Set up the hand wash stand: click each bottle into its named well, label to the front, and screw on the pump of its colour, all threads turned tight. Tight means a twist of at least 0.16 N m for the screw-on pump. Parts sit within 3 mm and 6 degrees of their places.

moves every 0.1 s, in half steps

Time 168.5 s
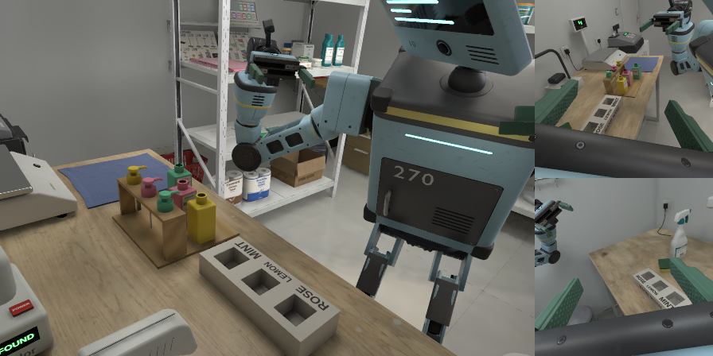C524 R511529447530517406405494469110e492597510 L591526379409516539542539582110e676585344

hold
B495500500
B482501500
B468502500
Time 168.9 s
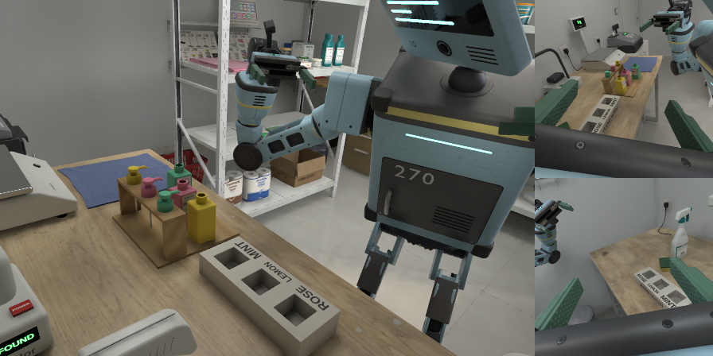C524 R513530450530517406405495469110e493597513 L593527382409517539542538582110e677585347

B463502500
B468502500
B483501500
hold
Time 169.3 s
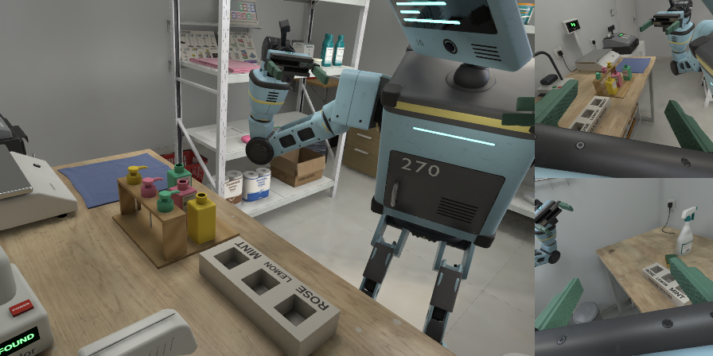C524 R521529462530516406405494469110e501597524 L601526394409516539542539582110e685585357

hold
hold
hold
hold
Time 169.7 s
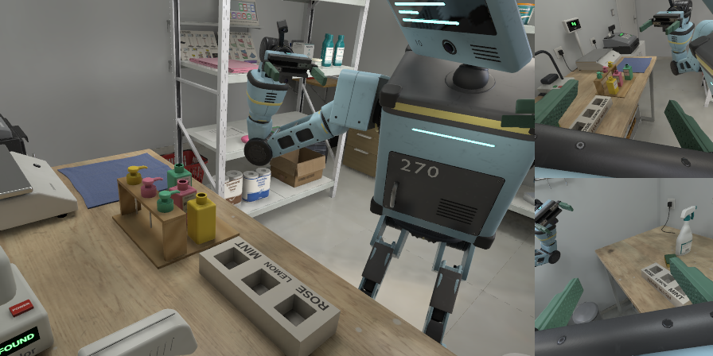C524 R520529460530517406405494469110e500597523 L600526392409516539542539582110e684585357

hold
hold
R477520488506508499500
R454540476510518501494
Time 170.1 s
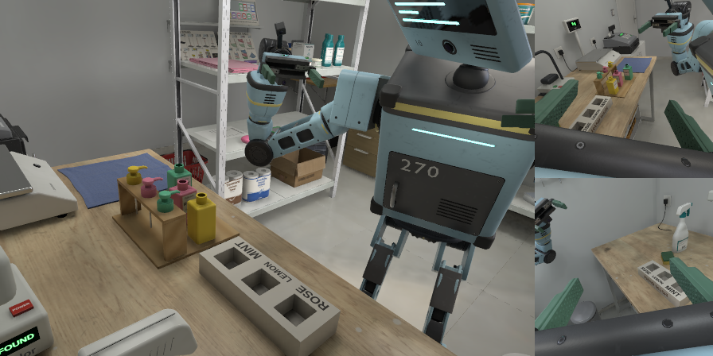C524 R517532458526519405404495473110e501598523 L600526392409516539542539582110e684585357

R439554467514524501500
R430562462516528501472
R428564460518530500500
R432564460518532500460
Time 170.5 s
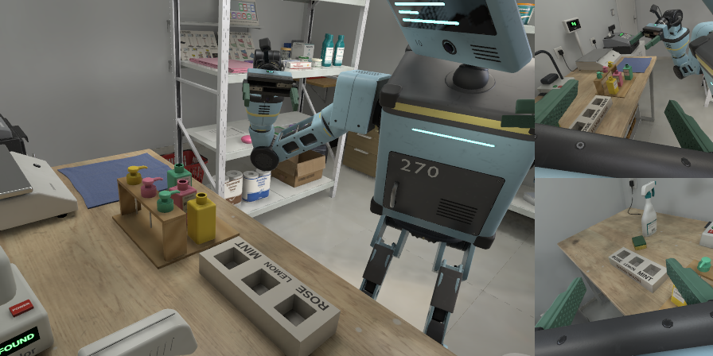C524 R502546450506531405400497492095e505602526 L600526392409516539542539582110e684585357

R436564459518532500460
R440564459518530498467
R446562460518528496500
R453558464516528497500
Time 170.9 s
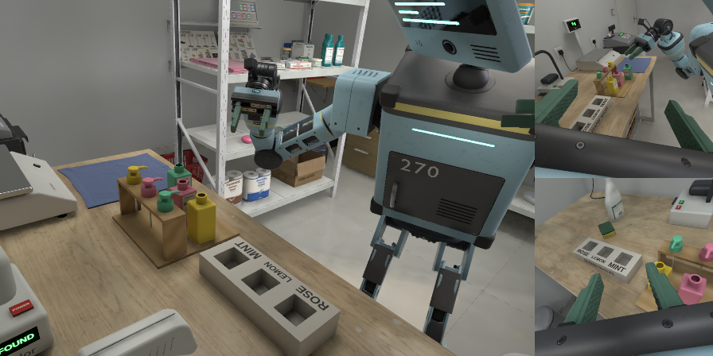C524 R490559441487544411401498513055e507602529 L600526392409516539542539582110e684585357

R457556466514528497500
R457558466514530495500
R457558466515530493500
R457558468515528493500
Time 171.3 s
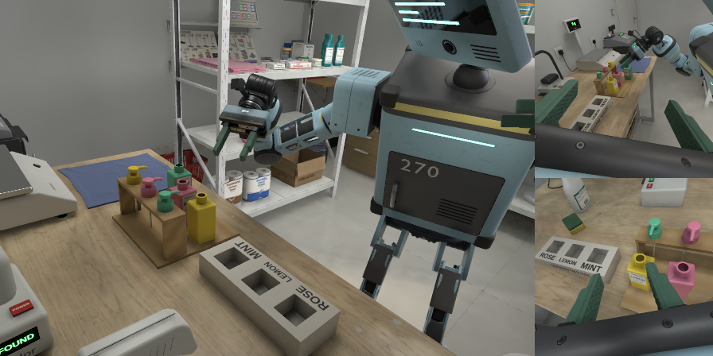C524 R480572433472554421406500534055e505599530 L600526392409516539542539582110e684585357

R461554469513526493500
R466546475512522495500
R479526486506514497500
hold
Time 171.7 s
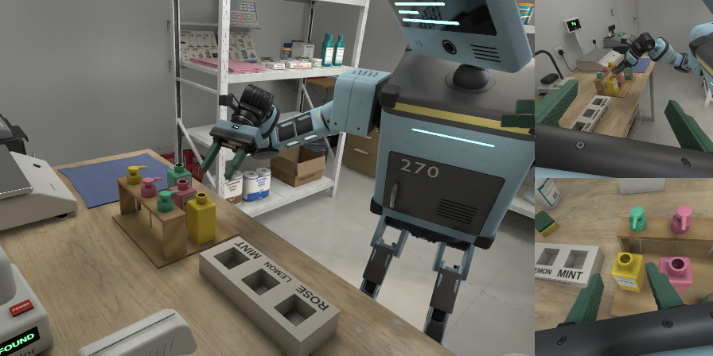C524 R474580429464560429411500546055e501595529 L600526392409516539542538582110e684585357

hold
hold
R490516483
R481530468
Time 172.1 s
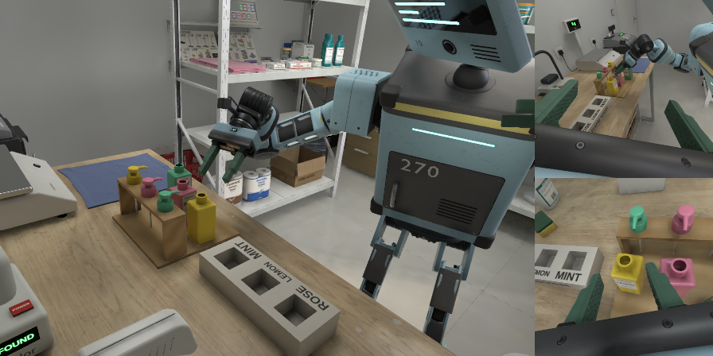C524 R474582428463560429411500546055e501595528 L600526392409516539542539582110e684585357

R479532462500498500500
R481530464
R483528465
R485524469
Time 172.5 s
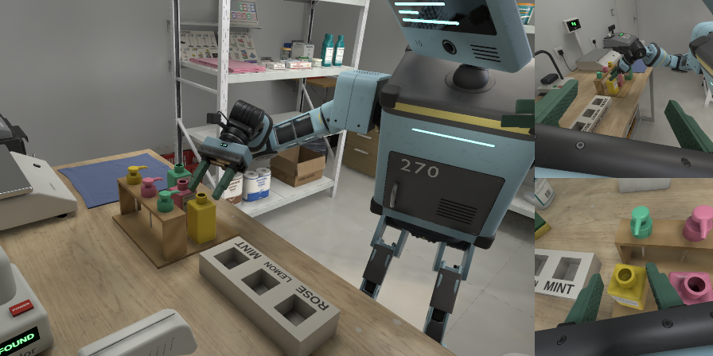C524 R469589419464561429411500545055e499595524 L600526392409516539542539582110e684585357

R490514483
R497506494
hold
R500498500500500500460
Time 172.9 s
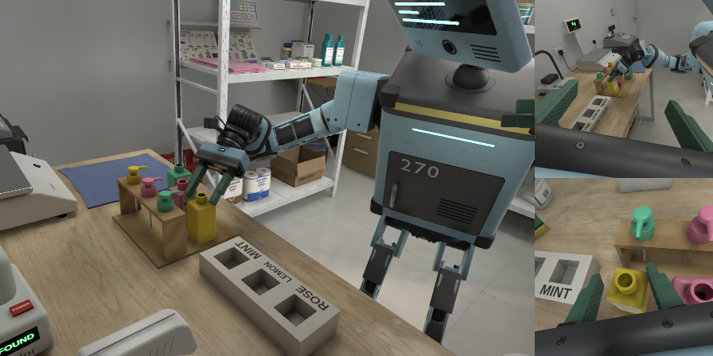C524 R468591417464560429411500545055e499595523 L600526392409516539542539582110e684585357

R500498500500500500460
R500500500500500500460
R500500500500500500466
hold
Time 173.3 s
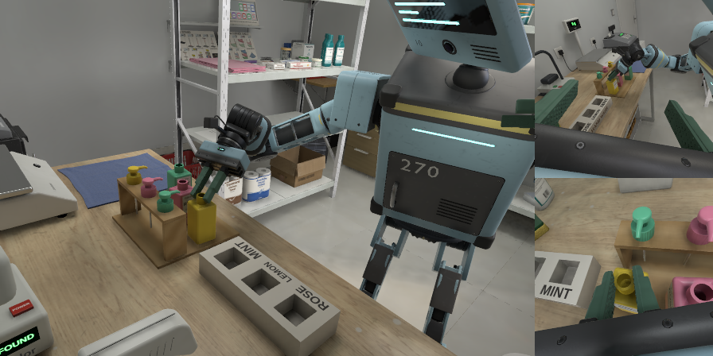C524 R468590417464560429411500545023e499595523 L600526392409516539542539582110e684585357

hold
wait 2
R504474498
R511448491
R534442473500498500500
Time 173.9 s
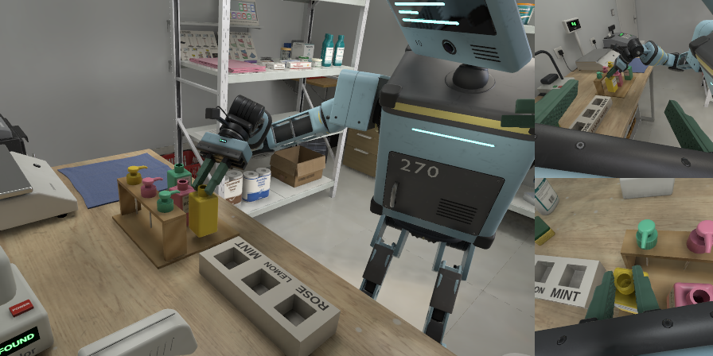C524 R470583416464560429411500545023e496592521 L600526392409516539542539582110e684585357

R552452455500496500500
R556464451500496500500
R554472453500496500500
R560480449500496500500e493510422
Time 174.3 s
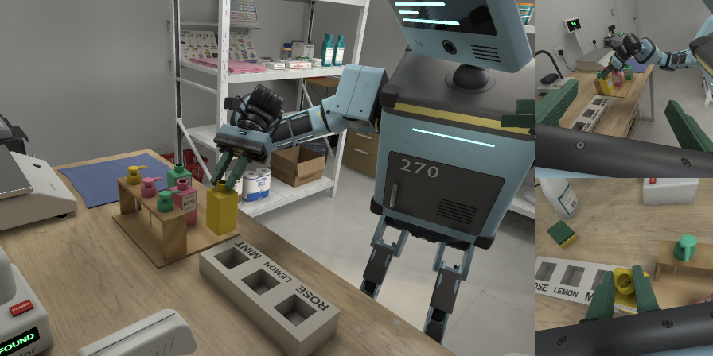C524 R482576406466561428410499543023e491589508 L600526392409516539542539582110e684585357

R565486444498496500500e501516414
R571492440498494500500e506516409
R573492437500494500500
R567492442500496500500
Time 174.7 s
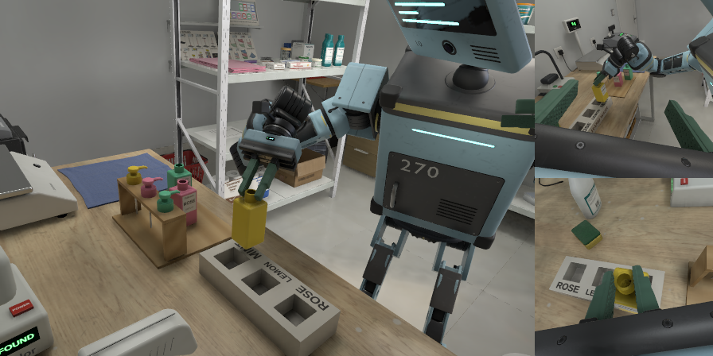C524 R497574392468560427408500540023e492592488 L600526392409516539542539582110e684585357

R562492446500496500500
R554494455
R545496462500496500500
R526498478
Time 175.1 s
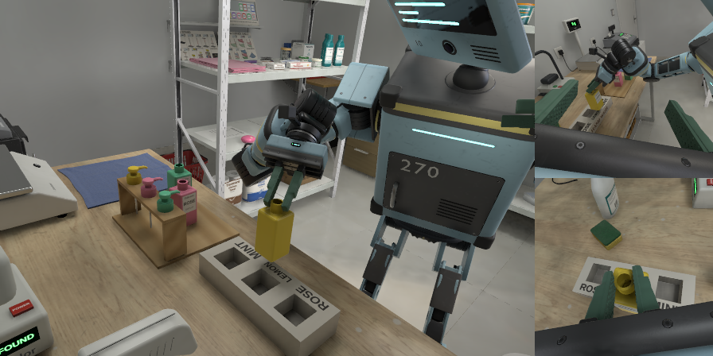C524 R508573383470561426407499537023e496592473 L600526392409516539542539582110e684585357

hold
hold
hold
R488508481
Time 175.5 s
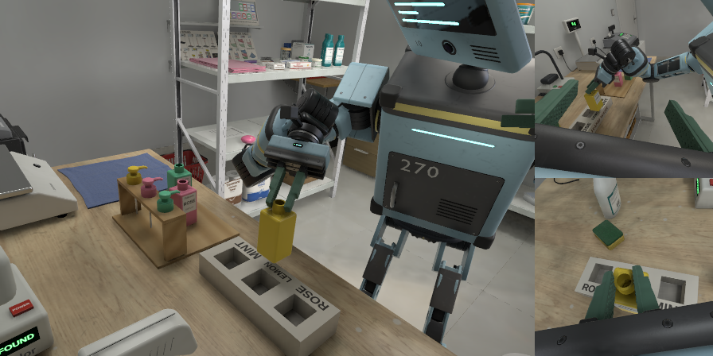C524 R508573383470561426407499537023e496592472 L600526392409516539542539582110e684585357

R478518460498502498500
R474522452
R476522456
R485522469
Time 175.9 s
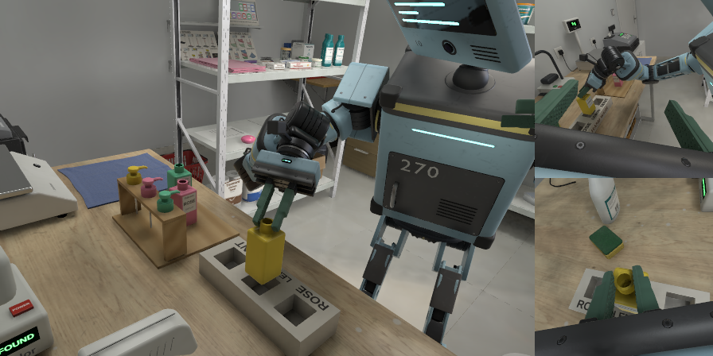C524 R503578373470560426407501538023e498593469 L600526392409516539542538582110e684585357

R493526487
R498530496
R498534500
R500534500
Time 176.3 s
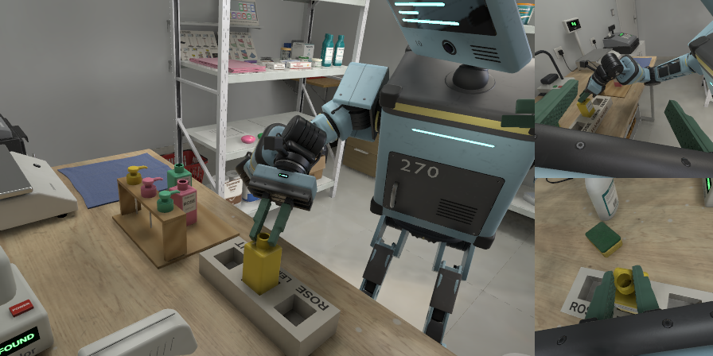C524 R503585372470560426407500538023e499596471 L600526392409516539542539582110e684585357

R500534502
R500526502
R500522500
R500520500
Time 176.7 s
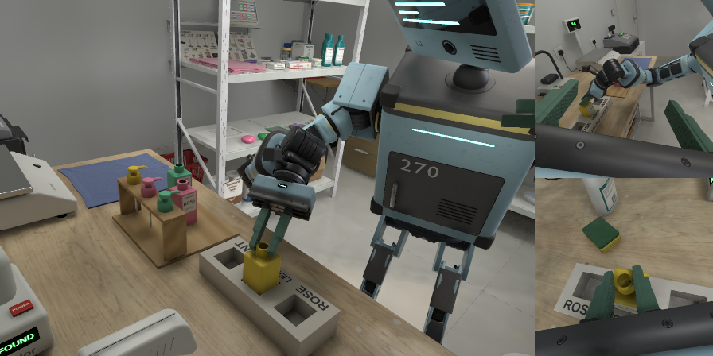C524 R503589372470559425407500538023e500599474 L600526392409516539542539582110e684585357

R500526500
R500528500
hold
hold
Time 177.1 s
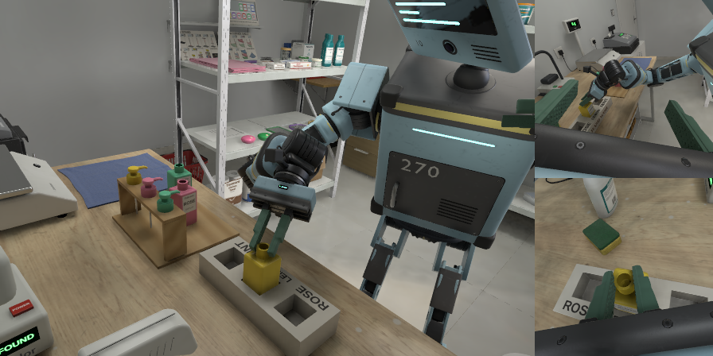C524 R503589372469557424408500538023e500599475 L600526392409516539542539582110e684585357

R500518500
R500510500
R500502500
R500496500
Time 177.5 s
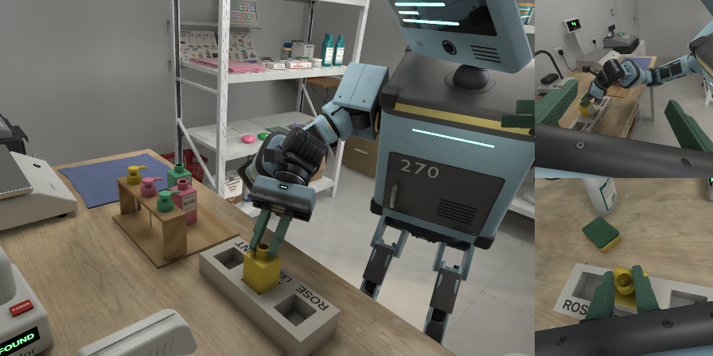C524 R503589372470560426407500538023e500599474 L600526392409516539542538582110e684585357

R500494500
hold
hold
R498496502
R498500502498500500532
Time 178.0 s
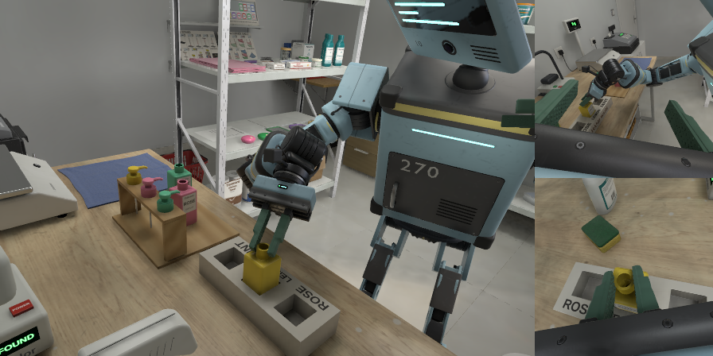C524 R503589372470560426408500538025e500598474 L600526392409516539542539582110e684585357

hold
hold
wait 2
R502502500
hold
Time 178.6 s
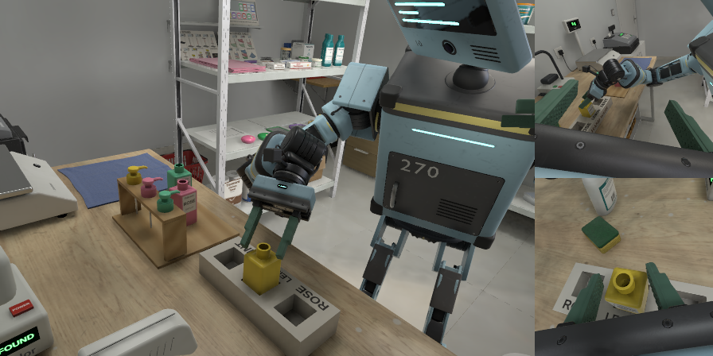C524 R503589372470560426407500538055e500599474 L600526392409516539542539582110e684585357

hold
hold
R508486519
R514470543500502500500
R506466564500510500500
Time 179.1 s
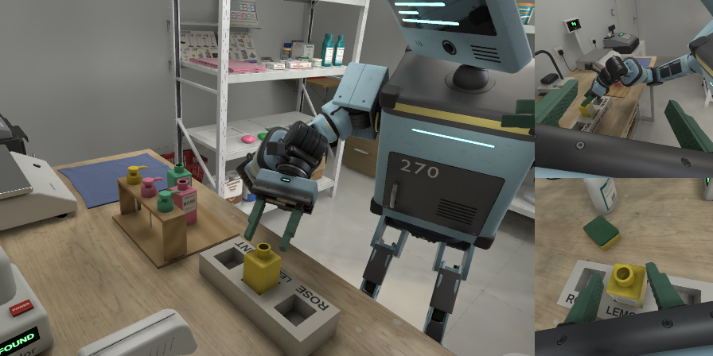C524 R504586376469560426408500538055e498598476 L600526392409516539542538582110e684585357

R488472573502516500500
R470482571502524500500
R455494564500530500500e482482544
R447502565500534500500e471466557
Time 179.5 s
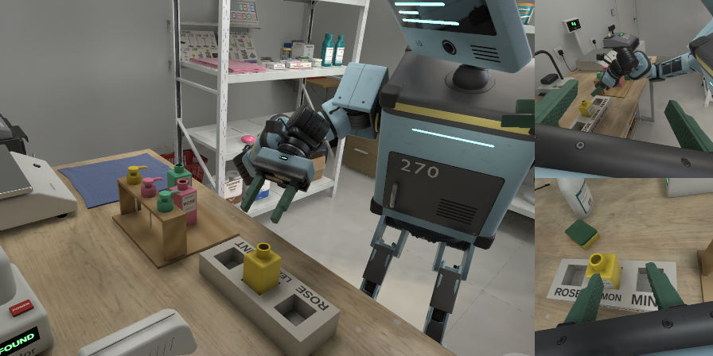C524 R499582391457560432415500553055e495595484 L600526392409516539542538582110e684585357

R444504567502534500500e467454563
R444504567502534498500e473456559
R447504563500532498500e479456556
R447506565502534500500e481456554
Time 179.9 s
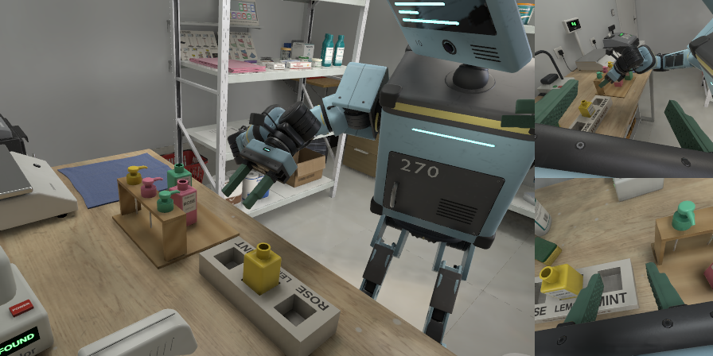C524 R487583406442560445431501573055e489586497 L600526392409516539542538582110e684585357

R446502567502534500500e485452554
R446502567500534500500e490460551
R446504567500534500500e496470547
R446504569500534500500
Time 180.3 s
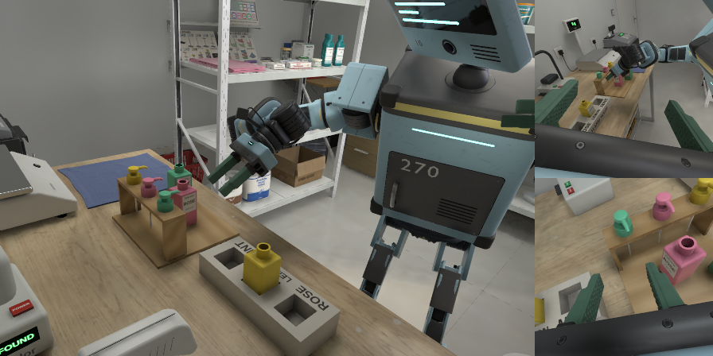C524 R476583419431560460450501586055e487577509 L600526392409516539542538582110e684585357

R448502569502534500500
R451502564502532500500
R458504554500528500500
R475502532500518500500
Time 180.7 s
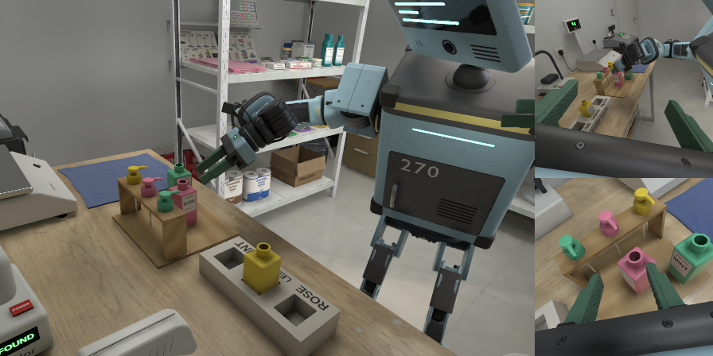C524 R464584434423561479474500597055e487572517 L600526392409516539542539582110e684585357

R491500511
hold
hold
R488510497
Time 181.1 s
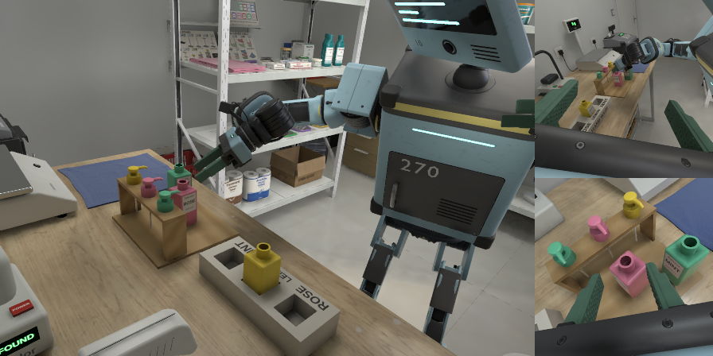C524 R463584436423561481477500597055e487571518 L600526392409516539542538582110e684585357

R476518496
R469522495
R469520495
R469520495
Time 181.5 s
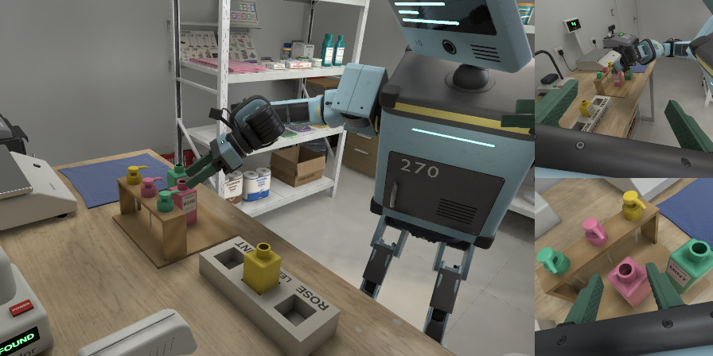C524 R457588435423561481477500597055e487571519 L600526392409516539542539582110e684585357

R473520494
R484512495
hold
R500500500
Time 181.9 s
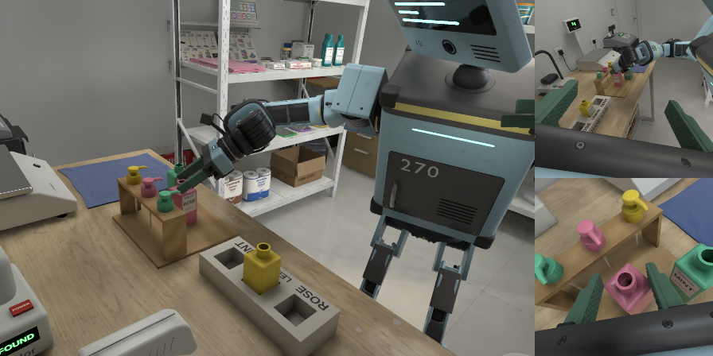C524 R453591434423561481477500597055e487572519 L600526392409516539542539582110e684585357

R500500500500498500460
R500500500500500500460
R500500502500500500460
R500500500500500500464
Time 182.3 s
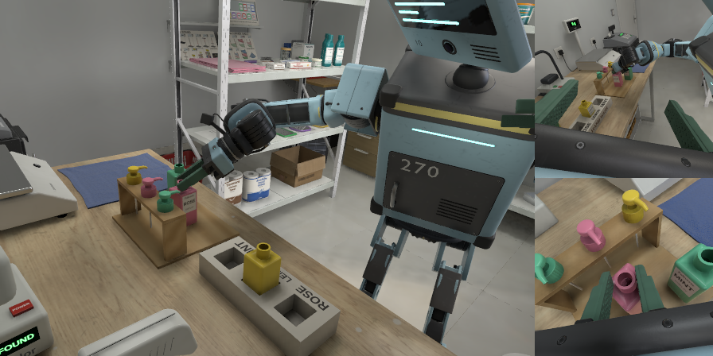C524 R453591434423561481477500597029e487571520 L600526392409516539542539582110e684585357

hold
hold
hold
hold
R504472496500498500500
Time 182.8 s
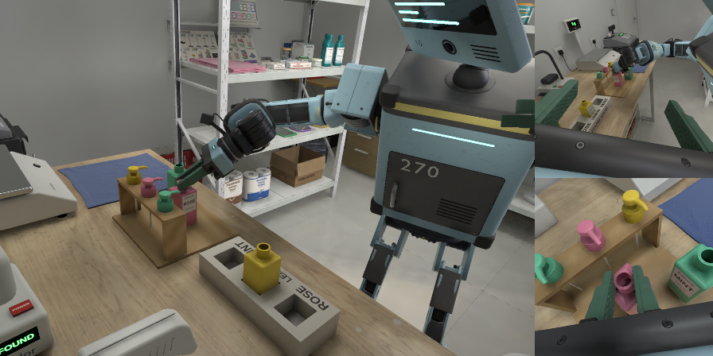C524 R453591434423561481476500597023e487571519 L600526392409516539542539582110e684585357

R511446489500492500500
R528446472500480500500
R540460456500470500500
R548470448500466500500
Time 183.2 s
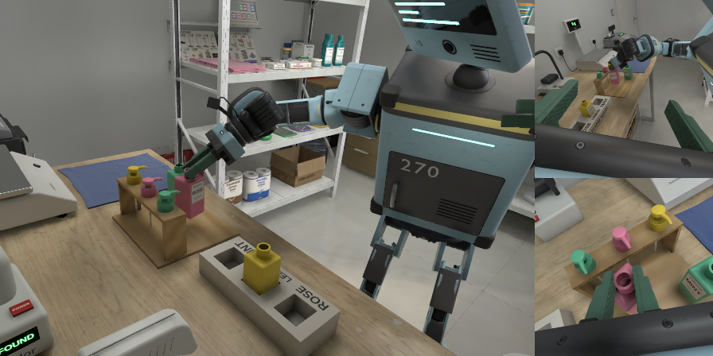C524 R460580427427561469461500592023e486571516 L600526392409516539542539582110e684585357

R549474446500464500500
R550476448500464502500
R552474447500464500500
R552474447500464500500e496502472
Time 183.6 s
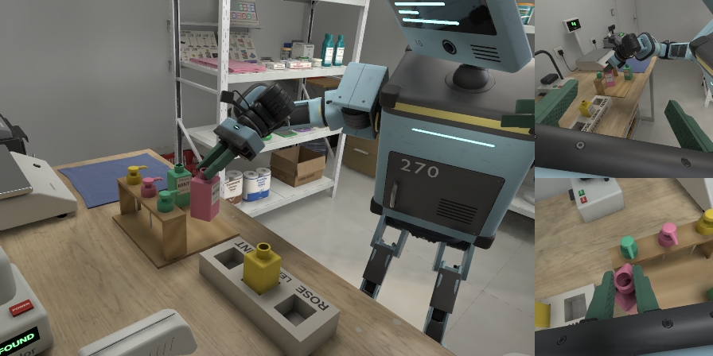C524 R470575417436561453440500580023e486573510 L600526392409516539542539582110e684585357

R552474447498464500500
R552476449500464500500
R552476449500464500500
R552474449500464500500
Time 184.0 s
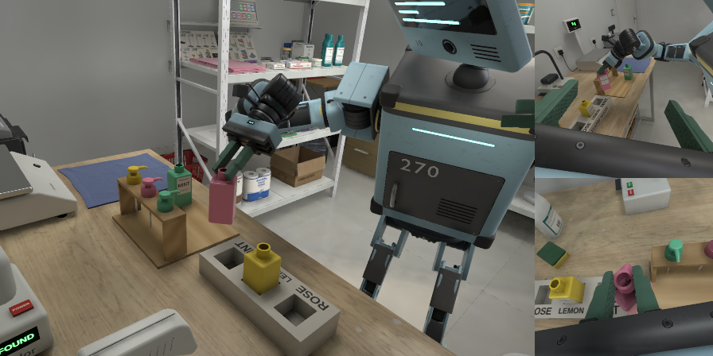C524 R482569404453561436419500559023e485574503 L600526392409516539542538582110e684585357

R552474449500464500500
R554474449500464500500
R554474451498466500500
R552476453498466500500
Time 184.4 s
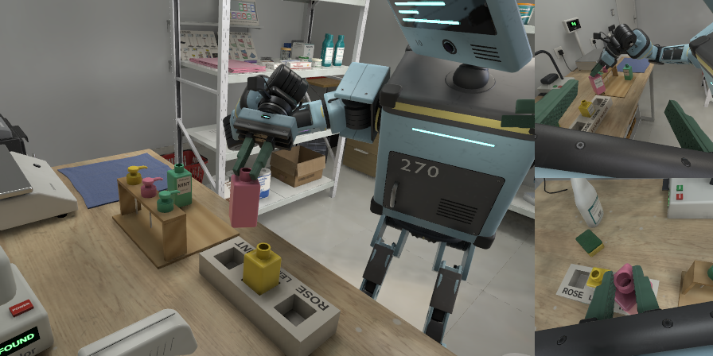C524 R494563393471560426407500536023e485575493 L600526392409516539542539582110e684585357

R552476453500464500500
R552476453500464500500
R552478453500466498500
R552482453500466498500
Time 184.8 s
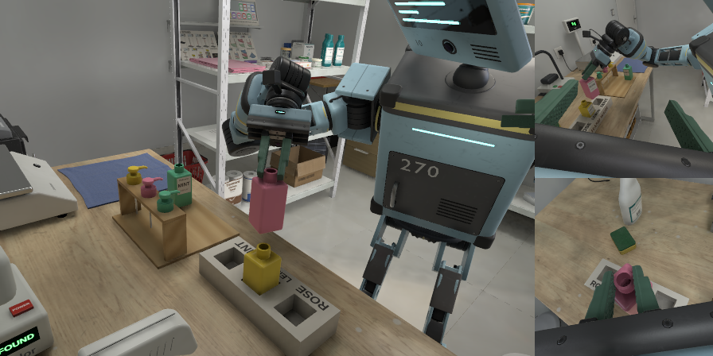C524 R504559384489561421401500513023e486575482 L600526392409516539542539582110e684585357

R552486455500466500500
R551490457500466500500
R547492462498470500500
R528496475498482500500
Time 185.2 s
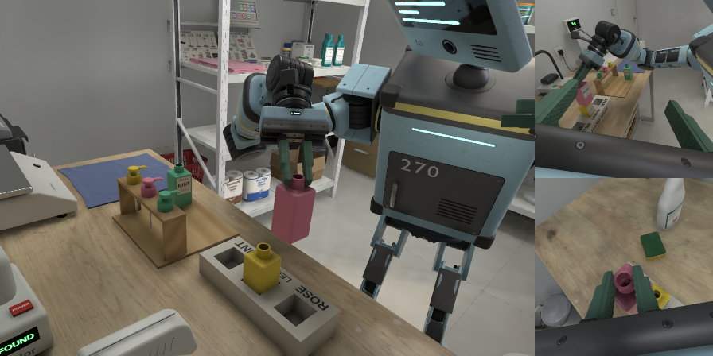C524 R515557375509561421401500489023e489574472 L600526392409516539542539582110e684585357

hold
hold
R500500502500500500500
R502504498
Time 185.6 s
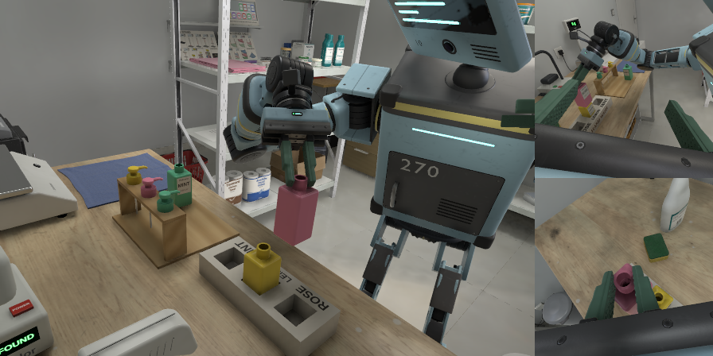C524 R516556374511560421401500486023e489575471 L600526392409516539542539582110e684585357

R503518484
R504536472
R505544463
R507546461
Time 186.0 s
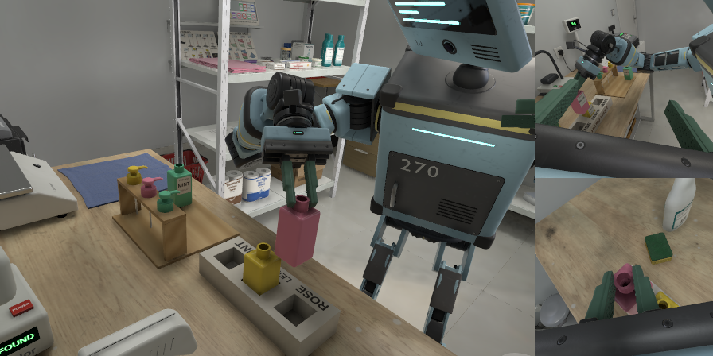C524 R517564367511561421401500486023e491578469 L600526392409516539542538582110e684585357

R507544461
R507546461500500498500
R505546463
R505544465
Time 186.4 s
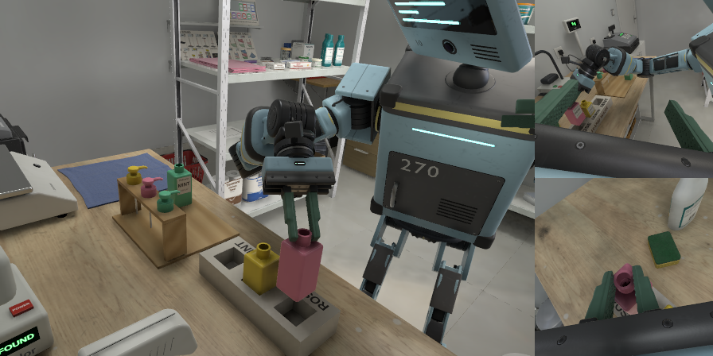C524 R518574359512561421401501486023e494583465 L600526392409516539542538582110e684585357

R504538476
R503532490
R500530498
R500534500
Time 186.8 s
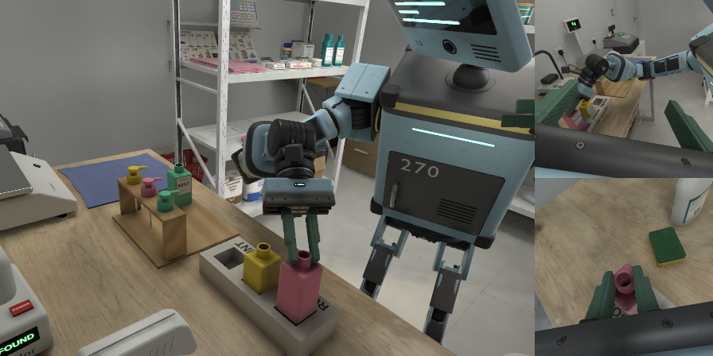C524 R519582357512560421401500486023e496586465 L600526392409516539542539582110e684585357

R500534500
R500534500
R500528500
R500522500
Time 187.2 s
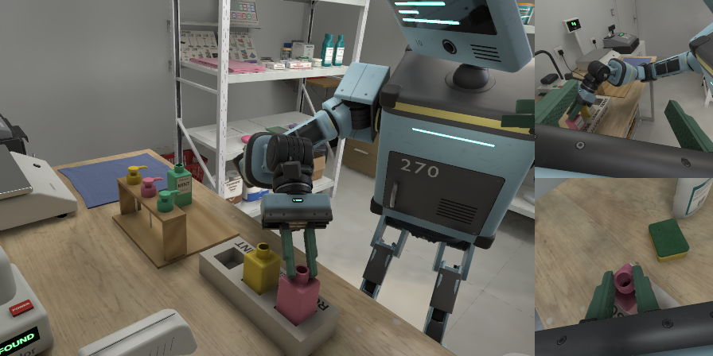C524 R519588357512560421401500486023e497590467 L600526392409516539542539582110e684585357

R500518500
R500516502
R500518502
R500518500
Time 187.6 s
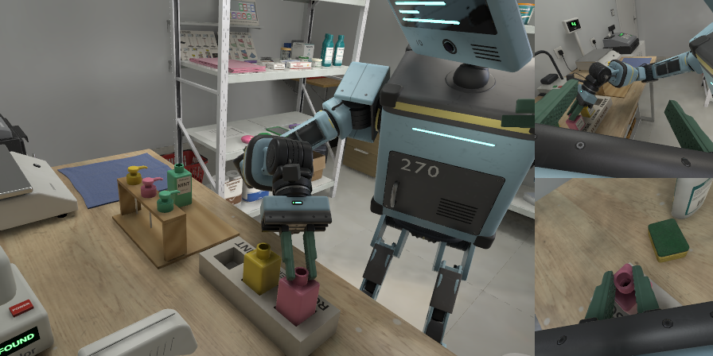C524 R519589357511559420401500486023e497591468 L600526392409516539542539582110e684585357

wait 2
R500512498
R500506498
R500500500
R502496500
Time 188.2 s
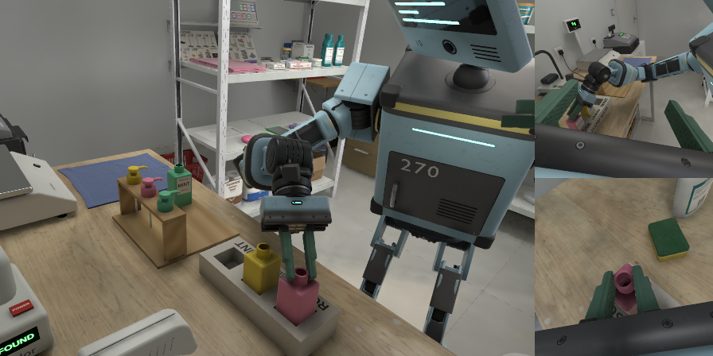C524 R518589357511560421401500486023e497590468 L600526392409516539542538582110e684585357

R502494502
hold
R500498502
hold
R500496500
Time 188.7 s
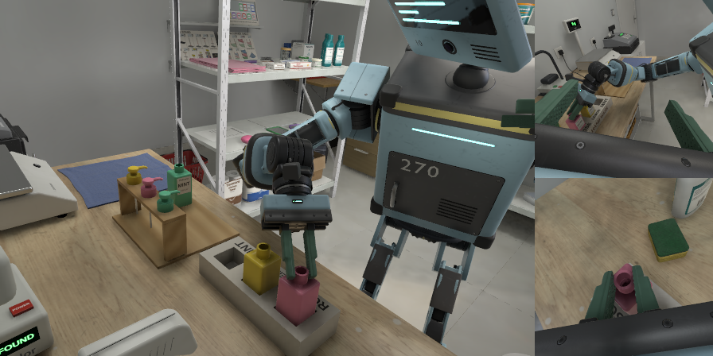C524 R519589357511560421401500486023e497590467 L600526392409516539542539582110e684585357

R500482500
R502466500
R502460502
R500462502
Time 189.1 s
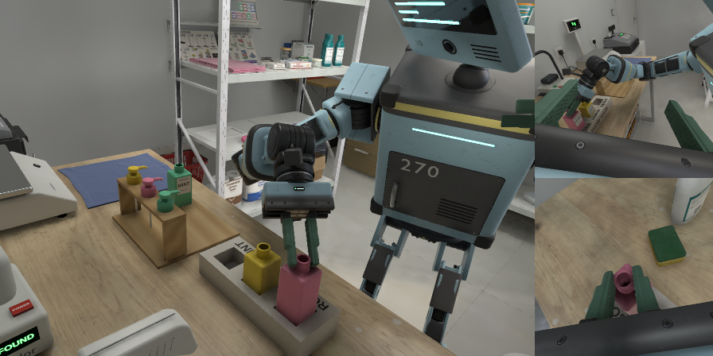C524 R519583357511560421401500486023e496587465 L600526392409516539542539582110e684585357

R500460502
R500462500
R500476500
hold
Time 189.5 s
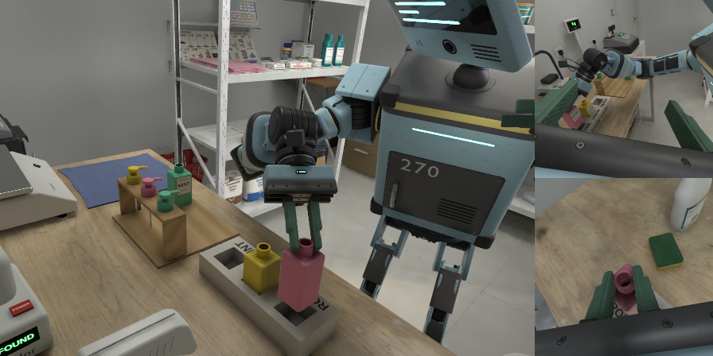C524 R519575357512561421401501486023e496583463 L600526392409516539542539582110e684585357

hold
R498516498
R496530496
R498534496
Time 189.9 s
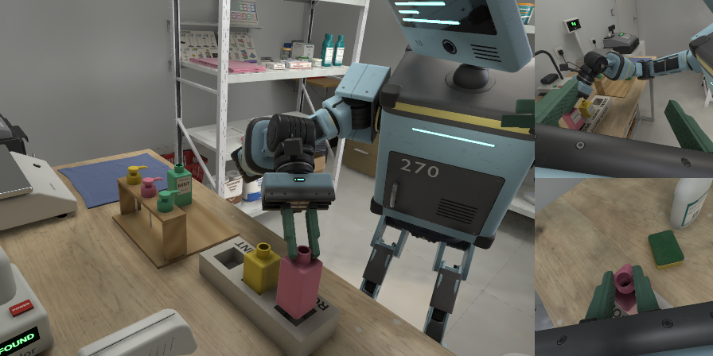C524 R518579356512560421401500486023e496585464 L600526392409516539542538582110e684585357

R500528498
R500530500
R498532500
R500532500
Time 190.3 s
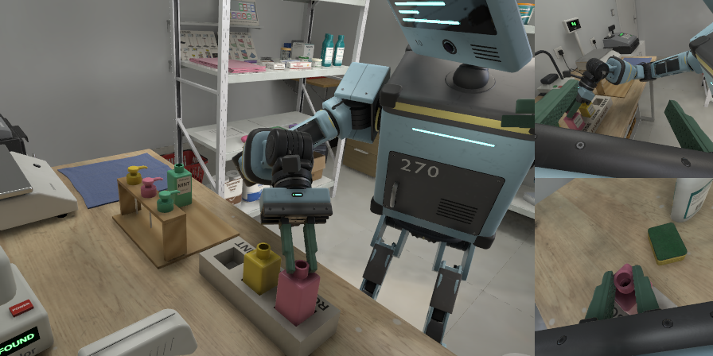C524 R518585356512561421401500486023e497588466 L600526392409516539542539582110e684585357

R500528500
R500524500
R500518500
R500520500500502500500
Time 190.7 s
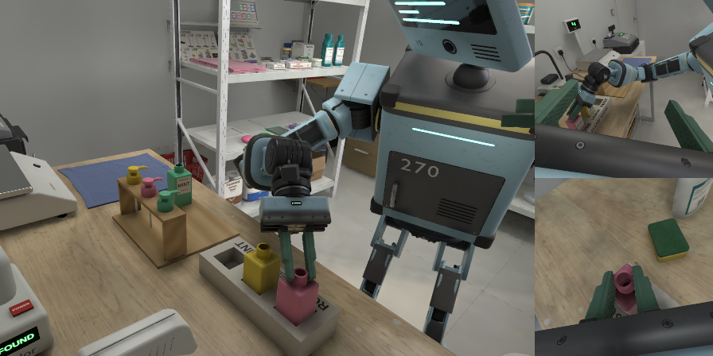C524 R518589356512560421401500486023e497590467 L600526392409516539542539582110e684585357

R500526498
R500528498
hold
hold
R498518498
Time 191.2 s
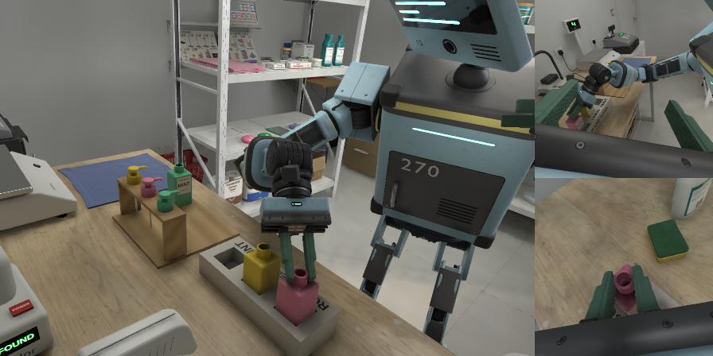C524 R518589356511558419401500487023e497591468 L600526392409516539542539582110e684585357

R498510498
R498502498
R500496498
R500494498
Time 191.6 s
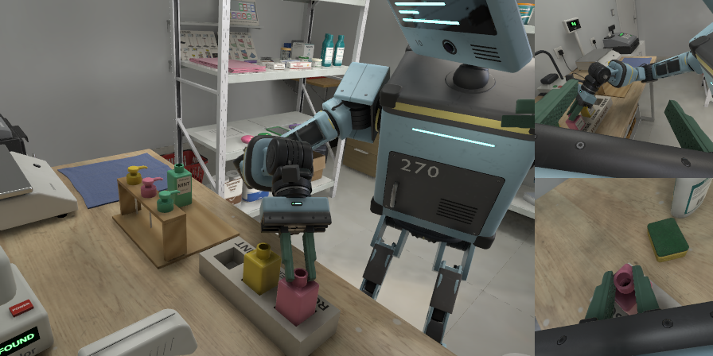C524 R518589356511560421401500486023e497591467 L600526392409516539542539582110e684585357

hold
hold
R498496498
R498500498500500498532
hold
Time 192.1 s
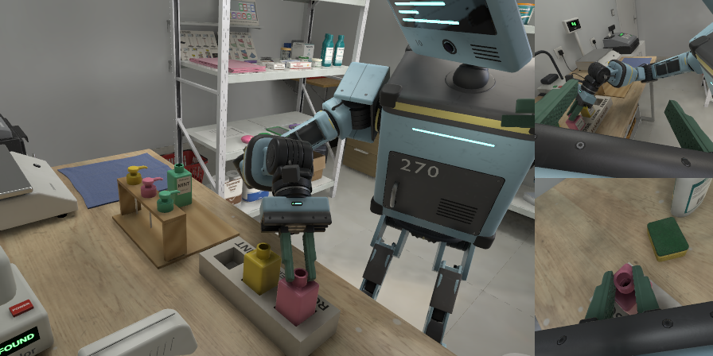C524 R518589356511560421401500487027e497590467 L600526392409516539542539582110e684585357

hold
hold
hold
hold
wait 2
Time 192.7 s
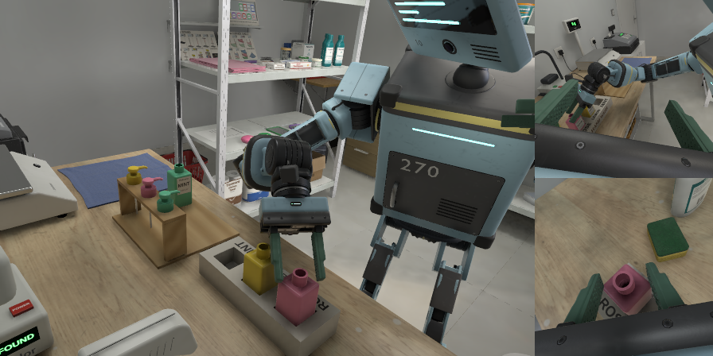C524 R518589356511560421401501487055e497590467 L600526392409516539542539582110e684585357

R498486522
R492470547
R481466564500506502500
R472474573500514502500
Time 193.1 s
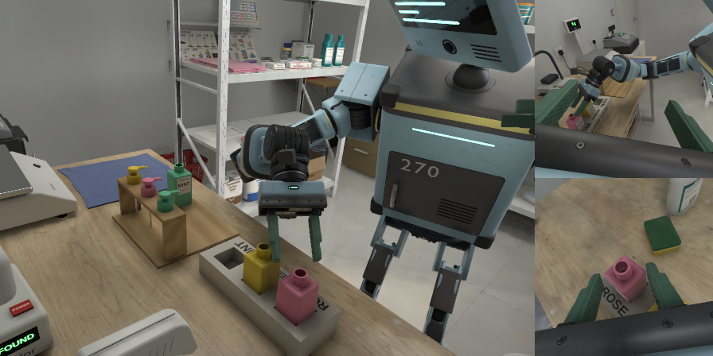C524 R516584365510560421401500488055e494588473 L600526392409516539542539582110e684585357

R462484576500524500500
R452494574500532500500
R448498575500536500500
R448502573500536500500
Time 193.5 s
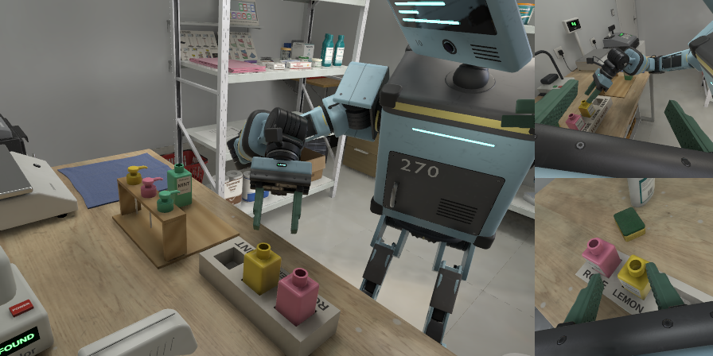C524 R506582381492560420401500510055e490587489 L600526392409516539542539582110e684585357

R448502571502536500500e488480567
R446502573502538500500
R446502575500538500500
R448504575500536500500
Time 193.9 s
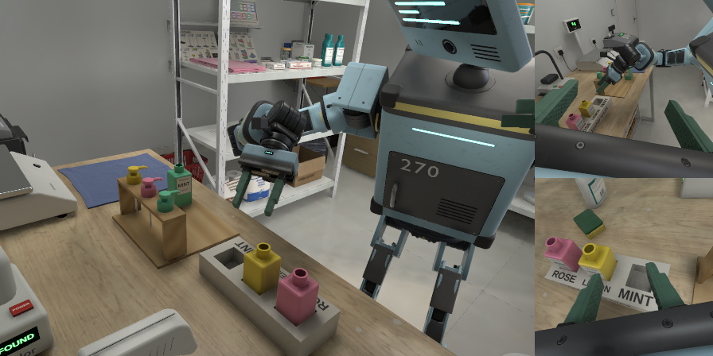C524 R495582397471560426407500537055e488582504 L600526392409516539542539582110e684585357

R448504575502536500500
R448502573502536500500
R446502573502536500500
R442504575502538500500e501442562
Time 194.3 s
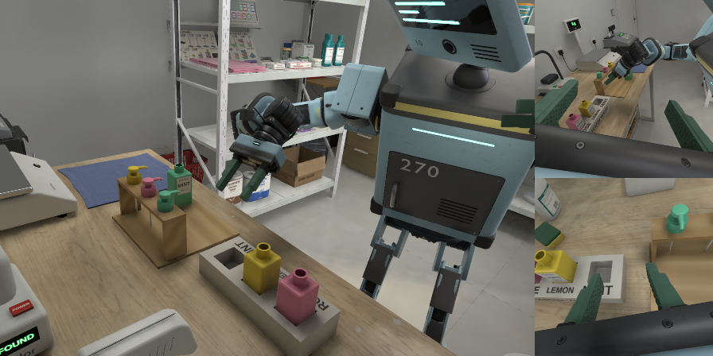C524 R484583413452561437420500561055e488575518 L600526392409516539542538582110e684585357

R444504573502538500500
R444502573500536500500
R446504573500536500500
R448502575502536500500
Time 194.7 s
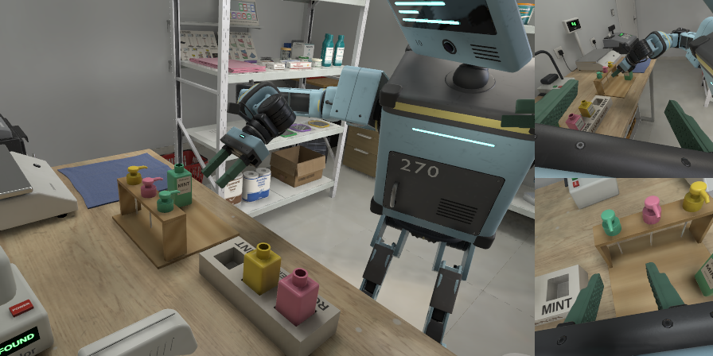C524 R473583427438560450437500578055e489556530 L600526392409516539542539582110e684585357

R452502576502536500500e523368532
R457502578502536500500e526396526
R461502578500534498500e530422523
R463500578500534500500
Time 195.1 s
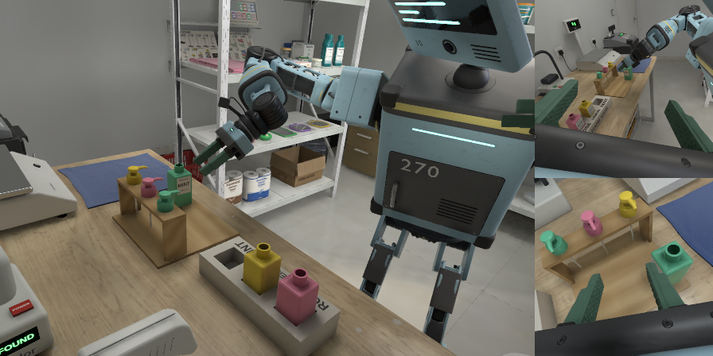C524 R462583446426561471463500593055e495532537 L600526392409516539542539582110e684585357

R466502573502532500500
R471502563502526500500
R483502538502516500500
R495500512
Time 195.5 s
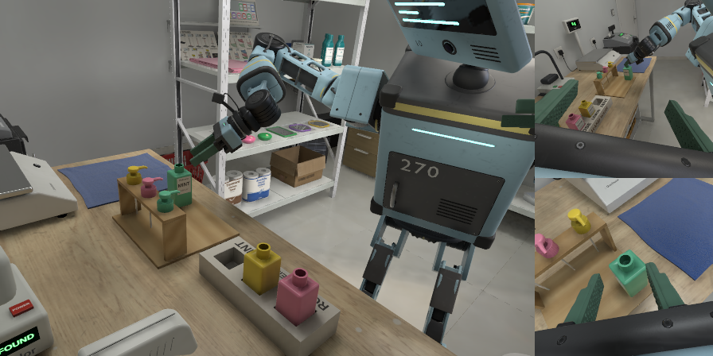C524 R456584459422561485481500598055e499525539 L600526392409516539542539582110e684585357

hold
R500500498500500500500
hold
R500500500
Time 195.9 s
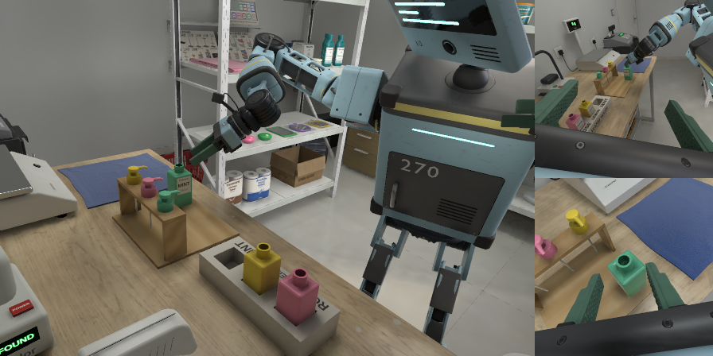C524 R456584459422561486482499598055e499525539 L600526392409516539542539582110e684585357

R494504499
R480514496
R471520494498500498500
R467522495
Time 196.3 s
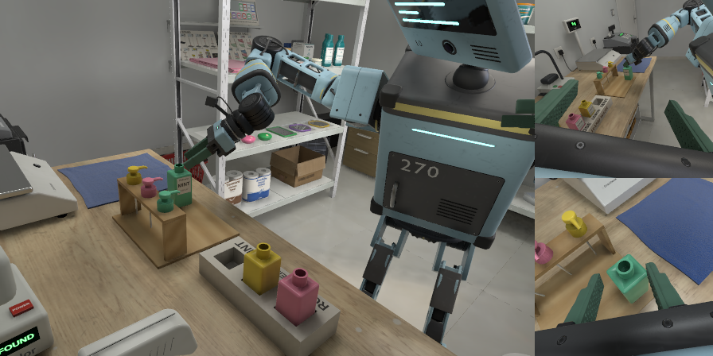C524 R451587458422561486482500598055e498527539 L600526392409516539542538582110e684585357

R469522495
R469520495
R477514494
R490508497
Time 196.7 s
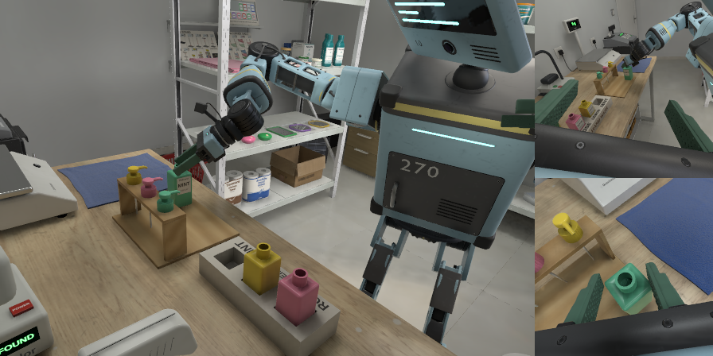C524 R445590457423562485482500598055e495531537 L600526392409516539542538582110e684585357

R498502500
hold
R500498500498502500460
R500500500500502500460
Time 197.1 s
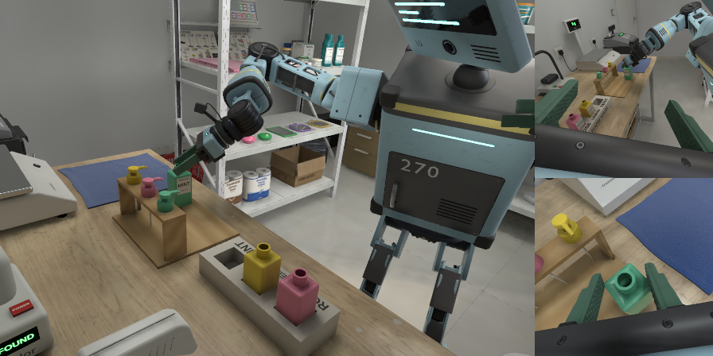C524 R445590457422561486483501598045e495532537 L600526392409516539542539582110e684585357

R500500500500500500460
R500500500500500500462
hold
hold
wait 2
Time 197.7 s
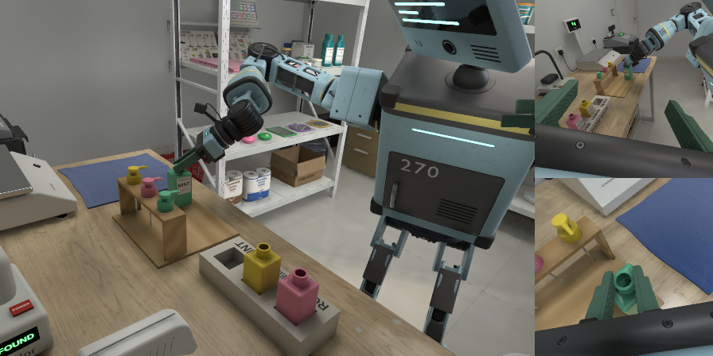C524 R445590457422561486483501598023e495532537 L600526392409516539542539582110e684585357

R501474494500496500500
R507450487500490500500
R518456470500480500500
R526476454500470500500
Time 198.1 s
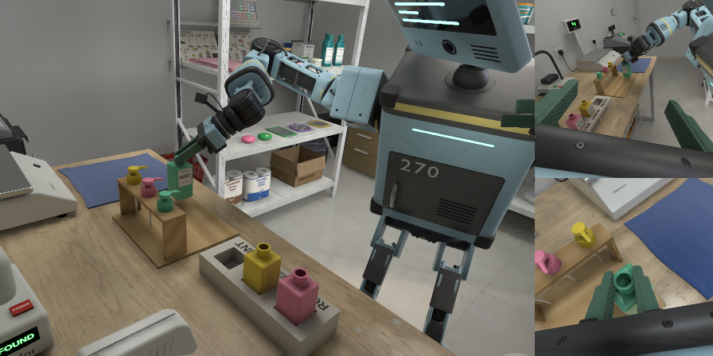C524 R447583454424561480475501597023e497528538 L600526392409516539542539582110e684585357

R529490443500466500500
R529492443500464500500
R531494445500464500500
R531492445498464500500e497500494
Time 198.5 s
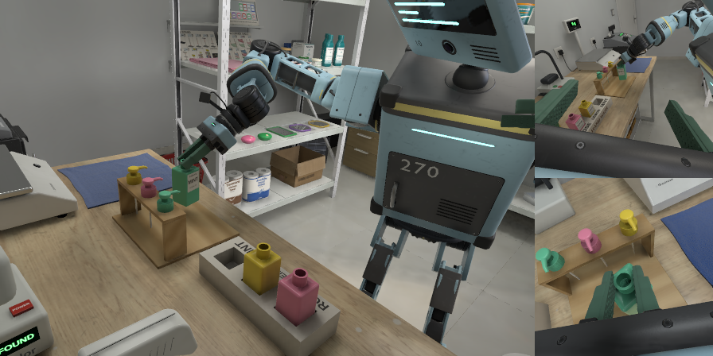C524 R454581442431561461451500587023e496530538 L600526392409516539542538582110e684585357

R533494443498464500500
R531492445500464500500
R531494445500464500500
R532494447500464500500
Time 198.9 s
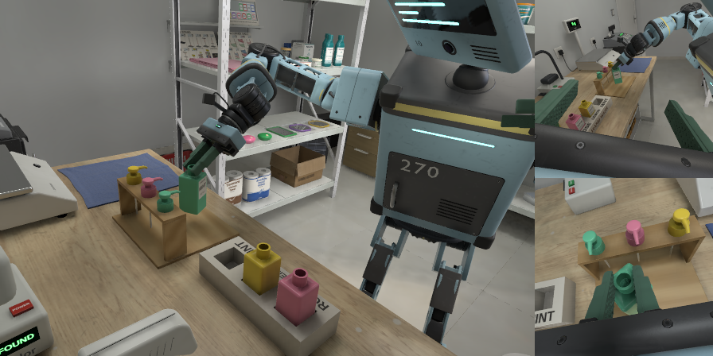C524 R460580431442561446432500573023e494532536 L600526392409516539542539582110e684585357

R534494447500464498500
R534494447500464498500e484532483
R534494447500464500500e482538479
R532494449498466500500e486510477
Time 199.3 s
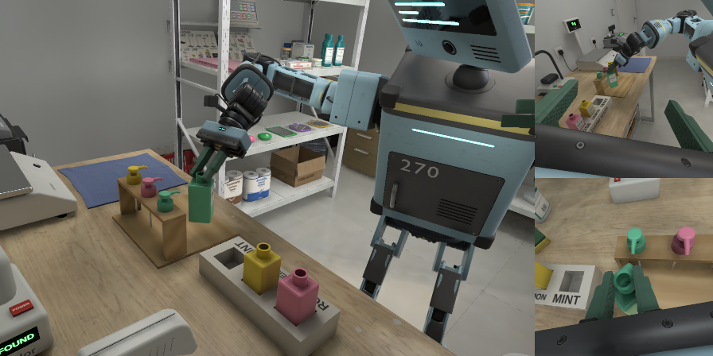C524 R468579418461562432413500549023e491540533 L600526392409516539542538582110e684585357

R532494449498464500500e493464468
R536494449500464500500e497438460
R538494449500464500500e498438454
R536494449500464500500e500440450
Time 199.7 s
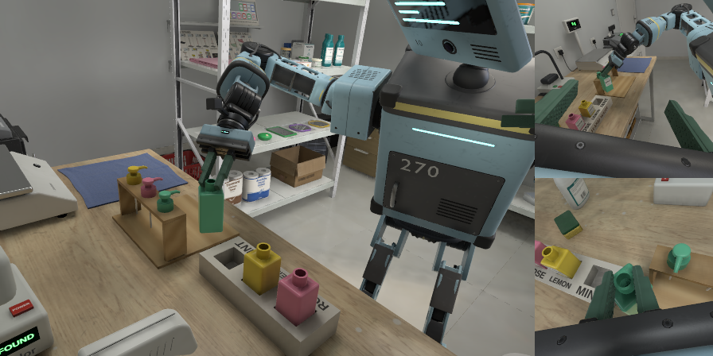C524 R476577407481561423403500524023e490529524 L600526392409516539542539582110e684585357

R532498451500464500500e498460450
R534496451500464500500
R534498453500464500500
R534498453500464500500
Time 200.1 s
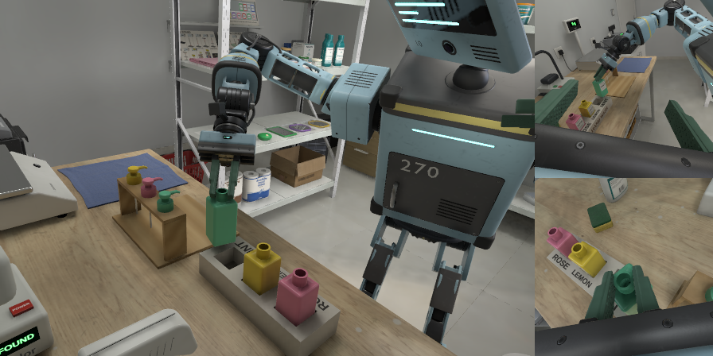C524 R483577395502562421400500498023e488525514 L600526392409516539542539582110e684585357

R532498455500466500500
R531498459498468500500
R520498476498480500500
hold
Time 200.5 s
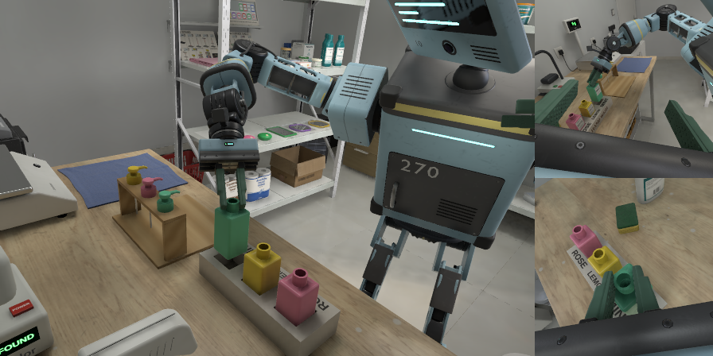C524 R489577387518562423403500478023e485529505 L600526392409517539542538582110e684585357

R500498500500498500500
hold
hold
R500514498
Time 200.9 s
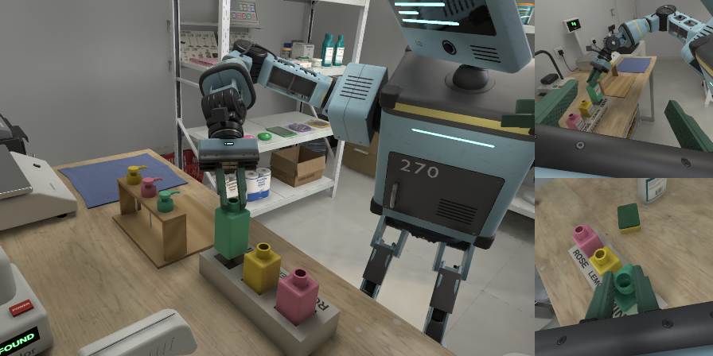C524 R489576387519562424403500476023e485529505 L600526392409516539542539582110e684585357

R502526496
R502534498498500500500
R500534498
R500534500
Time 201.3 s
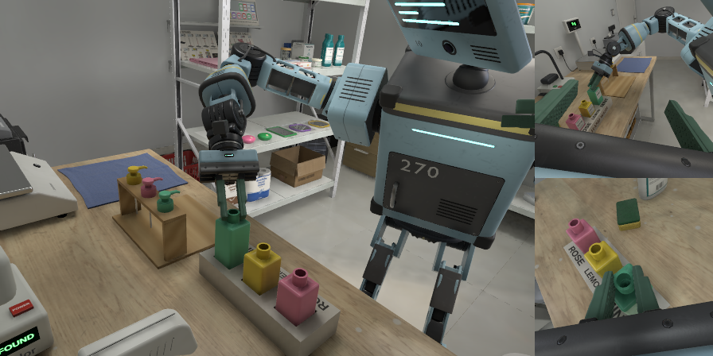C524 R489583387519561423403500476023e485531504 L600526392409516539542538582110e684585357

R500534500
R500530500
R500522500
R500520500
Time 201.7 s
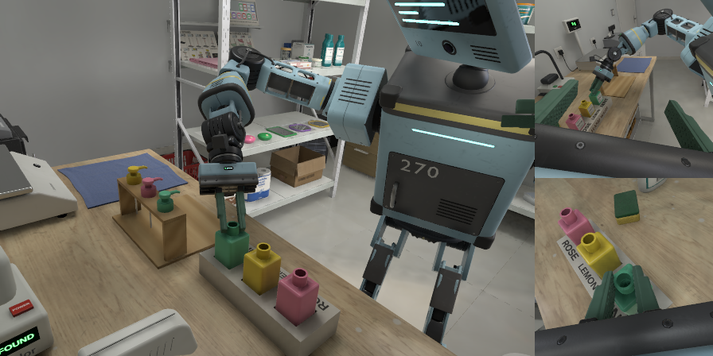C524 R489589386519561423403500476023e484533503 L600526392409516539542538582110e684585357

R500524502
R498526502
hold
hold
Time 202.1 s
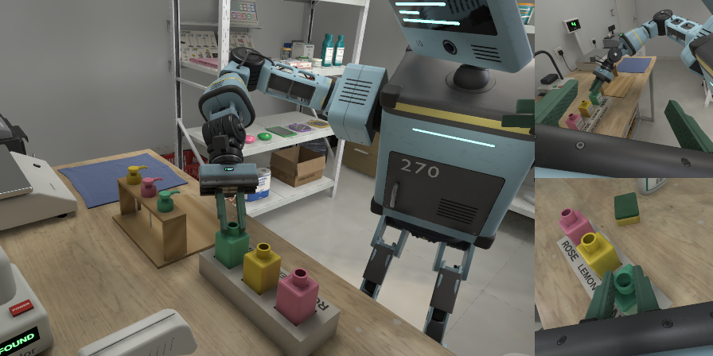C524 R490589386519559422403499476023e484534503 L600526392409516539542539582110e684585357

R498516502
R498510502
R498502500
R498496500
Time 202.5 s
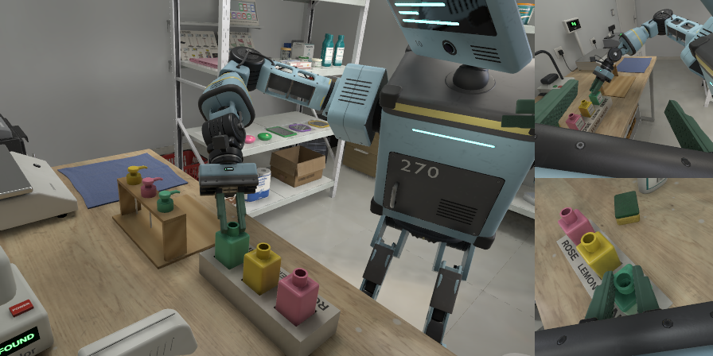C524 R490589386519561423403500476023e484533503 L600526392409516539542539582110e684585357

hold
R498494500
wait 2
R498498500
R498500500500502500532
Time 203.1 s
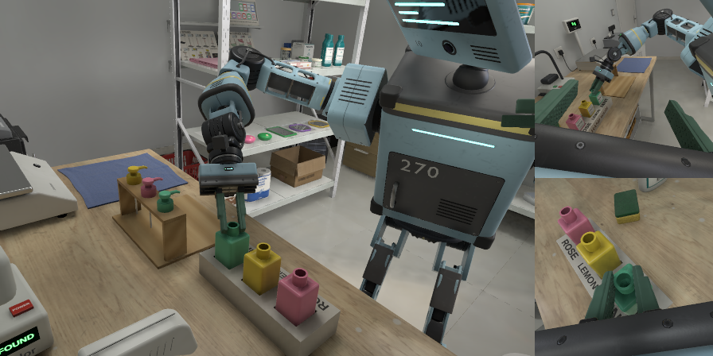C524 R490589386519561423403500476024e484533503 L600526392409516539542539582110e684585357

R498502500
hold
hold
hold
hold
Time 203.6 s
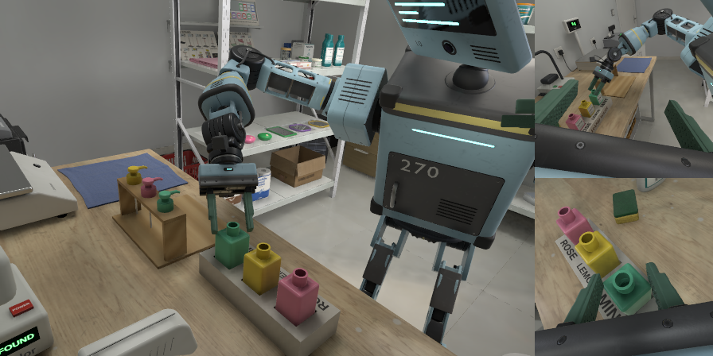C524 R489589386518561423403500477055e484532503 L600526392409516539542539582110e684585357

R496484522
R490468543
R481462554500506500500
R472466553500516500500
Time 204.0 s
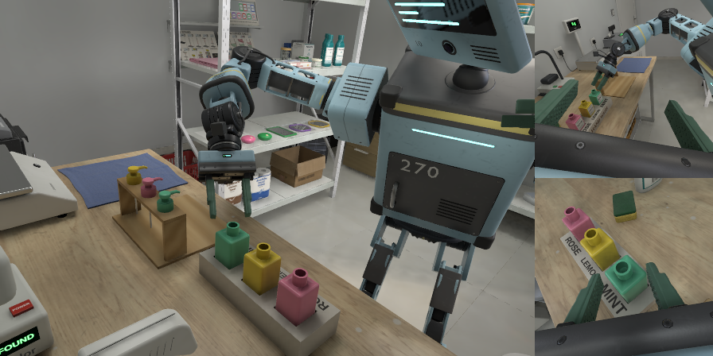C524 R487583394517561423402500478055e485533512 L600526392409516539542539582110e684585357

R467478539500526500500e511508553
R460486526500532500503e509504535
R458490520500536500500
R458492520500536500505
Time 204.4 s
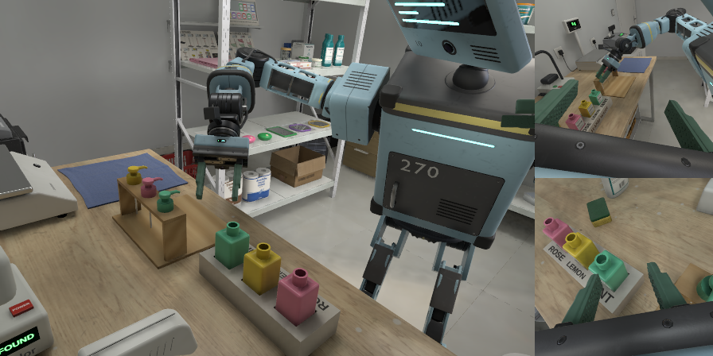C524 R480580401502561421400500497058e487534521 L600526392409516539542538582110e684585357

R460490522500536500500
R458492522500538500500
R458492522498538500500
R456492524498538500500
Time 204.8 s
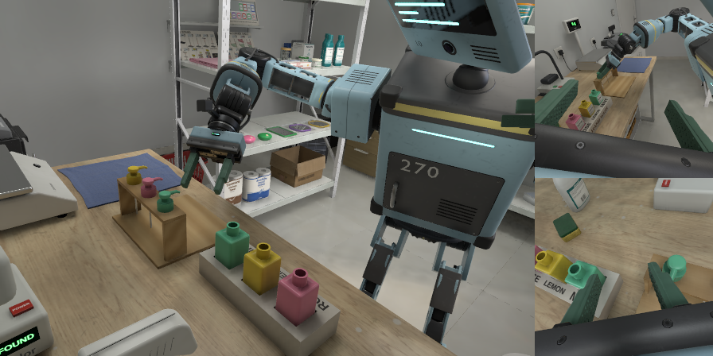C524 R469578406478560423404500528060e488535525 L600526392409516539542539582110e684585357

R458496524500538500500
R458504524500538500500
R458518524500536502500
R462528523498534502500
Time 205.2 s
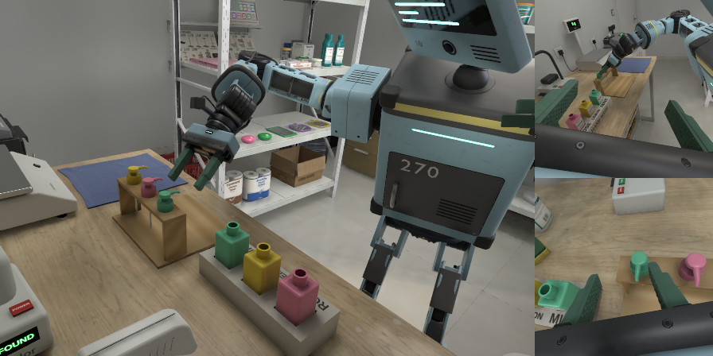C524 R460579411457560432415500553060e488537525 L600526392409516539542539582110e684585357

R477520514498520500500
hold
R500500500500502500500
hold
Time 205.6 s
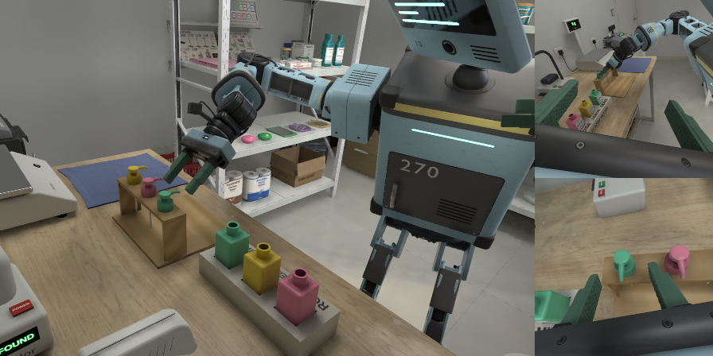C524 R457581413451559436420500561060e488538525 L600526392409516539542539582110e684585357

hold
R491510491
R484520481
R480526476
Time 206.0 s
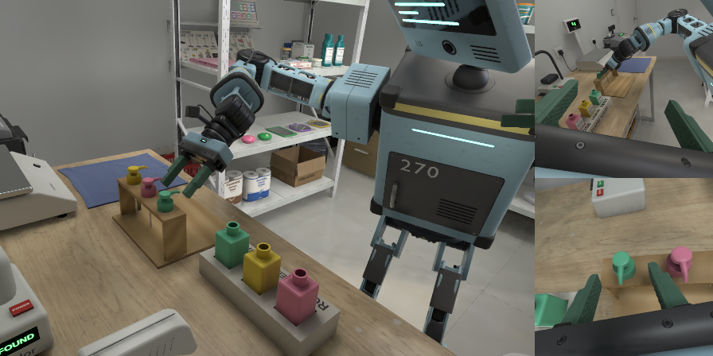C524 R456584411451559436421500561060e487535522 L600526392409516539542539582110e684585357

R480524476
R482524475
R484522477
R491514487
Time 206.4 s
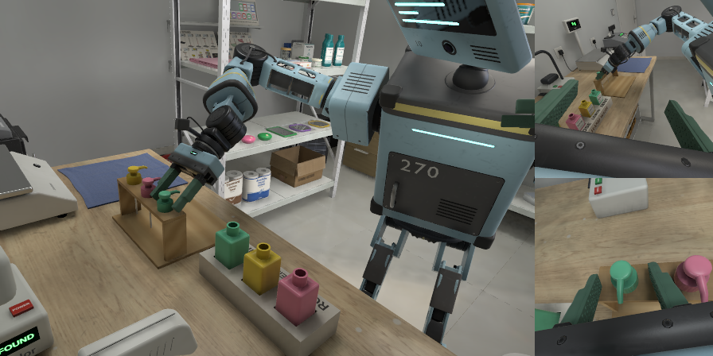C524 R452588406451559436420500561060e486532514 L600526392409516539542539582110e684585357

hold
hold
R500500502500500500460
R500500500500500500460
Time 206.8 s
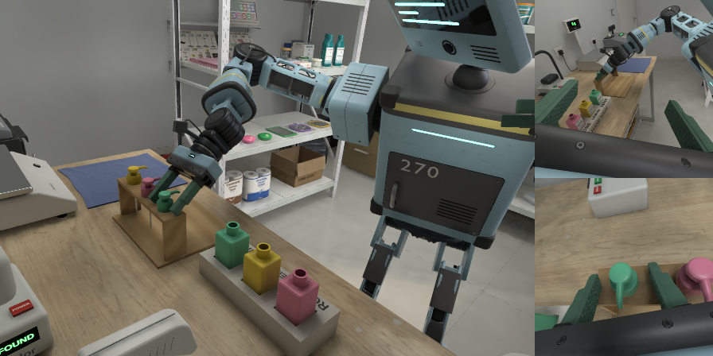C524 R452589405451559436420500561058e486532513 L600526392409516539542539582110e684585357

R500500500500500500460
R500500500500500500460
R500500500500500500469
hold
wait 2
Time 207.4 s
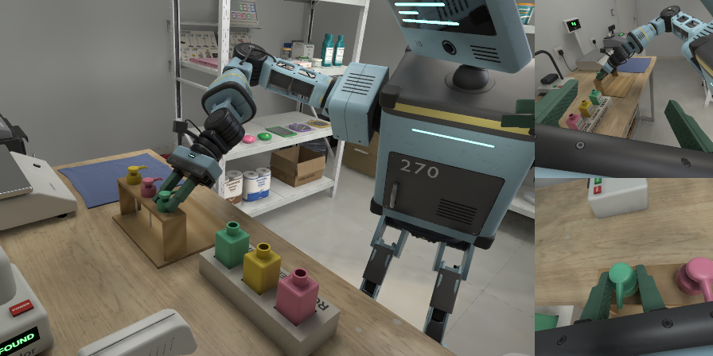C524 R451589405451559436421500561031e486532513 L600526392409516539542539582110e684585357

R500472500
R500442500
R502424500
R500420500
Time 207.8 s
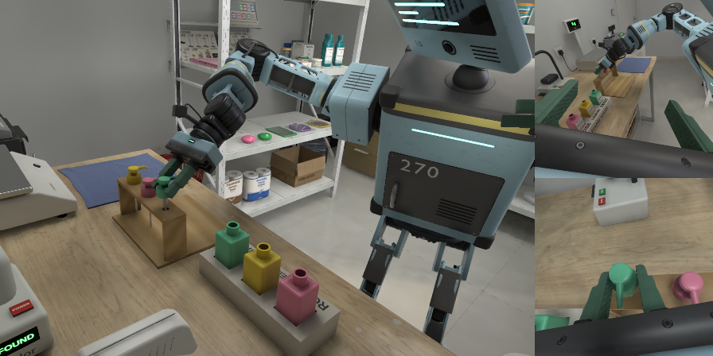C524 R452579405451559436420500561031e487528515 L600526392409516539542539582110e684585357

R502420500
R508424495
R537440483
R568464472
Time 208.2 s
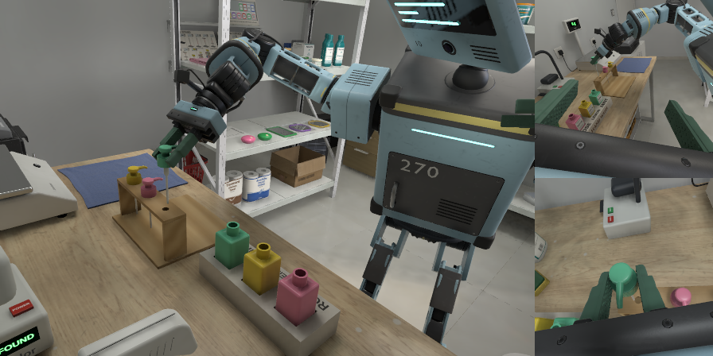C524 R453564404451559436421500561031e490521515 L600526392409516539542539582110e684585357

R576482469500500502500
R570492472
R566494472
R568492472
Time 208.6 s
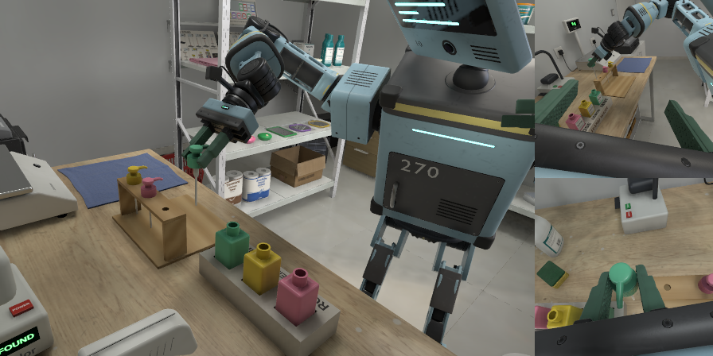C524 R471560397450558436421500561031e492513508 L600526392409516539542538582110e684585357

R570492472
R570492472500498500500
R564494474
R554494477
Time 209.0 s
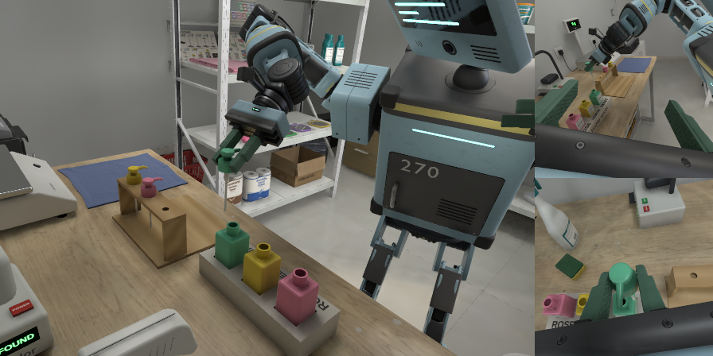C524 R484559392451559435420500560031e495506500 L600526392409516539542539582110e684585357

R533496487
hold
hold
hold
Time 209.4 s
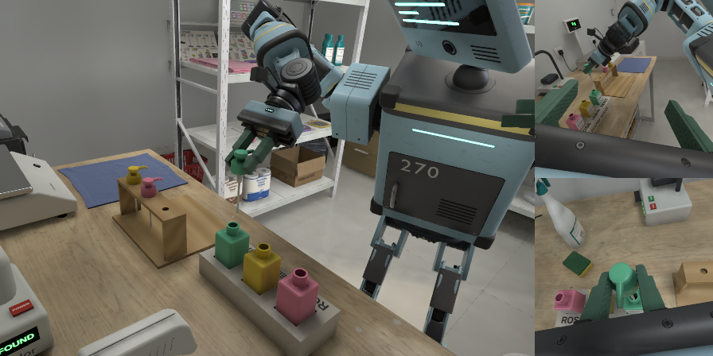C524 R490558390451559435420500560031e497504497 L600526392409516539542539582110e684585357

hold
R495510488
R488520481502502498500
R491528485
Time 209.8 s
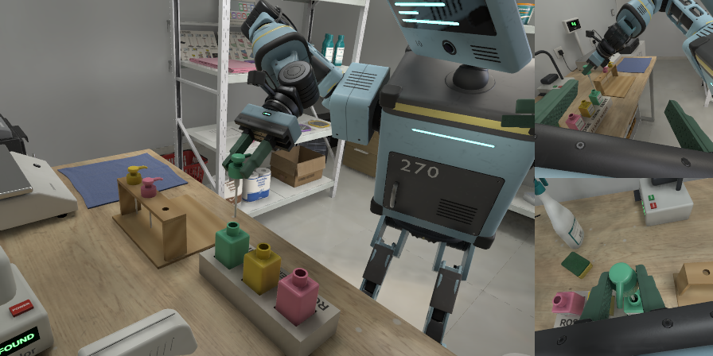C524 R489560388451559436420500561031e496505494 L600526392409516539542539582110e684585357

R495534492
R500546498
R500554500
R500560502
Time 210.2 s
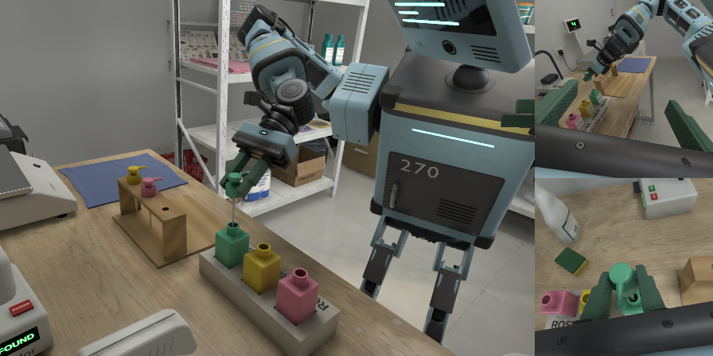C524 R488570387451560436421500561031e494508491 L600526392409516539542539582110e684585357

R500562502
R500552500
R500540500
R500520500
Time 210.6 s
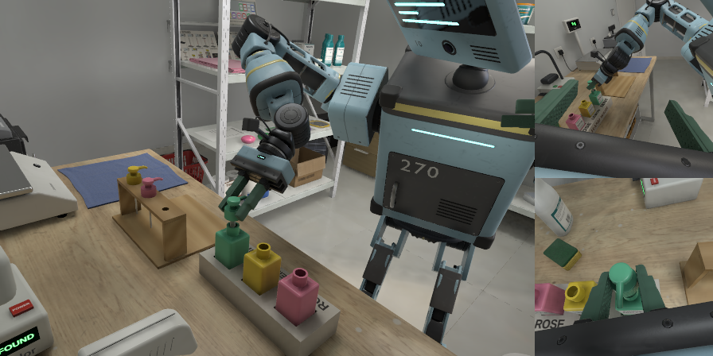C524 R488580387451560436420500561031e491514487 L600526392409516539542539582110e684585357

R500506500
hold
hold
R500502502
R502506502
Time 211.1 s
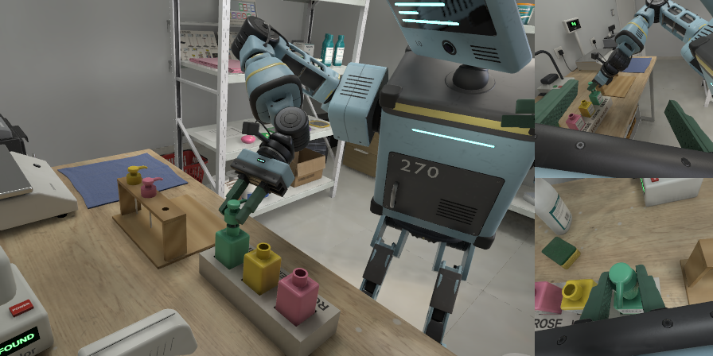C524 R488582387451560436420500561031e491515487 L600526392409516539542539582110e684585357

R500508502
R500508502
R500508500
R500510500
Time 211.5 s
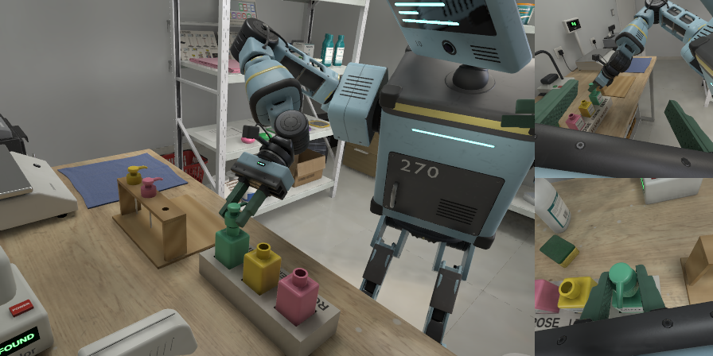C524 R488584387451560436420500561031e491515486 L600526392409516539542539582110e684585357

R500514500e499502494
R500514500e499502494
R500510500e498504496
Re498502500
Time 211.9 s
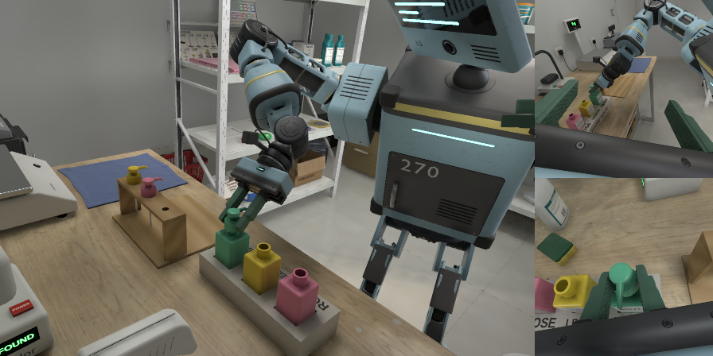C524 R488586387451560436420500561031e490516485 L600526392409516539542538582110e684585357

hold
hold
R500500500500500500514
hold
hold
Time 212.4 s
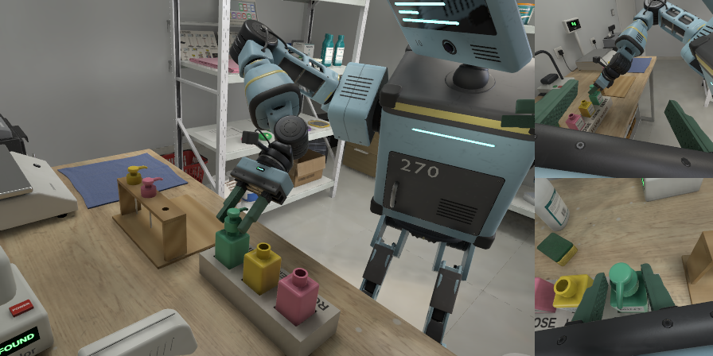C524 R488586387451560436420500561045e490516485 L600526392409516539542539582110e684585357

hold
R500500502506500495522
R500502502517500486500
R500504500527500482514
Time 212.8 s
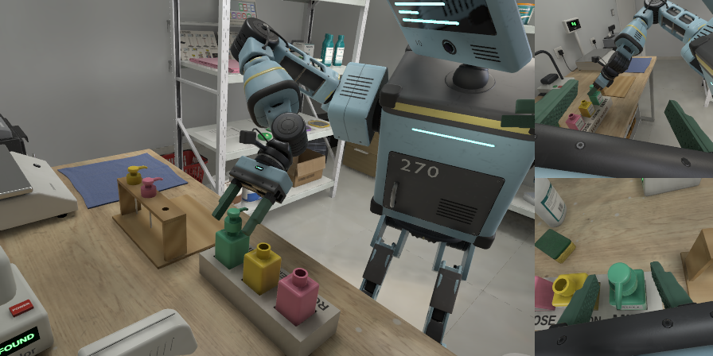C524 R488587387454565440421500561067e491514485 L600526392409516539542539582110e684585357

R502502500528500479500e515478485
R502502502528500477504e503498490
R500504502528500477500e497510488
R500502502528500477503
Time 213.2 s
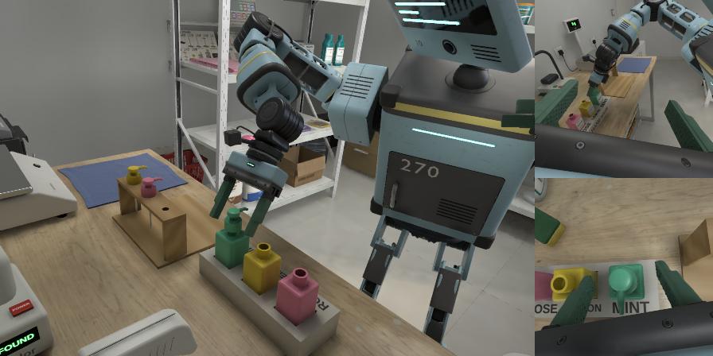C524 R488587387466583455421500561077e493512482 L600526392409516539542539582110e684585357

R502504504530500477500
R504502502528500477500e502508472
R504502504528500479500
R500502504528500479500e501516466
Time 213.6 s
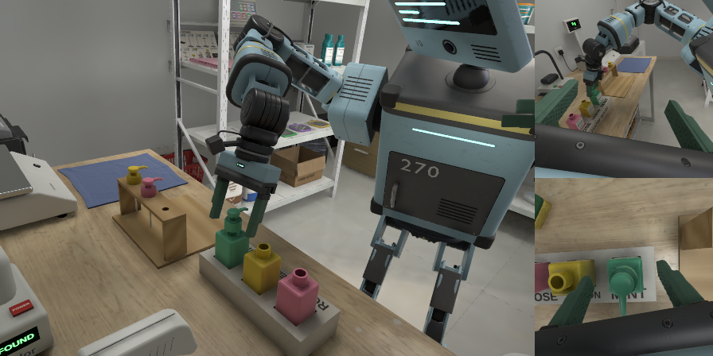C524 R489587388480595474421500561080e494514476 L600526392409516539542539582110e684585357

R502502502528500477500e497530462
R502502504528500477503
R502502504528500479500e504526455
R502500502523474484500e497536468
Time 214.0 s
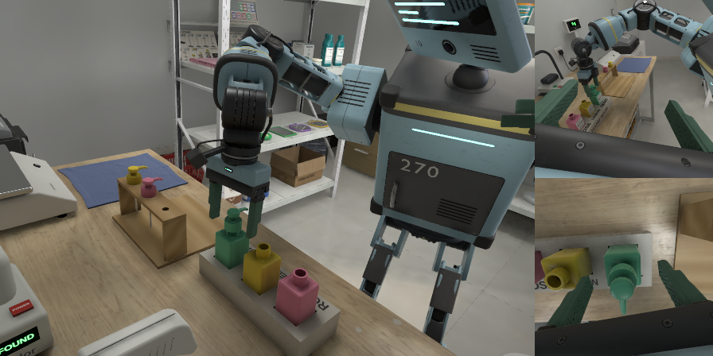C524 R489588389496600495421500561083e494519467 L600526392409516539542539582110e684585357

R500502502511432493500
R498500502502402498500
R500498500500392500500e492518505
R500500500500390500500
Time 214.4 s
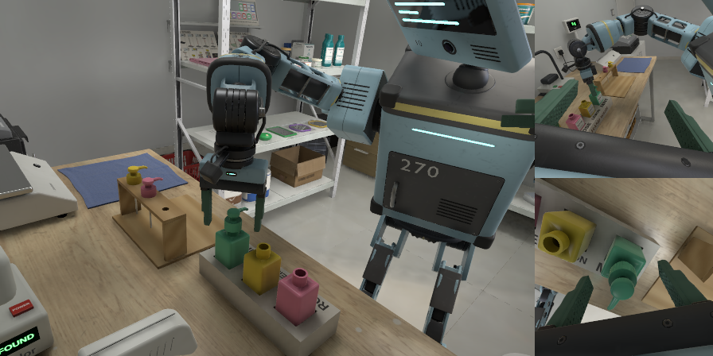C524 R489588389500600500400500501083e492525466 L600526392409516539542539582110e684585357

R500502498500392498500
R500500498498390498500
R500500500498392500500e494512503
R500500502500390500500
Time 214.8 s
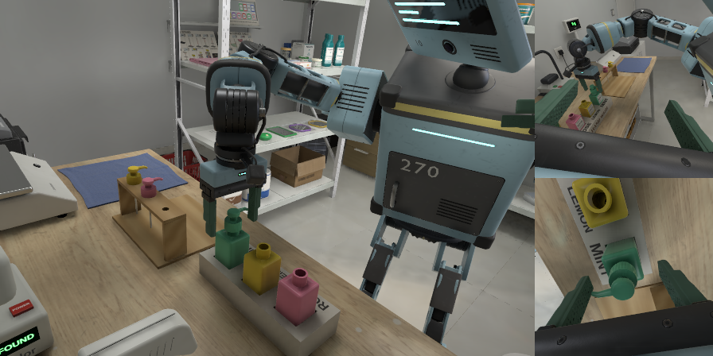C524 R490588389500600500431500428083e491527466 L600526392409516539542538582110e684585357

R498500500500392500500
R500500500500390498500e496512500
R500500500500390498500
R500500500500390500500e496512502
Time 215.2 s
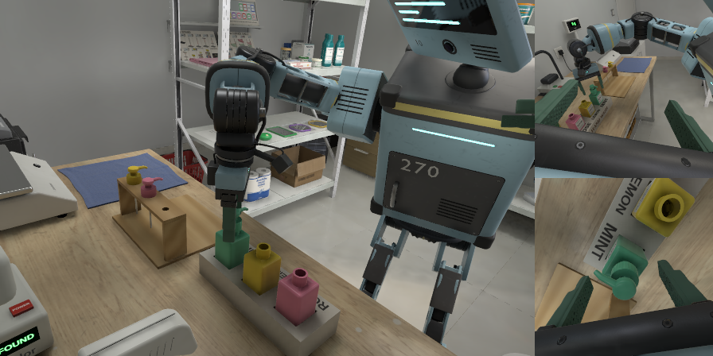C524 R490588389500600500496500400083e491529466 L600526392409516539542538582110e684585357

R500498500500392500500
R500500500500390500500e496514498
R500500500500392498500
R500502500500416498500
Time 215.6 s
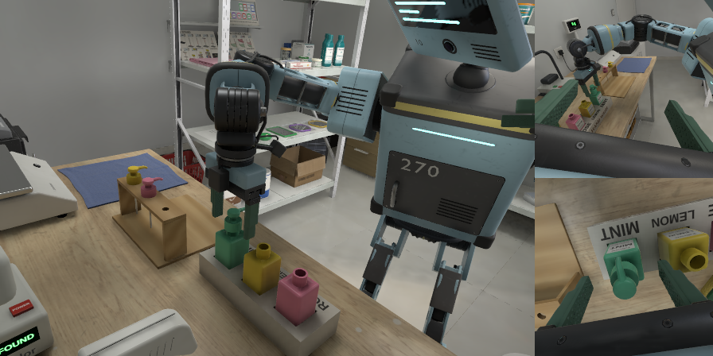C524 R490588389500600500577500436083e490532466 L600526392409516539542539582110e684585357

R498502500500460500500
hold
hold
R500500500500500500482
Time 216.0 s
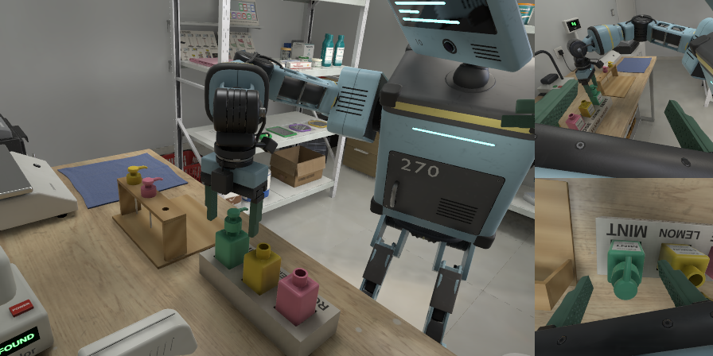C524 R489588389500600500587500451083e490532466 L600526392409516539542538582110e684585357

R500500498500500500460
R502500498500500500460
R502500500500500500470
R500500500
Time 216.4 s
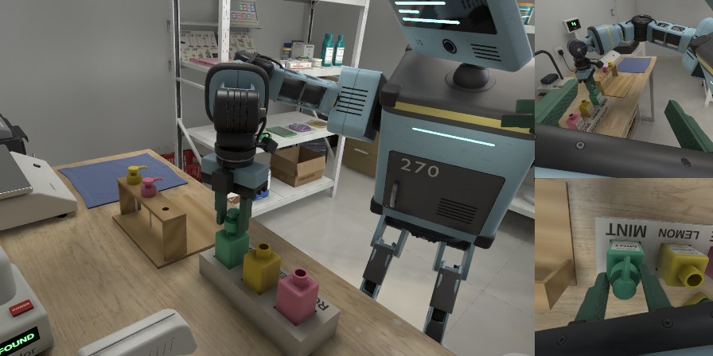C524 R490588388500600500587500451032e490532466 L600526392409516539542539582110e685585357

hold
hold
R500500500500504500500
R500500500500526500500
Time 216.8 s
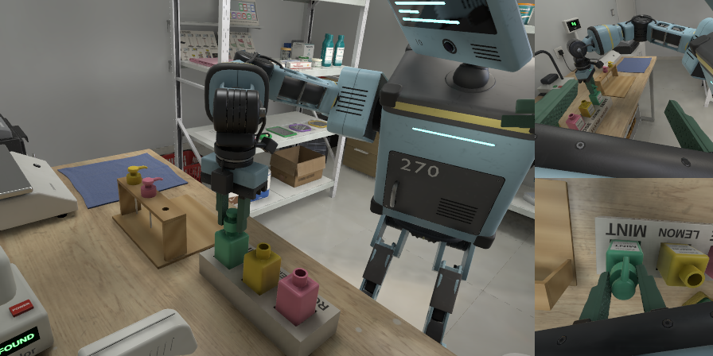C524 R489588388500600500587500450032e490532466 L600526392409516539542539582110e684585357

R500500500500552500500e500500500
R500500500500576500500
R500502500502594502500
R500502500502602502500e504492498
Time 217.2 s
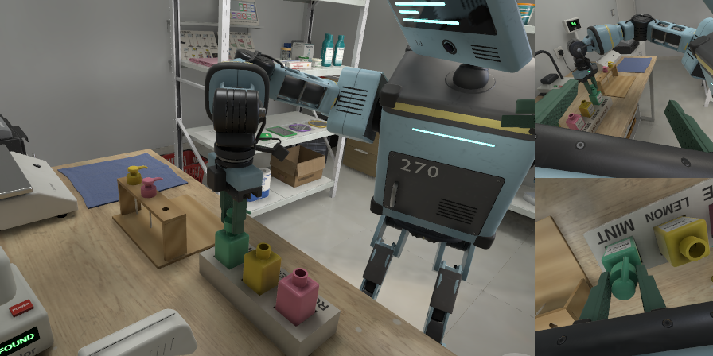C524 R489588388500600500549500413032e490530466 L600526392409516539542539582110e684585357

R500502500500604500500
R500502500500604500500
R500502500500602502500e502494498
R500502500500602502500
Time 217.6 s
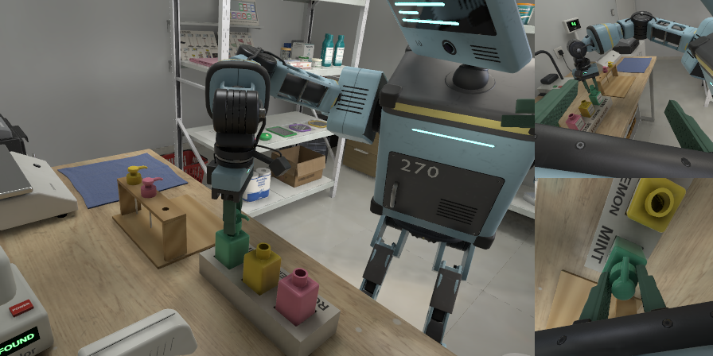C524 R490588388500600500474500403032e491529466 L600526392409516539542539582110e684585357

R500502500500604500500
R500502500500602500500e502492502
R500502500500604500500
R500502498500602502500
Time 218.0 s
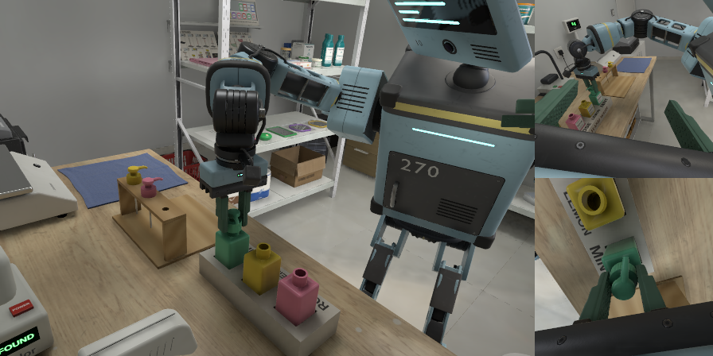C524 R490588389501600500414500449032e492527466 L600526392409516539542539582110e684585357

R500502498502604502500e506490497
R500502500500604500500
R498502500500602500500
R498502500500602500500e504490498
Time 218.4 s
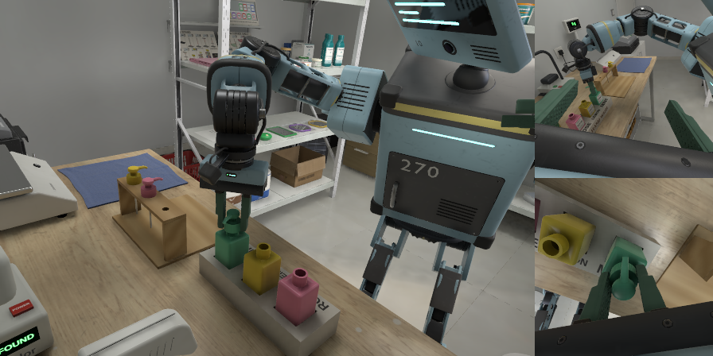C524 R490588389501600499403501524032e493524466 L600526392409516539542539582110e684585357

R500502498502602502500
R500502500502602502500
R500502500500602502500e504492498
R500502500500604502500e496508500
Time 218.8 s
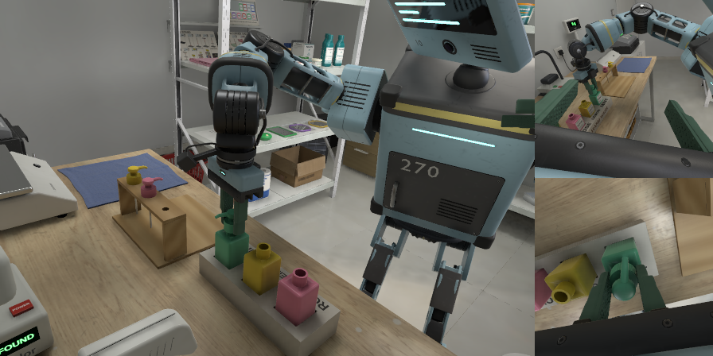C524 R490588388500600500447500585032e494521465 L600526392409516539542539582110e684585357

R498502500500602500500
R498502500500604500500e502496500
R498500500500604502500e498504500
R500502500500602502500
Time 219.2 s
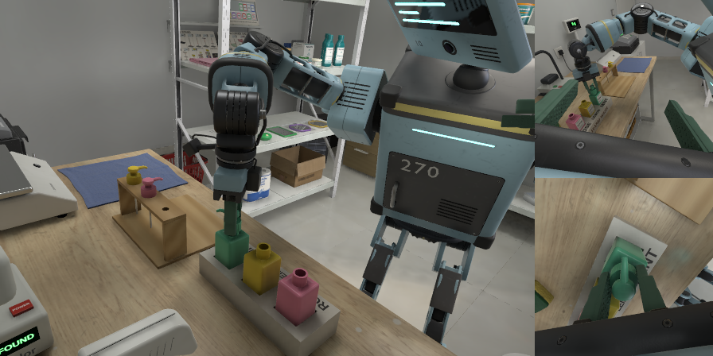C524 R490588388500600500521500598032e494522465 L600526392409516539542539582110e684585357

R498500500500602500500e504492498
R500500500502604500500
R500502500500600500500
R500502500500580502500e506490497
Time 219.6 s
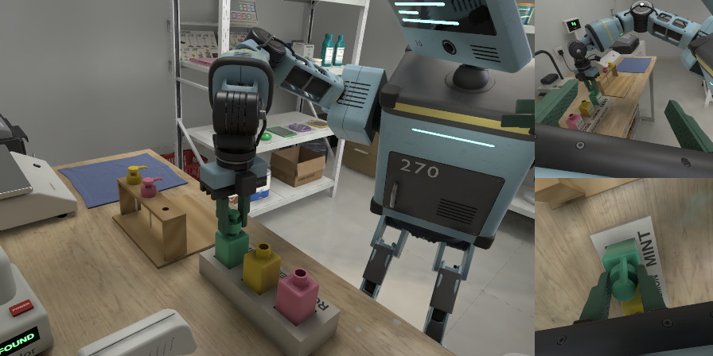C524 R489589388500600500583500556032e495519464 L600526392409516539542539582110e684585357

R500500500500560500540
R500500500500532500540
R500500500500510500540
R500500500500500500528
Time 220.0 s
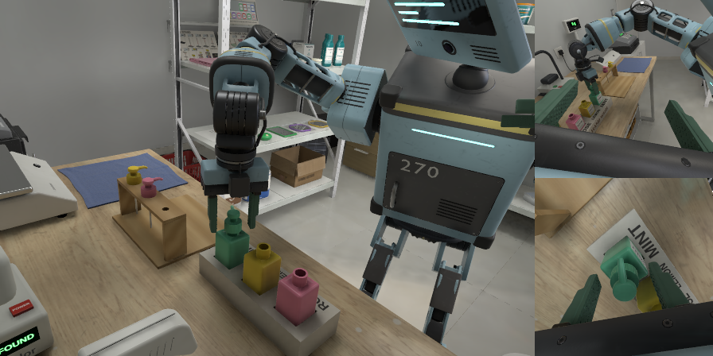C524 R489589389500600500595500531069e496518464 L600526392409516539542539582110e684585357

hold
R500500500500500500500
hold
hold
R500500500500454500500
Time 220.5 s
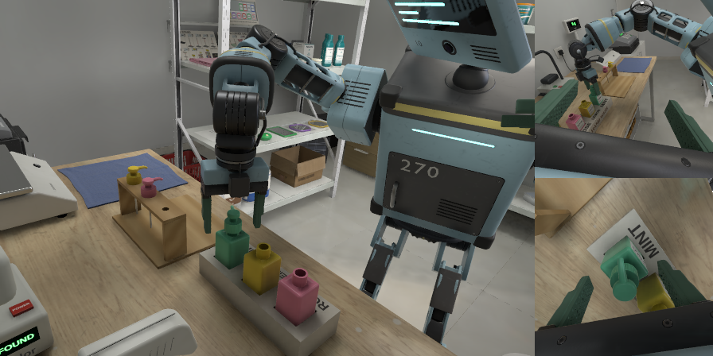C524 R489589388500600500595500531082e496518464 L600526392409516539542539582110e684585357

R500500500500410500500e490516503
R500500500500392500500
R498500500500392498500
R500502500500390498500e492518501
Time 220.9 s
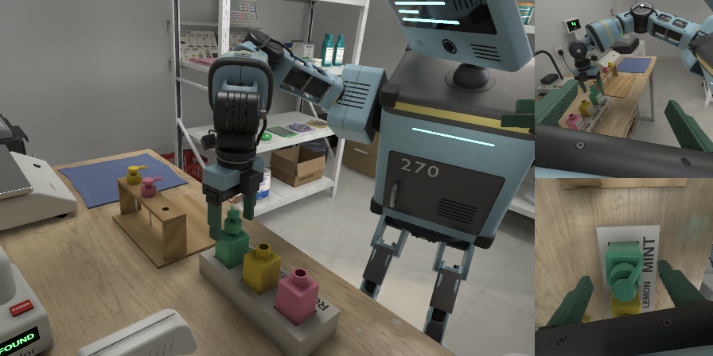C524 R489589389500600500558501582082e494521465 L600526392409516539542538582110e684585357

R500500498500392500500
R500500500500392500500
R500498500498392498500e492514505
R500500500498394498500
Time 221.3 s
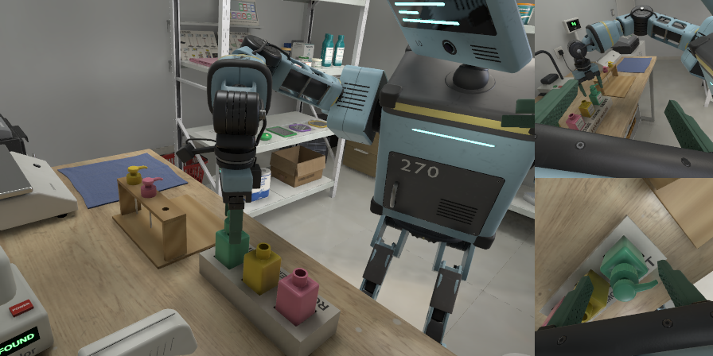C524 R489588388500600500471500596082e493524465 L600526392409516539542539582110e684585357

R500502500500392500500e494514503
R500500500500390500500
R500500500500390500500e494516501
R500500500500392500500
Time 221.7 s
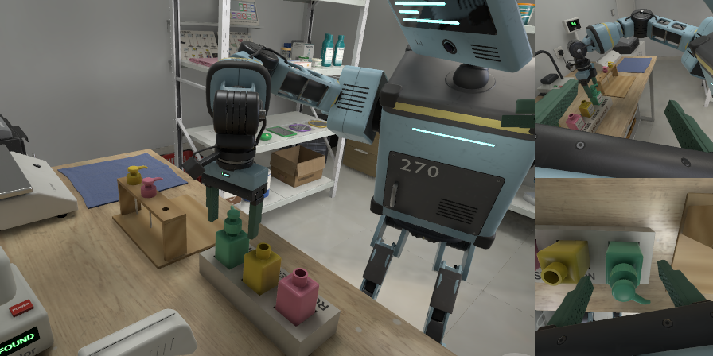C524 R490589388500600500410500544082e491527466 L600526392409516539542538582110e684585357

R500500500500394498500
R500500500500390498500e496510504
R500502500500392498500
R500500500500392500500e496512502
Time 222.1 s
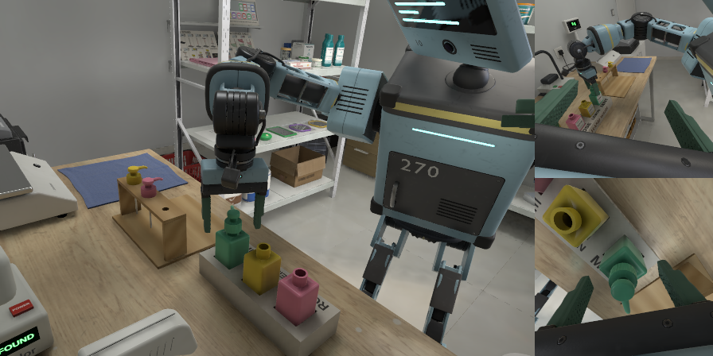C524 R489589388500600500406500465082e491529466 L600526392409516539542539582110e684585357

R500498500498392500500
R500500500500392498500
R498500500500392498500e496514500
R500500500500394500500
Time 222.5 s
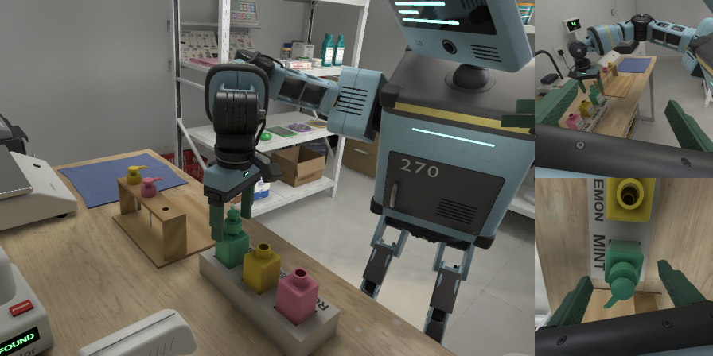C524 R489589388500600500461500408082e490532466 L600526392409516539542538582110e684585357

R500500500500392500500
R500500500500390500500e498508500
R500500500500390498500
R500500500500392498500
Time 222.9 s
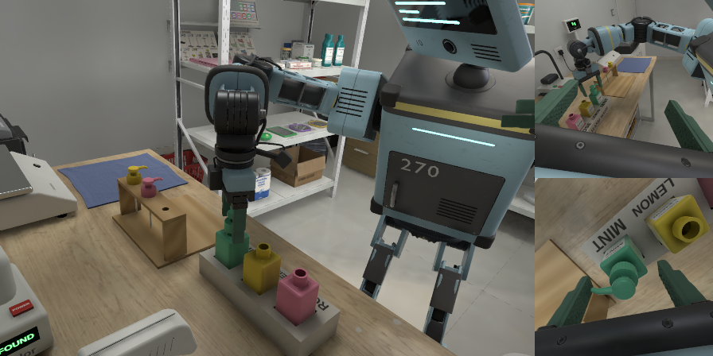C524 R490589388500600500531500405082e490533466 L600526392409516539542539582110e684585357

R500500500500392500500e498508500
R500500500500392500500
R500502500500400500500
R500498500500436500500e498506500
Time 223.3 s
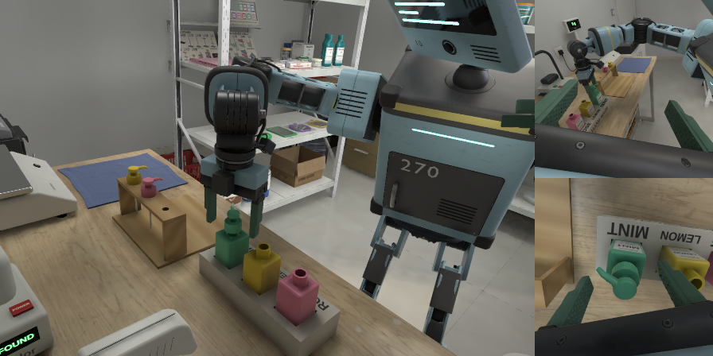C524 R489589388500600500593500464082e489534466 L600526392409516539542539582110e684585357

R500500500
hold
hold
R500502500500500500483
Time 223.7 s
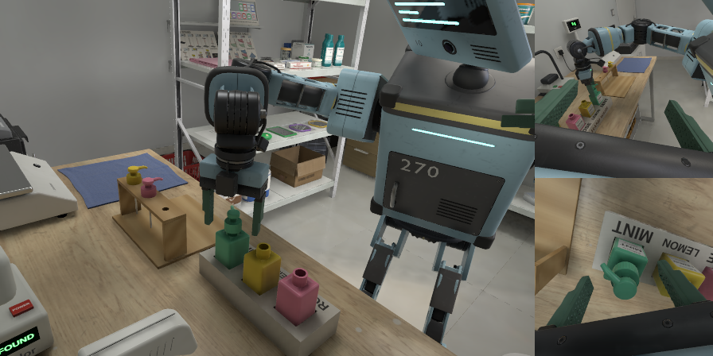C524 R489589388500600500596500473082e489535466 L600526392409516539542539582110e684585357

R500502500500500498460
R500502500500500498460
R500500500500500500469
hold
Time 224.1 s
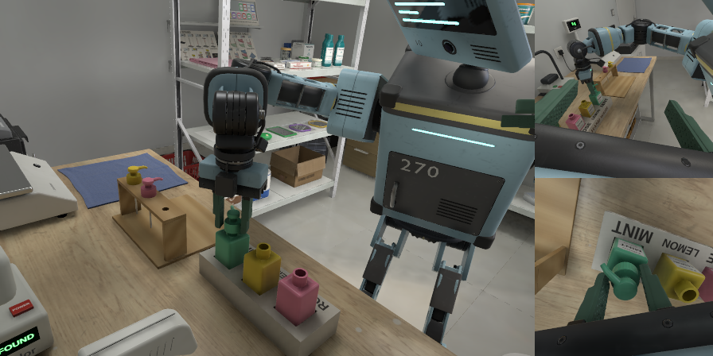C524 R490589388500600500596500474033e489535466 L600526392409516539542539582110e684585357

hold
hold
R500500500500504500500
R500500500500526500500
R500500500500554500500
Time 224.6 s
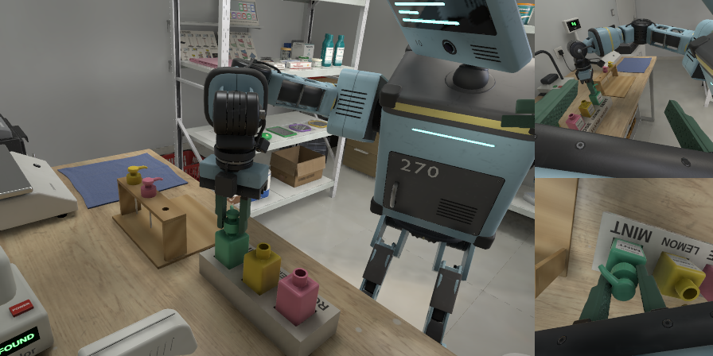C524 R490589388500600500594500466032e489535466 L600526392409516539542539582110e684585357

R500500500500580502500e500498500
R500500500500598502500
R498500500500606500500
R498500500500608500500e502492498
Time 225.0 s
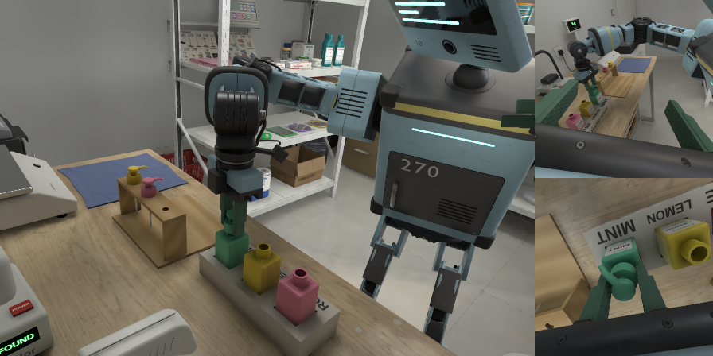C524 R490589388500600500560500420032e489534466 L600526392409516539542539582110e684585357

R500500500500606502500
R500502500500606502500e502492500
R500502500500606500500
R500502500500606500500e500498502
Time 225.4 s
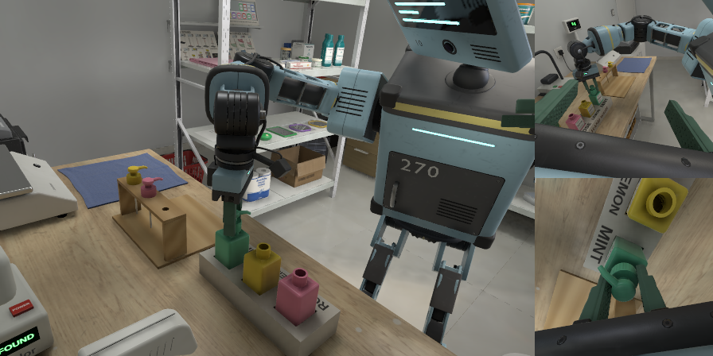C524 R489589389500600500475500403032e490532466 L600526392409516539542539582110e684585357

R500502498500608500500
R500502498500606500500
R500502500500606502500e502494498
R500502500500606502500
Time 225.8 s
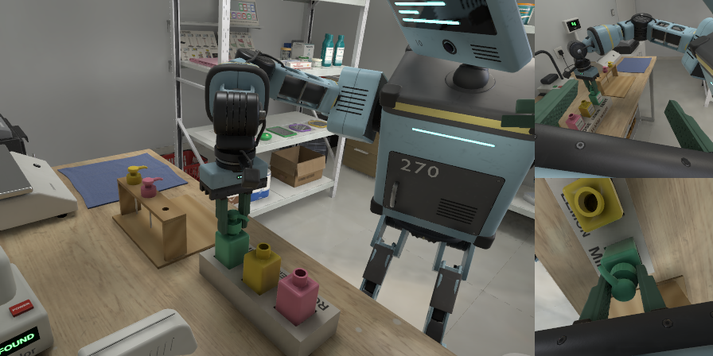C524 R490589388500600500413500451032e490531466 L600526392409516539542539582110e684585357

R498502500500606502500
R498502500500606502500
R500502500500606500500e502492502
R500502498500608500500
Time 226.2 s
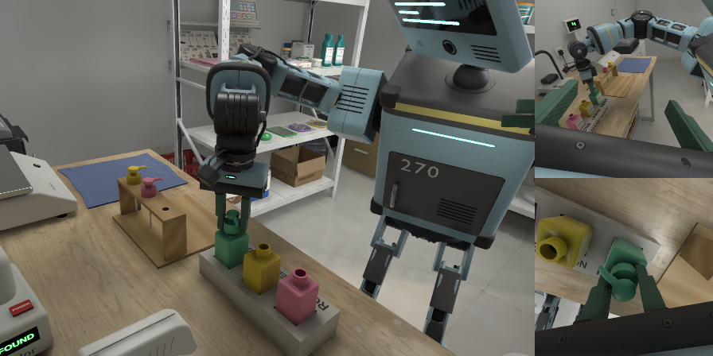C524 R490589389500600500402500517032e491528466 L600526392409516539542539582110e684585357

R498502498500608502500e504490500
R500502500500608502500
R500502500500606502500e502494500
R500502500500606500500
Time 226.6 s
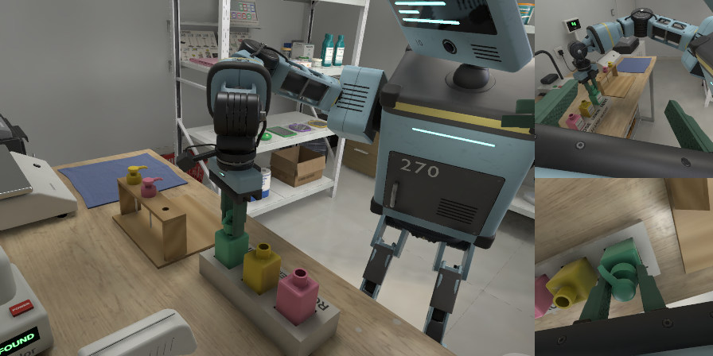C524 R490589388500600500453500588032e492526466 L600526392409516539542539582110e684585357

R500502500500606500500
R500502500502602500500
R500502500502584500500e506490495
R498502500500562500540
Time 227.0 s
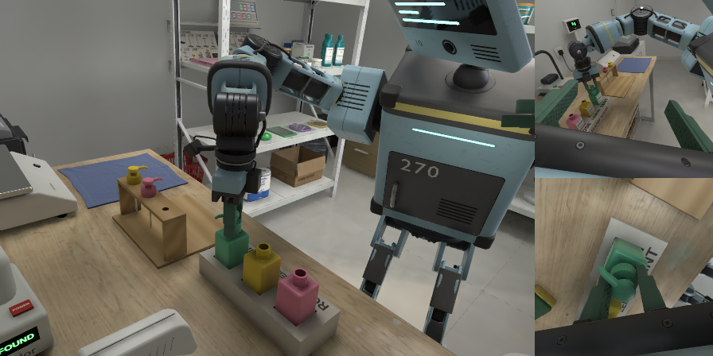C524 R490589388500600500523500597032e493523465 L600526392409516539542539582110e684585357

R498502500500534500540
R500502500500512500540
R500500498500500500533
R500498500
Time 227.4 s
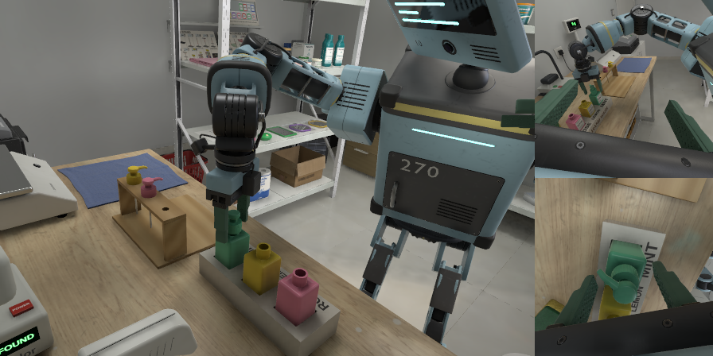C524 R489590388500600500538500593078e493523465 L600526392409516539542539582110e684585357

hold
R500500500500492500500
R500500500500456500500e496508502
R500500500500416500500
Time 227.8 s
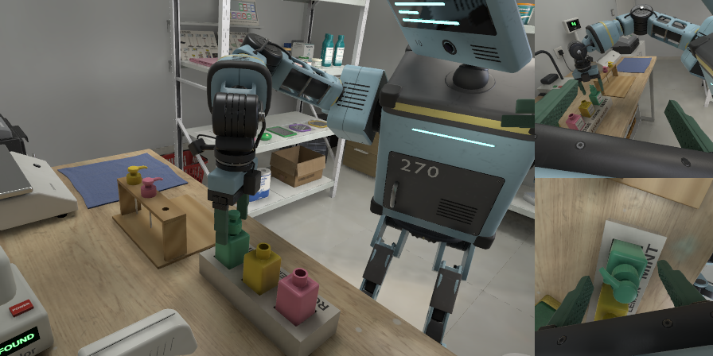C524 R489589388500600500524500597082e493523465 L600526392409516539542539582110e684585357

R500500500500398500500e492518503
R500500500498394500500
R500502500500394500500
R500500500500394500500
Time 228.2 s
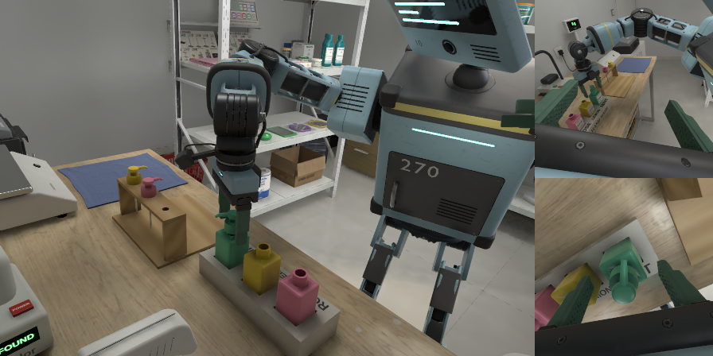C524 R489590388500600500449500586082e492526465 L600526392409516539542539582110e684585357

R500500500500392498500e494514505
R500500500500394498500
R498500500500394500500
R500498498498394500500e496510500
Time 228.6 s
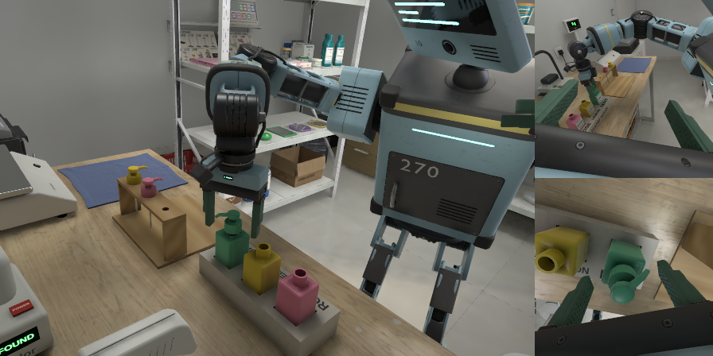C524 R489589388500600500403500523082e491528466 L600526392409516539542539582110e684585357

R500500500500392498500
R500502500500392500500e494516505
R500500500500394500500
R500500500500392500500
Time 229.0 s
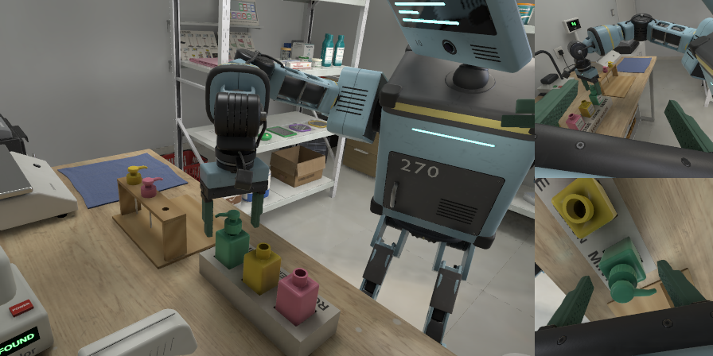C524 R489590388500600500416500446082e490531466 L600526392409516539542539582110e684585357

R500498500500392498500e496512502
R500500500500392498500
R498502500500394500500
R500500500500394500500e498508500
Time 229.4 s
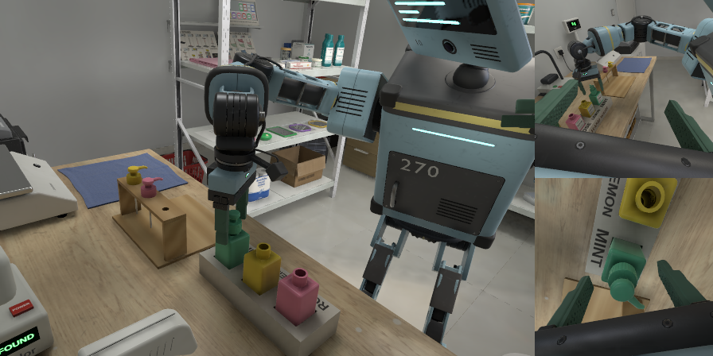C524 R489590388500600500481500402082e490532466 L600526392409516539542538582110e684585357

R500498500500394500500
R500500500500402498500
R500500500500438498500
R500502500500478500500
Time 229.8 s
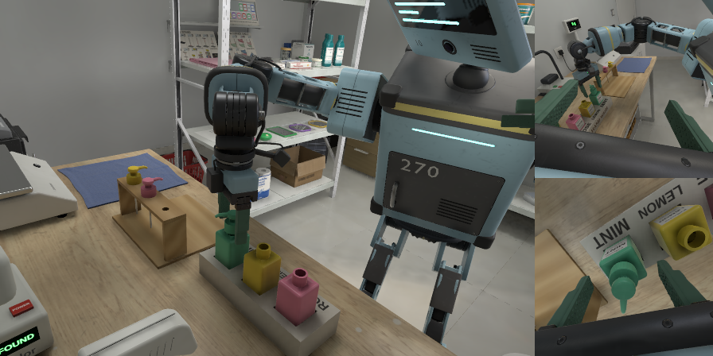C524 R489589388500600500545499411082e489533466 L600526392409516539542539582110e684585357

hold
hold
R502498500500500500484
R502498502500500500460
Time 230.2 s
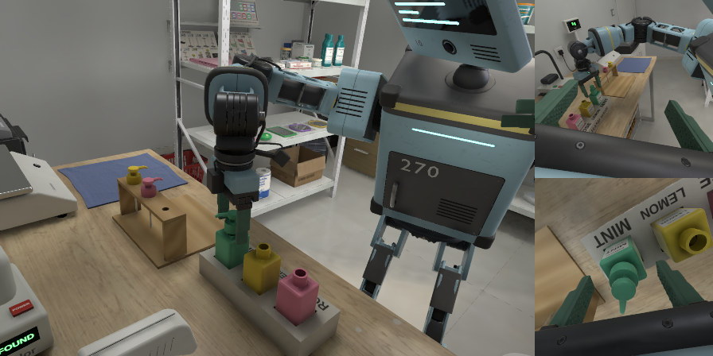C524 R489590388500600500547500412079e489533466 L600526392409516539542539582110e684585357

R502498502500500500460
R500498500500500500472
hold
hold
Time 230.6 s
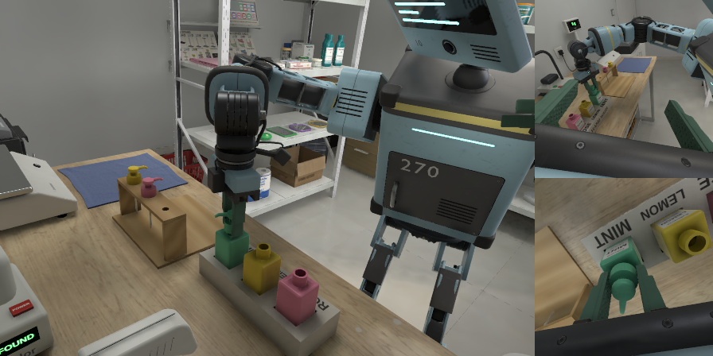C524 R490589389500600500547500412032e489533466 L600526392409516539542539582110e684585357

R500500500
R500500500500504500500
R500500500500528500500e500502496
R500500500500554500500
R500500500500580502500e500500500
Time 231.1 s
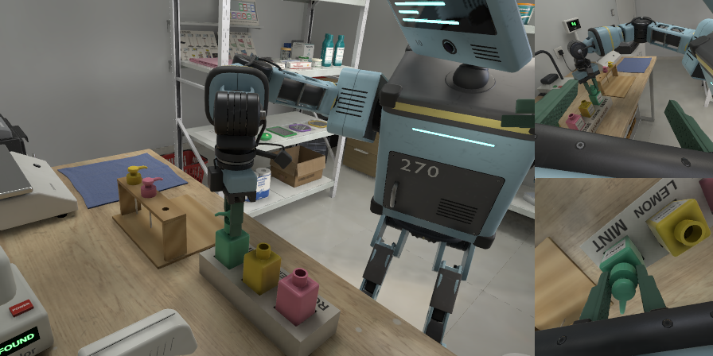C524 R490589388500600500534500406032e490533466 L600526392409516539542539582110e684585357

R500500500500598502500
R500500500500606500500
R500500500500610500500e502492500
R500500500500608500500
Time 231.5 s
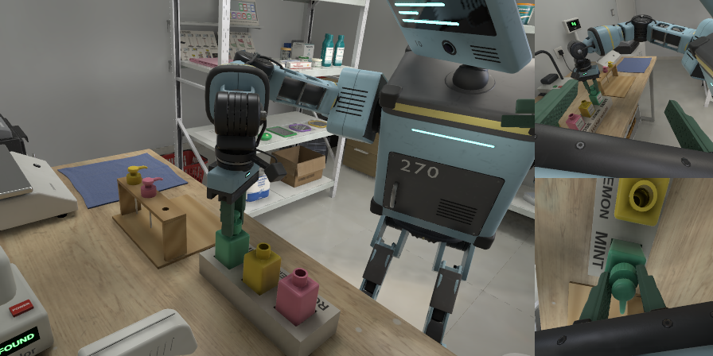C524 R490589389500600500454500411032e490532466 L600526392409516539542539582110e684585357

R500502500500608500500
R500500500500608500500e502492500
R500500500500608500500
R500502500500606500500
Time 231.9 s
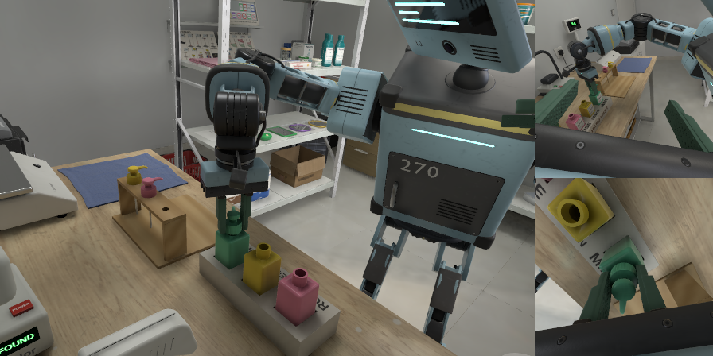C524 R490589389500600500404500472032e490530466 L600526392409516539542538582110e684585357

R500502500502606502500e504492498
R500500500502606502500
R500500500500608500500
R500502500500608500500e502492502
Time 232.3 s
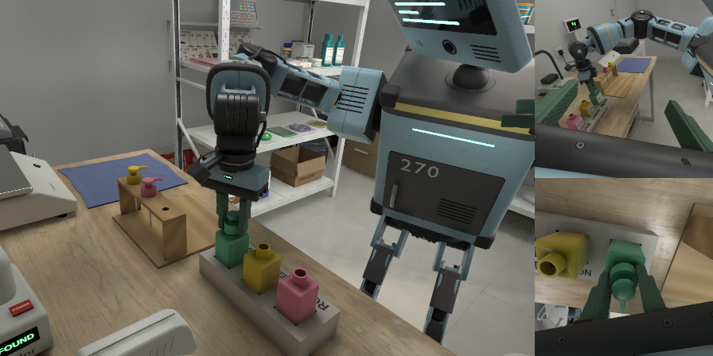C524 R490589389500600500413501549032e491527466 L600526392409516539542539582110e684585357

R500502500500608502500
R500502500502608502500
R500502500502608500500e504492500
R500502500500608500500
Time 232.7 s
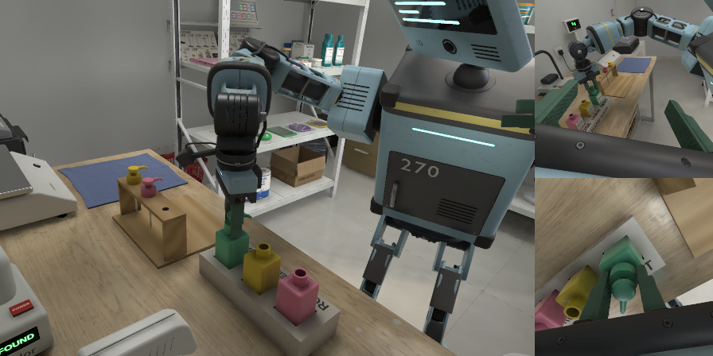C524 R490589388500600500476500597032e492525466 L600526392409516539542538582110e684585357

R500502500500608502500
R500502500502608502500e508486497
R500502500502606500500
R500502500500608500500
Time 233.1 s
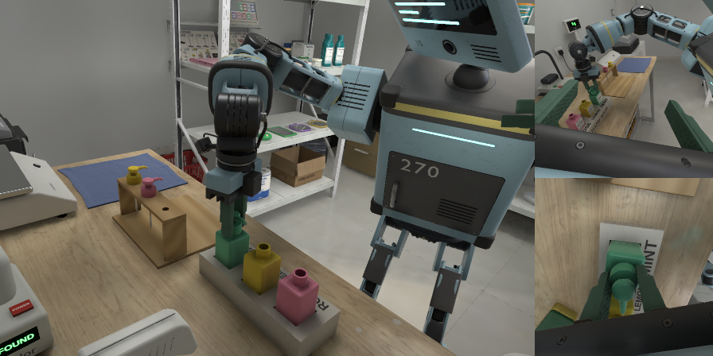C524 R490590388500600500553500585032e494522465 L600526392409516539542539582110e684585357

R500502500500604500500e506488497
R500502502502586500500
R500502500502562500540
R500502500500532500540
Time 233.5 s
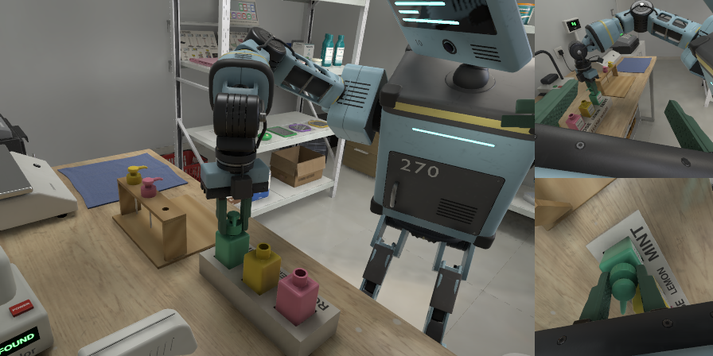C524 R490590388500600500593500536036e495519464 L600526392409516539542539582110e684585357

R500500500500510500540
R500498502500502500532
hold
hold
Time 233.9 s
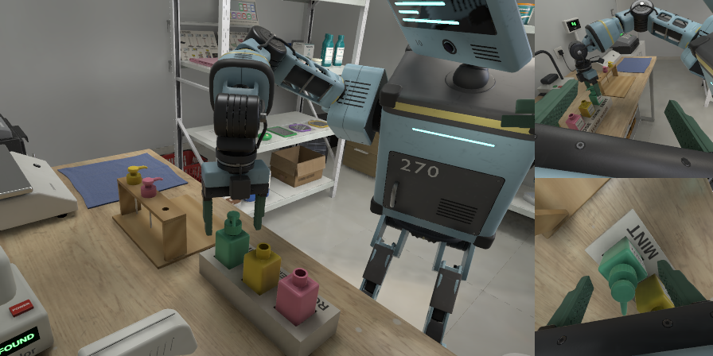C524 R490590389500600500595500531082e495519464 L600526392409516539542539582110e684585357

R498500500500492500500
R498500498500454500500e494512503
R500500500500414500500
R500500500500396498500
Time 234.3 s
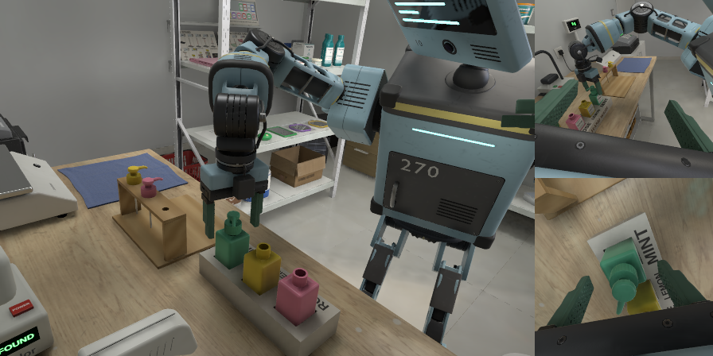C524 R490590389500600500579500561082e494521465 L600526392409516539542539582110e684585357

R500500500500394498500e492516503
R500500500498392500500
R500500500498392500500e492514505
R500500500500392500500
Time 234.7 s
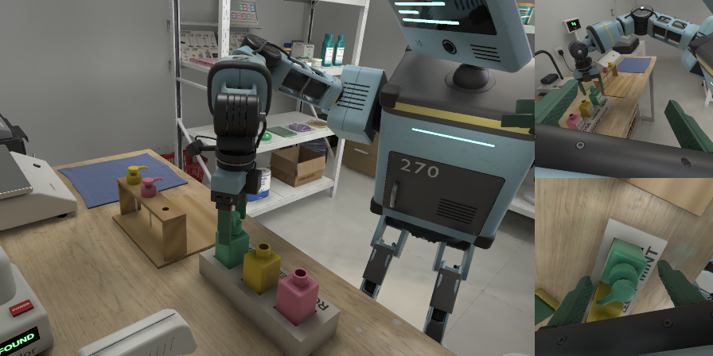C524 R490590389500600499512501599082e493524466 L600526392409516539542539582110e684585357

R500500500500392500500e492520501
R500500498500392500500
R500502500500392500500
R500500500500392498500
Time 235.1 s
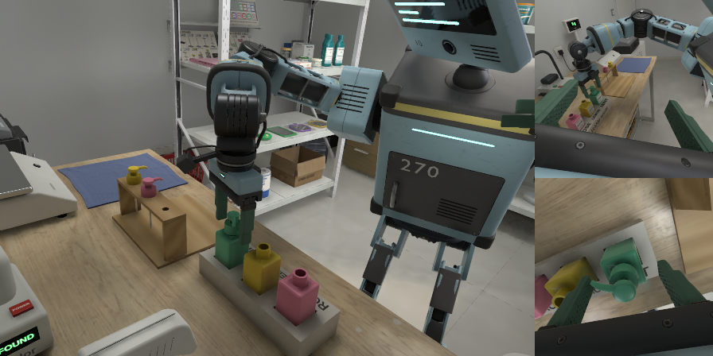C524 R490590388500600500436500577082e492527466 L600526392409516539542539582110e684585357

R500500500500394498500e494516503
R500500500498394498500
R500500500498392500500
R500498500500392500500e498508500
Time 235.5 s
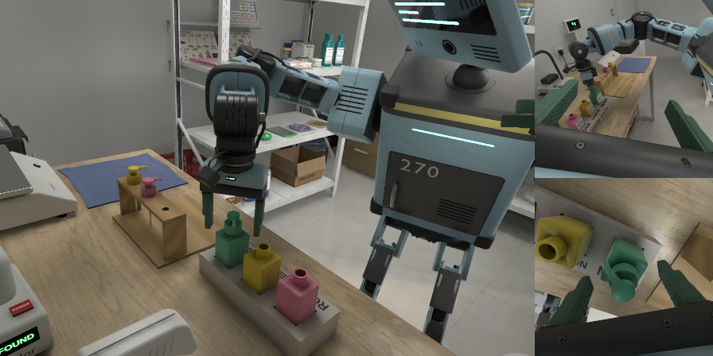C524 R490590389500600500400500507082e491529466 L600526392409516539542538582110e684585357

R500500500500392500500
R500502500500392500500
R500500500500394500500e496512500
R500500500500394498500
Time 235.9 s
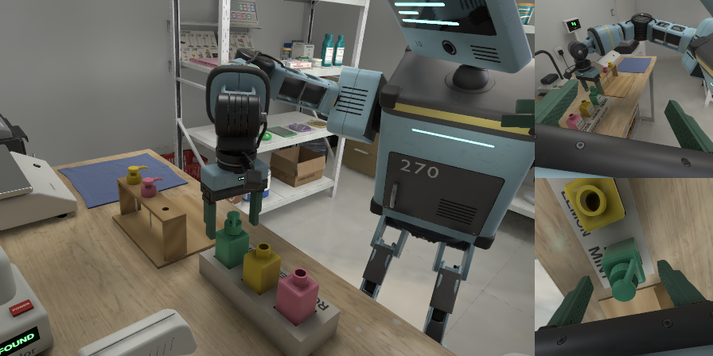C524 R490590389500600500426500433082e490531466 L600526392409516539542539582110e684585357

R498500500500392498500
R500500500500394500500e498508500
R500500500500392500500
R500500500500392500500e496514500
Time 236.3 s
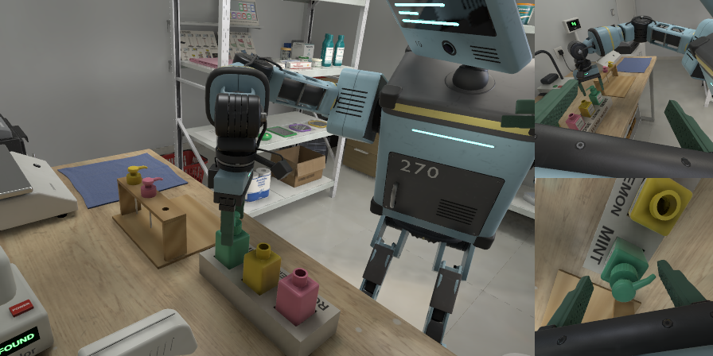C524 R490590389500600500488500401082e490533466 L600527392409516539542538582110e684585356

R500498500500394500500
R500502500500394500500
R500502500500392498500e498508498
R500498500500392498500
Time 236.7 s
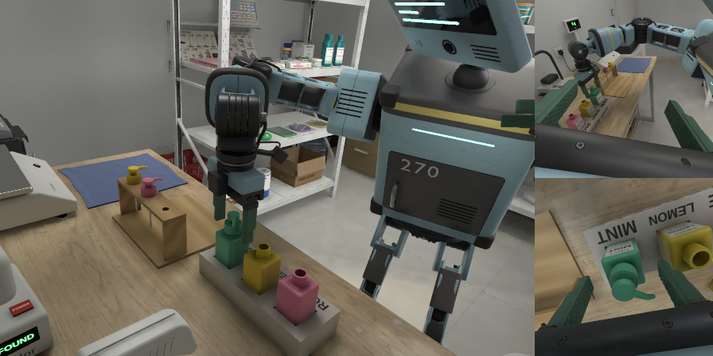C524 R490590389500600500571500429082e489535466 L600526392409516539542538582110e684585357

R500500500500400500500
R500500500500438500500
R500500500500478500500
Re498506498
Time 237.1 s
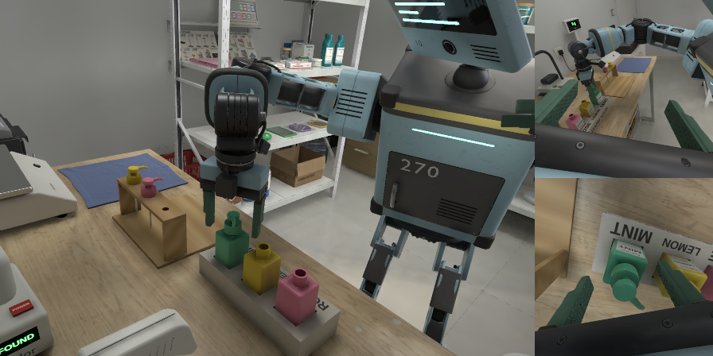C524 R490590389500600500596500470082e489535466 L600526392409516539542539582110e684585357

hold
hold
R500500500500500500460
R500500500500500500460
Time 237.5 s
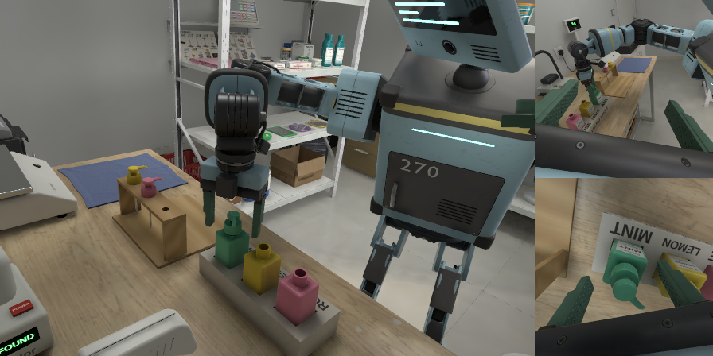C524 R490590389500600500595500470082e489536466 L600526392409516539542539582110e684585357

R500500500500500500460
R500500500500500500468
hold
hold
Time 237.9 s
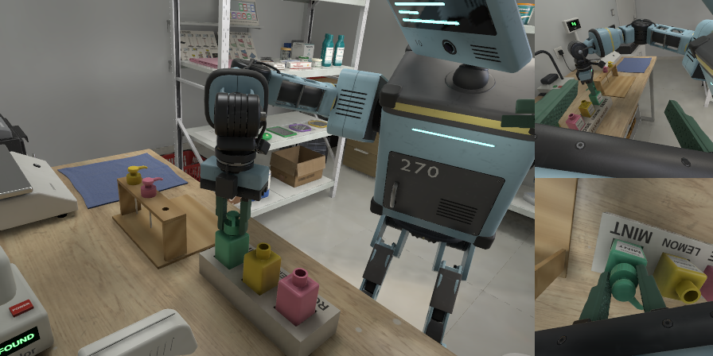C524 R490590389500600500595500470032e489536466 L600526392409516539542539582110e684585357

R500500500500504500500
R500500500500526500500
R500500500500552500500
R500502500500576500500e500498500
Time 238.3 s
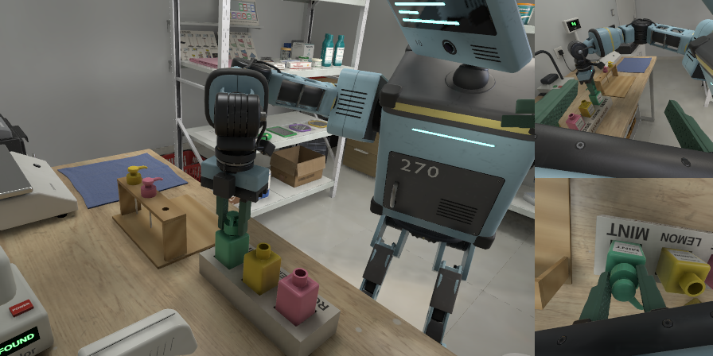C524 R490590389500600500588500452032e489535466 L600526392409516539542539582110e684585357

R500502500502594500500
R498502500502602500500e502496498
R498502500500602502500
R498502500500602502500
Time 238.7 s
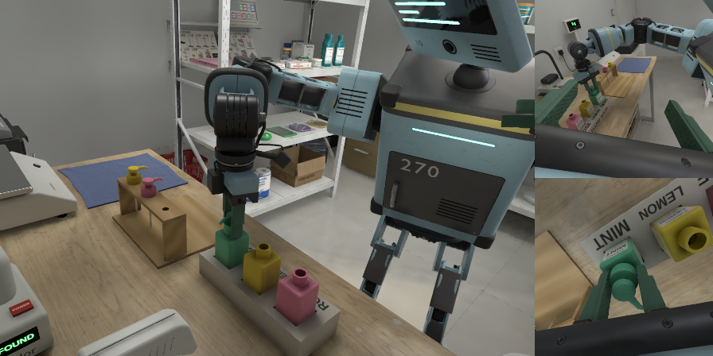C524 R490590388500600500543500410032e489534466 L600526392409516539542538582110e684585357

R500502500500602500500e500498500
R500502500500602500500
R500502500500604500500
R500502500500602502500e502492500
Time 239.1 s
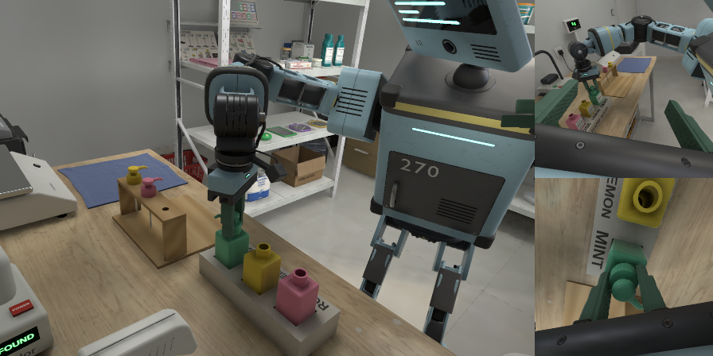C524 R490590389501600500459500409032e490532466 L600526392409516539542539582110e684585357

R500502500500600502500
R500502500500602500500
R498502500500604500493e502494498
R498502500500602500500
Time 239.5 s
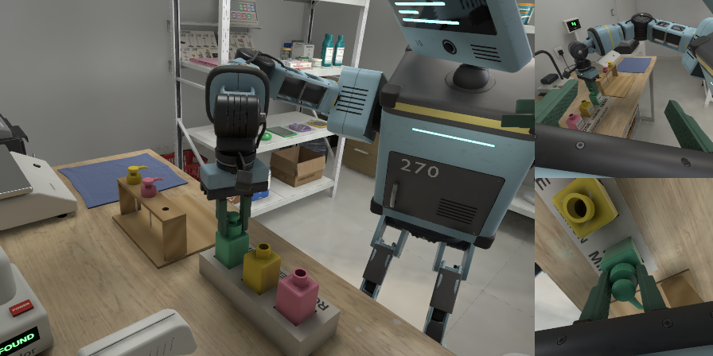C524 R490590388500600499411500454032e490530466 L600526392409516539542539582110e684585357

R500502500500602500500
R500502500502602500500e502496498
R500502500502602500500
R500502500500602500500
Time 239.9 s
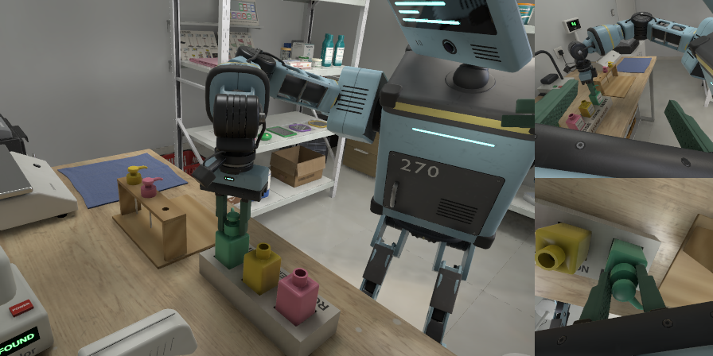C524 R490590388501600499407501537031e491529466 L600526392409516539542539582110e684585357

R500502500500602502500e504490498
R500502500502604502500
R500502500502598500500
R500502500500580500500
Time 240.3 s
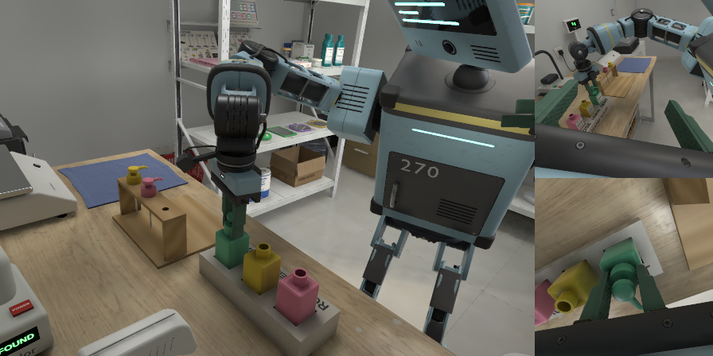C524 R490590388500600499450501587031e492526466 L600526392409516539542539582110e684585357

R500502500500560500500e500500498
R500502500502534500500
R498502500502512500504
hold
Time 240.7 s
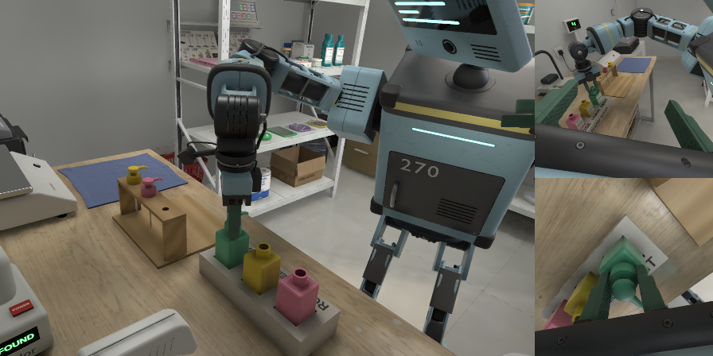C524 R490590388500600500483500599032e492526466 L600526392409516539542539582110e684585357

R498502500500502500500
hold
hold
R498502500500502500540
R498502500500502500540
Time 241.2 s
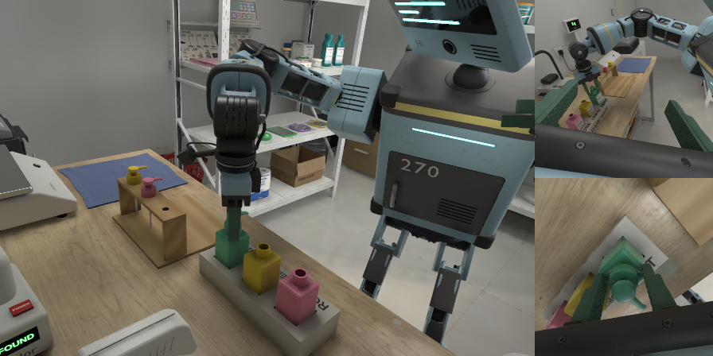C524 R490591389500600500484500599053e492526466 L600526392409516539542539582110e684585357

R500500500500500500537
hold
hold
hold
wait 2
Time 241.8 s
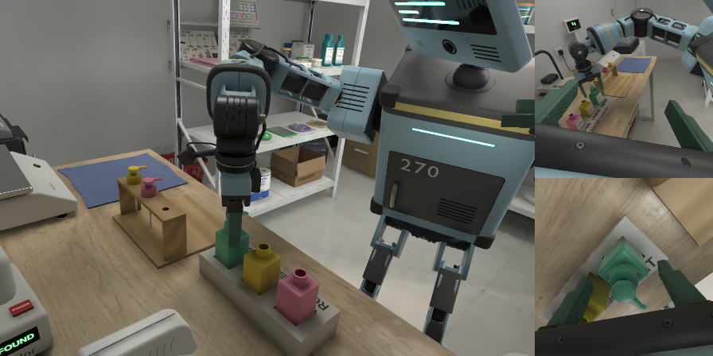C524 R490590389500600500484500599082e492526466 L600526392409516539542539582110e684585357

R500500500500476500500
R500500500498454502497
R498500500493460513500
R496500498486478523496
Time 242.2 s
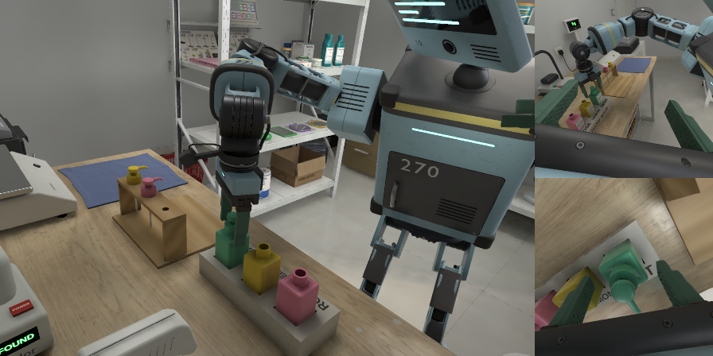C524 R489590388494600496460501592075e492525467 L600526392409516539542538582110e684585357

R498500498482486530500
R498500500482486530497
R498500500482486530500e494492527
R498500498482488530497
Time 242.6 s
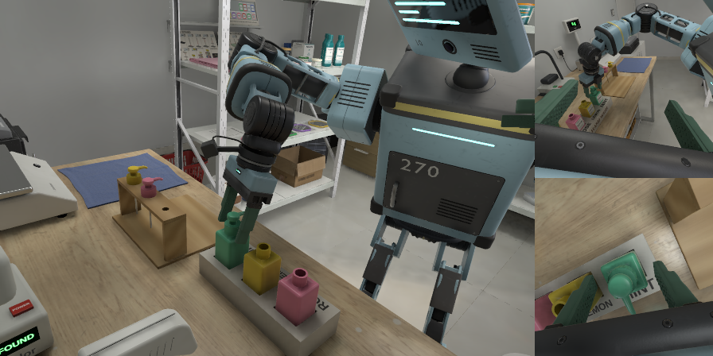C524 R489591388473594481450503587069e491522473 L600526392409516539542539582110e684585357

R498500498482488530500
R500498498482486530497
R500496498482486530500
R498498498482486530500
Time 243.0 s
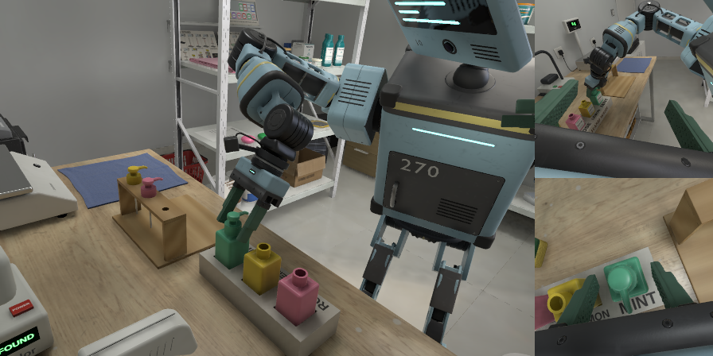C524 R489590388456583466441502581066e490521477 L600526392409516539542539582110e684585357

R498506498482486530500
R500516496480486528500
R500530496480486526500
R498536496480488524497
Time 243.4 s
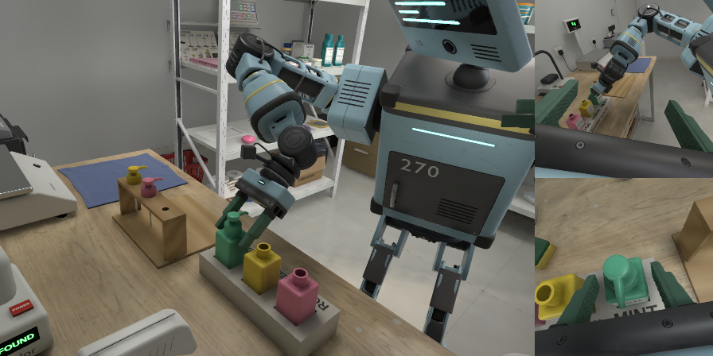C524 R488595387445567450433500574066e489524478 L600526392409516539542539582110e684585357

R498522496487492513497
R500508498494496505500
hold
hold
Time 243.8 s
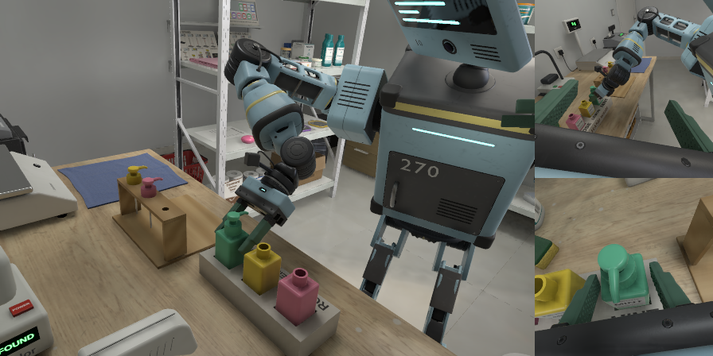C524 R488597387444562446431501572063e488527478 L600526392409516539542539582110e684585357

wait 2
R498498500502500500495
R498498502502502500460
R500500502500502500460
R500502500500500500490
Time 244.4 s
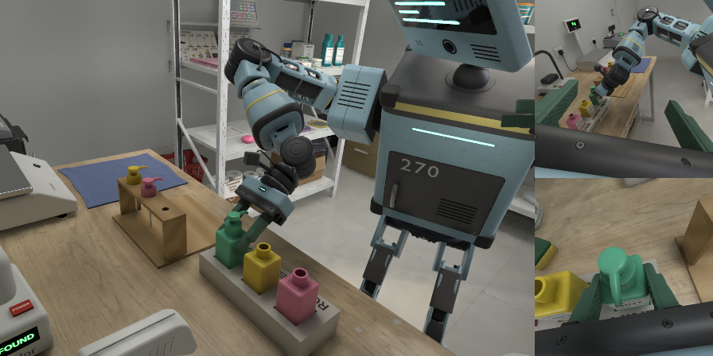C524 R488596387443562446432500573049e488527478 L600526392409516539542539582110e684585357

R500502500500500500490
R500502500500500500490
R500500500
hold
R500508500
R500516500
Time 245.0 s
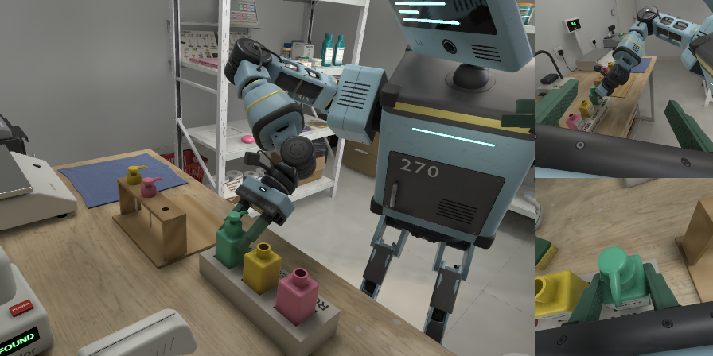C524 R488597387443562446431500573048e488527478 L600526392409516539542539582110e684585357

R500524500
R498530500
R498530500
R500530502
hold
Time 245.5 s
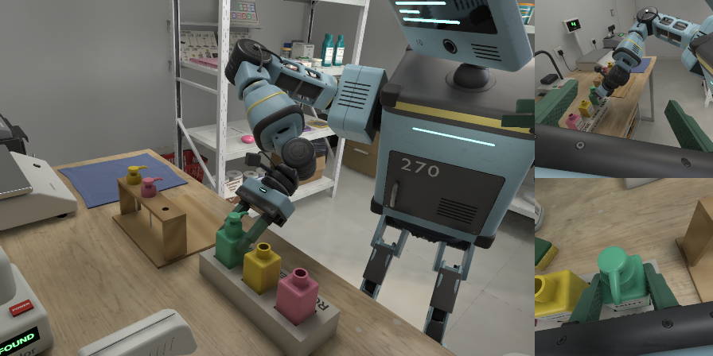C524 R488597387442561445431500573048e488527477 L600526392409516539542539582110e684585357

hold
R500520502
R500512502
R500502502
R502494502
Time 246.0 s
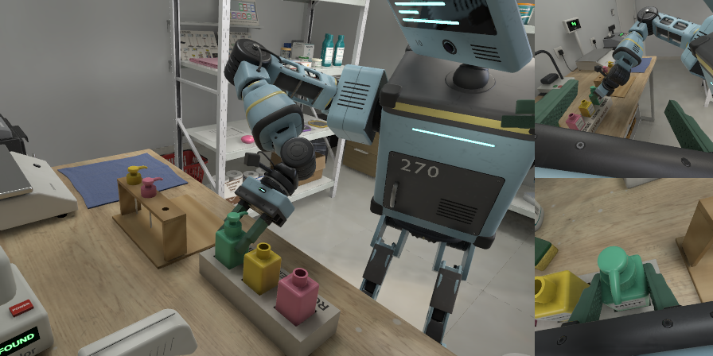C524 R488597387443561446431500573048e488527478 L600527392409516539542538582110e684585357

R502492502
hold
hold
R502494502
R502498502502500500516
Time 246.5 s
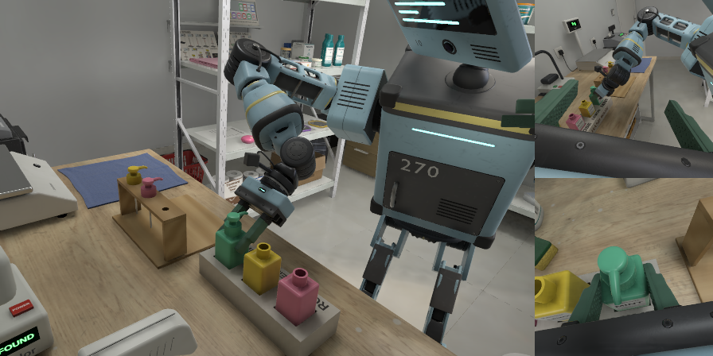C524 R488597387443562446431500573048e488527478 L600526392409516539542539582110e684585357

hold
hold
hold
hold
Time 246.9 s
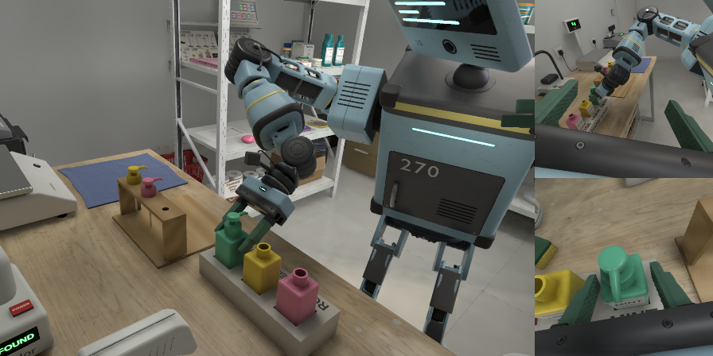C524 R488596387443562446431500573064e488526478 L600526392409516539542539582110e684585357

hold
hold
R517484517
R533468531
R542460541
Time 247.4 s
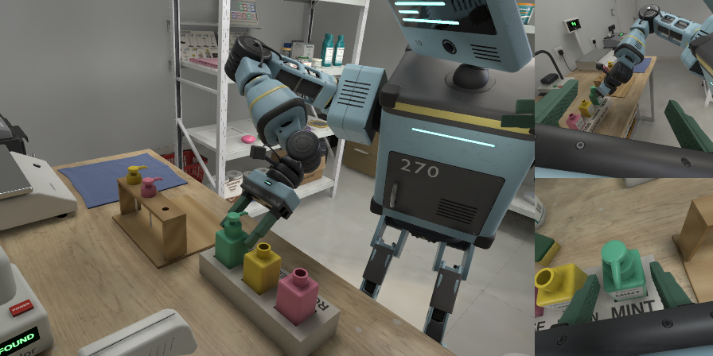C524 R492593391443562446431500573064e488525480 L600526392409516539542539582110e684585357

R540458541
R522450542500500500500
R498446544500498500496
R466456543498496500500e490516591
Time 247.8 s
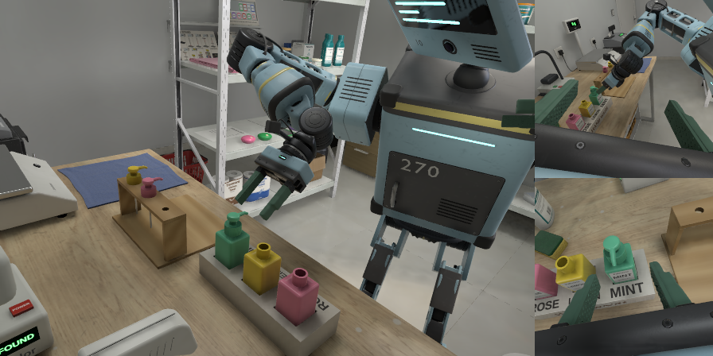C524 R496582400443562446431500572060e488521490 L600526392409516539542538582110e684585357

R439470539498494500500e489536601
R423486539500494500500e491552601
R415494539498494502500
R411500544498494502500
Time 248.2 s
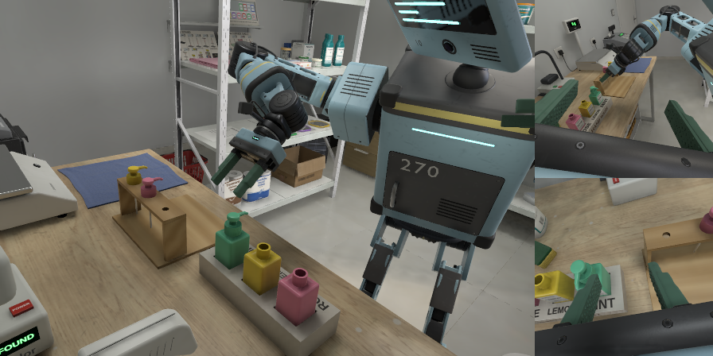C524 R481578409446561443428500569060e486531512 L600526392409516539542539582110e684585357

R406502548498492502500
R406500548498492502500
R408500546498492502500
R417502541498494502500
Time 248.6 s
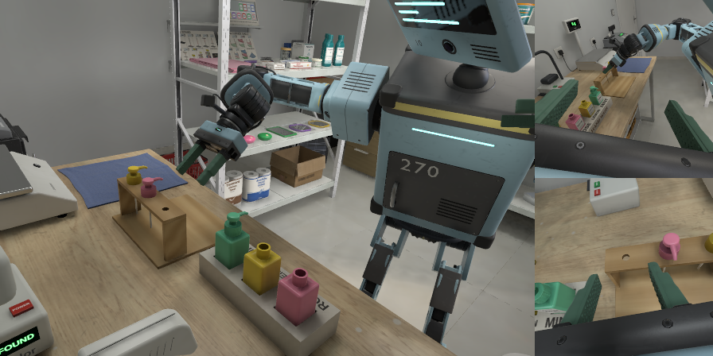C524 R460578419448560439424500565060e489549530 L600526392409516539542539582110e684585357

R427508536498494500500
R436516532
R444524527500496502500
R467518517
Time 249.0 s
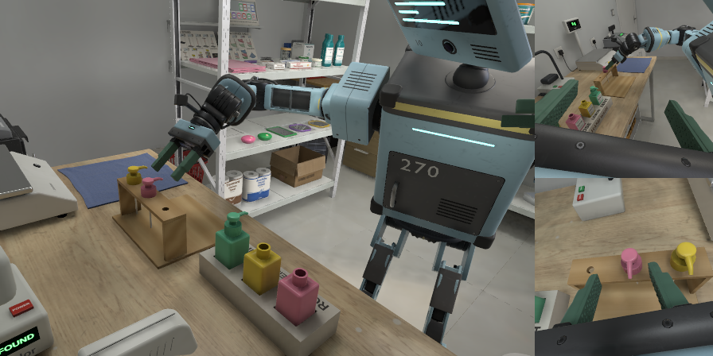C524 R446581426451559436421501562060e492558536 L600526392409516539542539582110e684585357

R489508507
hold
hold
R493508489
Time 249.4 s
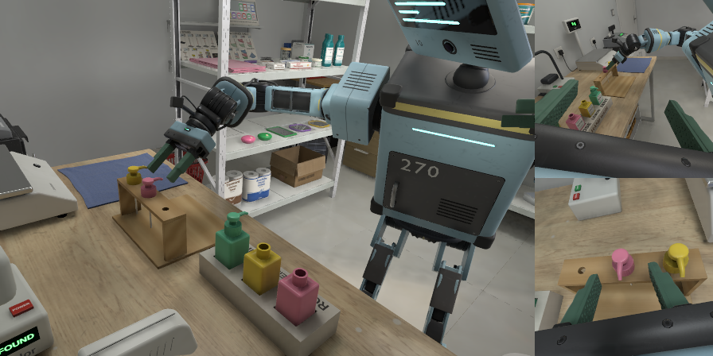C524 R444582427450559436421500561060e492559536 L600526392409516539542539582110e684585357

R486518477
R484520473
R484520475
R484520475
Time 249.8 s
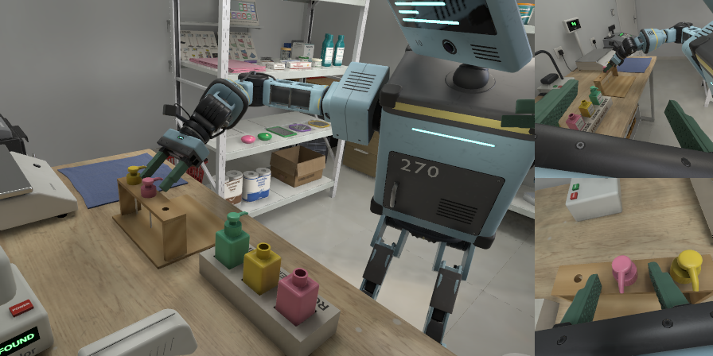C524 R441586422450559436421500561060e489551531 L600526392409516539542538582110e684585357

R484520479
R489512487
hold
R500500500
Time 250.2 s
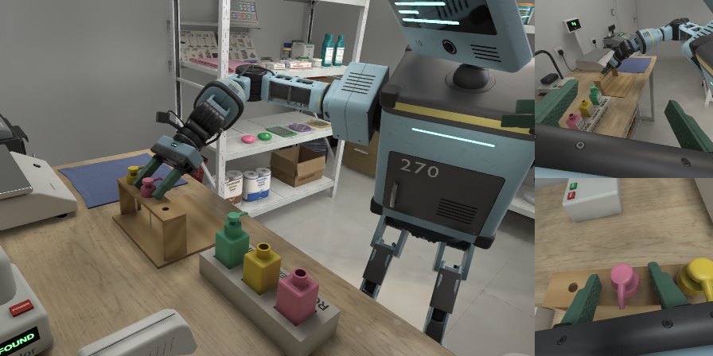C524 R439589419450559436421500561060e488547527 L600526392409516539542538582110e684585357

R500500502498500500460
R500500500498500500460
R500500500500500500460
R502500500500500500460
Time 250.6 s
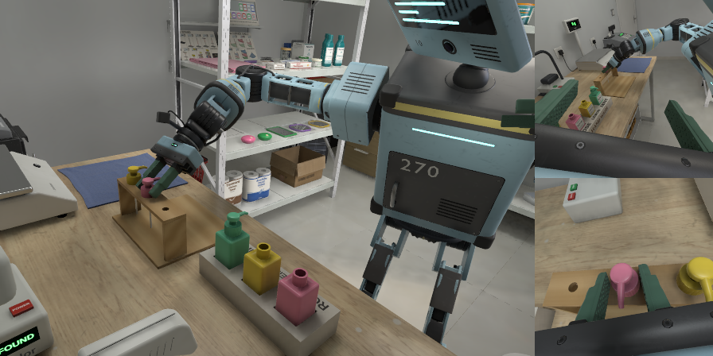C524 R439589419450558436421500561038e488547528 L600526392409516539542539582110e684585357

R500500500500500500469
hold
hold
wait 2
Re498508502
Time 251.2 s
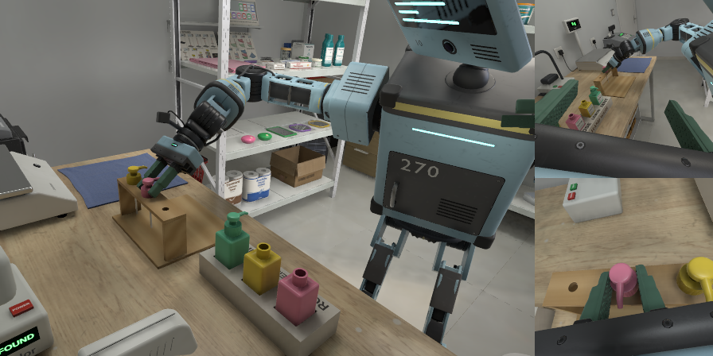C524 R439589419450558436421500561031e488547528 L600526392409516539542539582110e684585357

hold
Re500512502 Le498500500
hold
R498502502
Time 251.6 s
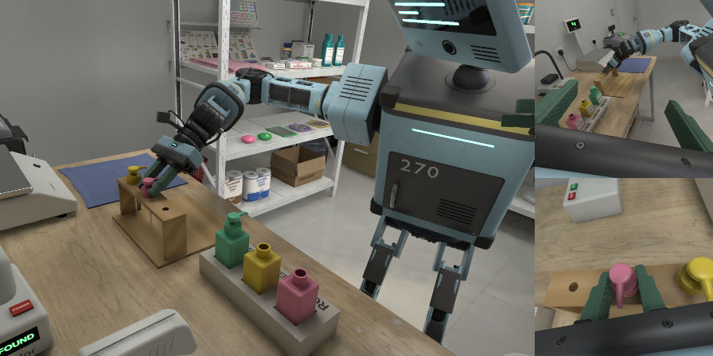C524 R439589419450558436421500561031e488549528 L600526392409516539542539582110e684585357

Re500506502
hold
hold
R500498500e500508500 Le500500502
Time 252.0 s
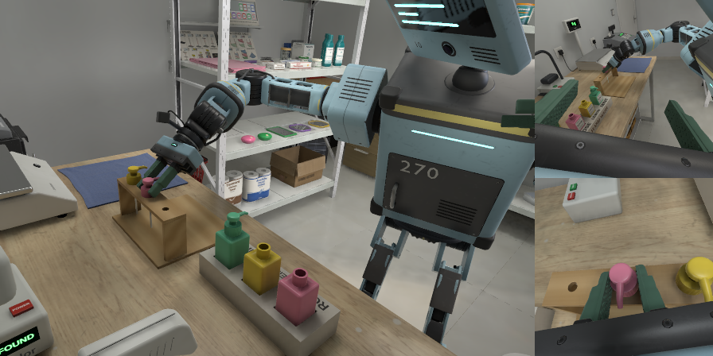C524 R439589419450558436421500561031e488550528 L600526392409516539542538582110e684585356

hold
hold
R498500502500500502500
hold
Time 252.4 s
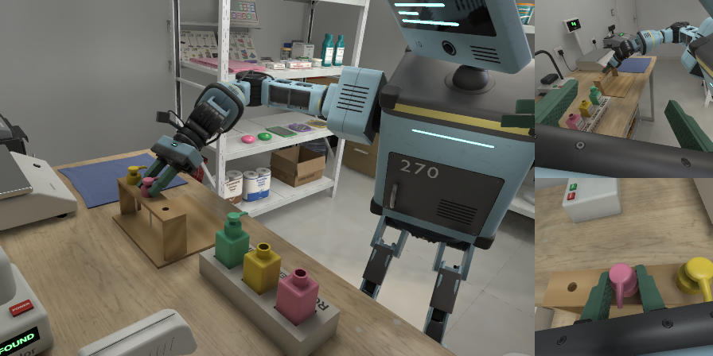C524 R439589419450558436421500561031e488551528 L600526392409516539542539582110e684585357

hold
hold
R500472498
R500442498
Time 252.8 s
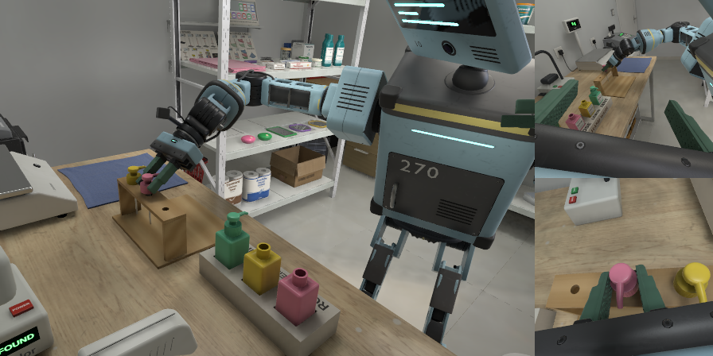C524 R439587419450558436421500561031e488551528 L600526392409516539542538582110e684585357

R502426500
R500422500
R500420500
R500420500
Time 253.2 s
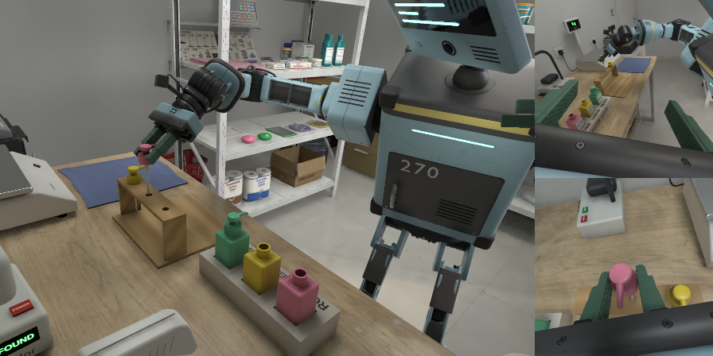C524 R439570419450558436421500561031e488548528 L600526392409516539542539582110e684585357

R500426500
R500438500
R500464500
hold
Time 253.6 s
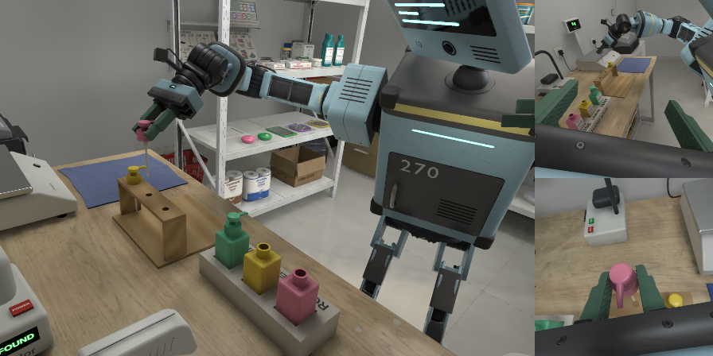C524 R439557419450558436421500561031e487545526 L600526392409516539542539582110e684585357

R498500500
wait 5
R498500502
R498498504
R498498504500502500500
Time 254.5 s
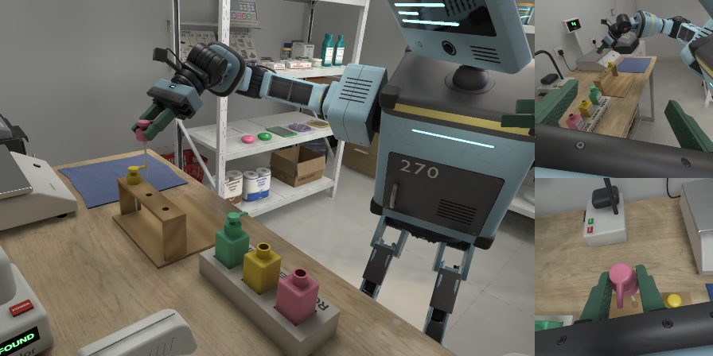C524 R439557419450558436421500561031e488545526 L600526392409516539542539582110e684585357

R499498506
R497498508500502500500
R495498508500502500500
R495498508500502500500
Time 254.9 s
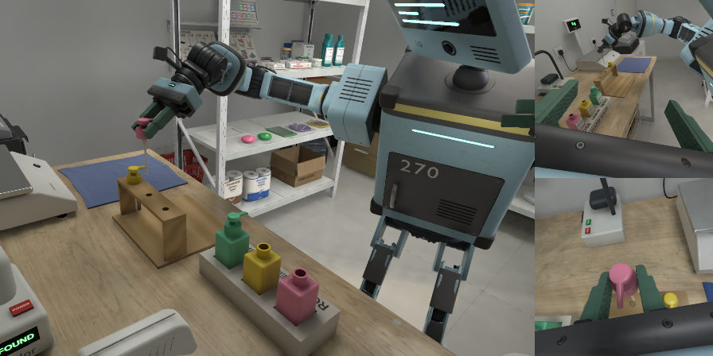C524 R438556421449558437422500563031e488546527 L600526392409516539542539582110e684585357

R495498510500504500500
R495498512
R495498512500504500500e503498506
R495500512e505496508 Le502500502
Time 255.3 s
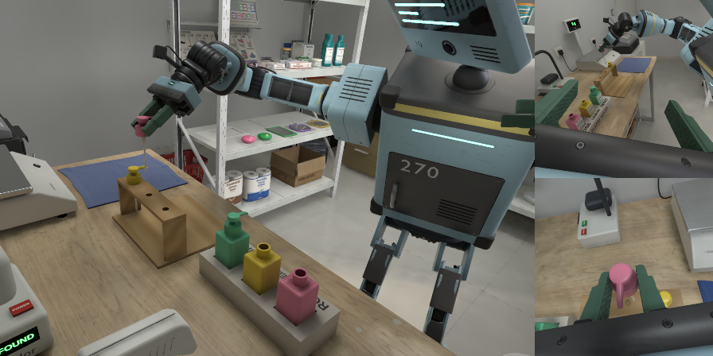C524 R437556423448558438423500564031e488546528 L600526392409516539542538582110e684585357

R495500514500504500500
R495500514500504500500
R495500514502504500500
R495500514
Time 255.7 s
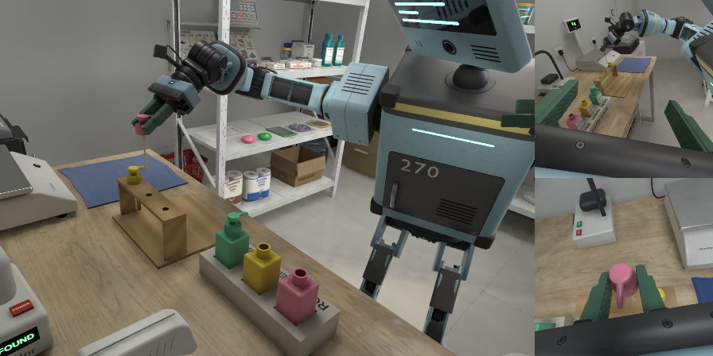C524 R436556426446558440426500567031e489547530 L600526392409516539542539582110e684585357

R497502512500504500500
R497502512
R497504510500504500500
R497504508
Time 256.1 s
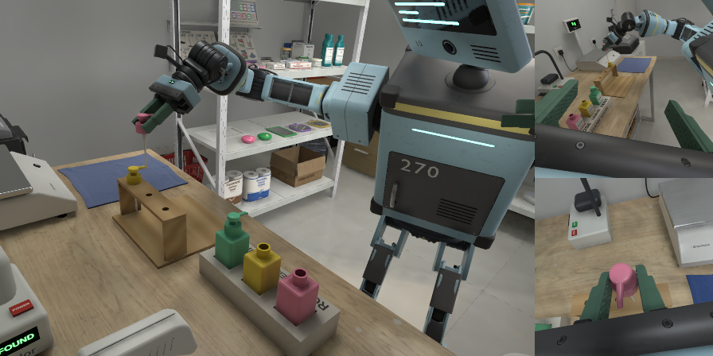C524 R435556429445558441427500568031e489549531 L600526392409516539542539582110e684585357

R499504508500502500500
R501504506500502500500
R502504504500502500500
R504506502500502500500e500506502
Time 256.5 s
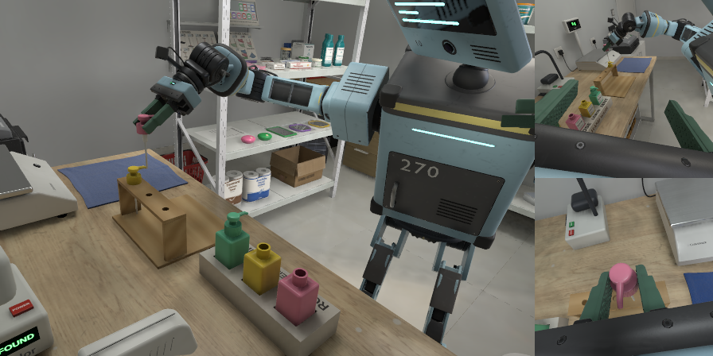C524 R435557430443558442428500570031e490550532 L600526392409516539542539582110e684585357

R504506498e500504500
R506504495e500502498
R507504493e500498498
R505504494e500498498
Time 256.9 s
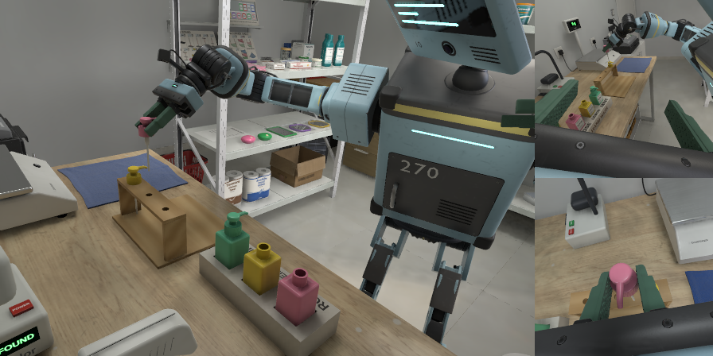C524 R436558430443558442429500570031e490550532 L600526392409516539542538582110e684585356

R507502491500498500500e500496498
R511502487e498492496
R513500485500498500500e497490494
R513500483500496500500e497488492
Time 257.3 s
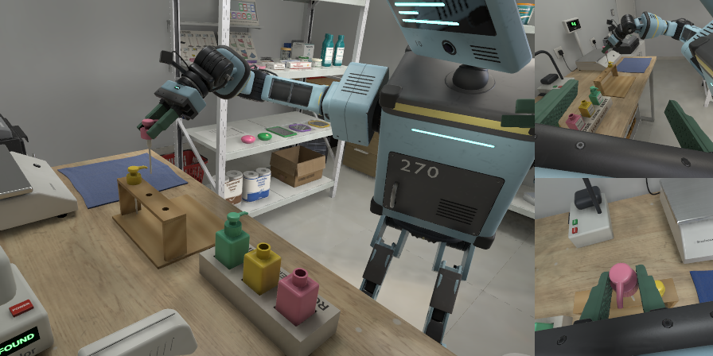C524 R438559427444558441428500569031e489549531 L600526392409516539542539582110e684585357

R514498481500496500500e499486492
R514496481500496500500e485562467 Le502500502
R514494481500496500500e485570465 Le500500500
R516496479500496500500e485572463 Le500500500
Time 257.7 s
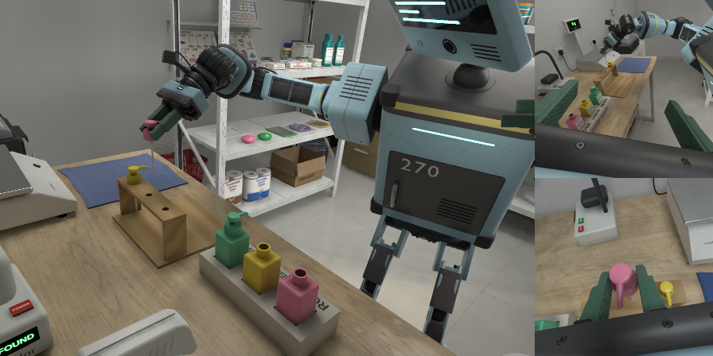C524 R441558424445558440426499567031e489547529 L600526392409516539542538582110e684585357

R522492472498494500500e482566459 Le500500500
R525490468498494500500e482562459 Le500500500
R525490468498494500500e484558459 Le500500500
R524488472498494500500e487550463 Le500500500
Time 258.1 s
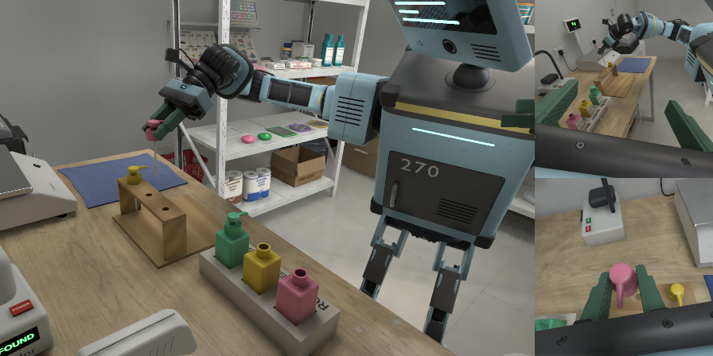C524 R445557418447558439424500565031e487549525 L600526392409516539542539582110e684585357

R516488481498496500500e489540471 Le500500500
R515486487498496500500e492532477 Le500500500
R515488487500496500500e492528477 Le500500500
R513488487500496500500e492524479 Le500500500
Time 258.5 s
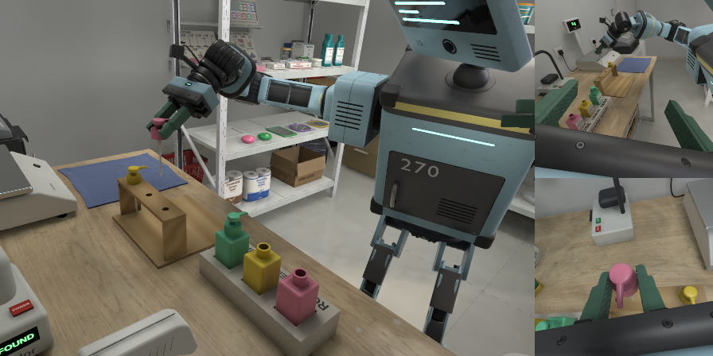C524 R448555415448558437423500563031e486549521 L600526392409516539542539582110e684585357

R511488487e494520480 Le500500500
R511488489498498500500e495516484 Le500500500
R509488491500498500500e497510486
R509488493500498500500
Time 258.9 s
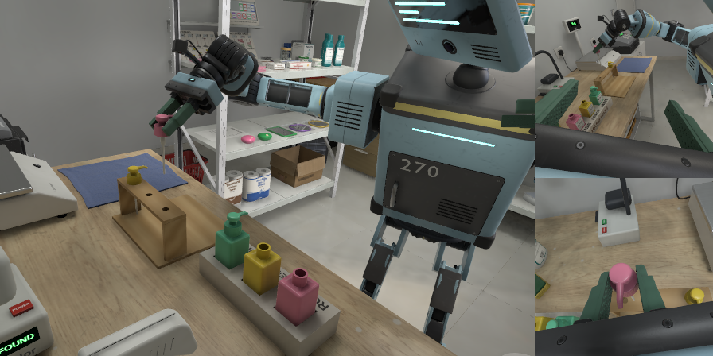C524 R450552412450558436421500562031e485550518 L600526392409516539542539582110e684585357

R507490493500498500500
R505486494
R505494494500498500500e498488498
R506494495
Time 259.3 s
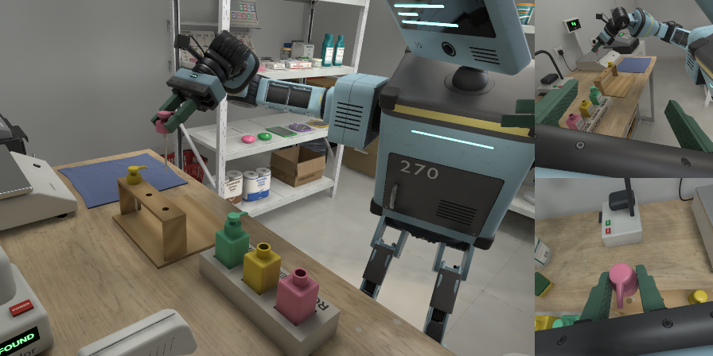C524 R452550411451558435421500561031e484549517 L600526392409516539542538582110e684585356

R504492498
R504496498
R504496498
R502498498
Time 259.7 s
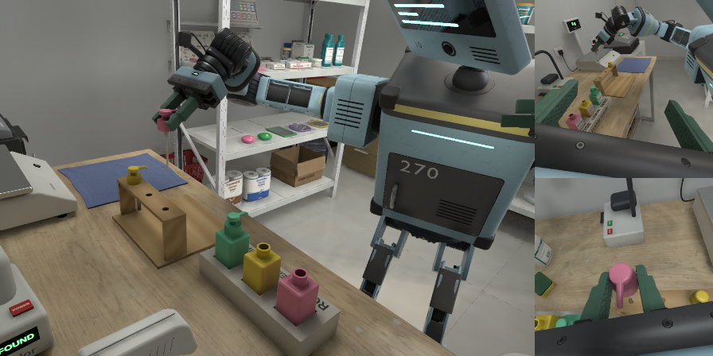C524 R453548410451558435420500561031e484549516 L600526392409516539542539582110e684585356

R500498498
hold
hold
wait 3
R498500504
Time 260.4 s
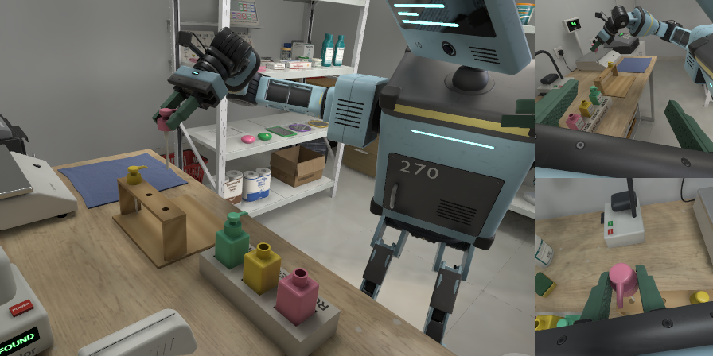C524 R453548410451558435420500561031e484549516 L600526392409516539542539582110e684585356

R497500506
R495500506
R494500505
hold
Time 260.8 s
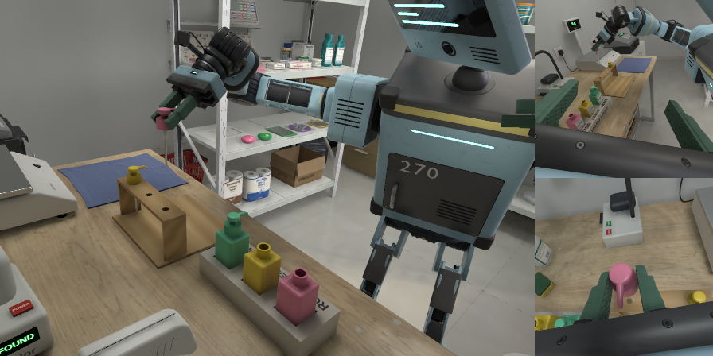C524 R452548411451558435420500560031e484549517 L600526392409516539542539582110e684585356

R500500502
hold
hold
hold
R500502500e500492504
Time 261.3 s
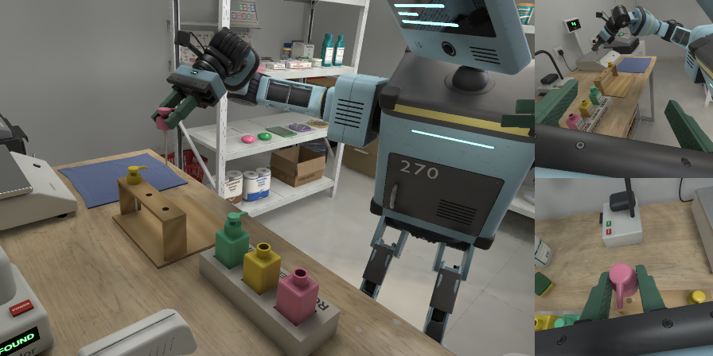C524 R452548411451558435420500561031e484549517 L600526392409516539542539582110e684585356

Re503484508 Le502500502
R500500500
Re503486506 Le500502498
hold
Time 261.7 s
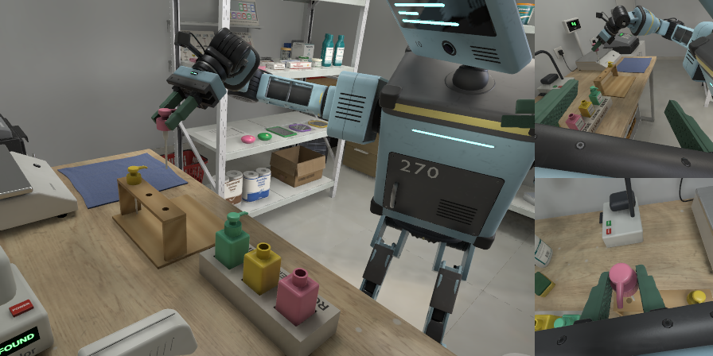C524 R452548411451558435420500561031e485546519 L600526392409516539542539582110e684585356

Re503484506 Le500500498
hold
Re505484506
R502502498
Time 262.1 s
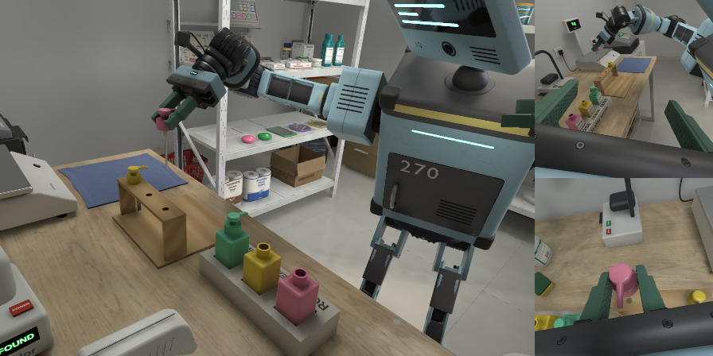C524 R452548411450558435421500561031e486543520 L600526392409516539542538582110e684585356

R502500498e505482506 Le502500500
Re504484504
Re504484504
R500502500500498498500e504484504
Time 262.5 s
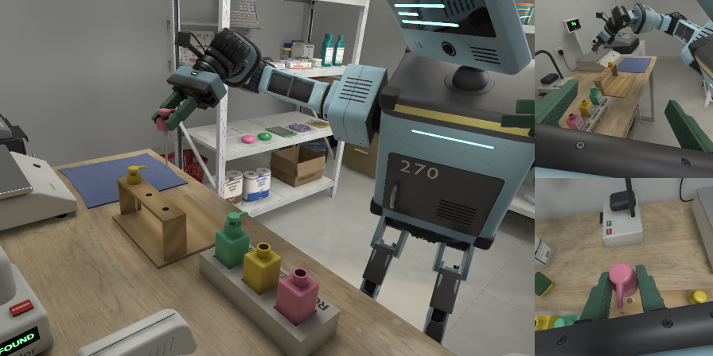C524 R452548411450558435421500561031e486539521 L600526392409516539542538582110e684585356

Re507478507
hold
R502498500e506478503
R502502498e508470503
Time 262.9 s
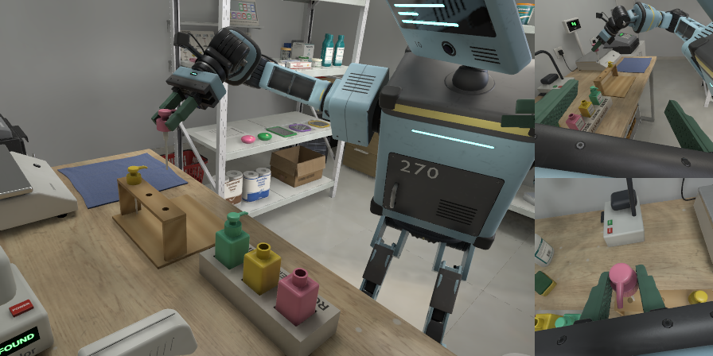C524 R452548411451558435420500560031e488535522 L600526392409516539542539582110e684585356

Re508472503
Re508472503
Re510470503
R502500500e512466503
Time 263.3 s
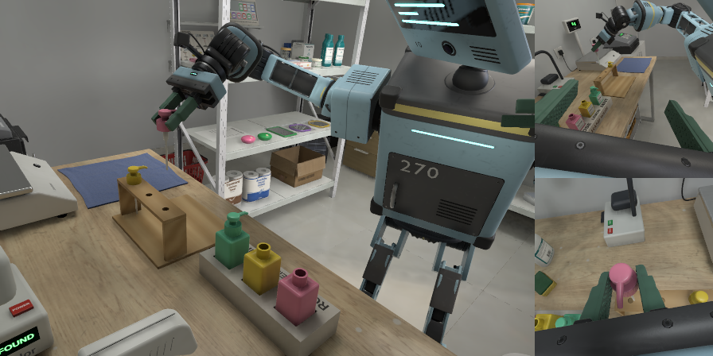C524 R452548411451558435420500560031e490529523 L600526392409516539542539582110e684585356

Re514462501
Re518454500
R500502498e520450498
Re524446494
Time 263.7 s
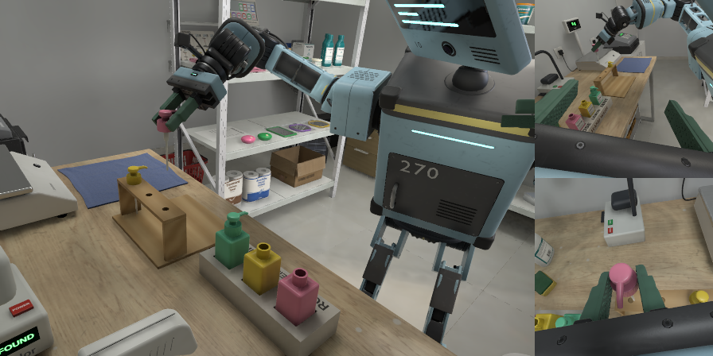C524 R452548411451558435420500560031e493519523 L600526392409516539542538582110e684585356

Re528444496
Re529444489
R502500500e533442485
Re534440481
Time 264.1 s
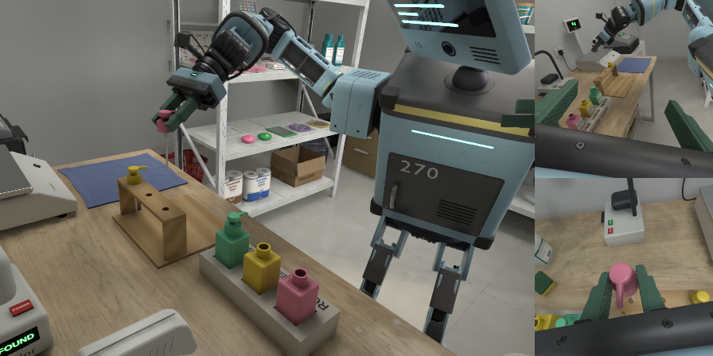C524 R452548411451558435420500560031e500507521 L600526392409516539542539582110e684585356

Re536442477
R500500502502500500500e538444473
Re539448468
R505506510498496500500e539456483
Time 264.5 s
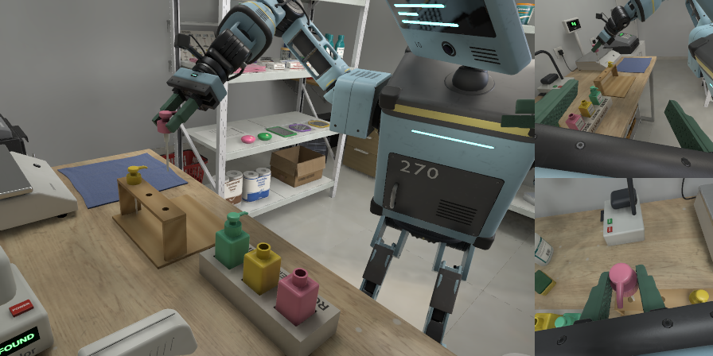C524 R452548411451558435420500560031e508495515 L600526392409516539542539582110e684585356

R519520529492486503500e524484522
R530532548486476505500e504522570
R537540559482470506500e492554597
R541544561482468506500e496558595
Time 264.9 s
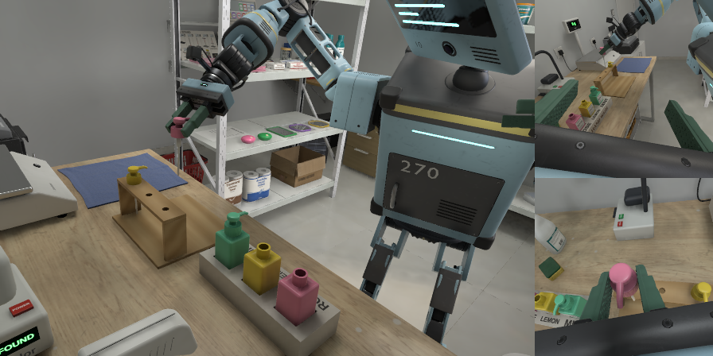C524 R457554421460550424412501547031e510498527 L600526392409516539542539582110e684585356

R543544558482468506500e510538571
R545544558482468506500e521520552
R543544560482468506500e519512536
R545538552486472505500
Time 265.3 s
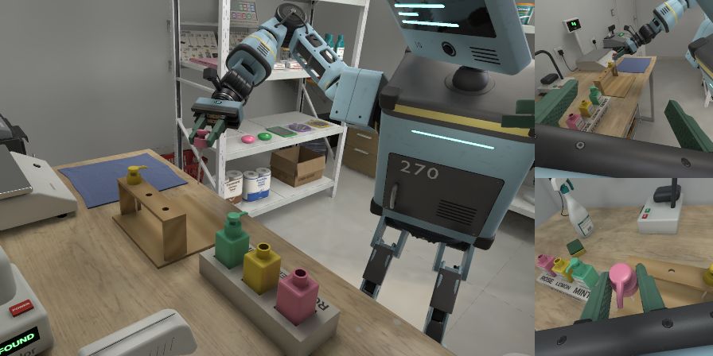C524 R467564434478538410403502525031e513505541 L600526392409516539542538582110e684585356

R550526526490480503500
R548512494
R531496467504504500500
R518484454510510499500
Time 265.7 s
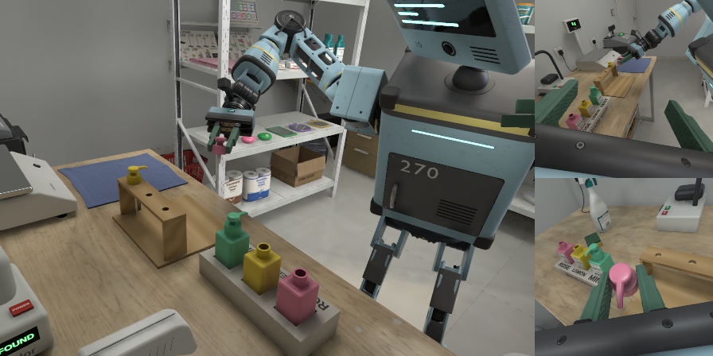C524 R476567434484534408402501518031e513510546 L600526392409516539542539582110e684585356

R514480453510512497500e464588525
R515478446510514497500e443624515
R519474440512518497500
R513472439512520497500
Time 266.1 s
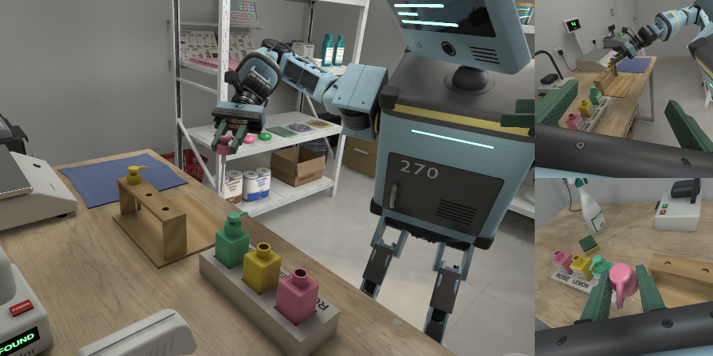C524 R479562423475542413404502528031e502531546 L600526392409517539542539582110e684585356

R513474445510518497500
R510480453508516497500
R508480457508516497500e441622397
R510480453508516497500e452608368
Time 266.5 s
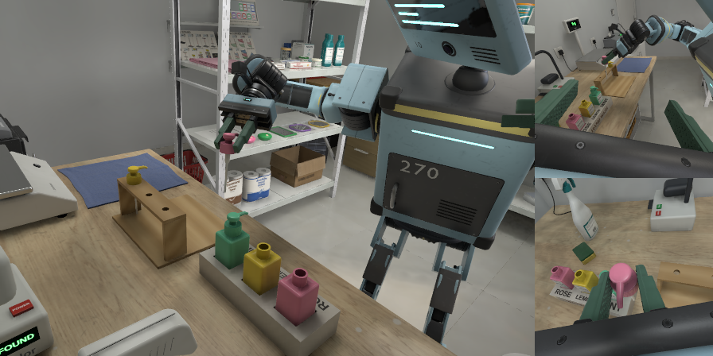C524 R482557412467549419408503540031e488554528 L600526392409517539542539582110e684585356

R517476442510518497500e462580345
R522476434512520497500e476546337
R532482427512518497500e490514340
R543486420510516497500e505496347
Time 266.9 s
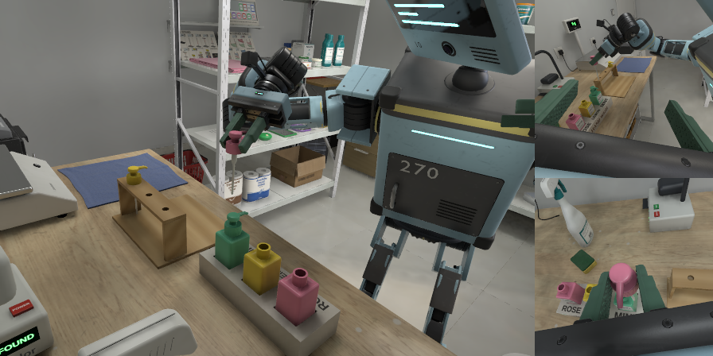C524 R487552398458556428414502551031e483566494 L600526392409516539542538582110e684585356

R555496419506514499500e516494362
R563506420504510500500
R567514422502506500500e526488403
R568518424500504500500e527476417
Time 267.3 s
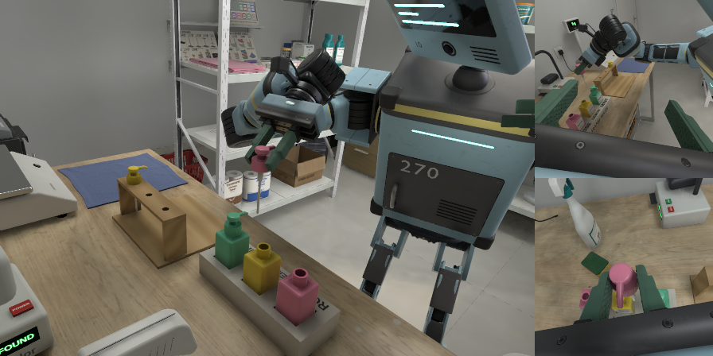C524 R500553380453559434419501558031e488564467 L600526392409516539542538582110e684585356

R568518426e528464427
R570518426500502500500e530458431
R564516430500504500500e534458433
R555514441e533466443
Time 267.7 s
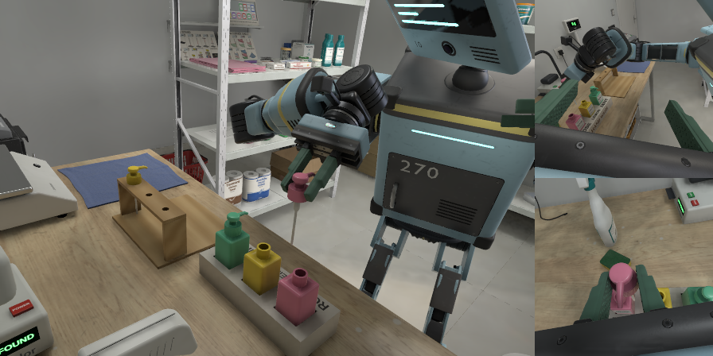C524 R515557364451559436421500561031e494555452 L600526392409516539542539582110e684585356

R537510461e523480464
R515502485498500500500
hold
hold
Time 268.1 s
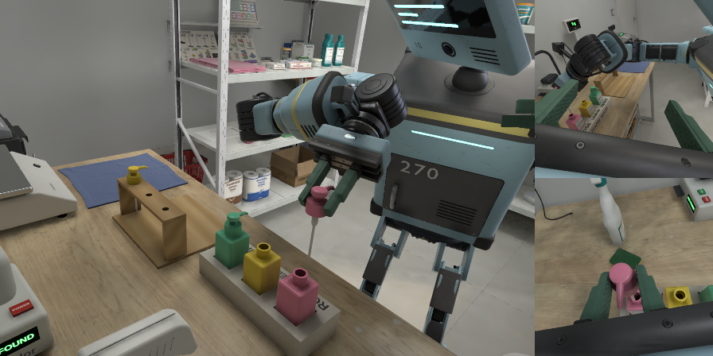C524 R519558359450558435421501561031e497553447 L600526392409516539542538582110e684585356

R500500500
hold
hold
R502500496
R505500494
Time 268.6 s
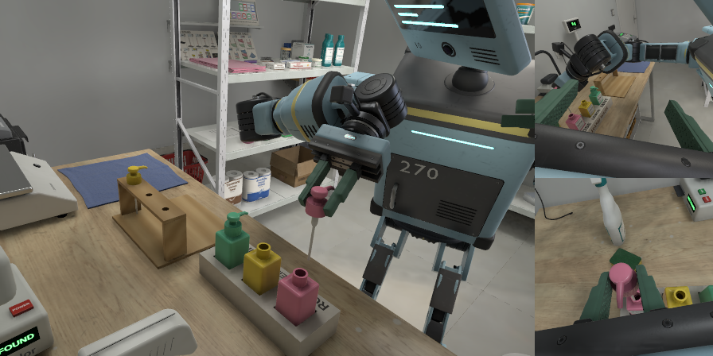C524 R520558358451558435421501561031e498553447 L600526392409516539542539582110e684585356

R505500494
R503500494
hold
hold
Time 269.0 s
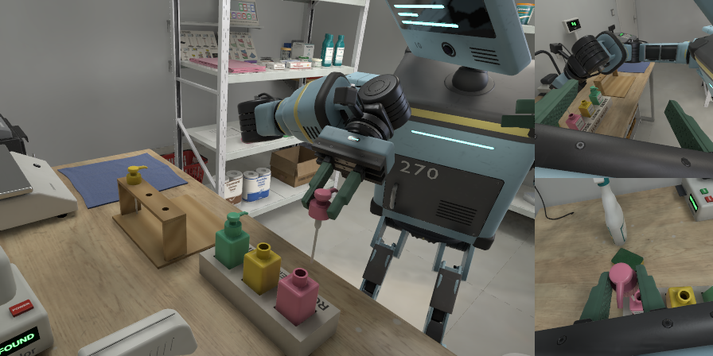C524 R521558357450558435421501561031e499553445 L600526392409516539542538582110e684585356

hold
R488508499500500498500
R478518496502502498500
R480528498
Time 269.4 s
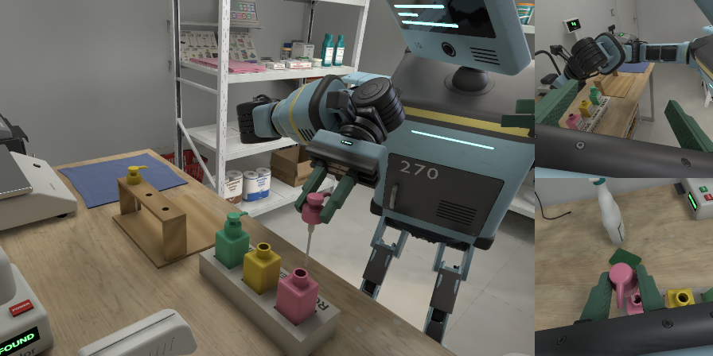C524 R518561357451559436421501562031e498554447 L600526392409516539542539582110e684585356

R490536499
R496546500
R500554500
R500562500
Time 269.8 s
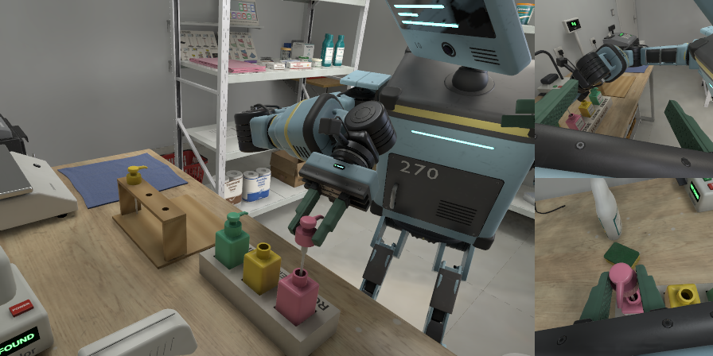C524 R517572357450559436421501562031e497559448 L600526392409516539542539582110e684585356

R500562500
R500554500
R500542500500500498500
R500524500
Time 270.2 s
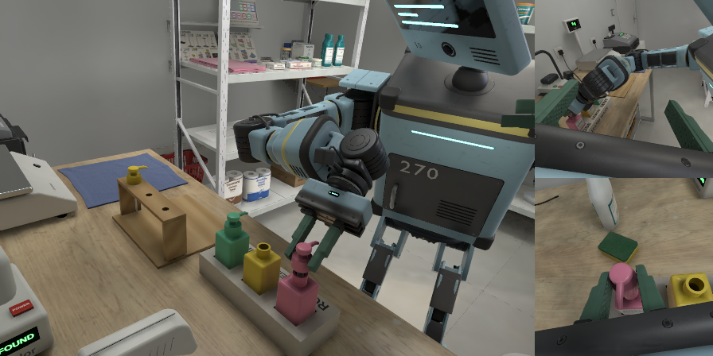C524 R517582357451559436422501562031e497565450 L600526392409516539542538582110e684585356

hold
hold
hold
R502506500
R502510502
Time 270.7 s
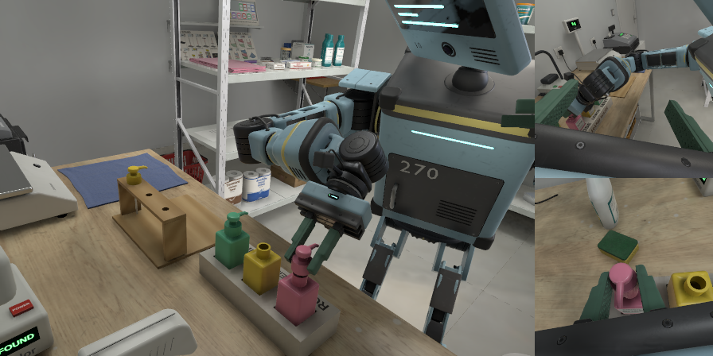C524 R517583357451559436421501562031e497566450 L600526392409516539542539582110e684585356

R500512502
R498512500
R500514500
R500514500
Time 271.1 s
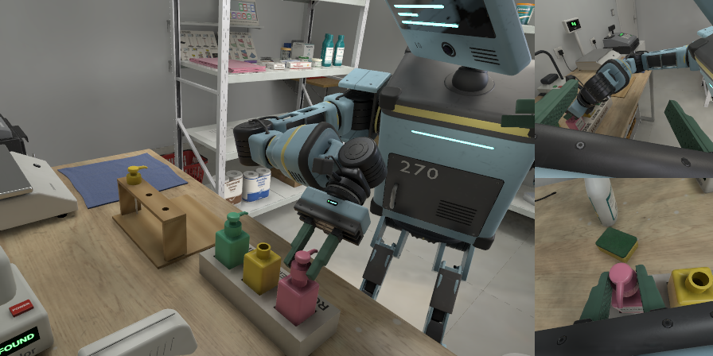C524 R517586357451559436421501562031e497568451 L600526392409516539542539582110e684585356

hold
hold
hold
R500502500500500500514
hold
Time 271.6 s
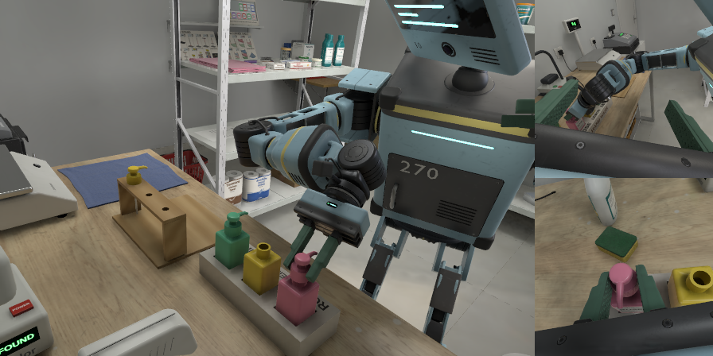C524 R517587357451559436421501562032e497568451 L600526392409516539542539582110e684585356

hold
hold
R500500500502500498522
R500500500511500491500e501484494
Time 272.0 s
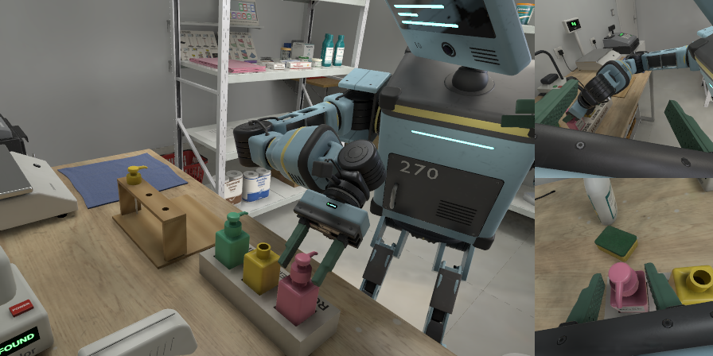C524 R517587357451560437421501562059e497568451 L600526392409516539542539582110e684585356

R500502500523500484514
R500502500528500479500
R500504500528500477504
R500502502528500477500
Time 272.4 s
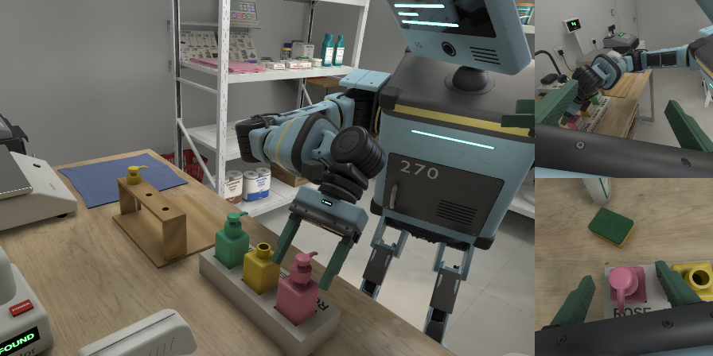C524 R517588357461577449422501562077e498564447 L600526392409516539542539582110e684585356

R502502502528498479503
R502502502528498479500
R502502502528500479500
R500502502528500479500
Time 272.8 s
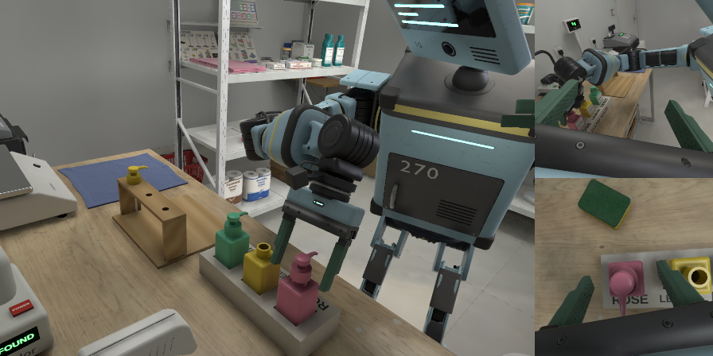C524 R517588357475591467421500562080e502561442 L600526392409516539542539582110e684585356

R502502502528500477500
R502502504528500477500
R502502504528500479503e524474474
R502502504528500479500e526464472
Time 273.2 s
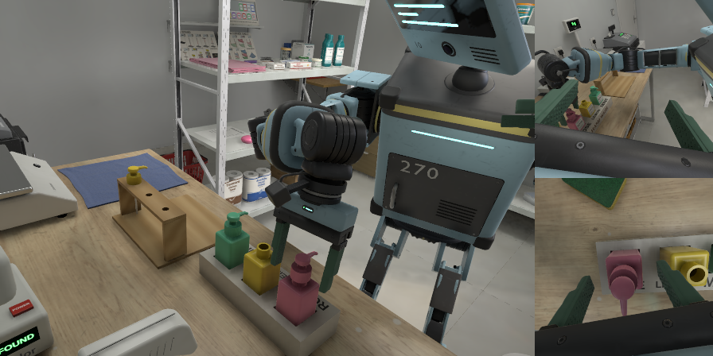C524 R518589358491599488421500562083e507557437 L600526392409516539542538582110e684585356

R502500502527494482500e528462473
R502500502517460488500
R500500500506422495500
R498500500500404500500
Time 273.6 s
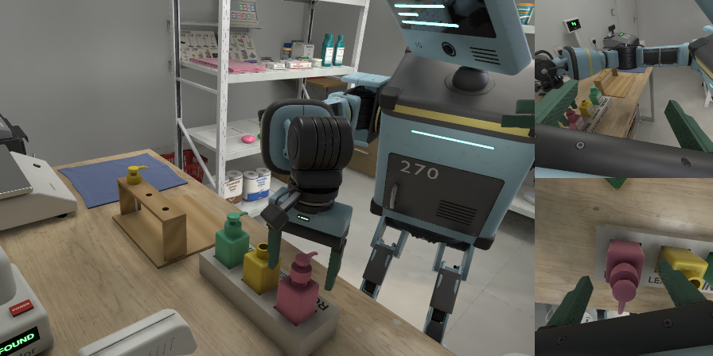C524 R518589358501600500407501536083e511552433 L600526392409516539542538582110e684585356

R498500500498402500500
R500500500500402500500
R500500500500402500500
R500500500500400500500
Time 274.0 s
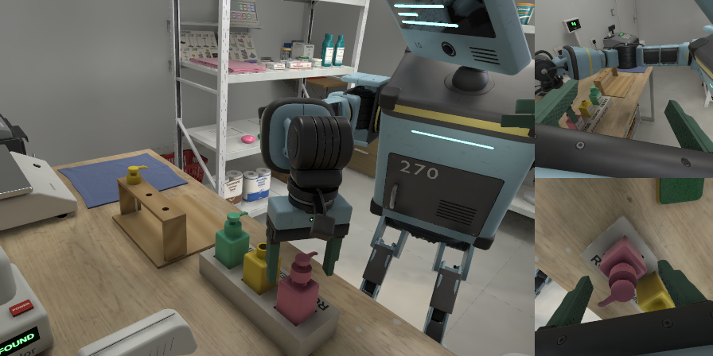C524 R518588358500600500407500464083e510551433 L600526392409516539542539582110e684585356

R500500500500402500500
R500500500500404500500
R500500500500404500500
R500500500500402500500
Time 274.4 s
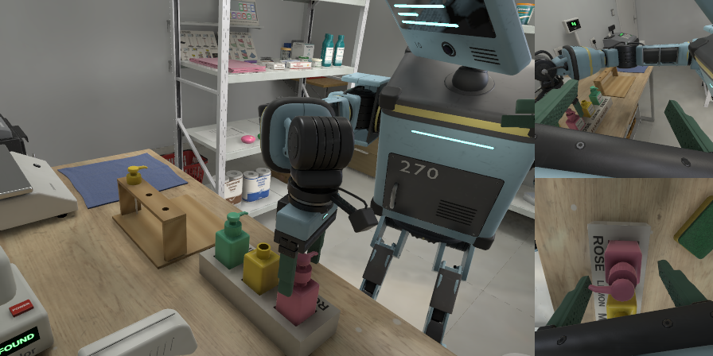C524 R518589358500600500455500411083e510550433 L600526392409516539542539582110e684585356

R500500500500402498500
R500500500500402498500
R500500500500402500500
R500500500500402500500
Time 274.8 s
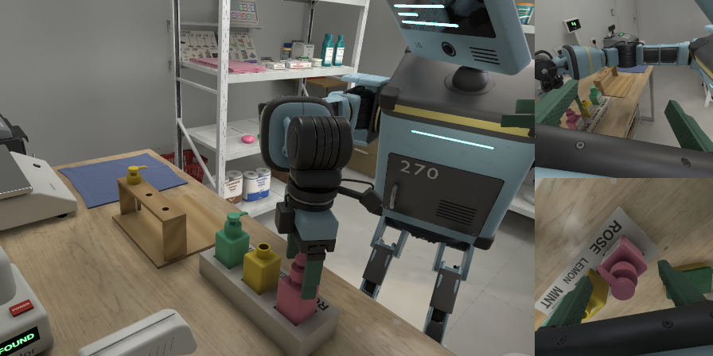C524 R518589358500600500527500404083e510549433 L600526392409516539542539582110e684585356

R500500500500402500500
R500500500500402500500
R500500500500408500500
R500500500500444500500
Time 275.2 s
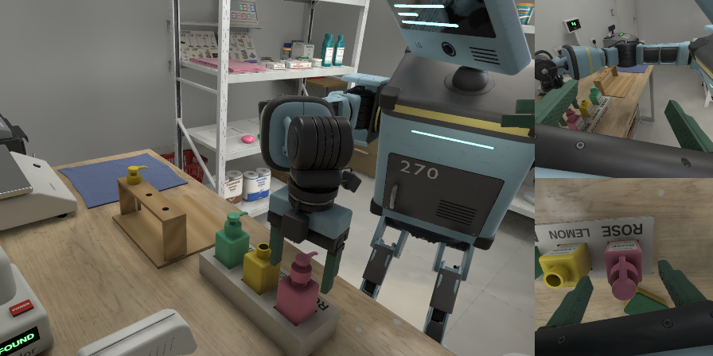C524 R518589358500600500579500439083e510549433 L600526392409516539542539582110e684585356

R500500500500480500500
hold
hold
R500500502500500500482
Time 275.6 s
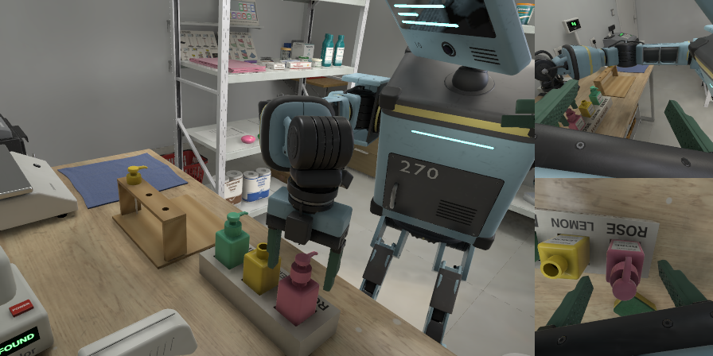C524 R518589358500600500588500453083e510549434 L600526392409516539542539582110e684585356

R502498502502500500460
R500498500502500500460
R500500500500500500462
hold
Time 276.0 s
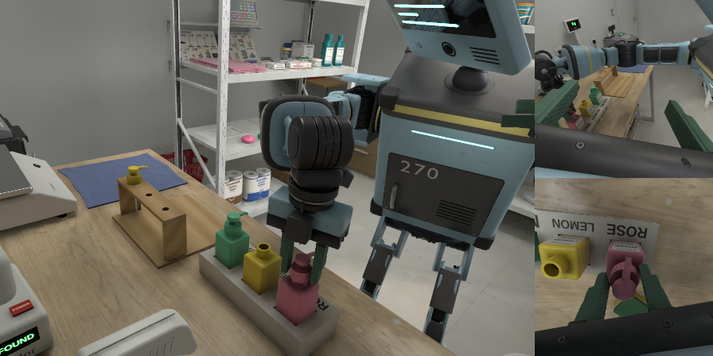C524 R518588359500600500588500453032e510548433 L600526392409516539542539582110e684585356

hold
hold
R500500500500506500500
R500500500500528500500
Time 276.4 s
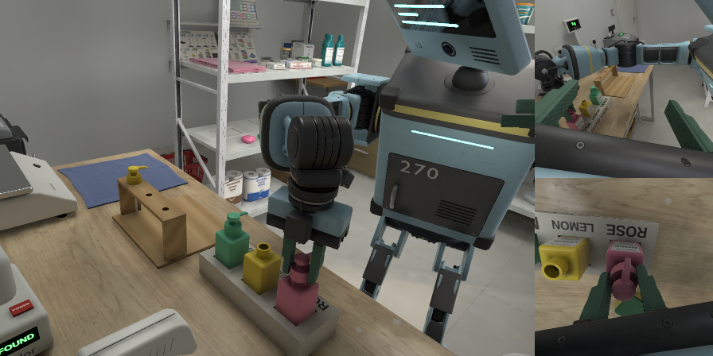C524 R518588359500600500586500449032e510549434 L600526392409516539542539582110e684585356

R500500500500554502500
R500500500500580502500
R500500500500596500500
R500500500500606500500
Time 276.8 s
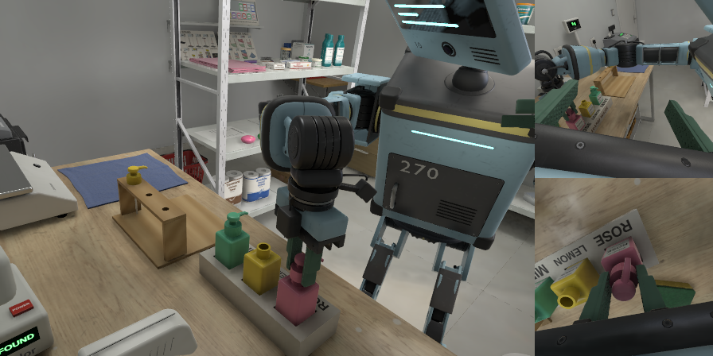C524 R518588359500600500541500409032e510549433 L600526392409516539542539582110e684585356

R500500500500608500500
R500500500500608500500
R500500500500608500500
R500500500500606502500
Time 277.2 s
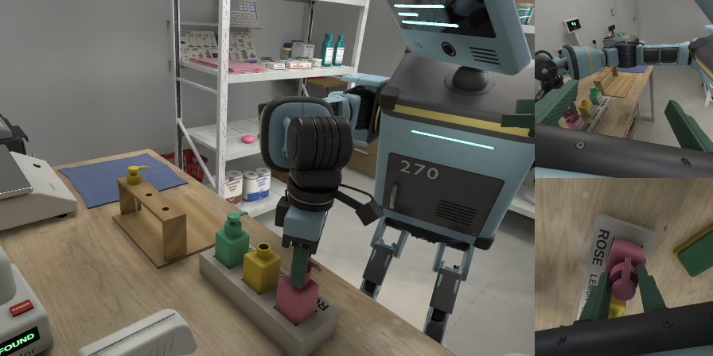C524 R518589359501600500462500408032e510550433 L600526392409516539542539582110e684585356

R500500500500608502500
R500500500500608500500
R500500500500606500500
R500500500500606500500
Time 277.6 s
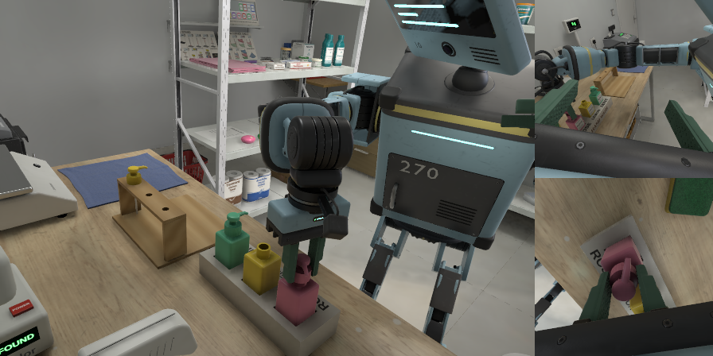C524 R518589359501600500407500463032e510550433 L600526392409516539542539582110e684585356

R500500500500608500500
R500500500500608500500
R500500500500608502500
R500500500500608502500
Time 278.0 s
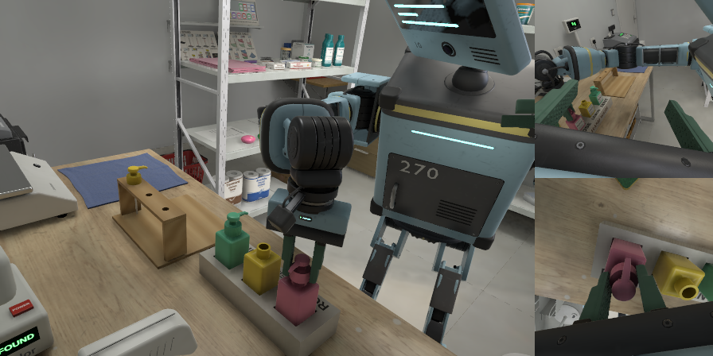C524 R518589359500600500409500542032e510551433 L600526392409516539542539582110e684585356

R500500500500608500500
R500500500500608500500
R500500500500608500500
R500500500500608502500
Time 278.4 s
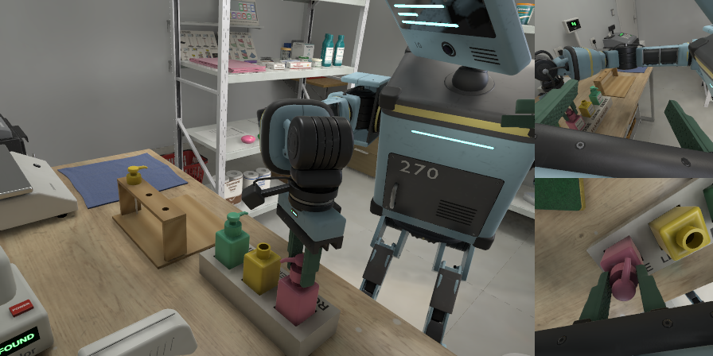C524 R518589359500600499467501595032e510552433 L600526392409516539542539582110e684585356

R500500500500606502500
R500500500500608500500e500494500
R500502500500608500500
R498502500500608500500
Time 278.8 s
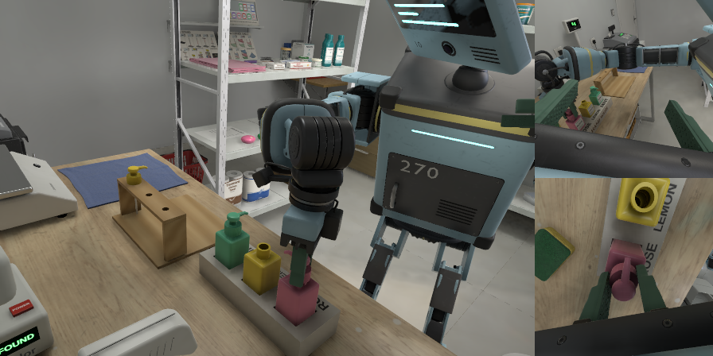C524 R518589359500600500546501589032e510551433 L600526392409516539542539582110e684585356

R500502500500604500500
R500502500500586500500
R500502500500562500540
R500500500500532500540
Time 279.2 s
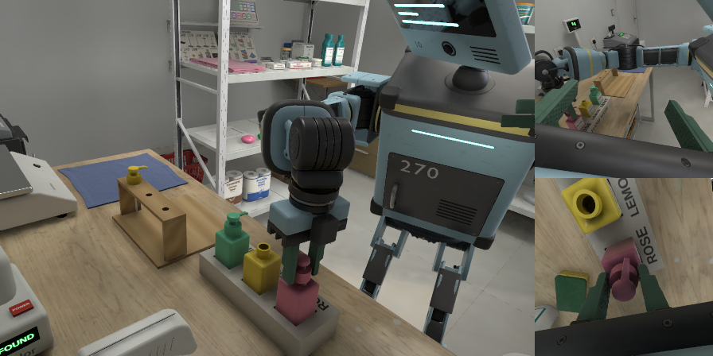C524 R518589359500600500585500553036e510552433 L600526392409516539542539582110e684585356

R500500500500510500540
R500498500500502500532
R500500500
hold
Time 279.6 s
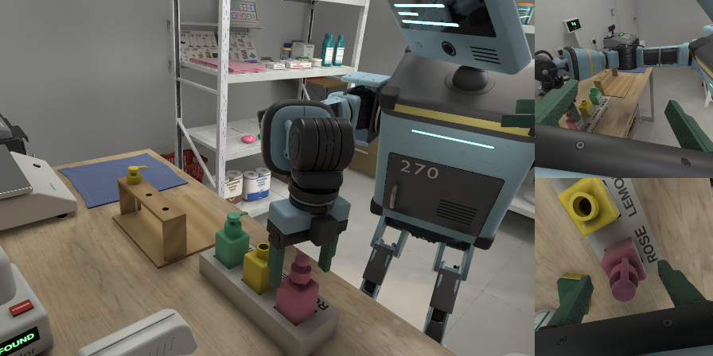C524 R518589359500600500587500549082e511552433 L600526392409516539542539582110e684585356

hold
hold
R500500500500454500500
R500500500500410500500
R500500500500394498500
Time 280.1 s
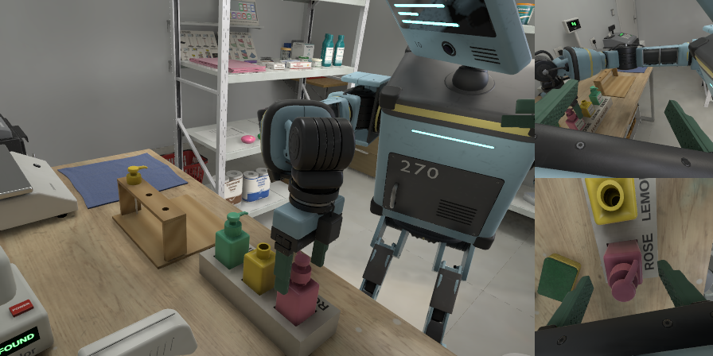C524 R518589359500600500559500581082e510552433 L600526392409516539542539582110e684585356

R500500500500394500500
R500500500500394500500
R500500500500392500500
R500500500500392500500
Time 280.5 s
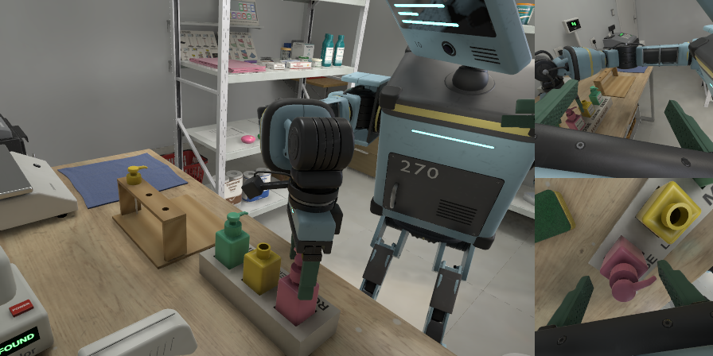C524 R518589359500600500483500599082e510551433 L600526392409516539542539582110e684585356

R500500500500394500500
R500500500500392500500
R500500500500392500500
R500500500500392500500
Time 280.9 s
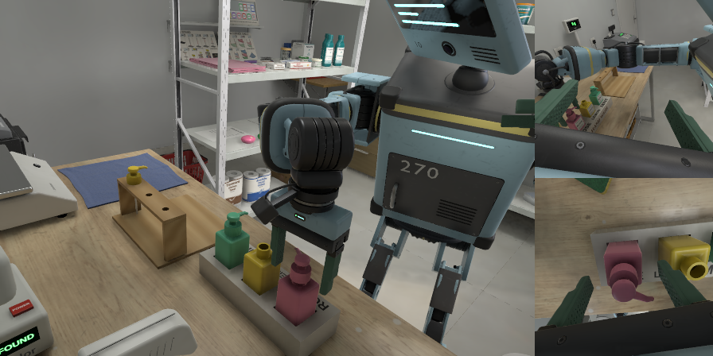C524 R518589359500600499417500556082e510550434 L600526392409516539542539582110e684585356

R500500500500394498500
R500500500500394498500
R500500500500394500500
R500500500500394500500
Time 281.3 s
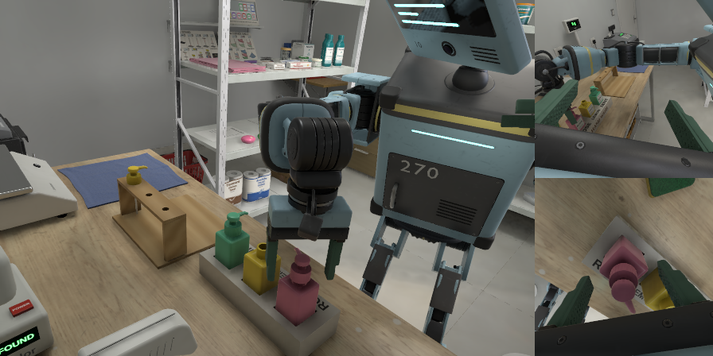C524 R518589359500600500402500479082e510549434 L600526392409516539542539582110e684585356

R500500500500394500500
R500500500500394500500
R500500500500394500500
R500500500500394500500
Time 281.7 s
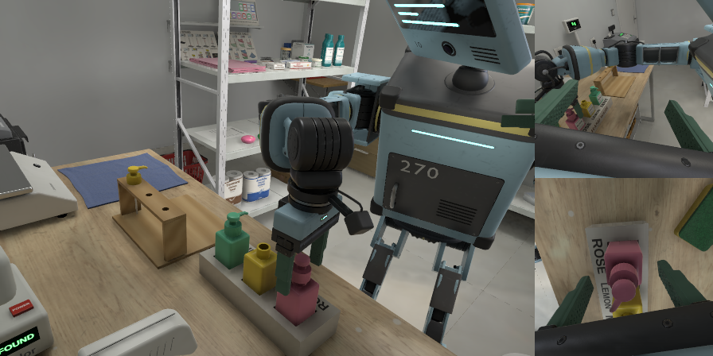C524 R518589359500600500446500416082e510549434 L600526392409516539542539582110e684585356

R500500500500392498500
R500500500500392498500
R500500500500394500500
R500500500500392500500
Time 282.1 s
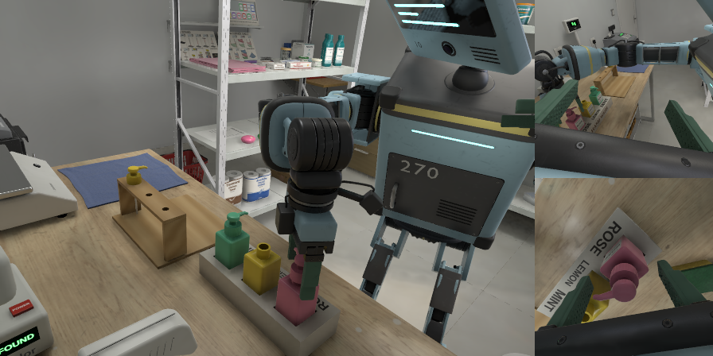C524 R518589359500600500523500403082e510548434 L600526392409516539542539582110e684585356

R500500500500392500500
R500500500500392500500
R500498500500394500500
R500500500500394500500
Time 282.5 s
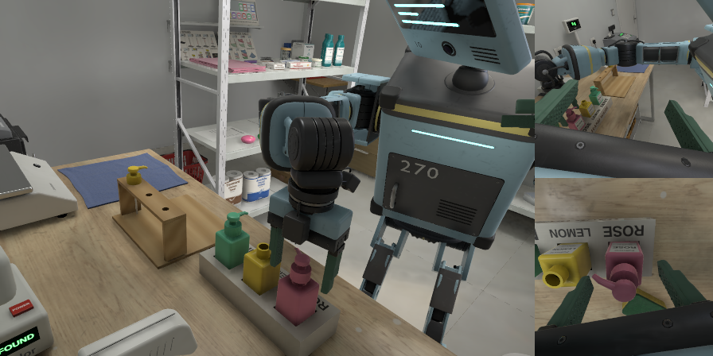C524 R518589359500600500581500441082e510548434 L600526392409516539542539582110e684585356

R500500500500400500500
R500500500500438500500
R500500500500478500500
hold
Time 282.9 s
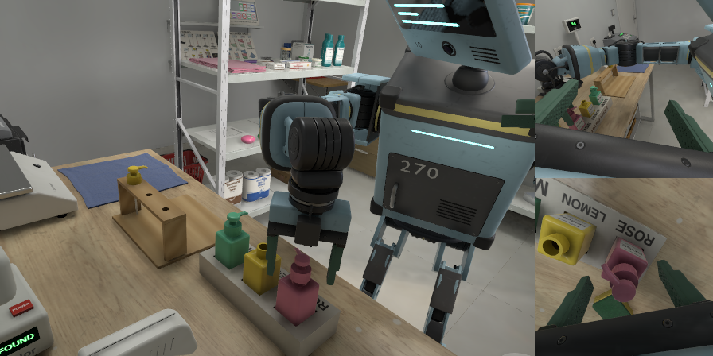C524 R518589359500600500599500486082e510548434 L600526392409516539542539582110e684585356

hold
R498500500502500500483
R498498500502500500460
R500498500500500500460
R500500500500500500463
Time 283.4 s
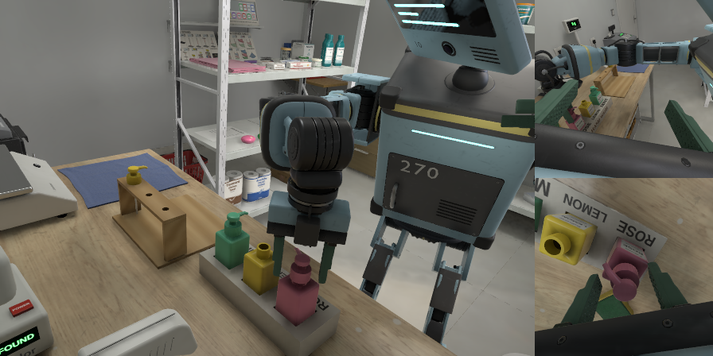C524 R518589359500600500599500486052e510547434 L600526392409516539542539582110e684585356

R500500500
hold
hold
R500500500500506500500
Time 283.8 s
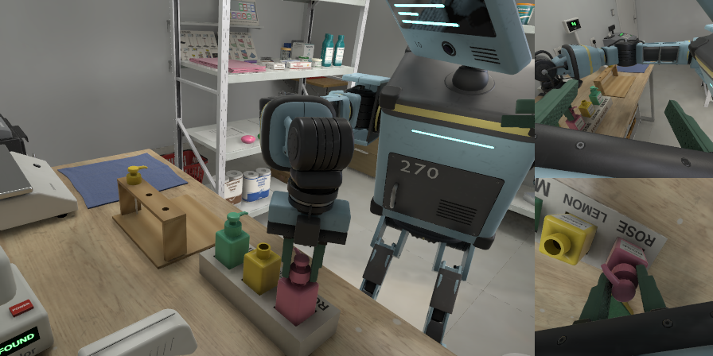C524 R518589359500600501599500486032e510547434 L600526392409516539542539582110e684585356

R500500500500526500500
R500500500500552500500
R500500498500578500500
R500500498498596500500
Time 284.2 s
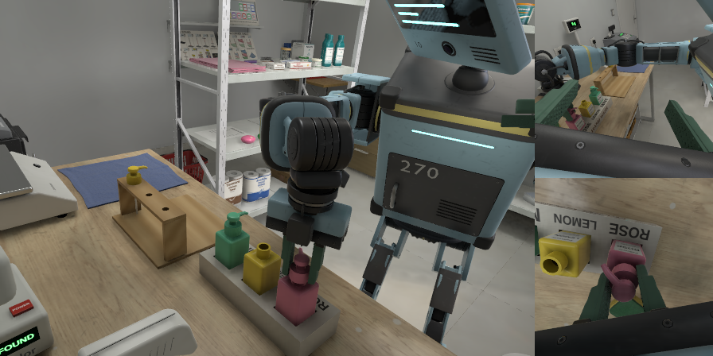C524 R518589359500600501592500460032e510548433 L600526392409516539542539582110e684585356

R500500500498604500500
R500500500500606500500
R500500500500604500500
R500500500500604500500
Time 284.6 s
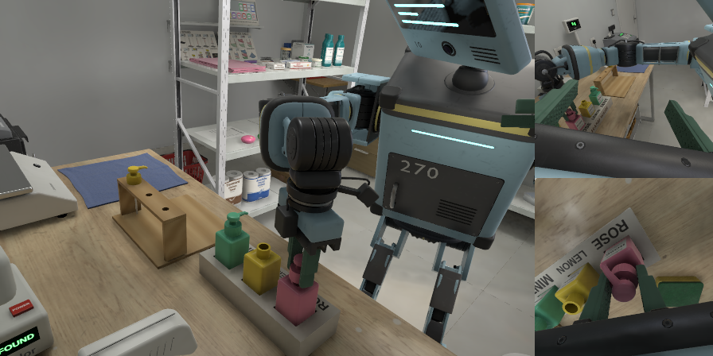C524 R518589359501600500529500404032e510548434 L600526392409516539542539582110e684585356

R500500500500606500500
R500500500500606502500
R500500500500604502500
R500500500500604500500
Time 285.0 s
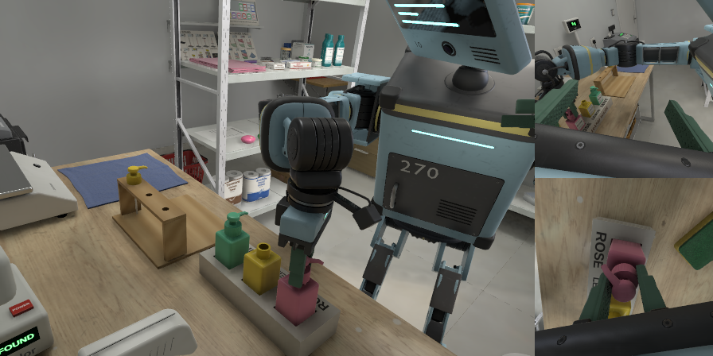C524 R518589359500600500452500412032e510549434 L600526392409516539542539582110e684585356

R498500500500604500500
R498500500500606500500
R500500500500606502500
R500502500500606502500
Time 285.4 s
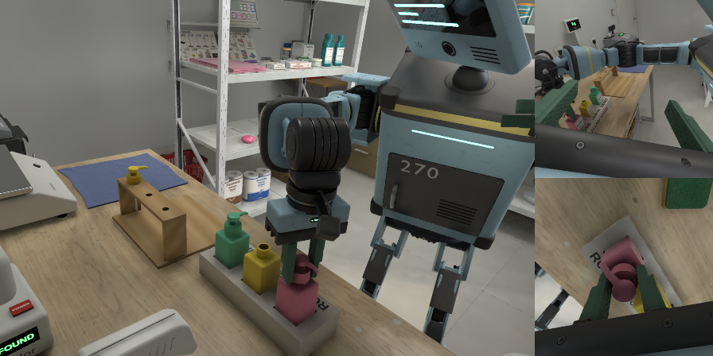C524 R518589359501600500404501472032e510549434 L600526392409516539542539582110e684585356

R500502500500606502500
R498500500500604500500
R498500500500604500500
R500500500500604502500
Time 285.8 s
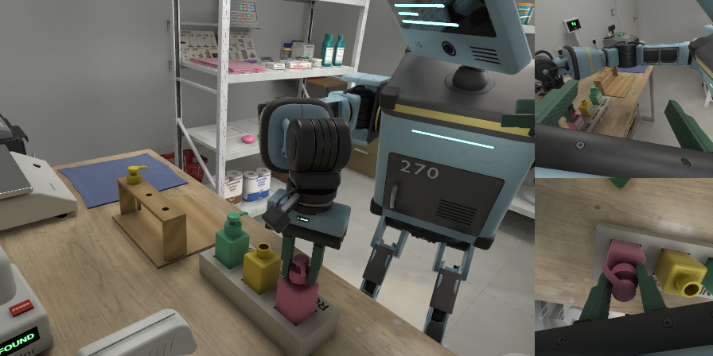C524 R518589359501600500412501548032e510550434 L600526392409516539542539582110e684585356

R500500500500604502500
R500500500500606502500
R498500500500604502500
R500500500500600500500
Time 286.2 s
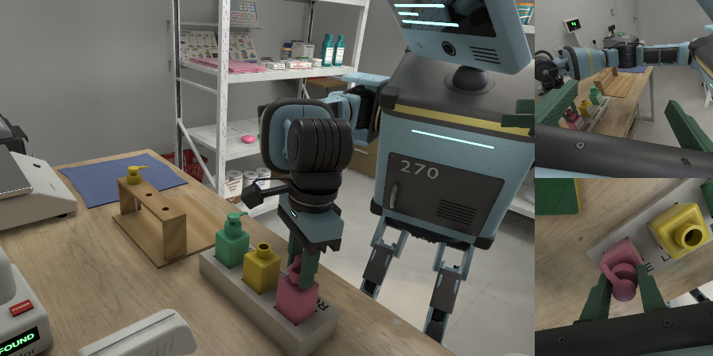C524 R518589359500600500472500596032e510550434 L600526392409516539542539582110e684585356

R500500500500584500500
R500500500500560500540
R500500500500532500540
R500500500500512500540
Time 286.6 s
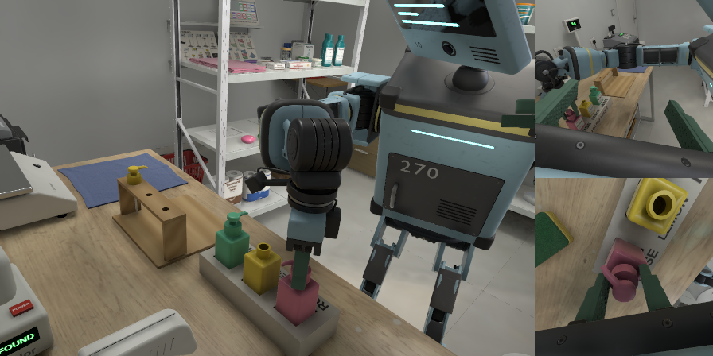C524 R518589359500600500517500599039e510551433 L600526392409516539542539582110e684585356

R500500500500502500536
hold
hold
R500500500500492500500
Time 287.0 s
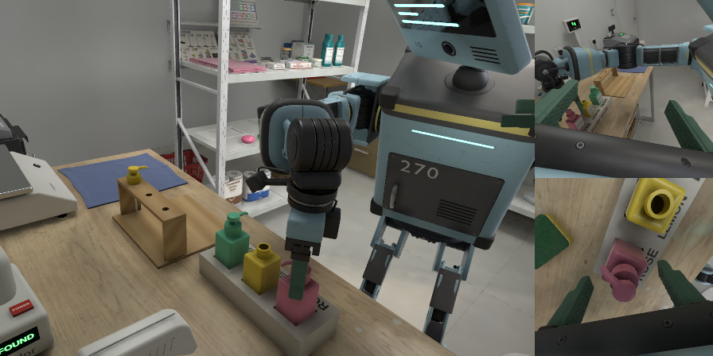C524 R518589359500600500519500598082e510551433 L600526392409516539542539582110e684585356

R500500500500454500500
R500500500500416500500
R500500500500398500500
R500500500500394500500
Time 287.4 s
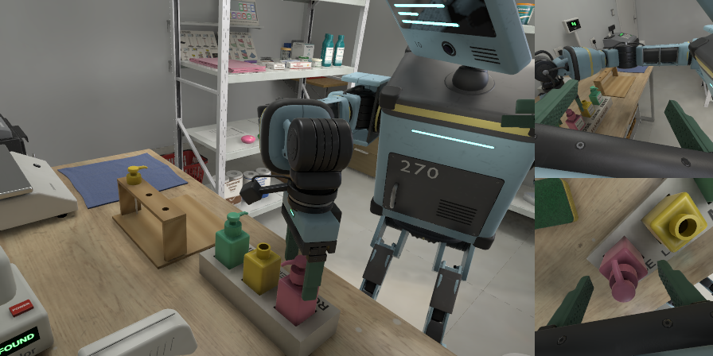C524 R518589359500600500468500595082e510550434 L600526392409516539542539582110e684585356

R500500500500394500500
R500500500500394500500
R500500500500394500500
R500500500500394500500
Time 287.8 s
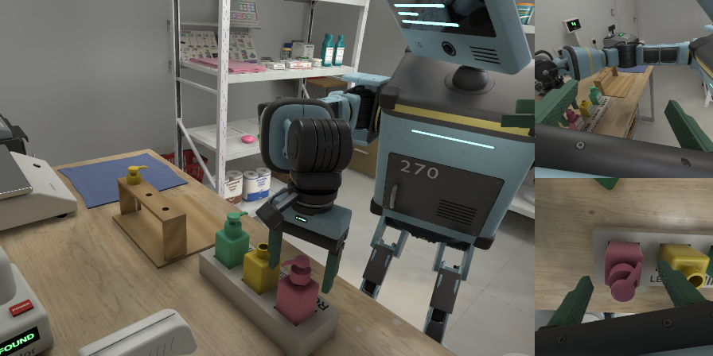C524 R518589359500600500410500544082e510550434 L600526392409516539542539582110e684585356

R500500500500394500500
R500500500500394498500
R500500500500394498500
R500500500500394500500
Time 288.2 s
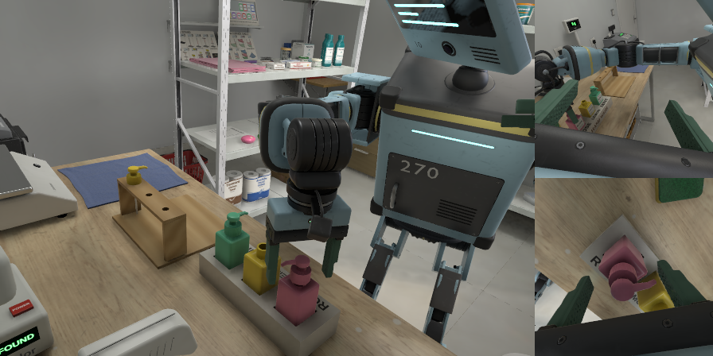C524 R518589359501600500406500465082e510549434 L600526392409516539542539582110e684585356

R500500500500396500500
R500500500500394500500
R500500500500394498500
R500500500500394498500
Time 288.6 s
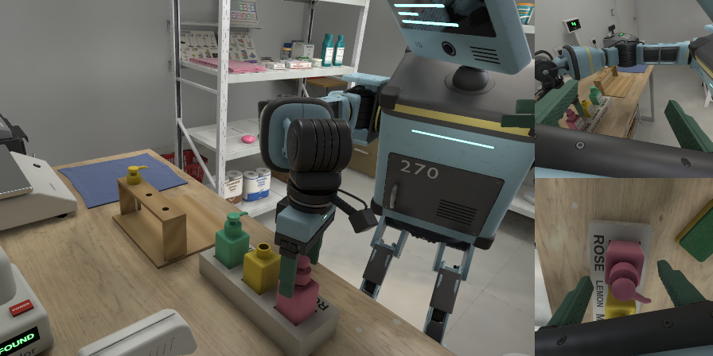C524 R518589359501600500459500409082e510549434 L600526392409516539542539582110e684585356

R500500500500394500500
R500500500500394500500
R500500500500394500500
R500500500500402500500
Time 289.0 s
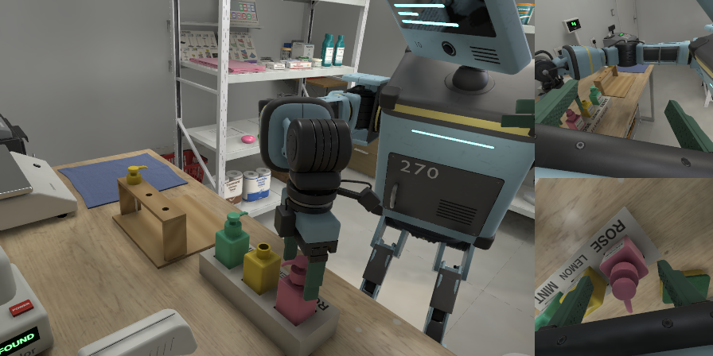C524 R518589359500600500527500404082e510548434 L600526392409516539542539582110e684585356

R500500500500440500500
R500500500500478500500
hold
hold
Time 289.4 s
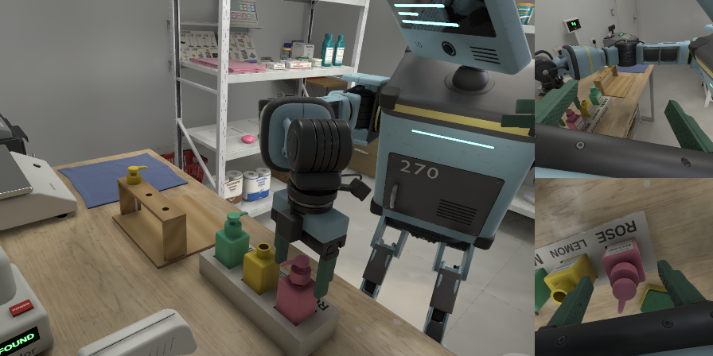C524 R518589359500600500561500421082e510548434 L600526392409516539542539582110e684585356

R500500500500502500460
R500500500500500500460
R500500500500500500460
R500500500500500500467
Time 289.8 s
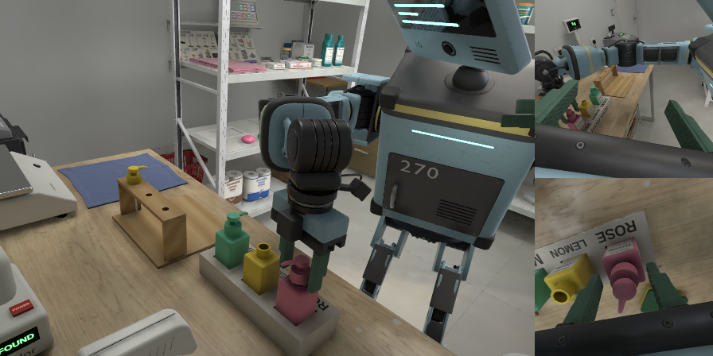C524 R518589359500600500561500420056e510548434 L600526392409516539542539582110e684585356

hold
hold
R500500500500500500497
hold
R500500500500504500500
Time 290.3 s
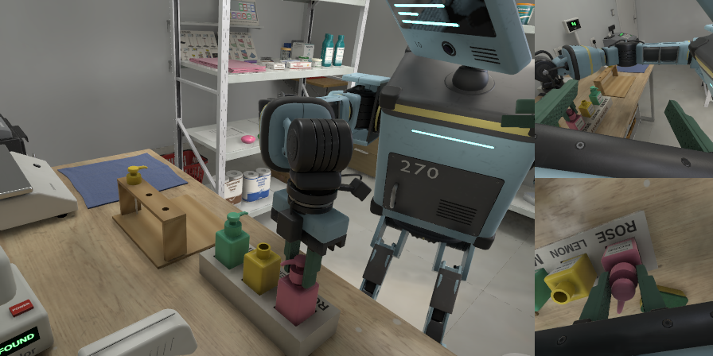C524 R518589359500600500560500420032e510548434 L600526392409516539542539582110e684585356

R500500500500528500500
R500500500500556500500
R500500500500582500500
R500500500500598500500
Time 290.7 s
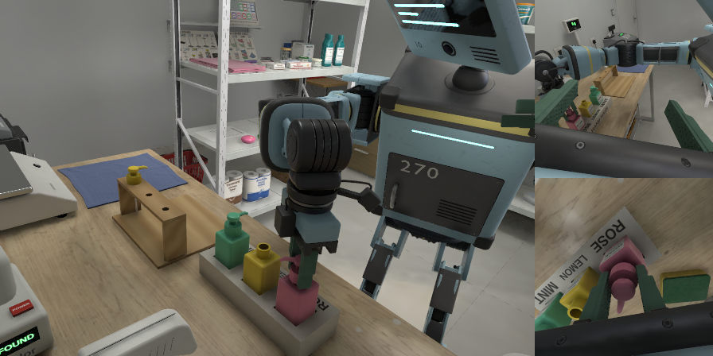C524 R518589359500600500517500402032e510548434 L600526392409516539542539582110e684585356

R500500498500606500500
R500500498500608500500
R500500500500608502500
R500500500500610502500
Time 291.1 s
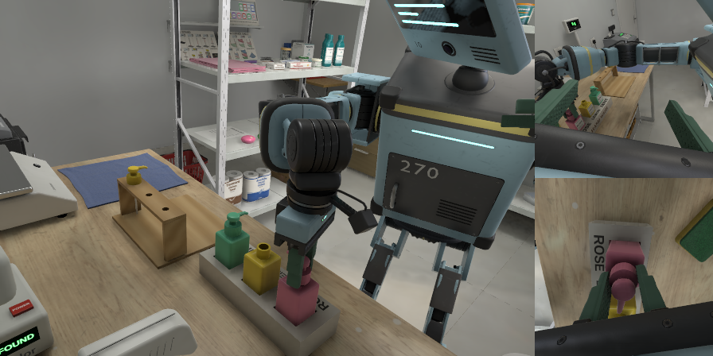C524 R518589359500600500441501419032e510549434 L600526392409516539542539582110e684585356

R500500498498610502500
R500500498498610500500
R498500500500608500500
R498500500500608502500
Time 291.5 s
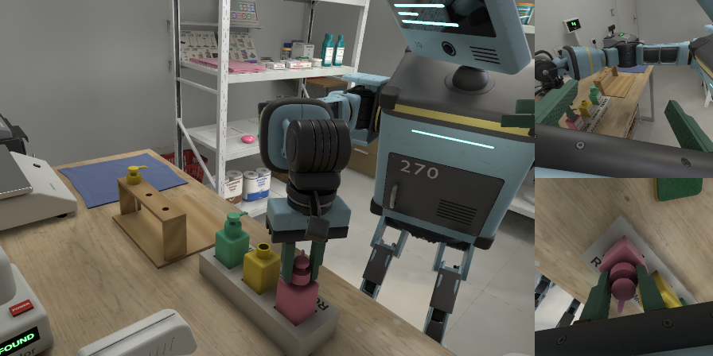C524 R518589359501600500401501488032e510549434 L600526392409516539542539582110e684585356

R500500500500608502500
R500500500500608502500
R500500500500608502500
R500500500500610502500
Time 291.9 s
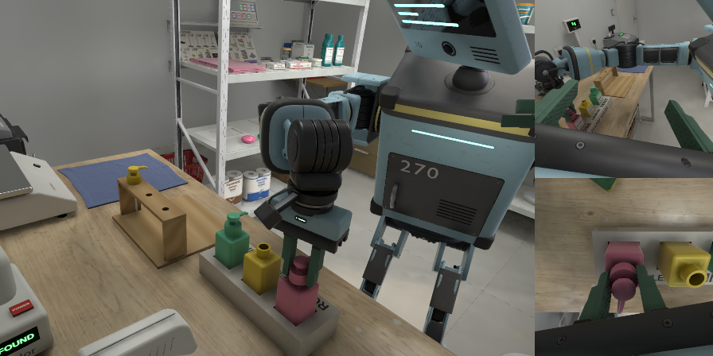C524 R518590359500600500423500564032e510550433 L600526392409516539542539582110e684585356

R498500500500608500500
R498500500500608500500
R498500500500608502500
R500500500500610502500
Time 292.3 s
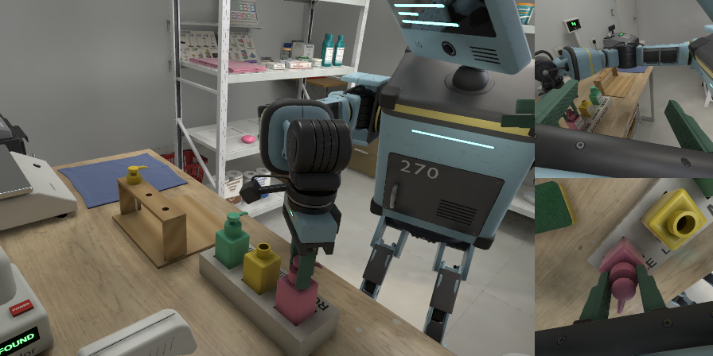C524 R518590359500600500494500600032e510551433 L600526392409516539542539582110e684585356

R500500500500610502500
R500500500500608500500
R500500500500608500500
R500500500500604500500
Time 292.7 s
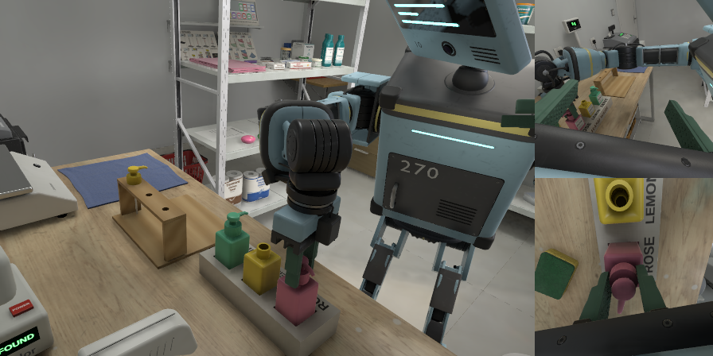C524 R518590359500600500568500574032e510551433 L600526392409516539542539582110e684585356

R500500498500586502500
R500500498500562500540
R500500500500534500540
R498500500500512500540
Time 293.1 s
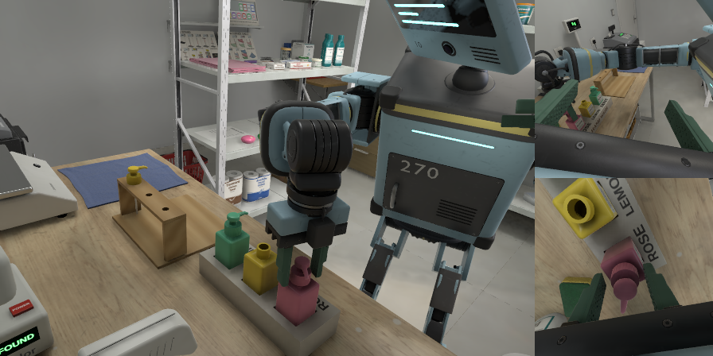C524 R518590359500600500591500542056e510552433 L600526392409516539542539582110e684585356

R500500500500500500533
hold
hold
R500500500500494500500
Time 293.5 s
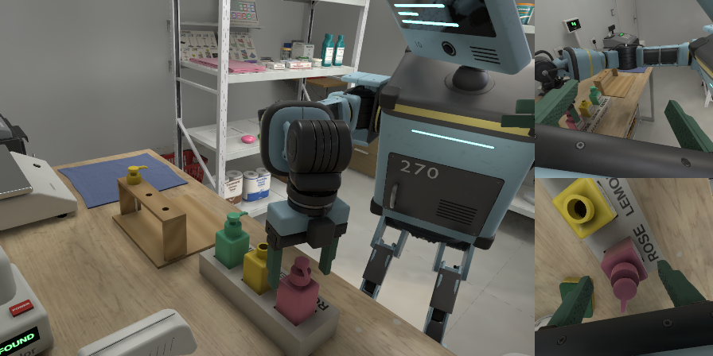C524 R518590358500600500590500543082e510552433 L600526392409516539542539582110e684585356

R500500500500456500500
R500500500500416500500
R500500500500398500500
R500502500500396500500
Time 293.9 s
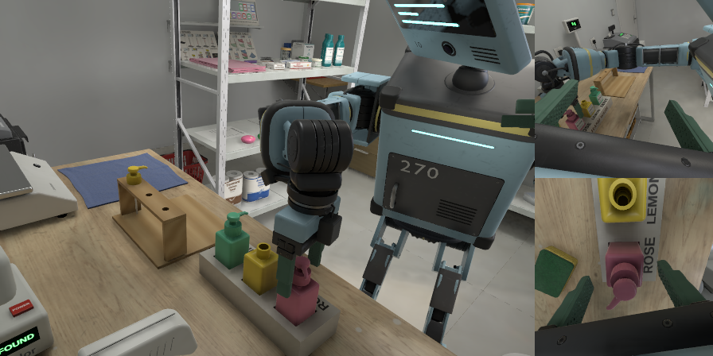C524 R518590358500600500549500587082e510551433 L600526392409516539542539582110e684585356

R500502500500394500500
R500500500500394500500
R500498500500394498500
R500500500500394498500
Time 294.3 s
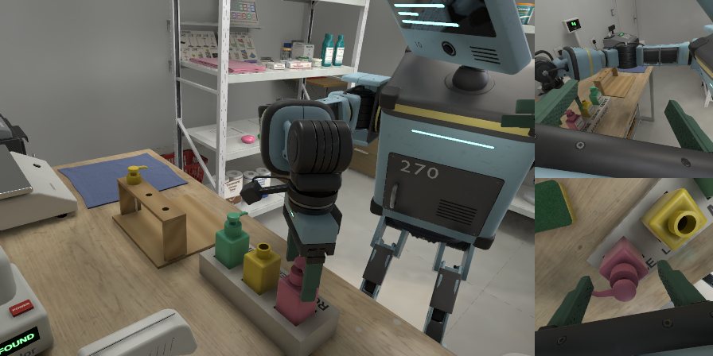C524 R518590359500600500472500596082e510550433 L600526392409516539542539582110e684585356

R500500500500394500500
R500500500498396500500
R500500500500394500500
R500500500500394500500
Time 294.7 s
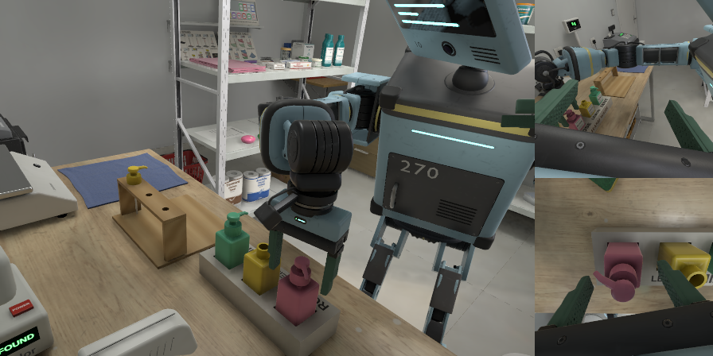C524 R518590359500600500412500547082e510550434 L600526392409516539542539582110e684585356

R500500500500396498500
R500500500500396498500
R500500500500396500500
R500500500500394500500
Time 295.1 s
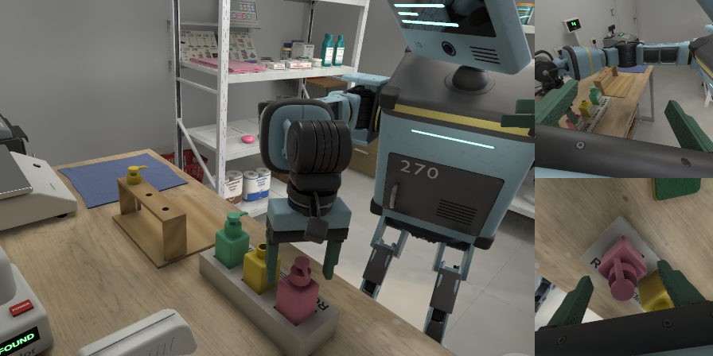C524 R518590359500600500404500471082e510549434 L600526392409516539542539582110e684585356

R500500500500394500500
R500500500500394498500
R500500500500394498500
R500500500500394500500
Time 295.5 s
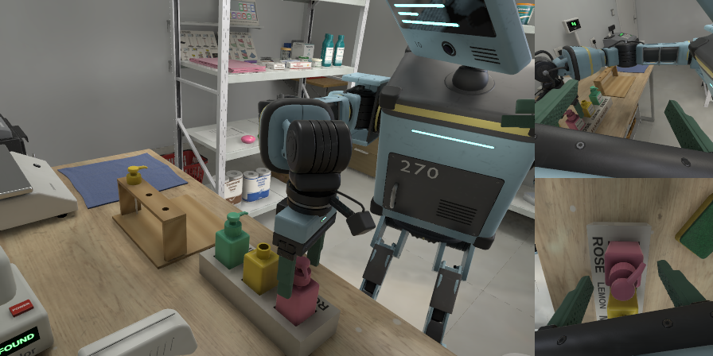C524 R518590359501600500454500411082e510549434 L600526392409516539542539582110e684585356

R500500500500392500500
R500500500500392498500
R500500500500396498500
R500500500500394500500
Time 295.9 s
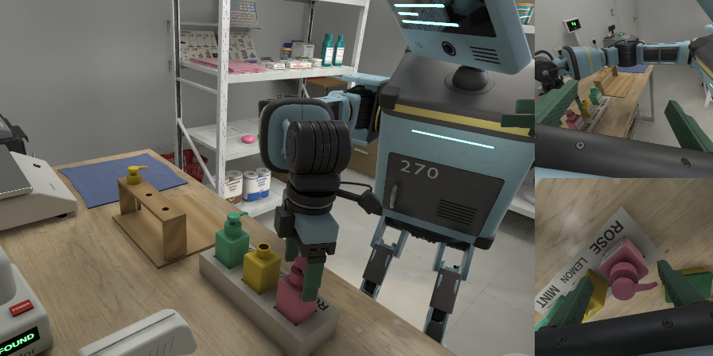C524 R518590359501600500532500405082e510548434 L600526392409516539542539582110e684585356

R500500500500394500500
R500500500500394500500
R500500500500396500500
R500500500500402500500
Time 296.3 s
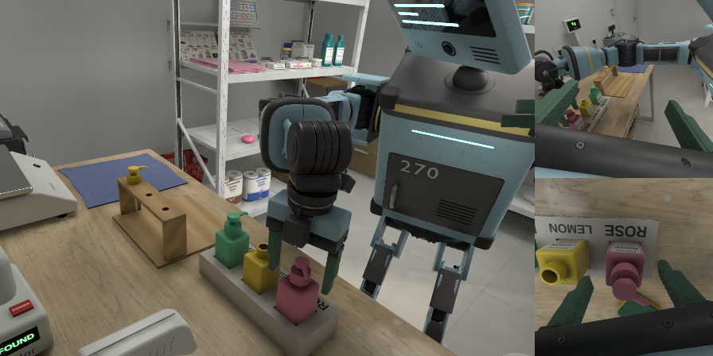C524 R518590359500600500589500455082e510548434 L600526392409516539542539582110e684585356

R500500500500438498500
hold
hold
hold
R500500500500500502460
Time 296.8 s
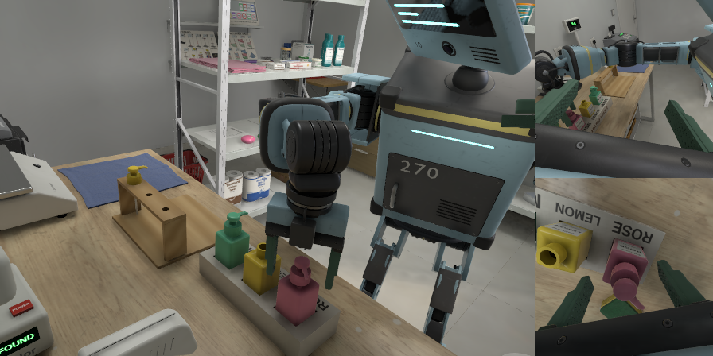C524 R518590359501600500596499473082e510548434 L600526392409516539542539582110e684585356

R500500500500500502460
R500498500500500500460
R500500500500500500464
R500500500
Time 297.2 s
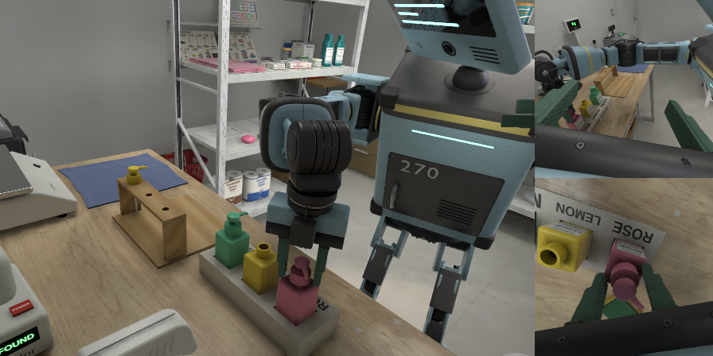C524 R518590359500600500596500473037e510548434 L600526392409516539542539582110e684585356

hold
hold
hold
R500500500500514500500
R500500500500538500500
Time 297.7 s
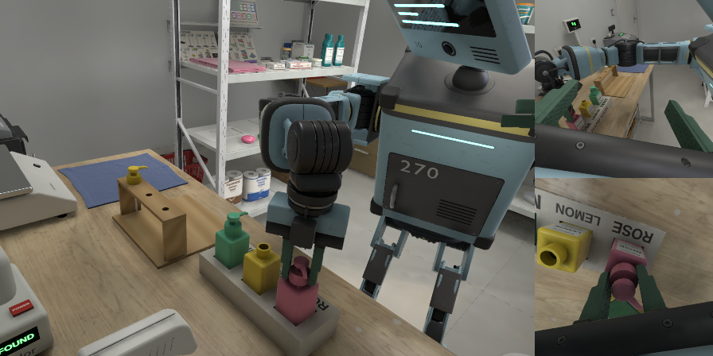C524 R518590359500600500595500469032e510548434 L600526392409516539542539582110e684585356

R500500500500564502500
R500500500500588502500
R500500500500598500500
R500500500500602500500
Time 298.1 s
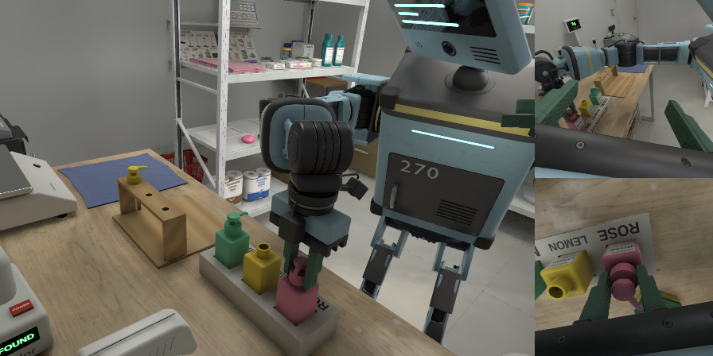C524 R518590359500600501561500421032e510548434 L600526392409516539542539582110e684585356

R500500500500604500500
R500500500500602502500
R500500500500602502500
R500500500500602500500
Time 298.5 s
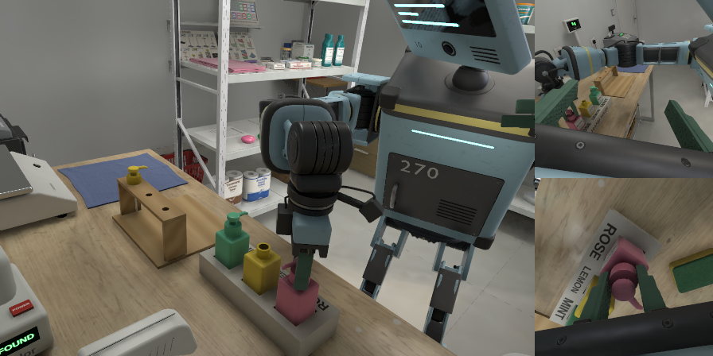C524 R518590359500600501489501401032e510549433 L600526392409516539542539582110e684585356

R500500500500602500500
R500500500500602500500
R500500500500604502500
R500500500500604502500
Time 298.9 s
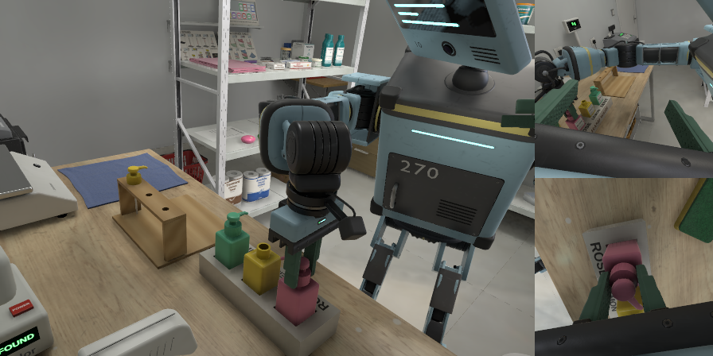C524 R518590359501600501423501436032e510549433 L600526392409516539542539582110e684585356

R500500500500602500493
R500500500500602500500
R500500500500602500500
R500500500500602502500
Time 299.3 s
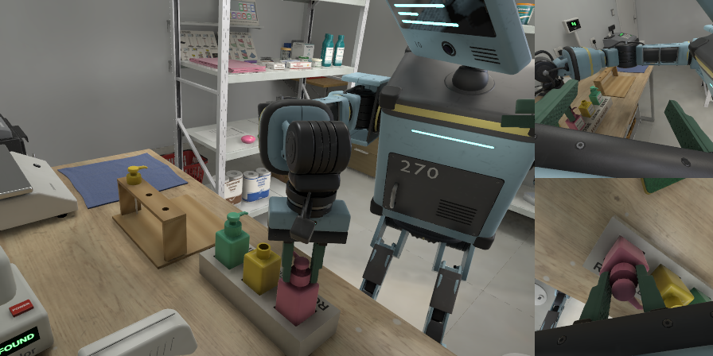C524 R518590359501600500400501508031e510550434 L600526392409516539542539582110e684585356

R500500500500604502500
R500500500500602500500
R498500500500602500500
R498500500500602502500
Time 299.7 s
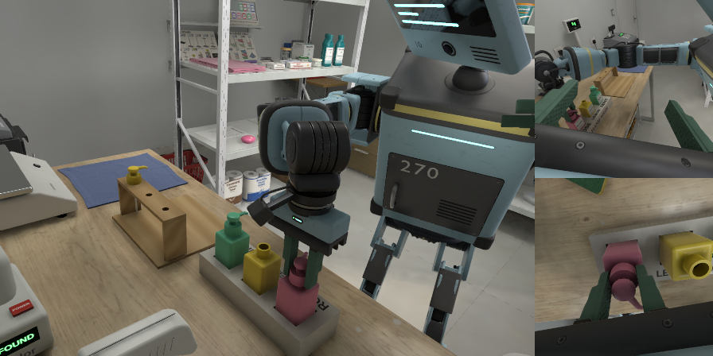C524 R518590359501600499434501575031e509550434 L600526392409516539542539582110e684585356

R500500500500592502500
R498500500500572500500
R498500500500546500500
R498500500500522500500
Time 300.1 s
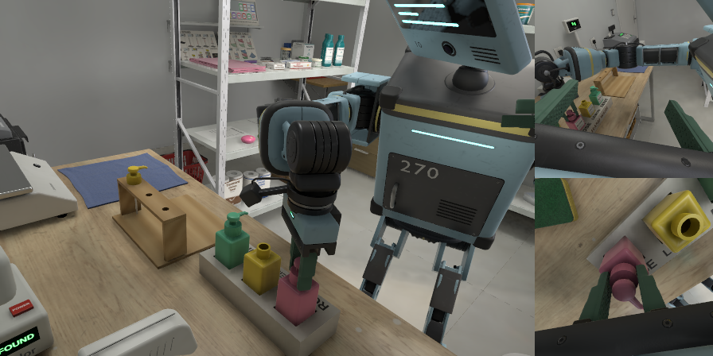C524 R518590358501600499480501598032e509551434 L600526392409516539542538582110e684585356

R500500500502508500504
hold
hold
R500500500500500500500
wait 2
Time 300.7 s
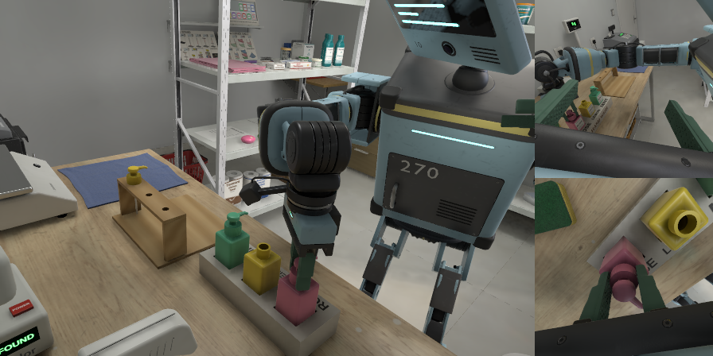C524 R518590359501600499483501599031e510551434 L600526392409516539542539582110e684585356

R500500500500528500500
R500500500500552500500
R500500500500542500500
hold
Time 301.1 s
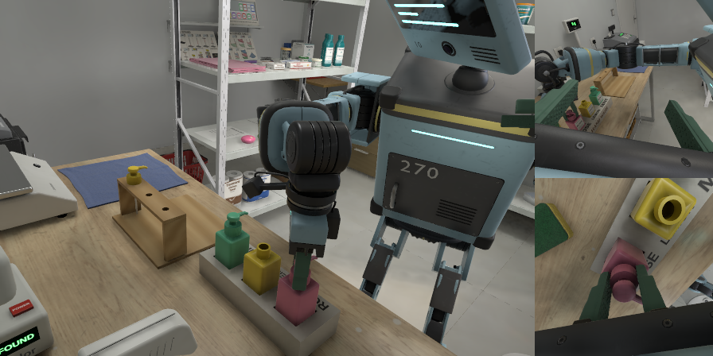C524 R518590359500600499508501600032e510551434 L600526392409516539542539582110e684585356

hold
hold
R502500500500502500540
R502500500500502500540
R500500500500502500540
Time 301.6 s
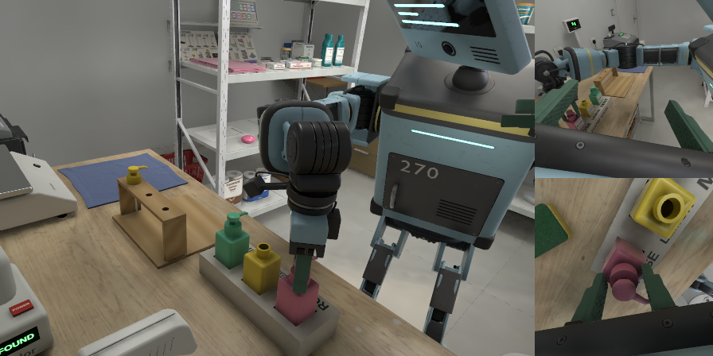C524 R518590359500600499509501600051e510551434 L600526392409516539542539582110e684585356

R500500500500500500531
hold
hold
hold
hold
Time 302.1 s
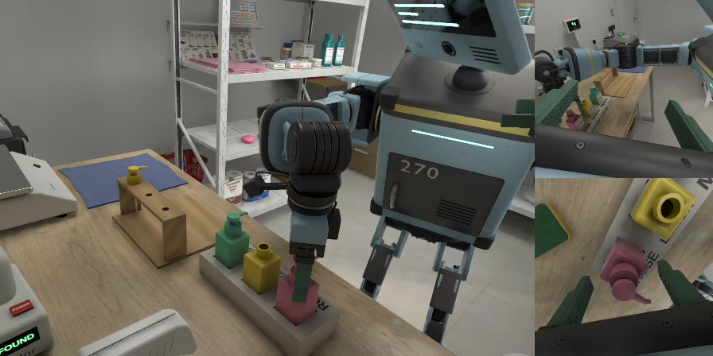C524 R518590359500600499509501600082e510551434 L600526392409516539542539582110e684585356

R500500500500476500500
R500500500500450500500
R500500500500440500500
R500500500498442502497
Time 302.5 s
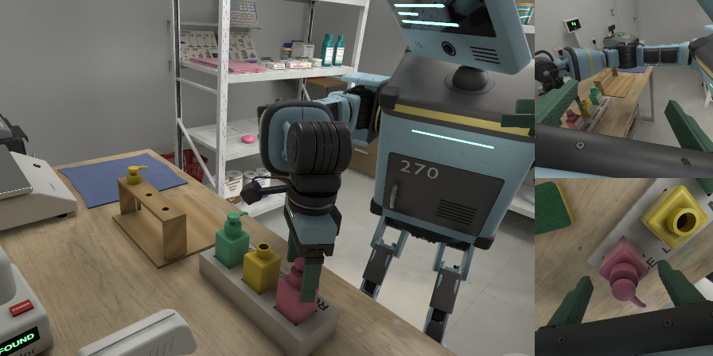C524 R518590359500600500479501598082e510551434 L600526392409516539542539582110e684585356

R498500500493458513500
R496502500486478525497
R498502500482486530500
R498500500482486530497
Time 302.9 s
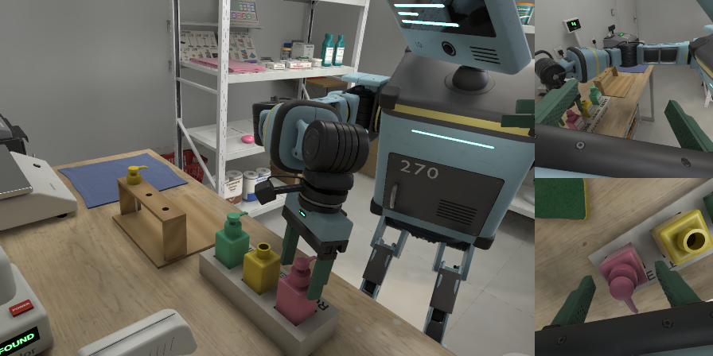C524 R518591359486599490457503590076e506551437 L600526392409516539542539582110e684585356

R498498498482486530500
R498500498482486530496
R498500500482488528500
R498500500482488528497
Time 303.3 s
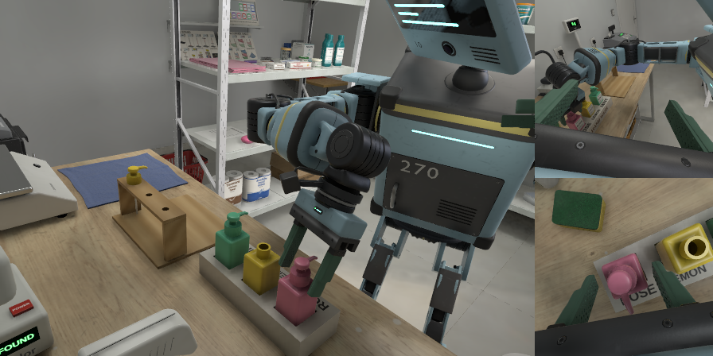C524 R517590358466591475447504585069e503550441 L600526392409516539542539582110e684585356

R498498500482486530500
R500500498482486530500
R500508498482488530500
R500518496482486528500
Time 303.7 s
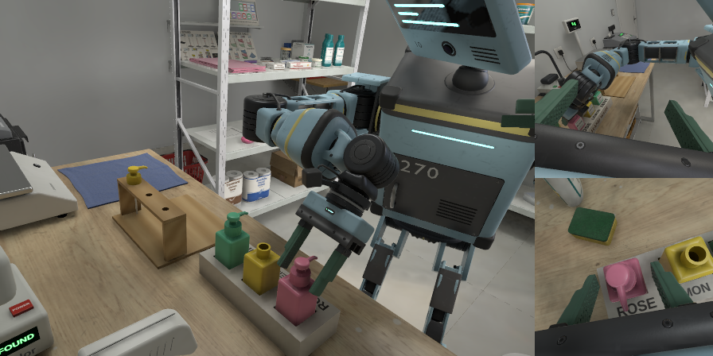C524 R517591358450577460438501579066e500551443 L600526392409516539542539582110e684585356

R498528496480486526500
R498536496480488524500
R500524498487492515500
hold
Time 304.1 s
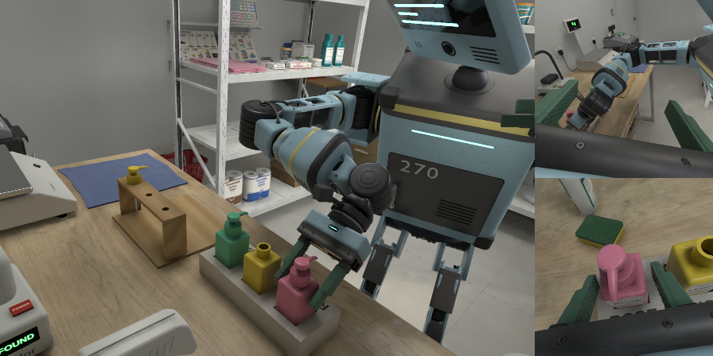C524 R516597358443562447432500573066e499555445 L600526392409516539542538582110e684585356

hold
hold
R498500498500500498492
R498500498500500498460
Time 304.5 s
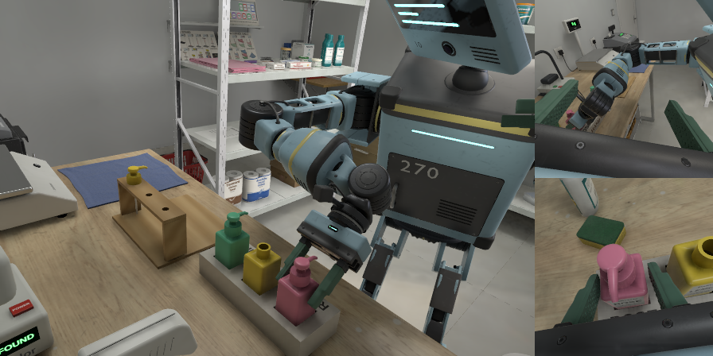C524 R516597357443562446431501573059e499555445 L600526392409516539542539582110e684585356

R498502498500500500460
R500502500500500500460
R500502500502500500490
R500500500502500500490
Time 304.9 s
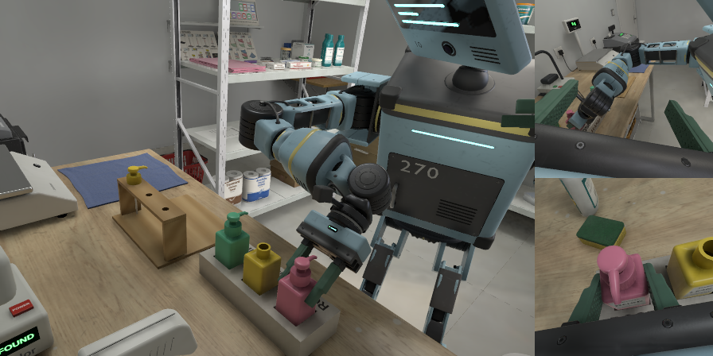C524 R516597357443563446431500573048e499555445 L600526392409516539542539582110e684585356

R500500500500500500490
hold
R500506500
R500514500
R500522500
R500530500
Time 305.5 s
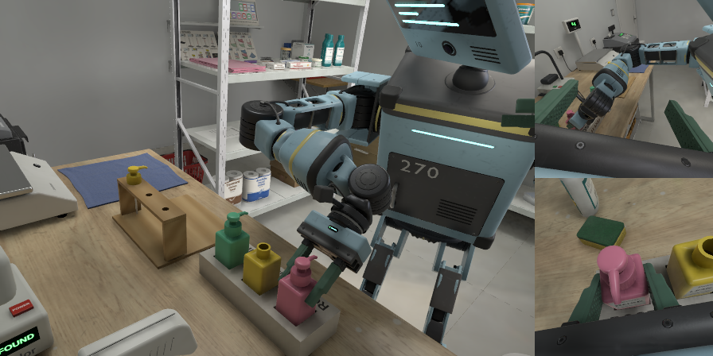C524 R516597357443561446432501573048e499556445 L600526392409516539542539582110e684585356

hold
R500530500
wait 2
R500520500
R500512500
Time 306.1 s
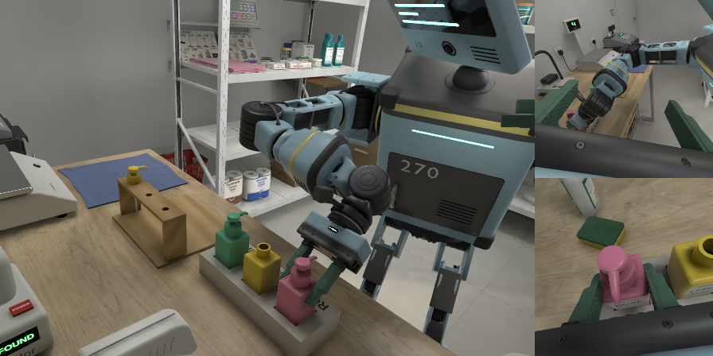C524 R516597357443562446432501573048e499556445 L600527392409516539542539582110e684585356

R500502500
R500496500
R500494500
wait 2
R502496502
R500500502500500500516
hold
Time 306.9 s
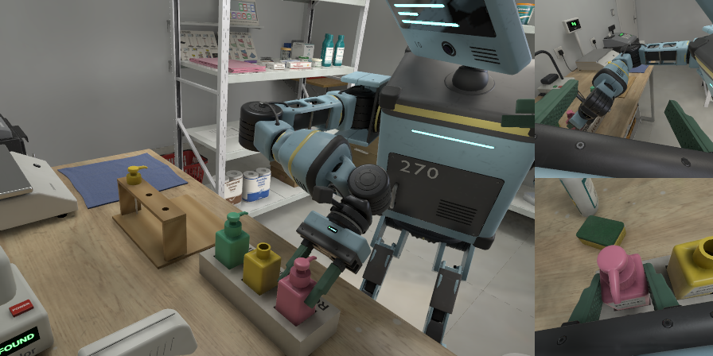C524 R516597357443562446432501573048e499556445 L600526392409516539542539582110e684585356

hold
hold
hold
hold
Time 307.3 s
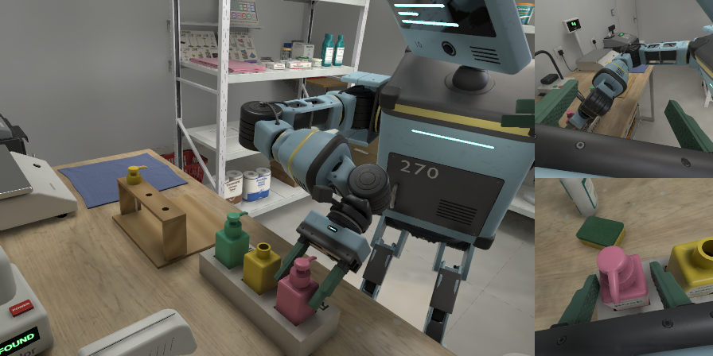C524 R516597357443562446432501573064e499556446 L600526392409516539542539582110e684585356

R502502500
hold
hold
hold
R516486517
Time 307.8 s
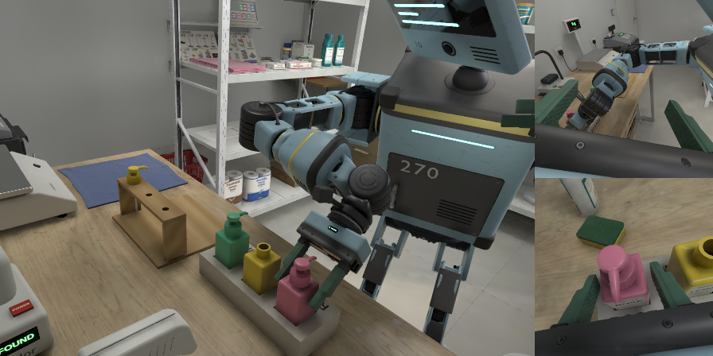C524 R516597357443562446432501573064e499556445 L600526392409516539542539582110e684585356

R533468531e498478502
R541458539e502472498
R538460541e500476500
R522458546
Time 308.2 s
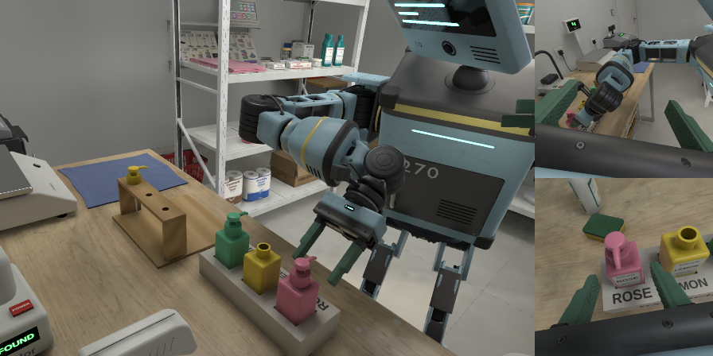C524 R524589365443562446431501573064e498551446 L600526392409516539542539582110e684585356

R500454550500498500500
R470460551
R444470553502498500497
R426478555500496500500
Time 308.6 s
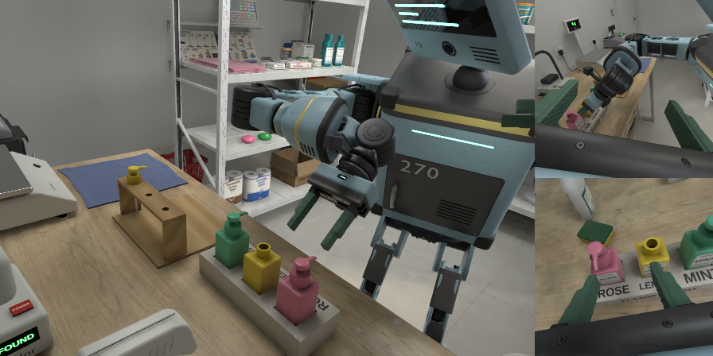C524 R519581376444562445430501572062e492547456 L600526392409516539542539582110e684585356

R417484559500496502500e455490606
R413490564500496502500
R415492564
R415496562500496500500
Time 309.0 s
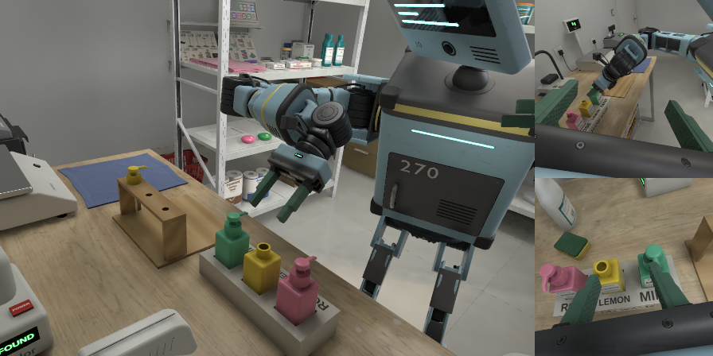C524 R501578389445562443428500570061e483547481 L600526392409516539542539582110e684585356

R417496559
R423498557498496502500
R432500552
R430502552500496500500
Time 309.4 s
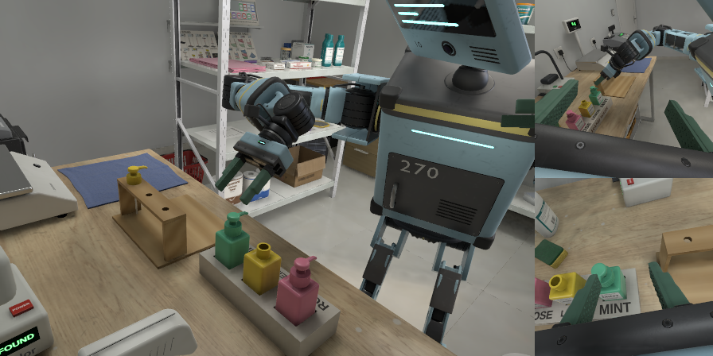C524 R484578402447561441426500567061e482550504 L600526392409516539542539582110e684585356

R422500555500496500500
R417500559500496500500
R415502564500496500500
R413500564498496502500
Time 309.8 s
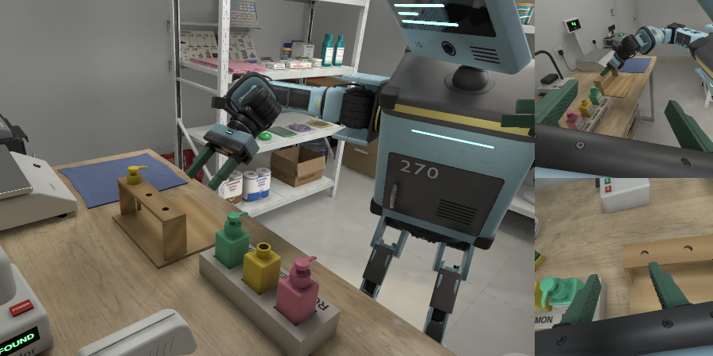C524 R469578413448561440424500565061e486551524 L600526392409516539542539582110e684585356

R413500562498496502500
R415502562500496500500
R415502562500496500500
R419506559e521510538 Le498500500
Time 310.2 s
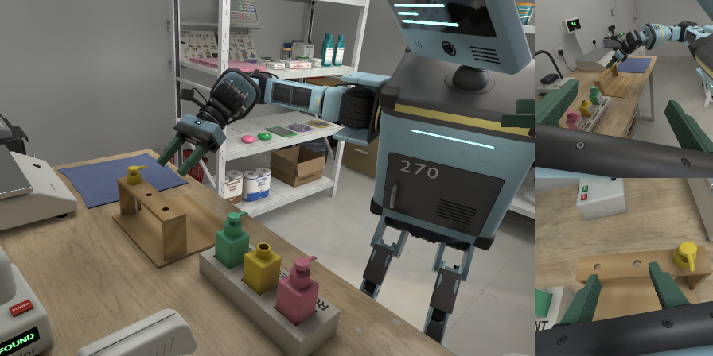C524 R450578427450560438422500563061e492552537 L600526392409516539542539582110e684585356

R425512557500496500500
R434516548
R447522539500498502500
R470514523
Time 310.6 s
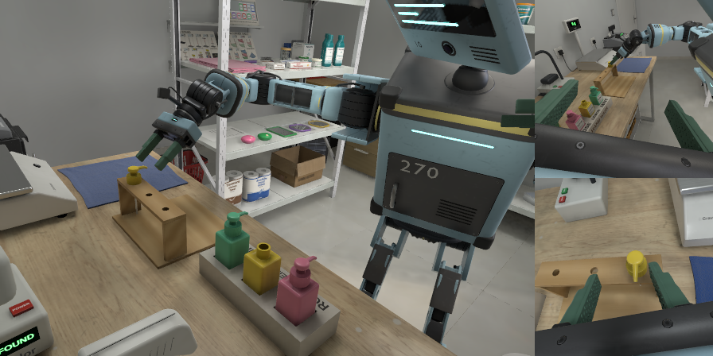C524 R433581439451559436421500561061e495553542 L600526392409516539542539582110e684585356

hold
R500500500
hold
R498502498
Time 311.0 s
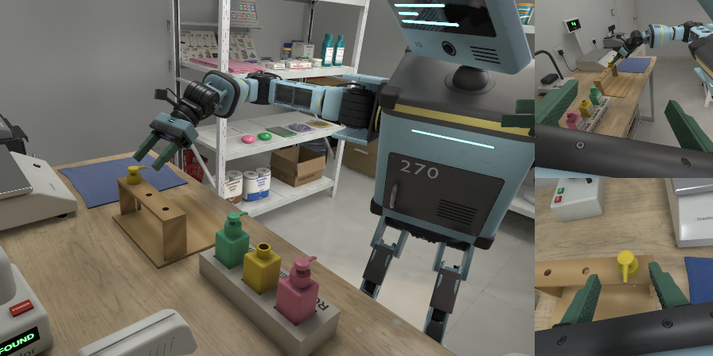C524 R432582440451559436421500561061e496553543 L600526392409516539542539582110e684585356

R491510491
R484520481
R480524480498500498500
R480524480
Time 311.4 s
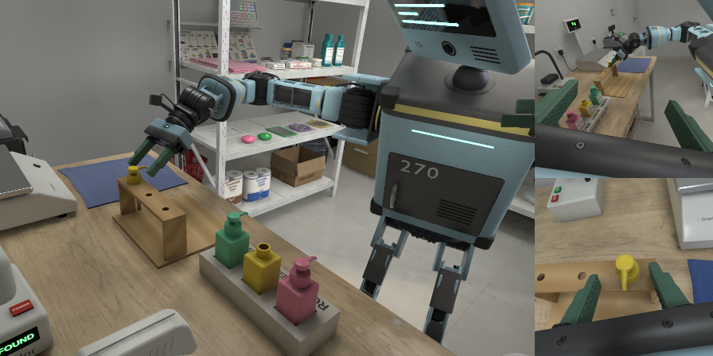C524 R430585438451559436421500561061e494553539 L600526392409516539542539582110e684585356

R480524482
R482522481
R489512489
R496504496
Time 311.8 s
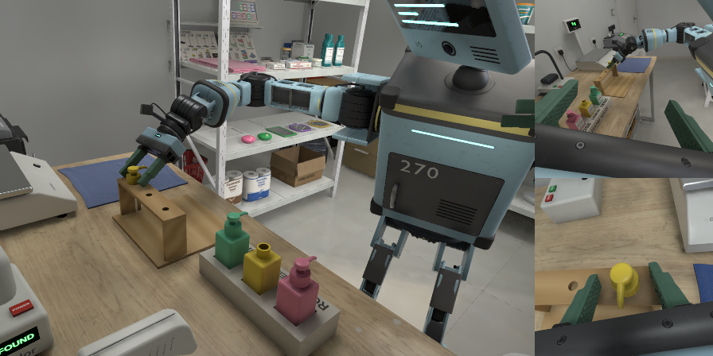C524 R425590434451559436421501561061e491553535 L600526392409516539542538582110e684585356

hold
R500500500500500500460
R500500500500500500460
R500500500500500500460
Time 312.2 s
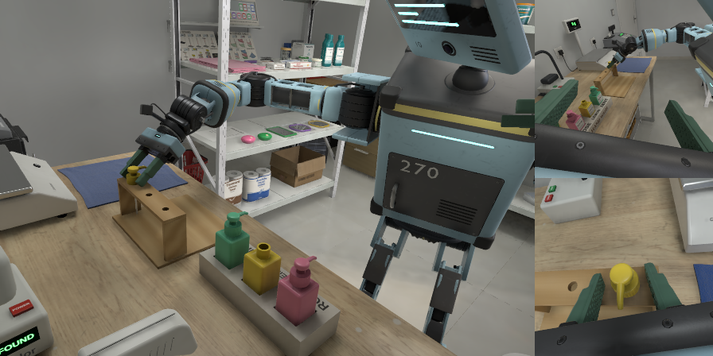C524 R425590434451559436421501561044e491553535 L600526392409516539542539582110e684585356

R500500500500500500460
R500500500500500500469
hold
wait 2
R500468500
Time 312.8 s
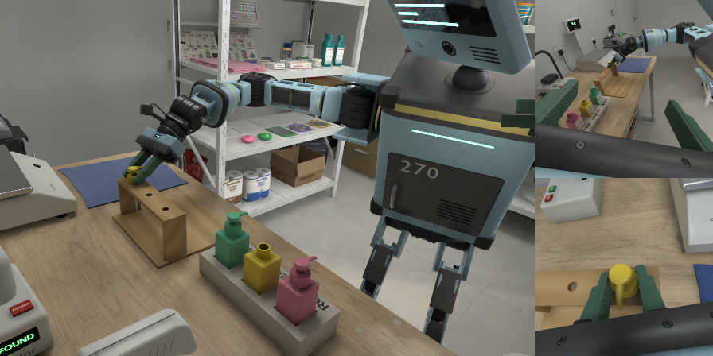C524 R425590434451559436421501561031e491553535 L600526392409516539542539582110e684585356

R500434500
R500414500
R502412500
R509412493
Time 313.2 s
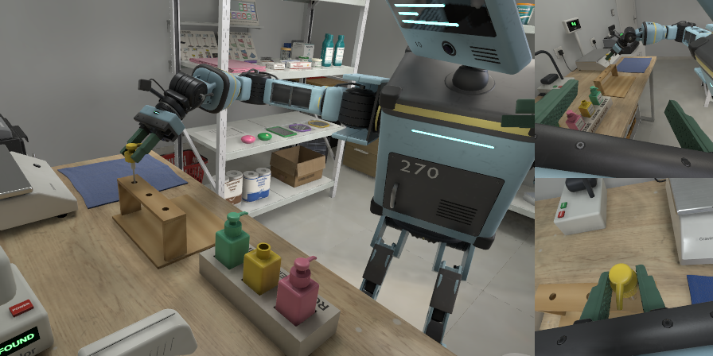C524 R426573434451559435421501561031e491552534 L600526392409516539542539582110e684585356

R521420484
R547446464
R574474445500500502500
R587488434
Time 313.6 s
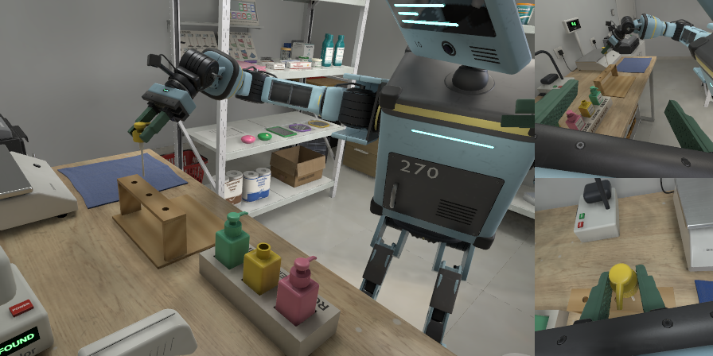C524 R435561426451559435421501561031e489550530 L600526392409516539542539582110e684585356

R587490436
R585488436
R587490436e484484449 Le498500500
R587490436
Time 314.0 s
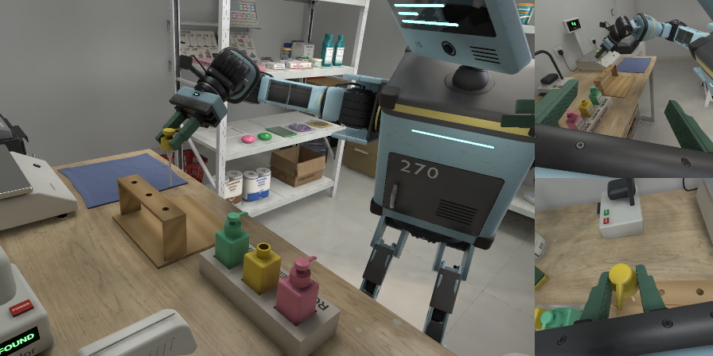C524 R454559412451559436421500561031e486548521 L600526392409517539542538582110e684585356

R587486434
R587490436500498500500
R587490436
R587490436e491478418
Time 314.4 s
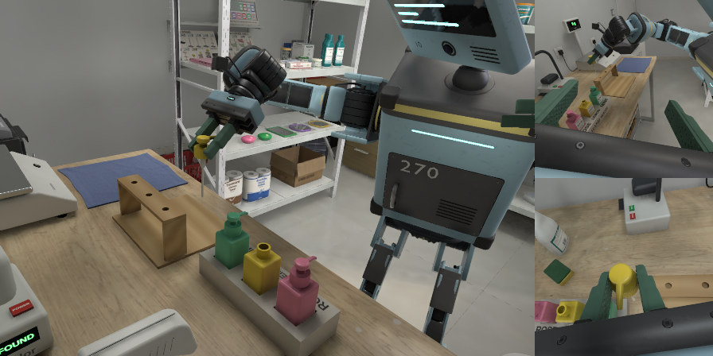C524 R473556398452559435420500560031e482545505 L600526392409516539542539582110e684585356

R585490436e497474416
R575492443e505478421
R566502450e508484427
R562508454498500500500e508488433
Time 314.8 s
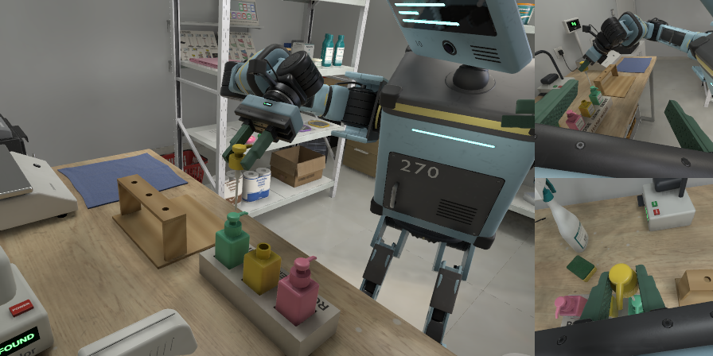C524 R490555386452559435420500560031e483540488 L600526392409516539542539582110e684585356

R562514454
R560516455500498500500
R551516461
R530508477
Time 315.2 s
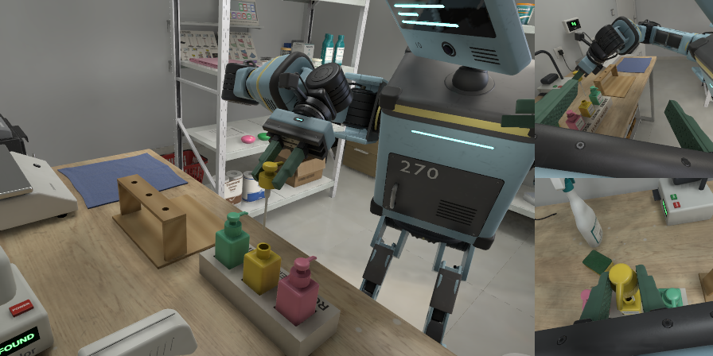C524 R503558376452559435420500560031e486539474 L600526392409516539542538582110e684585356

R509502493
hold
hold
hold
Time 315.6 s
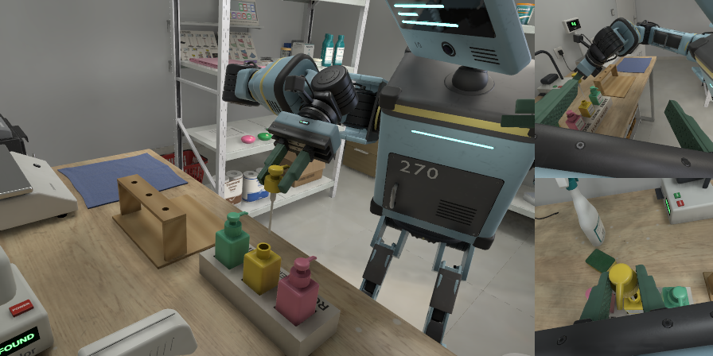C524 R504559375452558435420500559031e486539472 L600526392409516539542539582110e684585356

hold
R493510491502502498500
R486520481502504498500
R488530483502502498500
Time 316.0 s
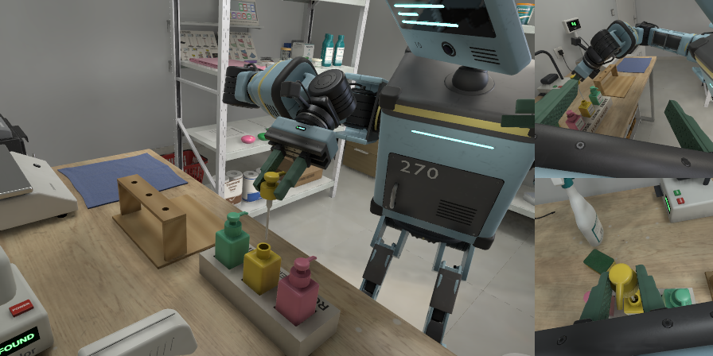C524 R503561373452560436420501561031e486540471 L600526392409516539542539582110e684585356

R495534490502502498500
R498544496e500514496
R500554498e498518500
R500560500e496526502
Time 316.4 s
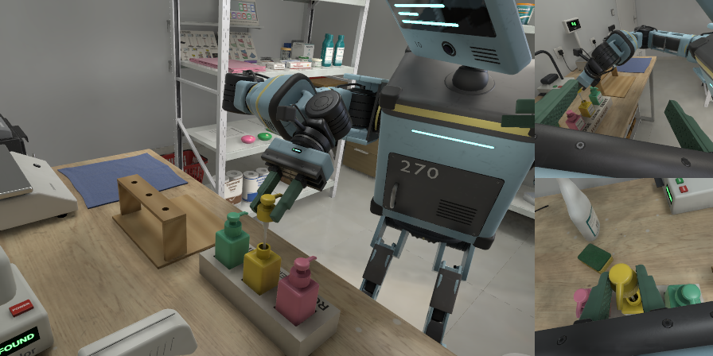C524 R502572372452560437421501561031e486543470 L600526392409516539542539582110e684585356

R500564502e498528500
R502556500
R502540500
R502524500
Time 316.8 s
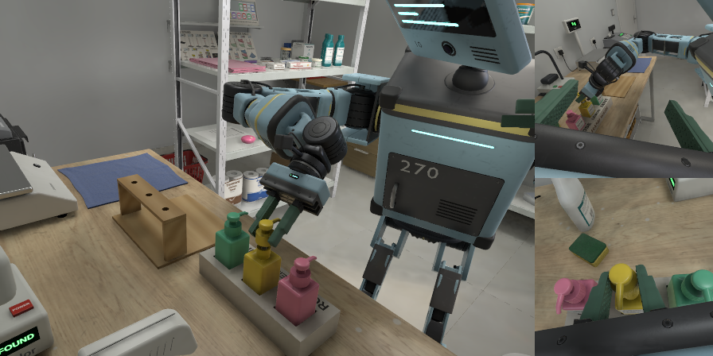C524 R502582372451561437421501561031e486549470 L600526392409516539542539582110e684585356

hold
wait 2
R498502502
R498504502
R498506502
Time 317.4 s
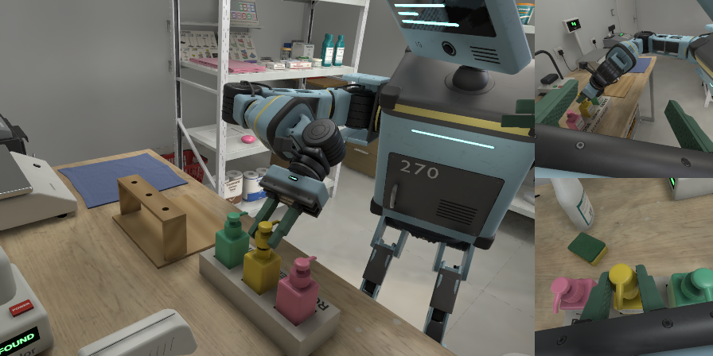C524 R502583372452560437421501561031e486550470 L600526392409516539542539582110e684585356

R500508502
R500510500
R500510500
R500512500
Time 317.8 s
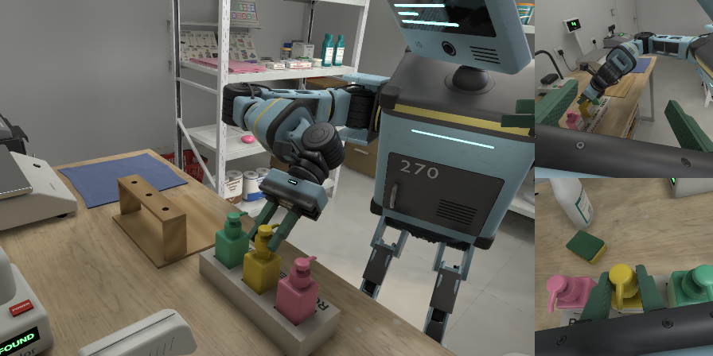C524 R502585372452561437421501561031e486551471 L600526392409516539542538582110e684585356

R500514500
hold
hold
hold
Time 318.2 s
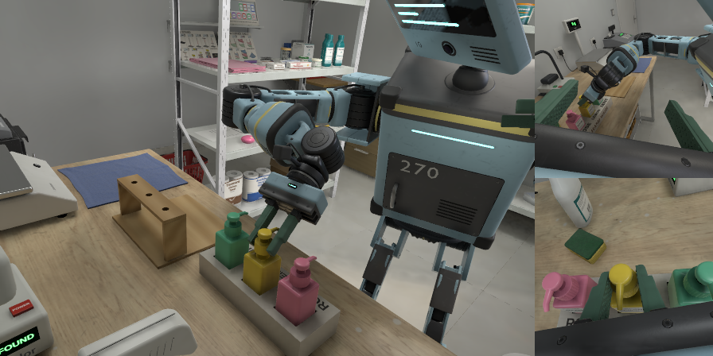C524 R502587372451560437421501561031e486552470 L600526392409516539542539582110e684585356

R500502500500500500514
hold
hold
hold
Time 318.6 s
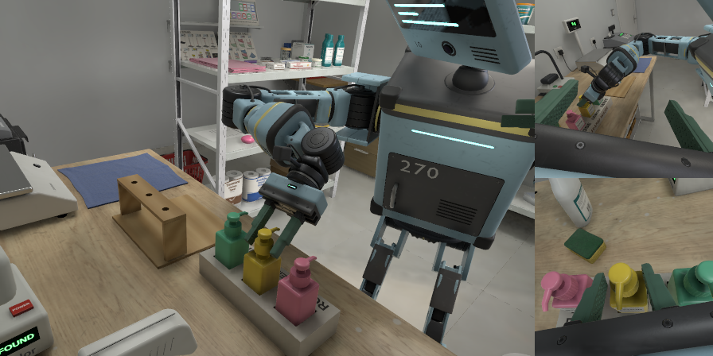C524 R502587372451560437421501561045e486552471 L600526392409516539542538582110e684585356

R500500500508500495522
R500502500519500486500
R500502500525500482514
R500502502526500480500e505476488
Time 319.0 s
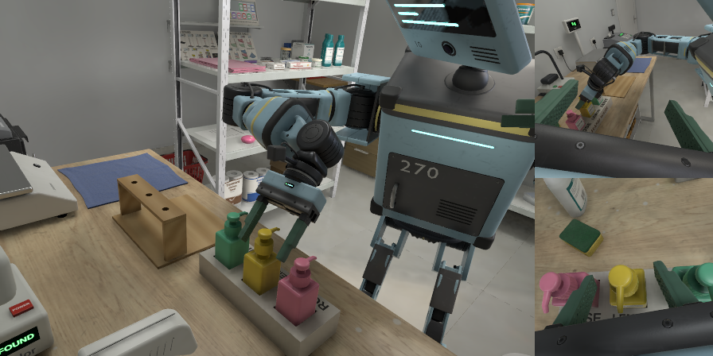C524 R502588372457571444421500561073e486550469 L600526392409516539542539582110e684585356

R500502502528500477504
R502502502528500477500
R502502502528500479503
R502502504528500479500
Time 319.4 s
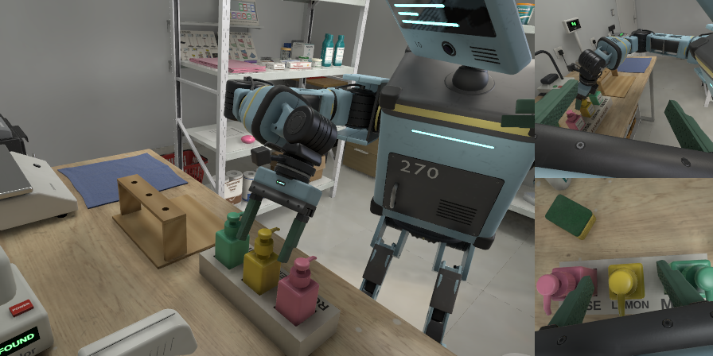C524 R502588373470587460421500562080e488546464 L600526392409516539542539582110e684585356

R502500502528500477500
R502502502528500479500
R502502502528500479500
R502502504526500480500
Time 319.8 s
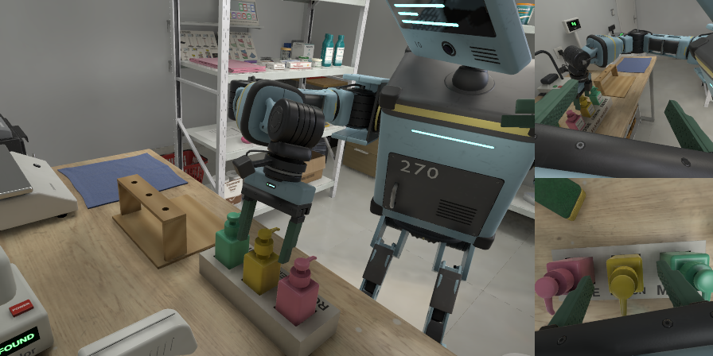C524 R502588373485597480421500561080e491545458 L600526392409516539542539582110e684585356

R502502504526500480503
R502500504528500479500
R502500502523474484500
R500500500511432493500
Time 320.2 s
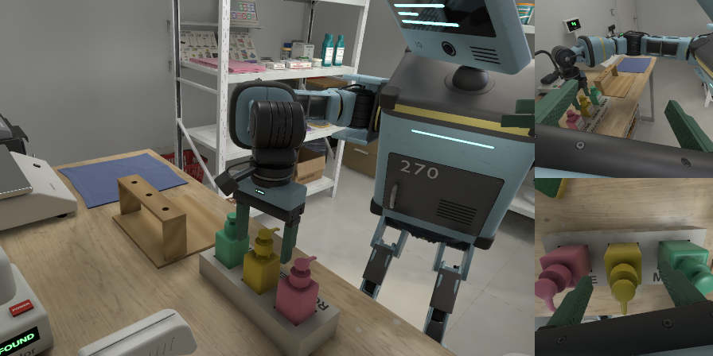C524 R503588374500600499417501555083e496545450 L600526392409516539542538582110e684585356

R500500500502402498500
R500500500500392500500
R500500502500388500500
R500500500500390500500
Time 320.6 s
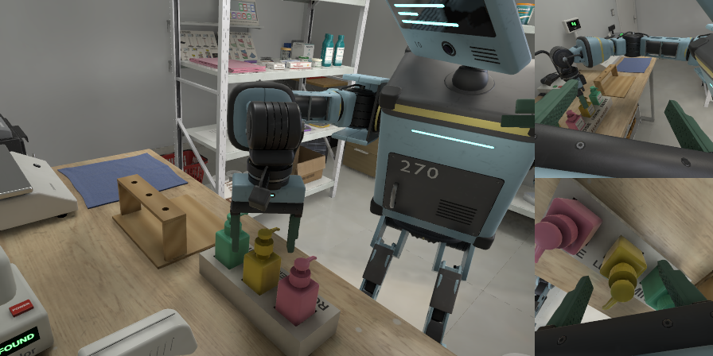C524 R503588374501600500400501492083e496545449 L600526392409516539542539582110e684585356

R500502500498390500500e498496502
R500502500500392500500
R498500500500390500500
R500498500500390498500
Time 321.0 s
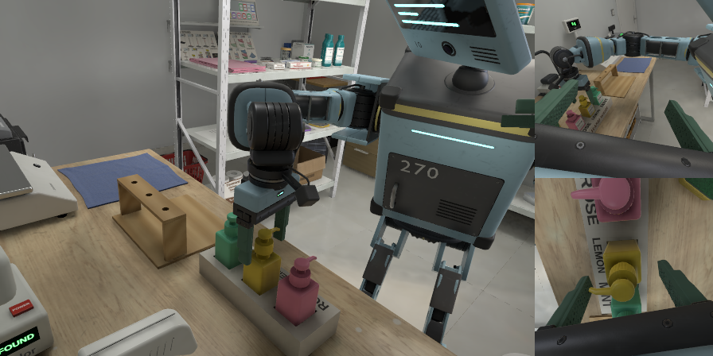C524 R503589374500600500439500421083e496545449 L600526392409516539542539582110e684585356

R500500500500392498500
R500500500500390500500
R500500500500390500500
R500500500500390500500
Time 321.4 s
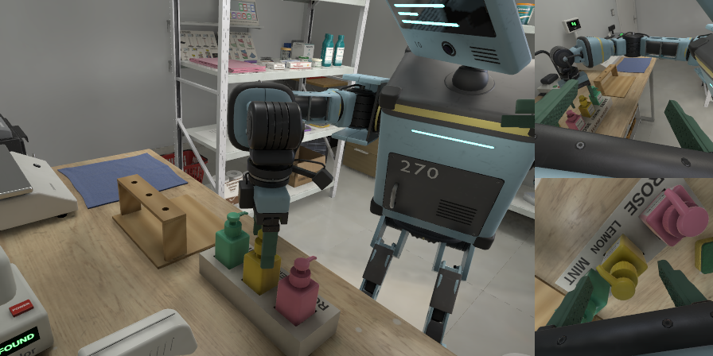C524 R503588374500600500526500403083e496546449 L600526392409516539542539582110e684585356

R500500500500390500500
R500500500500390500500
R500500500500414500500
R500500500500460500500
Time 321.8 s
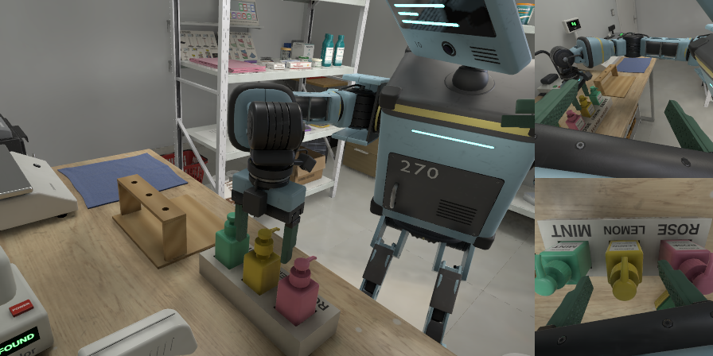C524 R503589374500600500585500448083e496546449 L600526392409516539542539582110e684585356

R500500500500490500500
hold
hold
R500500500500500500482
R500498500500500500460
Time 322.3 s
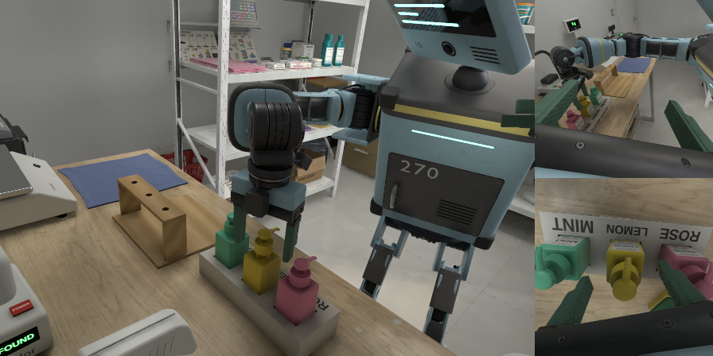C524 R503589374500600500588500452081e496546449 L600526392409516539542539582110e684585356

R500498500500500500460
R502498500500500500464
R502500500
hold
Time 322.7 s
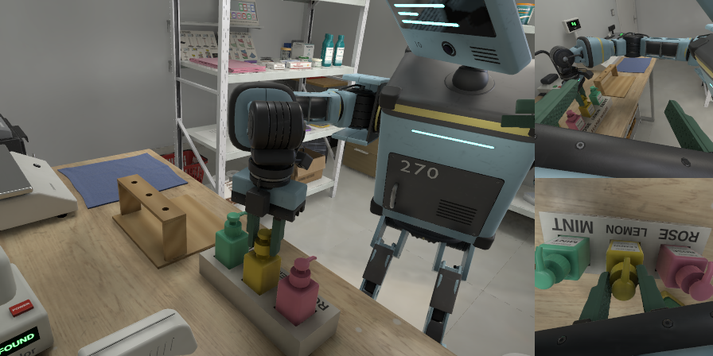C524 R503588374500600500588500452032e496546449 L600526392409516539542539582110e684585356

hold
R498500500500506500500
R498500500500528500500
R500500500500554500500e500494500
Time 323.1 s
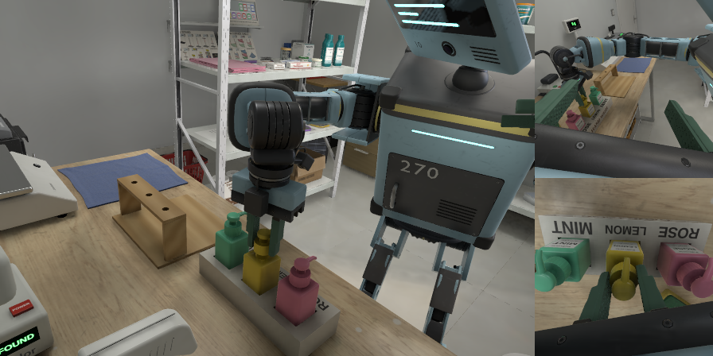C524 R503588374500600500583500444032e496546449 L600526392409516539542539582110e684585356

R500500500500580500500
R500502500500596500500
R500502500500606500500
R500502500500606500500
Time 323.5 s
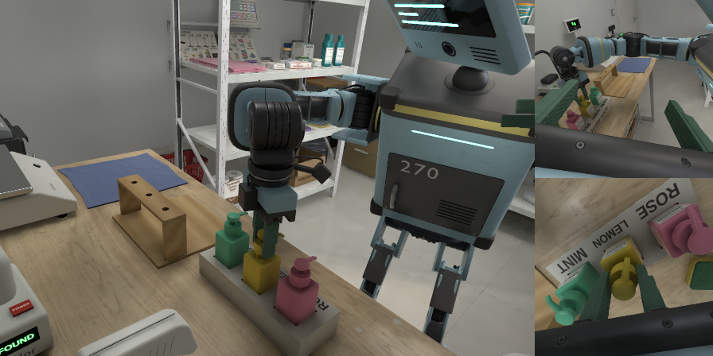C524 R503588374500600500529500404032e496546449 L600526392409516539542539582110e684585356

R500502500500606500500
R500502500500608500500
R500502500500610500500e500492500
R500502498500608502500
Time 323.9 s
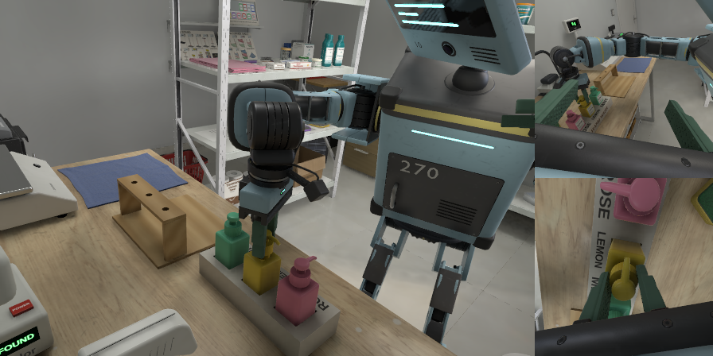C524 R503588374501600500460500408032e496545450 L600526392409516539542538582110e684585356

R500502498500608502500
R500502500500608500500
R498502500500608500500
R498502500500606502500
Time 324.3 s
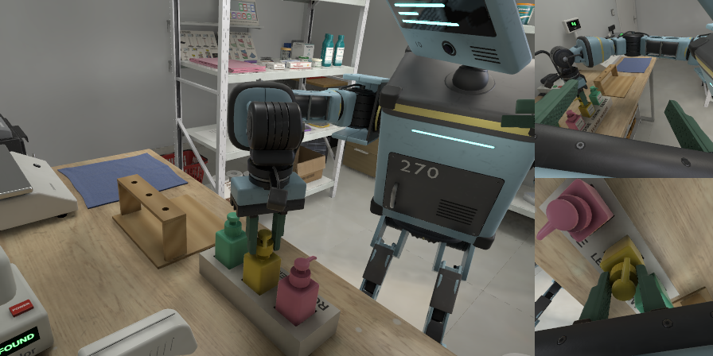C524 R503589374501600500403501475032e496545450 L600526392409516539542539582110e684585356

R500502498500606502500
R500502500500608502500
R500502500500608500500
R498502500500608500500
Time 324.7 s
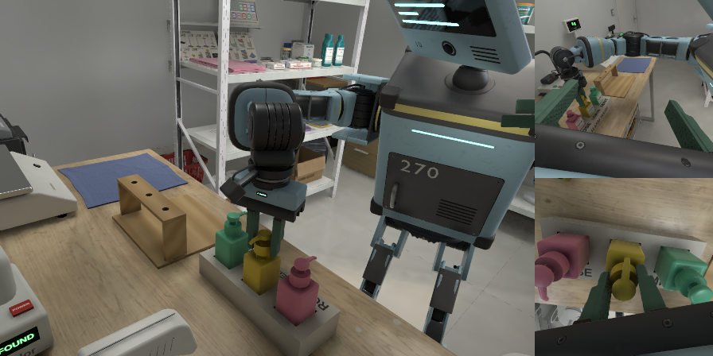C524 R503589374500600500415500553032e496545450 L600526392409516539542539582110e684585356

R498502498500606502500
R500502500500606502500e500492500
R500502500500606500500
R500500500500608500500
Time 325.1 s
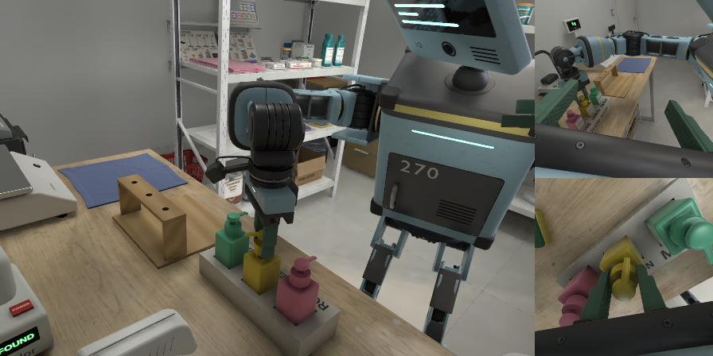C524 R503589374500600500479500598032e496544450 L600526392409516539542538582110e684585356

R498500500500608500500
R498500500500608502500
R500500500500608502500
R500502500500604500500
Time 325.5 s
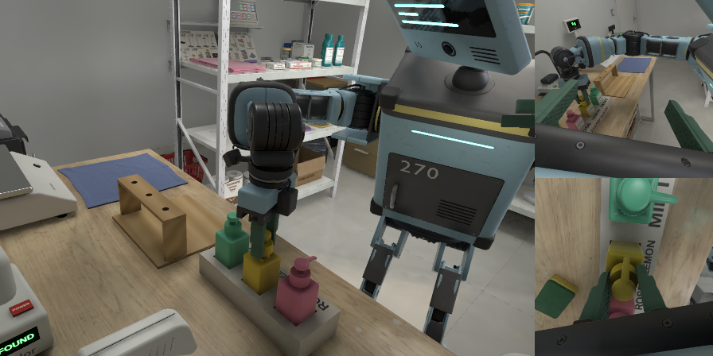C524 R503589374500600500556500583032e496544450 L600526392409516539542539582110e684585356

R500502500500584500500
R500500500500562500540
R500500500500532500540
R500500500500512500540
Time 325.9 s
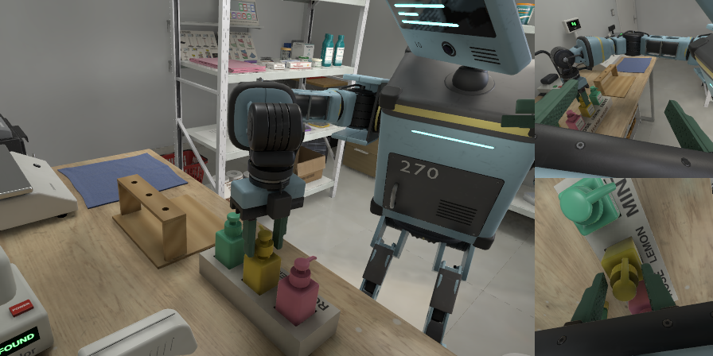C524 R503589374500600500588500548052e496544450 L600526392409516539542539582110e684585356

R500500500500502500531
hold
hold
hold
hold
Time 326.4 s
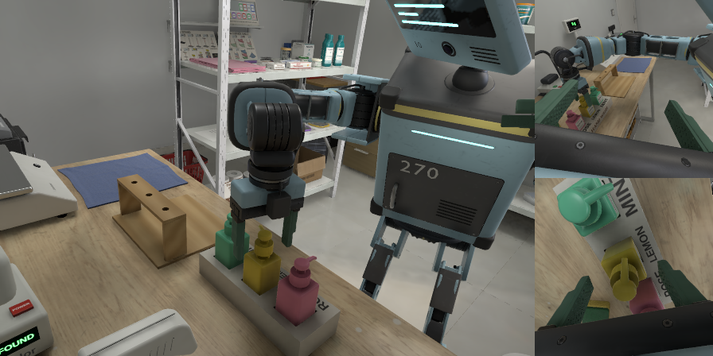C524 R503589374500600500588500548083e496544450 L600526392409516539542539582110e684585356

R500500500500454500500
R500500500500410500500e500498500
R500500500500394500500
R500500498500392500500
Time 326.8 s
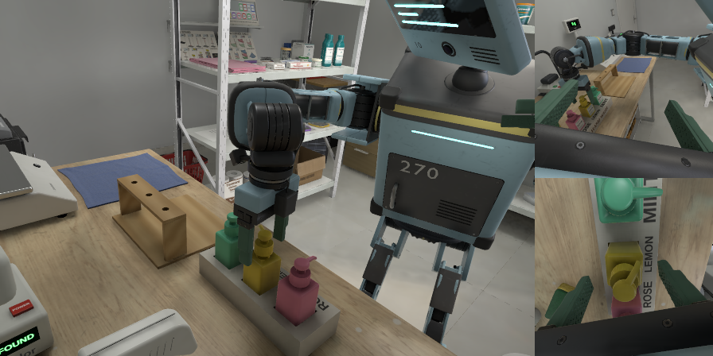C524 R503589374500600500561500580083e496544450 L600526392409516539542538582110e684585356

R500500500500392500500
R500500500500392500500
R500500500500392500500
R500500500500392500500
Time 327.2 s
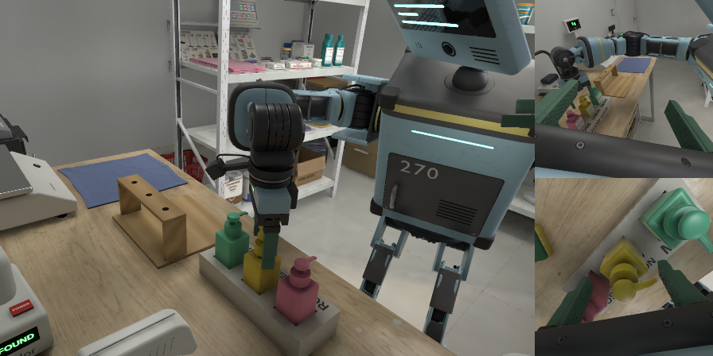C524 R503589374500600500483500599083e496545450 L600526392409516539542539582110e684585356

R500500500500392500500
R500500500500394498500e500496500
R500500500500394498500
R500500500500392500500
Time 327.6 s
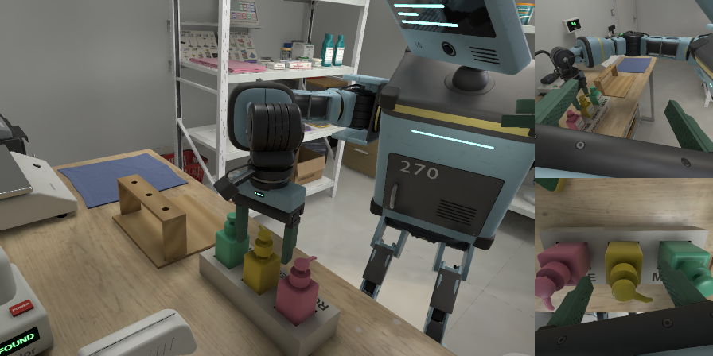C524 R503589374501600500418501557083e496545450 L600526392409516539542539582110e684585356

R500502500500390500500
R500500498500392500500
R500500500500392500500
R500500500500392500500
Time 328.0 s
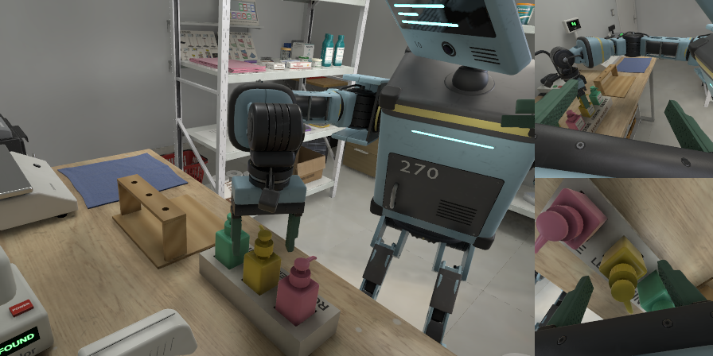C524 R503589374500600500405500469083e496545449 L600526392409516539542538582110e684585356

R500500500500392498500
R500500500500392498500
R500500500500392500500
R500500500500392500500
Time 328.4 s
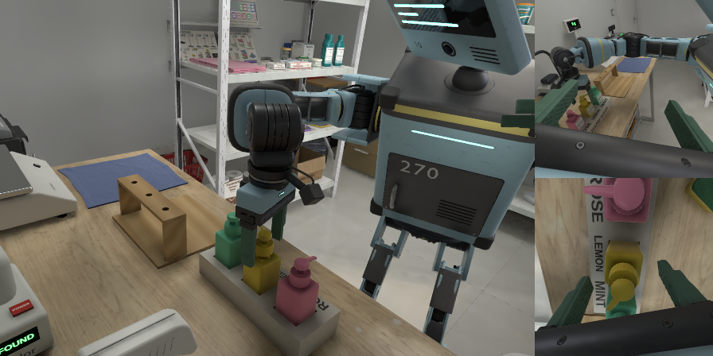C524 R503589374500600500458500409083e496546449 L600526392409516539542538582110e684585356

R500500500500394500500e500492502
R500500500500392500500
R500498500500392500500
R500502500500392498500
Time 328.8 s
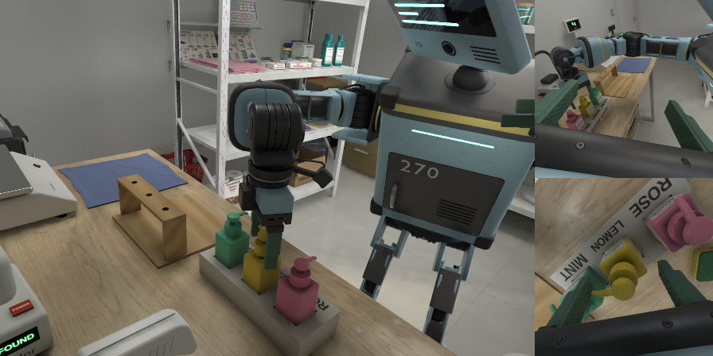C524 R503589374500600500536500407083e496545450 L600526392409516539542539582110e684585356

R500500500500394498500
R500500500500392500500
R500500500500390500500
R500500500500400500500
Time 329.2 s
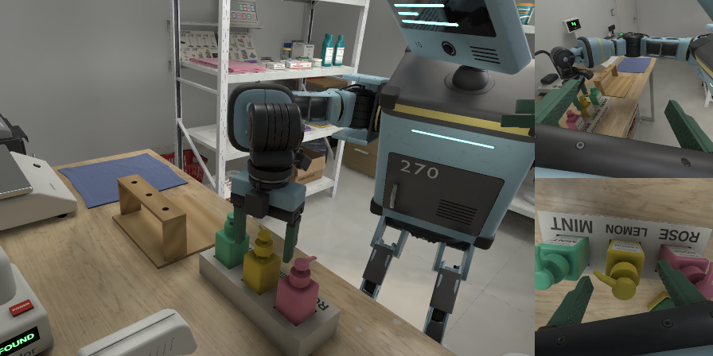C524 R503589374501600500592499462083e496546449 L600526392409516539542539582110e684585356

R500500500500438500500
R500500500500478500500
hold
hold
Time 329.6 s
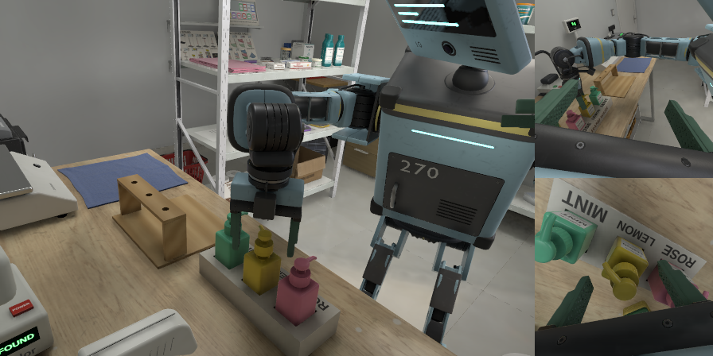C524 R503589374501600500599499489083e496546449 L600526392409516539542539582110e684585356

R500500500500500500460
R500500500500500500460
R500500500500500500460
R500500500500500500464
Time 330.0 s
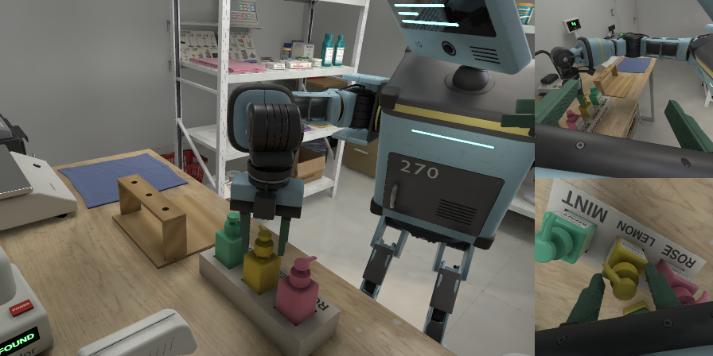C524 R503589374501600500599499489044e496546449 L600526392409516539542539582110e684585356

hold
hold
R498500500500504502500
R500500500500526502500
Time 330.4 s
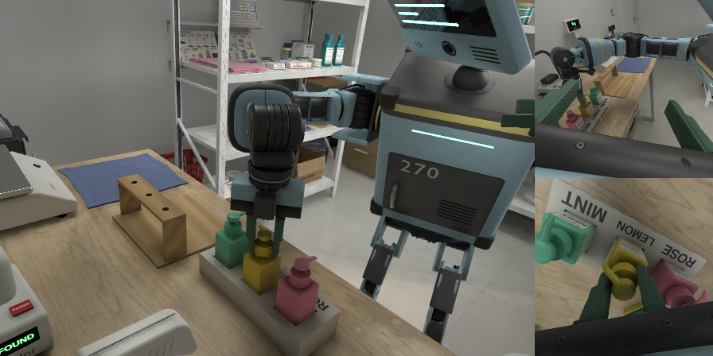C524 R503589374500600500599500485032e496546449 L600526392409516539542539582110e684585356

R500500500500554502500
R500500500500578500500
R500500502500596500500
R500500502500604500500
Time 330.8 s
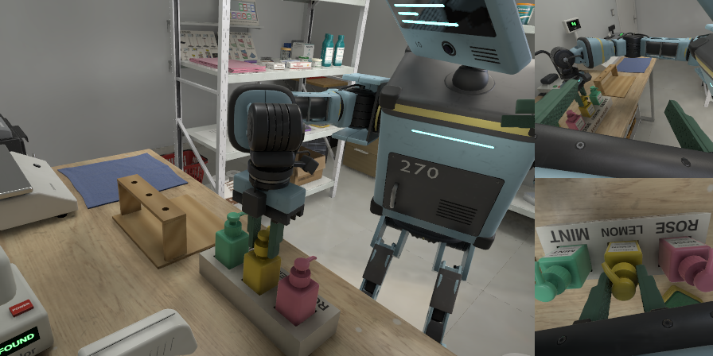C524 R503589374500600500572500431032e496547449 L600526392409516539542538582110e684585356

R500500500500604502500e500490502
R500500500500606502500
R500500500500604500500
R500500500500604498500
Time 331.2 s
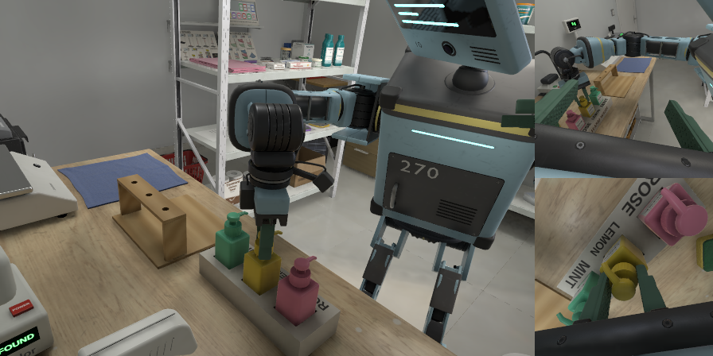C524 R503589374500600500512500401032e496545450 L600526392409516539542538582110e684585356

R500500500500604500500
R500500500500606500500
R500500500500606500500
R500500500500606500500
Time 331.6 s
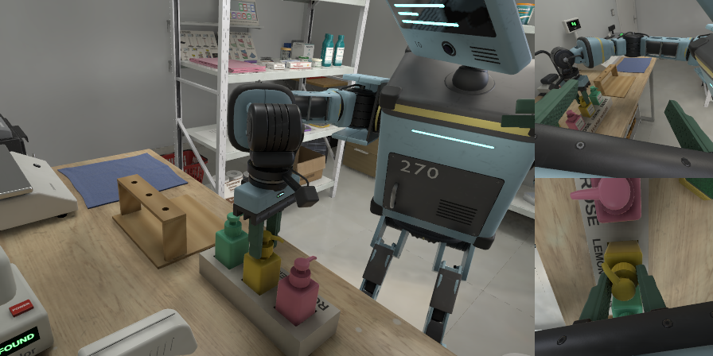C524 R503589374501600500430500428032e496546450 L600526392409516539542539582110e684585356

R500500500500606500500
R500500500500606500500
R500500500500604500500
R500500500500606502500
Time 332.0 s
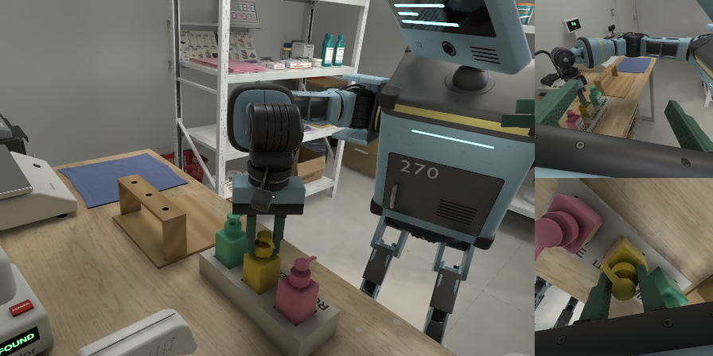C524 R503589374501600500400501499032e496546450 L600526392409516539542539582110e684585356

R500502500500604502500e500492500
R500502500500604500500
R500500500500606500500
R500500500500606500500
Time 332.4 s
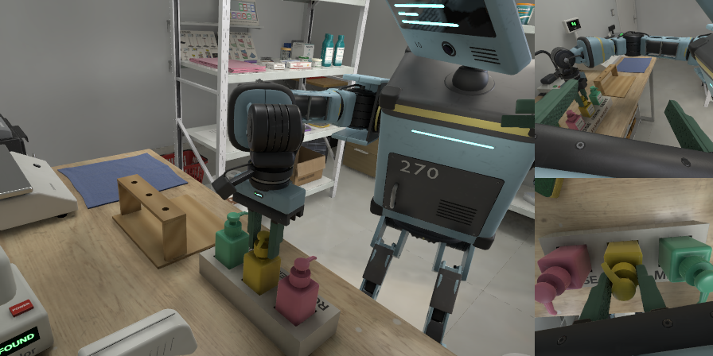C524 R503589374501600499429501570032e496545450 L600526392409516539542538582110e684585356

R500500500500606500500
R498500500500606500500
R498500500500602500500
R498500500500582502500
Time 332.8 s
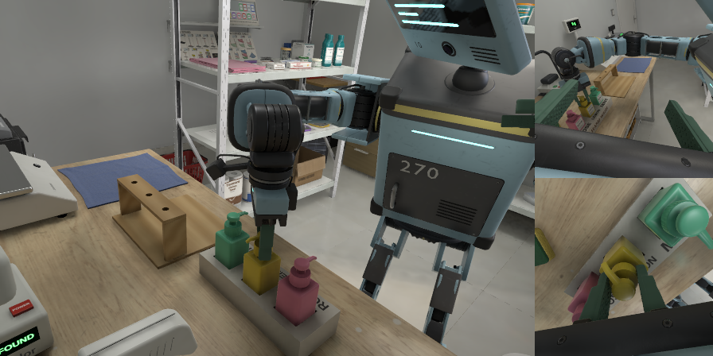C524 R503589374501600499496501600032e496545450 L600526392409516539542539582110e684585356

R500500500502560502540
R500500500502532500540
R500500500500510500540
R500500500500502500533
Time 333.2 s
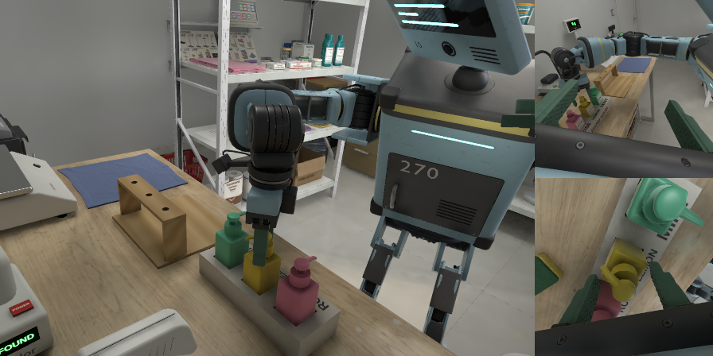C524 R503589374500600500517500599063e496545450 L600526392409516539542539582110e684585356

R500500500500500500500
hold
R500500500500492500500
R500500500500456500500
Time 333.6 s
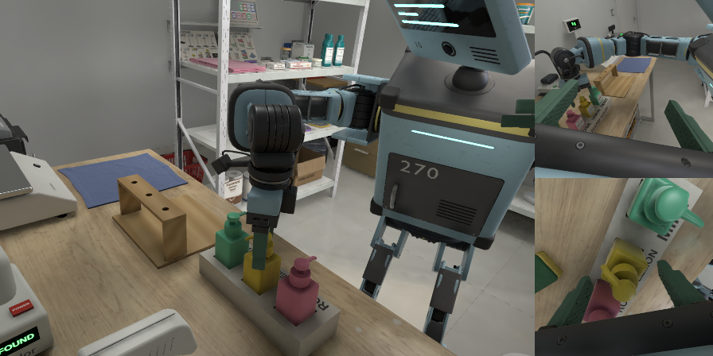C524 R503589374500600500511500599082e496545450 L600526392409516539542539582110e684585356

R500500500500418500500e500498500
R500500500500400500500
R500500500500398498500
R500500500500396498500
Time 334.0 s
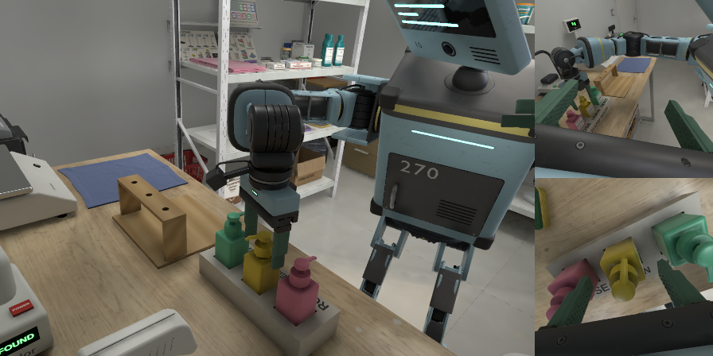C524 R503590374501600500441501581082e496545450 L600526392409516539542538582110e684585356

R500500500500396500500
R502500500500398500500
R502500500500396500500
R500500500500396498500
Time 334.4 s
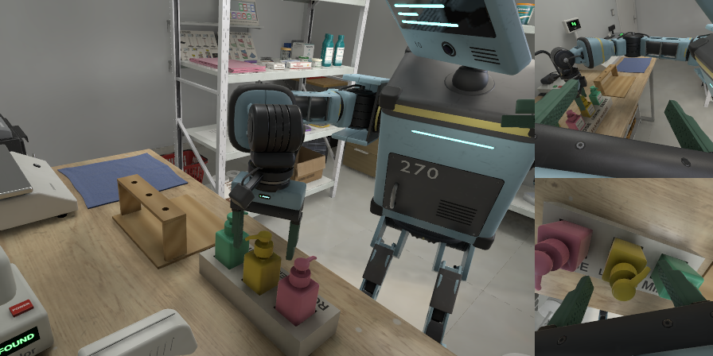C524 R503589374500600500401500516082e496546450 L600526392409516539542539582110e684585356

R500502500500396498500e500498500
R500502500500396500500
R500500500498396500500
R500498500500398498500
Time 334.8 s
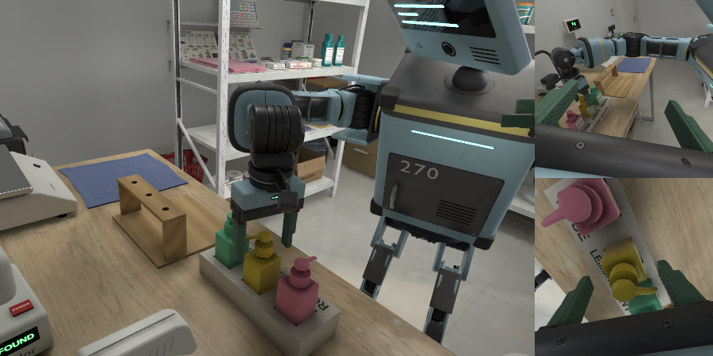C524 R503590374501600500419500442082e496546450 L600526392409516539542539582110e684585356

R498500500500398500500
R500500500500396500500
R500500500500394500500
R500500500500396500500
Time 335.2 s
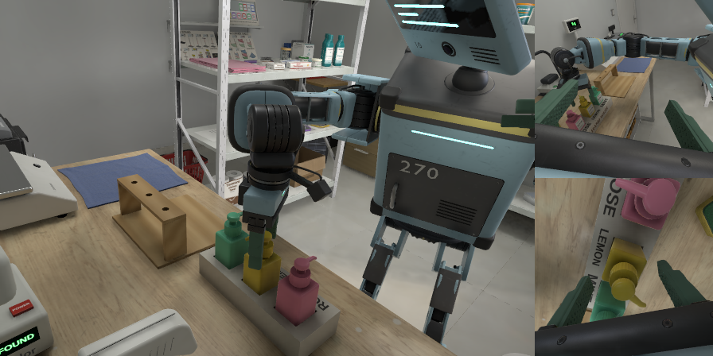C524 R503590374500600500483500402082e496546450 L600526392409516539542539582110e684585356

R500500500500396500500
R500500500500396500500
R500500500500404500500e500494500
R500500500500440500500
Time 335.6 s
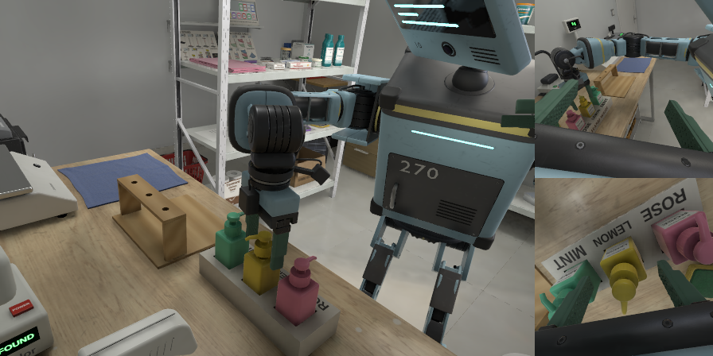C524 R503590374500600500552500414082e496546450 L600526392409516539542538582110e684585356

R500498500500480500500
hold
hold
R500502500500500498484
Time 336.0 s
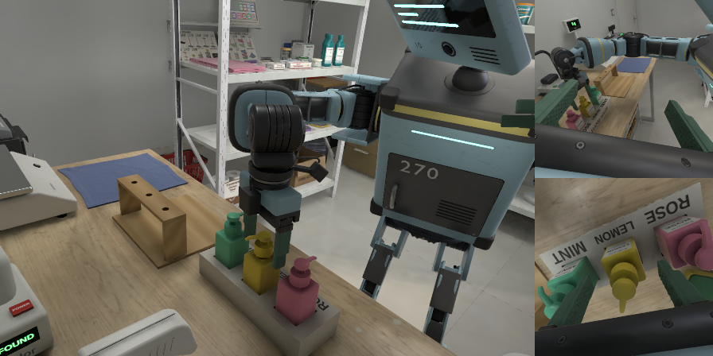C524 R503589374500600500555500416081e496546450 L600526392409516539542538582110e684585356

R498502500500500498460
R498502500500500500460
R500500500500500500471
hold
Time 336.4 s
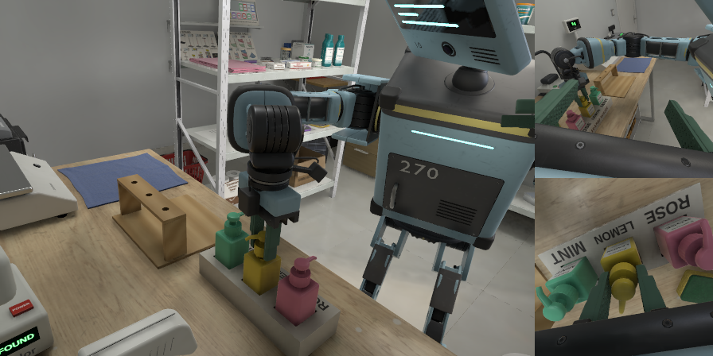C524 R503590374501600500555499416032e496546450 L600526392409516539542538582110e684585356

hold
hold
R500500500500504500500
R500500500502526500500
R500500500502554500500
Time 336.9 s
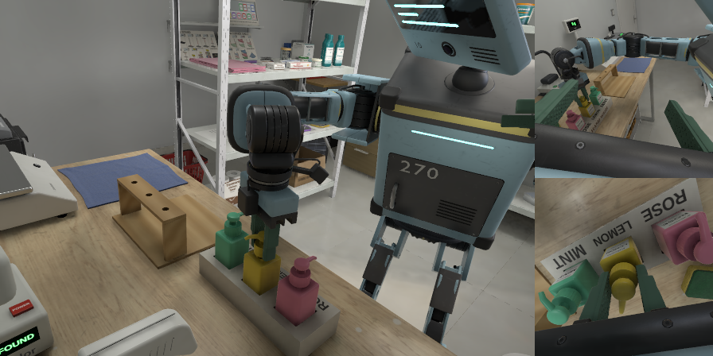C524 R503590374501600500543500410032e496546449 L600526392409516539542539582110e684585356

R500500500500580500500
R500500500500596500500
R500500500500604500500
R500500500500606502500
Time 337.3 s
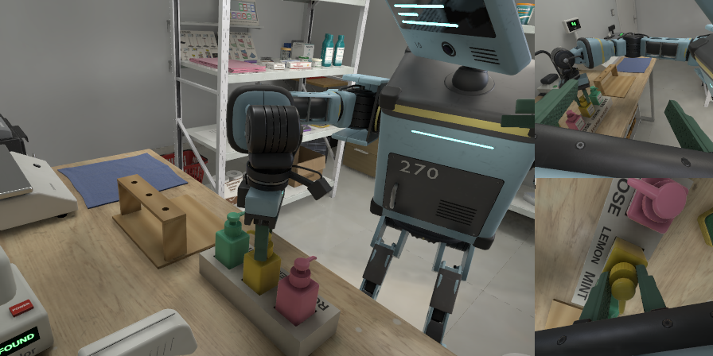C524 R503590374501600500473500404032e496546450 L600526392409516539542539582110e684585356

R500500500500608502500
R500500500500606500500
R500500500500606500500e500492500
R500500500500608500500
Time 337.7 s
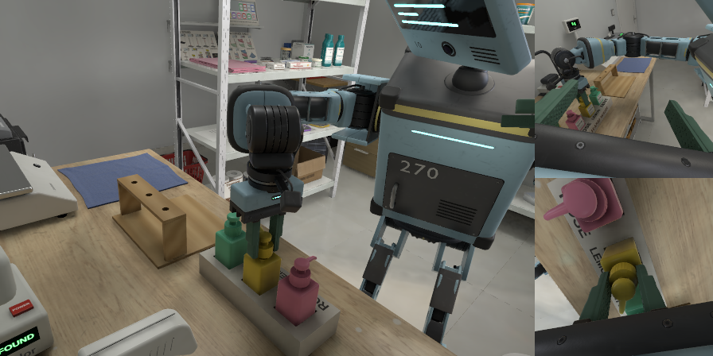C524 R503590374501600500417501444032e496546450 L600526392409516539542538582110e684585356

R500500500500606500500
R500500500500606502500
R498500498500608502500
R498500498500606500500
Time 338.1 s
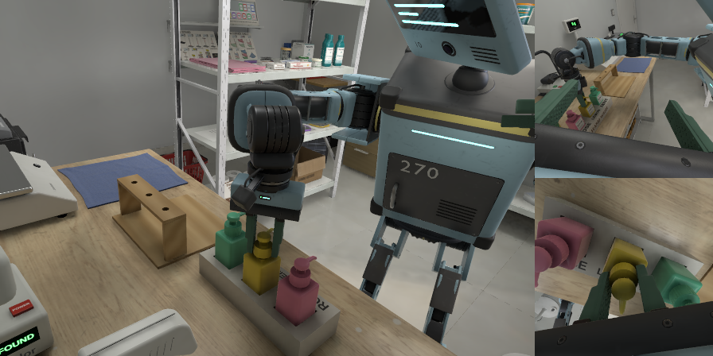C524 R503590374500600499405501530032e496546450 L600526392409516539542539582110e684585356

R500500500500606500500
R500502500500606502500
R500502500500606502500
R500502500500606500500e500492500
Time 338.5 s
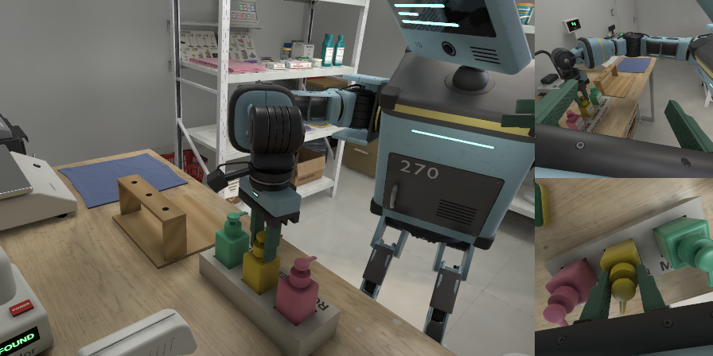C524 R503590374500600499454500589032e496546450 L600526392409516539542539582110e684585356

R500502500500608500500
R498500500500608500500
R498500500500606500500
R498502500500606500500
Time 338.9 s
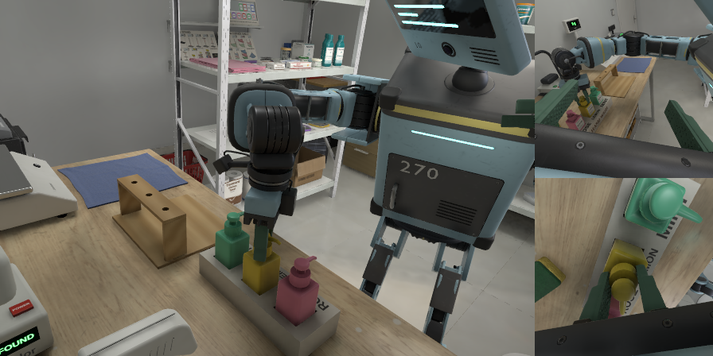C524 R503590374500600499532501595032e496545450 L600526392409516539542538582110e684585356

R500502500500608500500
R500502500500602500500
R500502500502584500500
R500500500502560500540
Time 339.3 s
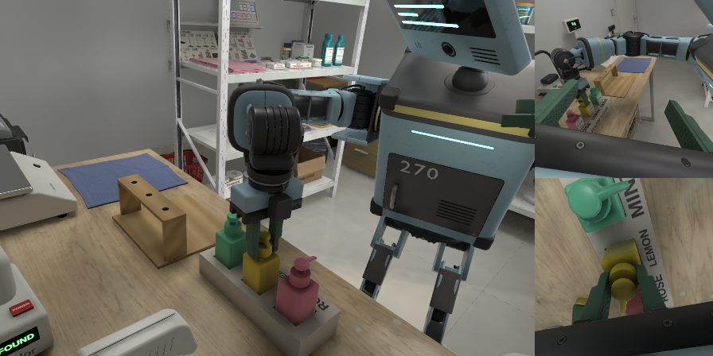C524 R503590374500600500585500553032e496545450 L600526392409516539542539582110e684585356

R500500500500534500540
R500500500500510500540
R500500500500500500531
hold
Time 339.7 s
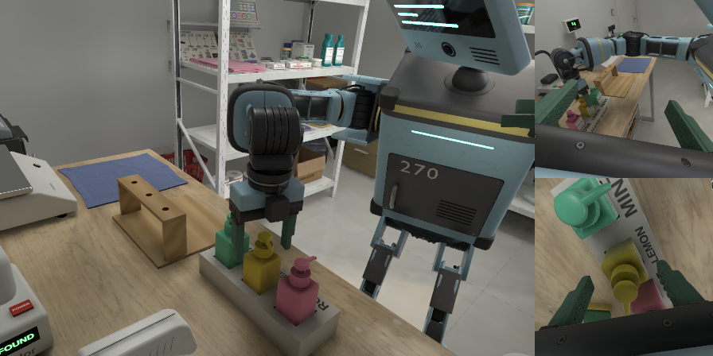C524 R503590374500600500589500545083e496545450 L600526392409516539542538582110e683585356

hold
R500500500500492500500
R500500500500456500500
R500500500500416500500
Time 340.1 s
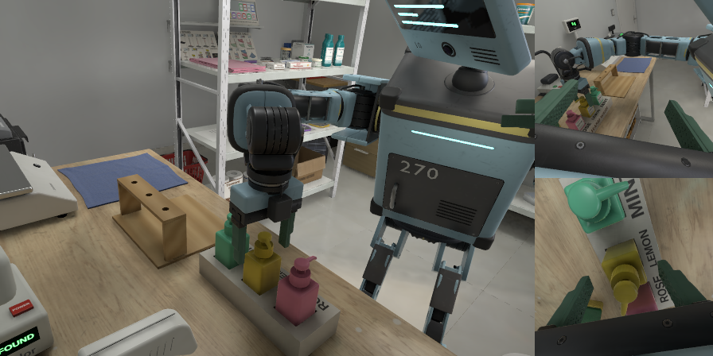C524 R503590374500600500577500564083e496545450 L600526392409516539542539582110e684585356

R502500500498396500500
R500500500498392500500
R498500500500394500500e500494502
R500500500500392500500
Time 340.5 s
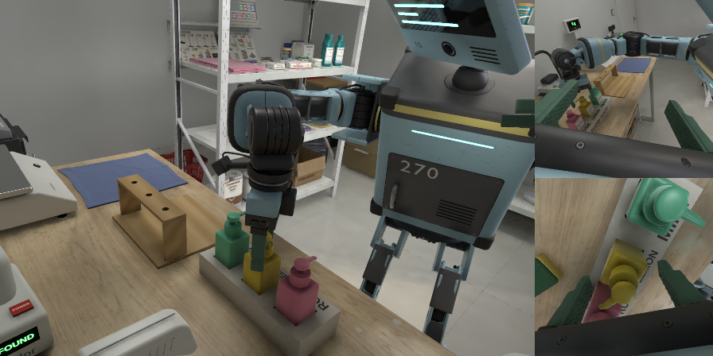C524 R503590374500600500507500600083e496545450 L600526392409516539542539582110e684585356

R500498500500392500500
R500502500500392500500
R500500500500392500500
R500500500500392500500
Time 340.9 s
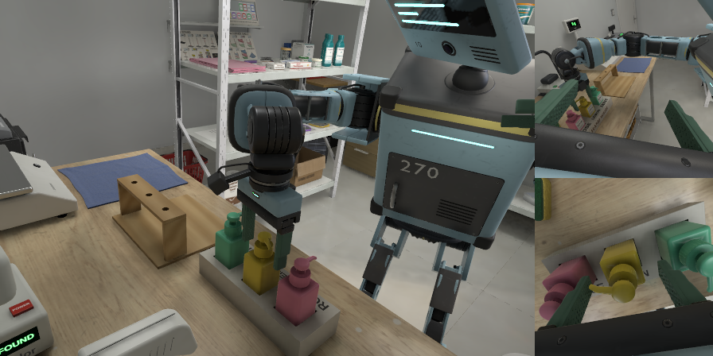C524 R503590374500600499440500580083e496545450 L600526392409516539542539582110e684585356

R500500500500392500500
R500500500500394498500
R500500500500394498500
R500500500500392500500
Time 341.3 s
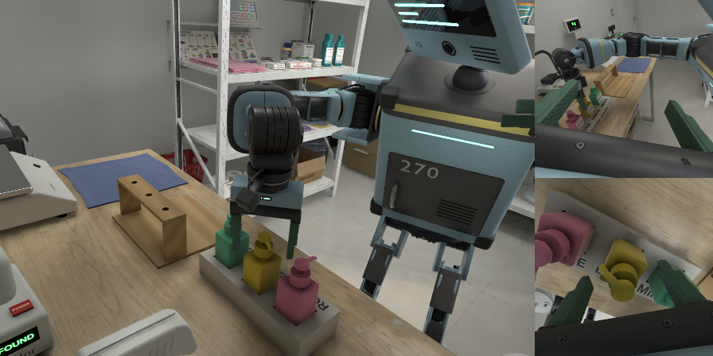C524 R503590374501600499400501502083e496546450 L600526392409516539542539582110e684585356

R500500500500392500500
R500500500500394500500
R500500500500392500500
R500500500500392498500
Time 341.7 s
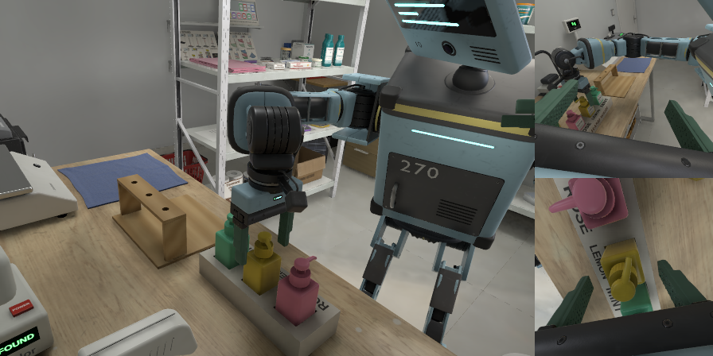C524 R503590374501600500430500429083e496547450 L600526392409516539542539582110e684585356

R500500500500394498500e500494500
R500500500500392500500
R500500500498390500500
R500500500500392498500
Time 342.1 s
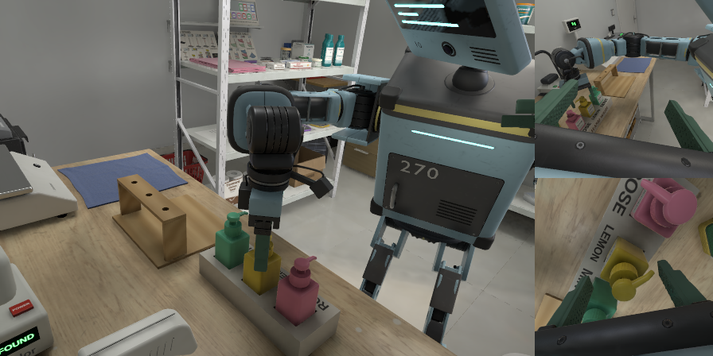C524 R503590374501600499503499400083e496546450 L600526392409516539542538582110e684585356

R500500500500394500500
R500500500500392500500
R500500500500392500500
R500500500500394500500
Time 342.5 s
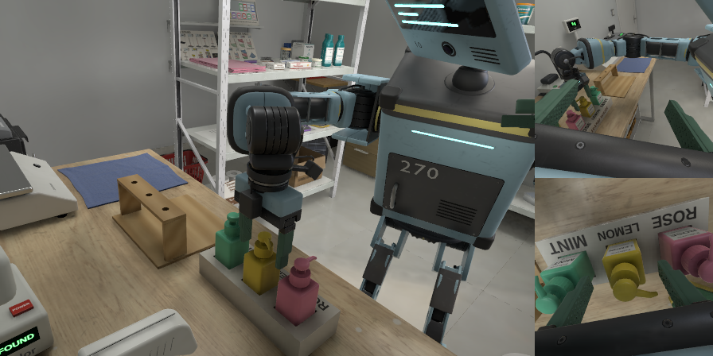C524 R503590374501600500574500433083e496547450 L600526392409516539542539582110e684585356

R500500500500394500500
R500500500500400500500
R500500500500438500500
R500500500500476500500
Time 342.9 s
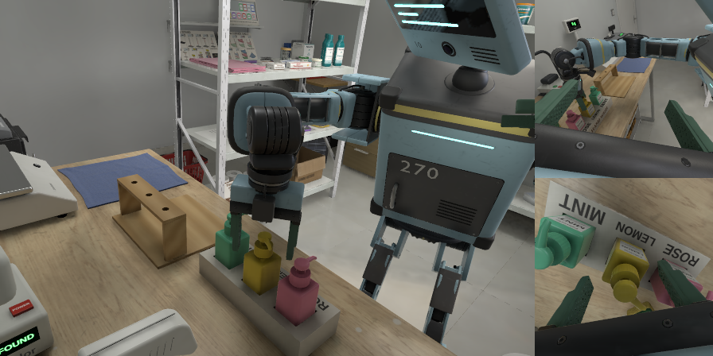C524 R503590374500600500599500485083e496547450 L600526392409516539542539582110e684585356

hold
hold
R500498498500502500483
R502498498500502500460
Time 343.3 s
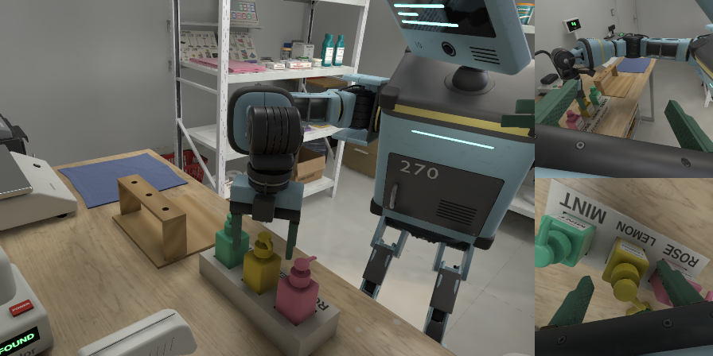C524 R503590374500600500599500485073e496547449 L600526392409516539542538582110e684585356

R502498498500500500460
R502500500500500500464
R500500500
hold
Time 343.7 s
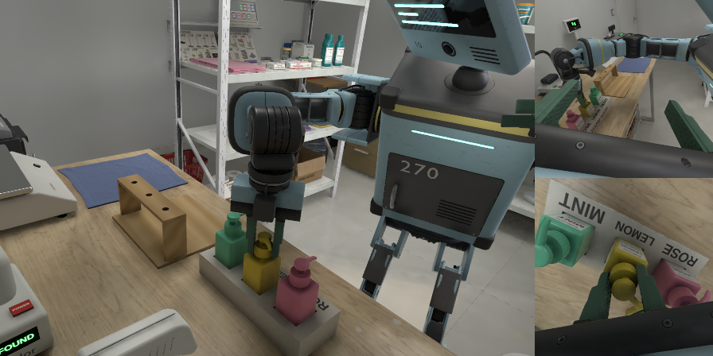C524 R503590374500600500599500485032e496547449 L600526392409516539542539582110e684585356

hold
R500500500500504500500
R500500500500526500500
R500500500500552500500
R500500500500580500500e500494500
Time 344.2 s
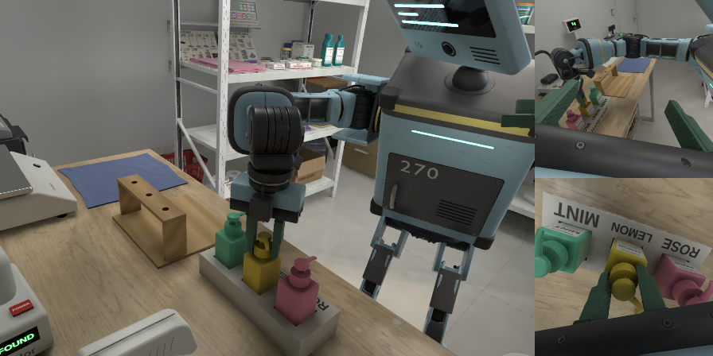C524 R503590374501600500596500471032e496547449 L600526392409516539542539582110e684585356

R500500500500598500500
R500500500500606502500
R500502500500606502500
R500502500500606500500
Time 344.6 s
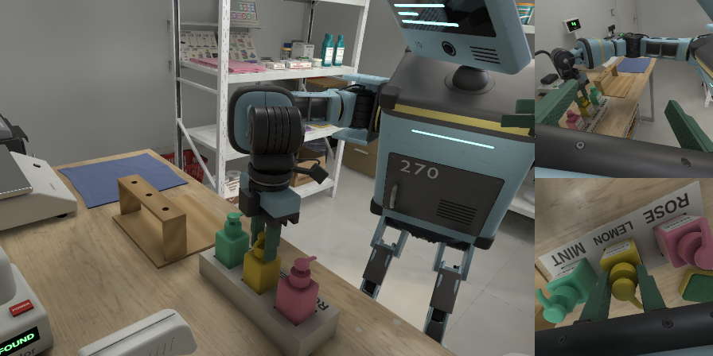C524 R503590374500600500544500410032e496546449 L600526392409516539542539582110e684585356

R500500500500606500500
R500500500500608500500
R500500500500606500500
R500502500500606502500e500494500
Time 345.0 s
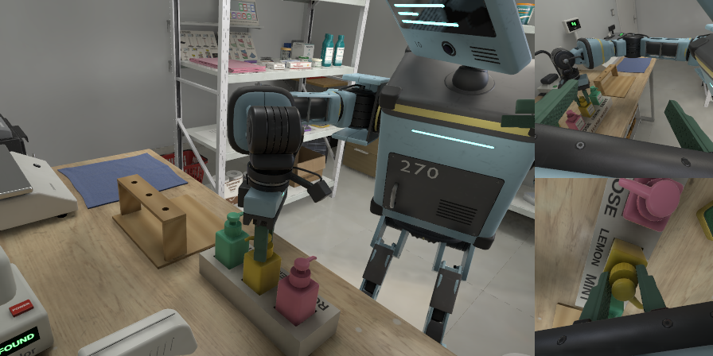C524 R503590374501600500476500403032e496547450 L600526392409516539542538582110e684585356

R500502500500606502500
R500500500500608500500
R500502498500608500493
R500502498500606500500
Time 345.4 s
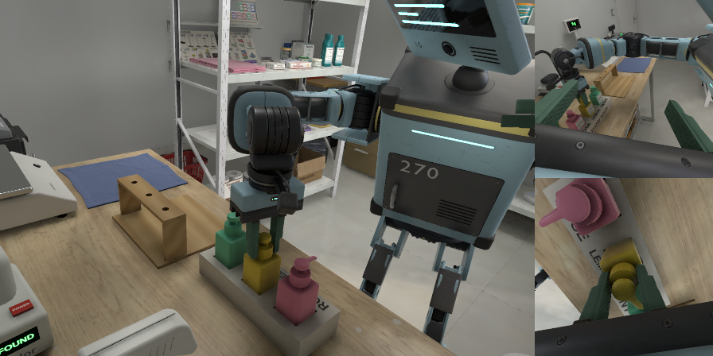C524 R503590374500600500409500458032e496546449 L600526392409516539542538582110e684585356

R500502500500606502500
R500502500500606502500
R500502500500606500500e498496504
R500502500498606500500
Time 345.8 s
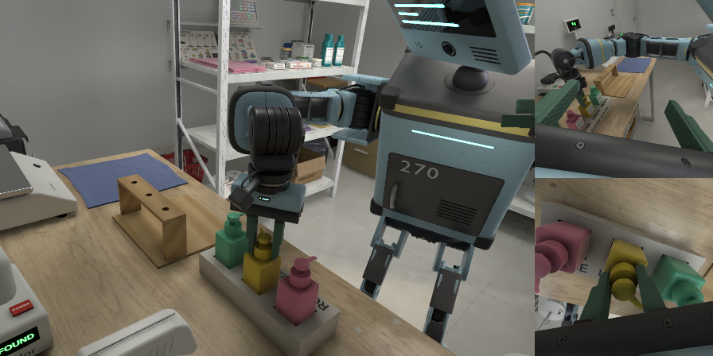C524 R503590374500600500407500536031e496546450 L600526392409516539542539582110e684585356

R500502498500606500500
R500500498500606500500
R500502498500604502500
R500502500500584502500
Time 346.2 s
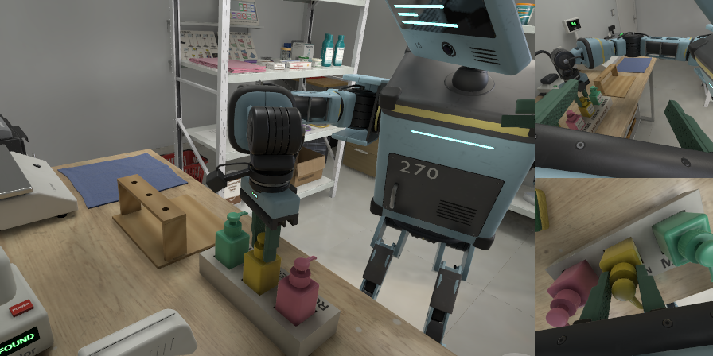C524 R503590374500600500459500591031e496546450 L600526392409516539542538582110e684585356

R498502500500562500500
R498500498500534500500
R500500500500514500504
R500500500
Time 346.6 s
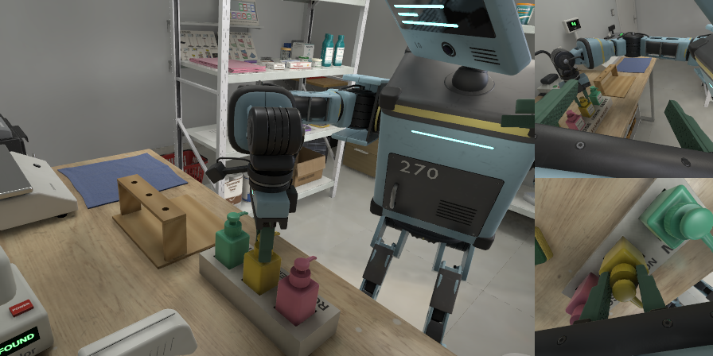C524 R503590374500600500487500599032e496546450 L600526392409516539542539582110e684585356

hold
hold
hold
R500500498500500500540
R500500498500500500540
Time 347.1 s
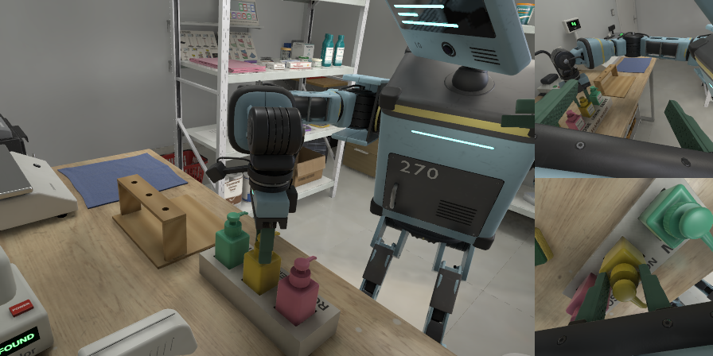C524 R503590374500600500487500599038e496546450 L600526392409516539542539582110e684585356

R500500500500500500537
hold
hold
hold
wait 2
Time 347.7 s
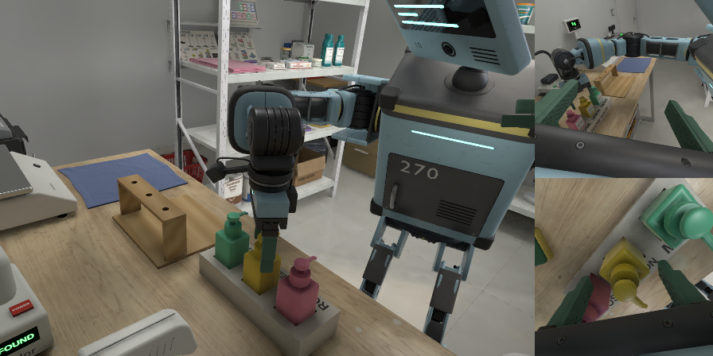C524 R503590374500600500487500599082e496546450 L600526392409516539542539582110e684585356

R500500500500474500500
R500500500500452502497
R500502500493460513500
R500502500486476523496
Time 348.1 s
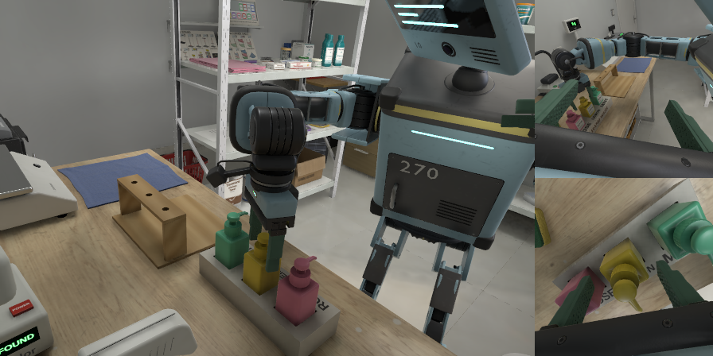C524 R503591374496600498464501593079e495546450 L600526392409516539542538582110e684585356

R496500502484484527500e486486525
R498500500482486530497
R496500498482488530500
R498502500482488530497
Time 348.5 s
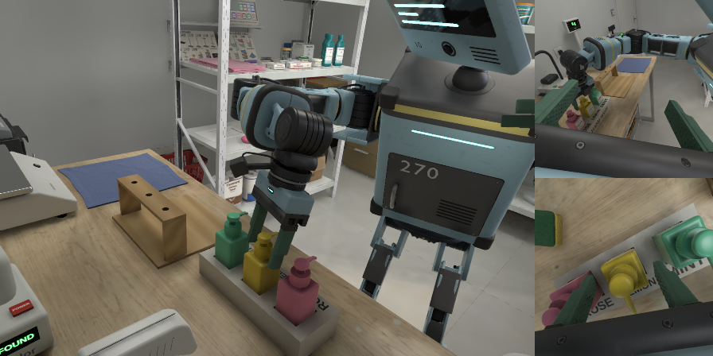C524 R503591374476596484453503588073e493544455 L600526392409516539542539582110e684585356

R498500500482486530500
R500498500482486530497
R498498498482486530500
R500500498482486530500
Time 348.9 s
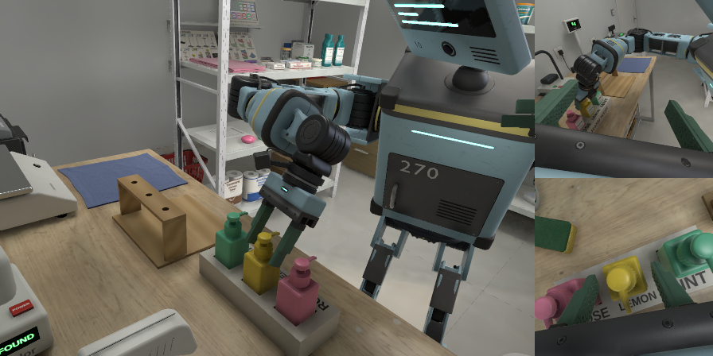C524 R502591374459586470445503583067e491544459 L600526392409516539542539582110e684585356

R500508498482486528500
R498516498482486526500
R498528496480486526500
R499536494480488524497
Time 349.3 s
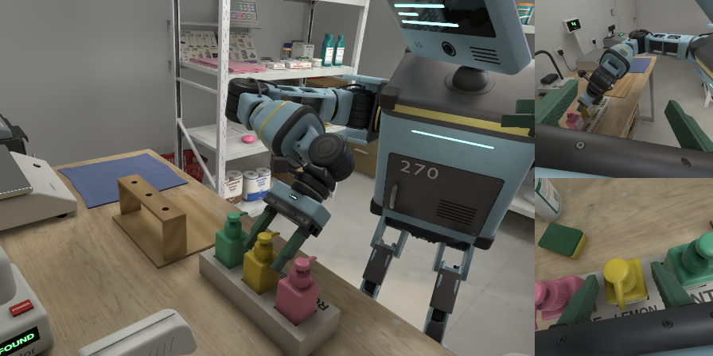C524 R502594373446569452435501576067e489547462 L600526392409516539542539582110e684585356

R500526498487492513500
hold
hold
hold
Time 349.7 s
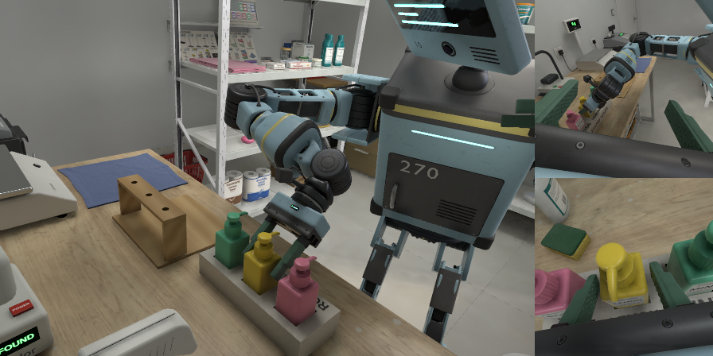C524 R502597373444563447432501573064e488550463 L600526392409516539542539582110e684585356

hold
hold
R498500498500500502494e503492494
R498500498500500502460
R498500500500500502460
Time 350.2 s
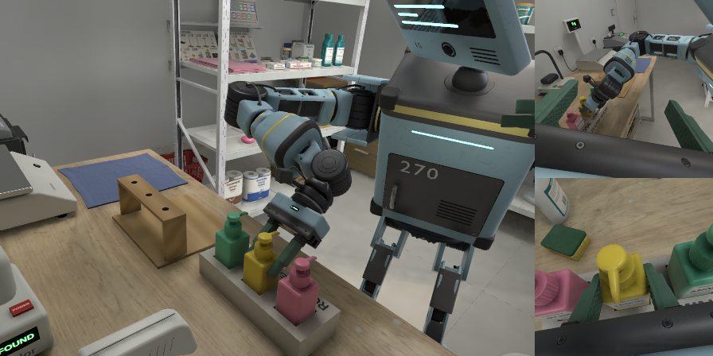C524 R502597372443562447432500573049e489549463 L600526392409516539542538582110e684585356

R498500500500500500490
R500500500500500500490
R500500500500500500490
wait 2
R500506500
R500514500
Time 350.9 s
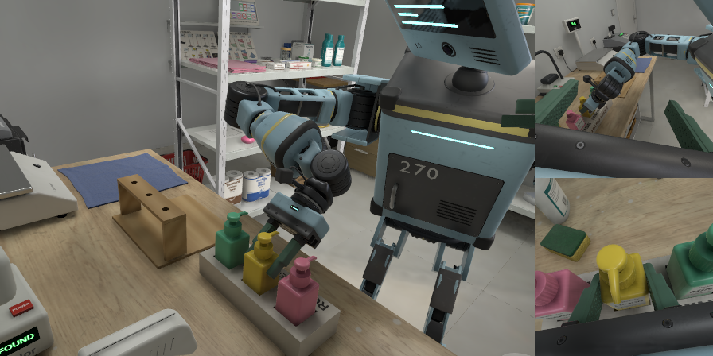C524 R502597373443562447432500573049e489549463 L600526392409516539542539582110e683585356

R500522500
R500528500
R500530500
hold
hold
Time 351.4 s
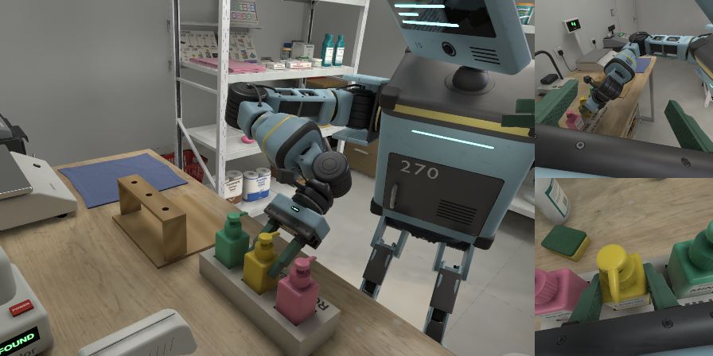C524 R502597373442561446432500573049e489549463 L600526392409516539542539582110e684585356

R498520500
R498512500
R500502500
R500494500
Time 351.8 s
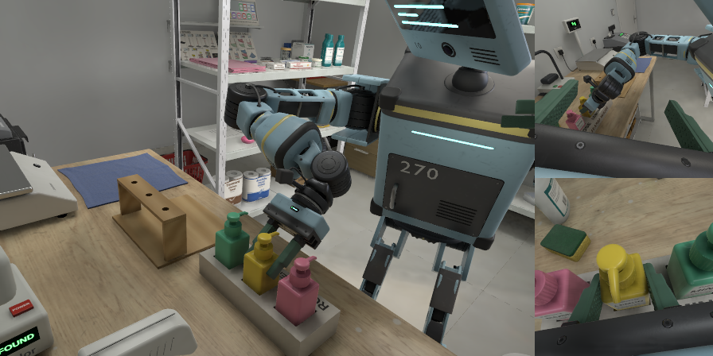C524 R502597372443562446432500573048e488549463 L600527392409516539542538582110e684585356

hold
R500492500
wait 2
R500496500
R500498500500502500516
hold
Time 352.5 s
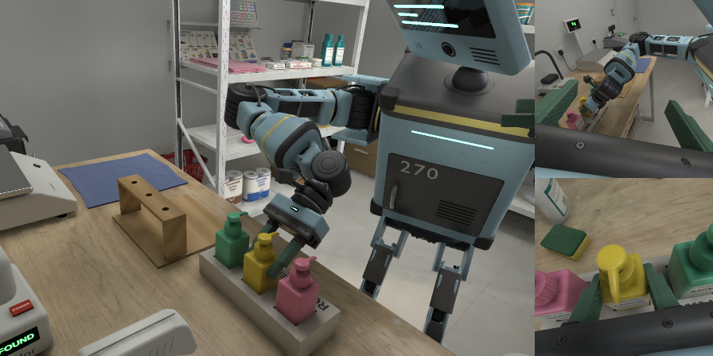C524 R502597372443562446432500573049e489549463 L600526392409516539542539582110e683585356

R502504502
hold
hold
hold
hold
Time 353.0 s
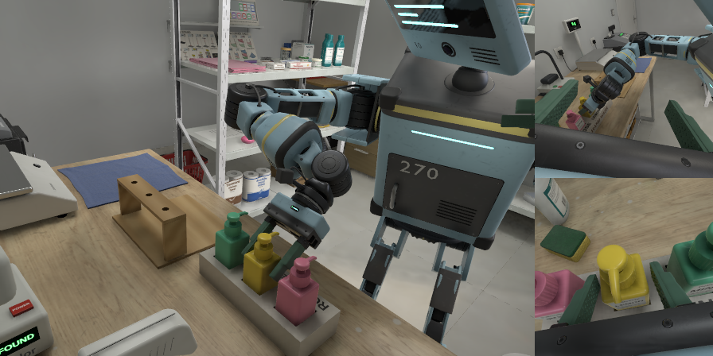C524 R502597373442562447432500574064e489549463 L600526392409516539542539582110e683585356

hold
R513486513
R528472528
R535464535e499474508
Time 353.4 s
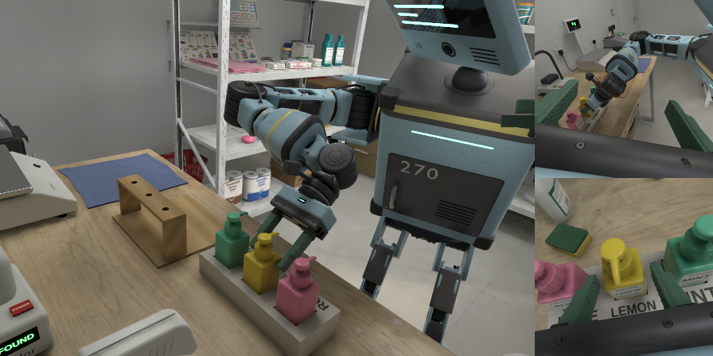C524 R506594376443562447432501574064e488548463 L600526392409516539542538582110e683585356

R537464535502500500503
R537462535
R539462535500500500507
R537454535
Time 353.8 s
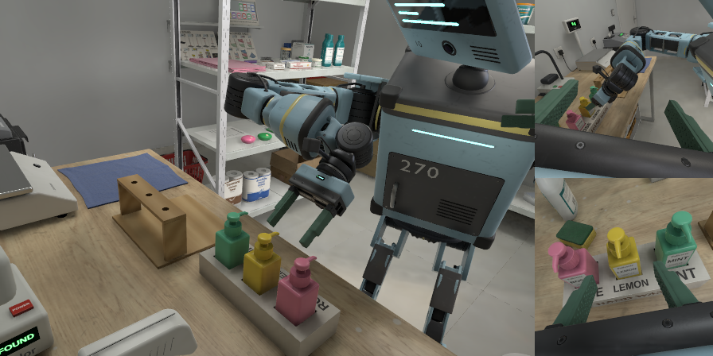C524 R514585384443562446432501573072e489543464 L600526392409516539542539582110e684585357

R539450537500500500510
R539446537e506464497
R537446535502500500508
R535448531
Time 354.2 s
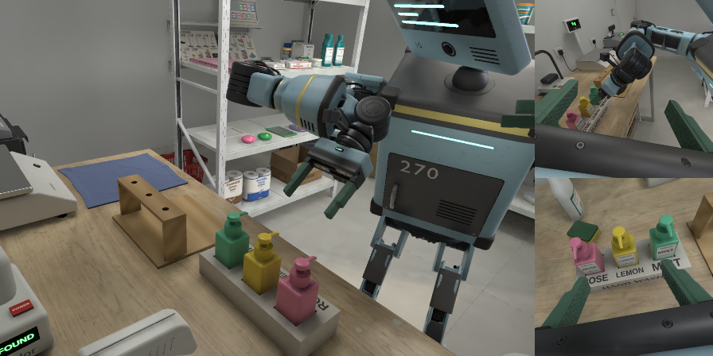C524 R522573392443562447432500573090e490536464 L600526392409516539542538582110e684585356

R528456526e512460497
R516476517e508468501
R505492506
hold
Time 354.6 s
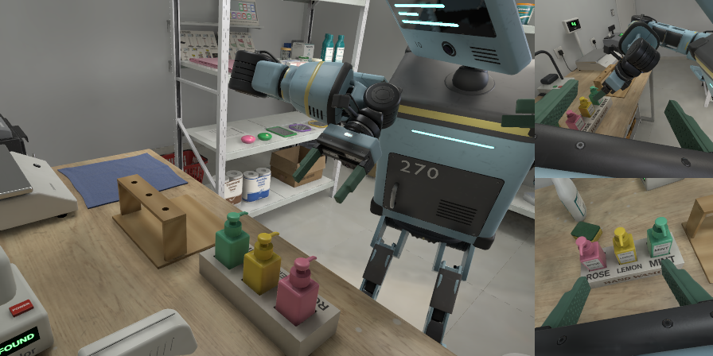C524 R525569395443562447432500573090e491531464 L600526392409516539542539582110e684585356

hold
hold
hold
hold
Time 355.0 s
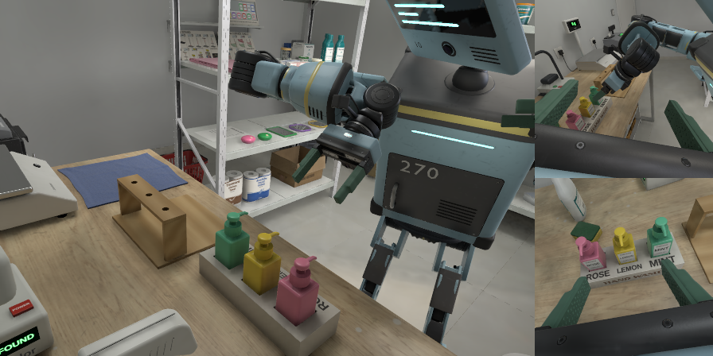C524 R525569395443563447432500573090e491531464 L600526392409516539542539582110e684585356

hold
hold
hold
hold
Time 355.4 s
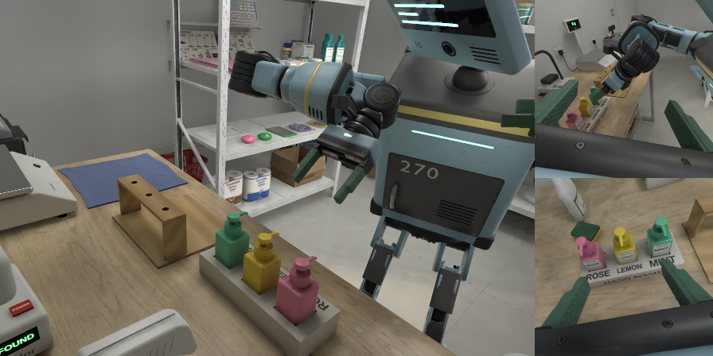C524 R525569395443563447432500573090e491531464 L600526392409516539542539582110e684585356

done
